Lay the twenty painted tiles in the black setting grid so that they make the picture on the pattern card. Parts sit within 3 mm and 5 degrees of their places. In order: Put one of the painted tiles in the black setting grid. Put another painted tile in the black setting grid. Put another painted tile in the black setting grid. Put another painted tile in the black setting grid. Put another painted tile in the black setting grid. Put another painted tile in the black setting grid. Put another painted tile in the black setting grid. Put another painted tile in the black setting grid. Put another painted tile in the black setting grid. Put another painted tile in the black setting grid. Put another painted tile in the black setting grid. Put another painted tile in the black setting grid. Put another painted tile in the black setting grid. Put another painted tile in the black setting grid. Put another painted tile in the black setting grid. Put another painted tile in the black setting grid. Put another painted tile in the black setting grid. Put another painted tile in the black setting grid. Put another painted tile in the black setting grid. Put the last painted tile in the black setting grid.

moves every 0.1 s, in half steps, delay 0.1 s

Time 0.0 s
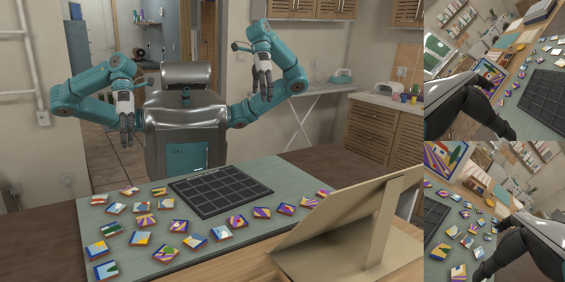C522 R439580468500600500516500401096t515488623i521606624m504606625e372564511 L542555502500600500484500599096t515512623i521394624m504394625e586552557

hold
R501492502e503506492 L499494503e499502487
R500476504e511510482 L498478505e495500471
R500460504498500501500e518504478 L498460505498500501500e492486473
R499450503e524496480 L500450504e489468490
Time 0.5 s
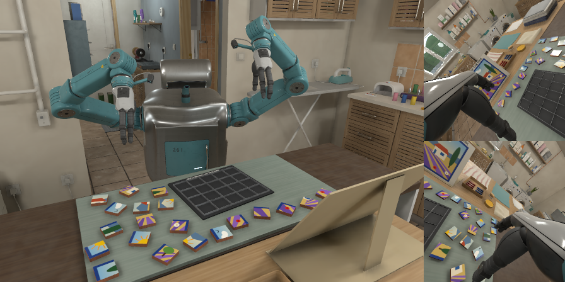C522 R439576468500600500516500401096t515488623i521606624m504606625e373565509 L541551503500600500484500599096t515512623i521394624m504394625e585552554

R498450501e525492484 L501450502e488460499
R501458497e524488489 L501456497e489460501
R500466496e523490492 L502464495e493464503
R501480497e520500491 L502478495502500499500e500472504
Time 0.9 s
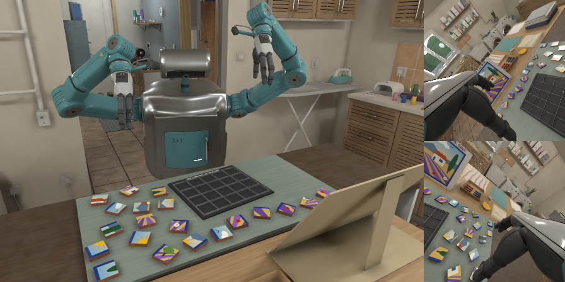C522 R439566468500600499516499401096t515488623i521606624m504606625e378563506 L542540503500600499484501599096t515512623i521394624m504394625e583545553

R502496495502500499500e517510490 L501494493
Re510508493
hold
hold
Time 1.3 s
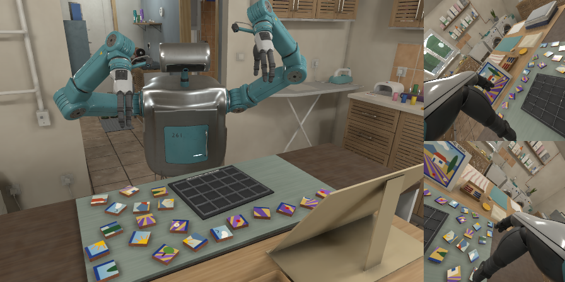C522 R439565467500600500516500401096t515488623i521606624m504606625e381564504 L542539502500600500484500599096t515512623i521394624m504394625e583541553

hold
B500502501
B501512506
B502527513
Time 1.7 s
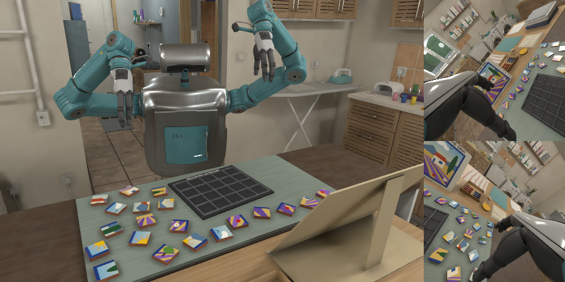C522 R440564467501600500516500401096t515488623i521606624m504606625e382564504 L542539503500600500484500599096t515512623i521394624m504394625e583541553

B502541520
B502549524
B502550525
B502545522
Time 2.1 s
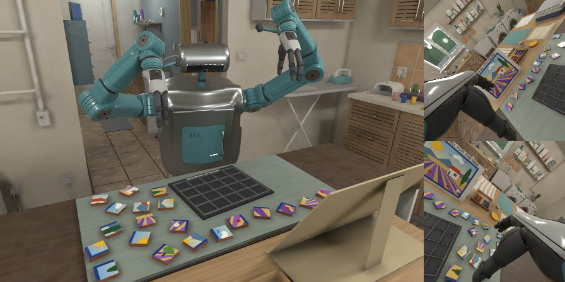C522 R468564468500600500522500403096t515488623i521606624m504606625e404564501 L568539510500600500477500597096t515512623i521394624m504394625e602541562

B502534517
B501518509
hold
hold
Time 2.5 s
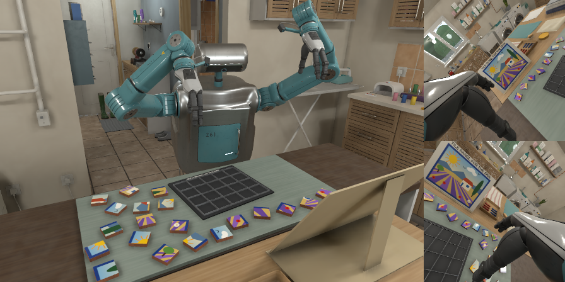C522 R487564470500600500527500404096t515488623i521606624m504606625e425564499 L586539516499600500473500596096t515512623i521394624m504394625e620541571

hold
hold
hold
hold
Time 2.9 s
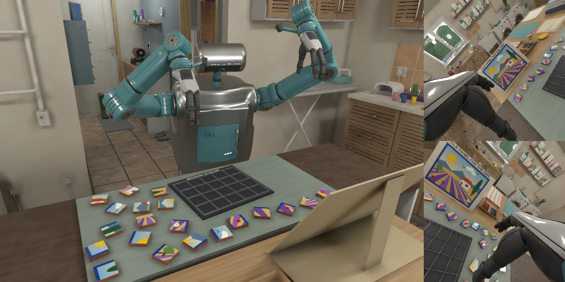C522 R486564470500600500526500404096t515488623i521606624m504606625e424564500 L584539516500600500473500596096t515512623i521394624m504394625e619541570

hold
hold
R489512501500506500500t500502501i500498501m500497500e481500507
R475528503500512500500t500508501i500492501m500492500e460502514
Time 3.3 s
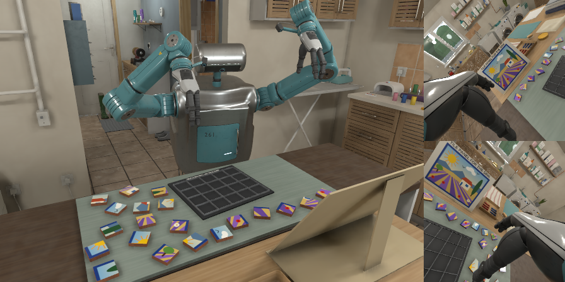C522 R485565470500600500526500403096t515488623i521606624m504606625e424564500 L584539516500600500473500596096t515512623i521394624m504394625e619541570

R456546505500518500500t500511501i500489501m500488500e437504525
R441562506500524500500t500512500i500487500m500488500e424504536
R432574505500530500500t500512500i500489500m500488500e419502544
R428578507500532500500t500511501i500494501m500497500e423508547
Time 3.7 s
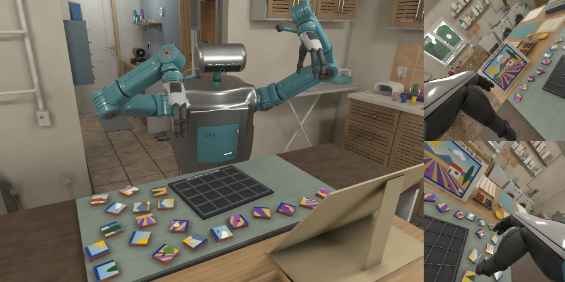C522 R475576471500600500510500401077t515501624i521592625m504593625e412565505 L584539516500600500474500596096t515512623i521394624m504394625e619541570

R428578507500532500500t500503500i500499500m500499500e434518544
R428580507500532500500t500505500i500498500m500498500
R428580507502532499500t501518498i500488499m500492499
R428580507503534501500t500499500i500500499m500498500
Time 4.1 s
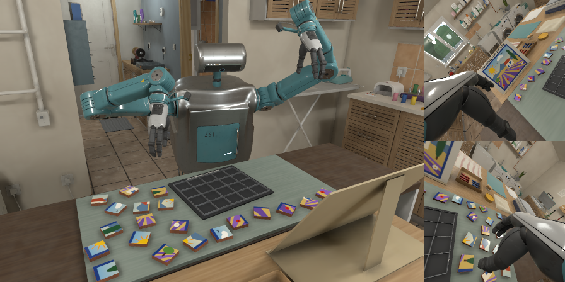C522 R459594472500600499486499401064t515509625i521587626m504589625e397569515 L584539516500600500474500596096t515512623i521394624m504394625e619541571

R428580507501534502500i500502500m500499500
R428578507500532500500
R430576506500530500500
R435572506501528502500t500499500
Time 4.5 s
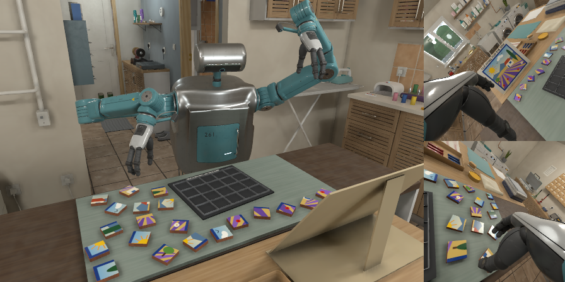C522 R443611474500600500462500408064t515507625i521587626m504587625e387577524 L584539516500600500474500596096t515512623i521394624m504394625e619541571

R445560506501524502500
R458546504500520500500
R472530502498514501500
R483518501500508500500
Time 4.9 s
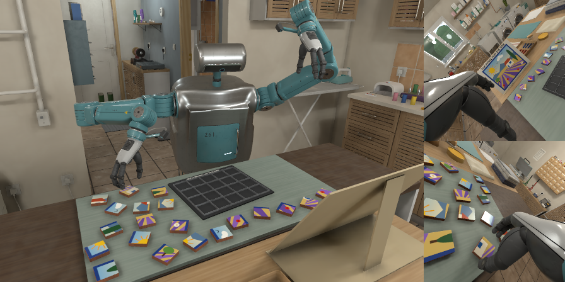C522 R432623475500600500447500415065t515507625i521587626m504587625e382581531 L584539516500600500474500596096t515512623i521394624m504394625e619541571

R492510502
hold
hold
R499500498
hold
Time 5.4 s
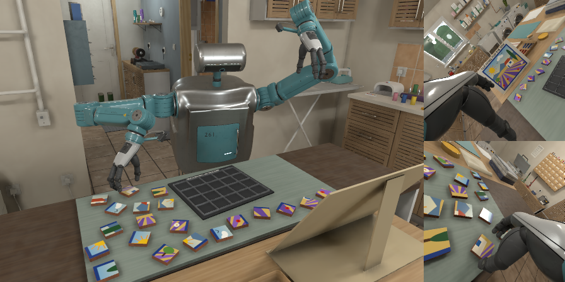C522 R431625475500600500445500417065t515507625i521587626m504587625e381582533 L584539516500600500473500596096t515512623i521394624m504394625e619541571

R500500500
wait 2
R502510499498502501500
R502522499
R502524499
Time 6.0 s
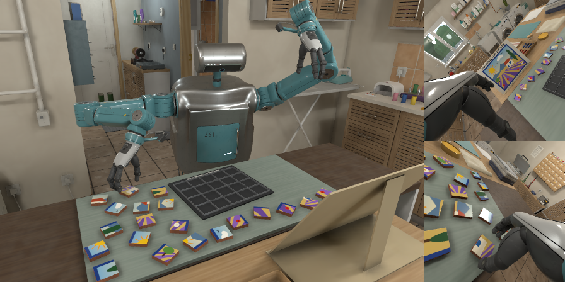C522 R431626475500600500444500417065t515507625i521587626m504587625e381582533 L584539516500600500473500596096t515512623i521394624m504394625e619541571

R500520500
R500516500
R498514501
R500510500
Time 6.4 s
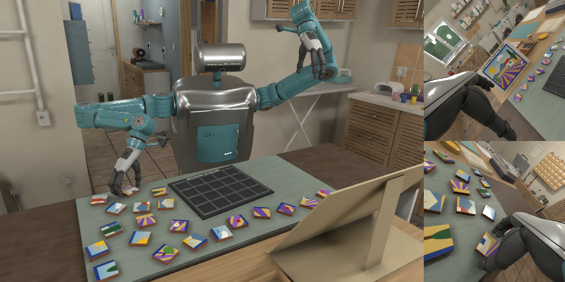C522 R431630475500600500444499417065t515507625i521587626m504587625e381583533 L584539516500600500474500596096t515512623i521394624m504394625e619541571

R500508500
R500510500
hold
R500512500
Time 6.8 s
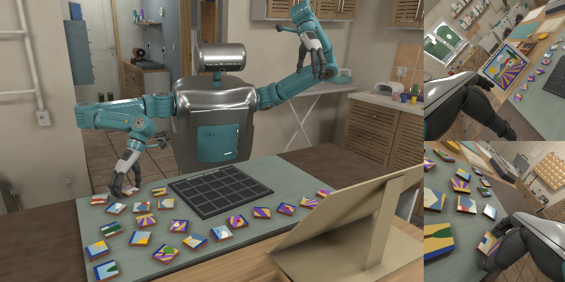C522 R431631475500600499444499417065t515507624i521587626m504586625e381583533 L584539516500600500474500596096t515512623i521394624m504394625e619541571

Rm500501501
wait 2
R501504502t501505500i500496500m500495501
R501500502m500495500
R500498500i500496500
Rt500504500i500496500m500495500
Rt500504500i500495500m500495500
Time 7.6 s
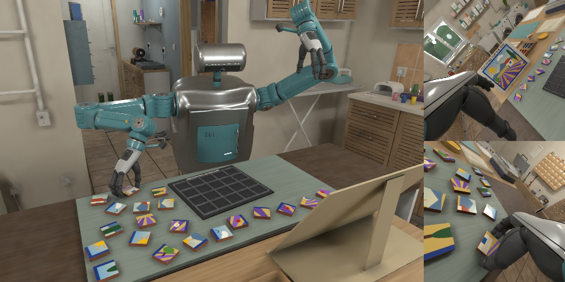C522 R431631475500600500444499417057t515511624i521583626m504582625e381584533 L584539515500600500473500596096t515512623i521394624m504394625e619541570

R500500500t500504500m500495500
Rt500504500i500495500m500495500
Rt500504500i500495500m500495500
Rt500504500i500494500m500499500
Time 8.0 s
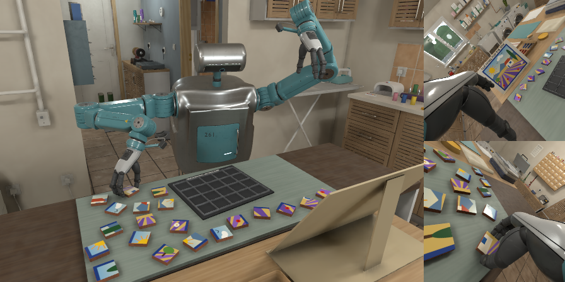C522 R431631475500600499444499417047t515515624i521578626m504577625e381583533 L584539516500600500473500596096t515512623i521394624m504394625e619541571

Rt499500500i500499500
Rt500504499i500498499m500498499
Rt500509499i500495499m500497499
Rt501512499i500493499m500496499
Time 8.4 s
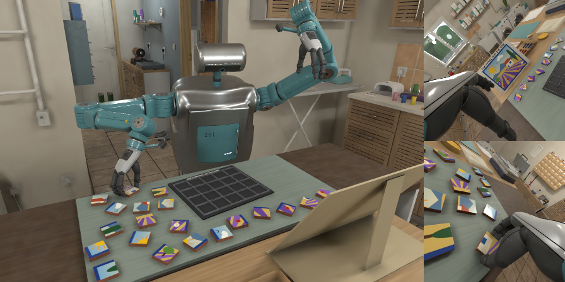C522 R431631475500600499444499417046t515515625i521575626m504576625e381583533 L584539516500600500474500596096t515512623i521394624m504394625e619541571

R500498500
R500486500i500492499m500495499
R503474501
R519470502500504500500
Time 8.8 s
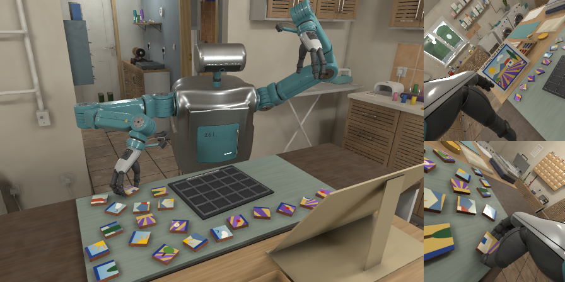C522 R431630475500600499444499417044t515516625i521575625m504575625e381583533 L584539516500600500473500596096t515512623i521394624m504394625e619541571

R541472503501508502500t501511498e527486454
R572478502501512502500
R595482504500516500500
R610492508502520499500e597474401
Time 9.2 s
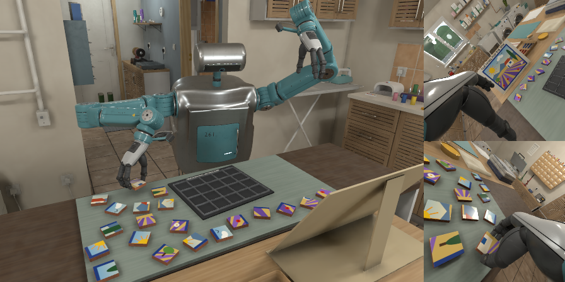C522 R440624475499600499440499420044t516516624i521574625m504575625e388581523 L584539516500600500473500596096t515512623i521394624m504394625e619541571

R616498507502522499500e616448408
R619500508501522502500e623432423
R617500509501522502500e636428441
R612500509500522500500e634430461
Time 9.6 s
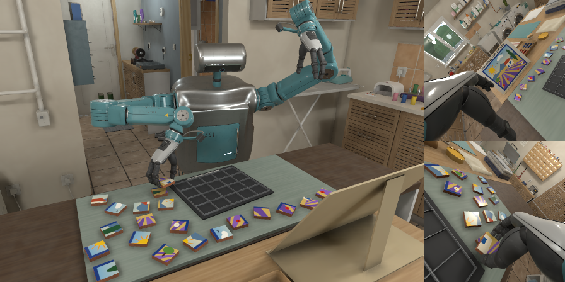C522 R464623477499600500428500431044t516516624i521574625m504575625e411572504 L584539516500600500473500596096t515512623i521394624m504394625e619541570

R605502508499520498500e627442478
R589506507499516498500e607452492
R571510505502512499500e586466500
R547510502502508499500e560478505
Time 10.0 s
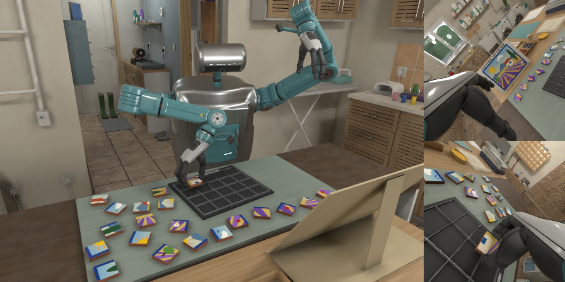C522 R487624479499600500418499442044t516516624i521574625m504575625e439559498 L584539516500600500473500596096t515512623i521394624m504394625e619541570

R528510503499504498500e537486505
R513506500e520490504
R504504500500500500500e506490504
R502500499e507488506
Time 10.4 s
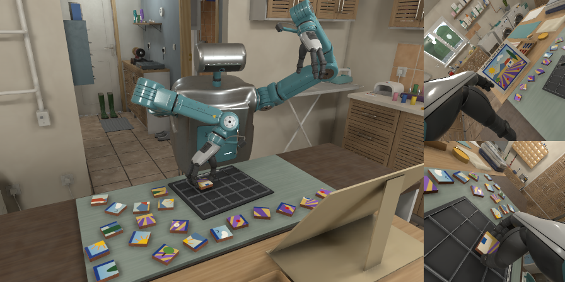C522 R494626479499600500416500446044t516516624i521574625m504575625e448555499 L584539516500600500473500596096t515512623i521394624m504394625e619541571

Re507488506
hold
hold
hold
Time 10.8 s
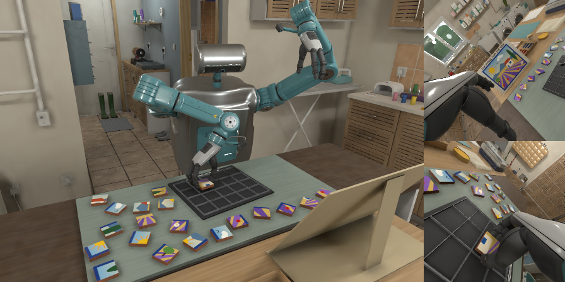C522 R495626479499600501416500446044t516516624i521574625m504575625e450553500 L584539515500600500473500596096t515512623i521394624m504394625e619542570

hold
hold
R497508499499500498500
R497514499
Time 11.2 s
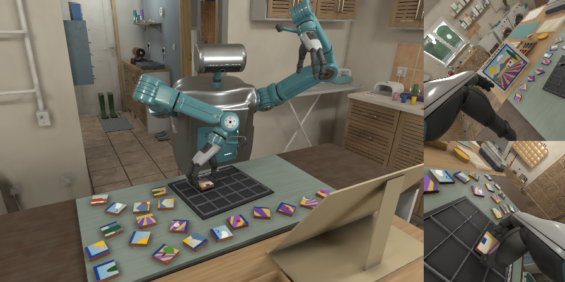C522 R494626479499600500416500446044t516516624i521574625m504575625e450553500 L584539516500600500474500596096t515512623i521394624m504394625e619541570

R497512499
R500508500
hold
hold
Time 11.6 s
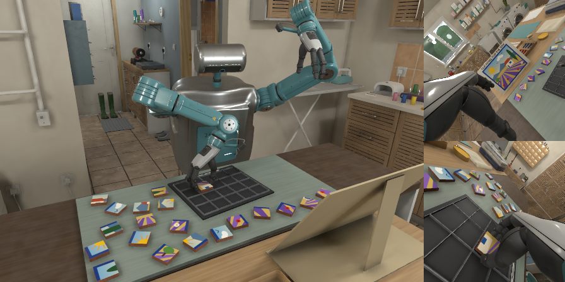C522 R494629479500600500416500446044t516516624i521574625m504575625e449554499 L584539516500600500473500596096t515512623i521394624m504394625e619541570

hold
R500502500t500506500i500497500m500498500
Rt500499500i500499500m500499500
R500502500i500501500m500501500
Rt500499500i500502500m500502500
Rt500499500i500503500m500503500
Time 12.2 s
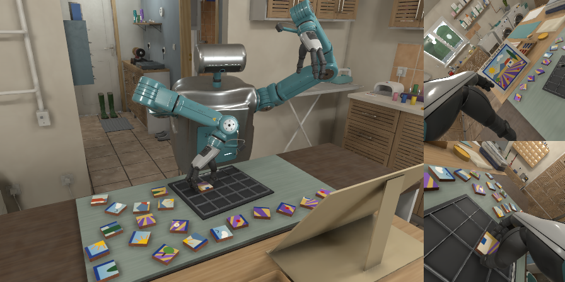C522 R494629479500600500416500446046t515514624i521575626m504575625e449554499 L584539516500600500473500596096t515512623i521394624m504394625e619541570

R500498500t500498500i500503500m500503500
R500488500t500493500i500509500m500508500
R496478500t500494500
R479474499500504500500t500496500m500506500
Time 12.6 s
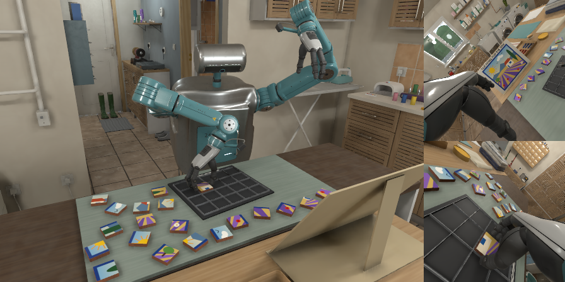C522 R494628479500600500416500446053t515512625i521580626m504580625e449554499 L584539516500600500473500596096t515512623i521394624m504394625e619541570

R455474494500506500500
R424484489500510500500e430486511
R398496486500512500500e410492516
R389504486500514500500e403502519
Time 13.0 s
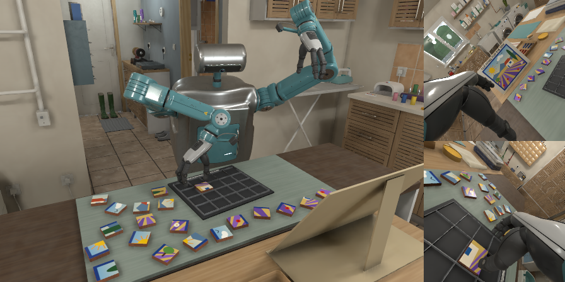C522 R485623478500600500414500450062t515508625i521585626m504585625e440551501 L584539516500600500474500596096t515512623i521394624m504394625e619541570

R392510486500514500500e406512522
R413514490500512500500e432514519
R438516494501508502500
R464512495
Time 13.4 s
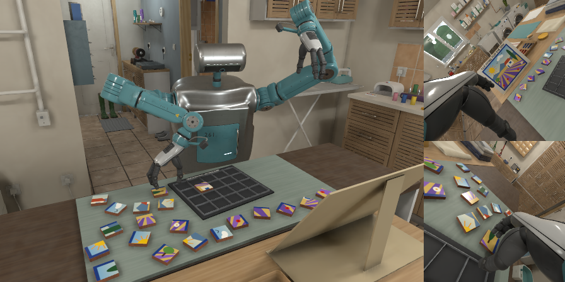C522 R462625475501600500409501458063t515508625i521585626m504586625e420553505 L584539515500600500474500596096t515512623i521394624m504394625e619541570

R480508496498502501500
R490506498
R497504499500502500500
hold
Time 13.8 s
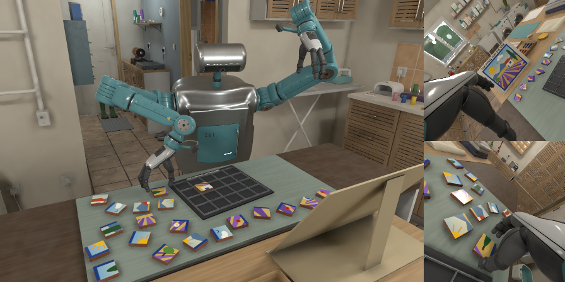C522 R457627474501600500408500460063t515508625i521585626m504586625e416555507 L584539516500600500473500596096t515512623i521394624m504394625e619541570

hold
hold
R500510500t500503500i500498500m500497500
R502520499501502502500t500506500i500496500m500495500
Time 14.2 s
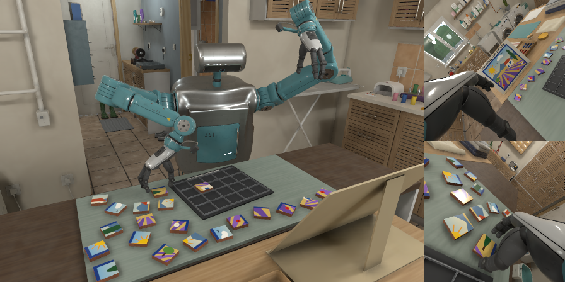C522 R457627474501600500408500461063t515508625i521585626m504586625e416555506 L584539516500600500473500596096t515512623i521394624m504394625e619541570

R502518499m500495500
R502512499t500505500i500496500m500495500
Rt500504500i500495500m500495500
Rt500504500i500495500m500495500
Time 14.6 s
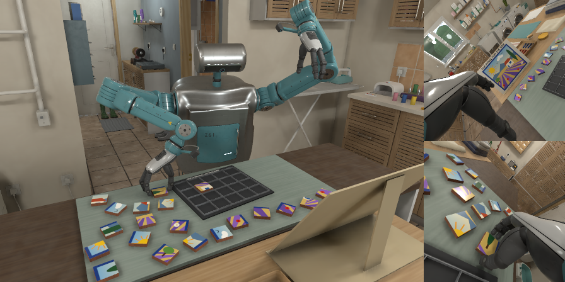C522 R457631474500600500408500462052t515513625i521581626m504580626e417556505 L584539516500600500473500596096t515512623i521394624m504394625e619541570

Rt500504500i500495500m500495500
R500498500t500499500i500494500m500499500
R500486500i500494500
R503474501500498500500t500504499i500498499m500498499
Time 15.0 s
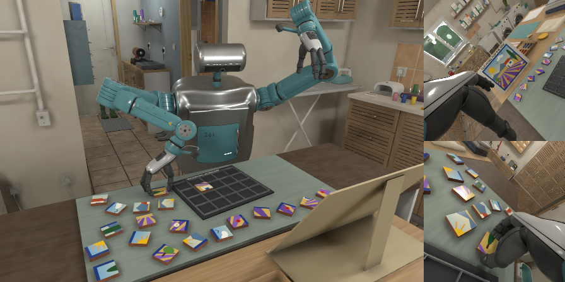C522 R457631474500600500408500462046t516515625i521576626m504576626e417556505 L584539516500600500474500596096t515512623i521394624m504394625e619541570

R509470500500484500500t500510499i500497499m500497499
R515472499500468500500t501514498i500496499m500496499
R528476498500446500500i499494499e487482515
R539482497500426500500i499493499m500495499e482484517
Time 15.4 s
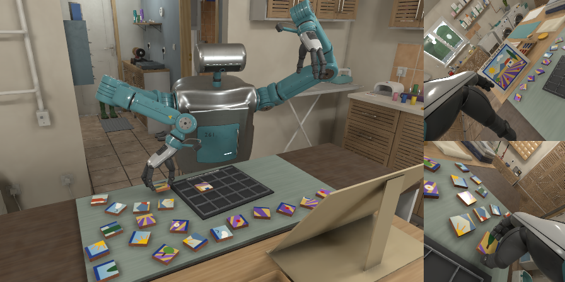C522 R459625474500600500413500451044t515516624i521575625m504576625e416554507 L584539516500600500474500596096t515512623i521394624m504394625e619541570

R545488497500414500500
R547496496502408499500
R549500497502406499500
R549502497499408498500e462518518
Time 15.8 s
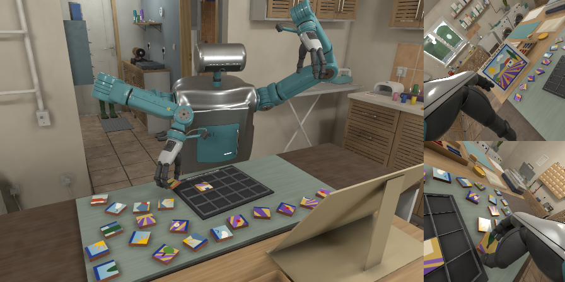C522 R468622473499600500458500409043t516517624i521575625m504575625e411553510 L584539516500600500474500596096t515512623i521394624m504394625e619541570

R547502496499410498500e465514519
R542502496501416497500
R536506496501428497500
R530510497501444497500
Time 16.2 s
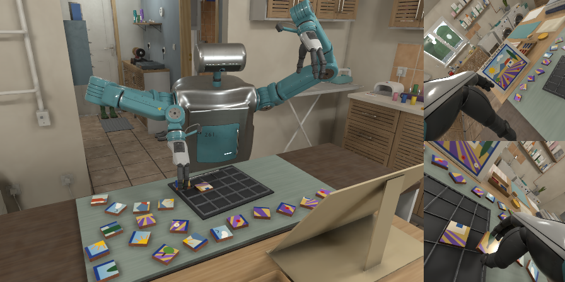C522 R478623473499600500523500403043t516517624i521575625m504575625e404557513 L584539516500600500474500596096t515512623i521394624m504394625e619541571

R521512497499462498500
R511512499499478498500
R504508500502490499500e496514497
R502504499502496499500t499511499i500493499e498516496
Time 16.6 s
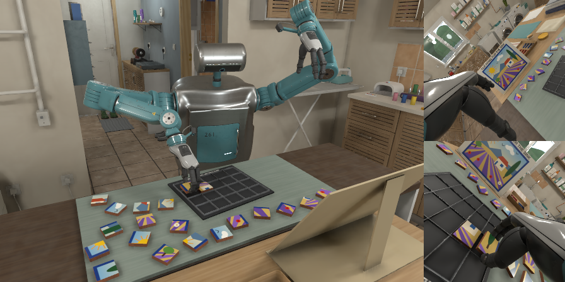C522 R483625472500600500552500415043t516517624i521575625m504575625e402560513 L584539516500600500473500596096t515512623i521394624m504394625e619541571

hold
hold
hold
hold
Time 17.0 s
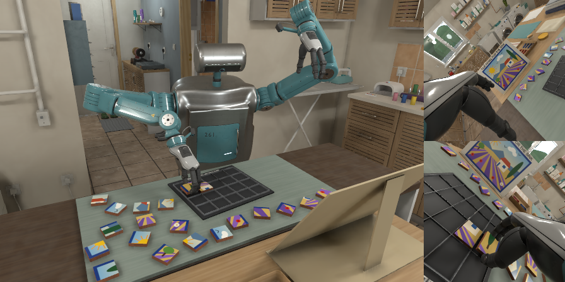C522 R484626472500600500554500416044t515516625i521575625m504575625e401562513 L584539516500600500473500596096t515512623i521394624m504394625e619541570

hold
R500508500
R503516501498500501500
R503516501
R502510499
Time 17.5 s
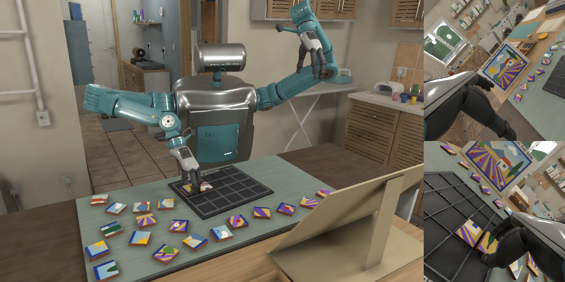C522 R484627472500600500554500416044t515516625i521575625m504575625e402563513 L584539516500600500474500596096t515512623i521394624m504394625e619541570

hold
hold
hold
R500502500t501506500i500497500m500498500
Rt499500500i500499500m500499500
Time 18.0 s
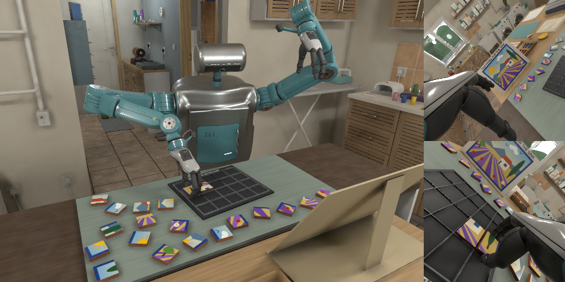C522 R484629472500600500554500416044t515516625i521575625m504575625e402563512 L584539516500600500473500596096t515512623i521394624m504394625e619541570

Rt500499500i500501500m500501500
Rt500499500i500502500m500502500
Rt500498500i500503500m500503500
R500498500t500497500i500503500m500503500
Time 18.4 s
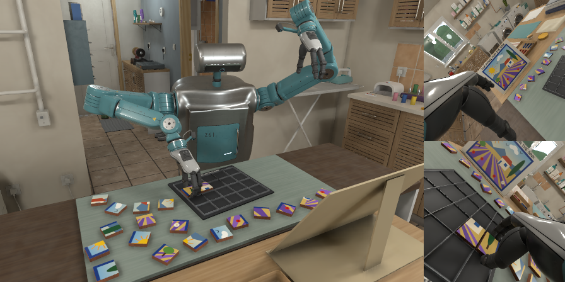C522 R484629472500600500554500416047t515514625i521577626m503577625e402563512 L584539516500600500473500596096t515512623i521394624m504394625e619541570

R500488500t500493500i500508500m500508500
R499478498
R497474484500506500500
R496474462500516500500t501499500
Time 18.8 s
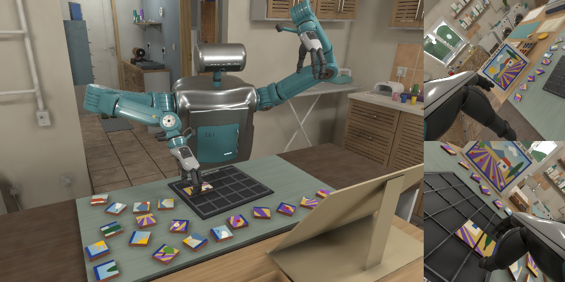C522 R484626471500600500553500416061t515508625i521584626m503584625e402562513 L584539516500600500473500596096t515512623i521394624m504394625e619541570

R494486435500528500500i500501500m501501500
R490496412500536500500e535492477
R487500398500542500500e546492472
R488502393500544500500e557496467
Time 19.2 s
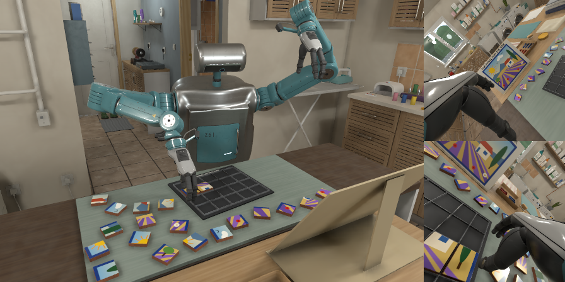C522 R482623456500600500534500406062t515508625i521585626m504586625e407561510 L584539516500600500473500596096t515512623i521394624m504394625e619541571

R489506397500542500500e559504466
R489510406497540499500e558504468
R491514425497532499500
R492516446498522501500
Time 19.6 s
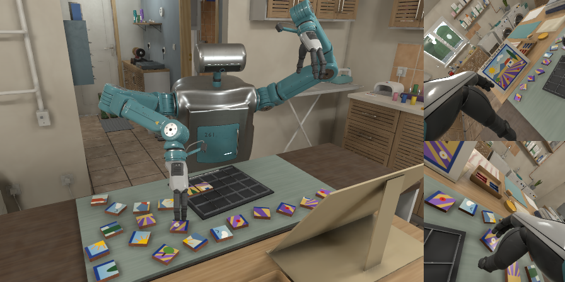C522 R479625435500600501503501400062t515508625i521585626m504586625e419561503 L584539516500600500473500596096t515512623i521394624m504394625e619541570

R496512469498514501500
R499508483
R498504492498502501500
hold
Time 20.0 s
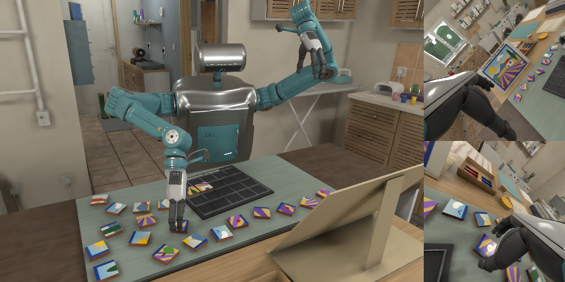C522 R479627428500600500495500400062t515508625i521585626m504586625e425563500 L584539516500600500473500596096t515512623i521394624m504394625e619541570

R500502500500502500500
hold
R500500500
hold
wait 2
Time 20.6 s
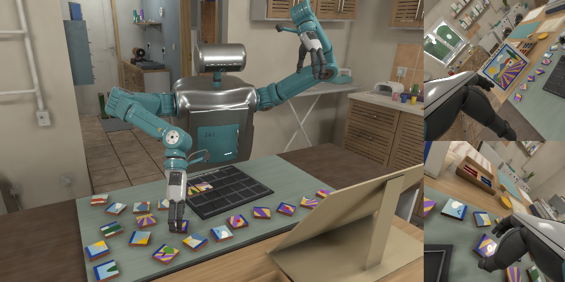C522 R479627428500600500494500400062t515508625i521585626m504586625e425563500 L584539516500600500474500596096t515512623i521394624m504394625e619541570

R500512500t500504500i500496500m500495500
R498522501498502501500
R498520501i500496500m500495500
R500514500500500500500t500503500i500495500m500495500
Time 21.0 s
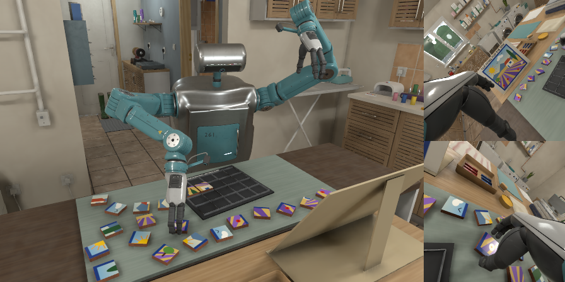C522 R478630428500600500493499400056t515511625i521582626m504582625e426564499 L584539516500600500473500596096t515512623i521394624m504394625e619541570

Rt500503500i500495500m500495500
Rt500503500i500495500m500495500
Rt500504500i500494500m500495500
R500498500t500504500i500494500m500495500
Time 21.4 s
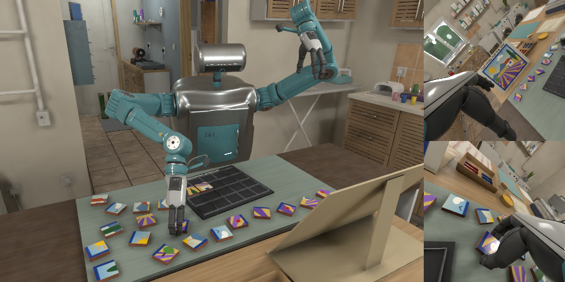C522 R478631428500600500493500400048t516514625i521577626m504576626e426565499 L584539516500600500473500596096t515512623i521394624m504394625e619541570

R500486500t500500499i500494500m500499500
R501474502500498500500t500504499i500498499m500499499
R499470512500486500500t500509499i500497499m500499499
R498472525500472500500t500514499i500495499m500497499
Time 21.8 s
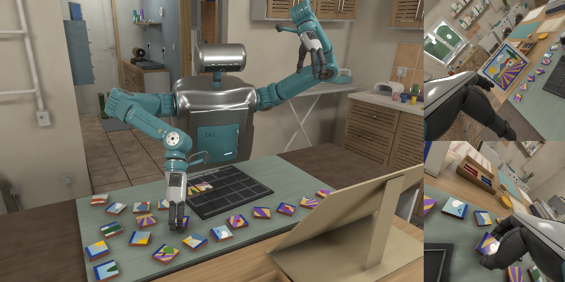C522 R479628429500600500495500400045t515513624i521574626m504574625e425564499 L584539516500600500473500596096t515512623i521394624m504394625e619541570

R498476543500452500500t501512499i500494499e446488525
R498480558500434500500i500492499m500495499e431496532
R496488568502422499500e428510534
R495498571502416499500e435522531
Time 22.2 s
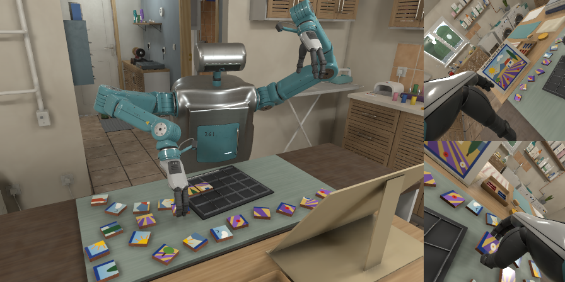C522 R478623439500600499535499406044t516516624i521574626m504574625e414562505 L584539516500600500474500596096t515512623i521394624m504394625e619541571

R498500572502416499500e447526527
R499500573502416499500e456526525
R497500574502414499500
R497500574502414499500
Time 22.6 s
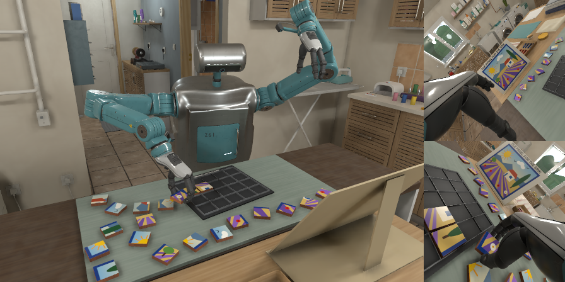C522 R478623455500600499583500445043t516515625i521574626m504574625e402567511 L584539516500600500474500596096t515512623i521394624m504394625e619541570

R497502574502414499500
R497502574503414501500
R498502572503418501500e506512493
R498504567503424501500e511502490
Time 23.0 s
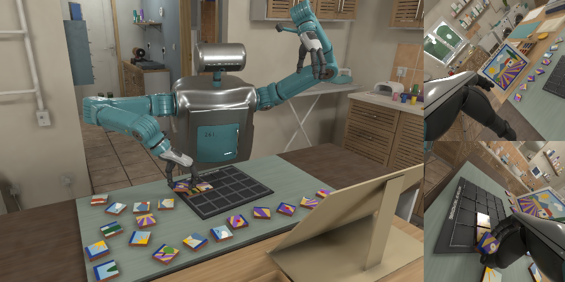C522 R477623471500600499600500505043t516515625i521574626m504574625e399573512 L584539516500600500473500596096t515512623i521394624m504394625e619541571

R499508555503436501500
R499510545503448501500
R498512529503464501500
R500512518502478499500
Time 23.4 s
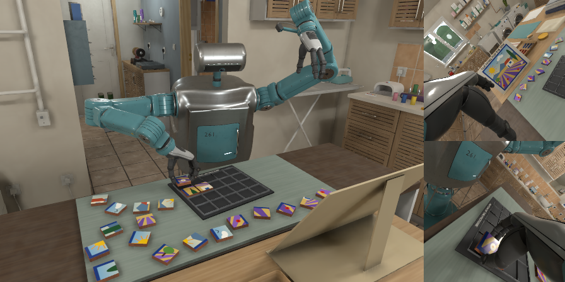C522 R477624482500600499588500548043t516515625i521574626m504574625e401574510 L584539516500600500474500596096t515512623i521394624m504394625e619541571

R500508509500490500500
R500504504501496502500
hold
hold
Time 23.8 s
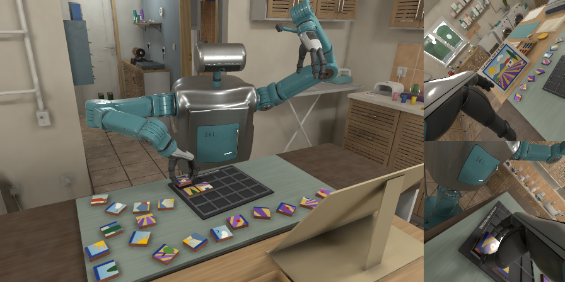C522 R476626483500600500584500554043t516515625i521574626m504574625e402575510 L584539516500600500473500596096t515512623i521394624m504394625e619541571

hold
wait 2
R497502508499498498500
R495504513
R495508509
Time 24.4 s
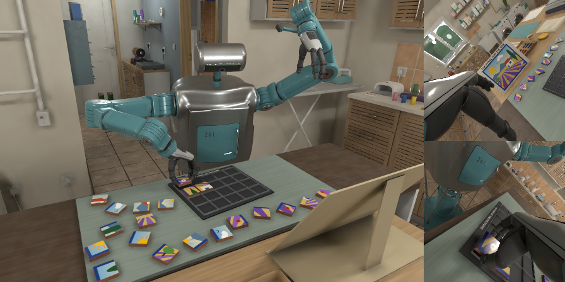C522 R476626485500600500584500555043t516515625i521574626m504574625e401575510 L584539516500600500473500596096t515512623i521394624m504394625e619541571

R497512504502500499500
R500510500
R500506500
R500504500
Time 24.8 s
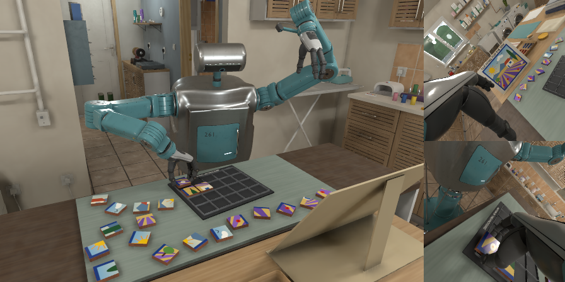C522 R476628485501600500583499555043t516515625i521574626m504574625e400576510 L584539516500600500473500596096t515512623i521394624m504394625e619541571

hold
hold
R500502500t500508499i499494499m500497499
Rt500503500i500498500m500499500
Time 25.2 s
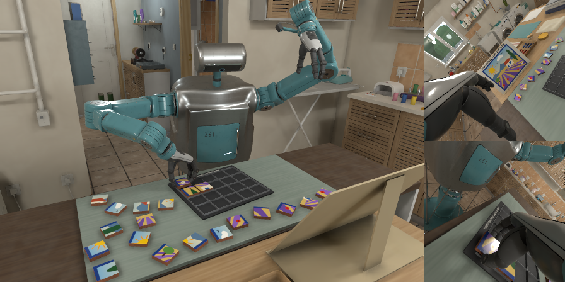C522 R476629485501600500583499555043t516515625i521574626m504574625e400576510 L584539516500600500473500596096t515512623i521394624m504394625e619541571

R500502500t500499500i500501500m500501500
Rt500499500i500502500m500501500
Rt500498500i500502500m500502500
Rt500498500i500502500m500503500
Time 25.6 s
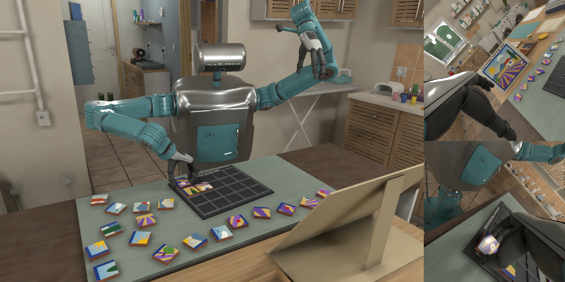C522 R476629485501600500583499555047t515514625i521576626m504575625e400577510 L584539516500600500473500596096t515512623i521394624m504394625e619541571

R501488502t500495500i500507500m500507500
R499476498t500494500i500510500m500509500
R495472485500508500500t500496500i500508500
R487476467498518501500
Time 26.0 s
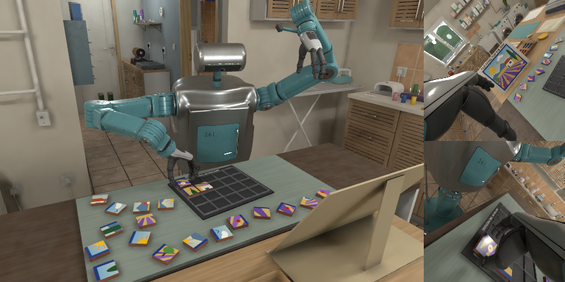C522 R475626485501600500584499554060t515509625i521583626m504583626e400576510 L584539516500600500473500596096t515512623i521394624m504394625e619541571

R476486443498528501500e495492504
R469498424500538500500e497490504
R465506417500542500500e500498500
R467508420498540501500
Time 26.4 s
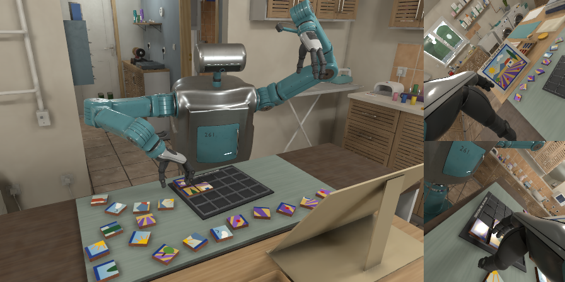C522 R470623471501600500594499533063t515508625i521586626m504585625e400574511 L584539516500600500473500596096t515512623i521394624m504394625e619541570

R473512438499532503500
R481516454499524503500
R489512472500516500500
R493508486
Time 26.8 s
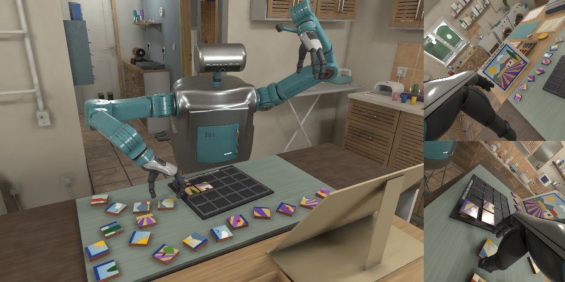C522 R465626459499600500599500512063t515508625i521586626m504585625e401575510 L584539516500600500473500596096t515512623i521394624m504394625e619541570

R497504493498502501500
R501502497498502501500
hold
hold
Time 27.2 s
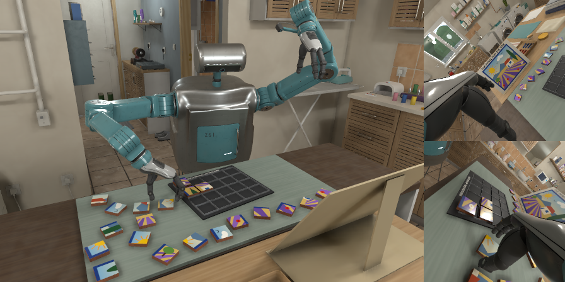C522 R464627457500600500600500509063t515508625i521586626m504585625e401576510 L584539516500600500473500596096t515512623i521394624m504394625e619541570

R504502494t500503500i500499500m500497500
R508506489502498499500m500499500
R507514492t500507500i500497500m500498500
R504518498t500502500m500499500
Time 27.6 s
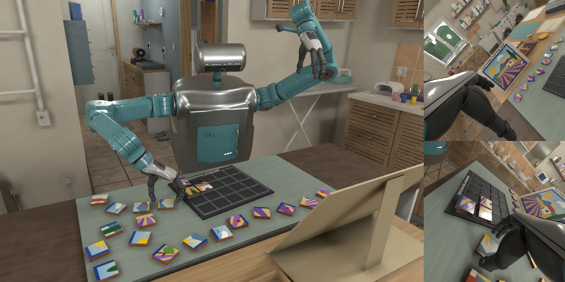C522 R465628456500600500600500510059t515510625i521585626m504584625e402576509 L584539516500600500473500596096t515512623i521394624m504394625e619541570

R500516500t500503500m500498500
R498512501t500499500m500499500
hold
R500502500
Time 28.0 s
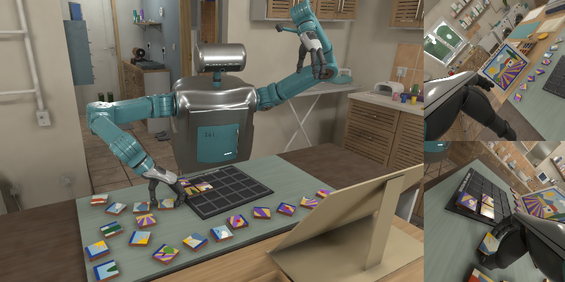C522 R465631456500600500600500510055t516513625i521583626m504582626e403578509 L584539516500600500473500596096t515512623i521394624m504394625e619541570

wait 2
Rt500504500i500496500m500495500
hold
Rt500504500i500496500m500495500
Rt500504500i500495500m500495500
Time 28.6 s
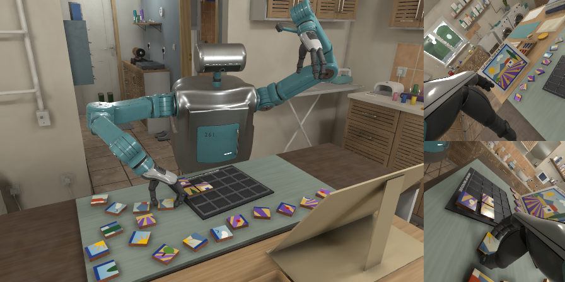C522 R466631456500600500600500510049t516515625i521579626m504578626e403578509 L584539516500600500473500596096t515512623i521394624m504394625e619541570

Rt500504500i500495500m500495500
Rt500499500i500494500m500499500
Rt500502499i500498499m500499499
Rt500507499i500497499m500498499
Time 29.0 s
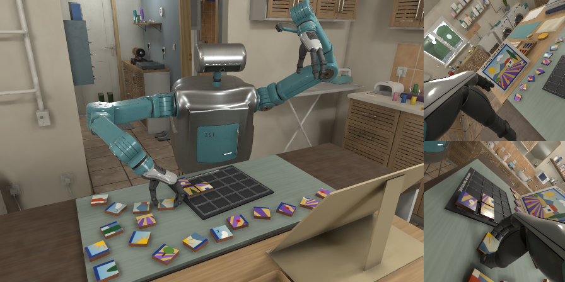C522 R466631456500600500600500510046t515515625i521575626m504576626e403578509 L584539516500600500473500596096t515512623i521394624m504394625e619541570

Rt500513498i500495499m500497499
Ri500494499
R500492500i500493499m500496499
R500480500t501511499
R509470505500506500500m500495499
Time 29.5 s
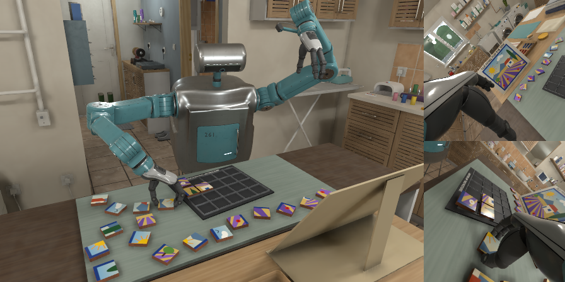C522 R465631456500600500600500510044t515517624i521575625m504576625e403577509 L584539516500600500473500596096t515512623i521394624m504394625e619541570

R526470512500514500500e492478511
R551474525500526500500
R576478535500540500500
R591484544500550500500
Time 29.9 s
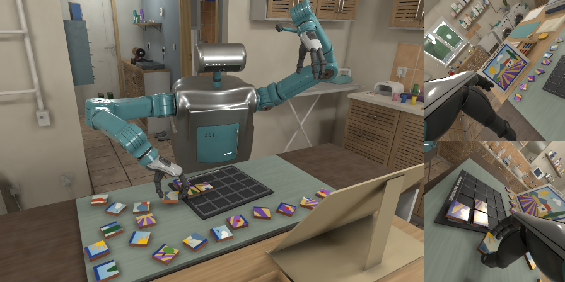C522 R471625459500600500600500499044t515517625i521575625m504576625e402574510 L584539516500600500473500596096t515512623i521394624m504394625e619541570

R595492548499554498500e514458498
R595498548499552498500e533450487
R595498546499550498500e551448481
R592500545501550497500e569460472
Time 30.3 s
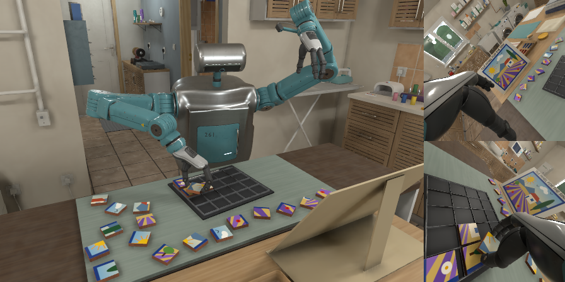C522 R491623469499600500592500462044t515517625i521575625m504575625e405565509 L584539516500600500473500596096t515512623i521394624m504394625e619541570

R592502545502552499500e581472466
R593502543499552498500
R584504538499546498500
R566510533499538498500
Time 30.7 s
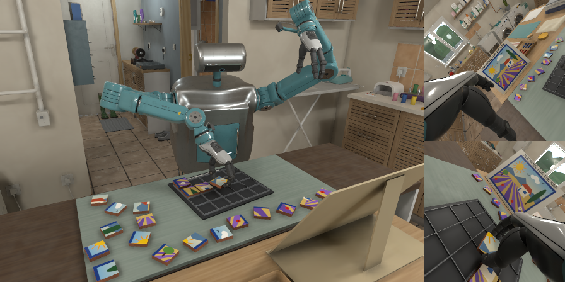C522 R511623478499600500572500430044t515517625i521575625m504575625e423558502 L584539516500600500473500596096t515512623i521394624m504394625e619541571

R545512521499526498500
R527510511499516498500
R514506507
R506504504500504500500
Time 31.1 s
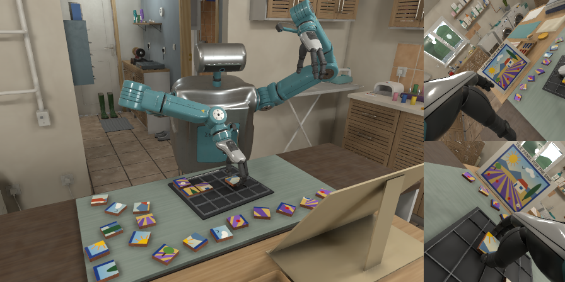C522 R522625483500600499556499417044t515517625i521575625m504575625e438557499 L584539516500600500473500596096t515512623i521394624m504394625e619541571

hold
hold
hold
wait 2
R505502496502500499500
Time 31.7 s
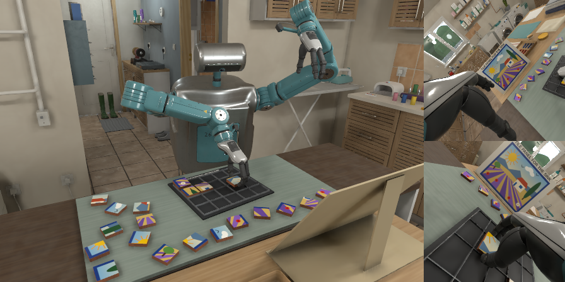C522 R523626484500600499554499416044t515517625i521575625m504575625e439557499 L584539516500600500474500596096t515512623i521394624m504394625e619541571

R509504491
R508508494
R504510498501498502500
R500510500
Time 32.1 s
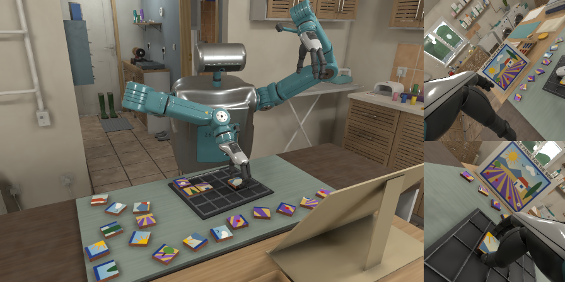C522 R524627483500600500554500416044t515517625i521575625m504575625e440558498 L584539516500600500473500596096t515512623i521394624m504394625e619541571

R498508501500500500500
hold
hold
hold
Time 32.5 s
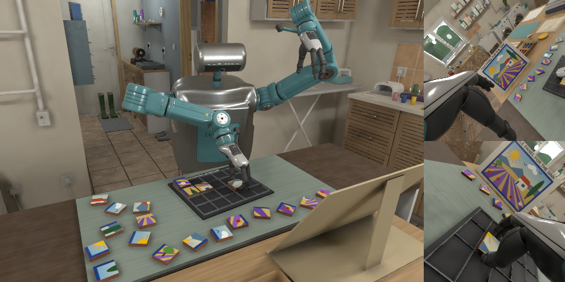C522 R524628483500600500555500416044t515517625i521575625m504575625e440559498 L584539516500600500473500596096t515512623i521394624m504394625e619541571

R500502500t501506500i499497500m500498500
Rt499500500i500499500m500499500e501492502
R500502500t500499500i500501500m500501500
Rt500499500i500502500m500502500
Rt500499500i500503500m500503500
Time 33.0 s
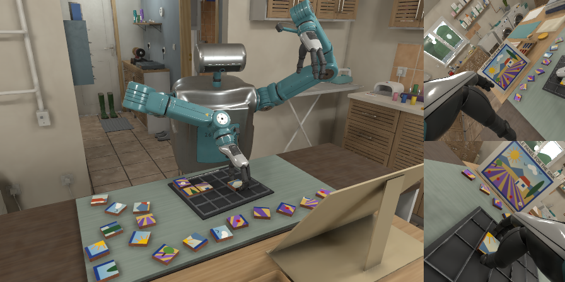C522 R524629483500600500555500416046t515515625i521576625m504576625e441558498 L584539516500600500473500596096t515512623i521394624m504394625e619541570

Rt500498500i500503500m500503500
R500492500t500493500i500508500m500508500
R500484500
R500478500
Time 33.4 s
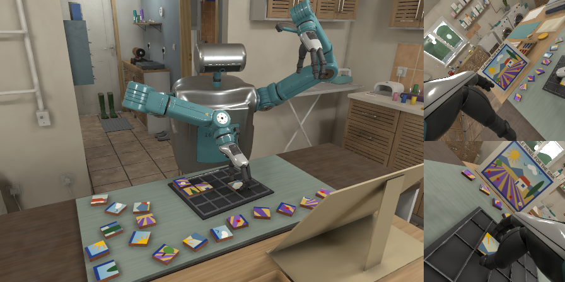C522 R524628483500600500555500416056t515511625i521582626m504582625e441558498 L584539516500600500473500596096t515512623i521394624m504394625e619541570

R500478500
R500480500
R502484499
R502490499
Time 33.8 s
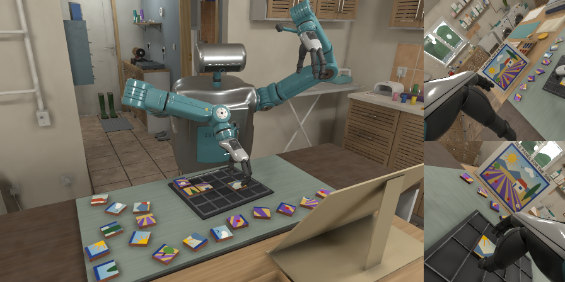C522 R524623483500600500555500416062t515508625i521585625m504585625e440555499 L584539516500600500474500596096t515512623i521394624m504394625e619541570

R500496500
hold
hold
R482492491499500498500
R459486479496500497500
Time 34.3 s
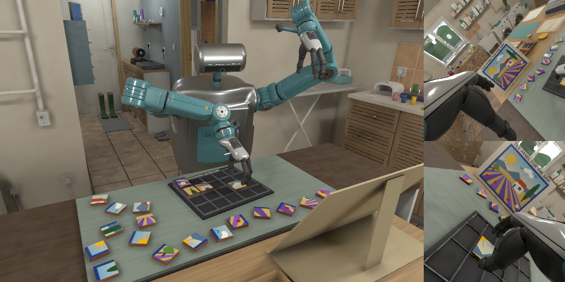C522 R524622483500600500555500416063t515508625i521585625m504585625e440555499 L584539516500600500473500596096t515512623i521394624m504394625e619541570

R428490470494500496500e425504515
R405498467494500496500e401510524
R389500479494500496500e385518536
R381500496491500495500e376526551
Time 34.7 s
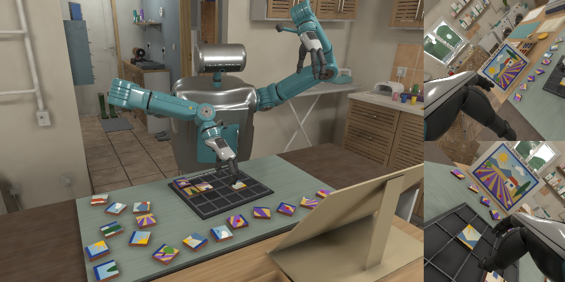C522 R510620477503600497555496416063t515508625i521585625m504585625e424556502 L584539515500600500474500596096t515512623i521394624m504394625e619541570

R383500519491500495500
R392504533494502496500
R415504535495502498500
R437506531497500499500
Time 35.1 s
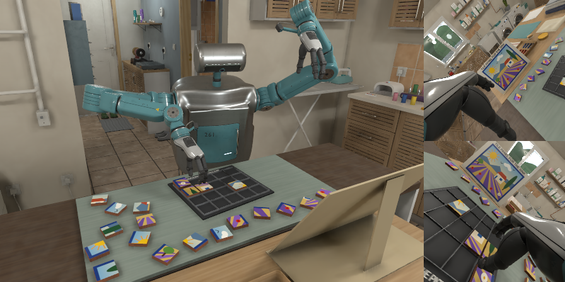C522 R486621479507599490554488417063t515508625i521585625m504585625e397564516 L584539515500600500474500596096t515512623i521394624m504394625e619541570

R463506520
R480506509500500500500
R491504504
R496504502
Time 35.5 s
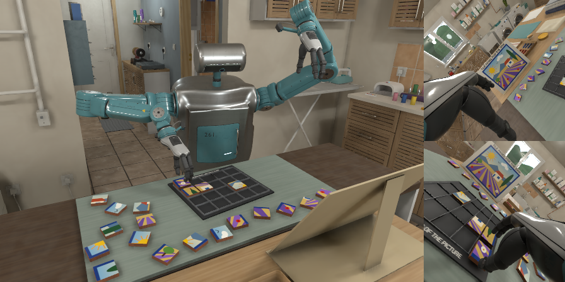C522 R476622484508599488554486417063t515508625i521585625m504585625e387570525 L584539516500600500473500596096t515512623i521394624m504394625e619541570

R500510500
R500518500
R500518500
R500512500
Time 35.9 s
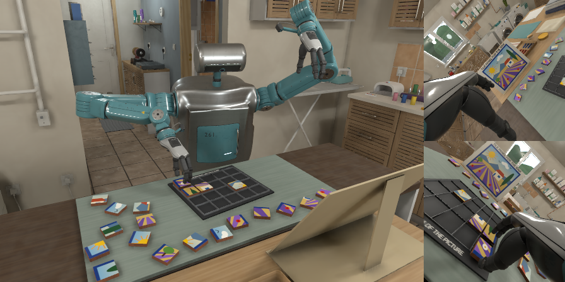C522 R476624484508599488554486417063t515508625i521585625m504585625e387571525 L584539516500600500473500596096t515512623i521394624m504394625e619541570

R500506500
hold
R503502496
R504500494
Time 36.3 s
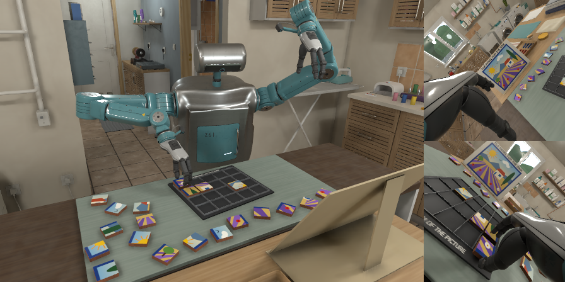C522 R476626484508599489554486417063t515508625i521585625m504585625e387572525 L584539516500600500473500596096t515512623i521394624m504394625e619541570

R505500491
R506500493
R506500493
R505498491
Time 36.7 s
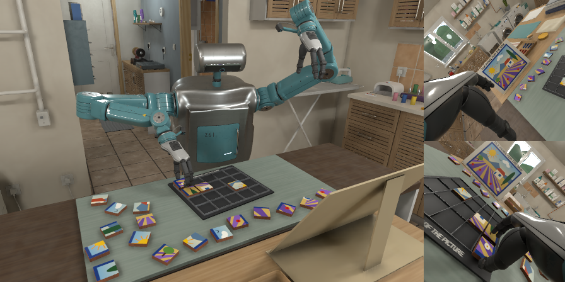C522 R477626483508599489554486417063t515508625i521585625m504585625e388571524 L584539516500600500473500596096t515512623i521394624m504394625e619541570

R505498491
R506500493
R506500493
R504500494
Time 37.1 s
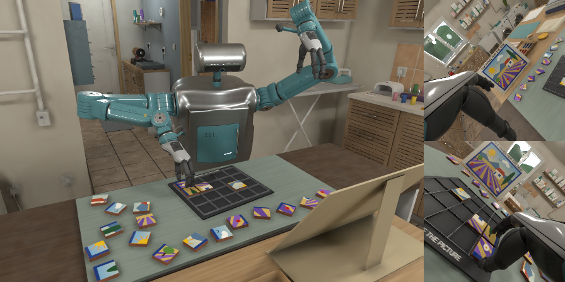C522 R478626481508599489554486417063t515508625i521585625m504585625e390571522 L584539516500600500473500596096t515512623i521394624m504394625e619541570

R501496497e504490500
R500492500
R499484503
R497478504
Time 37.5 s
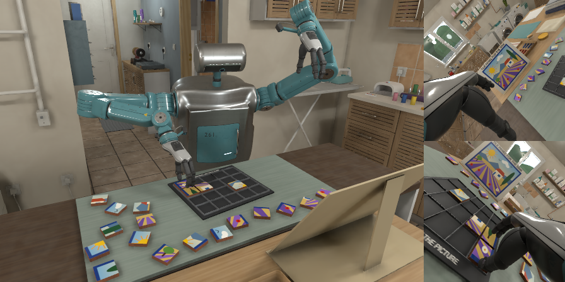C522 R478625480508599489554486417063t515508625i521585625m504585625e390569522 L584539516500600500474500596096t515512623i521394624m504394625e619541570

R499478503
R500482500
R500488500
R499492498
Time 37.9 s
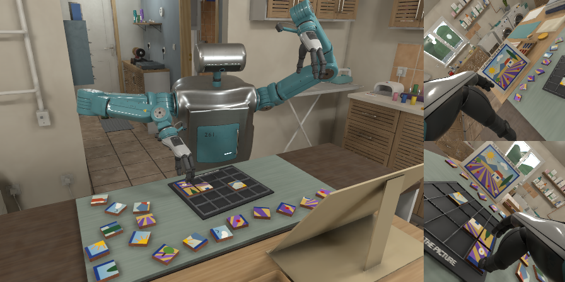C522 R478620481508599488554486417063t515508625i521585625m504585625e390568523 L584539516500600500474500596096t515512623i521394624m504394625e619541570

hold
hold
hold
R508502485500502500500
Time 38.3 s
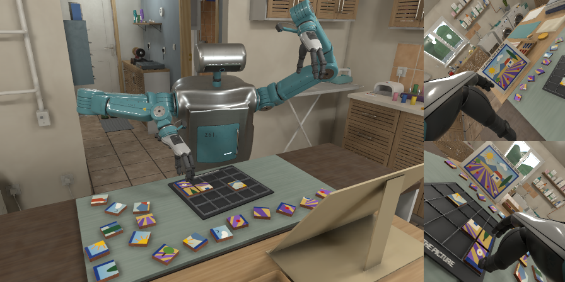C522 R478619481508599489554486417063t515508625i521585625m504585625e390568523 L584539516500600500473500596096t515512623i521394624m504394625e619541570

R517504466501502502500
R530508442504504503500
R539510422504506503500e562472449
R546512410504506503500
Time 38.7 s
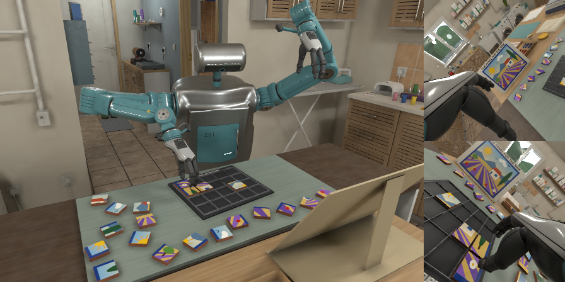C522 R483621471506599490552489415063t515508625i521585625m504585625e395565518 L584539516500600500473500596096t515512623i521394624m504394625e619541570

R549510402505508502500
R549510402505508502500
R549506402504508503500e587494455
R549502402504508503500
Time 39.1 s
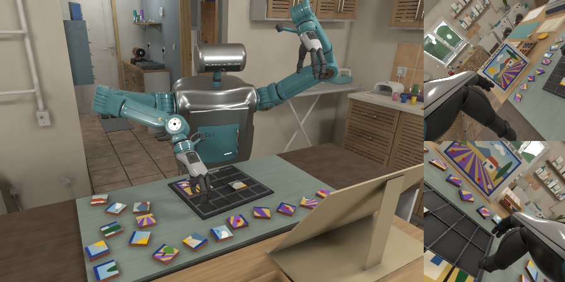C522 R493623451503600495547494412063t515508625i521585625m504585625e412562506 L584539516500600500473500596096t515512623i521394624m504394625e619541570

R549502402504508503500
R546506405504506503500
R542508414503506501500
R532512432503506501500
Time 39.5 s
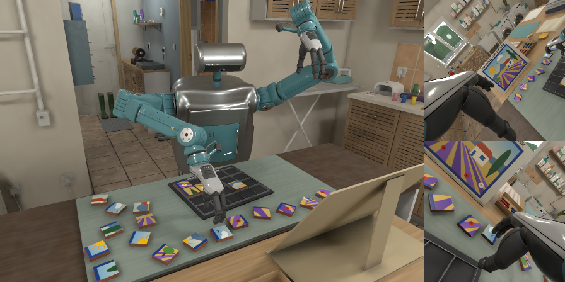C522 R503624430501600499543499410063t515508625i521585625m504585625e432564497 L584539515500600500473500596096t515512623i521394624m504394625e619541571

R524514451
R515512471
R506508484498502501500
R501504493
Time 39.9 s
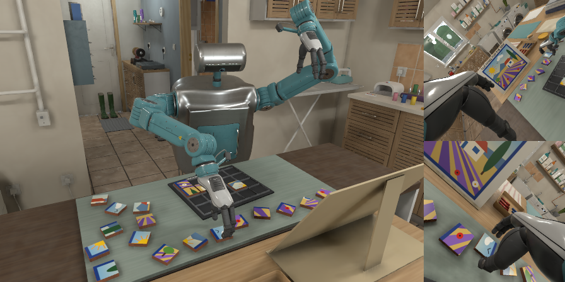C522 R508626421500600500541500409063t515508625i521585625m504585625e446571495 L584539516500600500473500596096t515512623i521394624m504394625e619541571

R501502497
hold
hold
hold
R499512498502500499500t500504500i500495500m500495500e503500501
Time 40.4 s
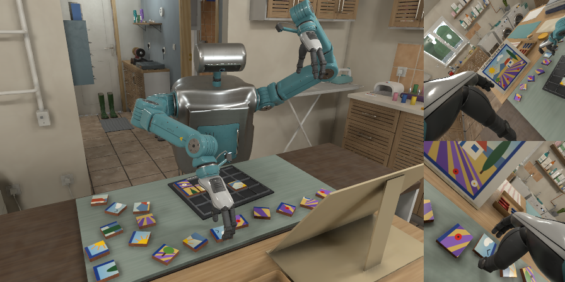C522 R508627421500600500540500409063t515508625i521585625m504585625e447571494 L584539516500600500474500596096t515512623i521394624m504394625e619541571

R499524498
R501522497i500495500m500495500
R500514500t500503500i500495500m500495500
R500506500t500504500i500495500m500495500
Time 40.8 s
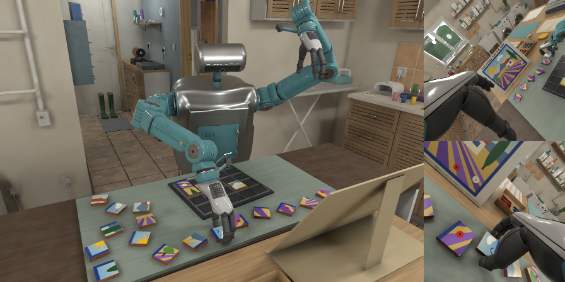C522 R508631420500600500540500409054t516511625i521580625m504580625e448572494 L584539515500600500473500596096t515512623i521394624m504394625e619541570

R500502500i500495500m500495500
Rt500504500i500495500m500495500
R500498500t500504500i500495500m500495500
R500488500t499500500i500494500m499500500
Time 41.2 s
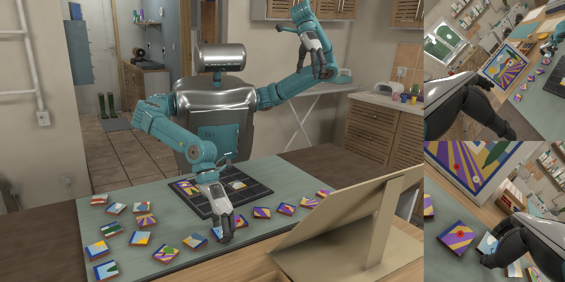C522 R508631420500600500540500409046t516514625i521575626m504575625e448573494 L584539516500600500474500596096t515512623i521394624m504394625e619541570

R501474502500498500500t500503499i500498499m500500499
R501468511499486498500t500508499i500497499m500499499
R500470524500468500500t501513498i500495499m500496499
R499476540500446500500
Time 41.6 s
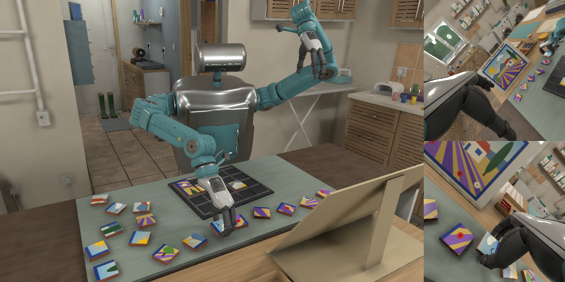C522 R508626422501600500547500412045t515515624i521574625m504575625e446571494 L584539516500600500473500596096t515512623i521394624m504394625e619541570

R501482555500428500500i499493499
R501490564500416500500i499492499m500495499e461522501
R501496568502408499500e478526499
R502500570502406499500e495530498
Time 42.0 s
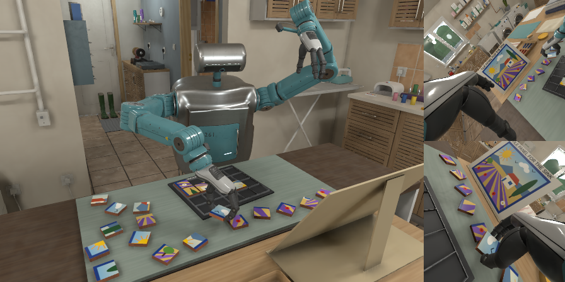C522 R508623434500600500587500450044t515516624i521574625m504574625e437573495 L584539516500600500474500596096t515512623i521394624m504394625e619541570

R503500567502406499500e514528496
R503502567502410499500e524520495
R503504563502416499500
R503506554500428500500
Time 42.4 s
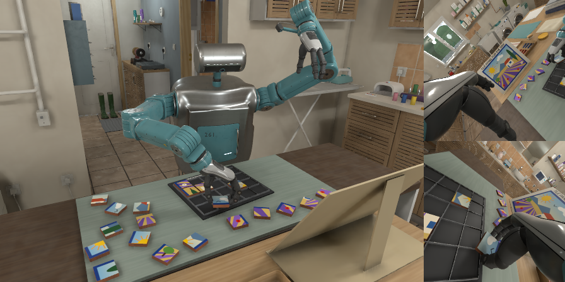C522 R509623448501600500599500516043t515515624i521574626m504574625e437579494 L584539515500600500473500596096t515512623i521394624m504394625e619541570

R502512543501444502500
R500514529503462501500
R501512517503476501500
R500508509500488500500
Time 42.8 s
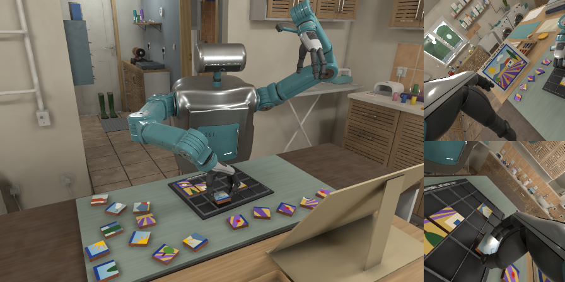C522 R509625456501600500586499551043t515515624i521574626m504574625e443581494 L584539516500600500473500596096t515512623i521394624m504394625e619541570

R500504504500496500500
hold
hold
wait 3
R503508501501498502500
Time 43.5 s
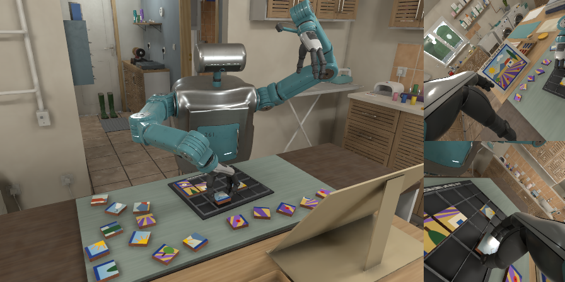C522 R509626457501600500584499554043t515515624i521574626m504574625e444582494 L584539516500600500474500596096t515512623i521394624m504394625e619541570

R505516502499498503500
R503514501
R500508500
hold
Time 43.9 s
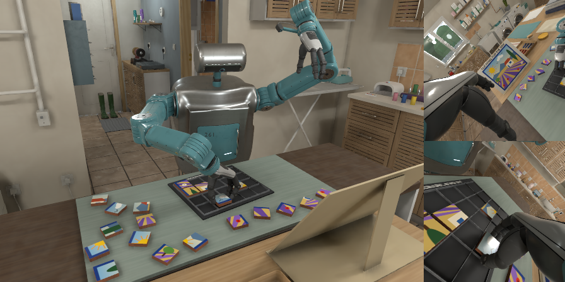C522 R509628458499600500584501555043t515515624i521574626m504574625e445583494 L584539516500600500473500596096t515512623i521394624m504394625e619541570

hold
R500500500
hold
Rt500509499i500495499m500497499
R500502500t500503500i500498500m500499500
Rt500499500i500501500m500501500
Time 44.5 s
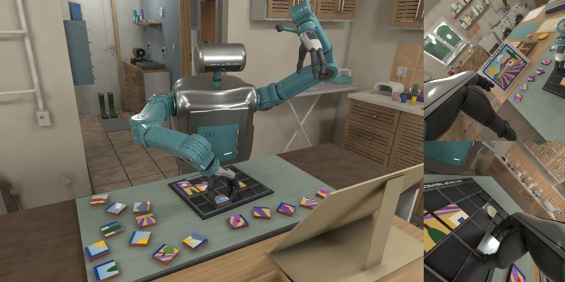C522 R509629457500600500584500555044t515515624i521574626m504574625e445583494 L584539516500600500473500596096t515512623i521394624m504394625e619541570

Rt500499500i500501500m500501500
Rt500498500i500502500m500502500
Rt500498500i500502500m500503500
R500498500t500495500i500507500m500507500
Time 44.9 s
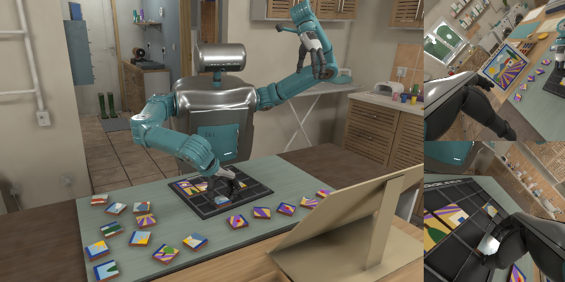C522 R509629457500600500584500555048t515513624i521576626m504576625e445583494 L584539516500600500473500596096t515512623i521394624m504394625e619541570

R500488500t500494500i500510500m500509500
R497478499t500496500
R480474500e481482502
R459476502500504500500i500501500e459482502
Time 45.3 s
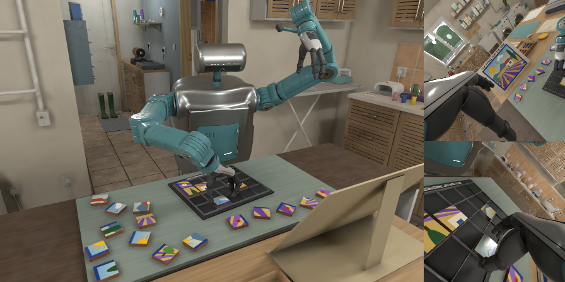C522 R509626457500600500584500555062t515508624i521585626m504585625e445582494 L584539516500600500473500596096t515512623i521394624m504394625e619541570

R430486502500508500500e429492509
R406496502500510500500e410500516
R392500504502510499500e403504523
R385500505502512499500e405504529
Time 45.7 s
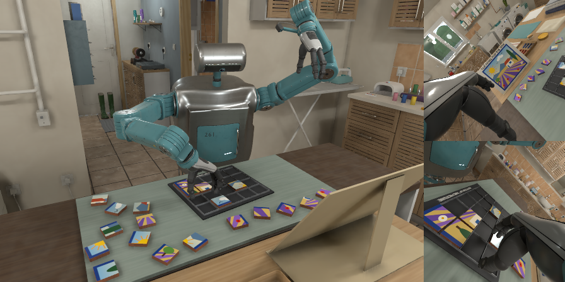C522 R492623458500600499587501550063t515508624i521586626m504585625e430580496 L584539516500600500474500596096t515512623i521394624m504394625e619541571

R383500504500512500500e411502535
R383500504500512500500e418502541
R382500502502512499500e428502540
R382502502503512501500
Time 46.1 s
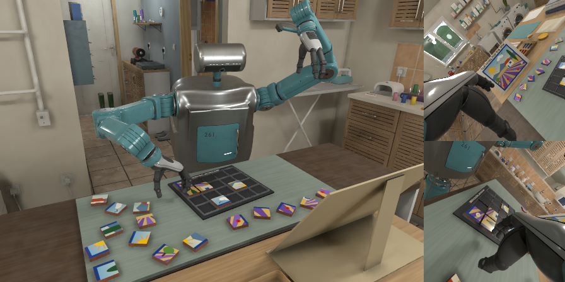C522 R466623459500600499591500541063t515508624i521586626m504585625e410581503 L584539516500600500474500596096t515512623i521394624m504394625e619541570

R383500504501512502500
R383500504500512500500
R383502504500512500500
R384504503501512502500
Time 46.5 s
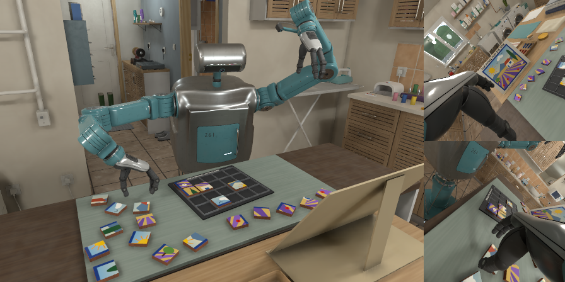C522 R441623460501600500595499532063t515508624i521586626m504585625e397582513 L584539516500600500474500596096t515512623i521394624m504394625e619541570

R391504503501512502500e472494531
R400508503501512502500
R422512503500508500500
R444516502500506500500
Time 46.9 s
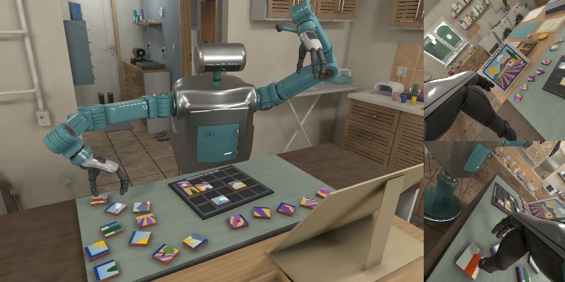C522 R418625460501600500597499524063t515508624i521586626m504585625e390582520 L584539516500600500474500596096t515512623i521394624m504394625e619541571

R467514500
R482508500501502502500
R492504502
hold
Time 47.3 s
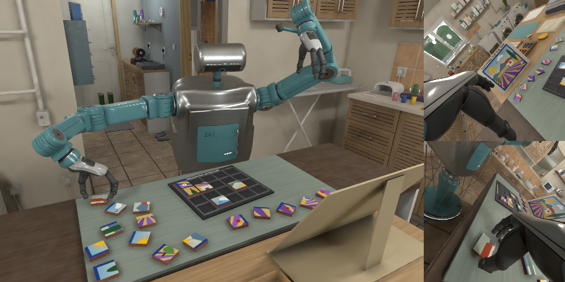C522 R411627461501600500598499522063t515508624i521586626m504585625e389583521 L584539516500600500473500596096t515512623i521394624m504394625e619541571

hold
hold
R499510503498502501500t500505500i500496500m500495500
R500520504
R499520503500502500500t500505500m500495500
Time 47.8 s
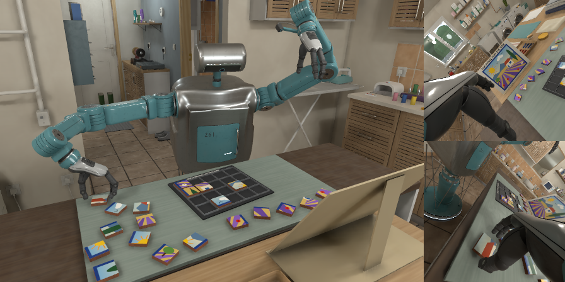C522 R411628461500600500598500521061t515508624i521585626m504585625e389583522 L584539516500600500473500596096t515512623i521394624m504394625e619541571

R500512500t500504500i500496500m500495500
R500506500t500504500i500496500m500495500
Rt500504500i500495500m500495500
Rt500504500i500495500m500495500
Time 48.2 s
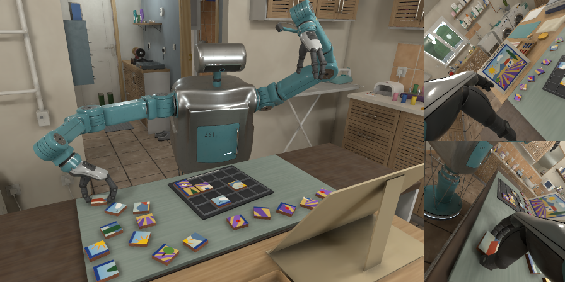C522 R411631461500600500598500520050t515514624i521580626m504578625e388584522 L584539516500600500473500596096t515512623i521394624m504394625e619541570

R500498500t500499500i500494500m501500500
R500488500i500494500
R502474499500502500500t500503500i500498500m500499500
R518470500501514502500t500509499i500498499m500497499
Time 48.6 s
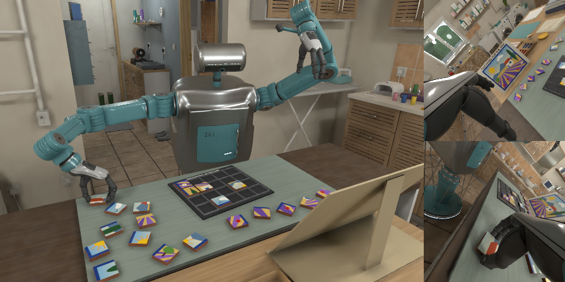C522 R411630461500600500598500520047t515514624i521574626m504576625e388584522 L584539516500600500473500596096t515512623i521394624m504394625e619541570

R537470503500532500500t501514498i500496498m500495499
R560474505500554500500i500494498
R580480507500572500500i500492499m500495499
R592490508499580498500
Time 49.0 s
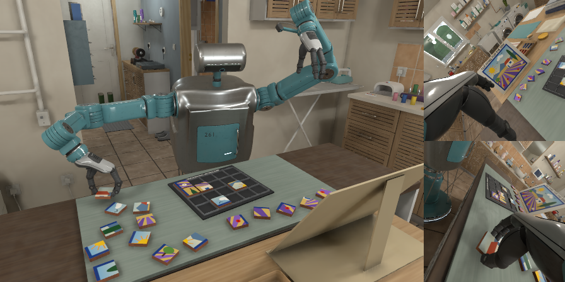C522 R418624462499600500600501497044t516517624i521575625m504575625e384582528 L584539516500600500473500596096t515512623i521394624m504394625e619541570

R594496507499582498500
R589500507499578498500
R587500506497574499500
R583500508499572498500
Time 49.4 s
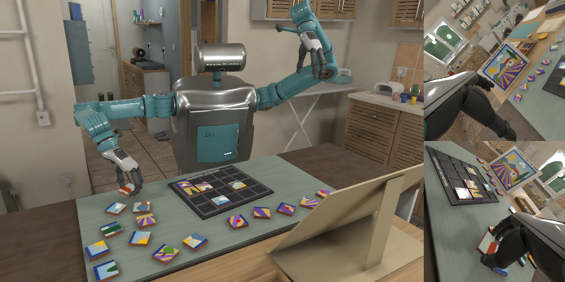C522 R438623463498600501581502442043t516516624i521574625m504575625e380582535 L584539516500600500473500596096t515512623i521394624m504394625e619541570

R583500508499572498500e523490459
R582500506499572498500
R588498505497578499500
R597500505497586499500
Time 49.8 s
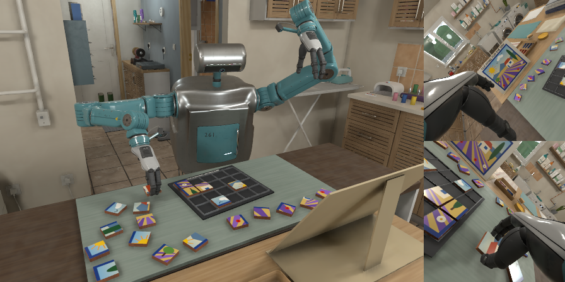C522 R456623465499600501540501408043t516516624i521574625m504575625e385581527 L584539516500600500473500596096t515512623i521394624m504394625e619541570

R605498506497592499500
R607500507499594498500
R605502508500592500500e671472413
R599502509501588502500e674448443
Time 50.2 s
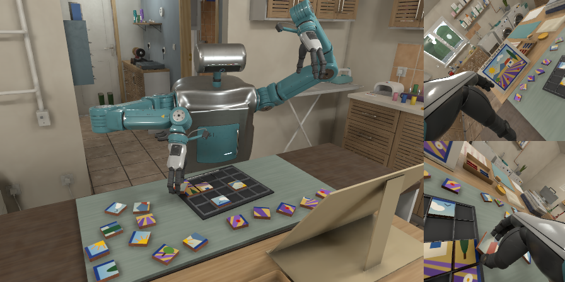C522 R477623466500600500474500403043t516516624i521574625m504575625e411578503 L584539516500600500473500596096t515512623i521394624m504394625e619541570

R587502508501578502500e656444471
R571508506500564500500e624460491
R551510505497546499500e590476500
R532510503497530499500e556488502
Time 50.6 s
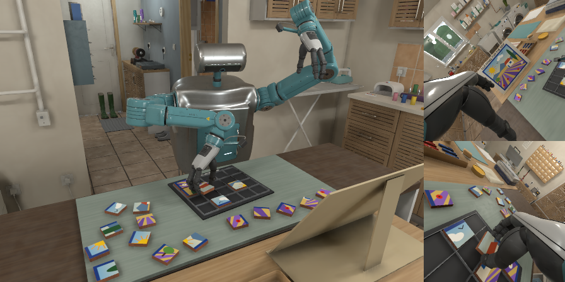C522 R496624468499600501425500434043t516516624i521574625m504575625e444568495 L584539516500600500473500596096t515512623i521394624m504394625e619541570

R518510500500516500500e532494503
R508506498500506500500e512492503
Re508488503
hold
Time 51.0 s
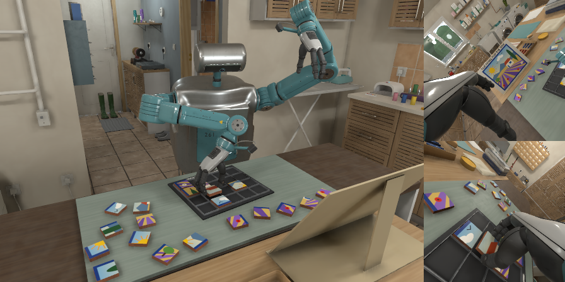C522 R501626468499600500416499446043t516516624i521574625m504575625e453566496 L584539516500600500474500596096t515512623i521394624m504394625e619541570

Re499490503
R501500502502500499500
R501500502
hold
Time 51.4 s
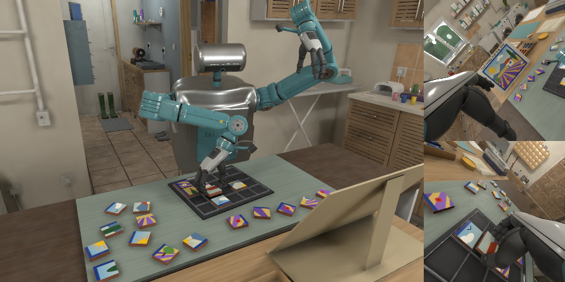C522 R501626468500600500416500446043t516516624i521574625m504575625e454564496 L584539516500600500473500596096t515512623i521394624m504394625e619541570

hold
hold
R500506500
R502512499e504492503
R502512499e506488504
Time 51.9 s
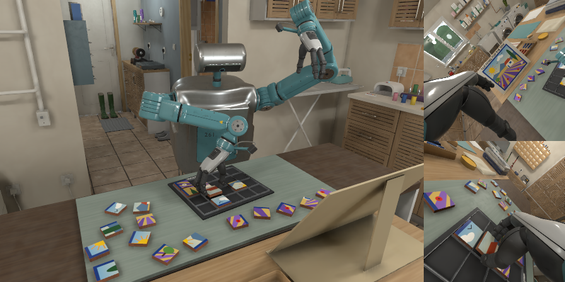C522 R501627468500600500416500446043t516516624i521574625m504575625e454565496 L584539516500600500473500596096t515512623i521394624m504394625e619541570

R500506500e502488504
R500504500
hold
hold
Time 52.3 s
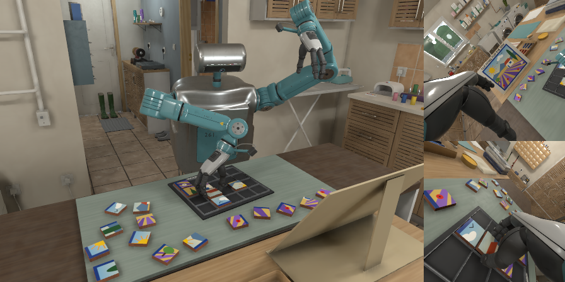C522 R502628468500600500416500446043t516516624i521574625m504575625e455563497 L584539516500600500473500596096t515512623i521394624m504394625e619541570

hold
R500502500t500506500i500497500m500498500
Rt500501500i500499500m500499500e502490504
Rt500499500i500501500m500501500
Rt500499500i500502500m500502500
Rt500498500i500502500m500503500
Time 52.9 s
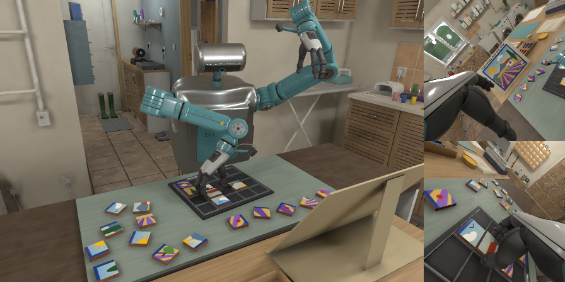C522 R502629468500600500416500446046t515515624i521575626m504575626e455561497 L584539516500600500474500596096t515512623i521394624m504394625e619541571

R500500500t500497500i500503500m500503500
R500488500t500492500i500509500m500509500
R497476499t500495500e496480506
R482474495499504498500e486474507
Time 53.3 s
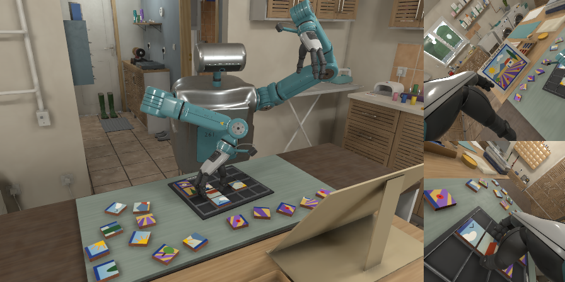C522 R502628468500600500416500446054t515511624i521580626m504580626e455561497 L584539516500600500473500596096t515512623i521394624m504394625e619541571

R464476488499508498500
R436488477500514500500
R415496469501520502500
R400500465500522500500
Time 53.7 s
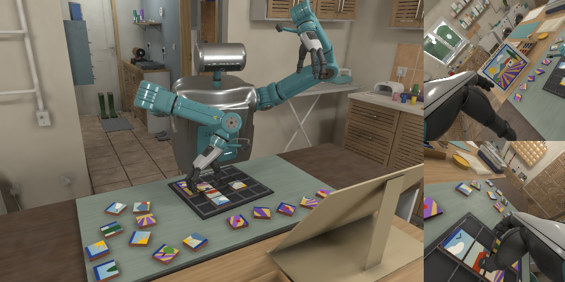C522 R494623465501600500413500451062t515508624i521585626m504586626e449557498 L584539516500600500473500596096t515512623i521394624m504394625e619541571

R394500463500524500500e430498506
R392500462500524500500
R394500463500524500500
R400506465500522500500
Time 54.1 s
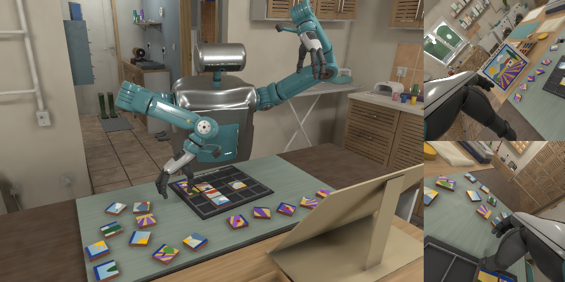C522 R471623457501600500406501467062t515508624i521585626m504586626e433558499 L584539516500600500474500596096t515512623i521394624m504394625e619541571

R410510469499520503500
R429514476499516503500
R448514483500512500500e478506506
R468512488500508500500
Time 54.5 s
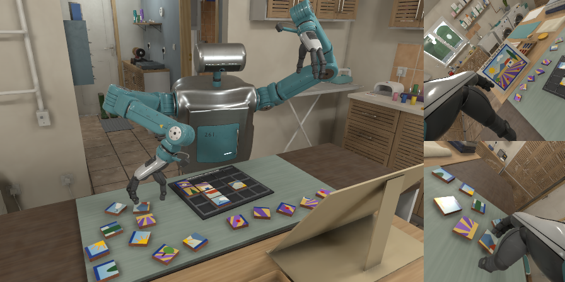C522 R452625451500600500402500481062t515508624i521585626m504586626e423561501 L584539516500600500474500596096t515512623i521394624m504394625e619541571

R484506494
R495504498
R499502498
hold
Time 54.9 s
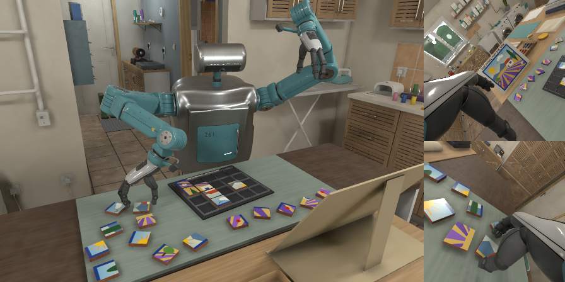C522 R447627449500600500401500485062t515508624i521585626m504586626e421562501 L584539516500600500473500596096t515512623i521394624m504394625e619541570

R500500500
hold
R500500500500502500500
hold
hold
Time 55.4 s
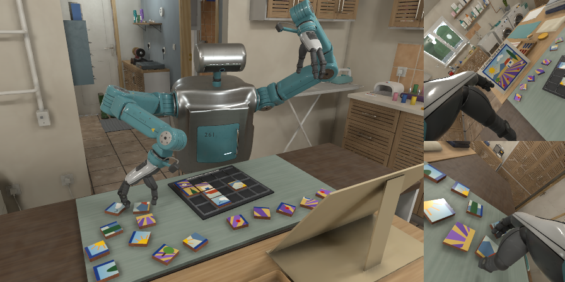C522 R447627449500600500401500486062t515508624i521585626m504586626e421562501 L584539516500600500473500596096t515512623i521394624m504394625e619541570

R501510502t500504500i500498500m500497500
R501520502t500507500i500496500m500495500
R500522500m500495500
R500516500t500505500i500496500m500495500
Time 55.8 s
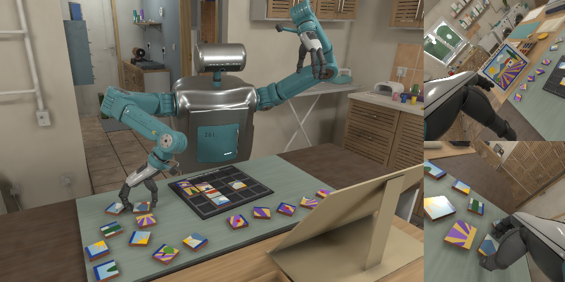C522 R447630449500600500401500486055t515513624i521583626m504582626e421563501 L584539516500600500474500596096t515512623i521394624m504394625e619541570

R500506500498502501500t500504500i500496500m500495500
Ri500495500m500495500
Rt500503500i500495500m500495500
R500498500t500499500i500494500m500499500
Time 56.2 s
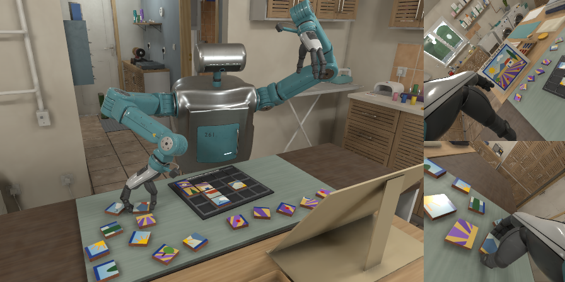C522 R447631449500600499401500487046t515516624i521578626m504577626e422564501 L584539516500600500473500596096t515512623i521394624m504394625e619541570

R500486500i500499500m500499500
R503474501500498500500t500505499i500498499m500498499
R517470508500486500500t500511499i500496499m500497499
R535472514500470500500t501513498i500494499m500496499
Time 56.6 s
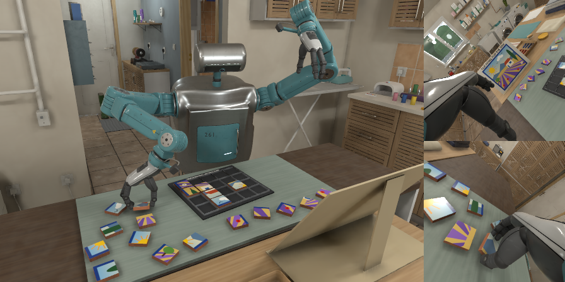C522 R448627449500600499401500485045t515516624i521576625m504576625e421563501 L584539516500600500473500596096t515512623i521394624m504394625e619541570

R560476525500448500500t501510499i499493499e500476509
R582482534503428501500t501510499i499491499m500497500e500474509
R596488539503418501500e502476508
R601494541500414500500e506484504
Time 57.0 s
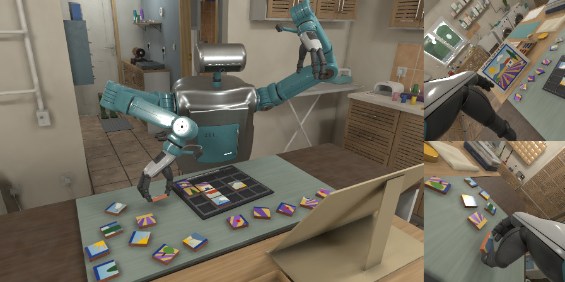C522 R462623455499600500417499444042t515518624i521576625m504574625e421558503 L584539515500600500474500596096t515512623i521394624m504394625e619541570

R604502542500412500500m500498499e507490501
R605500539501410497500e509492500
R604500542501410497500
R604500542502412499500
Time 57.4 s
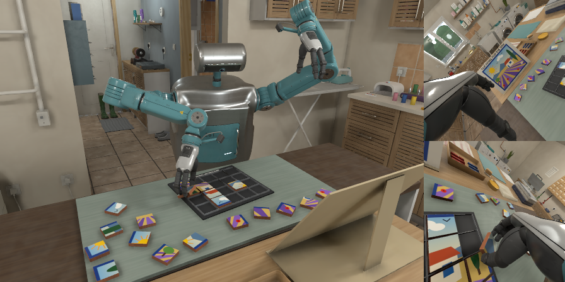C522 R485623464499600499470499405042t515518624i521576626m504573625e423555503 L584539516500600500474500596096t515512623i521394624m504394625e619541570

R600502539502414499500
R595504537501420497500e519504493
R579506532501432497500
R562510524502446499500
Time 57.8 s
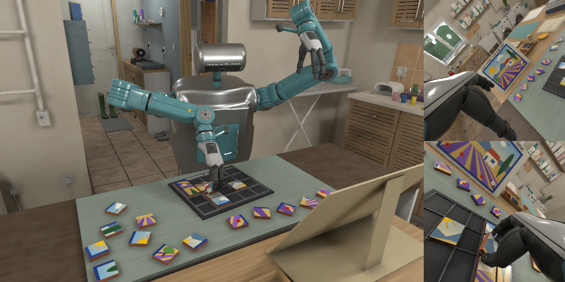C522 R506623473499600499531500405042t515518624i521576626m504573625e427556502 L584539516500600500473500596096t515512623i521394624m504394625e619541570

R541514516501464497500
R524514509501480497500
R512508503502490499500t500509498i500494499m500496500
R505504502500496500500t500506499i500496499m500495500
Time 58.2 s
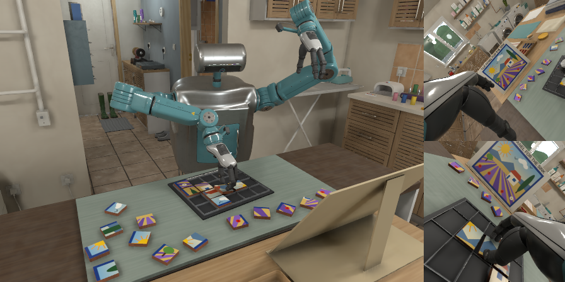C522 R514626476500600500553500415028t516527623i521568625m504572624e430558500 L584539516500600500473500596096t515512623i521394624m504394625e619541570

Ri500496499
Rt500503500i500497500m500496500
Rt500503500i500497500m500497500
R500500500t500503500i500497500m500497500
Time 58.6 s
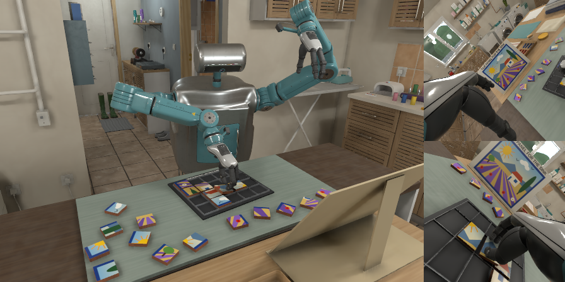C522 R514626476500600499554500416018t516532623i521564624m504567624e430558500 L584539516500600500474500596096t515512623i521394624m504394625e619541570

Rt500504499i500497500m500497500
Ri500497500m500497500
Rt500503500i500497500m500497500
Rt500503500i500497500
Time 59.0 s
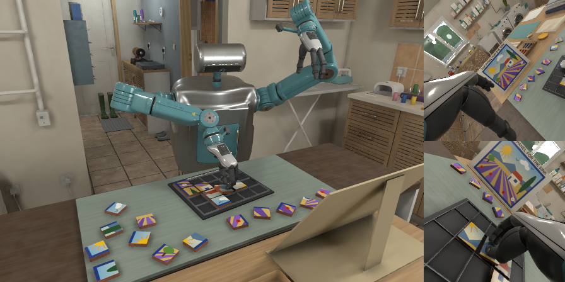C522 R514626476500600499554500416011t516536622i521560624m504563624e430558500 L584539516500600500473500596096t515512623i521394624m504394625e619541570

Rm500498500
Rt500503500i500497500m500497500
Rm500497500
Rt500503499i500497499
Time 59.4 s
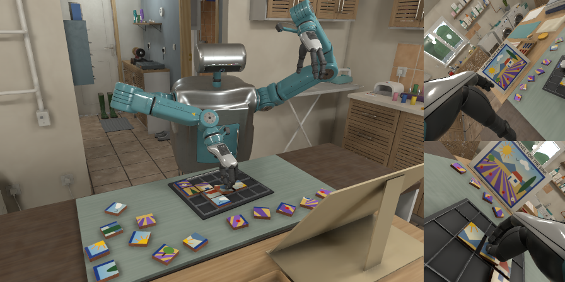C522 R514626476500600499554500416005t516539622i521557624m504560624e430558500 L584539516500600500473500596096t515512623i521394624m504394625e619541570

Rt500503499i500497499m500497499
hold
Rt499494503i501503502m500500501
Rt499496503i501501502m500498502
Rt499498503
Rt500503501i500497501m500496501
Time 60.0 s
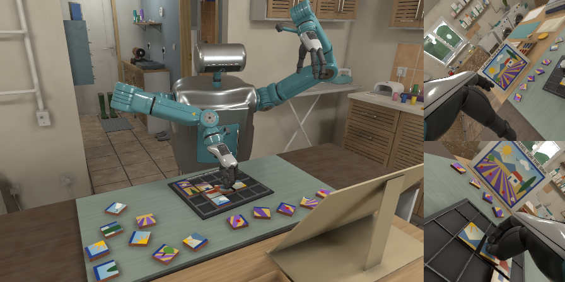C522 R514626476500600499554500416005t515537624i521557625m504557625e430558500 L584539516500600500473500596096t515512623i521394624m504394625e619541570

Rt500506500i500496500m500495500
Ri500495500m500495500
Rt500505498i499497499m500498499
Rt501509497i499495498m500498499
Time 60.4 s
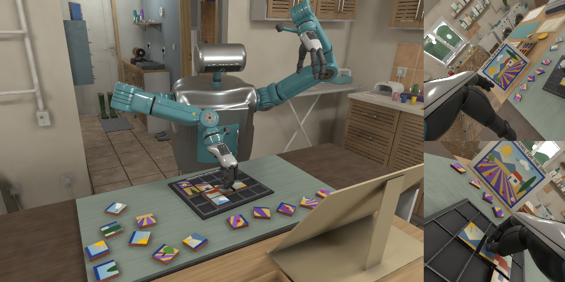C522 R514626476500600499554500416000t515541625i522553626m504552625e430558500 L584539516500600500473500596096t515512623i521394624m504394625e619541570

Rt501512496i499493497m500497498
R496498497t501508497i500495498m500499499
R484488494t500495501i500506501m500510502
R468476488t500475501i501523501m499525502
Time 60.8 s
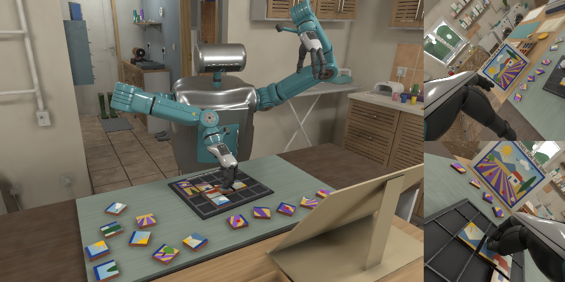C522 R514626476500600499554500416000t515544624i521552625m504550624e430558500 L584539516500600500473500596096t515512623i521394624m504394625e619541570

R446460479t501470501i500532500m500528501
R427446472t500470499
R414436467t500482499m501515499e420490542
R411434466e426494544
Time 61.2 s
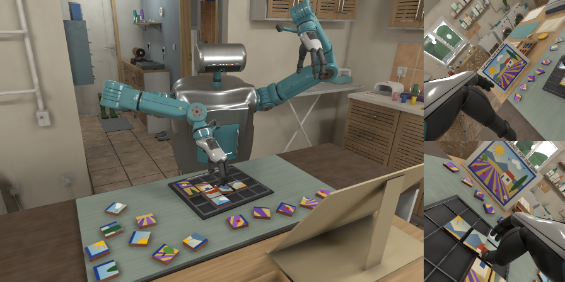C522 R503617472500600499554499416047t515517625i522581626m504577626e418557504 L584539516500600500474500596096t515512623i521394624m504394625e619541570

R417438468t500497500e435498541
R427446472e452502534
R448462478e469502523
R469478486503500501500
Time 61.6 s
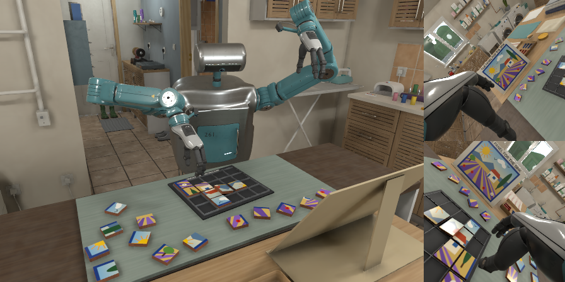C522 R485604465500600499554499416063t515508624i521585626m504586625e404557513 L584539516500600500474500596096t515512623i521394624m504394625e619541570

R486488493
R495494498500500500500
hold
R500500500
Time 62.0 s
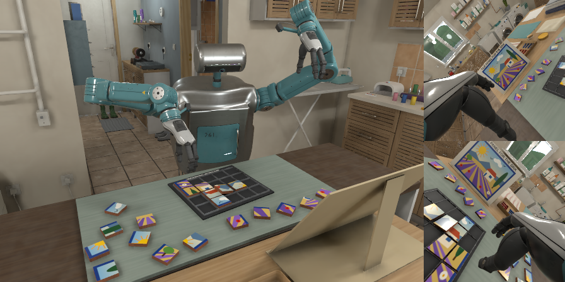C522 R481601463500600500554500416063t515508624i521585626m504586625e401557515 L584539516500600500473500596096t515512623i521394624m504394625e619541570

hold
hold
R516512506497500504500
R535524514496500506500
R561540522493500510500
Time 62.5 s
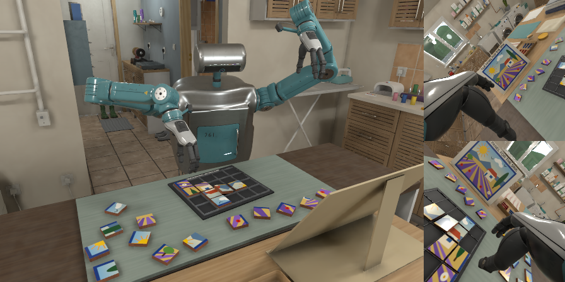C522 R483602464498600499554500416063t515508624i521585626m504586625e402557515 L584539516500600500474500596096t515512623i521394624m504394625e619541570

R580552529489498514500
R589560534488498517500e597476457
R589558534489500514500e603480461
R575550529490500511500e596490468
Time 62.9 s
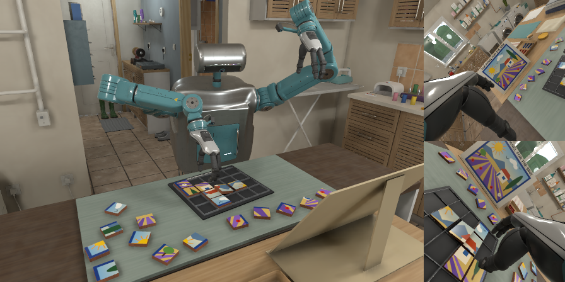C522 R500614470488599492555500416063t515508624i521585626m504586625e418553507 L584539516500600500473500596096t515512623i521394624m504394625e619541570

R559540523492498511500
R538526515494498507500
R524516509497500504500
R511508506
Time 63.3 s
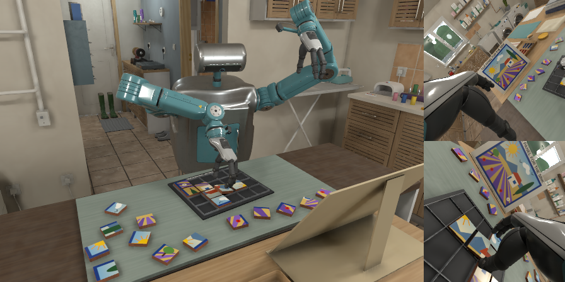C522 R511621474481597486555499417063t515508624i521585626m504586625e435552501 L584539516500600500473500596096t515512623i521394624m504394625e619541570

R505504502
hold
hold
hold
R500518500500498500500t500502500
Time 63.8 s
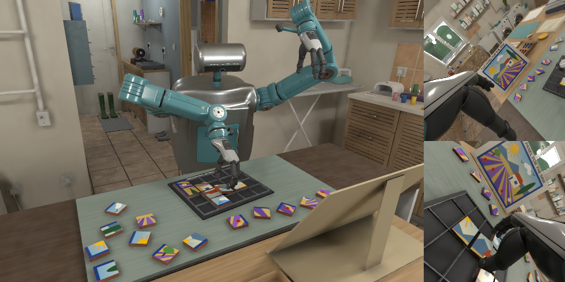C522 R512622475481597486555499416063t515508624i521585626m504586625e438552501 L584539516500600500474500596096t515512623i521394624m504394625e619541570

R502534499501496497500t500506500i500497500m500498500
R500534500t500503500i500498500
R500522500t500502500m500499500
R501510502t500506500i500496500m500497500
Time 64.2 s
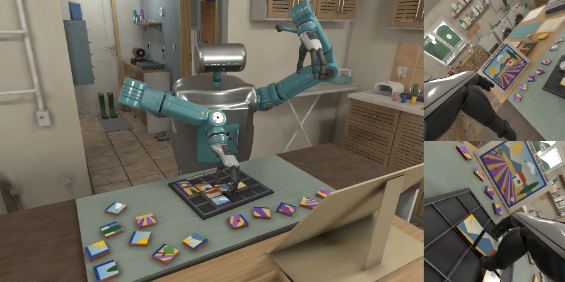C522 R512627475482597486556499417057t515512624i521584626m504585626e437556499 L584539515500600500473500596096t515512623i521394624m504394625e619541570

Rt500499500i500499500m500498500
hold
Rt500497500
R500500500t500503500i500497500m500497500
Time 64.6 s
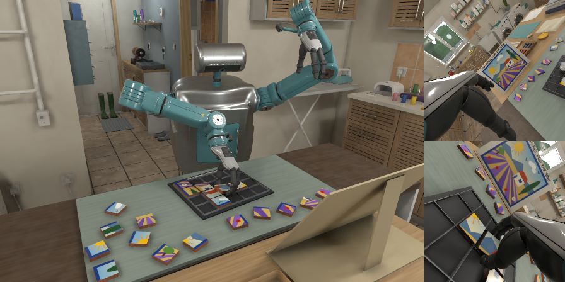C522 R512629475482597486556499417054t515513624i521582626m504583626e438556499 L584539516500600500473500596096t515512623i521394624m504394625e619541570

Rt500505500i500495500m500495500
Rm500495500
R500502500t500504500i500495500m500495500
Rt500504500i500495500m500494500
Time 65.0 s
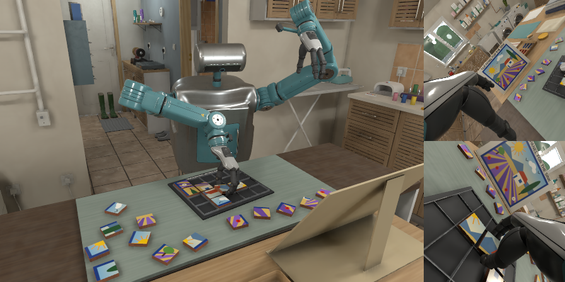C522 R512629475482597486556499417048t515516624i521578626m504578626e438556499 L584539516500600500473500596096t515512623i521394624m504394625e619541570

Rt500499500i500499500m500498500
R500500500t500503499i500498499m500499499
Rt500508499i500496499m500499499
R500498500t501512499i499493499m500498499
R500486500m500497499
R500476500501500497500i500492499m500495499
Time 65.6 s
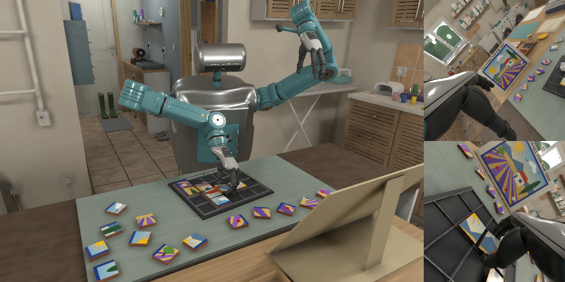C522 R512629475482597486556499417044t515517624i521576625m504577625e438557499 L584539516500600500473500596096t515512623i521394624m504394625e619541570

R499482498509502487500i500492499e477494507
R499494498518504476500
R499500498518504476500t500511498
R499502498512502483500
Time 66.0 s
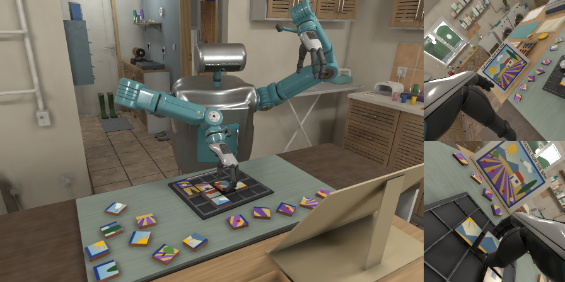C522 R513625475491599493555499416044t516517625i521575625m504576625e433556500 L584539516500600500474500596096t515512623i521394624m504394625e619541571

R499500498507500490500
R500500500
R500500500502500499500
hold
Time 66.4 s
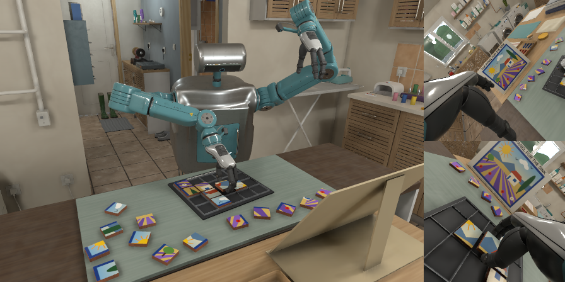C522 R513626475500600499554500416044t515517624i521575625m504576625e428559500 L584539516500600500473500596096t515512623i521394624m504394625e619541571

hold
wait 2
R501508502
R502514504499502498500
R502514504
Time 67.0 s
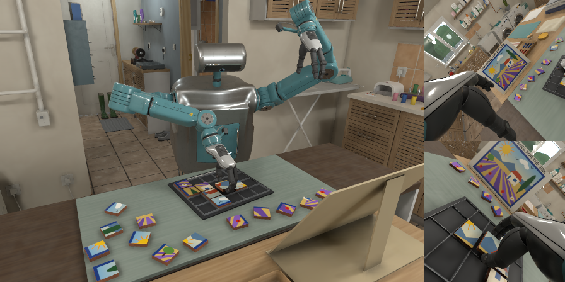C522 R513626475500600500554500416044t515517624i521575625m504576625e428559500 L584539516500600500473500596096t515512623i521394624m504394625e619541570

R501508502500500500500
R501504502
R500502500
hold
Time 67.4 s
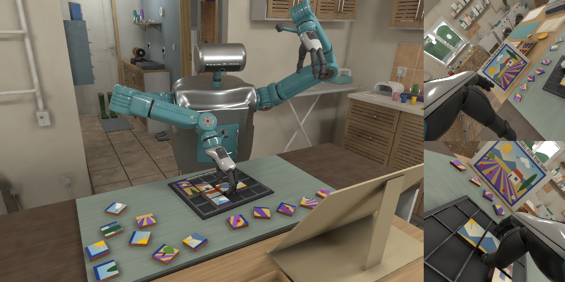C522 R513628476500600500554500416044t515517624i521575625m504576625e429560499 L584539516500600500473500596096t515512623i521394624m504394625e619541570

hold
R500502500t500506500i500497500m500498500
Rt500499500i500499500m500499500
R500502500i500501500m500501500
Rt500499500i500502500m500502500
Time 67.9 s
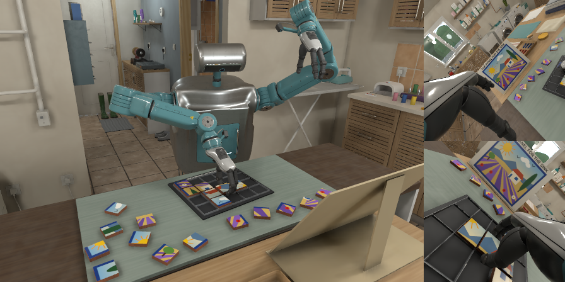C522 R513629476500600500554500416045t515515625i521576626m504576625e429561499 L584539516500600500473500596096t515512623i521394624m504394625e619541570

Rt500499500i500503500m500503500
R500498500t500498500i500503500m500503500
R500488500t500493500i500508500m500508500
R497476499500502500500
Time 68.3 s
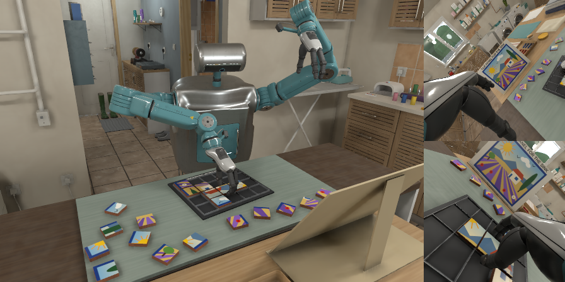C522 R513629476500600500554500416050t515514625i521579625m504579625e429561499 L584539516500600500473500596096t515512623i521394624m504394625e619541570

R484472490500512500500
R467476478500526500500
R444486460500548500500e483486510
R424496445500564500500e483488510
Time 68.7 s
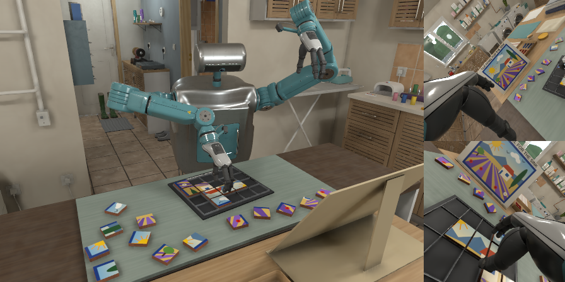C522 R508623472500600500541500409062t515508625i521585625m504585625e427558501 L584539516500600500474500596096t515512623i521394624m504394625e619541570

R411500438500574500500
R405500434501578502500
R402500431501580502500
R403500430500582500500e500500500
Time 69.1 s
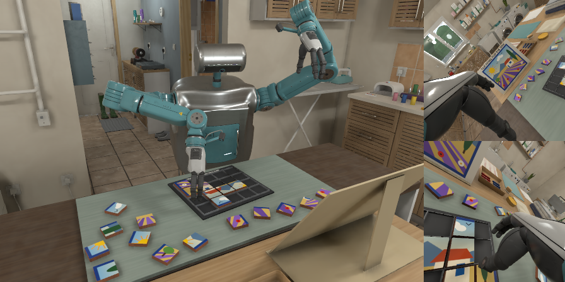C522 R489623458500600500487500401062t515508625i521585625m504586625e423558502 L584539516500600500474500596096t515512623i521394624m504394625e619541570

R404502432498582501500
R404502432499580503500
R409506437501576502500
R416508442501568502500
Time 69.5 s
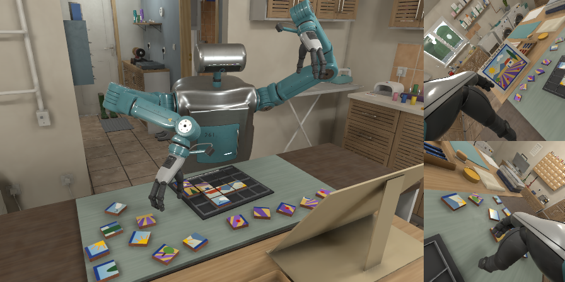C522 R468623444501600500432501426062t515508625i521585625m504586625e423559501 L584539516500600500473500596096t515512623i521394624m504394625e619541570

R435512455499554503500e525518486
R453516467499540503500e524510491
R473514480498524501500e516510492
R486508489498512501500
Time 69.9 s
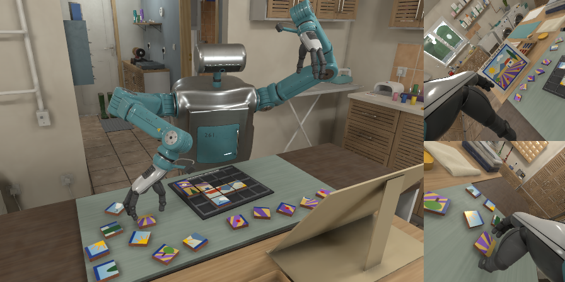C522 R455626435500600500410501456062t515508625i521585625m504586625e428563499 L584539516500600500473500596096t515512623i521394624m504394625e619541570

R494506496
hold
R499500498500500500500
hold
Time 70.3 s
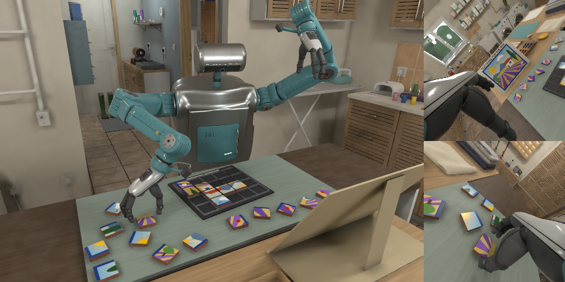C522 R453627434500600500409500459062t515508625i521585625m504586625e429564498 L584539516500600500473500596096t515512623i521394624m504394625e619541570

R500500500
hold
R500502500t500503500i500497500m500497500
R500512500t500505500i500495500m500495500
R500520500501502502500t500505500m500495500
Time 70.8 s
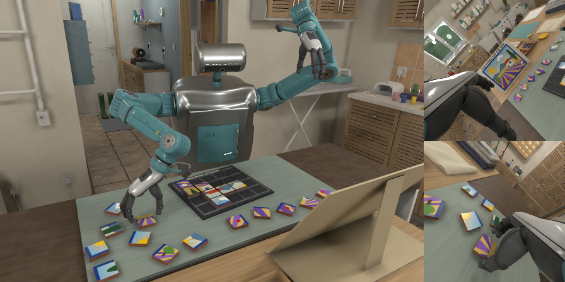C522 R453628434500600500409500459060t515509625i521584625m504584625e429564498 L584539516500600500473500596096t515512623i521394624m504394625e619541570

R500520500t500505500i500495500m500495500
R500514500500500500500t500504500i500495500m500495500
Rt500504500i500495500m500495500
Rt500504500i500495500m500495500
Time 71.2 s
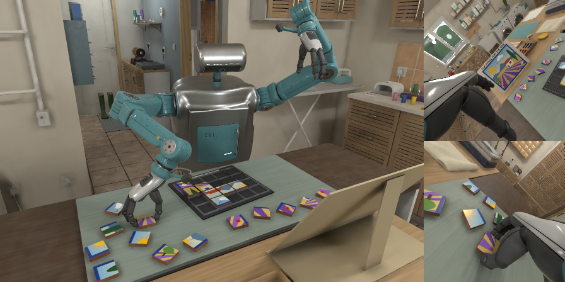C522 R453631434500600500409500460048t515515625i521578626m504578625e430566498 L584539516500600500473500596096t515512623i521394624m504394625e619541570

Rt500504500i500495500m500495500
Rt500501500i500499500m500499500
R500488500t500506499i500497499m500499499
R503474501500498500500t501510498i500495499m500498499
R511468508500486500500t501511498i500494499m500497499
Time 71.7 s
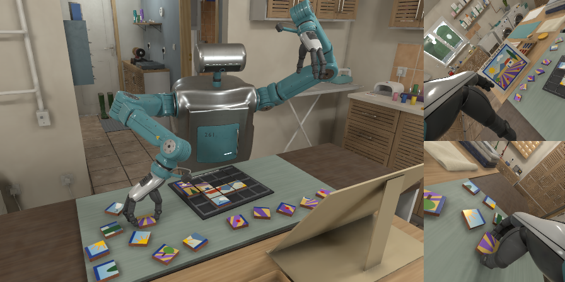C522 R453630434500600500409500459045t515515625i521575626m504576626e429566498 L584539516500600500473500596096t515512623i521394624m504394625e619541570

R520472519500470500500t501511498i500492499m500495499
R533476533500450500500e462474518
R545480543500432500500e450476526
R552488551502420499500t500511499i499493499e447484527
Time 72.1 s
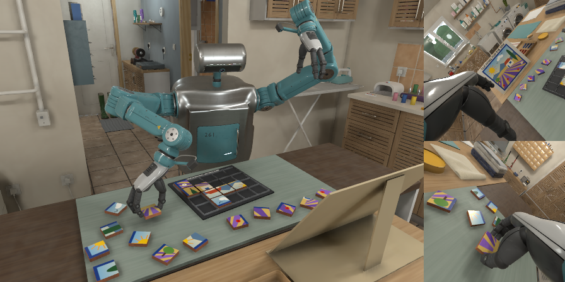C522 R458624438500600500420500440044t515516624i522575625m504575625e424561500 L584539516500600500473500596096t515512623i521394624m504394625e619542570

R559494554502414499500e448492526
R559502556502412499500e450498526
R559502554502412499500
R559500554501412497500
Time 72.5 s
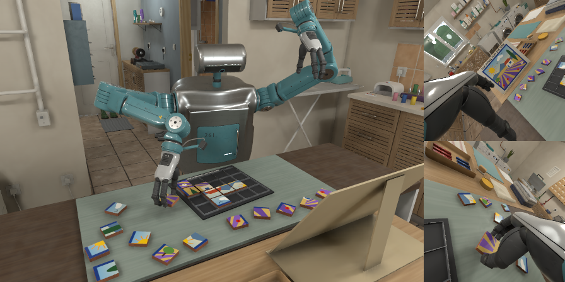C522 R470623450499600500471500404044t515516624i521575625m504575625e413559506 L584539516500600500474500596096t515512623i521394624m504394625e619541570

R559500554501412497500
R559502554502414499500e479508512
R559500554502412499500e490504507
R560500553502412499500e494508501
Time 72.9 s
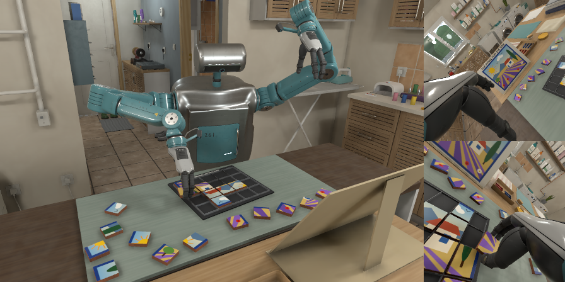C522 R483623462499600500536500407044t515516624i521575625m504575625e406561510 L584539515500600500473500596096t515512623i521394624m504394625e619541570

R560500553501412497500e506506495
R559502554502412499500
R560502552502412499500
R560500552504412498500
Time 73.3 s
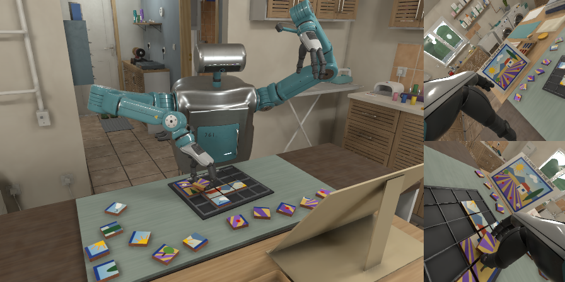C522 R495623474499600499586501449044t515516624i521575625m504575625e407563508 L584539516500600500473500596096t515512623i521394624m504394625e619542570

R560500553504414498500
R560502552502416499500
R554504550502420499500e564528466
R544506541502434499500e562518473
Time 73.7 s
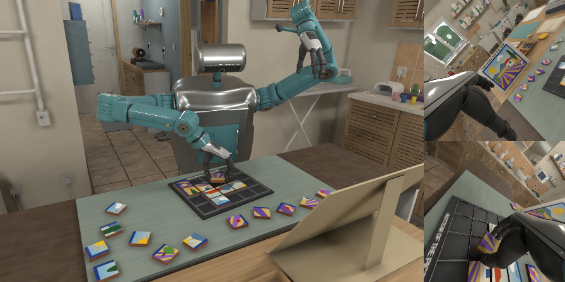C522 R508623485499600500599501511044t515516624i521575625m504575625e417569501 L584539516500600500473500596096t515512623i521394624m504394625e619541570

R535510532501448497500
R524512522501464497500
R515512513500480500500
R507508506500490500500
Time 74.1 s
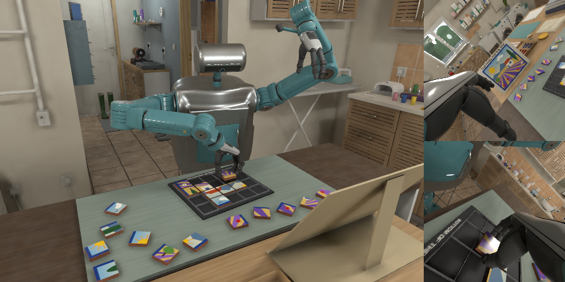C522 R516625493500600500587500550044t515516624i521575625m504575625e428573497 L584539516500600500473500596096t515512623i521394624m504394625e619541570

R504504503
hold
hold
hold
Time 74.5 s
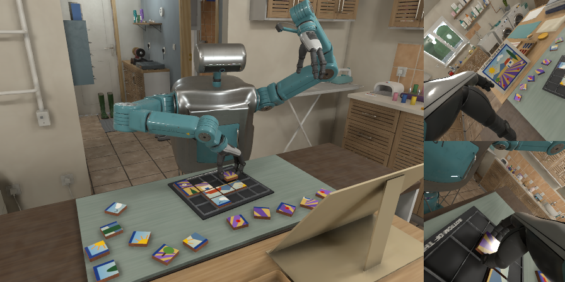C522 R517626494500600500584500554044t515516624i521575625m504575625e430574496 L584539516500600500473500596096t515512623i521394624m504394625e619541570

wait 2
R498508501498498501500
R498514501
R498514501
R500508500
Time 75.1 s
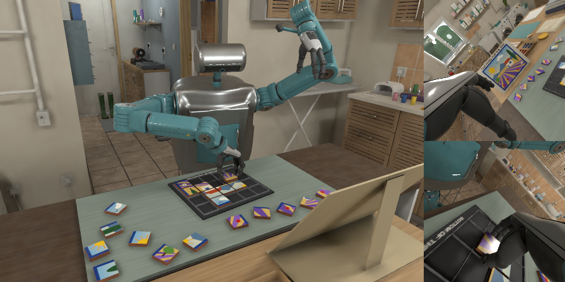C522 R517628494500600500584500554044t515516624i521575625m504575625e430574496 L584539516500600500473500596096t515512623i521394624m504394625e619541570

R500504500
hold
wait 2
R500502500t500506500i500497500m500498500
Rt499500500i500499500m500499500
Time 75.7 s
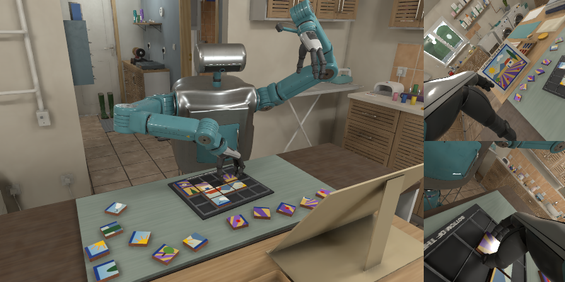C522 R517629494500600500584500554044t515516624i521575625m504575625e430575496 L584539516500600500473500596096t515512623i521394624m504394625e619541570

Rt500499500i500501500m500501500
Rt500499500i500502500m500502500
Rt500498500i500503500m500503500
R500498500t500497500i500503500m500503500
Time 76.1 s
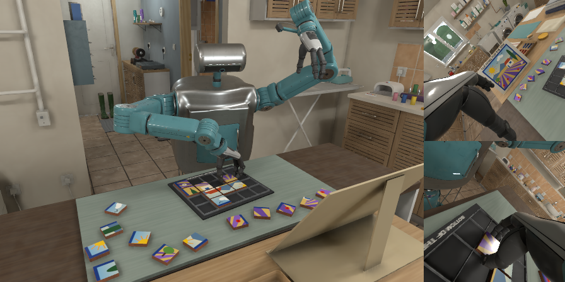C522 R517629494500600500584500554047t515514625i521576626m504576625e430575496 L584539516500600500473500596096t515512623i521394624m504394625e619541570

R500488500t500493500i500508500m500508500
R498478496t500495500
R488474484500512500500i500506500
R474476468500526500500e466482512
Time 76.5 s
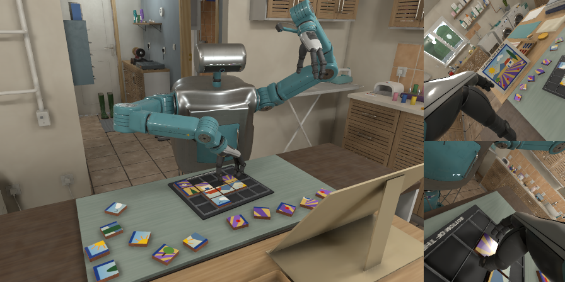C522 R517626493500600500584500554059t515509625i521583626m504583626e430574496 L584539516500600500473500596096t515512623i521394624m504394625e619541570

R455484446500544500500e451478518
R441496426500558500500
R430500411500568500500
R425500407500574500500
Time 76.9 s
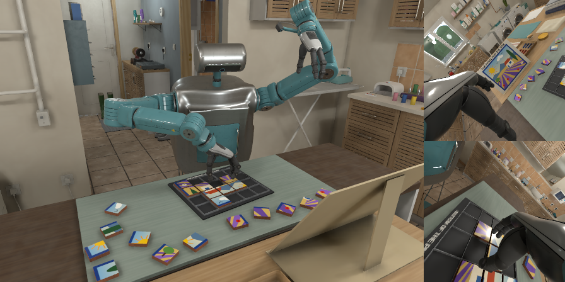C522 R508623482500600500597500526062t515508625i521586626m504585625e420571500 L584539516500600500474500596096t515512623i521394624m504394625e619541570

R425500405500576500500e451488527
R425500405500576500500e463484524
R425500405498576501500e471482523
R425498407498576501500
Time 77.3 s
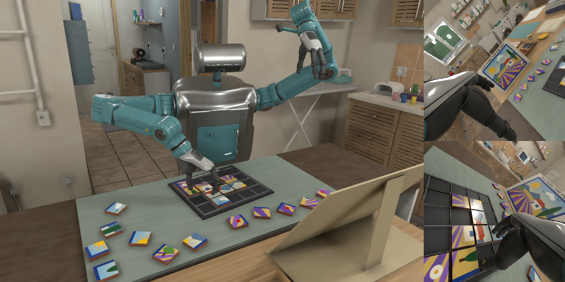C522 R492623462500600501595500470062t515508625i521586626m504585625e409569506 L584539516500600500473500596096t515512623i521394624m504394625e619542570

R425498407498574501500
R425502405499574503500
R426502402499576503500e514484496
R427500406498576501500e525484488
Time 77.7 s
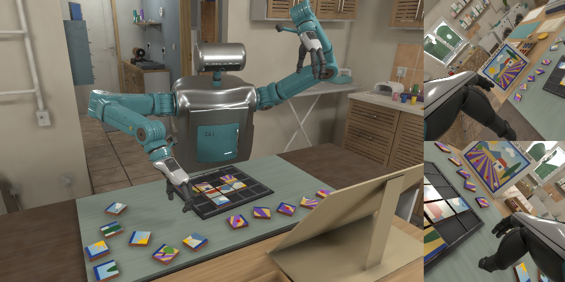C522 R475623441500600501564501423062t515508625i521586626m504585625e407567508 L584539516500600500473500596096t515512623i521394624m504394625e619541571

R430504411498572501500e532494483
R436508420498564501500e538500478
R451512437499550503500e539500480
R465514454499536503500
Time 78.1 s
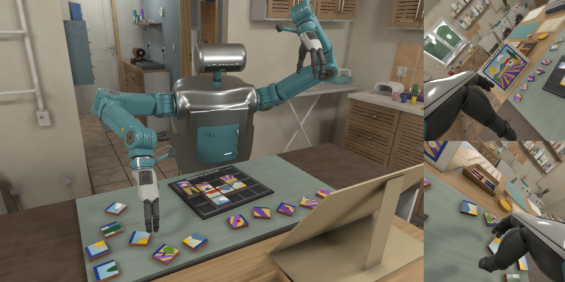C522 R460624422501600501516501401062t515508625i521586626m504585625e413565504 L584539516500600500474500596096t515512623i521394624m504394625e619541570

R480514472499522503500
R491510485498512501500
R497504493498506501500
hold
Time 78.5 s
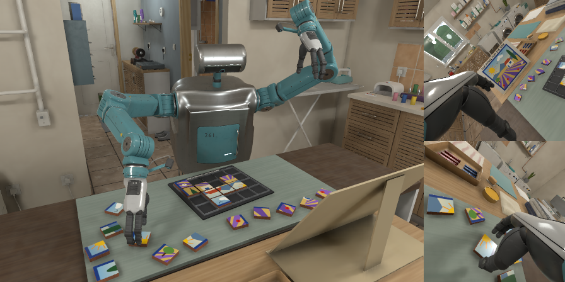C522 R454627415501600500497500400062t515508625i521586626m504585625e418566502 L584539516500600500473500596096t515512623i521394624m504394625e619542570

R500502500
hold
hold
R499512503t500503500i500498500m500497500
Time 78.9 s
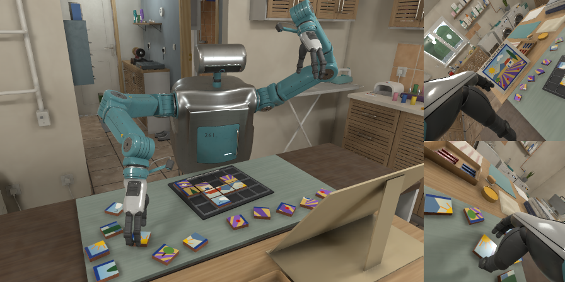C522 R454627415500600500496500400062t515508625i521586626m504585625e418566501 L584539516500600500474500596096t515512623i521394624m504394625e619542570

R498522505t500505500i500496500m500495500
R497522504i500496500m500495500e493518499
R498514501t500504500i500496500m500495500e495518498
R500506500t500504500i500495500m500495500e499508498
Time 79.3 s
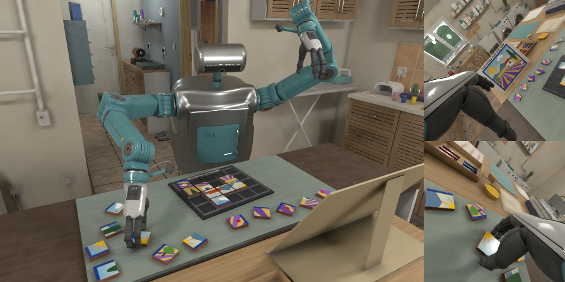C522 R454631415500600500496500400054t515513625i521582626m504580626e417568501 L584539516500600500474500596096t515512623i521394624m504394625e619541570

Rt500504500i500495500m500495500e499506498
Rt500504500i500495500m500495500
Rt500504500i500495500m500499500
R500488500t500499500i500495500
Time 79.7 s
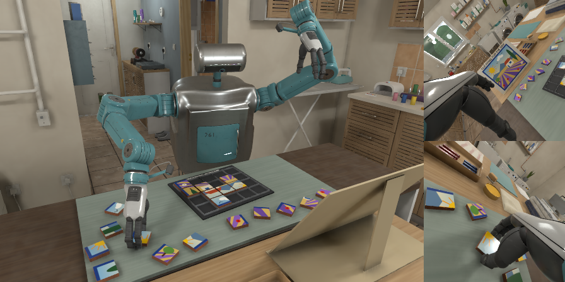C522 R454631415500600500496500400046t515515625i521577626m504576626e417570501 L584539516500600500473500596096t515512623i521394624m504394625e619541570

R504474503500498500500t500502499i500498499m500498499
R517468512500488500500t501507499i500497499m500497499
R534472526501472502500t501513498i500495499m500496499
R560476543500452500500e484484512
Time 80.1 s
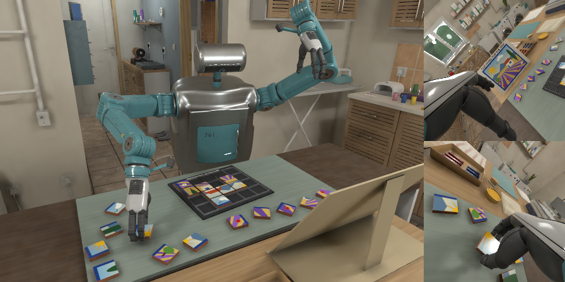C522 R456626417500600500503500400045t515516624i521575625m504575625e416568502 L584539516500600500473500596096t515512623i521394624m504394625e619541570

R583480559500434500500i500493499m500495499
R594488569500424500500
R600498572502418499500
R603500573502416499500
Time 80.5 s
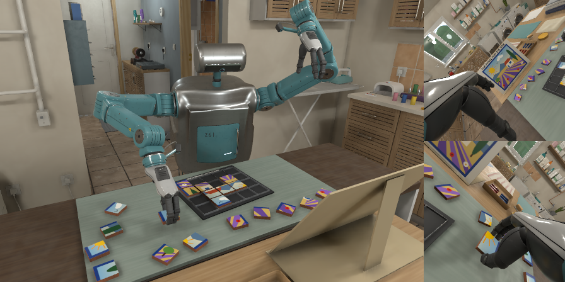C522 R474623430499600499550500414043t515517624i521575625m504575625e413567504 L584539516500600500474500596096t515512623i521394624m504394625e619541570

R604500575502416499500e525516484
R604502577502416499500e537514480
R604500577502416499500
R604502575502414499500
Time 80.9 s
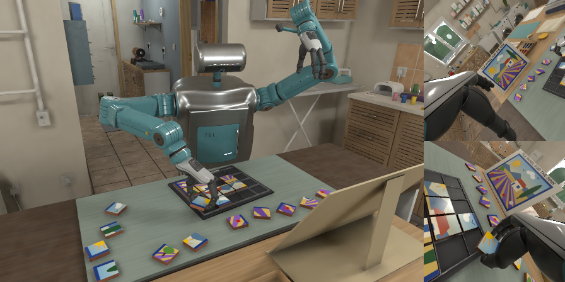C522 R496623446499600499592501460043t515517624i521575625m504575625e418570501 L584539516500600500473500596096t515512623i521394624m504394625e619541570

R604502575502416499500
R600502572502420499500e591518477
R593502567502424499500
R577506557502436499500
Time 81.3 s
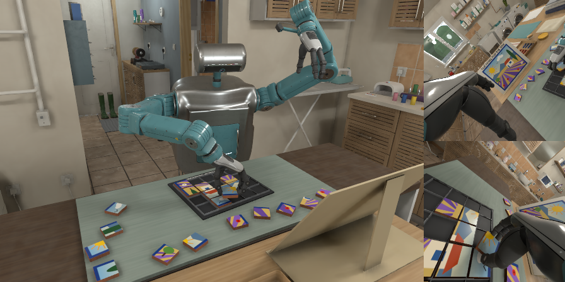C522 R518623462499600500598501521043t515517624i521575625m504575625e434575495 L584539516500600500473500596096t515512623i521394624m504394625e619541570

R561512545502452499500
R540512530500468500500
R525512519500480500500
R511508508500490500500
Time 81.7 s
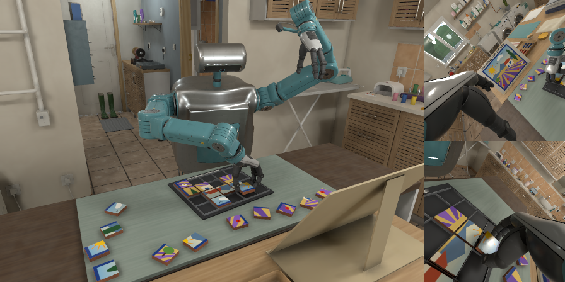C522 R530625471500600500586500551043t515517624i521575625m504575625e451579494 L584539516500600500473500596096t515512623i521394624m504394625e619541570

R505504502500496500500
hold
hold
hold
hold
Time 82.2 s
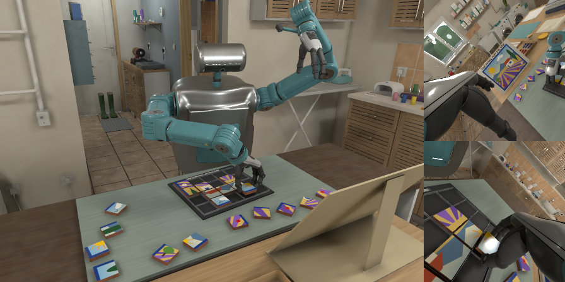C522 R531626472500600500584500554043t515517624i521575625m504575625e454580494 L584539516500600500474500596096t515512623i521394624m504394625e619541570

hold
R500506500500498500500
R500514500499496498500
R500514500
R500508500498498501500
R500502500
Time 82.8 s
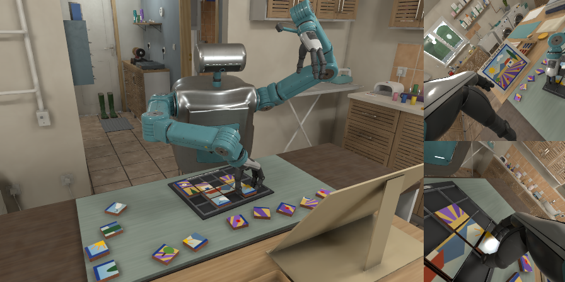C522 R531628472500600500583500556043t515517624i521575625m504575625e454581494 L584539516500600500473500596096t515512623i521394624m504394625e619541570

R500500500500500500500
hold
hold
Rt500505500i500497500m500498500
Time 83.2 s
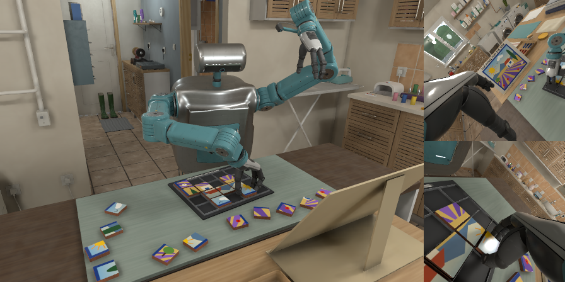C522 R531629471500600500583500556043t515517624i521575625m504575625e454581494 L584539516500600500473500596096t515512623i521394624m504394625e619541570

R500502500t500501500i500499500m500499500
Rt500499500i500501500m500501500
Rt500499500i500502500m500502500
Rt500498500i500503500m500503500
R500498500t500497500i500503500m500503500
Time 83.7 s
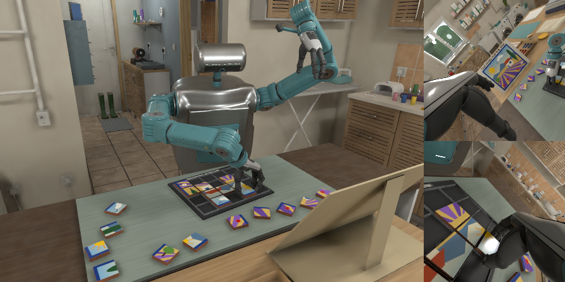C522 R531629472500600500583500556047t515515624i521577625m504576625e454582494 L584539516500600500473500596096t515512623i521394624m504394625e619541570

R500488500t500493500i500508500m500508500
R502478499500502500500e500480500
R512472492500512500500t500496500
R525476482500528500500
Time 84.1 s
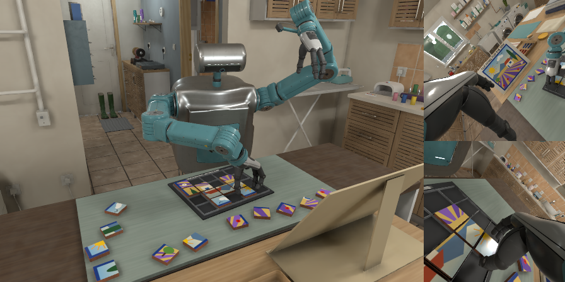C522 R531626471500600500583500555059t515509624i521584625m504583626e454580494 L584539516500600500473500596096t515512623i521394624m504394625e619541570

R542486467500548500500
R555496457500564500500
R565500450500574500500
R569502445500580500500e548474513
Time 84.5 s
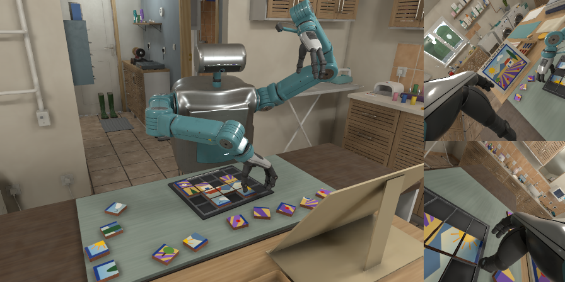C522 R539623465499600500597500525062t515508624i521585625m504585625e458576494 L584539516500600500473500596096t515512623i521394624m504394625e619541570

R568504446499578498500
R561506451497570499500
R548512462497556499500
R536516472497542499500
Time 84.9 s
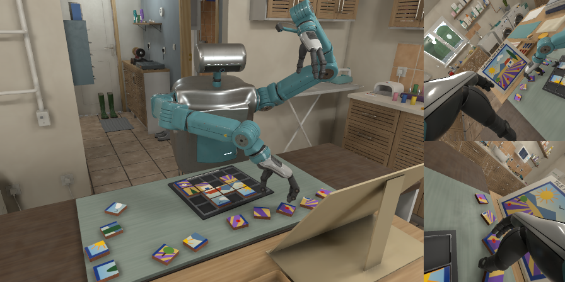C522 R554624454499600501595501470062t515508624i521585625m504585625e471573498 L584539516500600500473500596096t515512623i521394624m504394625e619541570

R521514484497526499500
R511510490498512501500
R505506496500506500500e505512502
Re499512498
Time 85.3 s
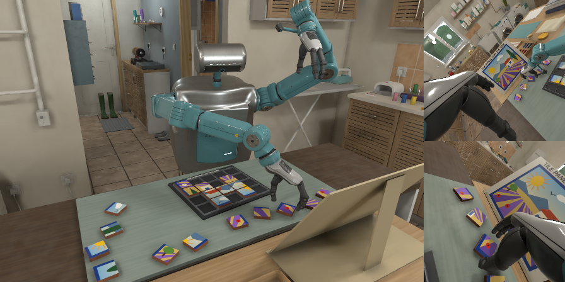C522 R559627450500600500587500450062t515508624i521585625m504585625e478573500 L584539516500600500473500596096t515512623i521394624m504394625e619541570

hold
hold
hold
R500512496t500503500i500497500m500497500
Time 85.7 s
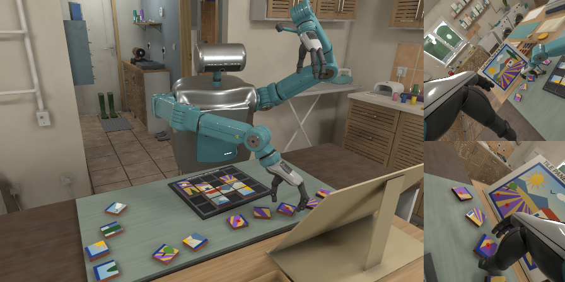C522 R559627450500600501586500449062t515508624i521585625m504585625e478575500 L584539516500600500474500596096t515512623i521394624m504394625e619541570

R499522494497500499500t500506500i500495500m500495500
R498520496i500495500m500495500e495518494
R497514499t500505500i500495500m500495500e496514495
Rt500504500i500495500m500495500e499508498
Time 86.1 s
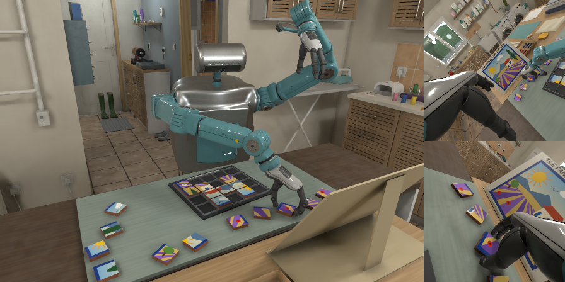C522 R559631449500600500586499449052t515513624i521580625m504580626e478577500 L584539516500600500473500596096t515512623i521394624m504394625e619541570

Rt500504500i500495500m500495500
Rt500504500i500495500m500495500
R500498500t500499500i500495500m500499500
R500488500t500503500i500498500m500499500
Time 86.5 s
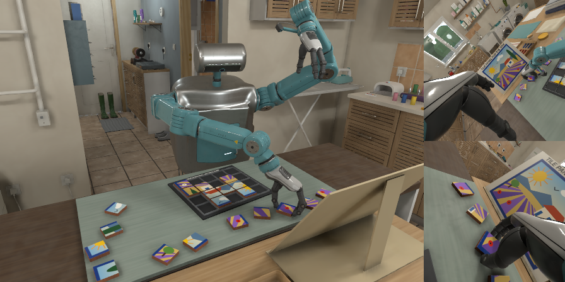C522 R559631449500600499586499449045t515515625i521576626m504576626e477578500 L584539516500600500473500596096t515512623i521394624m504394625e619541570

R499474503t500508499i500497499m500498499e496496497
R492468515500502500500t501513498i500496499m500497499
R479472532500506500500t501511498i500495499
R466474554500512500500t501511499i500493499m500495499
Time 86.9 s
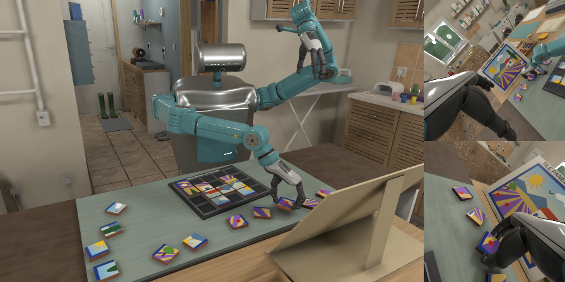C522 R558626451500600499585499448044t515517624i521575625m504576625e475577499 L584539516500600500473500596096t515512623i521394624m504394625e619541570

R455480574500516500500
R448490586501518502500
R442498593503520501500e435448502
R441500596503520501500e442450507
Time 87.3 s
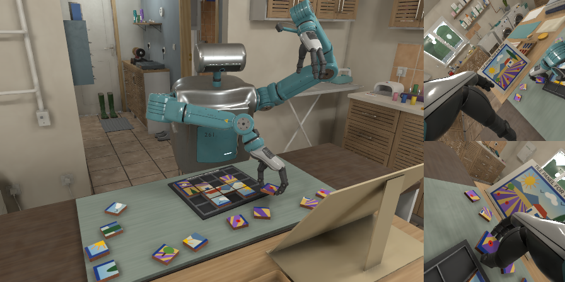C522 R548623468500600499578499438044t515517625i522575625m504575625e459566496 L584539516500600500474500596096t515512623i521394624m504394625e619541570

R439500597503520501500e453462509
R442500598503522501500e462466509
R441502596501522502500e474474510
R444502592501520502500e483476510
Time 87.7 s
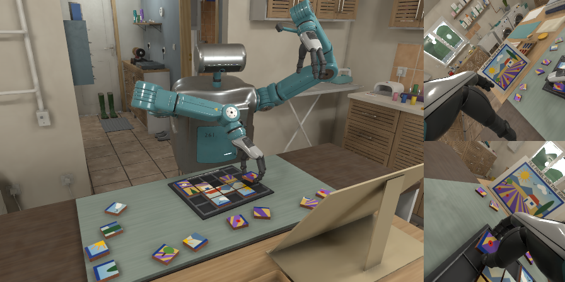C522 R535623489501600499567499426044t515516625i522575625m504575625e448557498 L584539516500600500474500596096t515512623i521394624m504394625e619541570

R446504587501518502500e489478510
R455508574501516502500e501486506
R464512559501514502500e505492502
R477510540503508501500e511496504
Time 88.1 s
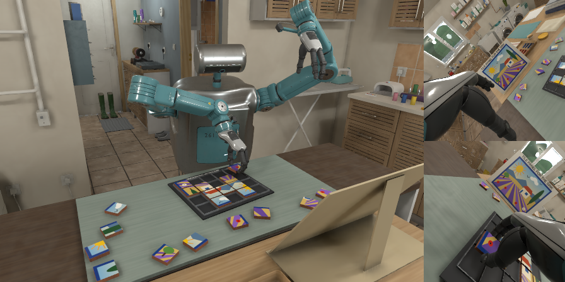C522 R524624506501600499557498418044t515516625i522575625m504575625e445553500 L584539515500600500474500596096t515512623i521394624m504394625e619542570

R485510525503504501500
R493508512501502502500
R498504505
R501502502
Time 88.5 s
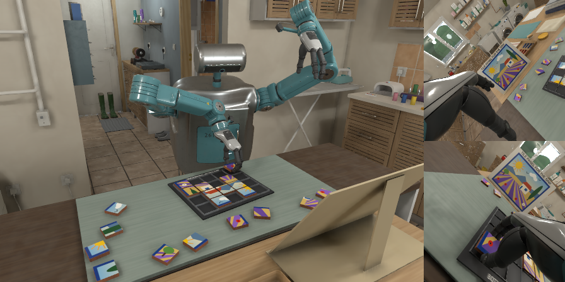C522 R521626511500600499555499416044t515516625i522575625m504575625e446552500 L584539515500600500473500596096t515512623i521394624m504394625e619541570

hold
hold
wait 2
R498506501
R498512501500502500500
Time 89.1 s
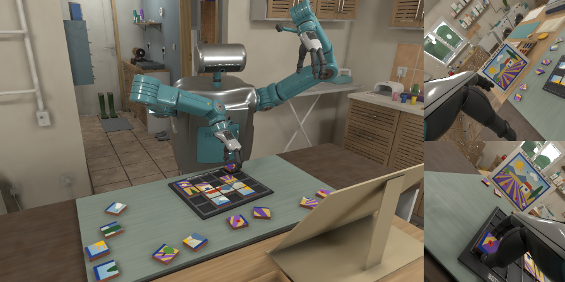C522 R521626511500600499555499416044t515516625i522575625m504575625e446553500 L584539516500600500473500596096t515512623i521394624m504394625e619541570

R498512501
R500508500
R500504500
hold
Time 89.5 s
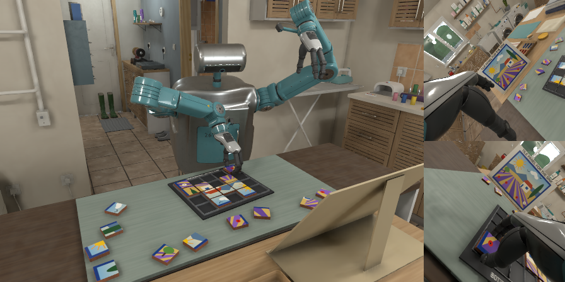C522 R521628511500600500554500416044t515516625i522575625m504575625e447554499 L584539516500600500473500596096t515512623i521394624m504394625e619541570

hold
R500502500t500506499i500497499m500498499
Rt500501500i500499500m500499500
Rt500499500i500501500m500501500
Rt500498500i500502500m500502500
Rt500498500i500502500m500503500
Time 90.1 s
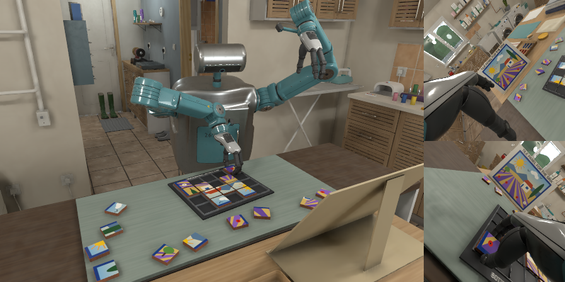C522 R521629511500600500554500416046t515515625i522576625m504576626e447554499 L584539516500600500473500596096t515512623i521394624m504394625e619541570

R500498500t500497500i500503500m500503500
R500488500t500493500i500508500m500508500
R497478499502502499500t500494500
R484474490500512500500
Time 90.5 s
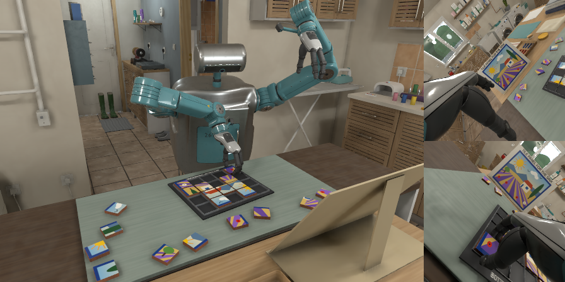C522 R521628511500600500554500416053t515512625i522580625m504580625e447554499 L584539516500600500473500596096t515512623i521394624m504394625e619541570

R467478476501526502500t500499500
R442486461501544502500e465484510
R421496449500560500500e456490510
R408500441500570500500e451500508
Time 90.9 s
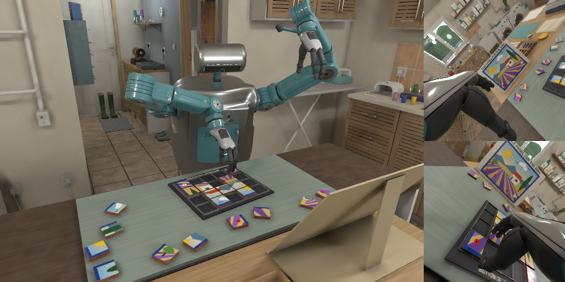C522 R513623506500600500537500407062t515508625i522585625m504585625e441551501 L584539516500600500474500596096t515512623i521394624m504394625e619541570

R403502435501574502500e453504509
R402500431499576503500
R401500434499576503500
R401500434499576503500
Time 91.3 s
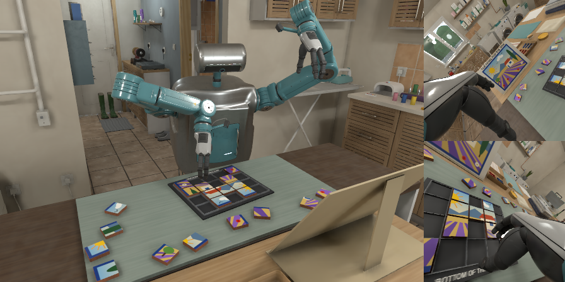C522 R493623493500600501483501401062t515508625i522585625m504585625e429551503 L584539516500600500474500596096t515512623i521394624m504394625e619541570

R400500432499576503500e459510511
R401500434499578503500e465510510
R401500434499578503500e468512508
R400502432499576503500
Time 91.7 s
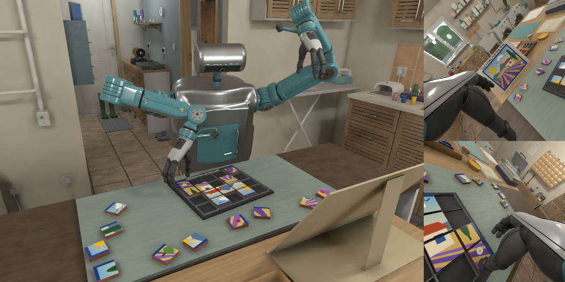C522 R471623478500600501432501426062t515508625i522585625m504585625e420554505 L584539516500600500473500596096t515512623i521394624m504394625e619541570

R400502432498576501500
R401502434498576501500
R401502434499576503500
R407506438499572503500e508516489
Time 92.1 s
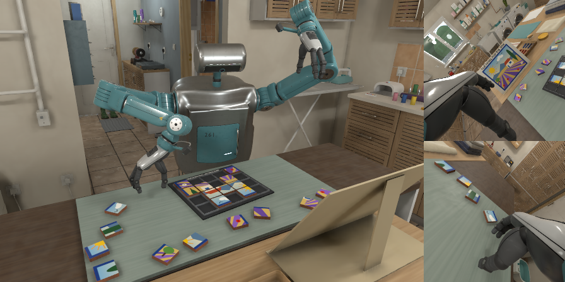C522 R450623464501600501403501475062t515508625i522585625m504585625e414559506 L584539516500600500474500596096t515512623i521394624m504394625e619541570

R416510444499564503500
R435512455499550503500
R452514467498536501500
R470512479498522501500
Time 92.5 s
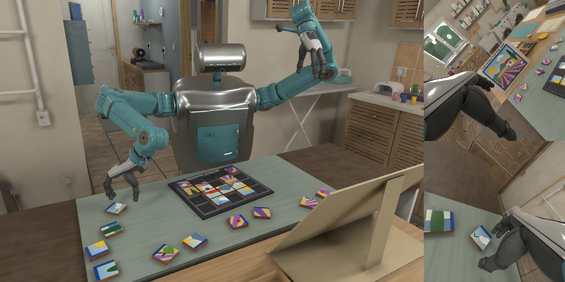C522 R432625452500600502403500523062t515508625i522585625m504585625e416563503 L584539516500600500473500596096t515512623i521394624m504394625e619541570

R486510489498510501500
R496506495498504501500
hold
R499500498
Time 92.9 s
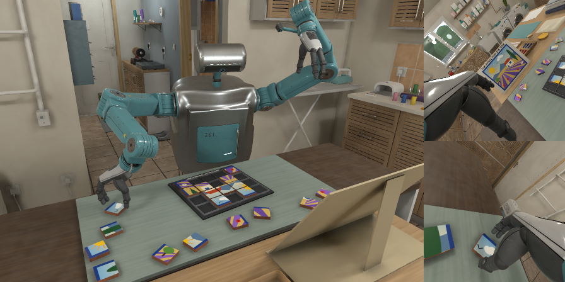C522 R427627449500600501406500534062t515508625i522585625m504585625e417565502 L584539516500600500473500596096t515512623i521394624m504394625e619541570

hold
R500500500
hold
R500502500t500502500i499497500m500497500
R500510500t500504500i499494500m500495500
R501520502498500501500t500504500i500495500m500495500
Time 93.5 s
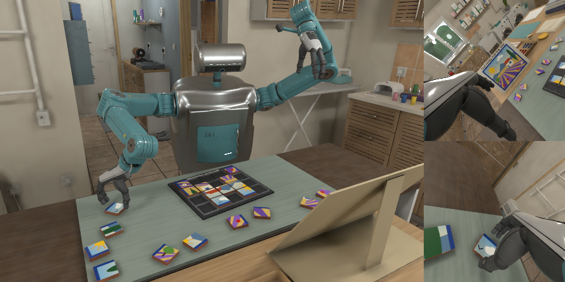C522 R427628449500600500406500534060t515509625i521584625m504584625e417565502 L584539516500600500473500596096t515512623i521394624m504394625e619541570

R501520502t500504500i500495500m500495500
R500514500t500504500i500495500m500495500
R500506500t500504500i500495500m500495500
Rt500504500i500495500m500495500
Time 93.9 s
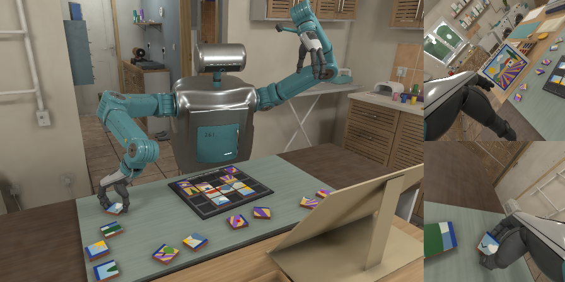C522 R427631449500600500406500534049t515514625i521577625m504577625e417567502 L584539516500600500474500596096t515512623i521394624m504394625e619541570

Rt500504500i500495500m500495500
R500498500t500500499i501500500m500499500
R500486500t500505499i500498499m500499499
R503474501t500509499i500496499m500498499
R517470503500488500500t500512499i499494499m500497499
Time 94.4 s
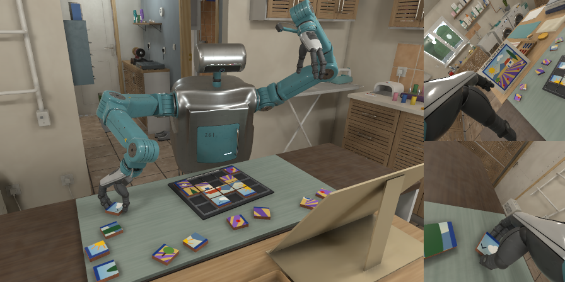C522 R427630449500600500406500534046t515514624i522575625m504575626e417567502 L584539515500600500473500596096t515512623i521394624m504394625e619541570

R537472505500472500500e503476505
R564476510501452497500t501511499i500493499m500495499e504470505
R586480513501434497500e503474507
R598488516500424496500e508480503
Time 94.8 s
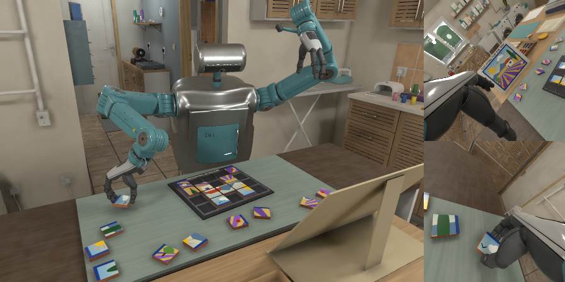C522 R435624450500600500401500514044t515516624i521574625m504575625e417562503 L584539515500600500473500596096t515512623i521394624m504394625e619541570

R603498518502420495500e512482501
R607500516503418496500e517484499
R607500516503418496500e516490497
R607500516504418494500e516492497
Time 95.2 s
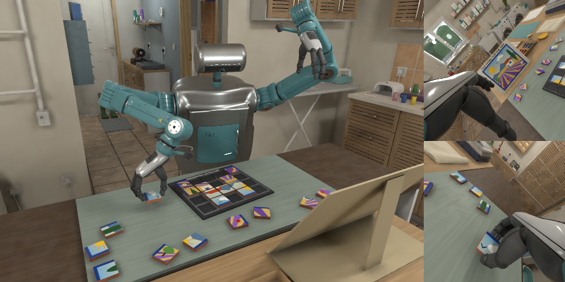C522 R458623454502600502411503455044t516516624i521574625m504574625e420558503 L584539516500600500473500596096t515512623i521394624m504394625e619541570

R606502514505418496500e518492496
R606500514505418496500
R609500515505418496500
R609502515505418497500
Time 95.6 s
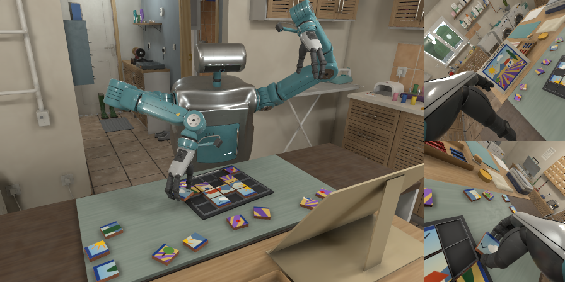C522 R481623458502600506454507412044t516516624i521574625m504574625e425556502 L584539516500600500473500596096t515512623i521394624m504394625e619541570

R606502514505418497500e534506488
R603502513505420497500e534506488
R597500514504426498500e536514488
R580504511504438498500e532514489
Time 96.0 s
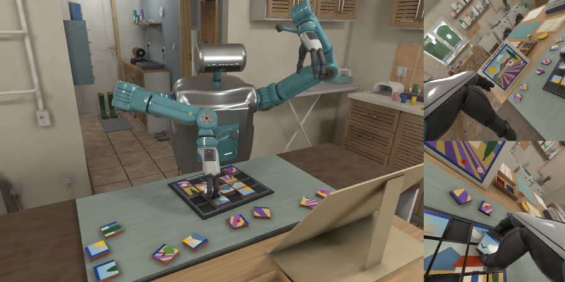C522 R504623461497599510514511402044t516516624i521574625m504574625e432558499 L584539516500600500473500596096t515512623i521394624m504394625e619541570

R563508508504452498500
R544508504502468499500
R526510503502480499500
R512506501501490497500
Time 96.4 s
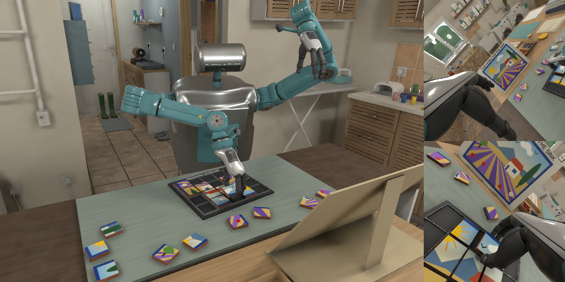C522 R519624463493599510549513414044t516516624i521574625m504574625e440561497 L584539516500600500474500596096t515512623i521394624m504394625e619541570

R504502500
R502500499
R502502499500500500500
hold
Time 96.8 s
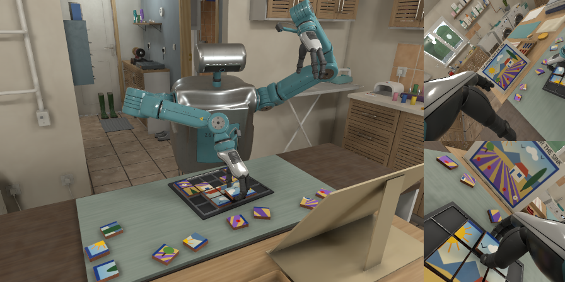C522 R520625464493599510553512416044t516516624i521574625m504574625e440562497 L584539516500600500473500596096t515512623i521394624m504394625e619541570

hold
hold
R500504500
R499508498500498500500
R499510498
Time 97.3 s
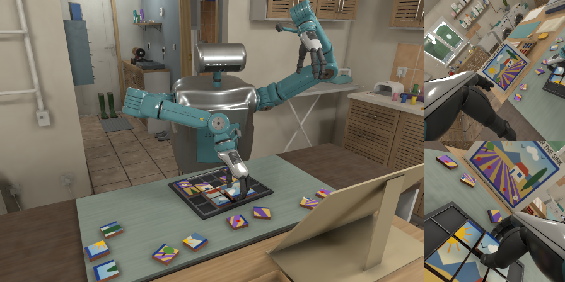C522 R520626464493599510553512416044t516516624i521574625m504574625e440562497 L584539516500600500473500596096t515512623i521394624m504394625e619541570

R500506500
hold
R500500500
hold
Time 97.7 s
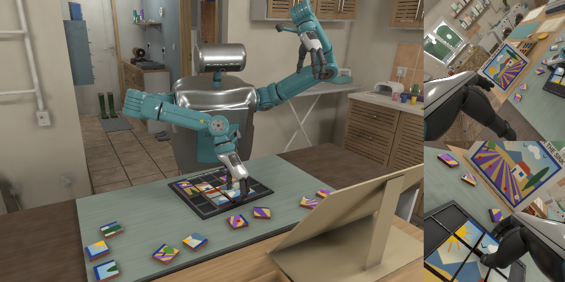C522 R520627463493599510554512417044t516516624i521574625m504574625e440563496 L584539516500600500473500596096t515512623i521394624m504394625e619541570

hold
R500502500t500506500i500496500m500498500
Rt500499500i500499500m500499500
R500502500i500501500m500501500
Rt500499500i500502500m500502500
Rt500499500i500503500m500503500
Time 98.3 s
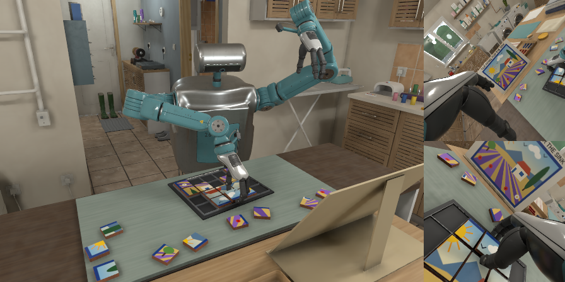C522 R520628463493599510554513417047t515514625i521575625m504575626e440563496 L584539516500600500473500596096t515512623i521394624m504394625e619541570

R500498500t500498500i500503500m500503500
R500488500t500493500i500509500m500509500
R497478499500502500500t500495500
R483478492499508498500
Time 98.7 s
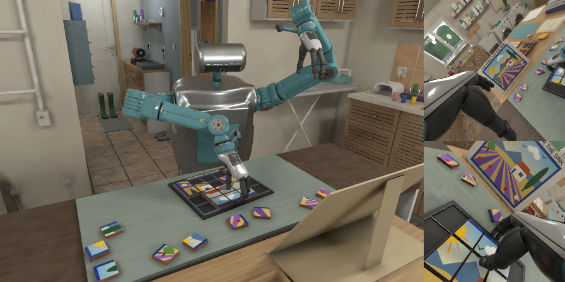C522 R520626463493599510554512417057t515510625i522581625m504582626e440563497 L584539516500600500473500596096t515512623i521394624m504394625e619541570

R464484484499518498500
R436492472497530499500e460488510
R414498463497540499500e449490513
R401500458497546499500e445494515
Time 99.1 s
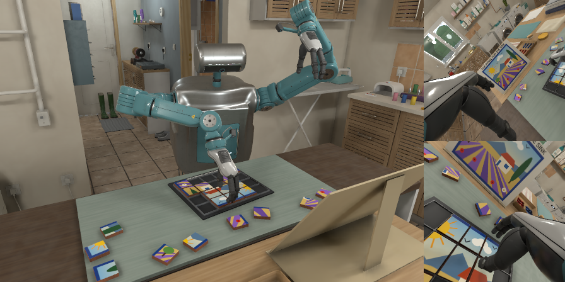C522 R510623459496599510539510409062t515508625i522585625m504585626e435561498 L584539516500600500474500596096t515512623i521394624m504394625e619541570

R395500454496550500500
R394502453496552500500
R394502453496552500500
R392500453496550502500e462502513
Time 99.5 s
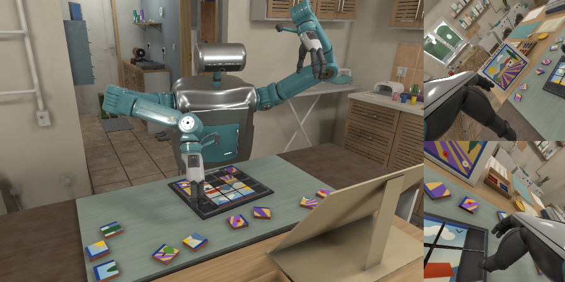C522 R488623449501600508502508400062t515508625i522585625m504585626e423561501 L584539516500600500473500596096t515512623i521394624m504394625e619541571

R393500455496550502500e468502513
R395500454496552502500e475504512
R395500454495552503500e481506507
R395500454495550503500e486506504
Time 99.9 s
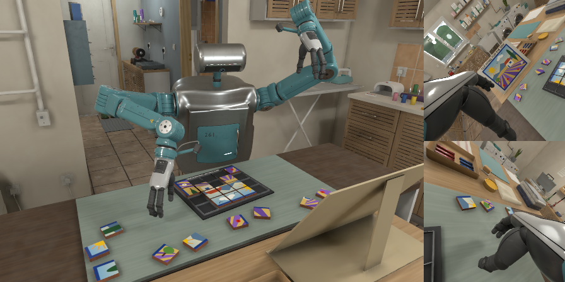C522 R464623439502600505464505407062t515508625i522585625m504585626e415562504 L584539516500600500473500596096t515512623i521394624m504394625e619541570

R395502454497550504500e496510500
R402504455497548504500e501510497
R412510462497544504500e509510491
R431514470497534504500
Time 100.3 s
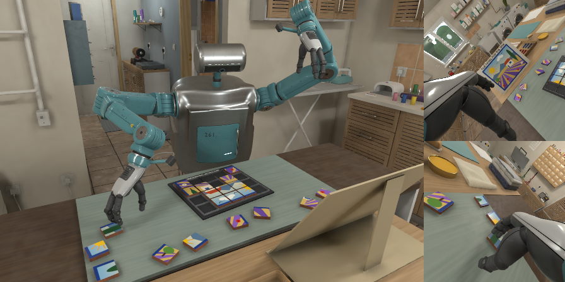C522 R442624429502600501433502426062t515508625i522585625m504585626e413564505 L584539516500600500474500596096t515512623i521394624m504394625e619541570

R451516476497524504500
R469512486497514504500
R484508494498508501500
R494504496
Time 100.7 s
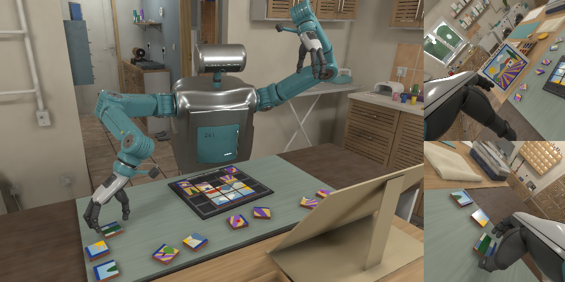C522 R432627425500600500421500438062t515508625i522585625m504585626e415566503 L584539516500600500474500596096t515512623i521394624m504394625e619542570

hold
hold
hold
R502510499501500502500t500505500i500495500m500495500
R504520498
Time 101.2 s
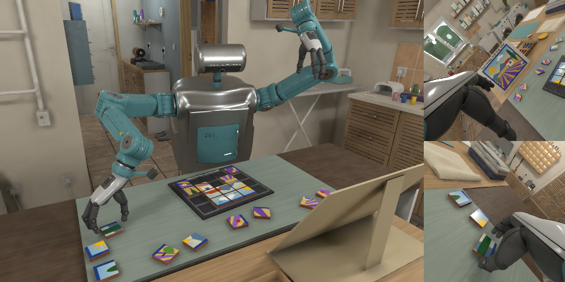C522 R432627424501600500421500439062t515508625i522585625m504585626e415567503 L584539516500600500474500596096t515512623i521394624m504394625e619542570

R502520499501500502500i500495500m500495500
R500512500t500504500i500495500m500495500
R500506500t500504500i500495500m500494500
Rt500504500i500495500m500494500
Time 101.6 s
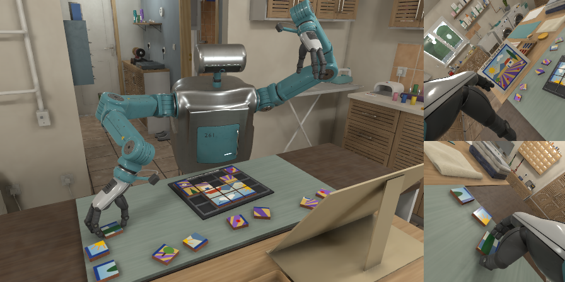C522 R432631424499600500421500439051t515513625i521579625m504580626e416568502 L584539516500600500473500596096t515512623i521394624m504394625e619542570

Rt500504500i500495500m500494500
R500498500t500499500i500498500m500499500
R500488500t500504499m500499499
R503474501500498500500t500509499i499497499m500498499
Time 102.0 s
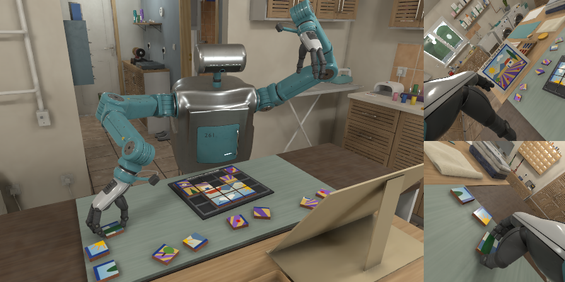C522 R432631424499600500421500439045t515514625i521575626m504575626e416569502 L584539516500600500473500596096t515512623i521394624m504394625e619542570

R517470512502488499500t500512498i499495499m500497499
R537470522501474497500i500494499m500496499
R564476538503454496500t501511499i500493499m500495499e472480520
R586480552505438497500e468478522
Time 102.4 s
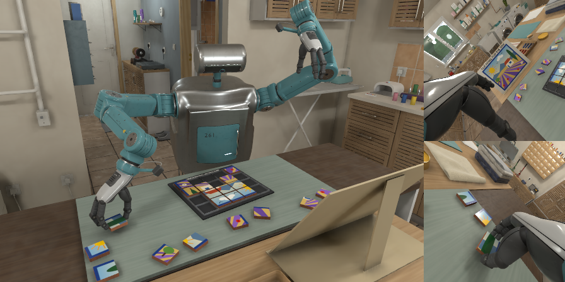C522 R436625426500600501427501431044t515516624i521575625m504575625e413566504 L584539516500600500473500596096t515512623i521394624m504394625e619542570

R600490563507428497500e474486521
R608498566507422497500e482496513
R611500567507420497500e488500508
R611500567508420498500e503494501
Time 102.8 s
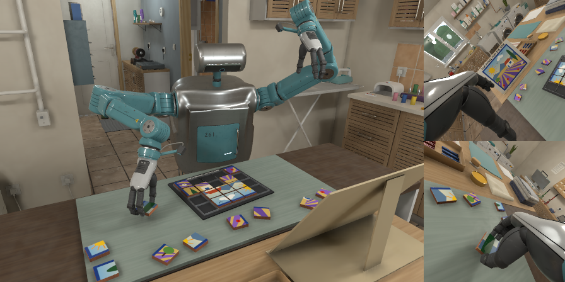C522 R457623439500600505471505404044t516516625i521575625m504575625e408563508 L584539516500600500473500596096t515512623i521394624m504394625e619541570

R607500565508422498500
R601502561508428498500
R586506552506440499500
R568508541504452500500
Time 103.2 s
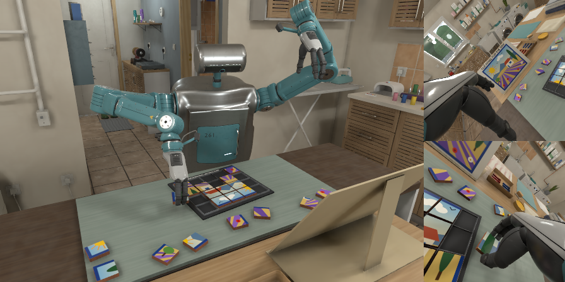C522 R480623454496600509528510404044t516516625i521575625m504575625e410562507 L584539516500600500473500596096t515512623i521394624m504394625e619542570

R546510527504466500500e519498489
R527510516504480500500
R515506508502490499500
Rt499511498i500493499
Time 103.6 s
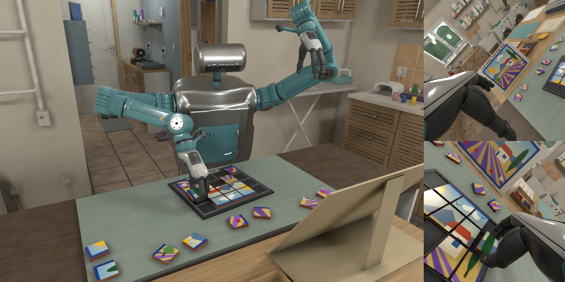C522 R490625460493599510552513416044t516516625i521575625m504575625e414562504 L584539516500600500474500596096t515512623i521394624m504394625e619541570

hold
R500502500
hold
R500500500
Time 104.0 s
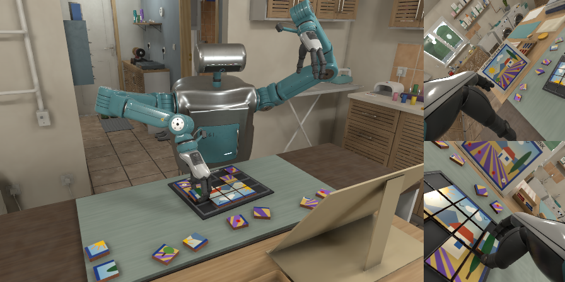C522 R491625461493599510553512416044t515516624i521574625m504575625e415563504 L584539516500600500473500596096t515512623i521394624m504394625e619541570

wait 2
R500506500
R500510500
R500510500500502500500
R500506500
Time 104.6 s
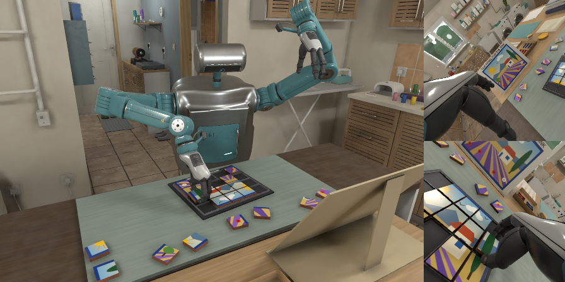C522 R491626461493599510553513416044t515516624i521574625m504575625e415563504 L584539516500600500473500596096t515512623i521394624m504394625e619541570

R501504502
Rt501511499
hold
hold
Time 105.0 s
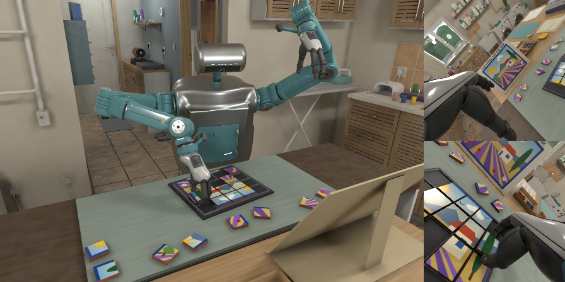C522 R491627461493599510553512416044t515516624i521574625m504575625e415564504 L584539516500600500473500596096t515512623i521394624m504394625e619541570

R500500500t501506500i500497500m500498500
R500502500t499500500i500501500m500500501
Rt500499500m500501500
Rt500498500i500502500m500502500
Rt500498500i500502500m500502499
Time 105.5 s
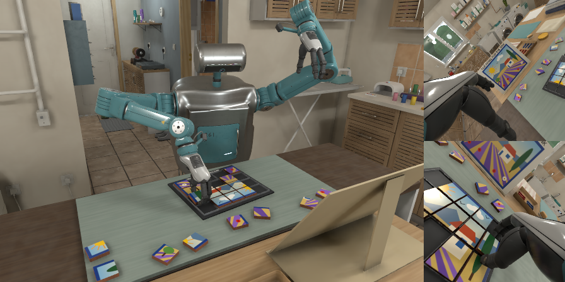C522 R491628461493599510553512416046t515515625i521576625m504576626e415564504 L584539516500600500473500596096t515512623i521394624m504394625e619541570

R500498500t500497500i500503500m500503500
R500488500t500493500i500509500m500509500
R500474500t500495500i500508500
R500464500
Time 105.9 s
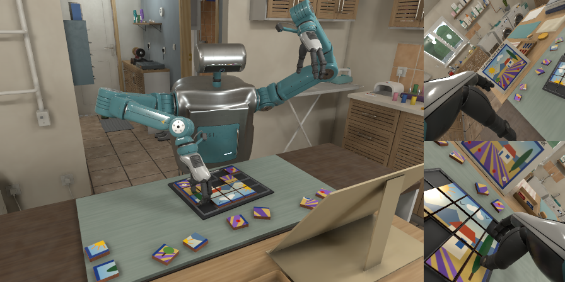C522 R491627461493599510553512416054t515511625i521580625m503580626e415563504 L584539516500600500473500596096t515512623i521394624m504394625e619541570

R500458500
R500462500
R499472498
R500484500m501500500
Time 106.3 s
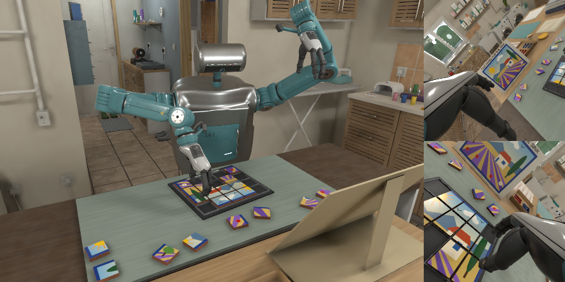C522 R491619461493599510553512416062t514508625i521585625m503586626e414561505 L584539516500600500473500596096t515512623i521394624m504394625e619541570

R502492499
R502496499
hold
hold
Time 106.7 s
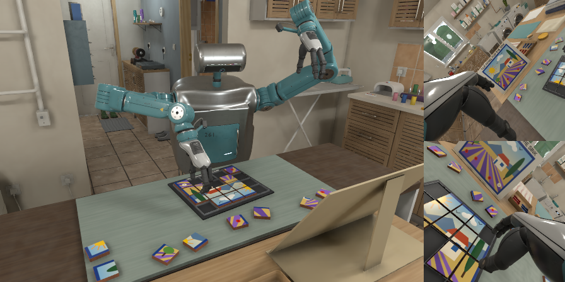C522 R491616461493599510553512416063t515508625i521585625m504586626e415560505 L584539516500600500473500596096t515512623i521394624m504394625e619541570

hold
B500499504
B500494516
B500488531
R498500501 B501483546
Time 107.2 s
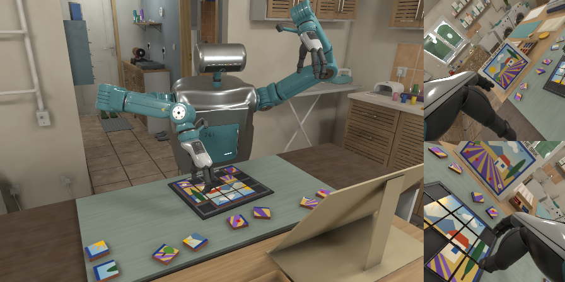C522 R494616460493599510554512417063t514508625i521585625m504586626e416560503 L585539517500600500471500596096t515512623i521394624m504394625e619541573

B501480557
B501477564
B501476567
B502477564
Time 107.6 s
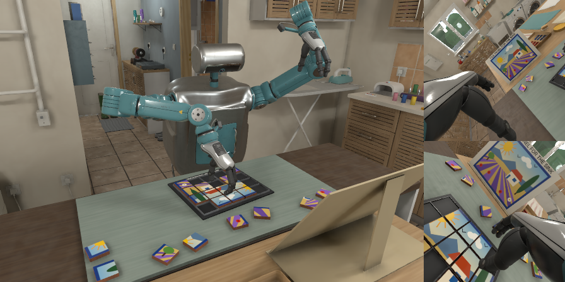C522 R511616459491599509568513427063t514508625i521585625m504586626e427560488 L592539530500600500456500590096t515512623i521394624m504394625e615541590

B502480557
B501484546
B500489533
B500494517
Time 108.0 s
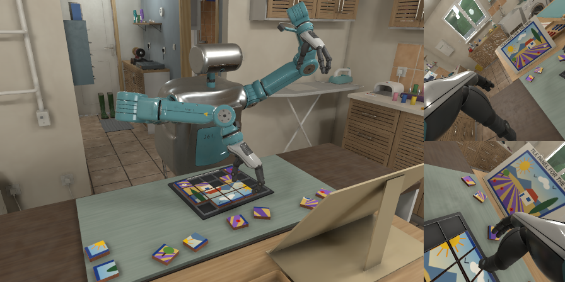C522 R529616460490599507579513441063t514508625i521585625m504586626e442560474 L596539544500600500440500580096t515512623i521394624m504394625e609541608

hold
hold
hold
hold
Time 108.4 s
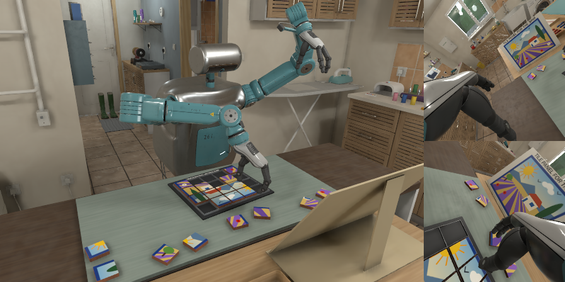C522 R532616460490599507581513443063t515508625i521585625m504586626e444560472 L596539547500600500438500579096t515512623i521394624m504394625e607541611

hold
R497500499500502500500
R482502491500508500500
R464504479499518498500
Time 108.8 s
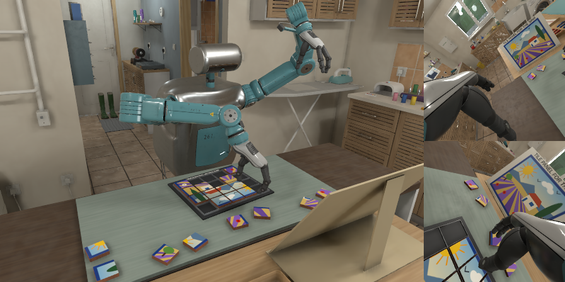C522 R532616460490599507580512442063t515508625i521585625m504586626e444560472 L596539547500600500438500579096t515512623i521394624m504394625e607541611

R437506463499532498500
R414508454497544499500
R400510447497552499500e427512514
R396512443497556499500e429512518
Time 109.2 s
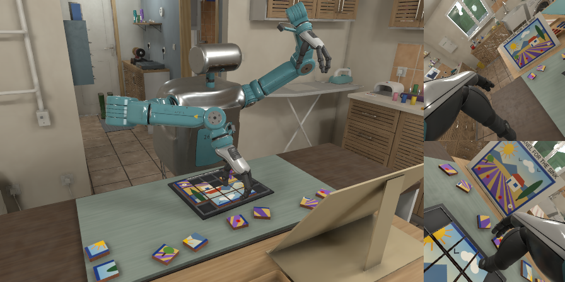C522 R516618452493599508562511422063t515508625i521585625m504586626e433562473 L596539547500600500438500579096t515512623i521394624m504394625e607541611

R393512442497556499500
R393512442496556500500
R393512442496556500500
R393510442496554502500
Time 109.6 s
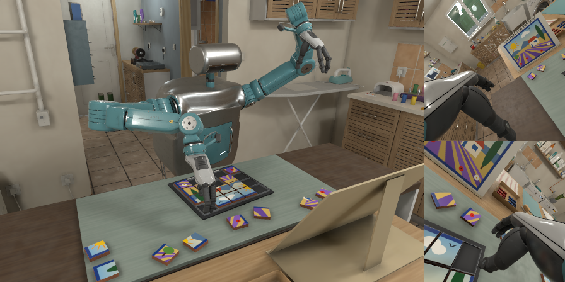C522 R493620439499600508525508403063t515508625i521585625m504586626e418567477 L596539547500600500438500579096t515512623i521394624m504394625e607541611

R393512442496554502500
R393512442496556502500e469516519
R393510442496556502500e473510517
R393504442495556503500
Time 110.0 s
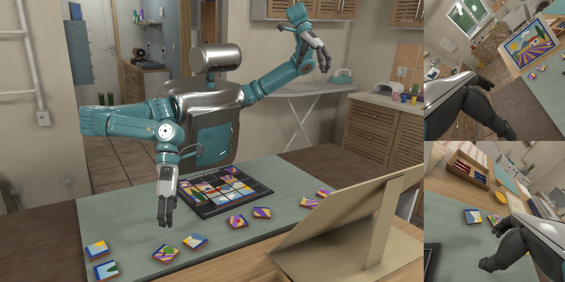C522 R470623426501600505483506402063t515508625i521585625m504586626e408572481 L596539547500600500438500579096t515512623i521394624m504394625e607541611

R396502443495556504500
R396502443497556504500
R399502444496554502500
R405504447497550504500
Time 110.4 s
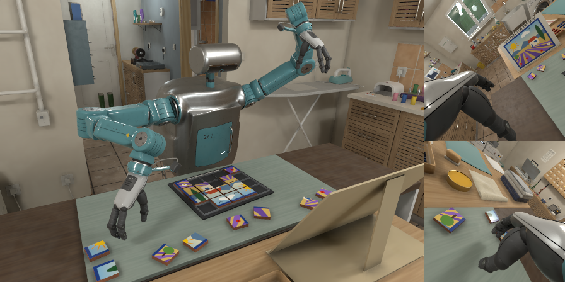C522 R447623414502600503444503417063t515508625i521585625m504586626e405575483 L596539547500600500438500579096t515512623i521394624m504394625e607541611

R422508455497542504500
R441512464497532504500e515494489
R460514477497520504500
R476510487496512502500
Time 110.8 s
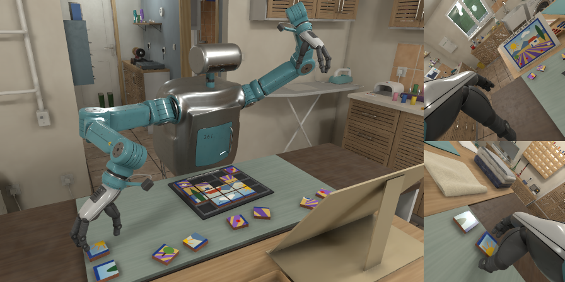C522 R431626405501600501423501437063t515508625i521585625m504586626e408575481 L596539547500600500438500579096t515512623i521394624m504394625e607541611

R488508493498506501500
hold
R501502497500502500500
hold
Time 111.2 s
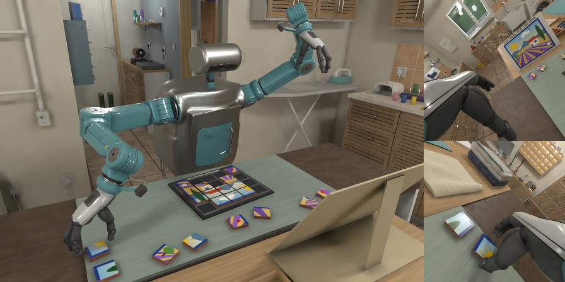C522 R429627404500600500420500440063t515508625i521585625m504586626e408575481 L596539547500600500438500579096t515512623i521394624m504394625e607541611

R500500500
hold
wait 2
R503510501t501504500i500495500m500495500
R503520501
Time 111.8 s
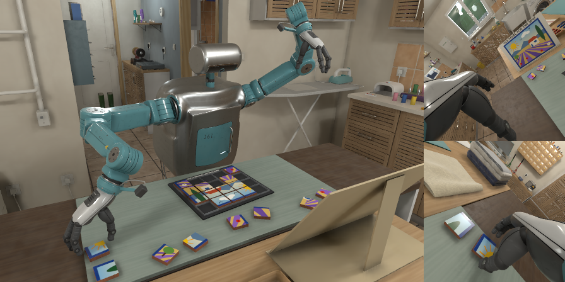C522 R429627404500600500420500440063t515508625i521585625m504586626e409575480 L596539547500600500438500579096t515512623i521394624m504394625e607541611

R502520499t500504500i500495500m500495500
R500514500t500504500i500495500m500494500
Rt500504500i500495500m500494500
R500502500t500504500i500495500m500494500
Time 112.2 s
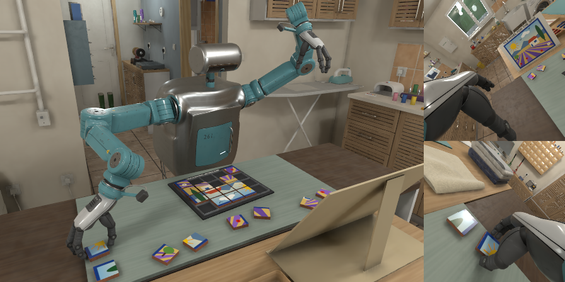C522 R429631404500600500420500440053t515512625i521580625m504580626e409576480 L596539547500600500438500579096t515512623i521394624m504394625e607541611

Rt500504500i500495500m500494500
R500498500t500499500i500495500m500499500
R500486500t500502500i500499500m500499499
R504474503t500507499i500498499m500498499
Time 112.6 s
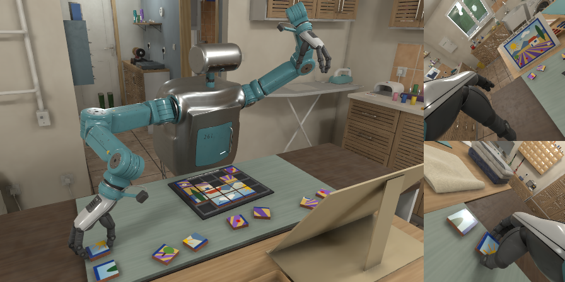C522 R429631404500600500420500440046t515514625i521574626m504574626e409576480 L596539547500600500438500579096t515512623i521394624m504394625e607541611

R517470512499494503500t501513499i500496499m500496499
R535472523499486503500t501512498i499495499
R561476540500476500500t501512498i499493499m500495499
R583482554502468499500m500494499
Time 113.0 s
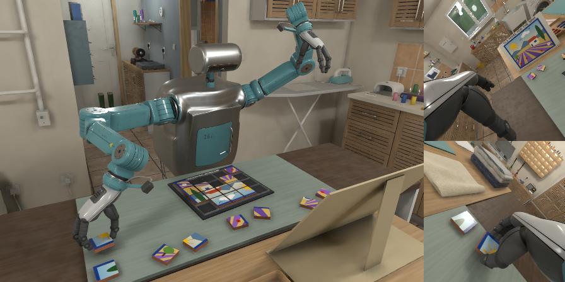C522 R433625406499600499423499437044t515516625i521575625m504575626e408575481 L596539547500600500438500579096t515512623i521394624m504394625e607541611

R596490563502464499500i500492499
R602496567502462499500t500511499
R605500568502460499500
R606500570502460499500e520486486
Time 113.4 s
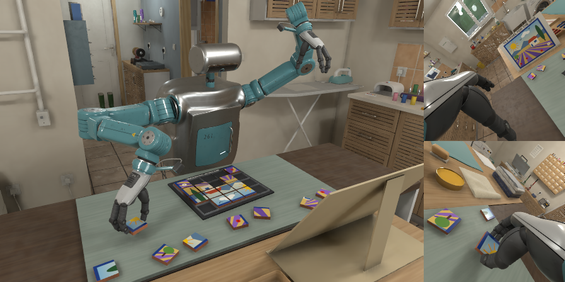C522 R453623419500600499442499419043t515516624i521574625m504574626e407575482 L596539547500600500438500579096t515512623i521394624m504394625e607541611

R606502570502460499500e527480483
R606502570502458499500e537478480
R606502570502460499500e546480481
R606500570502460499500e552478478
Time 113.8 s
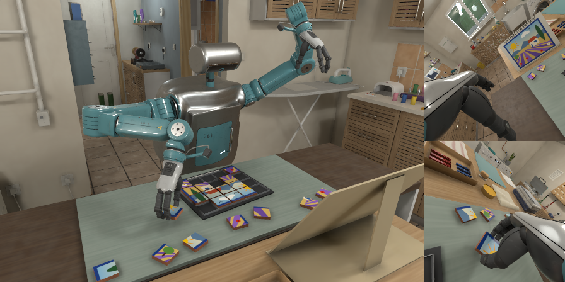C522 R475623434499600499469499405043t515515624i521574625m504574626e413571478 L596539547500600500438500579096t515512623i521394624m504394625e607541611

R606500570502460499500e562478477
R605500568502460499500e568474479
R605502568502460499500e573476481
R606500570500460500500e576480482
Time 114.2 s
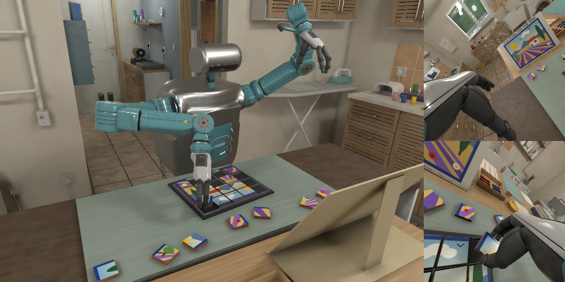C522 R498623450499600500499500400043t515515624i521574625m504574626e426566474 L596539547500600500438500579096t515512623i521394624m504394625e607541611

R603500569500460500500e581482489
R603500569502460499500e582484490
R599500566501462497500e580488500
R592502561501464497500e576492502
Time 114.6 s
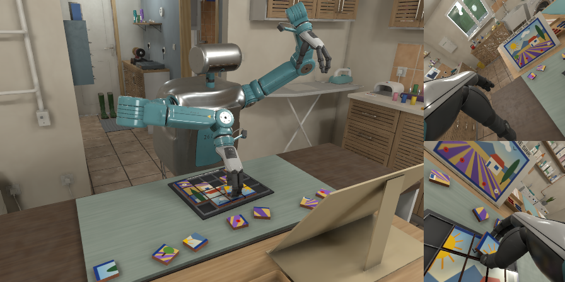C522 R521623465499600500529500404043t515515624i521574625m504574626e444562471 L596539547500600500438500579096t515512623i521394624m504394625e607541611

R577508552502470499500e566496504
R561512540502476499500
R541510527499484498500
R525510515499490498500
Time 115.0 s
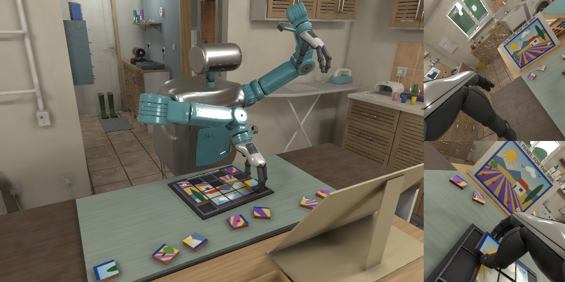C522 R538625476499600500550501413043t515515624i521574625m504574626e459561472 L596539547500600500438500579096t515512623i521394624m504394625e607541611

R512508507
R505504502
hold
hold
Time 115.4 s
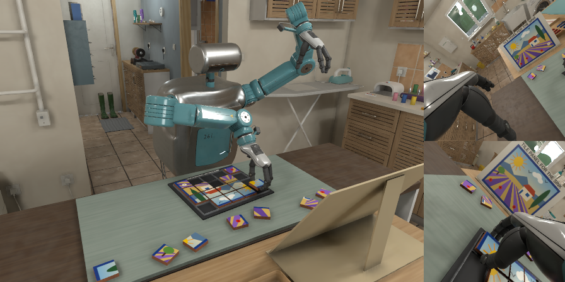C522 R542626478500600500554500416043t515515624i521574625m504574626e462562472 L596539547500600500438500579096t515512623i521394624m504394625e607541611

R500500500500498500500
hold
hold
R499506498
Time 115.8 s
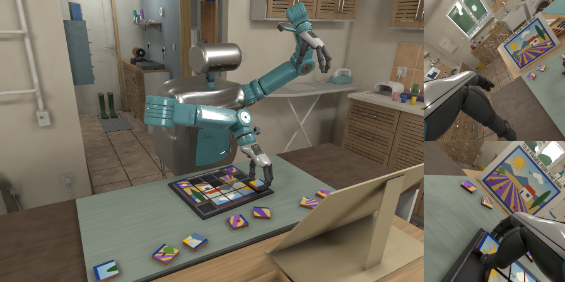C522 R542626478500600500555500416043t515515624i521574625m504574626e462562472 L596539547500600500438500579096t515512623i521394624m504394625e607541611

R500512496
R500510496
R501506497
R500504500500498500500
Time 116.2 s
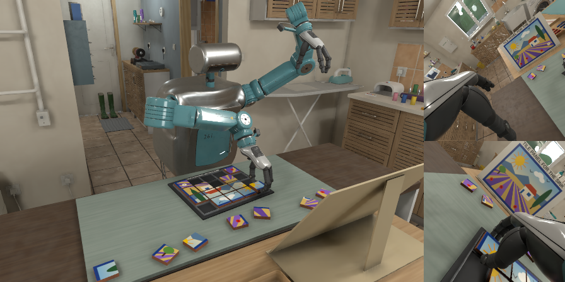C522 R542628478500600500554500416043t515515624i521574625m504574626e462563471 L596539547500600500438500579096t515512623i521394624m504394625e607541611

hold
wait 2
Rt500506499i500497499m500498499
R500502500t499500500i500499500m500499500
Rt500499500i500501500m500501500
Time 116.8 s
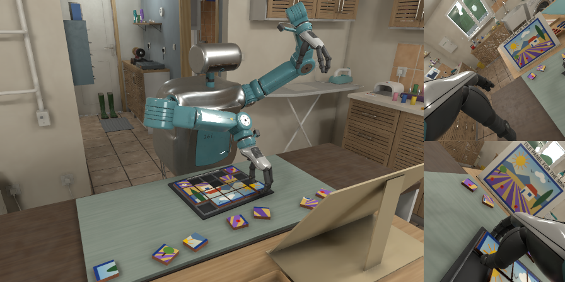C522 R542629478500600500555500417044t515515624i521574625m504574626e462564471 L596539547500600500438500579096t515512623i521394624m504394625e607541611

Rt500499500i500502500m500502500
Rt500498500i500503500m500503500
R500498500t500497500i500503500m500503500
R500488500t500493500i500509500m500510500
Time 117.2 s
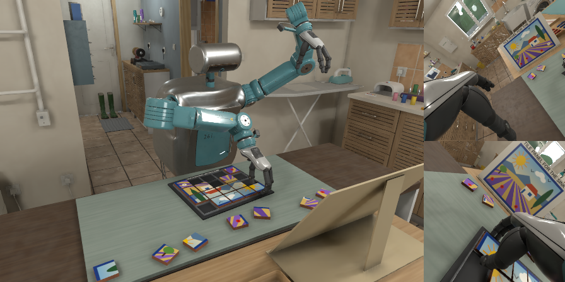C522 R542629478500600500555500417049t515513624i521576625m504576626e462564471 L596539547500600500438500579096t515512623i521394624m504394625e607541611

R504476498t500495500
R516472492500496500500t500497500
R532476483500488500500
R554486470502480499500i500501500
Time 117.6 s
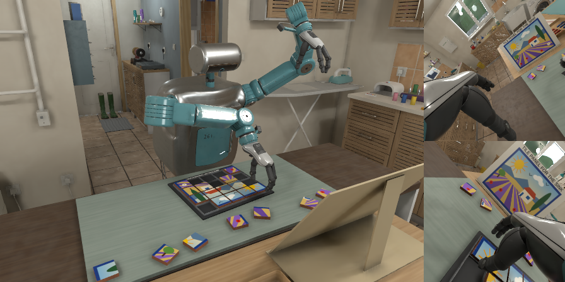C522 R545624477500600500557500418062t515507625i521584625m504585626e462562472 L596539547500600500438500579096t515512623i521394624m504394625e607541611

R574496459502474499500t500501500e536508505
R586502453499470498500e550516508
R592504450499468498500e555524509
R587506450499468498500e559528512
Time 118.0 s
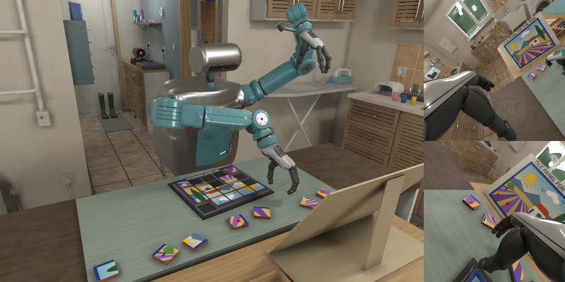C522 R561623468499600501572501431062t515508625i521585625m504586626e470564473 L596539547500600500438500579096t515512623i521394624m504394625e607541611

R580508454499470498500e559528517
R564512466499476498500
R546516476499484498500
R528514485499490498500
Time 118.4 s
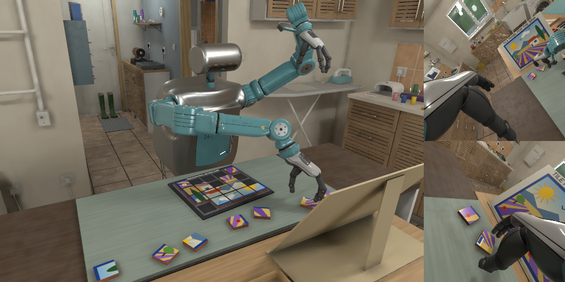C522 R576625459499600501585501447062t515508625i521585625m504586626e482570476 L596539547500600500438500579096t515512623i521394624m504394625e607541611

R514510491
R505504496499498498500
R504502498
hold
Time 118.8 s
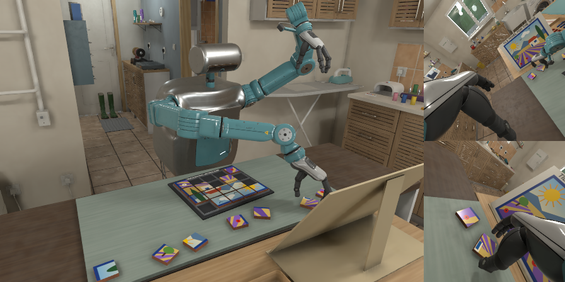C522 R579627457500600501587500450062t515508625i521585625m504586626e486573478 L596539547500600500438500579096t515512623i521394624m504394625e607541611

hold
hold
R500510500498500501500t500505500i500495500m500495500
R501520502
R501522502i500495500m500495500
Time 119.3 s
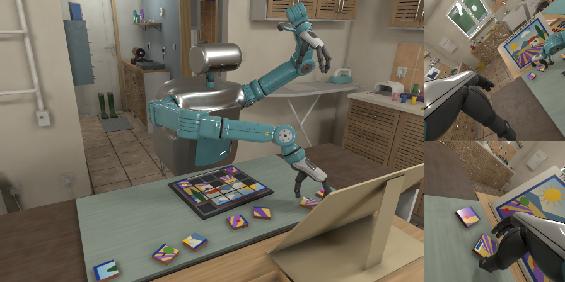C522 R580628457500600500587500450058t515510625i521583625m504584626e486574478 L596539547500600500438500579096t515512623i521394624m504394625e607541611

R501516502t500504500i500495500m500494500
Rt500504500i500495500m500494500
R500502500t500504500i500495500m500494500
Rt500504500i500495500m500494500
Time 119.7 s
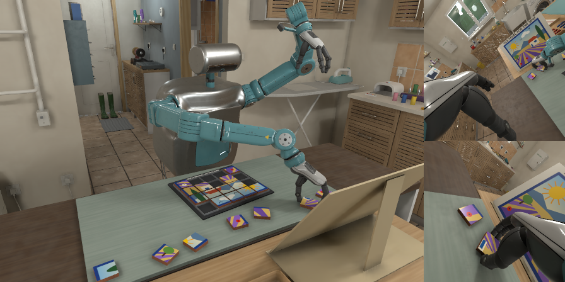C522 R580631458500600500587500450047t515515625i521577625m504577626e487575478 L596539547500600500438500579096t515512623i521394624m504394625e607541611

R499498498t500499500i500499500m500499499
R500486500t500504499i500498500m500499499
R498474501500498500500t501509499i500496500m500498499
R486470507500486500500t501512498i500495499m500497499
R470472512501470502500i500494499m500496499
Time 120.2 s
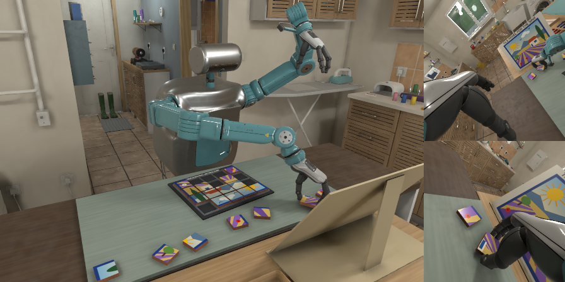C522 R580628458500600500587500450045t515515624i521575626m504575625e486574478 L596539547500600500438500579096t515512623i521394624m504394625e607541611

R450474517502450504500t500511499i500492499m500494499
R432480525502430504500e434506471
R420490531502418504500e430516473
R415496535502412504500e440526480
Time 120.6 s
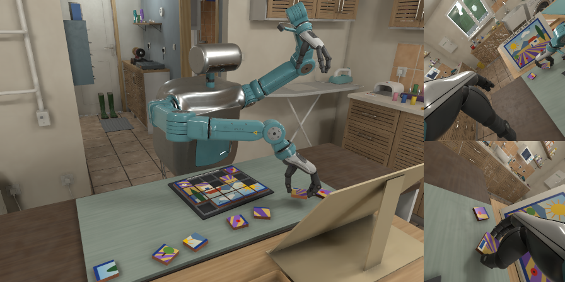C522 R569623462498600499599502484044t515516624i521574626m504575625e475574473 L596539547500600500438500579096t515512623i521394624m504394625e607541611

R415500535500410504500e456528485
R415500535500410504500e467522491
R413500536501410506500e475518494
R413500536498410505500e480512496
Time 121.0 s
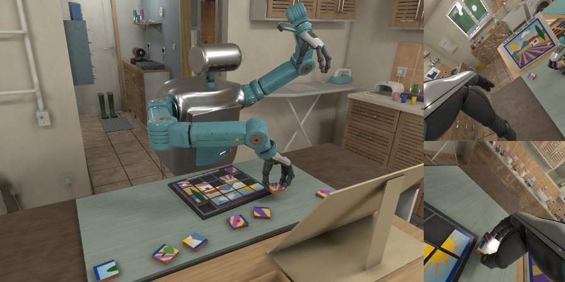C522 R551623469497600496588505548044t515516625i522574626m504574625e463579469 L596539547500600500438500579096t515512623i521394624m504394625e607541611

R413502536498408505500e481508498
R412500534498410505500e486504498
R412500534498410505500e484504499
R412500534497410504500e481502498
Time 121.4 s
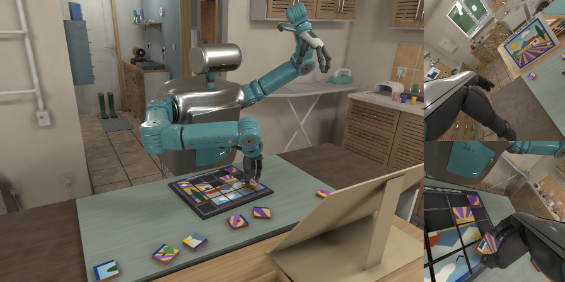C522 R532622476498600492538508592044t515516625i522574626m504574625e459581468 L596539547500600500438500579096t515512623i521394624m504394625e607541611

R415502535497414504500e479500499
R420502531497420504500e479500499
R433504527498430501500e479502499
R448508520498446501500e482496500
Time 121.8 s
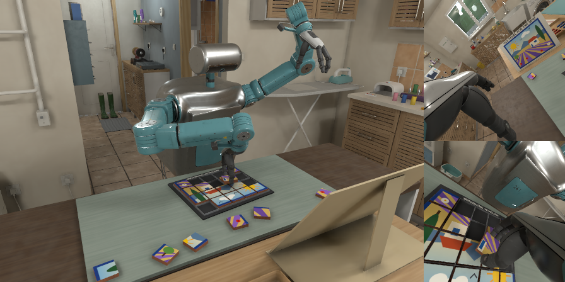C522 R514623484503599489476512596044t515516625i522574626m504574625e453581468 L596539547500600500438500579096t515512623i521394624m504394625e607541611

R464508512499464503500e485488501
R477508508499478503500e489490501
R489508505501488502500e496496500
R496504502
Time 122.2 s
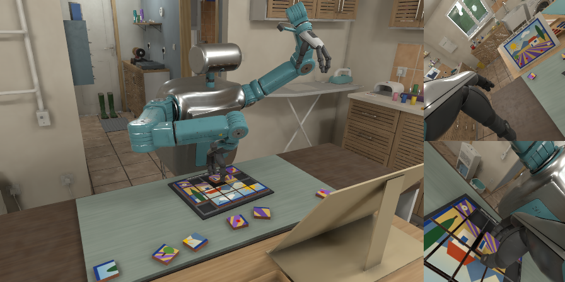C522 R506624487507599489448513585044t515516625i522574626m504574625e450580468 L596539547500600500438500579096t515512623i521394624m504394625e607541611

hold
R498500501
hold
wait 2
R498506501
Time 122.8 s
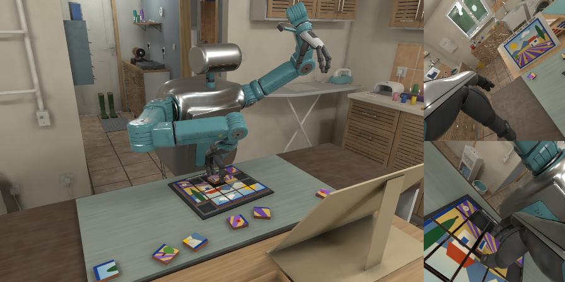C522 R505625487506599490447512584044t515516625i522574626m504574625e450579468 L596539547500600500438500579096t515512623i521394624m504394625e607541611

R496514502
R496514502
R500508500
R500504500
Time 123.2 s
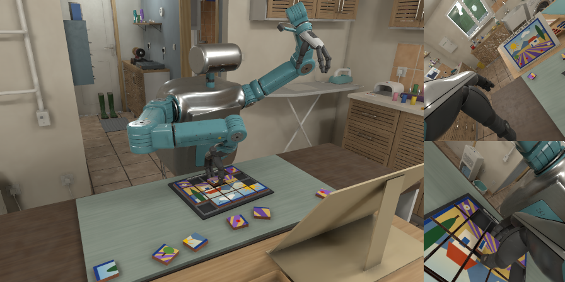C522 R505627487506599490447512584044t515516625i522574626m504574625e449581468 L596539547500600500438500579096t515512623i521394624m504394625e607541611

Rt501512498m500496499
hold
hold
Rt501506500i499497500m500498500
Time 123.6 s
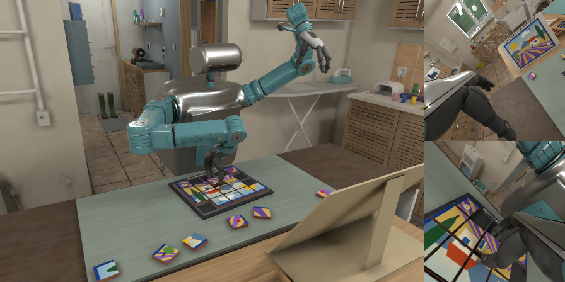C522 R505628487506599490447512584043t515516624i522574626m504574625e449581468 L596539547500600500438500579096t515512623i521394624m504394625e607541611

R500502500t500499500i500499500m500499500
Ri500501500m500501500
Rt500498500i500502500m500502500
Rt500498500m500503500
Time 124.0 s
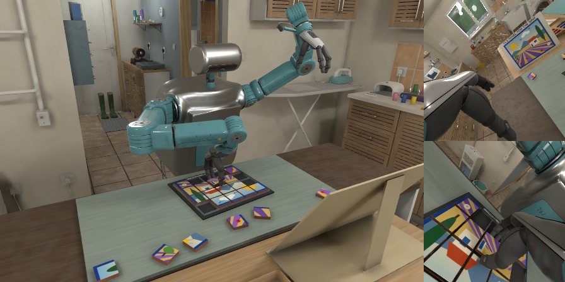C522 R505628487506599490447512584047t515514624i521575626m504575626e449581468 L596539547500600500438500579096t515512623i521394624m504394625e607541611

R500498500t500497500i500503500m500503500
R500488500t500493500i500510500m500509500
R501478497499502498500t500495500
R508476489500514500500t500497500
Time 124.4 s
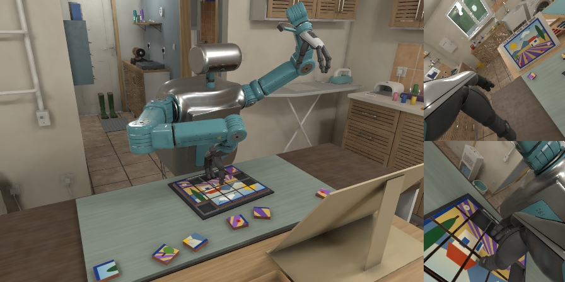C522 R505626487506599490447512584058t515509625i521582626m504582626e449581468 L596539547500600500438500579096t515512623i521394624m504394625e607541611

R517482481501530502500
R530490466503550501500
R540496453504570500500e500498500
R545500446504582500500e496498500
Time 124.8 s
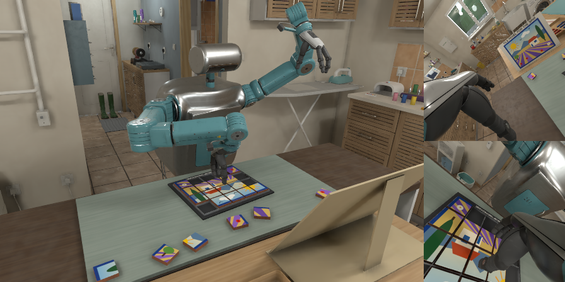C522 R509623482503599490473511596063t515508624i521586626m504585626e449579468 L596539547500600500438500579096t515512623i521394624m504394625e607541611

R548500442504586498500e496498500
R547500440504588498500e491500500
R547500440504590498500e489500501
R547500440503590496500e487500500
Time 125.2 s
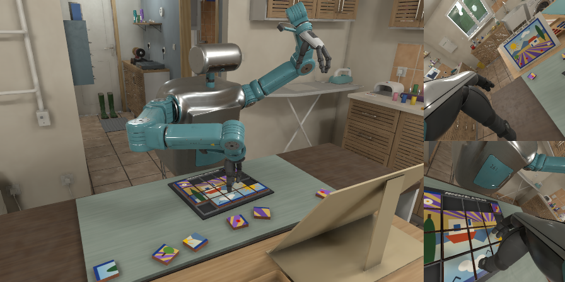C522 R519623469497600494537507593063t515508624i521586626m504585626e449579468 L596539547500600500438500579096t515512623i521394624m504394625e607541611

R547500440502590495500e485498501
R549500440502590495500e489496501
R547502440502588495500e487496501
R544506444502584495500e494492501
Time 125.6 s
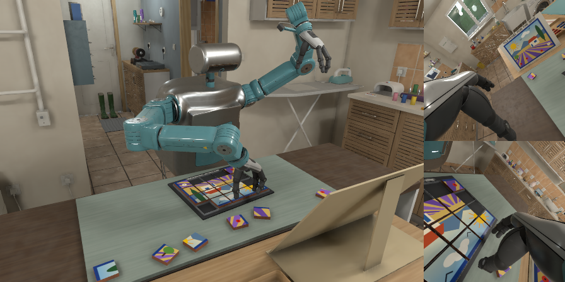C522 R530623456497600499587504549063t515508624i521586626m504585626e447579468 L596539547500600500438500579096t515512623i521394624m504394625e607541611

R541508450499576494500
R533510462497560495500
R523514474498544496500
R515514484499526498500
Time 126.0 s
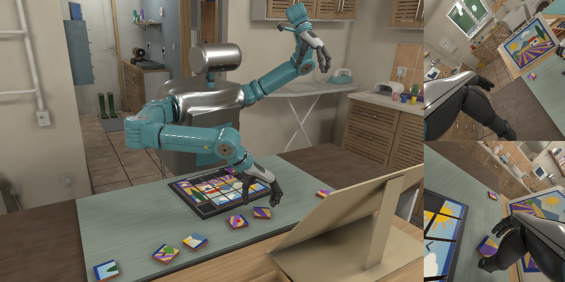C522 R538625447499600500600501500063t515508624i521586626m504585626e447577468 L596539547500600500438500579096t515512623i521394624m504394625e607541611

R507510492499514498500
R503506496
hold
hold
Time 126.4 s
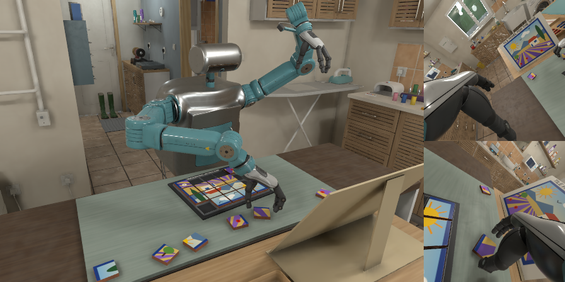C522 R539627445500600500599500490063t515508624i521586626m504585626e447577468 L596539547500600500438500579096t515512623i521394624m504394625e607541611

hold
R500514500498502501500t500506500i500498500m500495500
R500524500
R500524500500502500500i500497500m500494500
R500516500t500504500i500497500m500494500
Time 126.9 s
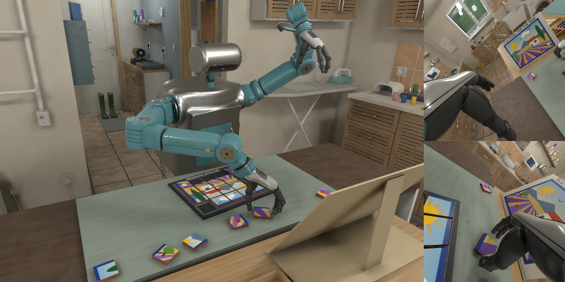C522 R539629445500600499599500489057t515511625i521585626m504582626e448578468 L596539547500600500438500579096t515512623i521394624m504394625e607541611

Rt500504500i500497500m500494500
R500502500i500497500m500494500
Rt500504500i500496500m500494500
R500500500t500499500i500495500m500499500
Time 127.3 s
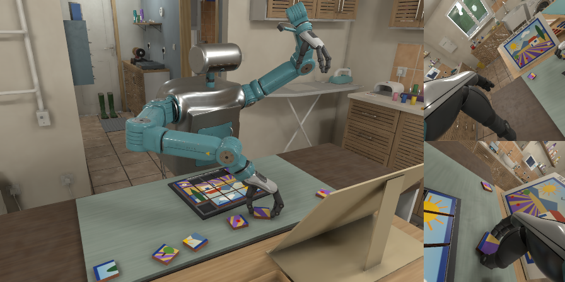C522 R540631445500600499599500489049t515515625i521581626m504576626e447579468 L596539547500600500438500579096t515512623i521394624m504394625e607541611

R500488500i500494499m500500499
R497476504i500494500
R488468517500494500500i500494500e487478501
R473470532500488500500i500495500
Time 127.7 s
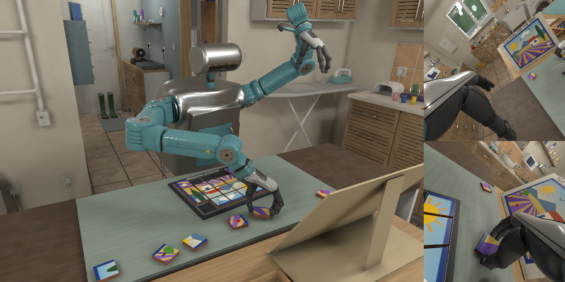C522 R539629445500600500599500489046t515514625i521575625m504576625e447578468 L596539547500600500438500579096t515512623i521394624m504394625e607541611

R456476556500478500500i500494500
R442482578500470500500i500494500
R430488590501466502500i500494500
R424496597501464502500i500494500e424506518
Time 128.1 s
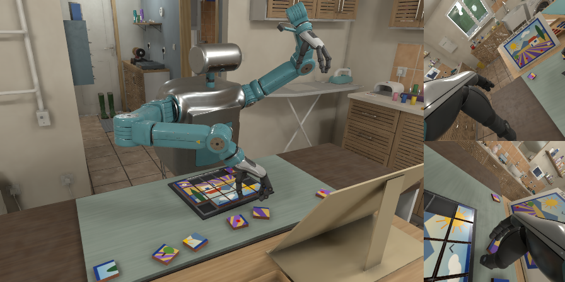C522 R531623457500600499600500504042t515514625i521568626m504575625e437576469 L596539547500600500438500579096t515512623i521394624m504394625e607541611

R423502600503462501500i500494500e426506521
R425502599503462501500i500494500e436504523
R428502596503464501500i500493500
R431502589503466501500i500493500
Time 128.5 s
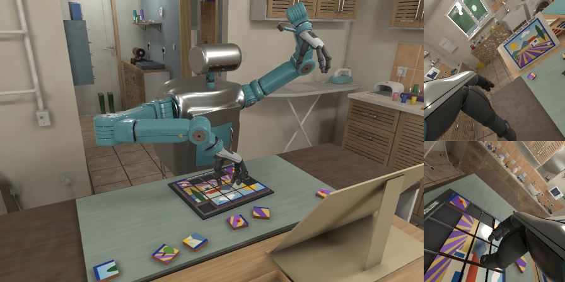C522 R514623478500600499595500531039t515514625i521561626m504575625e421577474 L596539547500600500438500579096t515512623i521394624m504394625e607541611

R443508575501472502500i500493499
R455512561501478502500t500504500i500497499
R470512540503484501500t500508499i500497498m500498499
R482510524503490501500t500504500i500498500m500498500
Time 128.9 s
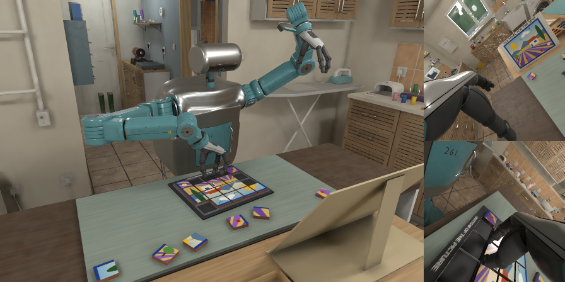C522 R502624494500600499587500550034t515515625i521553625m504575625e411579479 L596539547500600500438500579096t515512623i521394624m504394625e607541611

R490508511t500507500m500496501
R495506504t500505500m500496501
Rt500506500i500499500m500495500
R500500500t500506500m500494500
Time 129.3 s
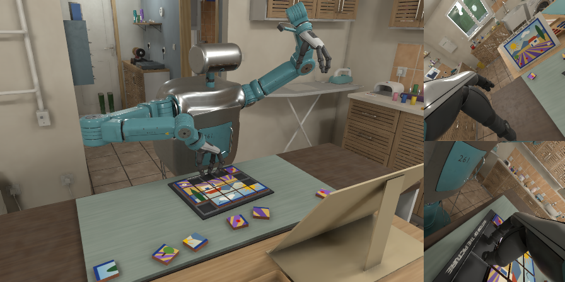C522 R499626498500600500584500554024t515523624i521551625m504572626e409580480 L596539547500600500438500579096t515512623i521394624m504394625e607541611

Rt500505500m500494500
Rt500505500m500495500
Rt500505500m500494500
Rt499505500m500494500
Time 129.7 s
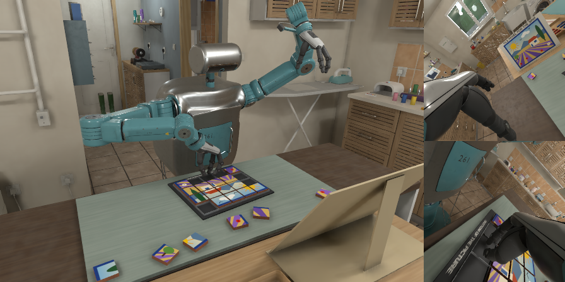C522 R499626498500600500584500554014t516529624i521551625m504565626e409580480 L596539547500600500438500579096t515512623i521394624m504394625e607541611

Rt499505500m500494500
Rt500505500m500494500
Rt500505500m500494500
R502498499t500499500i500507501m500502500
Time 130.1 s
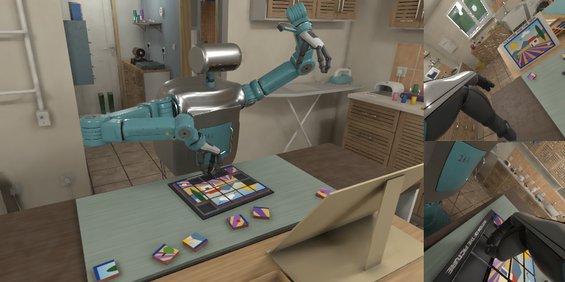C522 R499626498500600500584500553005t515534624i521551625m504558626e409580480 L596539547500600500438500579096t515512623i521394624m504394625e607541611

R513488485500504500500t500492500i500515500m500509499
R526480466500512500500t500486500i500518500m500515500
R544486442500522500500t500483500i500520500m500517500
R560496421500530500500t500482500i500519500m500518500e546488476
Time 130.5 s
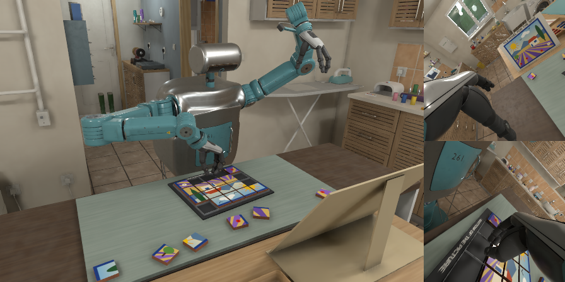C522 R502624494500600500587500550019t515530625i521563625m504564625e411579478 L596539547500600500438500579096t515512623i521394624m504394625e607541611

R570500410500534500500t500484500i500517500m500516500e556486474
R574500403497538499500e557488476
R576500403499538498500e564492477
R575500401499538498500e569492479
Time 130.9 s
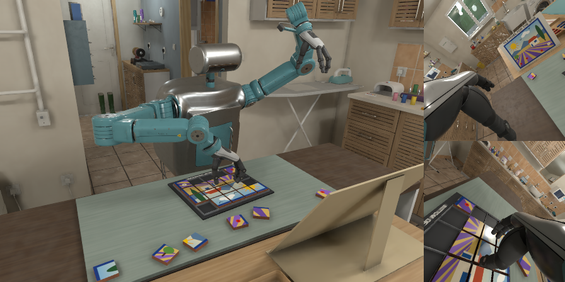C522 R516623475500600500596500527058t515510625i521584626m504584625e423577473 L596539547500600500438500579096t515512623i521394624m504394625e607541611

R572504404497536499500e571494482
R569506411497534499500e573496486
R557510425497530499500e562498491
R545514441497524499500e550502494
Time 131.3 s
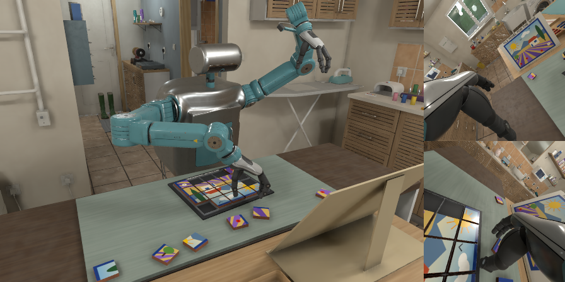C522 R532624455500600501600500501062t515508625i521585626m504585625e438576469 L596539547500600500438500579096t515512623i521394624m504394625e607541611

R530514460499516498500e536502496
R518514476499510498500e519504498
R507510488
R504504494
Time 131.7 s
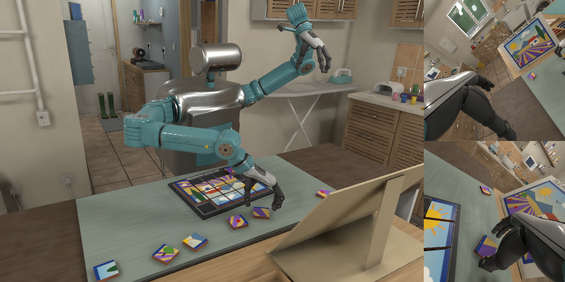C522 R539626446500600501599500488062t515508625i521585626m504585625e447576468 L596539547500600500438500579096t515512623i521394624m504394625e607541611

hold
hold
hold
hold
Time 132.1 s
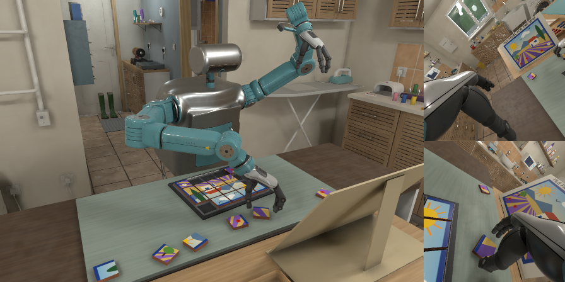C522 R539627445500600500599500488062t515508625i521585626m504585625e447576468 L596539547500600500438500579096t515512623i521394624m504394625e607541611

R499512498501502502500t500505500i500495500m500495500
R499524498499504503500
R499524498t500505500m500495500
R500514500t500504500i500495500m500495500
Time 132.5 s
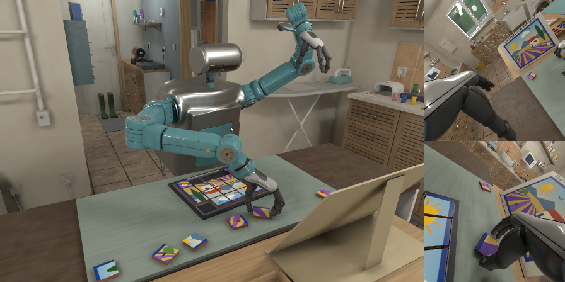C522 R539630445499600500599501486054t515512625i521581626m504581626e447577468 L596539547500600500438500579096t515512623i521394624m504394625e607541611

R500506500t500504500i500495500m500495500
Rt500504500i500495500m500495500
Rt500504500i500495500m500495500
R500500500t500499500i500495500m500499500
R500488500t500502500i500498500
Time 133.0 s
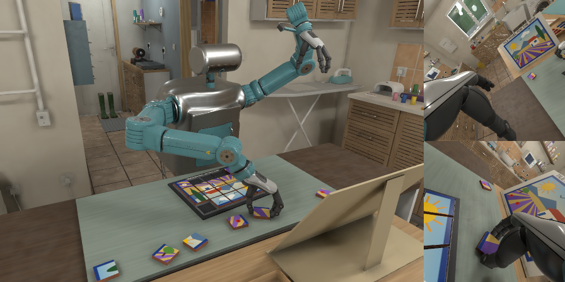C522 R539631445500600499599500486046t515515625i521576626m504576626e447578468 L596539547500600500438500579096t515512623i521394624m504394625e607541611

R496476502t500506499i500497499m500498499
R488468517500494500500t501512498i500495499m500497499
R474470534500488500500t501512498m500496499
R456476558500478500500t501512498i500493499m500495499
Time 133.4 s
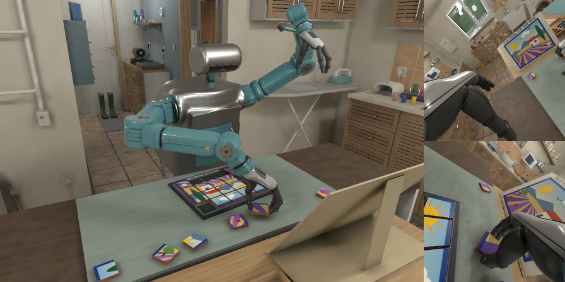C522 R538627446499600499599501488044t515516624i521575625m504576625e446576468 L596539547500600500438500579096t515512623i521394624m504394625e607541611

R442480578502470499500t500511499e436492510
R431488589502464499500
R426496597501462502500
R423500600501462502500
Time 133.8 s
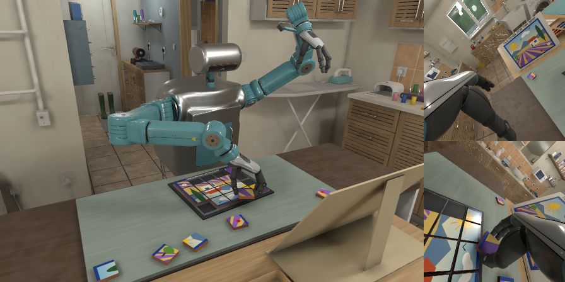C522 R526623462500600499600500508044t515517624i521575625m504575625e432575470 L596539547500600500438500579096t515512623i521394624m504394625e607541611

R425500599503462501500
R428500596503462501500e439506524
R432504591503464501500e447500525
R443508577503470501500e459506521
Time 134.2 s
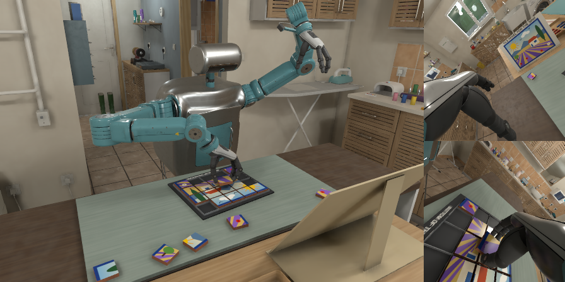C522 R510623483500600499593500536044t515517625i521575625m504575625e417578475 L596539547500600500438500579096t515512623i521394624m504394625e607541611

R455510559503476501500
R469512539503484501500
R482510524501490502500
R491508513
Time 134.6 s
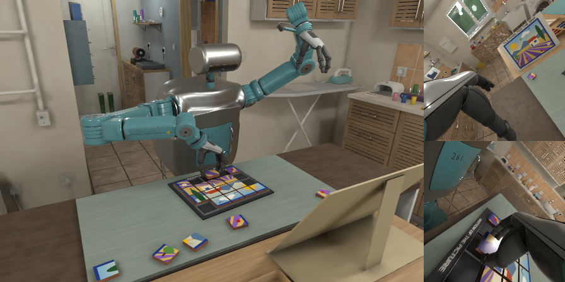C522 R500625496500600499586500552044t515517625i521575625m504575625e410579479 L596539547500600500438500579096t515512623i521394624m504394625e607541611

R496504506501498502500
hold
hold
hold
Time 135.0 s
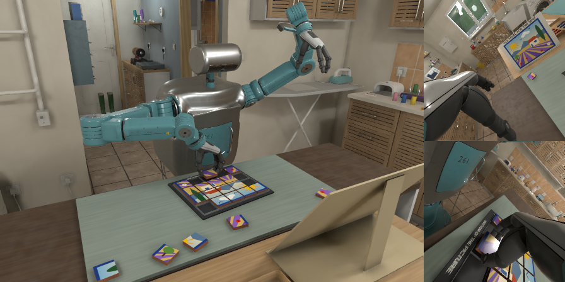C522 R499626498499600500584501554044t515517625i521575625m504575625e409580479 L596539547500600500438500579096t515512623i521394624m504394625e607541611

R500500500
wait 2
R500508500501498497500
R499514498
R499514498
R500508500
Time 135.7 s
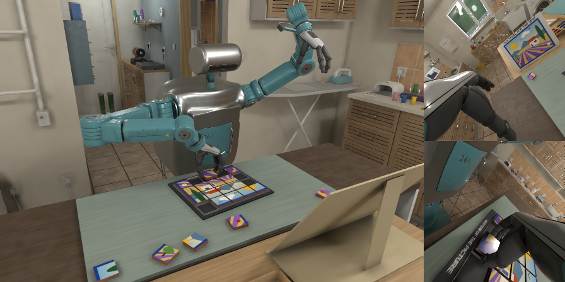C522 R499627498500600500584500554044t515517625i521575625m504575625e409580480 L596539547500600500438500579096t515512623i521394624m504394625e607541611

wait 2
R500500500
hold
Rt501508499i499495499m500497499
R500502500t500503500i500498500m500499500
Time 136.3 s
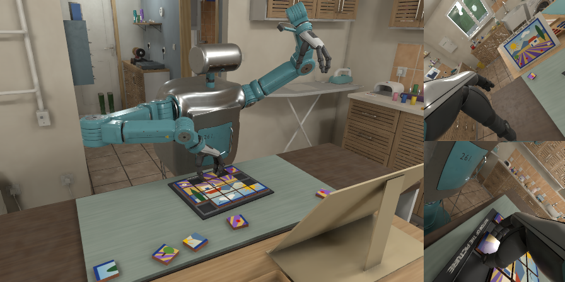C522 R499629498500600500584500554044t515516625i521575625m504575625e409581480 L596539547500600500438500579096t515512623i521394624m504394625e607541611

Rt500499500i500501500m500501500
R500502500t500499500i500501500
Rt500498500i500502500m500502500
Rt500498500i500503500m500503500
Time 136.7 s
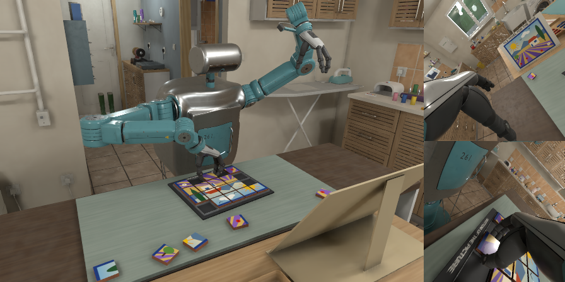C522 R499629498500600500584500554047t515515625i521576625m504577626e409581480 L596539547500600500438500579096t515512623i521394624m504394625e607541611

R500498500t500495500i500506500m500506500
R500488500t500494500i500508500m500508500
R498478496500502500500
R490474483500514500500
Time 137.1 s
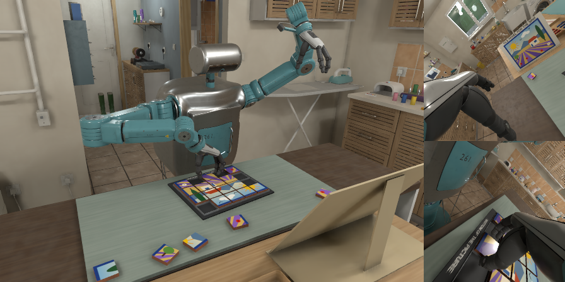C522 R499627498500600500584500554059t515510625i521583626m504584626e409580480 L596539547500600500438500579096t515512623i521394624m504394625e607541611

R481476465500530500500
R468486440500550500500
R457496417500568500500
R448500403500580500500
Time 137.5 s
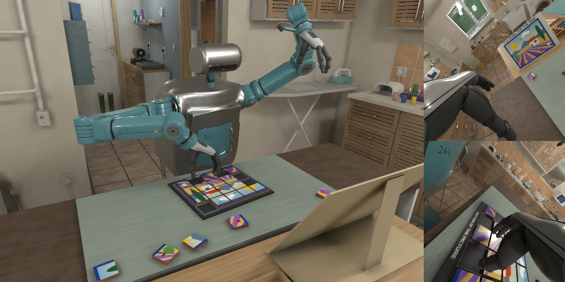C522 R493623487500600500596500528062t515508625i521585626m504586626e402581485 L596539547500600500438500579096t515512623i521394624m504394625e607541611

R445500397498584501500
R445500396498586501500
R444500394500588500500
R444500394500588500500
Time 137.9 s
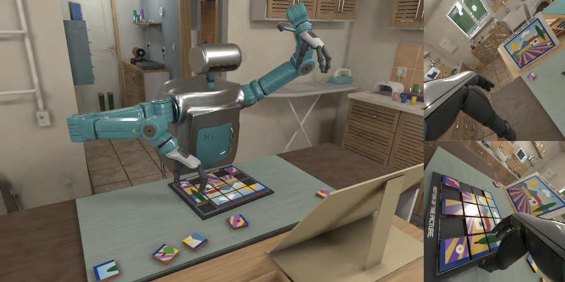C522 R482623465501600500594500465062t515508625i521585626m504586626e392583495 L596539547500600500438500579096t515512623i521394624m504394625e607541611

R444500394499588503500
R444500394499588503500
R446500395498588501500
R446500395496586502500
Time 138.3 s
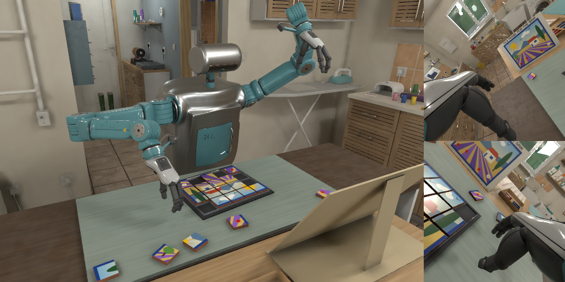C522 R469623442500600501552501415062t515508625i521585626m504586626e391583496 L596539547500600500438500579096t515512623i521394624m504394625e607541611

R446500395499586503500
R446500393498588501500
R446500393498588501500e557488447
R446500395499588503500e572482442
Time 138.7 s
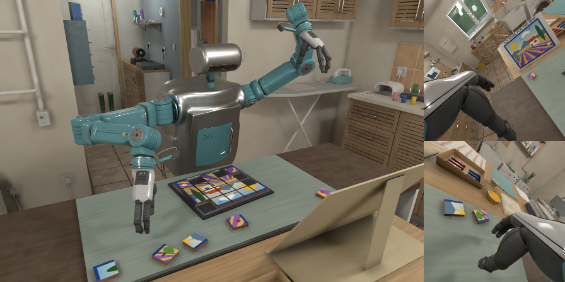C522 R457623419501600501489501401062t515508625i521585626m504586626e398582488 L596539547500600500438500579096t515512623i521394624m504394625e607541611

R449498396497586504500e582482444
R454504407497578504500
R458508416499568503500
R468510431499556503500
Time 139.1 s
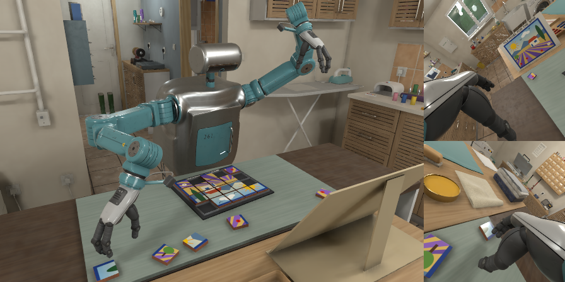C522 R445624398501600501434501425062t515508625i521585626m504586626e415579477 L596539547500600500438500579096t515512623i521394624m504394625e607541611

R477514447499544503500
R486514465498530501500
R493512481498516501500
R498506492498506501500
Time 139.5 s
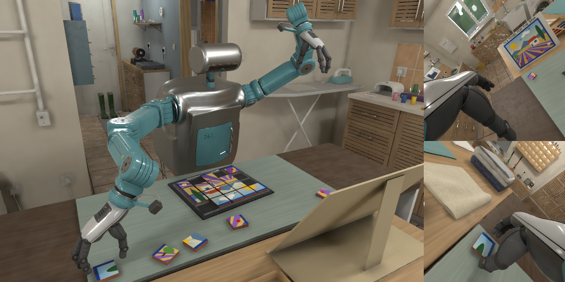C522 R440626388501600501415501448062t515508625i521585626m504586626e433579470 L596539547500600500438500579096t515512623i521394624m504394625e607541611

R500504496499502503500
hold
hold
hold
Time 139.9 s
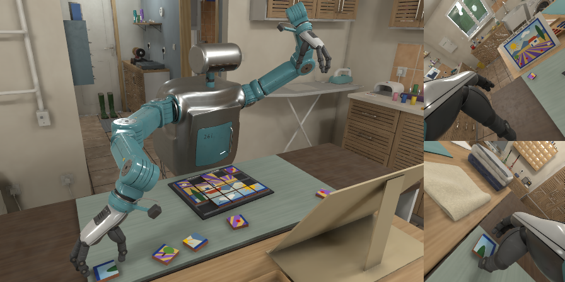C522 R440627387500600500414500449062t515508625i521585626m504586626e437580469 L596539547500600500438500579096t515512623i521394624m504394625e607541611

hold
R502510499499500498500t500503500i500496500m500496500
R504522500t500504500i500495500m500495500
R503522501t500504500m500495500
R502514499t500504500i500495500m500495500
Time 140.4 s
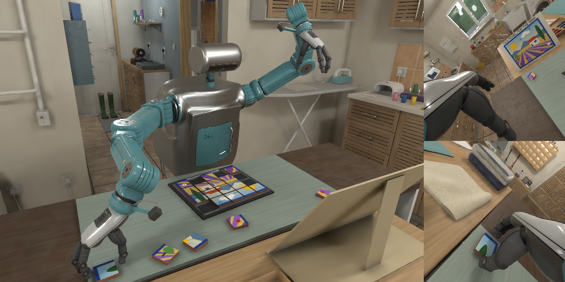C522 R440629387500600500414500449058t515510625i521582626m504583626e436581469 L596539547500600500438500579096t515512623i521394624m504394625e607541611

Rt500504500i500495500m500495500
Ri500495500m500495500
Rt500504500i500495500m500495500
R500498500t500504500i500494500m500494500
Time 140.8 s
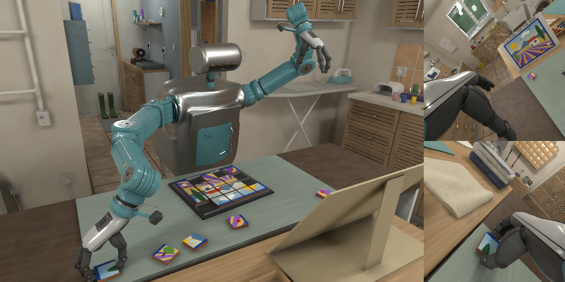C522 R440631387500600500414500449048t515514625i521577626m504577626e437582469 L596539547500600500438500579096t515512623i521394624m504394625e607541611

R500486500t500500499i500499500m500499500
R502474504500498500500t500505499i500498499m500499499
R513470514500490500500t500510499i500496499m500499499
R524472528502480499500t500512499i500494499m500497499
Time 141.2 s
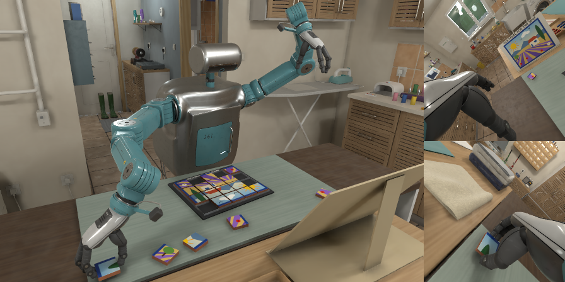C522 R441628387500600500414500449046t515514624i521575626m504575626e436581469 L596539547500600500438500579096t515512623i521394624m504394625e607541611

R542476547503464496500e432486519
R559480565503452496500t501511499i499492499m500495499e422488528
R570488578503444496500
R574496582505440497500
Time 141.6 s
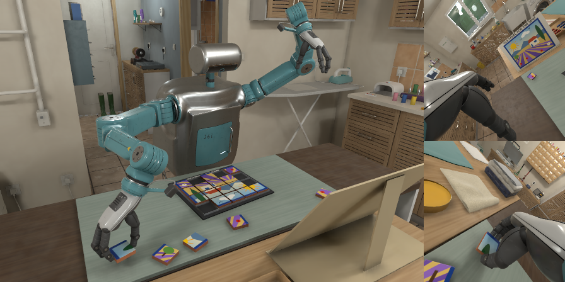C522 R450623397501600501430501429044t515516624i521574625m504575625e422578473 L596539547500600500438500579096t515512623i521394624m504394625e607541611

R576500582507438497500
R578502583507438497500
R578500583505438497500
R578500583506438499500
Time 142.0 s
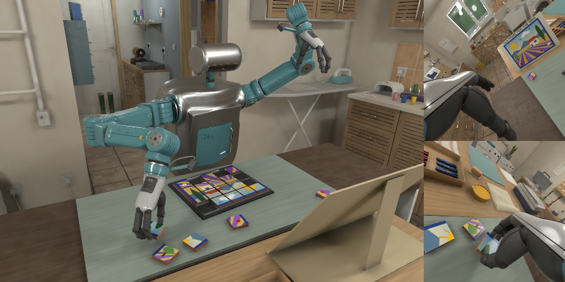C522 R466622415502600504468505405044t515516625i521574625m504574625e412579478 L596539547500600500438500579096t515512623i521394624m504394625e607541611

R578500583506438499500e495494503
R578502583506440499500
R575500580506442499500
R570502573507444501500
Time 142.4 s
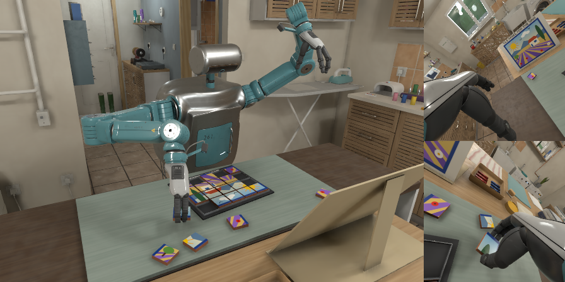C522 R483623433499600507513508401044t515516625i521574625m504574625e411579479 L596539547500600500438500579096t515512623i521394624m504394625e607542611

R560506562507452501500
R549508548504462500500
R532508531502476499500
R518508520502486499500
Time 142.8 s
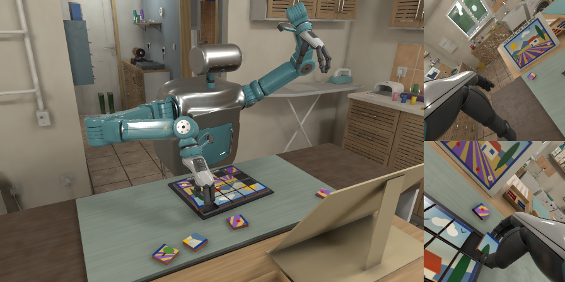C522 R496623446494599510547511413044t515516625i521574625m504574625e414579477 L596539547500600500438500579096t515512623i521394624m504394625e607542611

R510506511502492499500
R504504505
hold
hold
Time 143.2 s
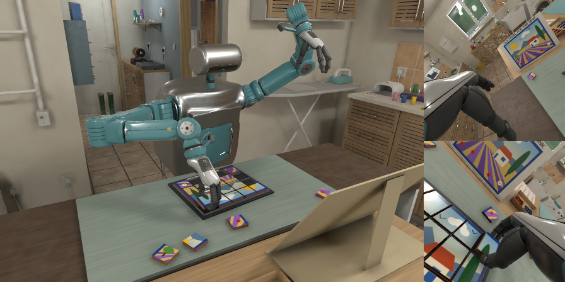C522 R498625449494599510554512416044t515516625i521574625m504574625e415579476 L596539547500600500438500579096t515512623i521394624m504394625e607542611

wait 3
R502506499500498500500
R502514499
R503514501
R501510502t500512498i500493499
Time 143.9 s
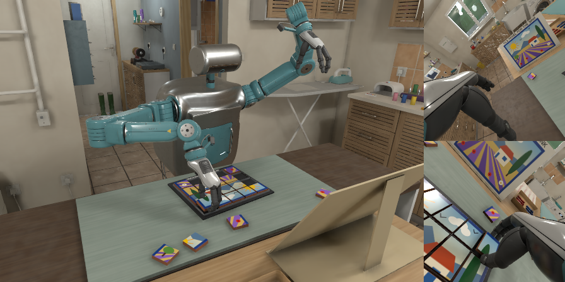C522 R499627449494599510554512417044t515516625i521574625m504574625e415580476 L596539547500600500438500579096t515512623i521394624m504394625e607542611

R500504500
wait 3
R500500500t500506500i500496500m500498500
R500502500t500500501i500499500m500499500
Rt500499500i500501500m500501500
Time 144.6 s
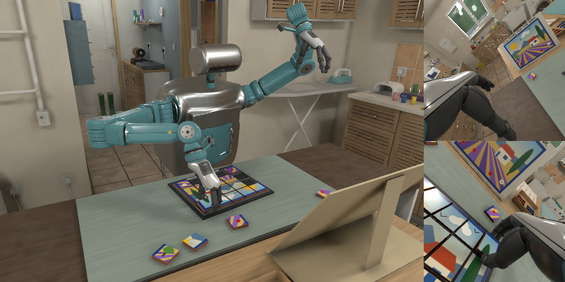C522 R499628449494599510554512417044t515515625i521574626m504575626e416580476 L596539547500600500438500579096t515512623i521394624m504394625e607542611

Rt500499500i500502500m500502500
Rt500499500i500503500m500503500
R500498500t500498500i500503500m500503500
R500488500t500493500i500509500m500509500
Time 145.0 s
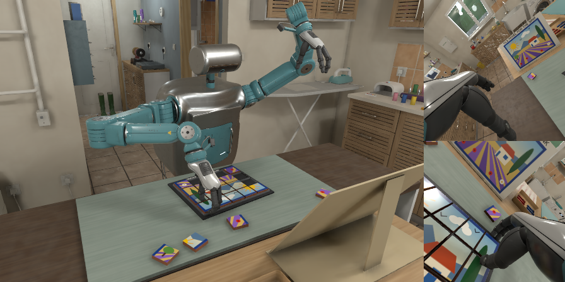C522 R499628449494599510554512417049t515513625i521577626m504577626e416580476 L596539547500600500438500579096t515512623i521394624m504394625e607542611

R499478498t500495500
R491478486500510500500
R483482468498522501500e496488502
R469490444496536500500
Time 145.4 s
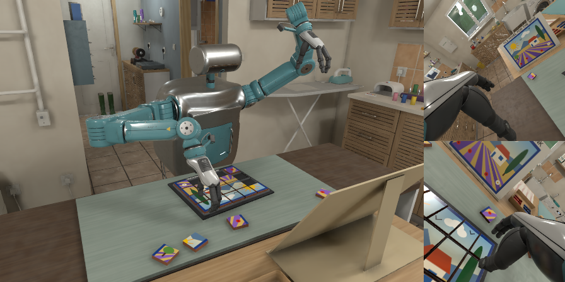C522 R497624447494599510550512414062t515508625i521585626m504585626e416579476 L596539547500600500438500579096t515512623i521394624m504394625e607542611

R458496425495550498500
R450502413495560498500
R450500407493562499500
R449500405492562502500
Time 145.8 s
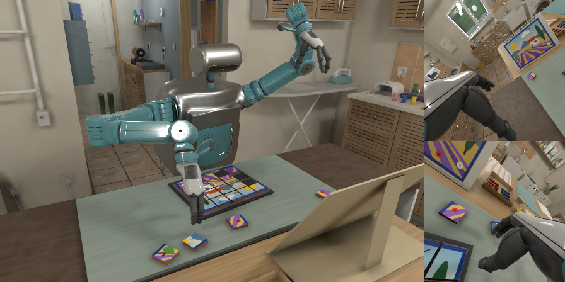C522 R488623430499600508514508401062t515508625i521585626m504585626e416579476 L596539547500600500438500579096t515512623i521394624m504394625e607542611

R449502405492564502500e530492488
R451506410492560502500
R456508421491554504500
R466516436493544503500
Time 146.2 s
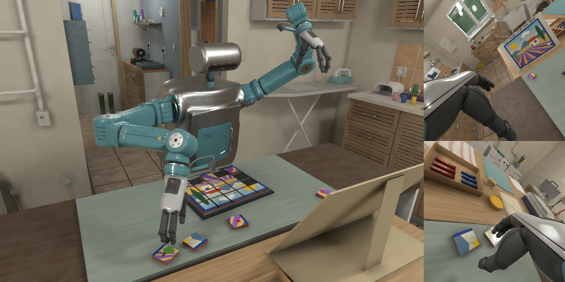C522 R477624410501600503469503405062t515508625i521585626m504585626e422578473 L596539547500600500438500579096t515512623i521394624m504394625e607541611

R476516454495532503500
R485512472496518502500
R493508486498508501500
R499506494498504501500
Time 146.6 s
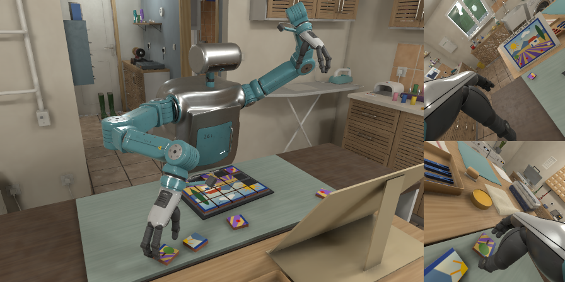C522 R473626401500600501450500414062t515508625i521585626m504585626e429579471 L596539547500600500438500579096t515512623i521394624m504394625e607541611

hold
R500500500
hold
hold
R500512500t500503500i500497500m500495500
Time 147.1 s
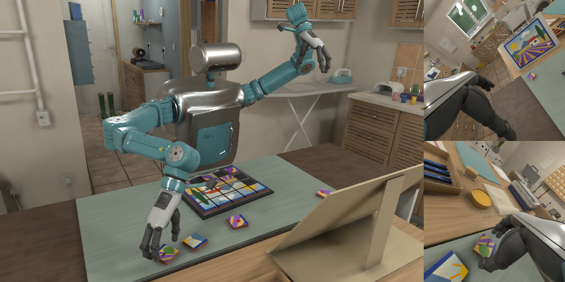C522 R472627401500600500449500414062t515508625i521585626m504585626e430579471 L596539547500600500438500579096t515512623i521394624m504394625e607541611

R500522500
R498522501i500496500m500495500
R500514500t500503500i500496500m500494500
R500506500t500503500i500496500m500494500
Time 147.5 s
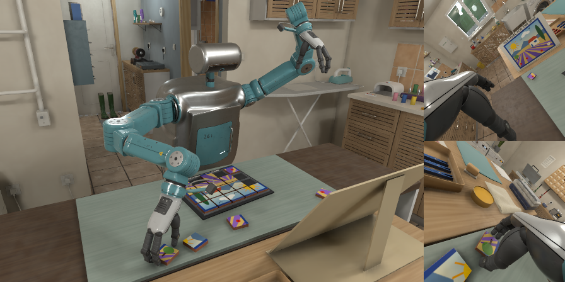C522 R472631401499600500449500414056t515510625i521582626m504580626e430580471 L596539547500600500438500579096t515512623i521394624m504394625e607541611

Ri500495500m500494500
Rt500504500i500495500m500494500
R500498500t500504500i500494500m500494500
R500488500t500500499i500494500m500499500
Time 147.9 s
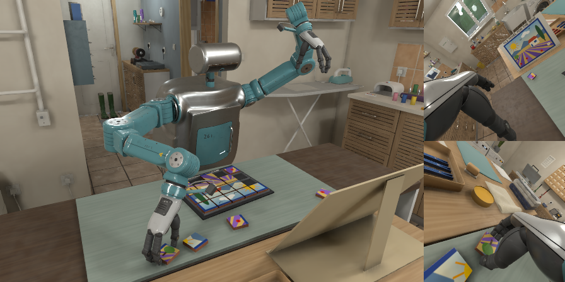C522 R472631401499600500449500414047t515513625i521576626m504574626e430581471 L596539547500600500438500579096t515512623i521394624m504394625e607541611

R501474502i500493499m500500499
R508468512500488500500t500504499i500498499m500497499
R514472525500470500500t501510499i500497499m500496499
R521476541500448500500t501514499i500496499m500495499
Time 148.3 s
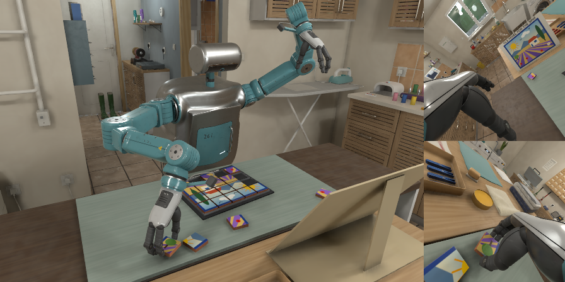C522 R474626403499600500455500411045t515512624i521572625m504572625e428579471 L596539547500600500438500579096t515512623i521394624m504394625e607541611

R530480554500432500500i500494499
R535488565499420498500i500493499m500495499e436498528
R539496570499414498500e437500531
R538500573499414498500
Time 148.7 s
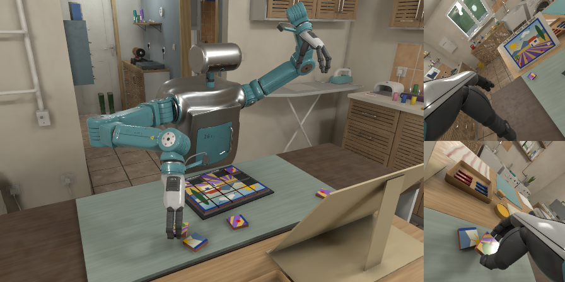C522 R480623415500600498506498400043t515514624i521573625m504572626e416579476 L596539547500600500438500579096t515512623i521394624m504394625e607541611

R538500573499414498500
R540502572499412498500
R539500570499412498500
R538500571500412496500
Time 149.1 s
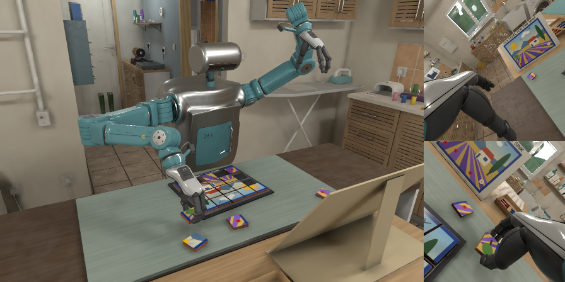C522 R489623430501600497565497424043t515514624i521572625m504572626e407580481 L596539547500600500438500579096t515512623i521394624m504394625e607541612

R539500570500412496500
R539500570501412497500
R539500570501412497500
R539500570503412496500e534496478
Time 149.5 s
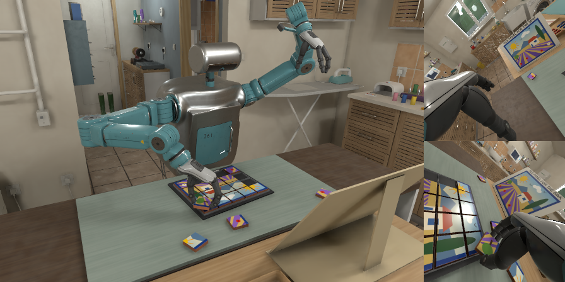C522 R497622446505600498598495480043t515514624i521572625m504572626e406581481 L596539547500600500438500579096t515512623i521394624m504394625e607541612

R541500569503412496500
R541500569503412496500
R542500571504412498500
R541500569504412498500e581502466
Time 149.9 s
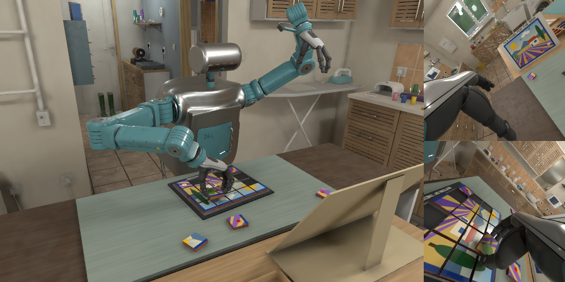C522 R506623461507600503589493544043t515514624i521572625m504572626e416581476 L596539547500600500438500579096t515512623i521394624m504394625e607541611

R541500569504412498500e589500469
R541500569504414498500e598500474
R540500572502414499500e606502481
R540500572502414499500e612502489
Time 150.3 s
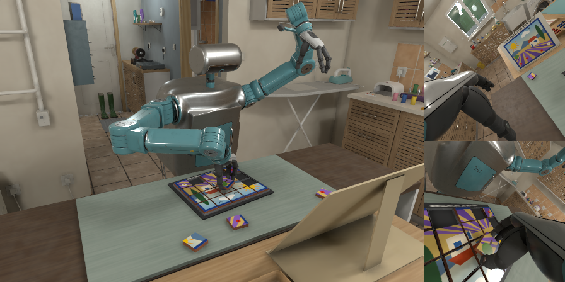C522 R514622477504600509543490590043t515514624i521572625m504572626e435582469 L596539547500600500438500579096t515512623i521394624m504394625e607541611

R539500570502414499500e618502498
R539502565503416501500t500512499m501494498e616502507
R536502563503422501500e609500515
R530502554503436501500e591500519
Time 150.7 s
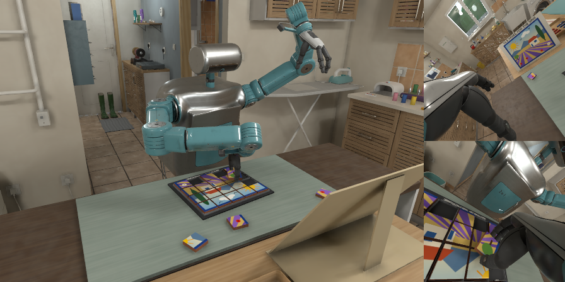C522 R523623492498599511480489597043t515514624i521572625m504572625e460582468 L596539547500600500438500579096t515512623i521394624m504394625e607541611

R525506544502450499500e571502520
R517510527500466500500
R510510517500480500500
R504506509500490500500
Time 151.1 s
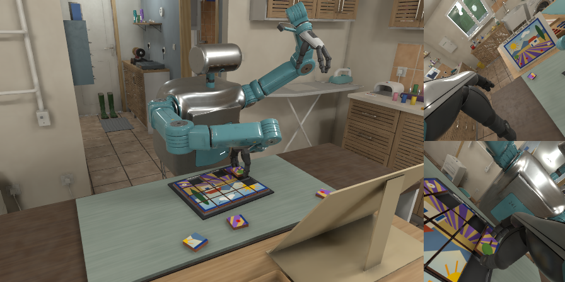C522 R527624500494599511449488585043t515514624i521572625m505572625e476582472 L596539547500600500438500579096t515512623i521394624m504394625e607541611

hold
R500502500
R500502500500500500500
R500500500
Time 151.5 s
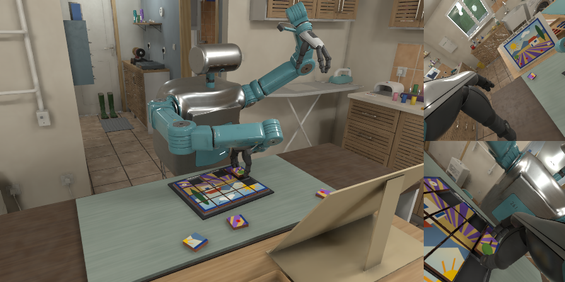C522 R528625501493599510446488584043t515514624i521572625m505572625e478583473 L596539547500600500438500579096t515512623i521394624m504394625e607541611

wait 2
R501506502500498500500
R502512504500496500500
R502514504
R500510500
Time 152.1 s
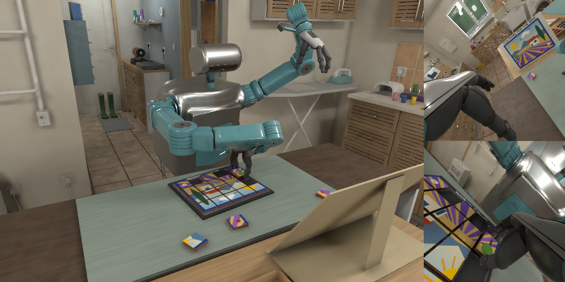C522 R528626501493599510445488583043t515514624i521572625m505572625e479584473 L596539547500600500438500579096t515512623i521394624m504394625e607541611

hold
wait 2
R501502502t501506499i500497499m500497499
Rt501500500i500499500m500499500
Rt500499500i500501500m500501500
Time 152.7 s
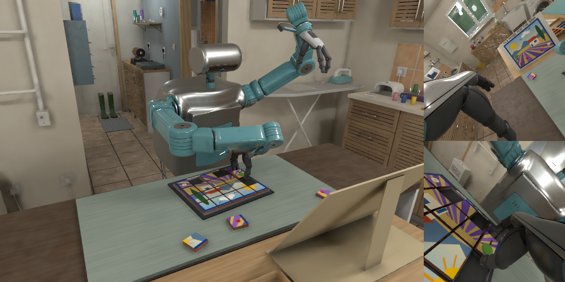C522 R528628501493599510445488583044t515513624i521572625m505572625e479585473 L596539547500600500438500579096t515512623i521394624m504394625e607541611

Rt500499500i500502500m500502500
Rt499499500i500503500m500503500
R500498500t499498500i500503500m500503500
R500488500t499493500i500511500m500511500
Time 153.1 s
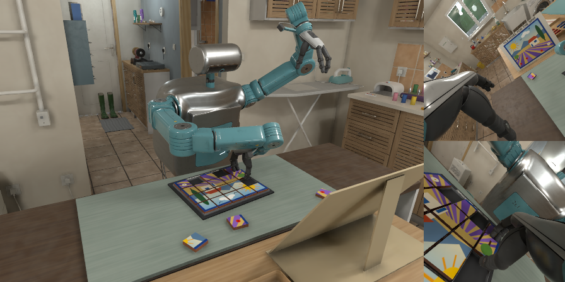C522 R528628501493599510445488583048t516511624i521574625m505574625e479585473 L596539547500600500438500579096t515512623i521394624m504394625e607541611

R498478496500502500500t500495500m500511500
R492478484498514501500t500498500
R485484467498530501500t500501500
R476492445497550499500e428490478
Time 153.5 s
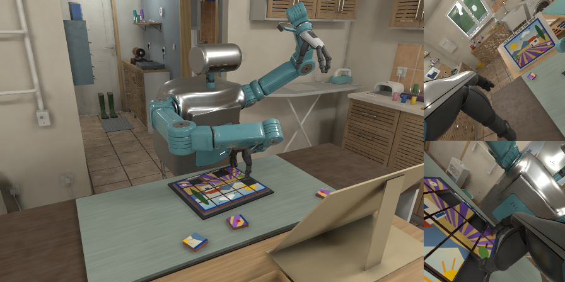C522 R527624500494599510449488585063t515506624i521584625m505585626e477583473 L596539547500600500438500579096t515512623i521394624m504394625e607541611

R467496425497568499500t500501500e405492476
R461498412497580499500e391496480
R461500408497586499500e387500489
R461500408496588500500e393498497
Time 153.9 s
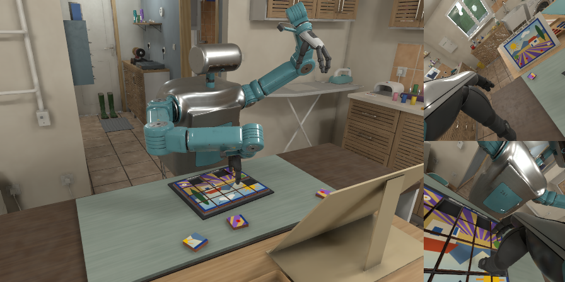C522 R521623485499599510494490599063t515508624i521585625m505586625e458582468 L596539547500600500438500579096t515512623i521394624m504394625e607541611

R459500409494588501500e399498505
R459500407496588502500e406496511
R460500406496586502500
R460500406496586502500
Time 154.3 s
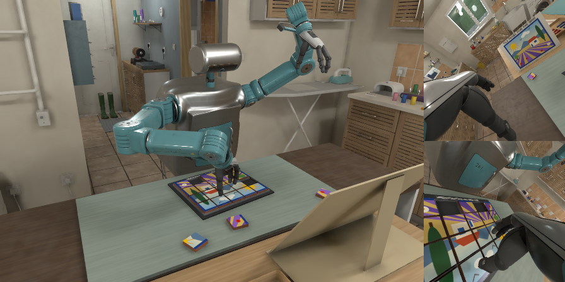C522 R512623464504600506557493582062t515508624i521585625m505586625e436581469 L596539547500600500438500579096t515512623i521394624m504394625e607541611

R461498408496588502500
R461498408497588504500
R461500408497586504500e454490519
R463502407497586504500e464488517
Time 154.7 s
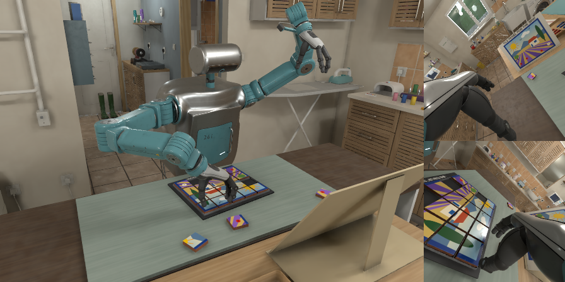C522 R504623444504600502596496529062t515508624i521585625m505586625e422581473 L596539547500600500438500579096t515512623i521394624m504394625e607541611

R463500407499586503500e476490511
R466504412500582504500
R469508420500576504500
R475512437499560503500
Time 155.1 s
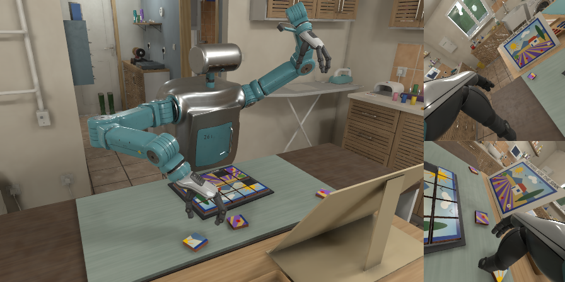C522 R495623424502600500594498466062t515508624i521585625m505586625e417579475 L596539547500600500438500579096t515512623i521394624m504394625e607541611

R481514456499542503500
R490514474499526503500
R496510486498514501500
R499506494
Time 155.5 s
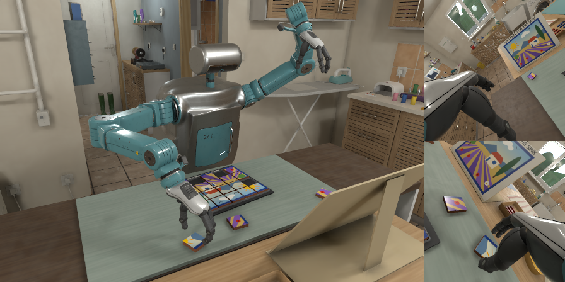C522 R491626413500600500577500436062t515508624i521585625m505586625e418579475 L596539547500600500438500579096t515512623i521394624m504394625e607541611

hold
hold
hold
R500514500501502502500t500505500i500495500m499495500
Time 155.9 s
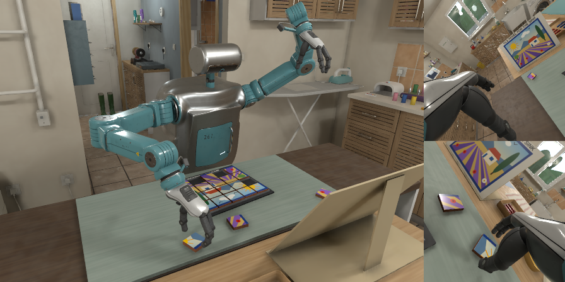C522 R491627412500600499575500434062t515508624i521585625m505586625e418579475 L596539547500600500438500579096t515512623i521394624m504394625e607541611

R500524500
R500524500t500505500i500495500m500495500
R500516500t500504500i500495500m500495500
Rt500504500i500495500m500495500
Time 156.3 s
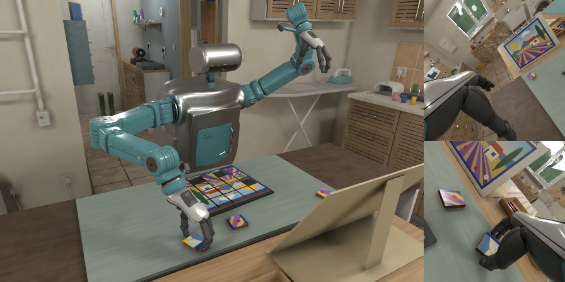C522 R491631412499600500575500434053t515513624i521580625m504581626e418580475 L596539547500600500438500579096t515512623i521394624m504394625e607541611

Rt500504500i500495500m500495500
Rt500504500i500495500m500495500
R498500501t500499500i499500500m500495500
R498488501t500501500i500499500m500499500
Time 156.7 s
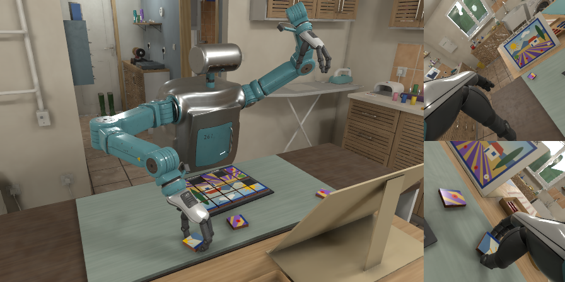C522 R491631412500600500575500434046t515515625i521575626m504576626e418581475 L596539547500600500438500579096t515512623i521394624m504394625e607541611

R501476502t500506499i500497499m500499499
R511468515502492499500t501512499i500494499m500499499
R522470534503484501500t501512499i500493499m500497499
R537474560501472502500m500496499e500488500
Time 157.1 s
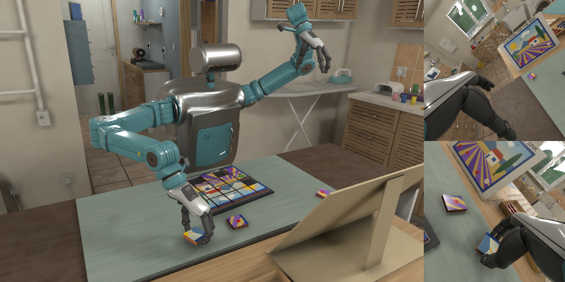C522 R492626415500600501577501437044t515516624i521575625m504576625e418580475 L596539547500600500438500579096t515512623i521394624m504394625e607541611

R547480582502460504500i500492499m500495499e499486503
R555488594504454503500
R558496601504452503500t500511498
R560502604503450505500
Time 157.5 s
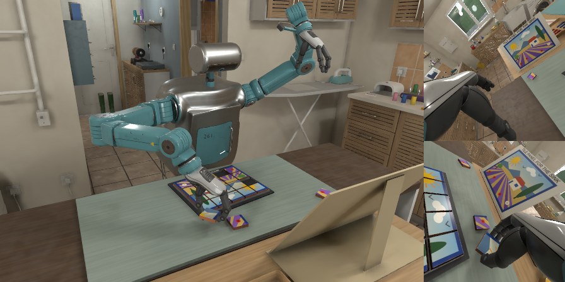C522 R502623433497600501593503462044t515516625i522574625m504575625e418577475 L596539547500600500438500579096t515512623i521394624m504394625e607541611

R562500604503450505500
R562500604503450505500e542488485
R559498603502450504500
R559498603502452504500
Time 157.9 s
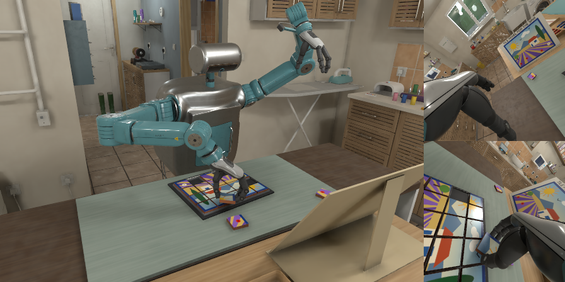C522 R516623455492600500600508499043t515516624i522574625m504575625e425577472 L596539547500600500438500579096t515512623i521394624m504394625e607541611

R559500603502452504500
R557502599500452504500
R555502594500456504500e573490490
R545504578499464503500e564490494
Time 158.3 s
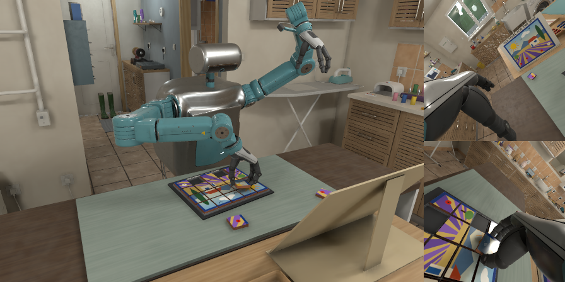C522 R528623477490599496593511535043t515516624i522574625m504575625e438576469 L596539547500600500438500579096t515512623i521394624m504394625e607541611

R535506561500470500500e552498498
R523508540500480500500
R514508525500488500500
R506506513
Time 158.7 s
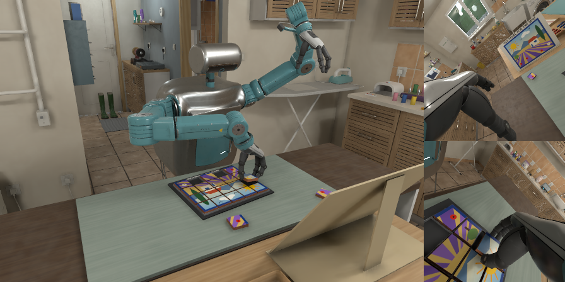C522 R535624489489599493585513552043t515516624i522574625m504575625e450575468 L596539547500600500438500579096t515512623i521394624m504394625e607541611

R503504505
hold
hold
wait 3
R502506499
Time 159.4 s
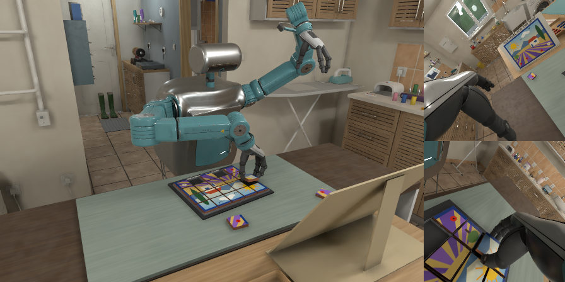C522 R535625490490599494584512553043t515516624i522574625m504575625e451575468 L596539547500600500438500579096t515512623i521394624m504394625e607541611

R503512501t502511499i499493499
R501512502500502500500
R500506500
R500502500
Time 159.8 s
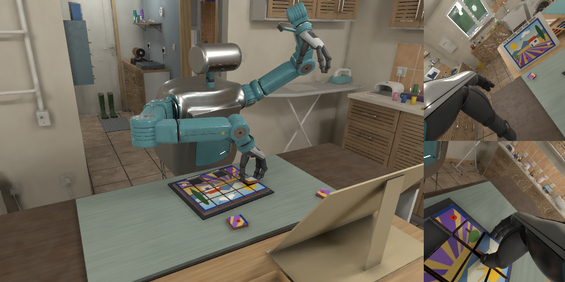C522 R536627490489599494584512553044t516516624i521574625m504575625e451576468 L596539547500600500438500579096t515512623i521394624m504394625e607541611

hold
hold
R500502500t500506500i500496500m500498500
Rt499500500i500499500m500499500
R500502500t500499500i500501500m500501500
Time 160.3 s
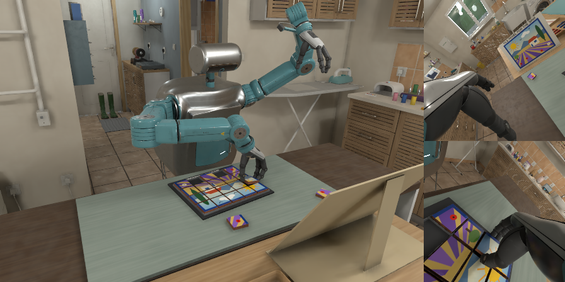C522 R536628490490599494584512552044t516516625i521575626m504575625e451576468 L596539547500600500438500579096t515512623i521394624m504394625e607541611

Rt500499500i500502500m500502500
Rt500498500i500503500m500503500
R500498500t500497500i500503500m500503500
R500488500t500493500i500509500m500509500
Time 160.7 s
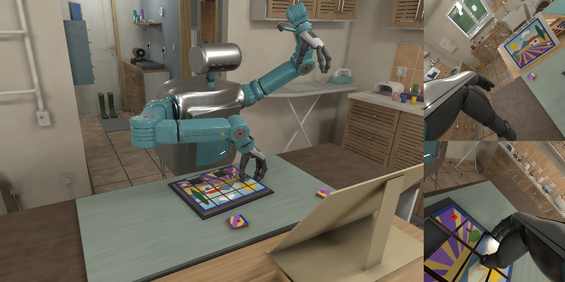C522 R536628490490599494584512552049t516513625i521577626m504577626e451576468 L596539547500600500438500579096t515512623i521394624m504394625e607541611

R502478499t500495500
R519478493502512499500
R542484487501526497500
R571492478501544497500e546484505
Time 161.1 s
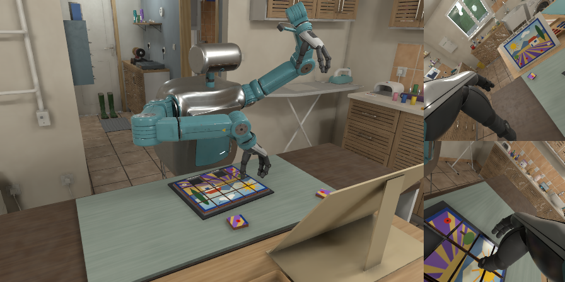C522 R539624489490599495588511547062t516508625i521585626m504585626e452575468 L596539547500600500438500579096t515512623i521394624m504394625e607541611

R597498470500558496500e564478510
R612500465501568493500e578478516
R618500465500574491500e589478525
R622500463498576492500
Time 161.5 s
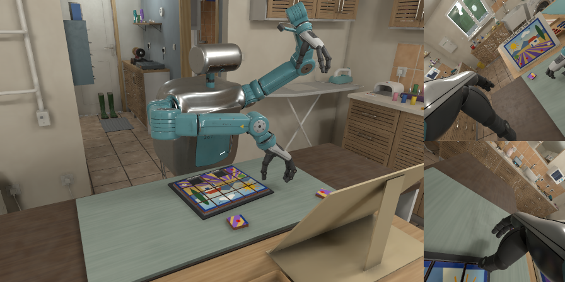C522 R560623483492600501600508504062t516508625i521585626m504586626e466571470 L596539547500600500438500579096t515512623i521394624m504394625e607541611

R622502463497574493500
R615504466494570492500
R603508470494564492500
R583512474495552494500
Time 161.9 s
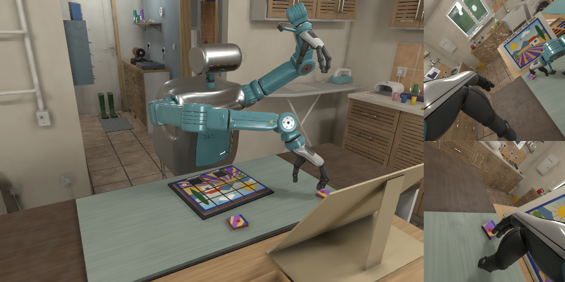C522 R585624475497600502588504453062t516508625i521585626m504586626e489569480 L596539547500600500438500579096t515512623i521394624m504394625e607541611

R560516481496538495500
R534514488496522497500
R517510494497512499500
R507506497497506499500e511516508
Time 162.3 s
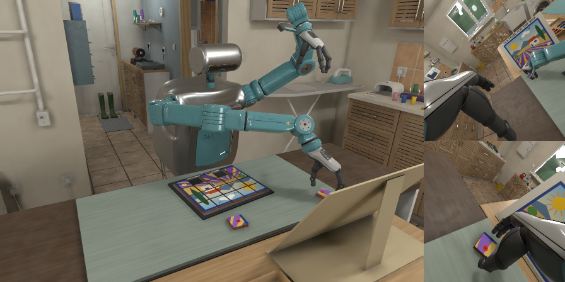C522 R596627472499600501574501433062t516508625i521585626m504586626e505573492 L596539547500600500438500579096t515512623i521394624m504394625e607541611

R504504500e503516501
hold
hold
hold
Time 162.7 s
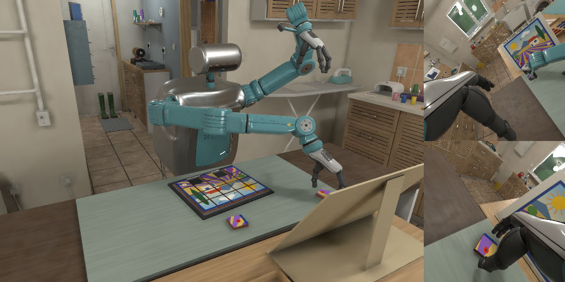C522 R597627472500600500573500432062t516508625i521585626m504586626e506576493 L596539547500600500438500579096t515512623i521394624m504394625e607541611

R499510498t499503500i500498500m500497500
R498520496t499505500i500496500m500495500
R499520498i500496500m500495500
R500512500t500504500i500496500m500495500
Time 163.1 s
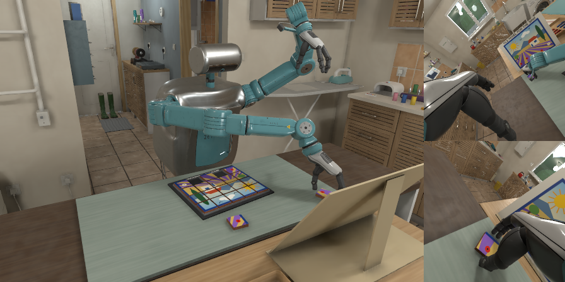C522 R597630471500600500573500432057t515511625i521583626m504582626e506577493 L596539547500600500438500579096t515512623i521394624m504394625e607541611

R500506500499500498500t500503500i500495500m500495500
Rt500503500i500495500m500494500
Rt500504500i500495500m500494500
R500498500i500494500m500494500
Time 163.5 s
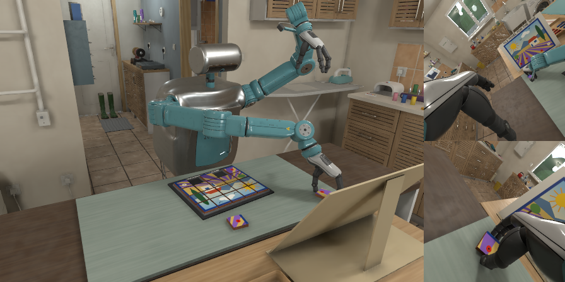C522 R597631471501600500573499432048t515514625i521577626m504576626e506578493 L596539547500600500438500579096t515512623i521394624m504394625e607541611

R500486500t500500499i500494500m500499500
R498474501500498500500t500501499i500499499m500499499
R486470507501486502500t500507499i500498499m500498499
R470472512501470502500t501512499i500496499m500496499
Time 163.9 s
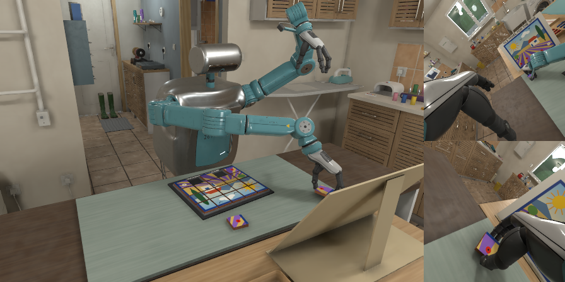C522 R597627472500600500574500433046t515513624i521574625m504574625e505576492 L596539547500600500438500579096t515512623i521394624m504394625e607541611

R447474518501450502500t501513499i500494499
R429480527504432503500t501511499
R416488533502422504500i500493499m501495499
R412496534502416504500
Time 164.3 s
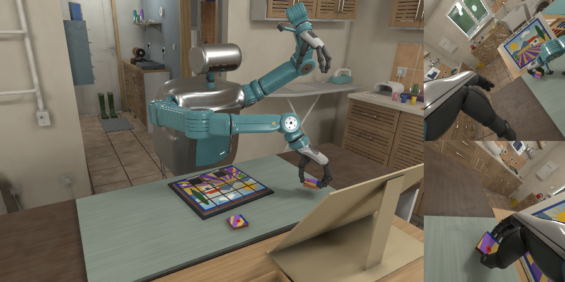C522 R584623476499600500595501468044t515516624i521575625m504574626e491574481 L596539547500600500438500579096t515512623i521394624m504394625e607541611

R411500535502414504500
R408502534503412505500
R409500536501412506500e449522482
R411500537500412504500e459516488
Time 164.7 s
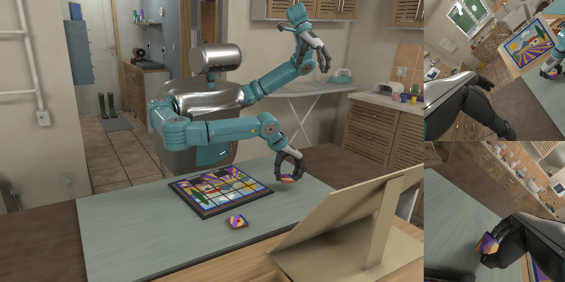C522 R564622484496600498595504531043t516516624i521574625m504574625e474580472 L596539547500600500438500579096t515512623i521394624m504394625e607541611

R409502536500414504500e467516491
R409502536498414505500e472516493
R409502536498412505500e478512495
R409500536498412505500e483508497
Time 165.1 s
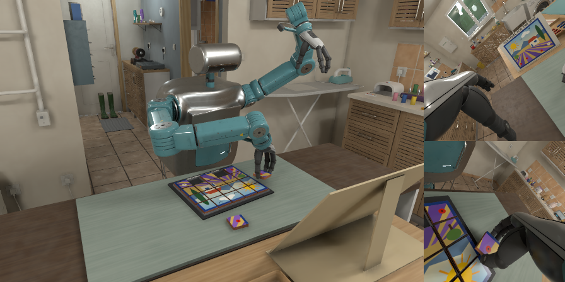C522 R545623491497600493557508582043t516516624i521574625m504574625e466583470 L596539547500600500438500579096t515512623i521394624m504394625e607541611

R409500536497412504500e483506497
R409502536497414504500e486504498
R412502534497418504500e486504498
R418500532498422501500e486504498
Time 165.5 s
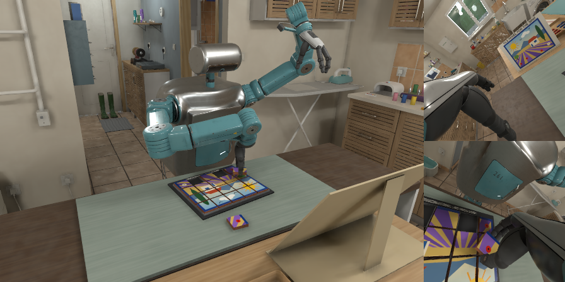C522 R525623499502599489496511599043t516516624i521574625m504574625e462584469 L596539547500600500438500579096t515512623i521394624m504394625e607541611

R430504526498434501500e488504499
R446508521499448503500e493504499
R463510515499464503500
R477510508499478503500
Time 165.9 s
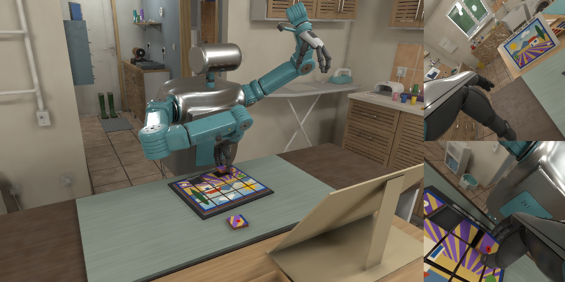C522 R511624504507599489453513587043t516516624i521574625m504574625e458585468 L596539547500600500438500579096t515512623i521394624m504394625e607541611

R488508503501488502500
R495504503
hold
hold
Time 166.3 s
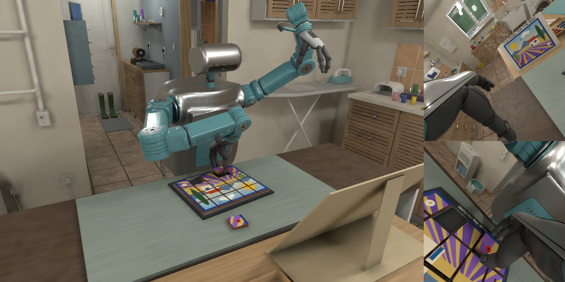C522 R509625505507599490446512584043t516516624i521574625m504574625e458586468 L596539547500600500438500579096t515512623i521394624m504394625e607541611

hold
R500500500
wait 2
R501506502500496500500
R501512502498492501500
R501512502
R500508500
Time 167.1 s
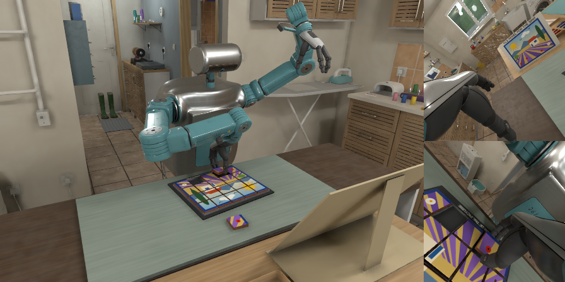C522 R509626505507599490444512582043t516516624i521574625m504574625e459587468 L596539547500600500438500579096t515512623i521394624m504394625e607541611

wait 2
R500500500
hold
Rt500508499i500495499m500496499
R500502500t500503500i500498500m500499500
Rt500499500i500501500m500501500
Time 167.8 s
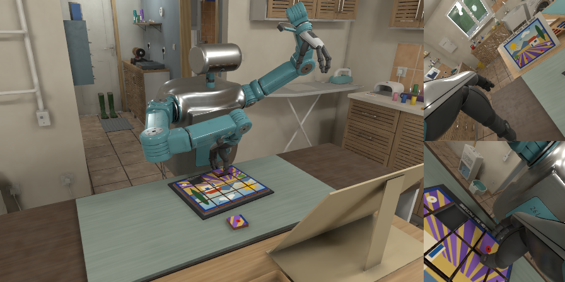C522 R509628505507599489444512582044t515515624i521574625m504574625e459587468 L596539547500600500438500579096t515512623i521394624m504394625e607541611

R500502500t500499500i500502500m500502500
Rt500498500i500502500m500502500
Rt500498500i500502500m500502500
R500498500t500495500i500506500m500507500
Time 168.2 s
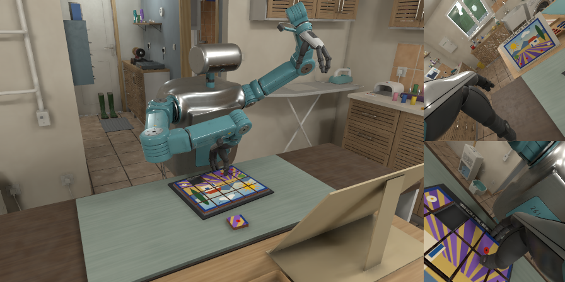C522 R509628505507599489444512582048t515513624i521576625m504576626e459588468 L596539547500600500438500579096t515512623i521394624m504394625e607541611

R500488500t500494500i500509500m500509500
R499478498t500496500
R502478481502512499500
R507482459503528501500
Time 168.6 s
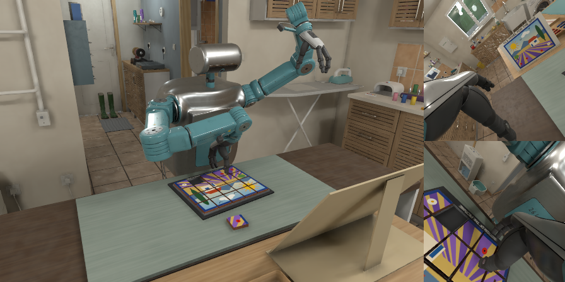C522 R509625505507599490444512582062t515508625i522585625m504585626e459586468 L596539547500600500438500579096t515512623i521394624m504394625e607541611

R512490431503550501500
R515498409503566501500e457494498
R516500393505576502500e460494499
R519500385506580499500e467498500
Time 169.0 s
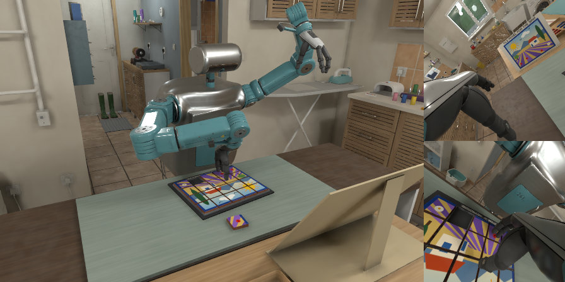C522 R512623488502600491482509598062t515508625i522585625m504585626e452585468 L596539547500600500438500579096t515512623i521394624m504394625e607541611

R520502382505582497500e471500500
R517502381504584498500e480498500
R517500381504584498500e487498501
R516502384503582496500e494498501
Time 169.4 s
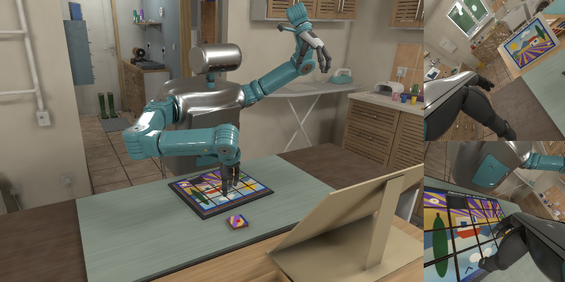C522 R516623463498600496543504590062t515508625i522585625m504585626e446585468 L596539547500600500438500579096t515512623i521394624m504394625e607541611

R517506390503578496500e498502501
R515508400501572497500e502500499
R514512421500556496500
R509514445498540496500
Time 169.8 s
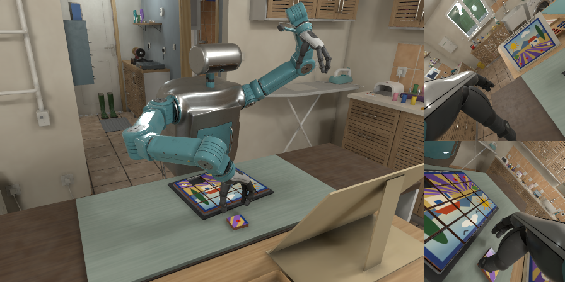C522 R519624440499600500584501554062t515508625i521585625m504585626e446585468 L596539547500600500438500579096t515512623i521394624m504394625e607541611

R507514468499526498500
R505510482499514498500
R503506492
hold
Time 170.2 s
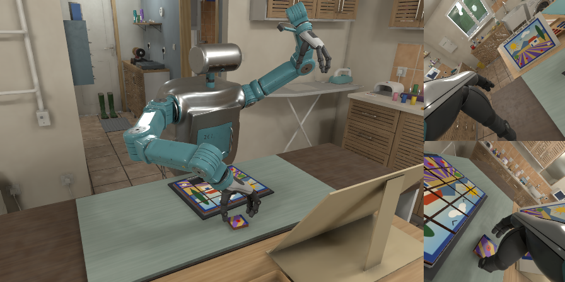C522 R520627434501600501592499539062t515508625i521585625m504585626e447586468 L596539547500600500438500579096t515512623i521394624m504394625e607541611

hold
R502512499498502501500t500504500i500497500m500497500
R501522497499504503500t500506500i500495500m500495500
R501520497i500495500m500495500
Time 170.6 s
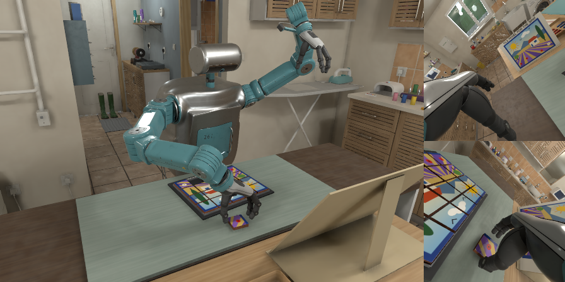C522 R520629433500600500592500538059t515510625i521584625m504584626e447586468 L596539547500600500438500579096t515512623i521394624m504394625e607541611

R502512499t500505500i500495500m500494500
R500506500t500504500i500495500m500494500
Rt500504500i500495500m500494500
Rt500504500i500495500m500494500
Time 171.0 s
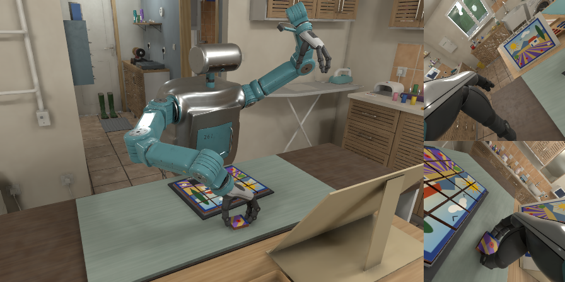C522 R520631433500600500593500537047t515515625i521578625m504577626e447588468 L596539547500600500438500579096t515512623i521394624m504394625e607541611

R500500500t500499500i500495500m500500499
R500488500t500502499i500499500m500499499
R497476504500498500500t500507499i500498500m500498499
R491468518498484501500t501513498i499496499m500496499
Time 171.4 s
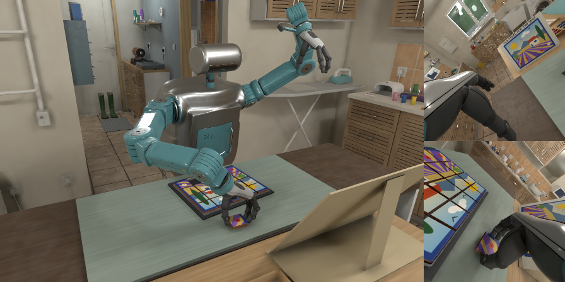C522 R520629433500600500593500538046t515515624i522575625m504576625e447587468 L596539547500600500438500579096t515512623i521394624m504394625e607541611

R479470536498468501500i499495499
R465476563499446503500i499493499m500495499e480486500
R454480586498426505500t500510499i500493499m500494499
R446488601496414506500
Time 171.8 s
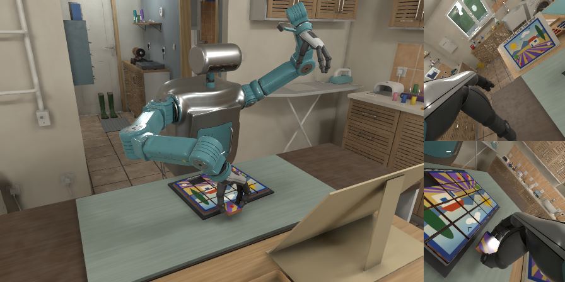C522 R514624444498600498577503564044t516517624i521575625m504575625e444585468 L596539547500600500438500579096t515512623i521394624m504394625e607541611

R440496608495408504500m500495499
R437500611497404504500e471500505
R438500608497404504500e476498505
R441500605496408502500e482500504
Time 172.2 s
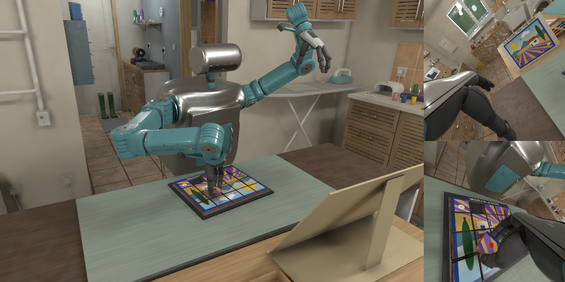C522 R501623466499600492518508598044t515516624i521575625m504575625e437585469 L596539547500600500438500579096t515512623i521394624m504394625e607541611

R445502599496414502500e484502503
R450504583496428502500e492502502
R462508564498444501500e494502501
R475510545500462500500
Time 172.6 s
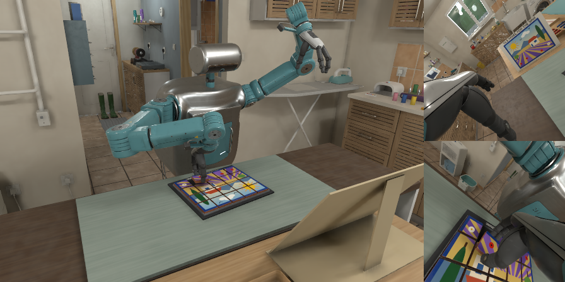C522 R490623486504599488461512591044t515516624i521575625m504575625e433585470 L596539547500600500438500579096t515512623i521394624m504394625e607541611

R484508527500476500500
R493506514500488500500
R498504505
R499502503503498501500
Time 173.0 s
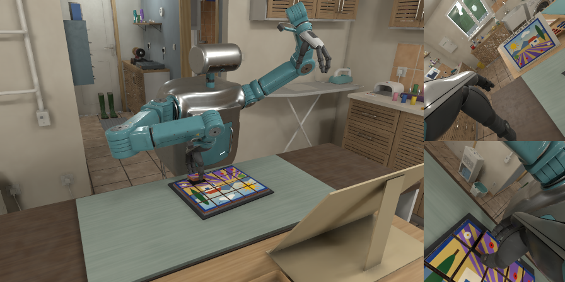C522 R488625491507599489447513584044t515516624i521575625m504575625e433585470 L596539547500600500438500579096t515512623i521394624m504394625e607541611

hold
hold
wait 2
R500508500
R497514499499498498500
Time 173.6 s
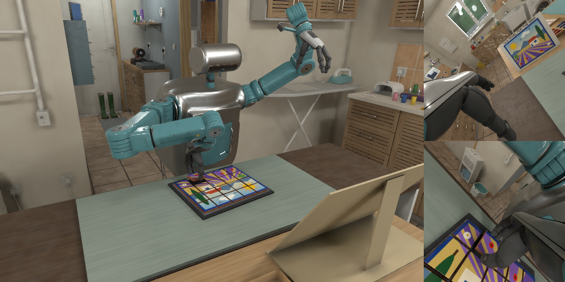C522 R487625491506599490447512584044t515516624i521575625m504575625e433586470 L596539547500600500438500579096t515512623i521394624m504394625e607541611

R497512499
R500506500
hold
R500502500
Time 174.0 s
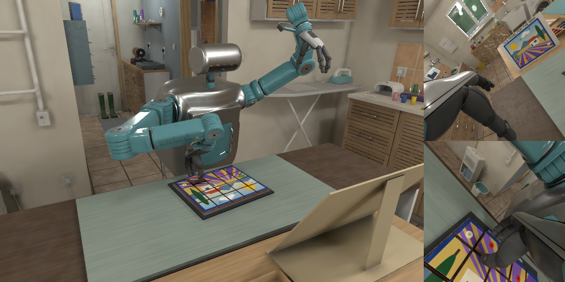C522 R487627491507599489446513583044t515516624i521575625m504575625e432587470 L596539547500600500438500579096t515512623i521394624m504394625e607541611

hold
hold
Rt499508499i500495499m500497499
R500502500t500503500i500498500m500499500
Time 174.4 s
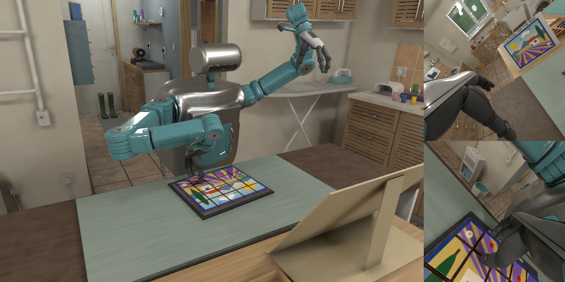C522 R487628491507599489446513583044t515516624i521575625m504575625e432587470 L596539547500600500438500579096t515512623i521394624m504394625e607541611

Rt500499500i500501500m500501500
Ri500502500m500501500
Rt500498500i500502500m500502500
R500498500t500498500i500503500m500503500
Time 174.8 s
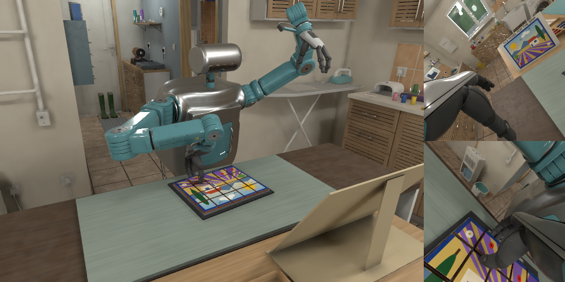C522 R487628491507599489446513583047t515515624i521577625m504576625e432587470 L596539547500600500438500579096t515512623i521394624m504394625e607541611

R500488500t500495500i500506500m500506500
R500474500t500490500i500511500m500511500
R501454502501512502500t500492500
R502436499501528502500i500506500
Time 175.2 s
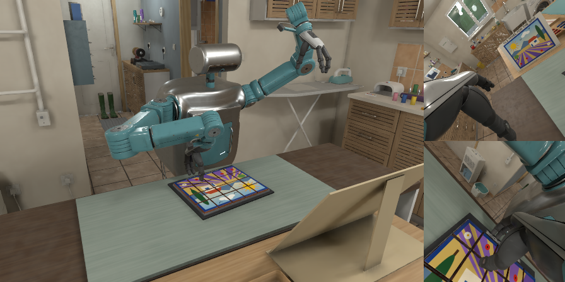C522 R487624491507599489447513584062t515508625i521585625m504585625e432586470 L596539547500600500438500579096t515512623i521394624m504394625e607541611

R502430499503548501500
R500430500505564502500m500501500
R502430499507574501500e464470512
R502432499507580501500e455470517
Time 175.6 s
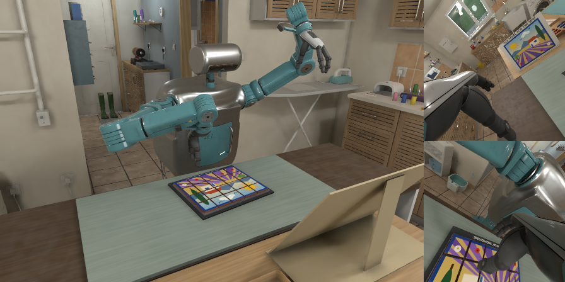C522 R487609491501600490483510598069t515505624i521588625m504588625e429580471 L596539547500600500438500579096t515512623i521394624m504394625e607541611

R499444498508582498500
R499460498508582498500
R499480498505578497500
R500494500505572497500
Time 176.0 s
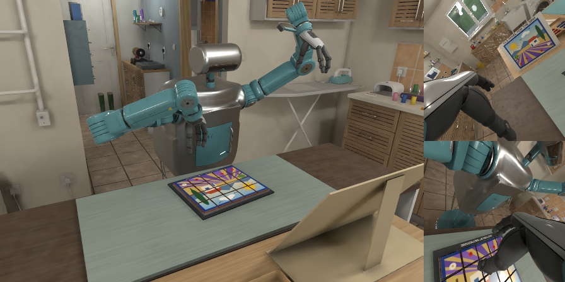C522 R487598491498600496543505590069t515505624i521588625m504589625e418576475 L596539547500600500438500579096t515512623i521394624m504394625e607541611

R500500500505562496500
R499500498503548496500
R499500498503532496500
R500500500502520499500
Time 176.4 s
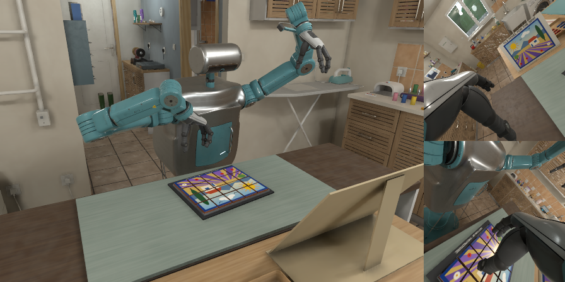C522 R487598491499600499577501564069t515505624i521588625m504589625e408577481 L596539547500600500438500579096t515512623i521394624m504394625e607541611

R500502500500510500500
hold
R500500500
hold
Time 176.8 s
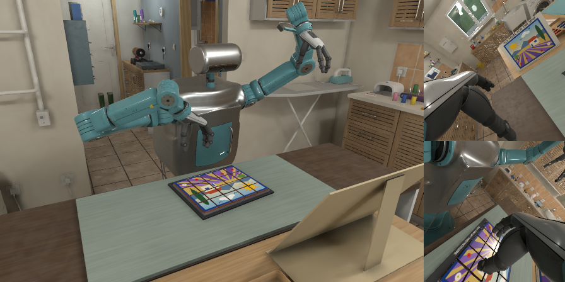C522 R487598491500600500581500559069t515505624i521588625m504589625e405578482 L596539547500600500438500579096t515512623i521394624m504394625e607541611

hold
hold
hold
hold
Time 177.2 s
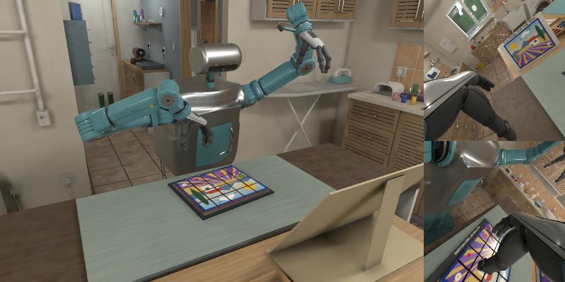C522 R487598491500600500581500559069t515505624i521588625m504589625e405578482 L596539547500600500438500579096t515512623i521394624m504394625e607541611

hold
hold
hold
hold
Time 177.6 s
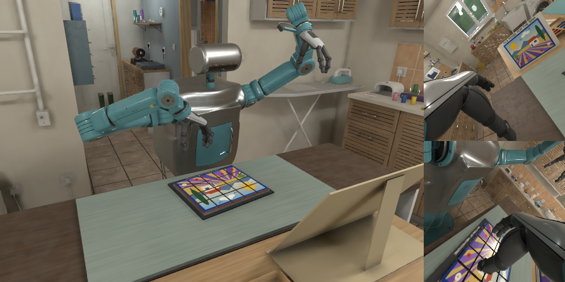C522 R487598491500600500581500559069t515505624i521588625m504589625e405578482 L596539547500600500438500579096t515512623i521394624m504394625e607541611

done
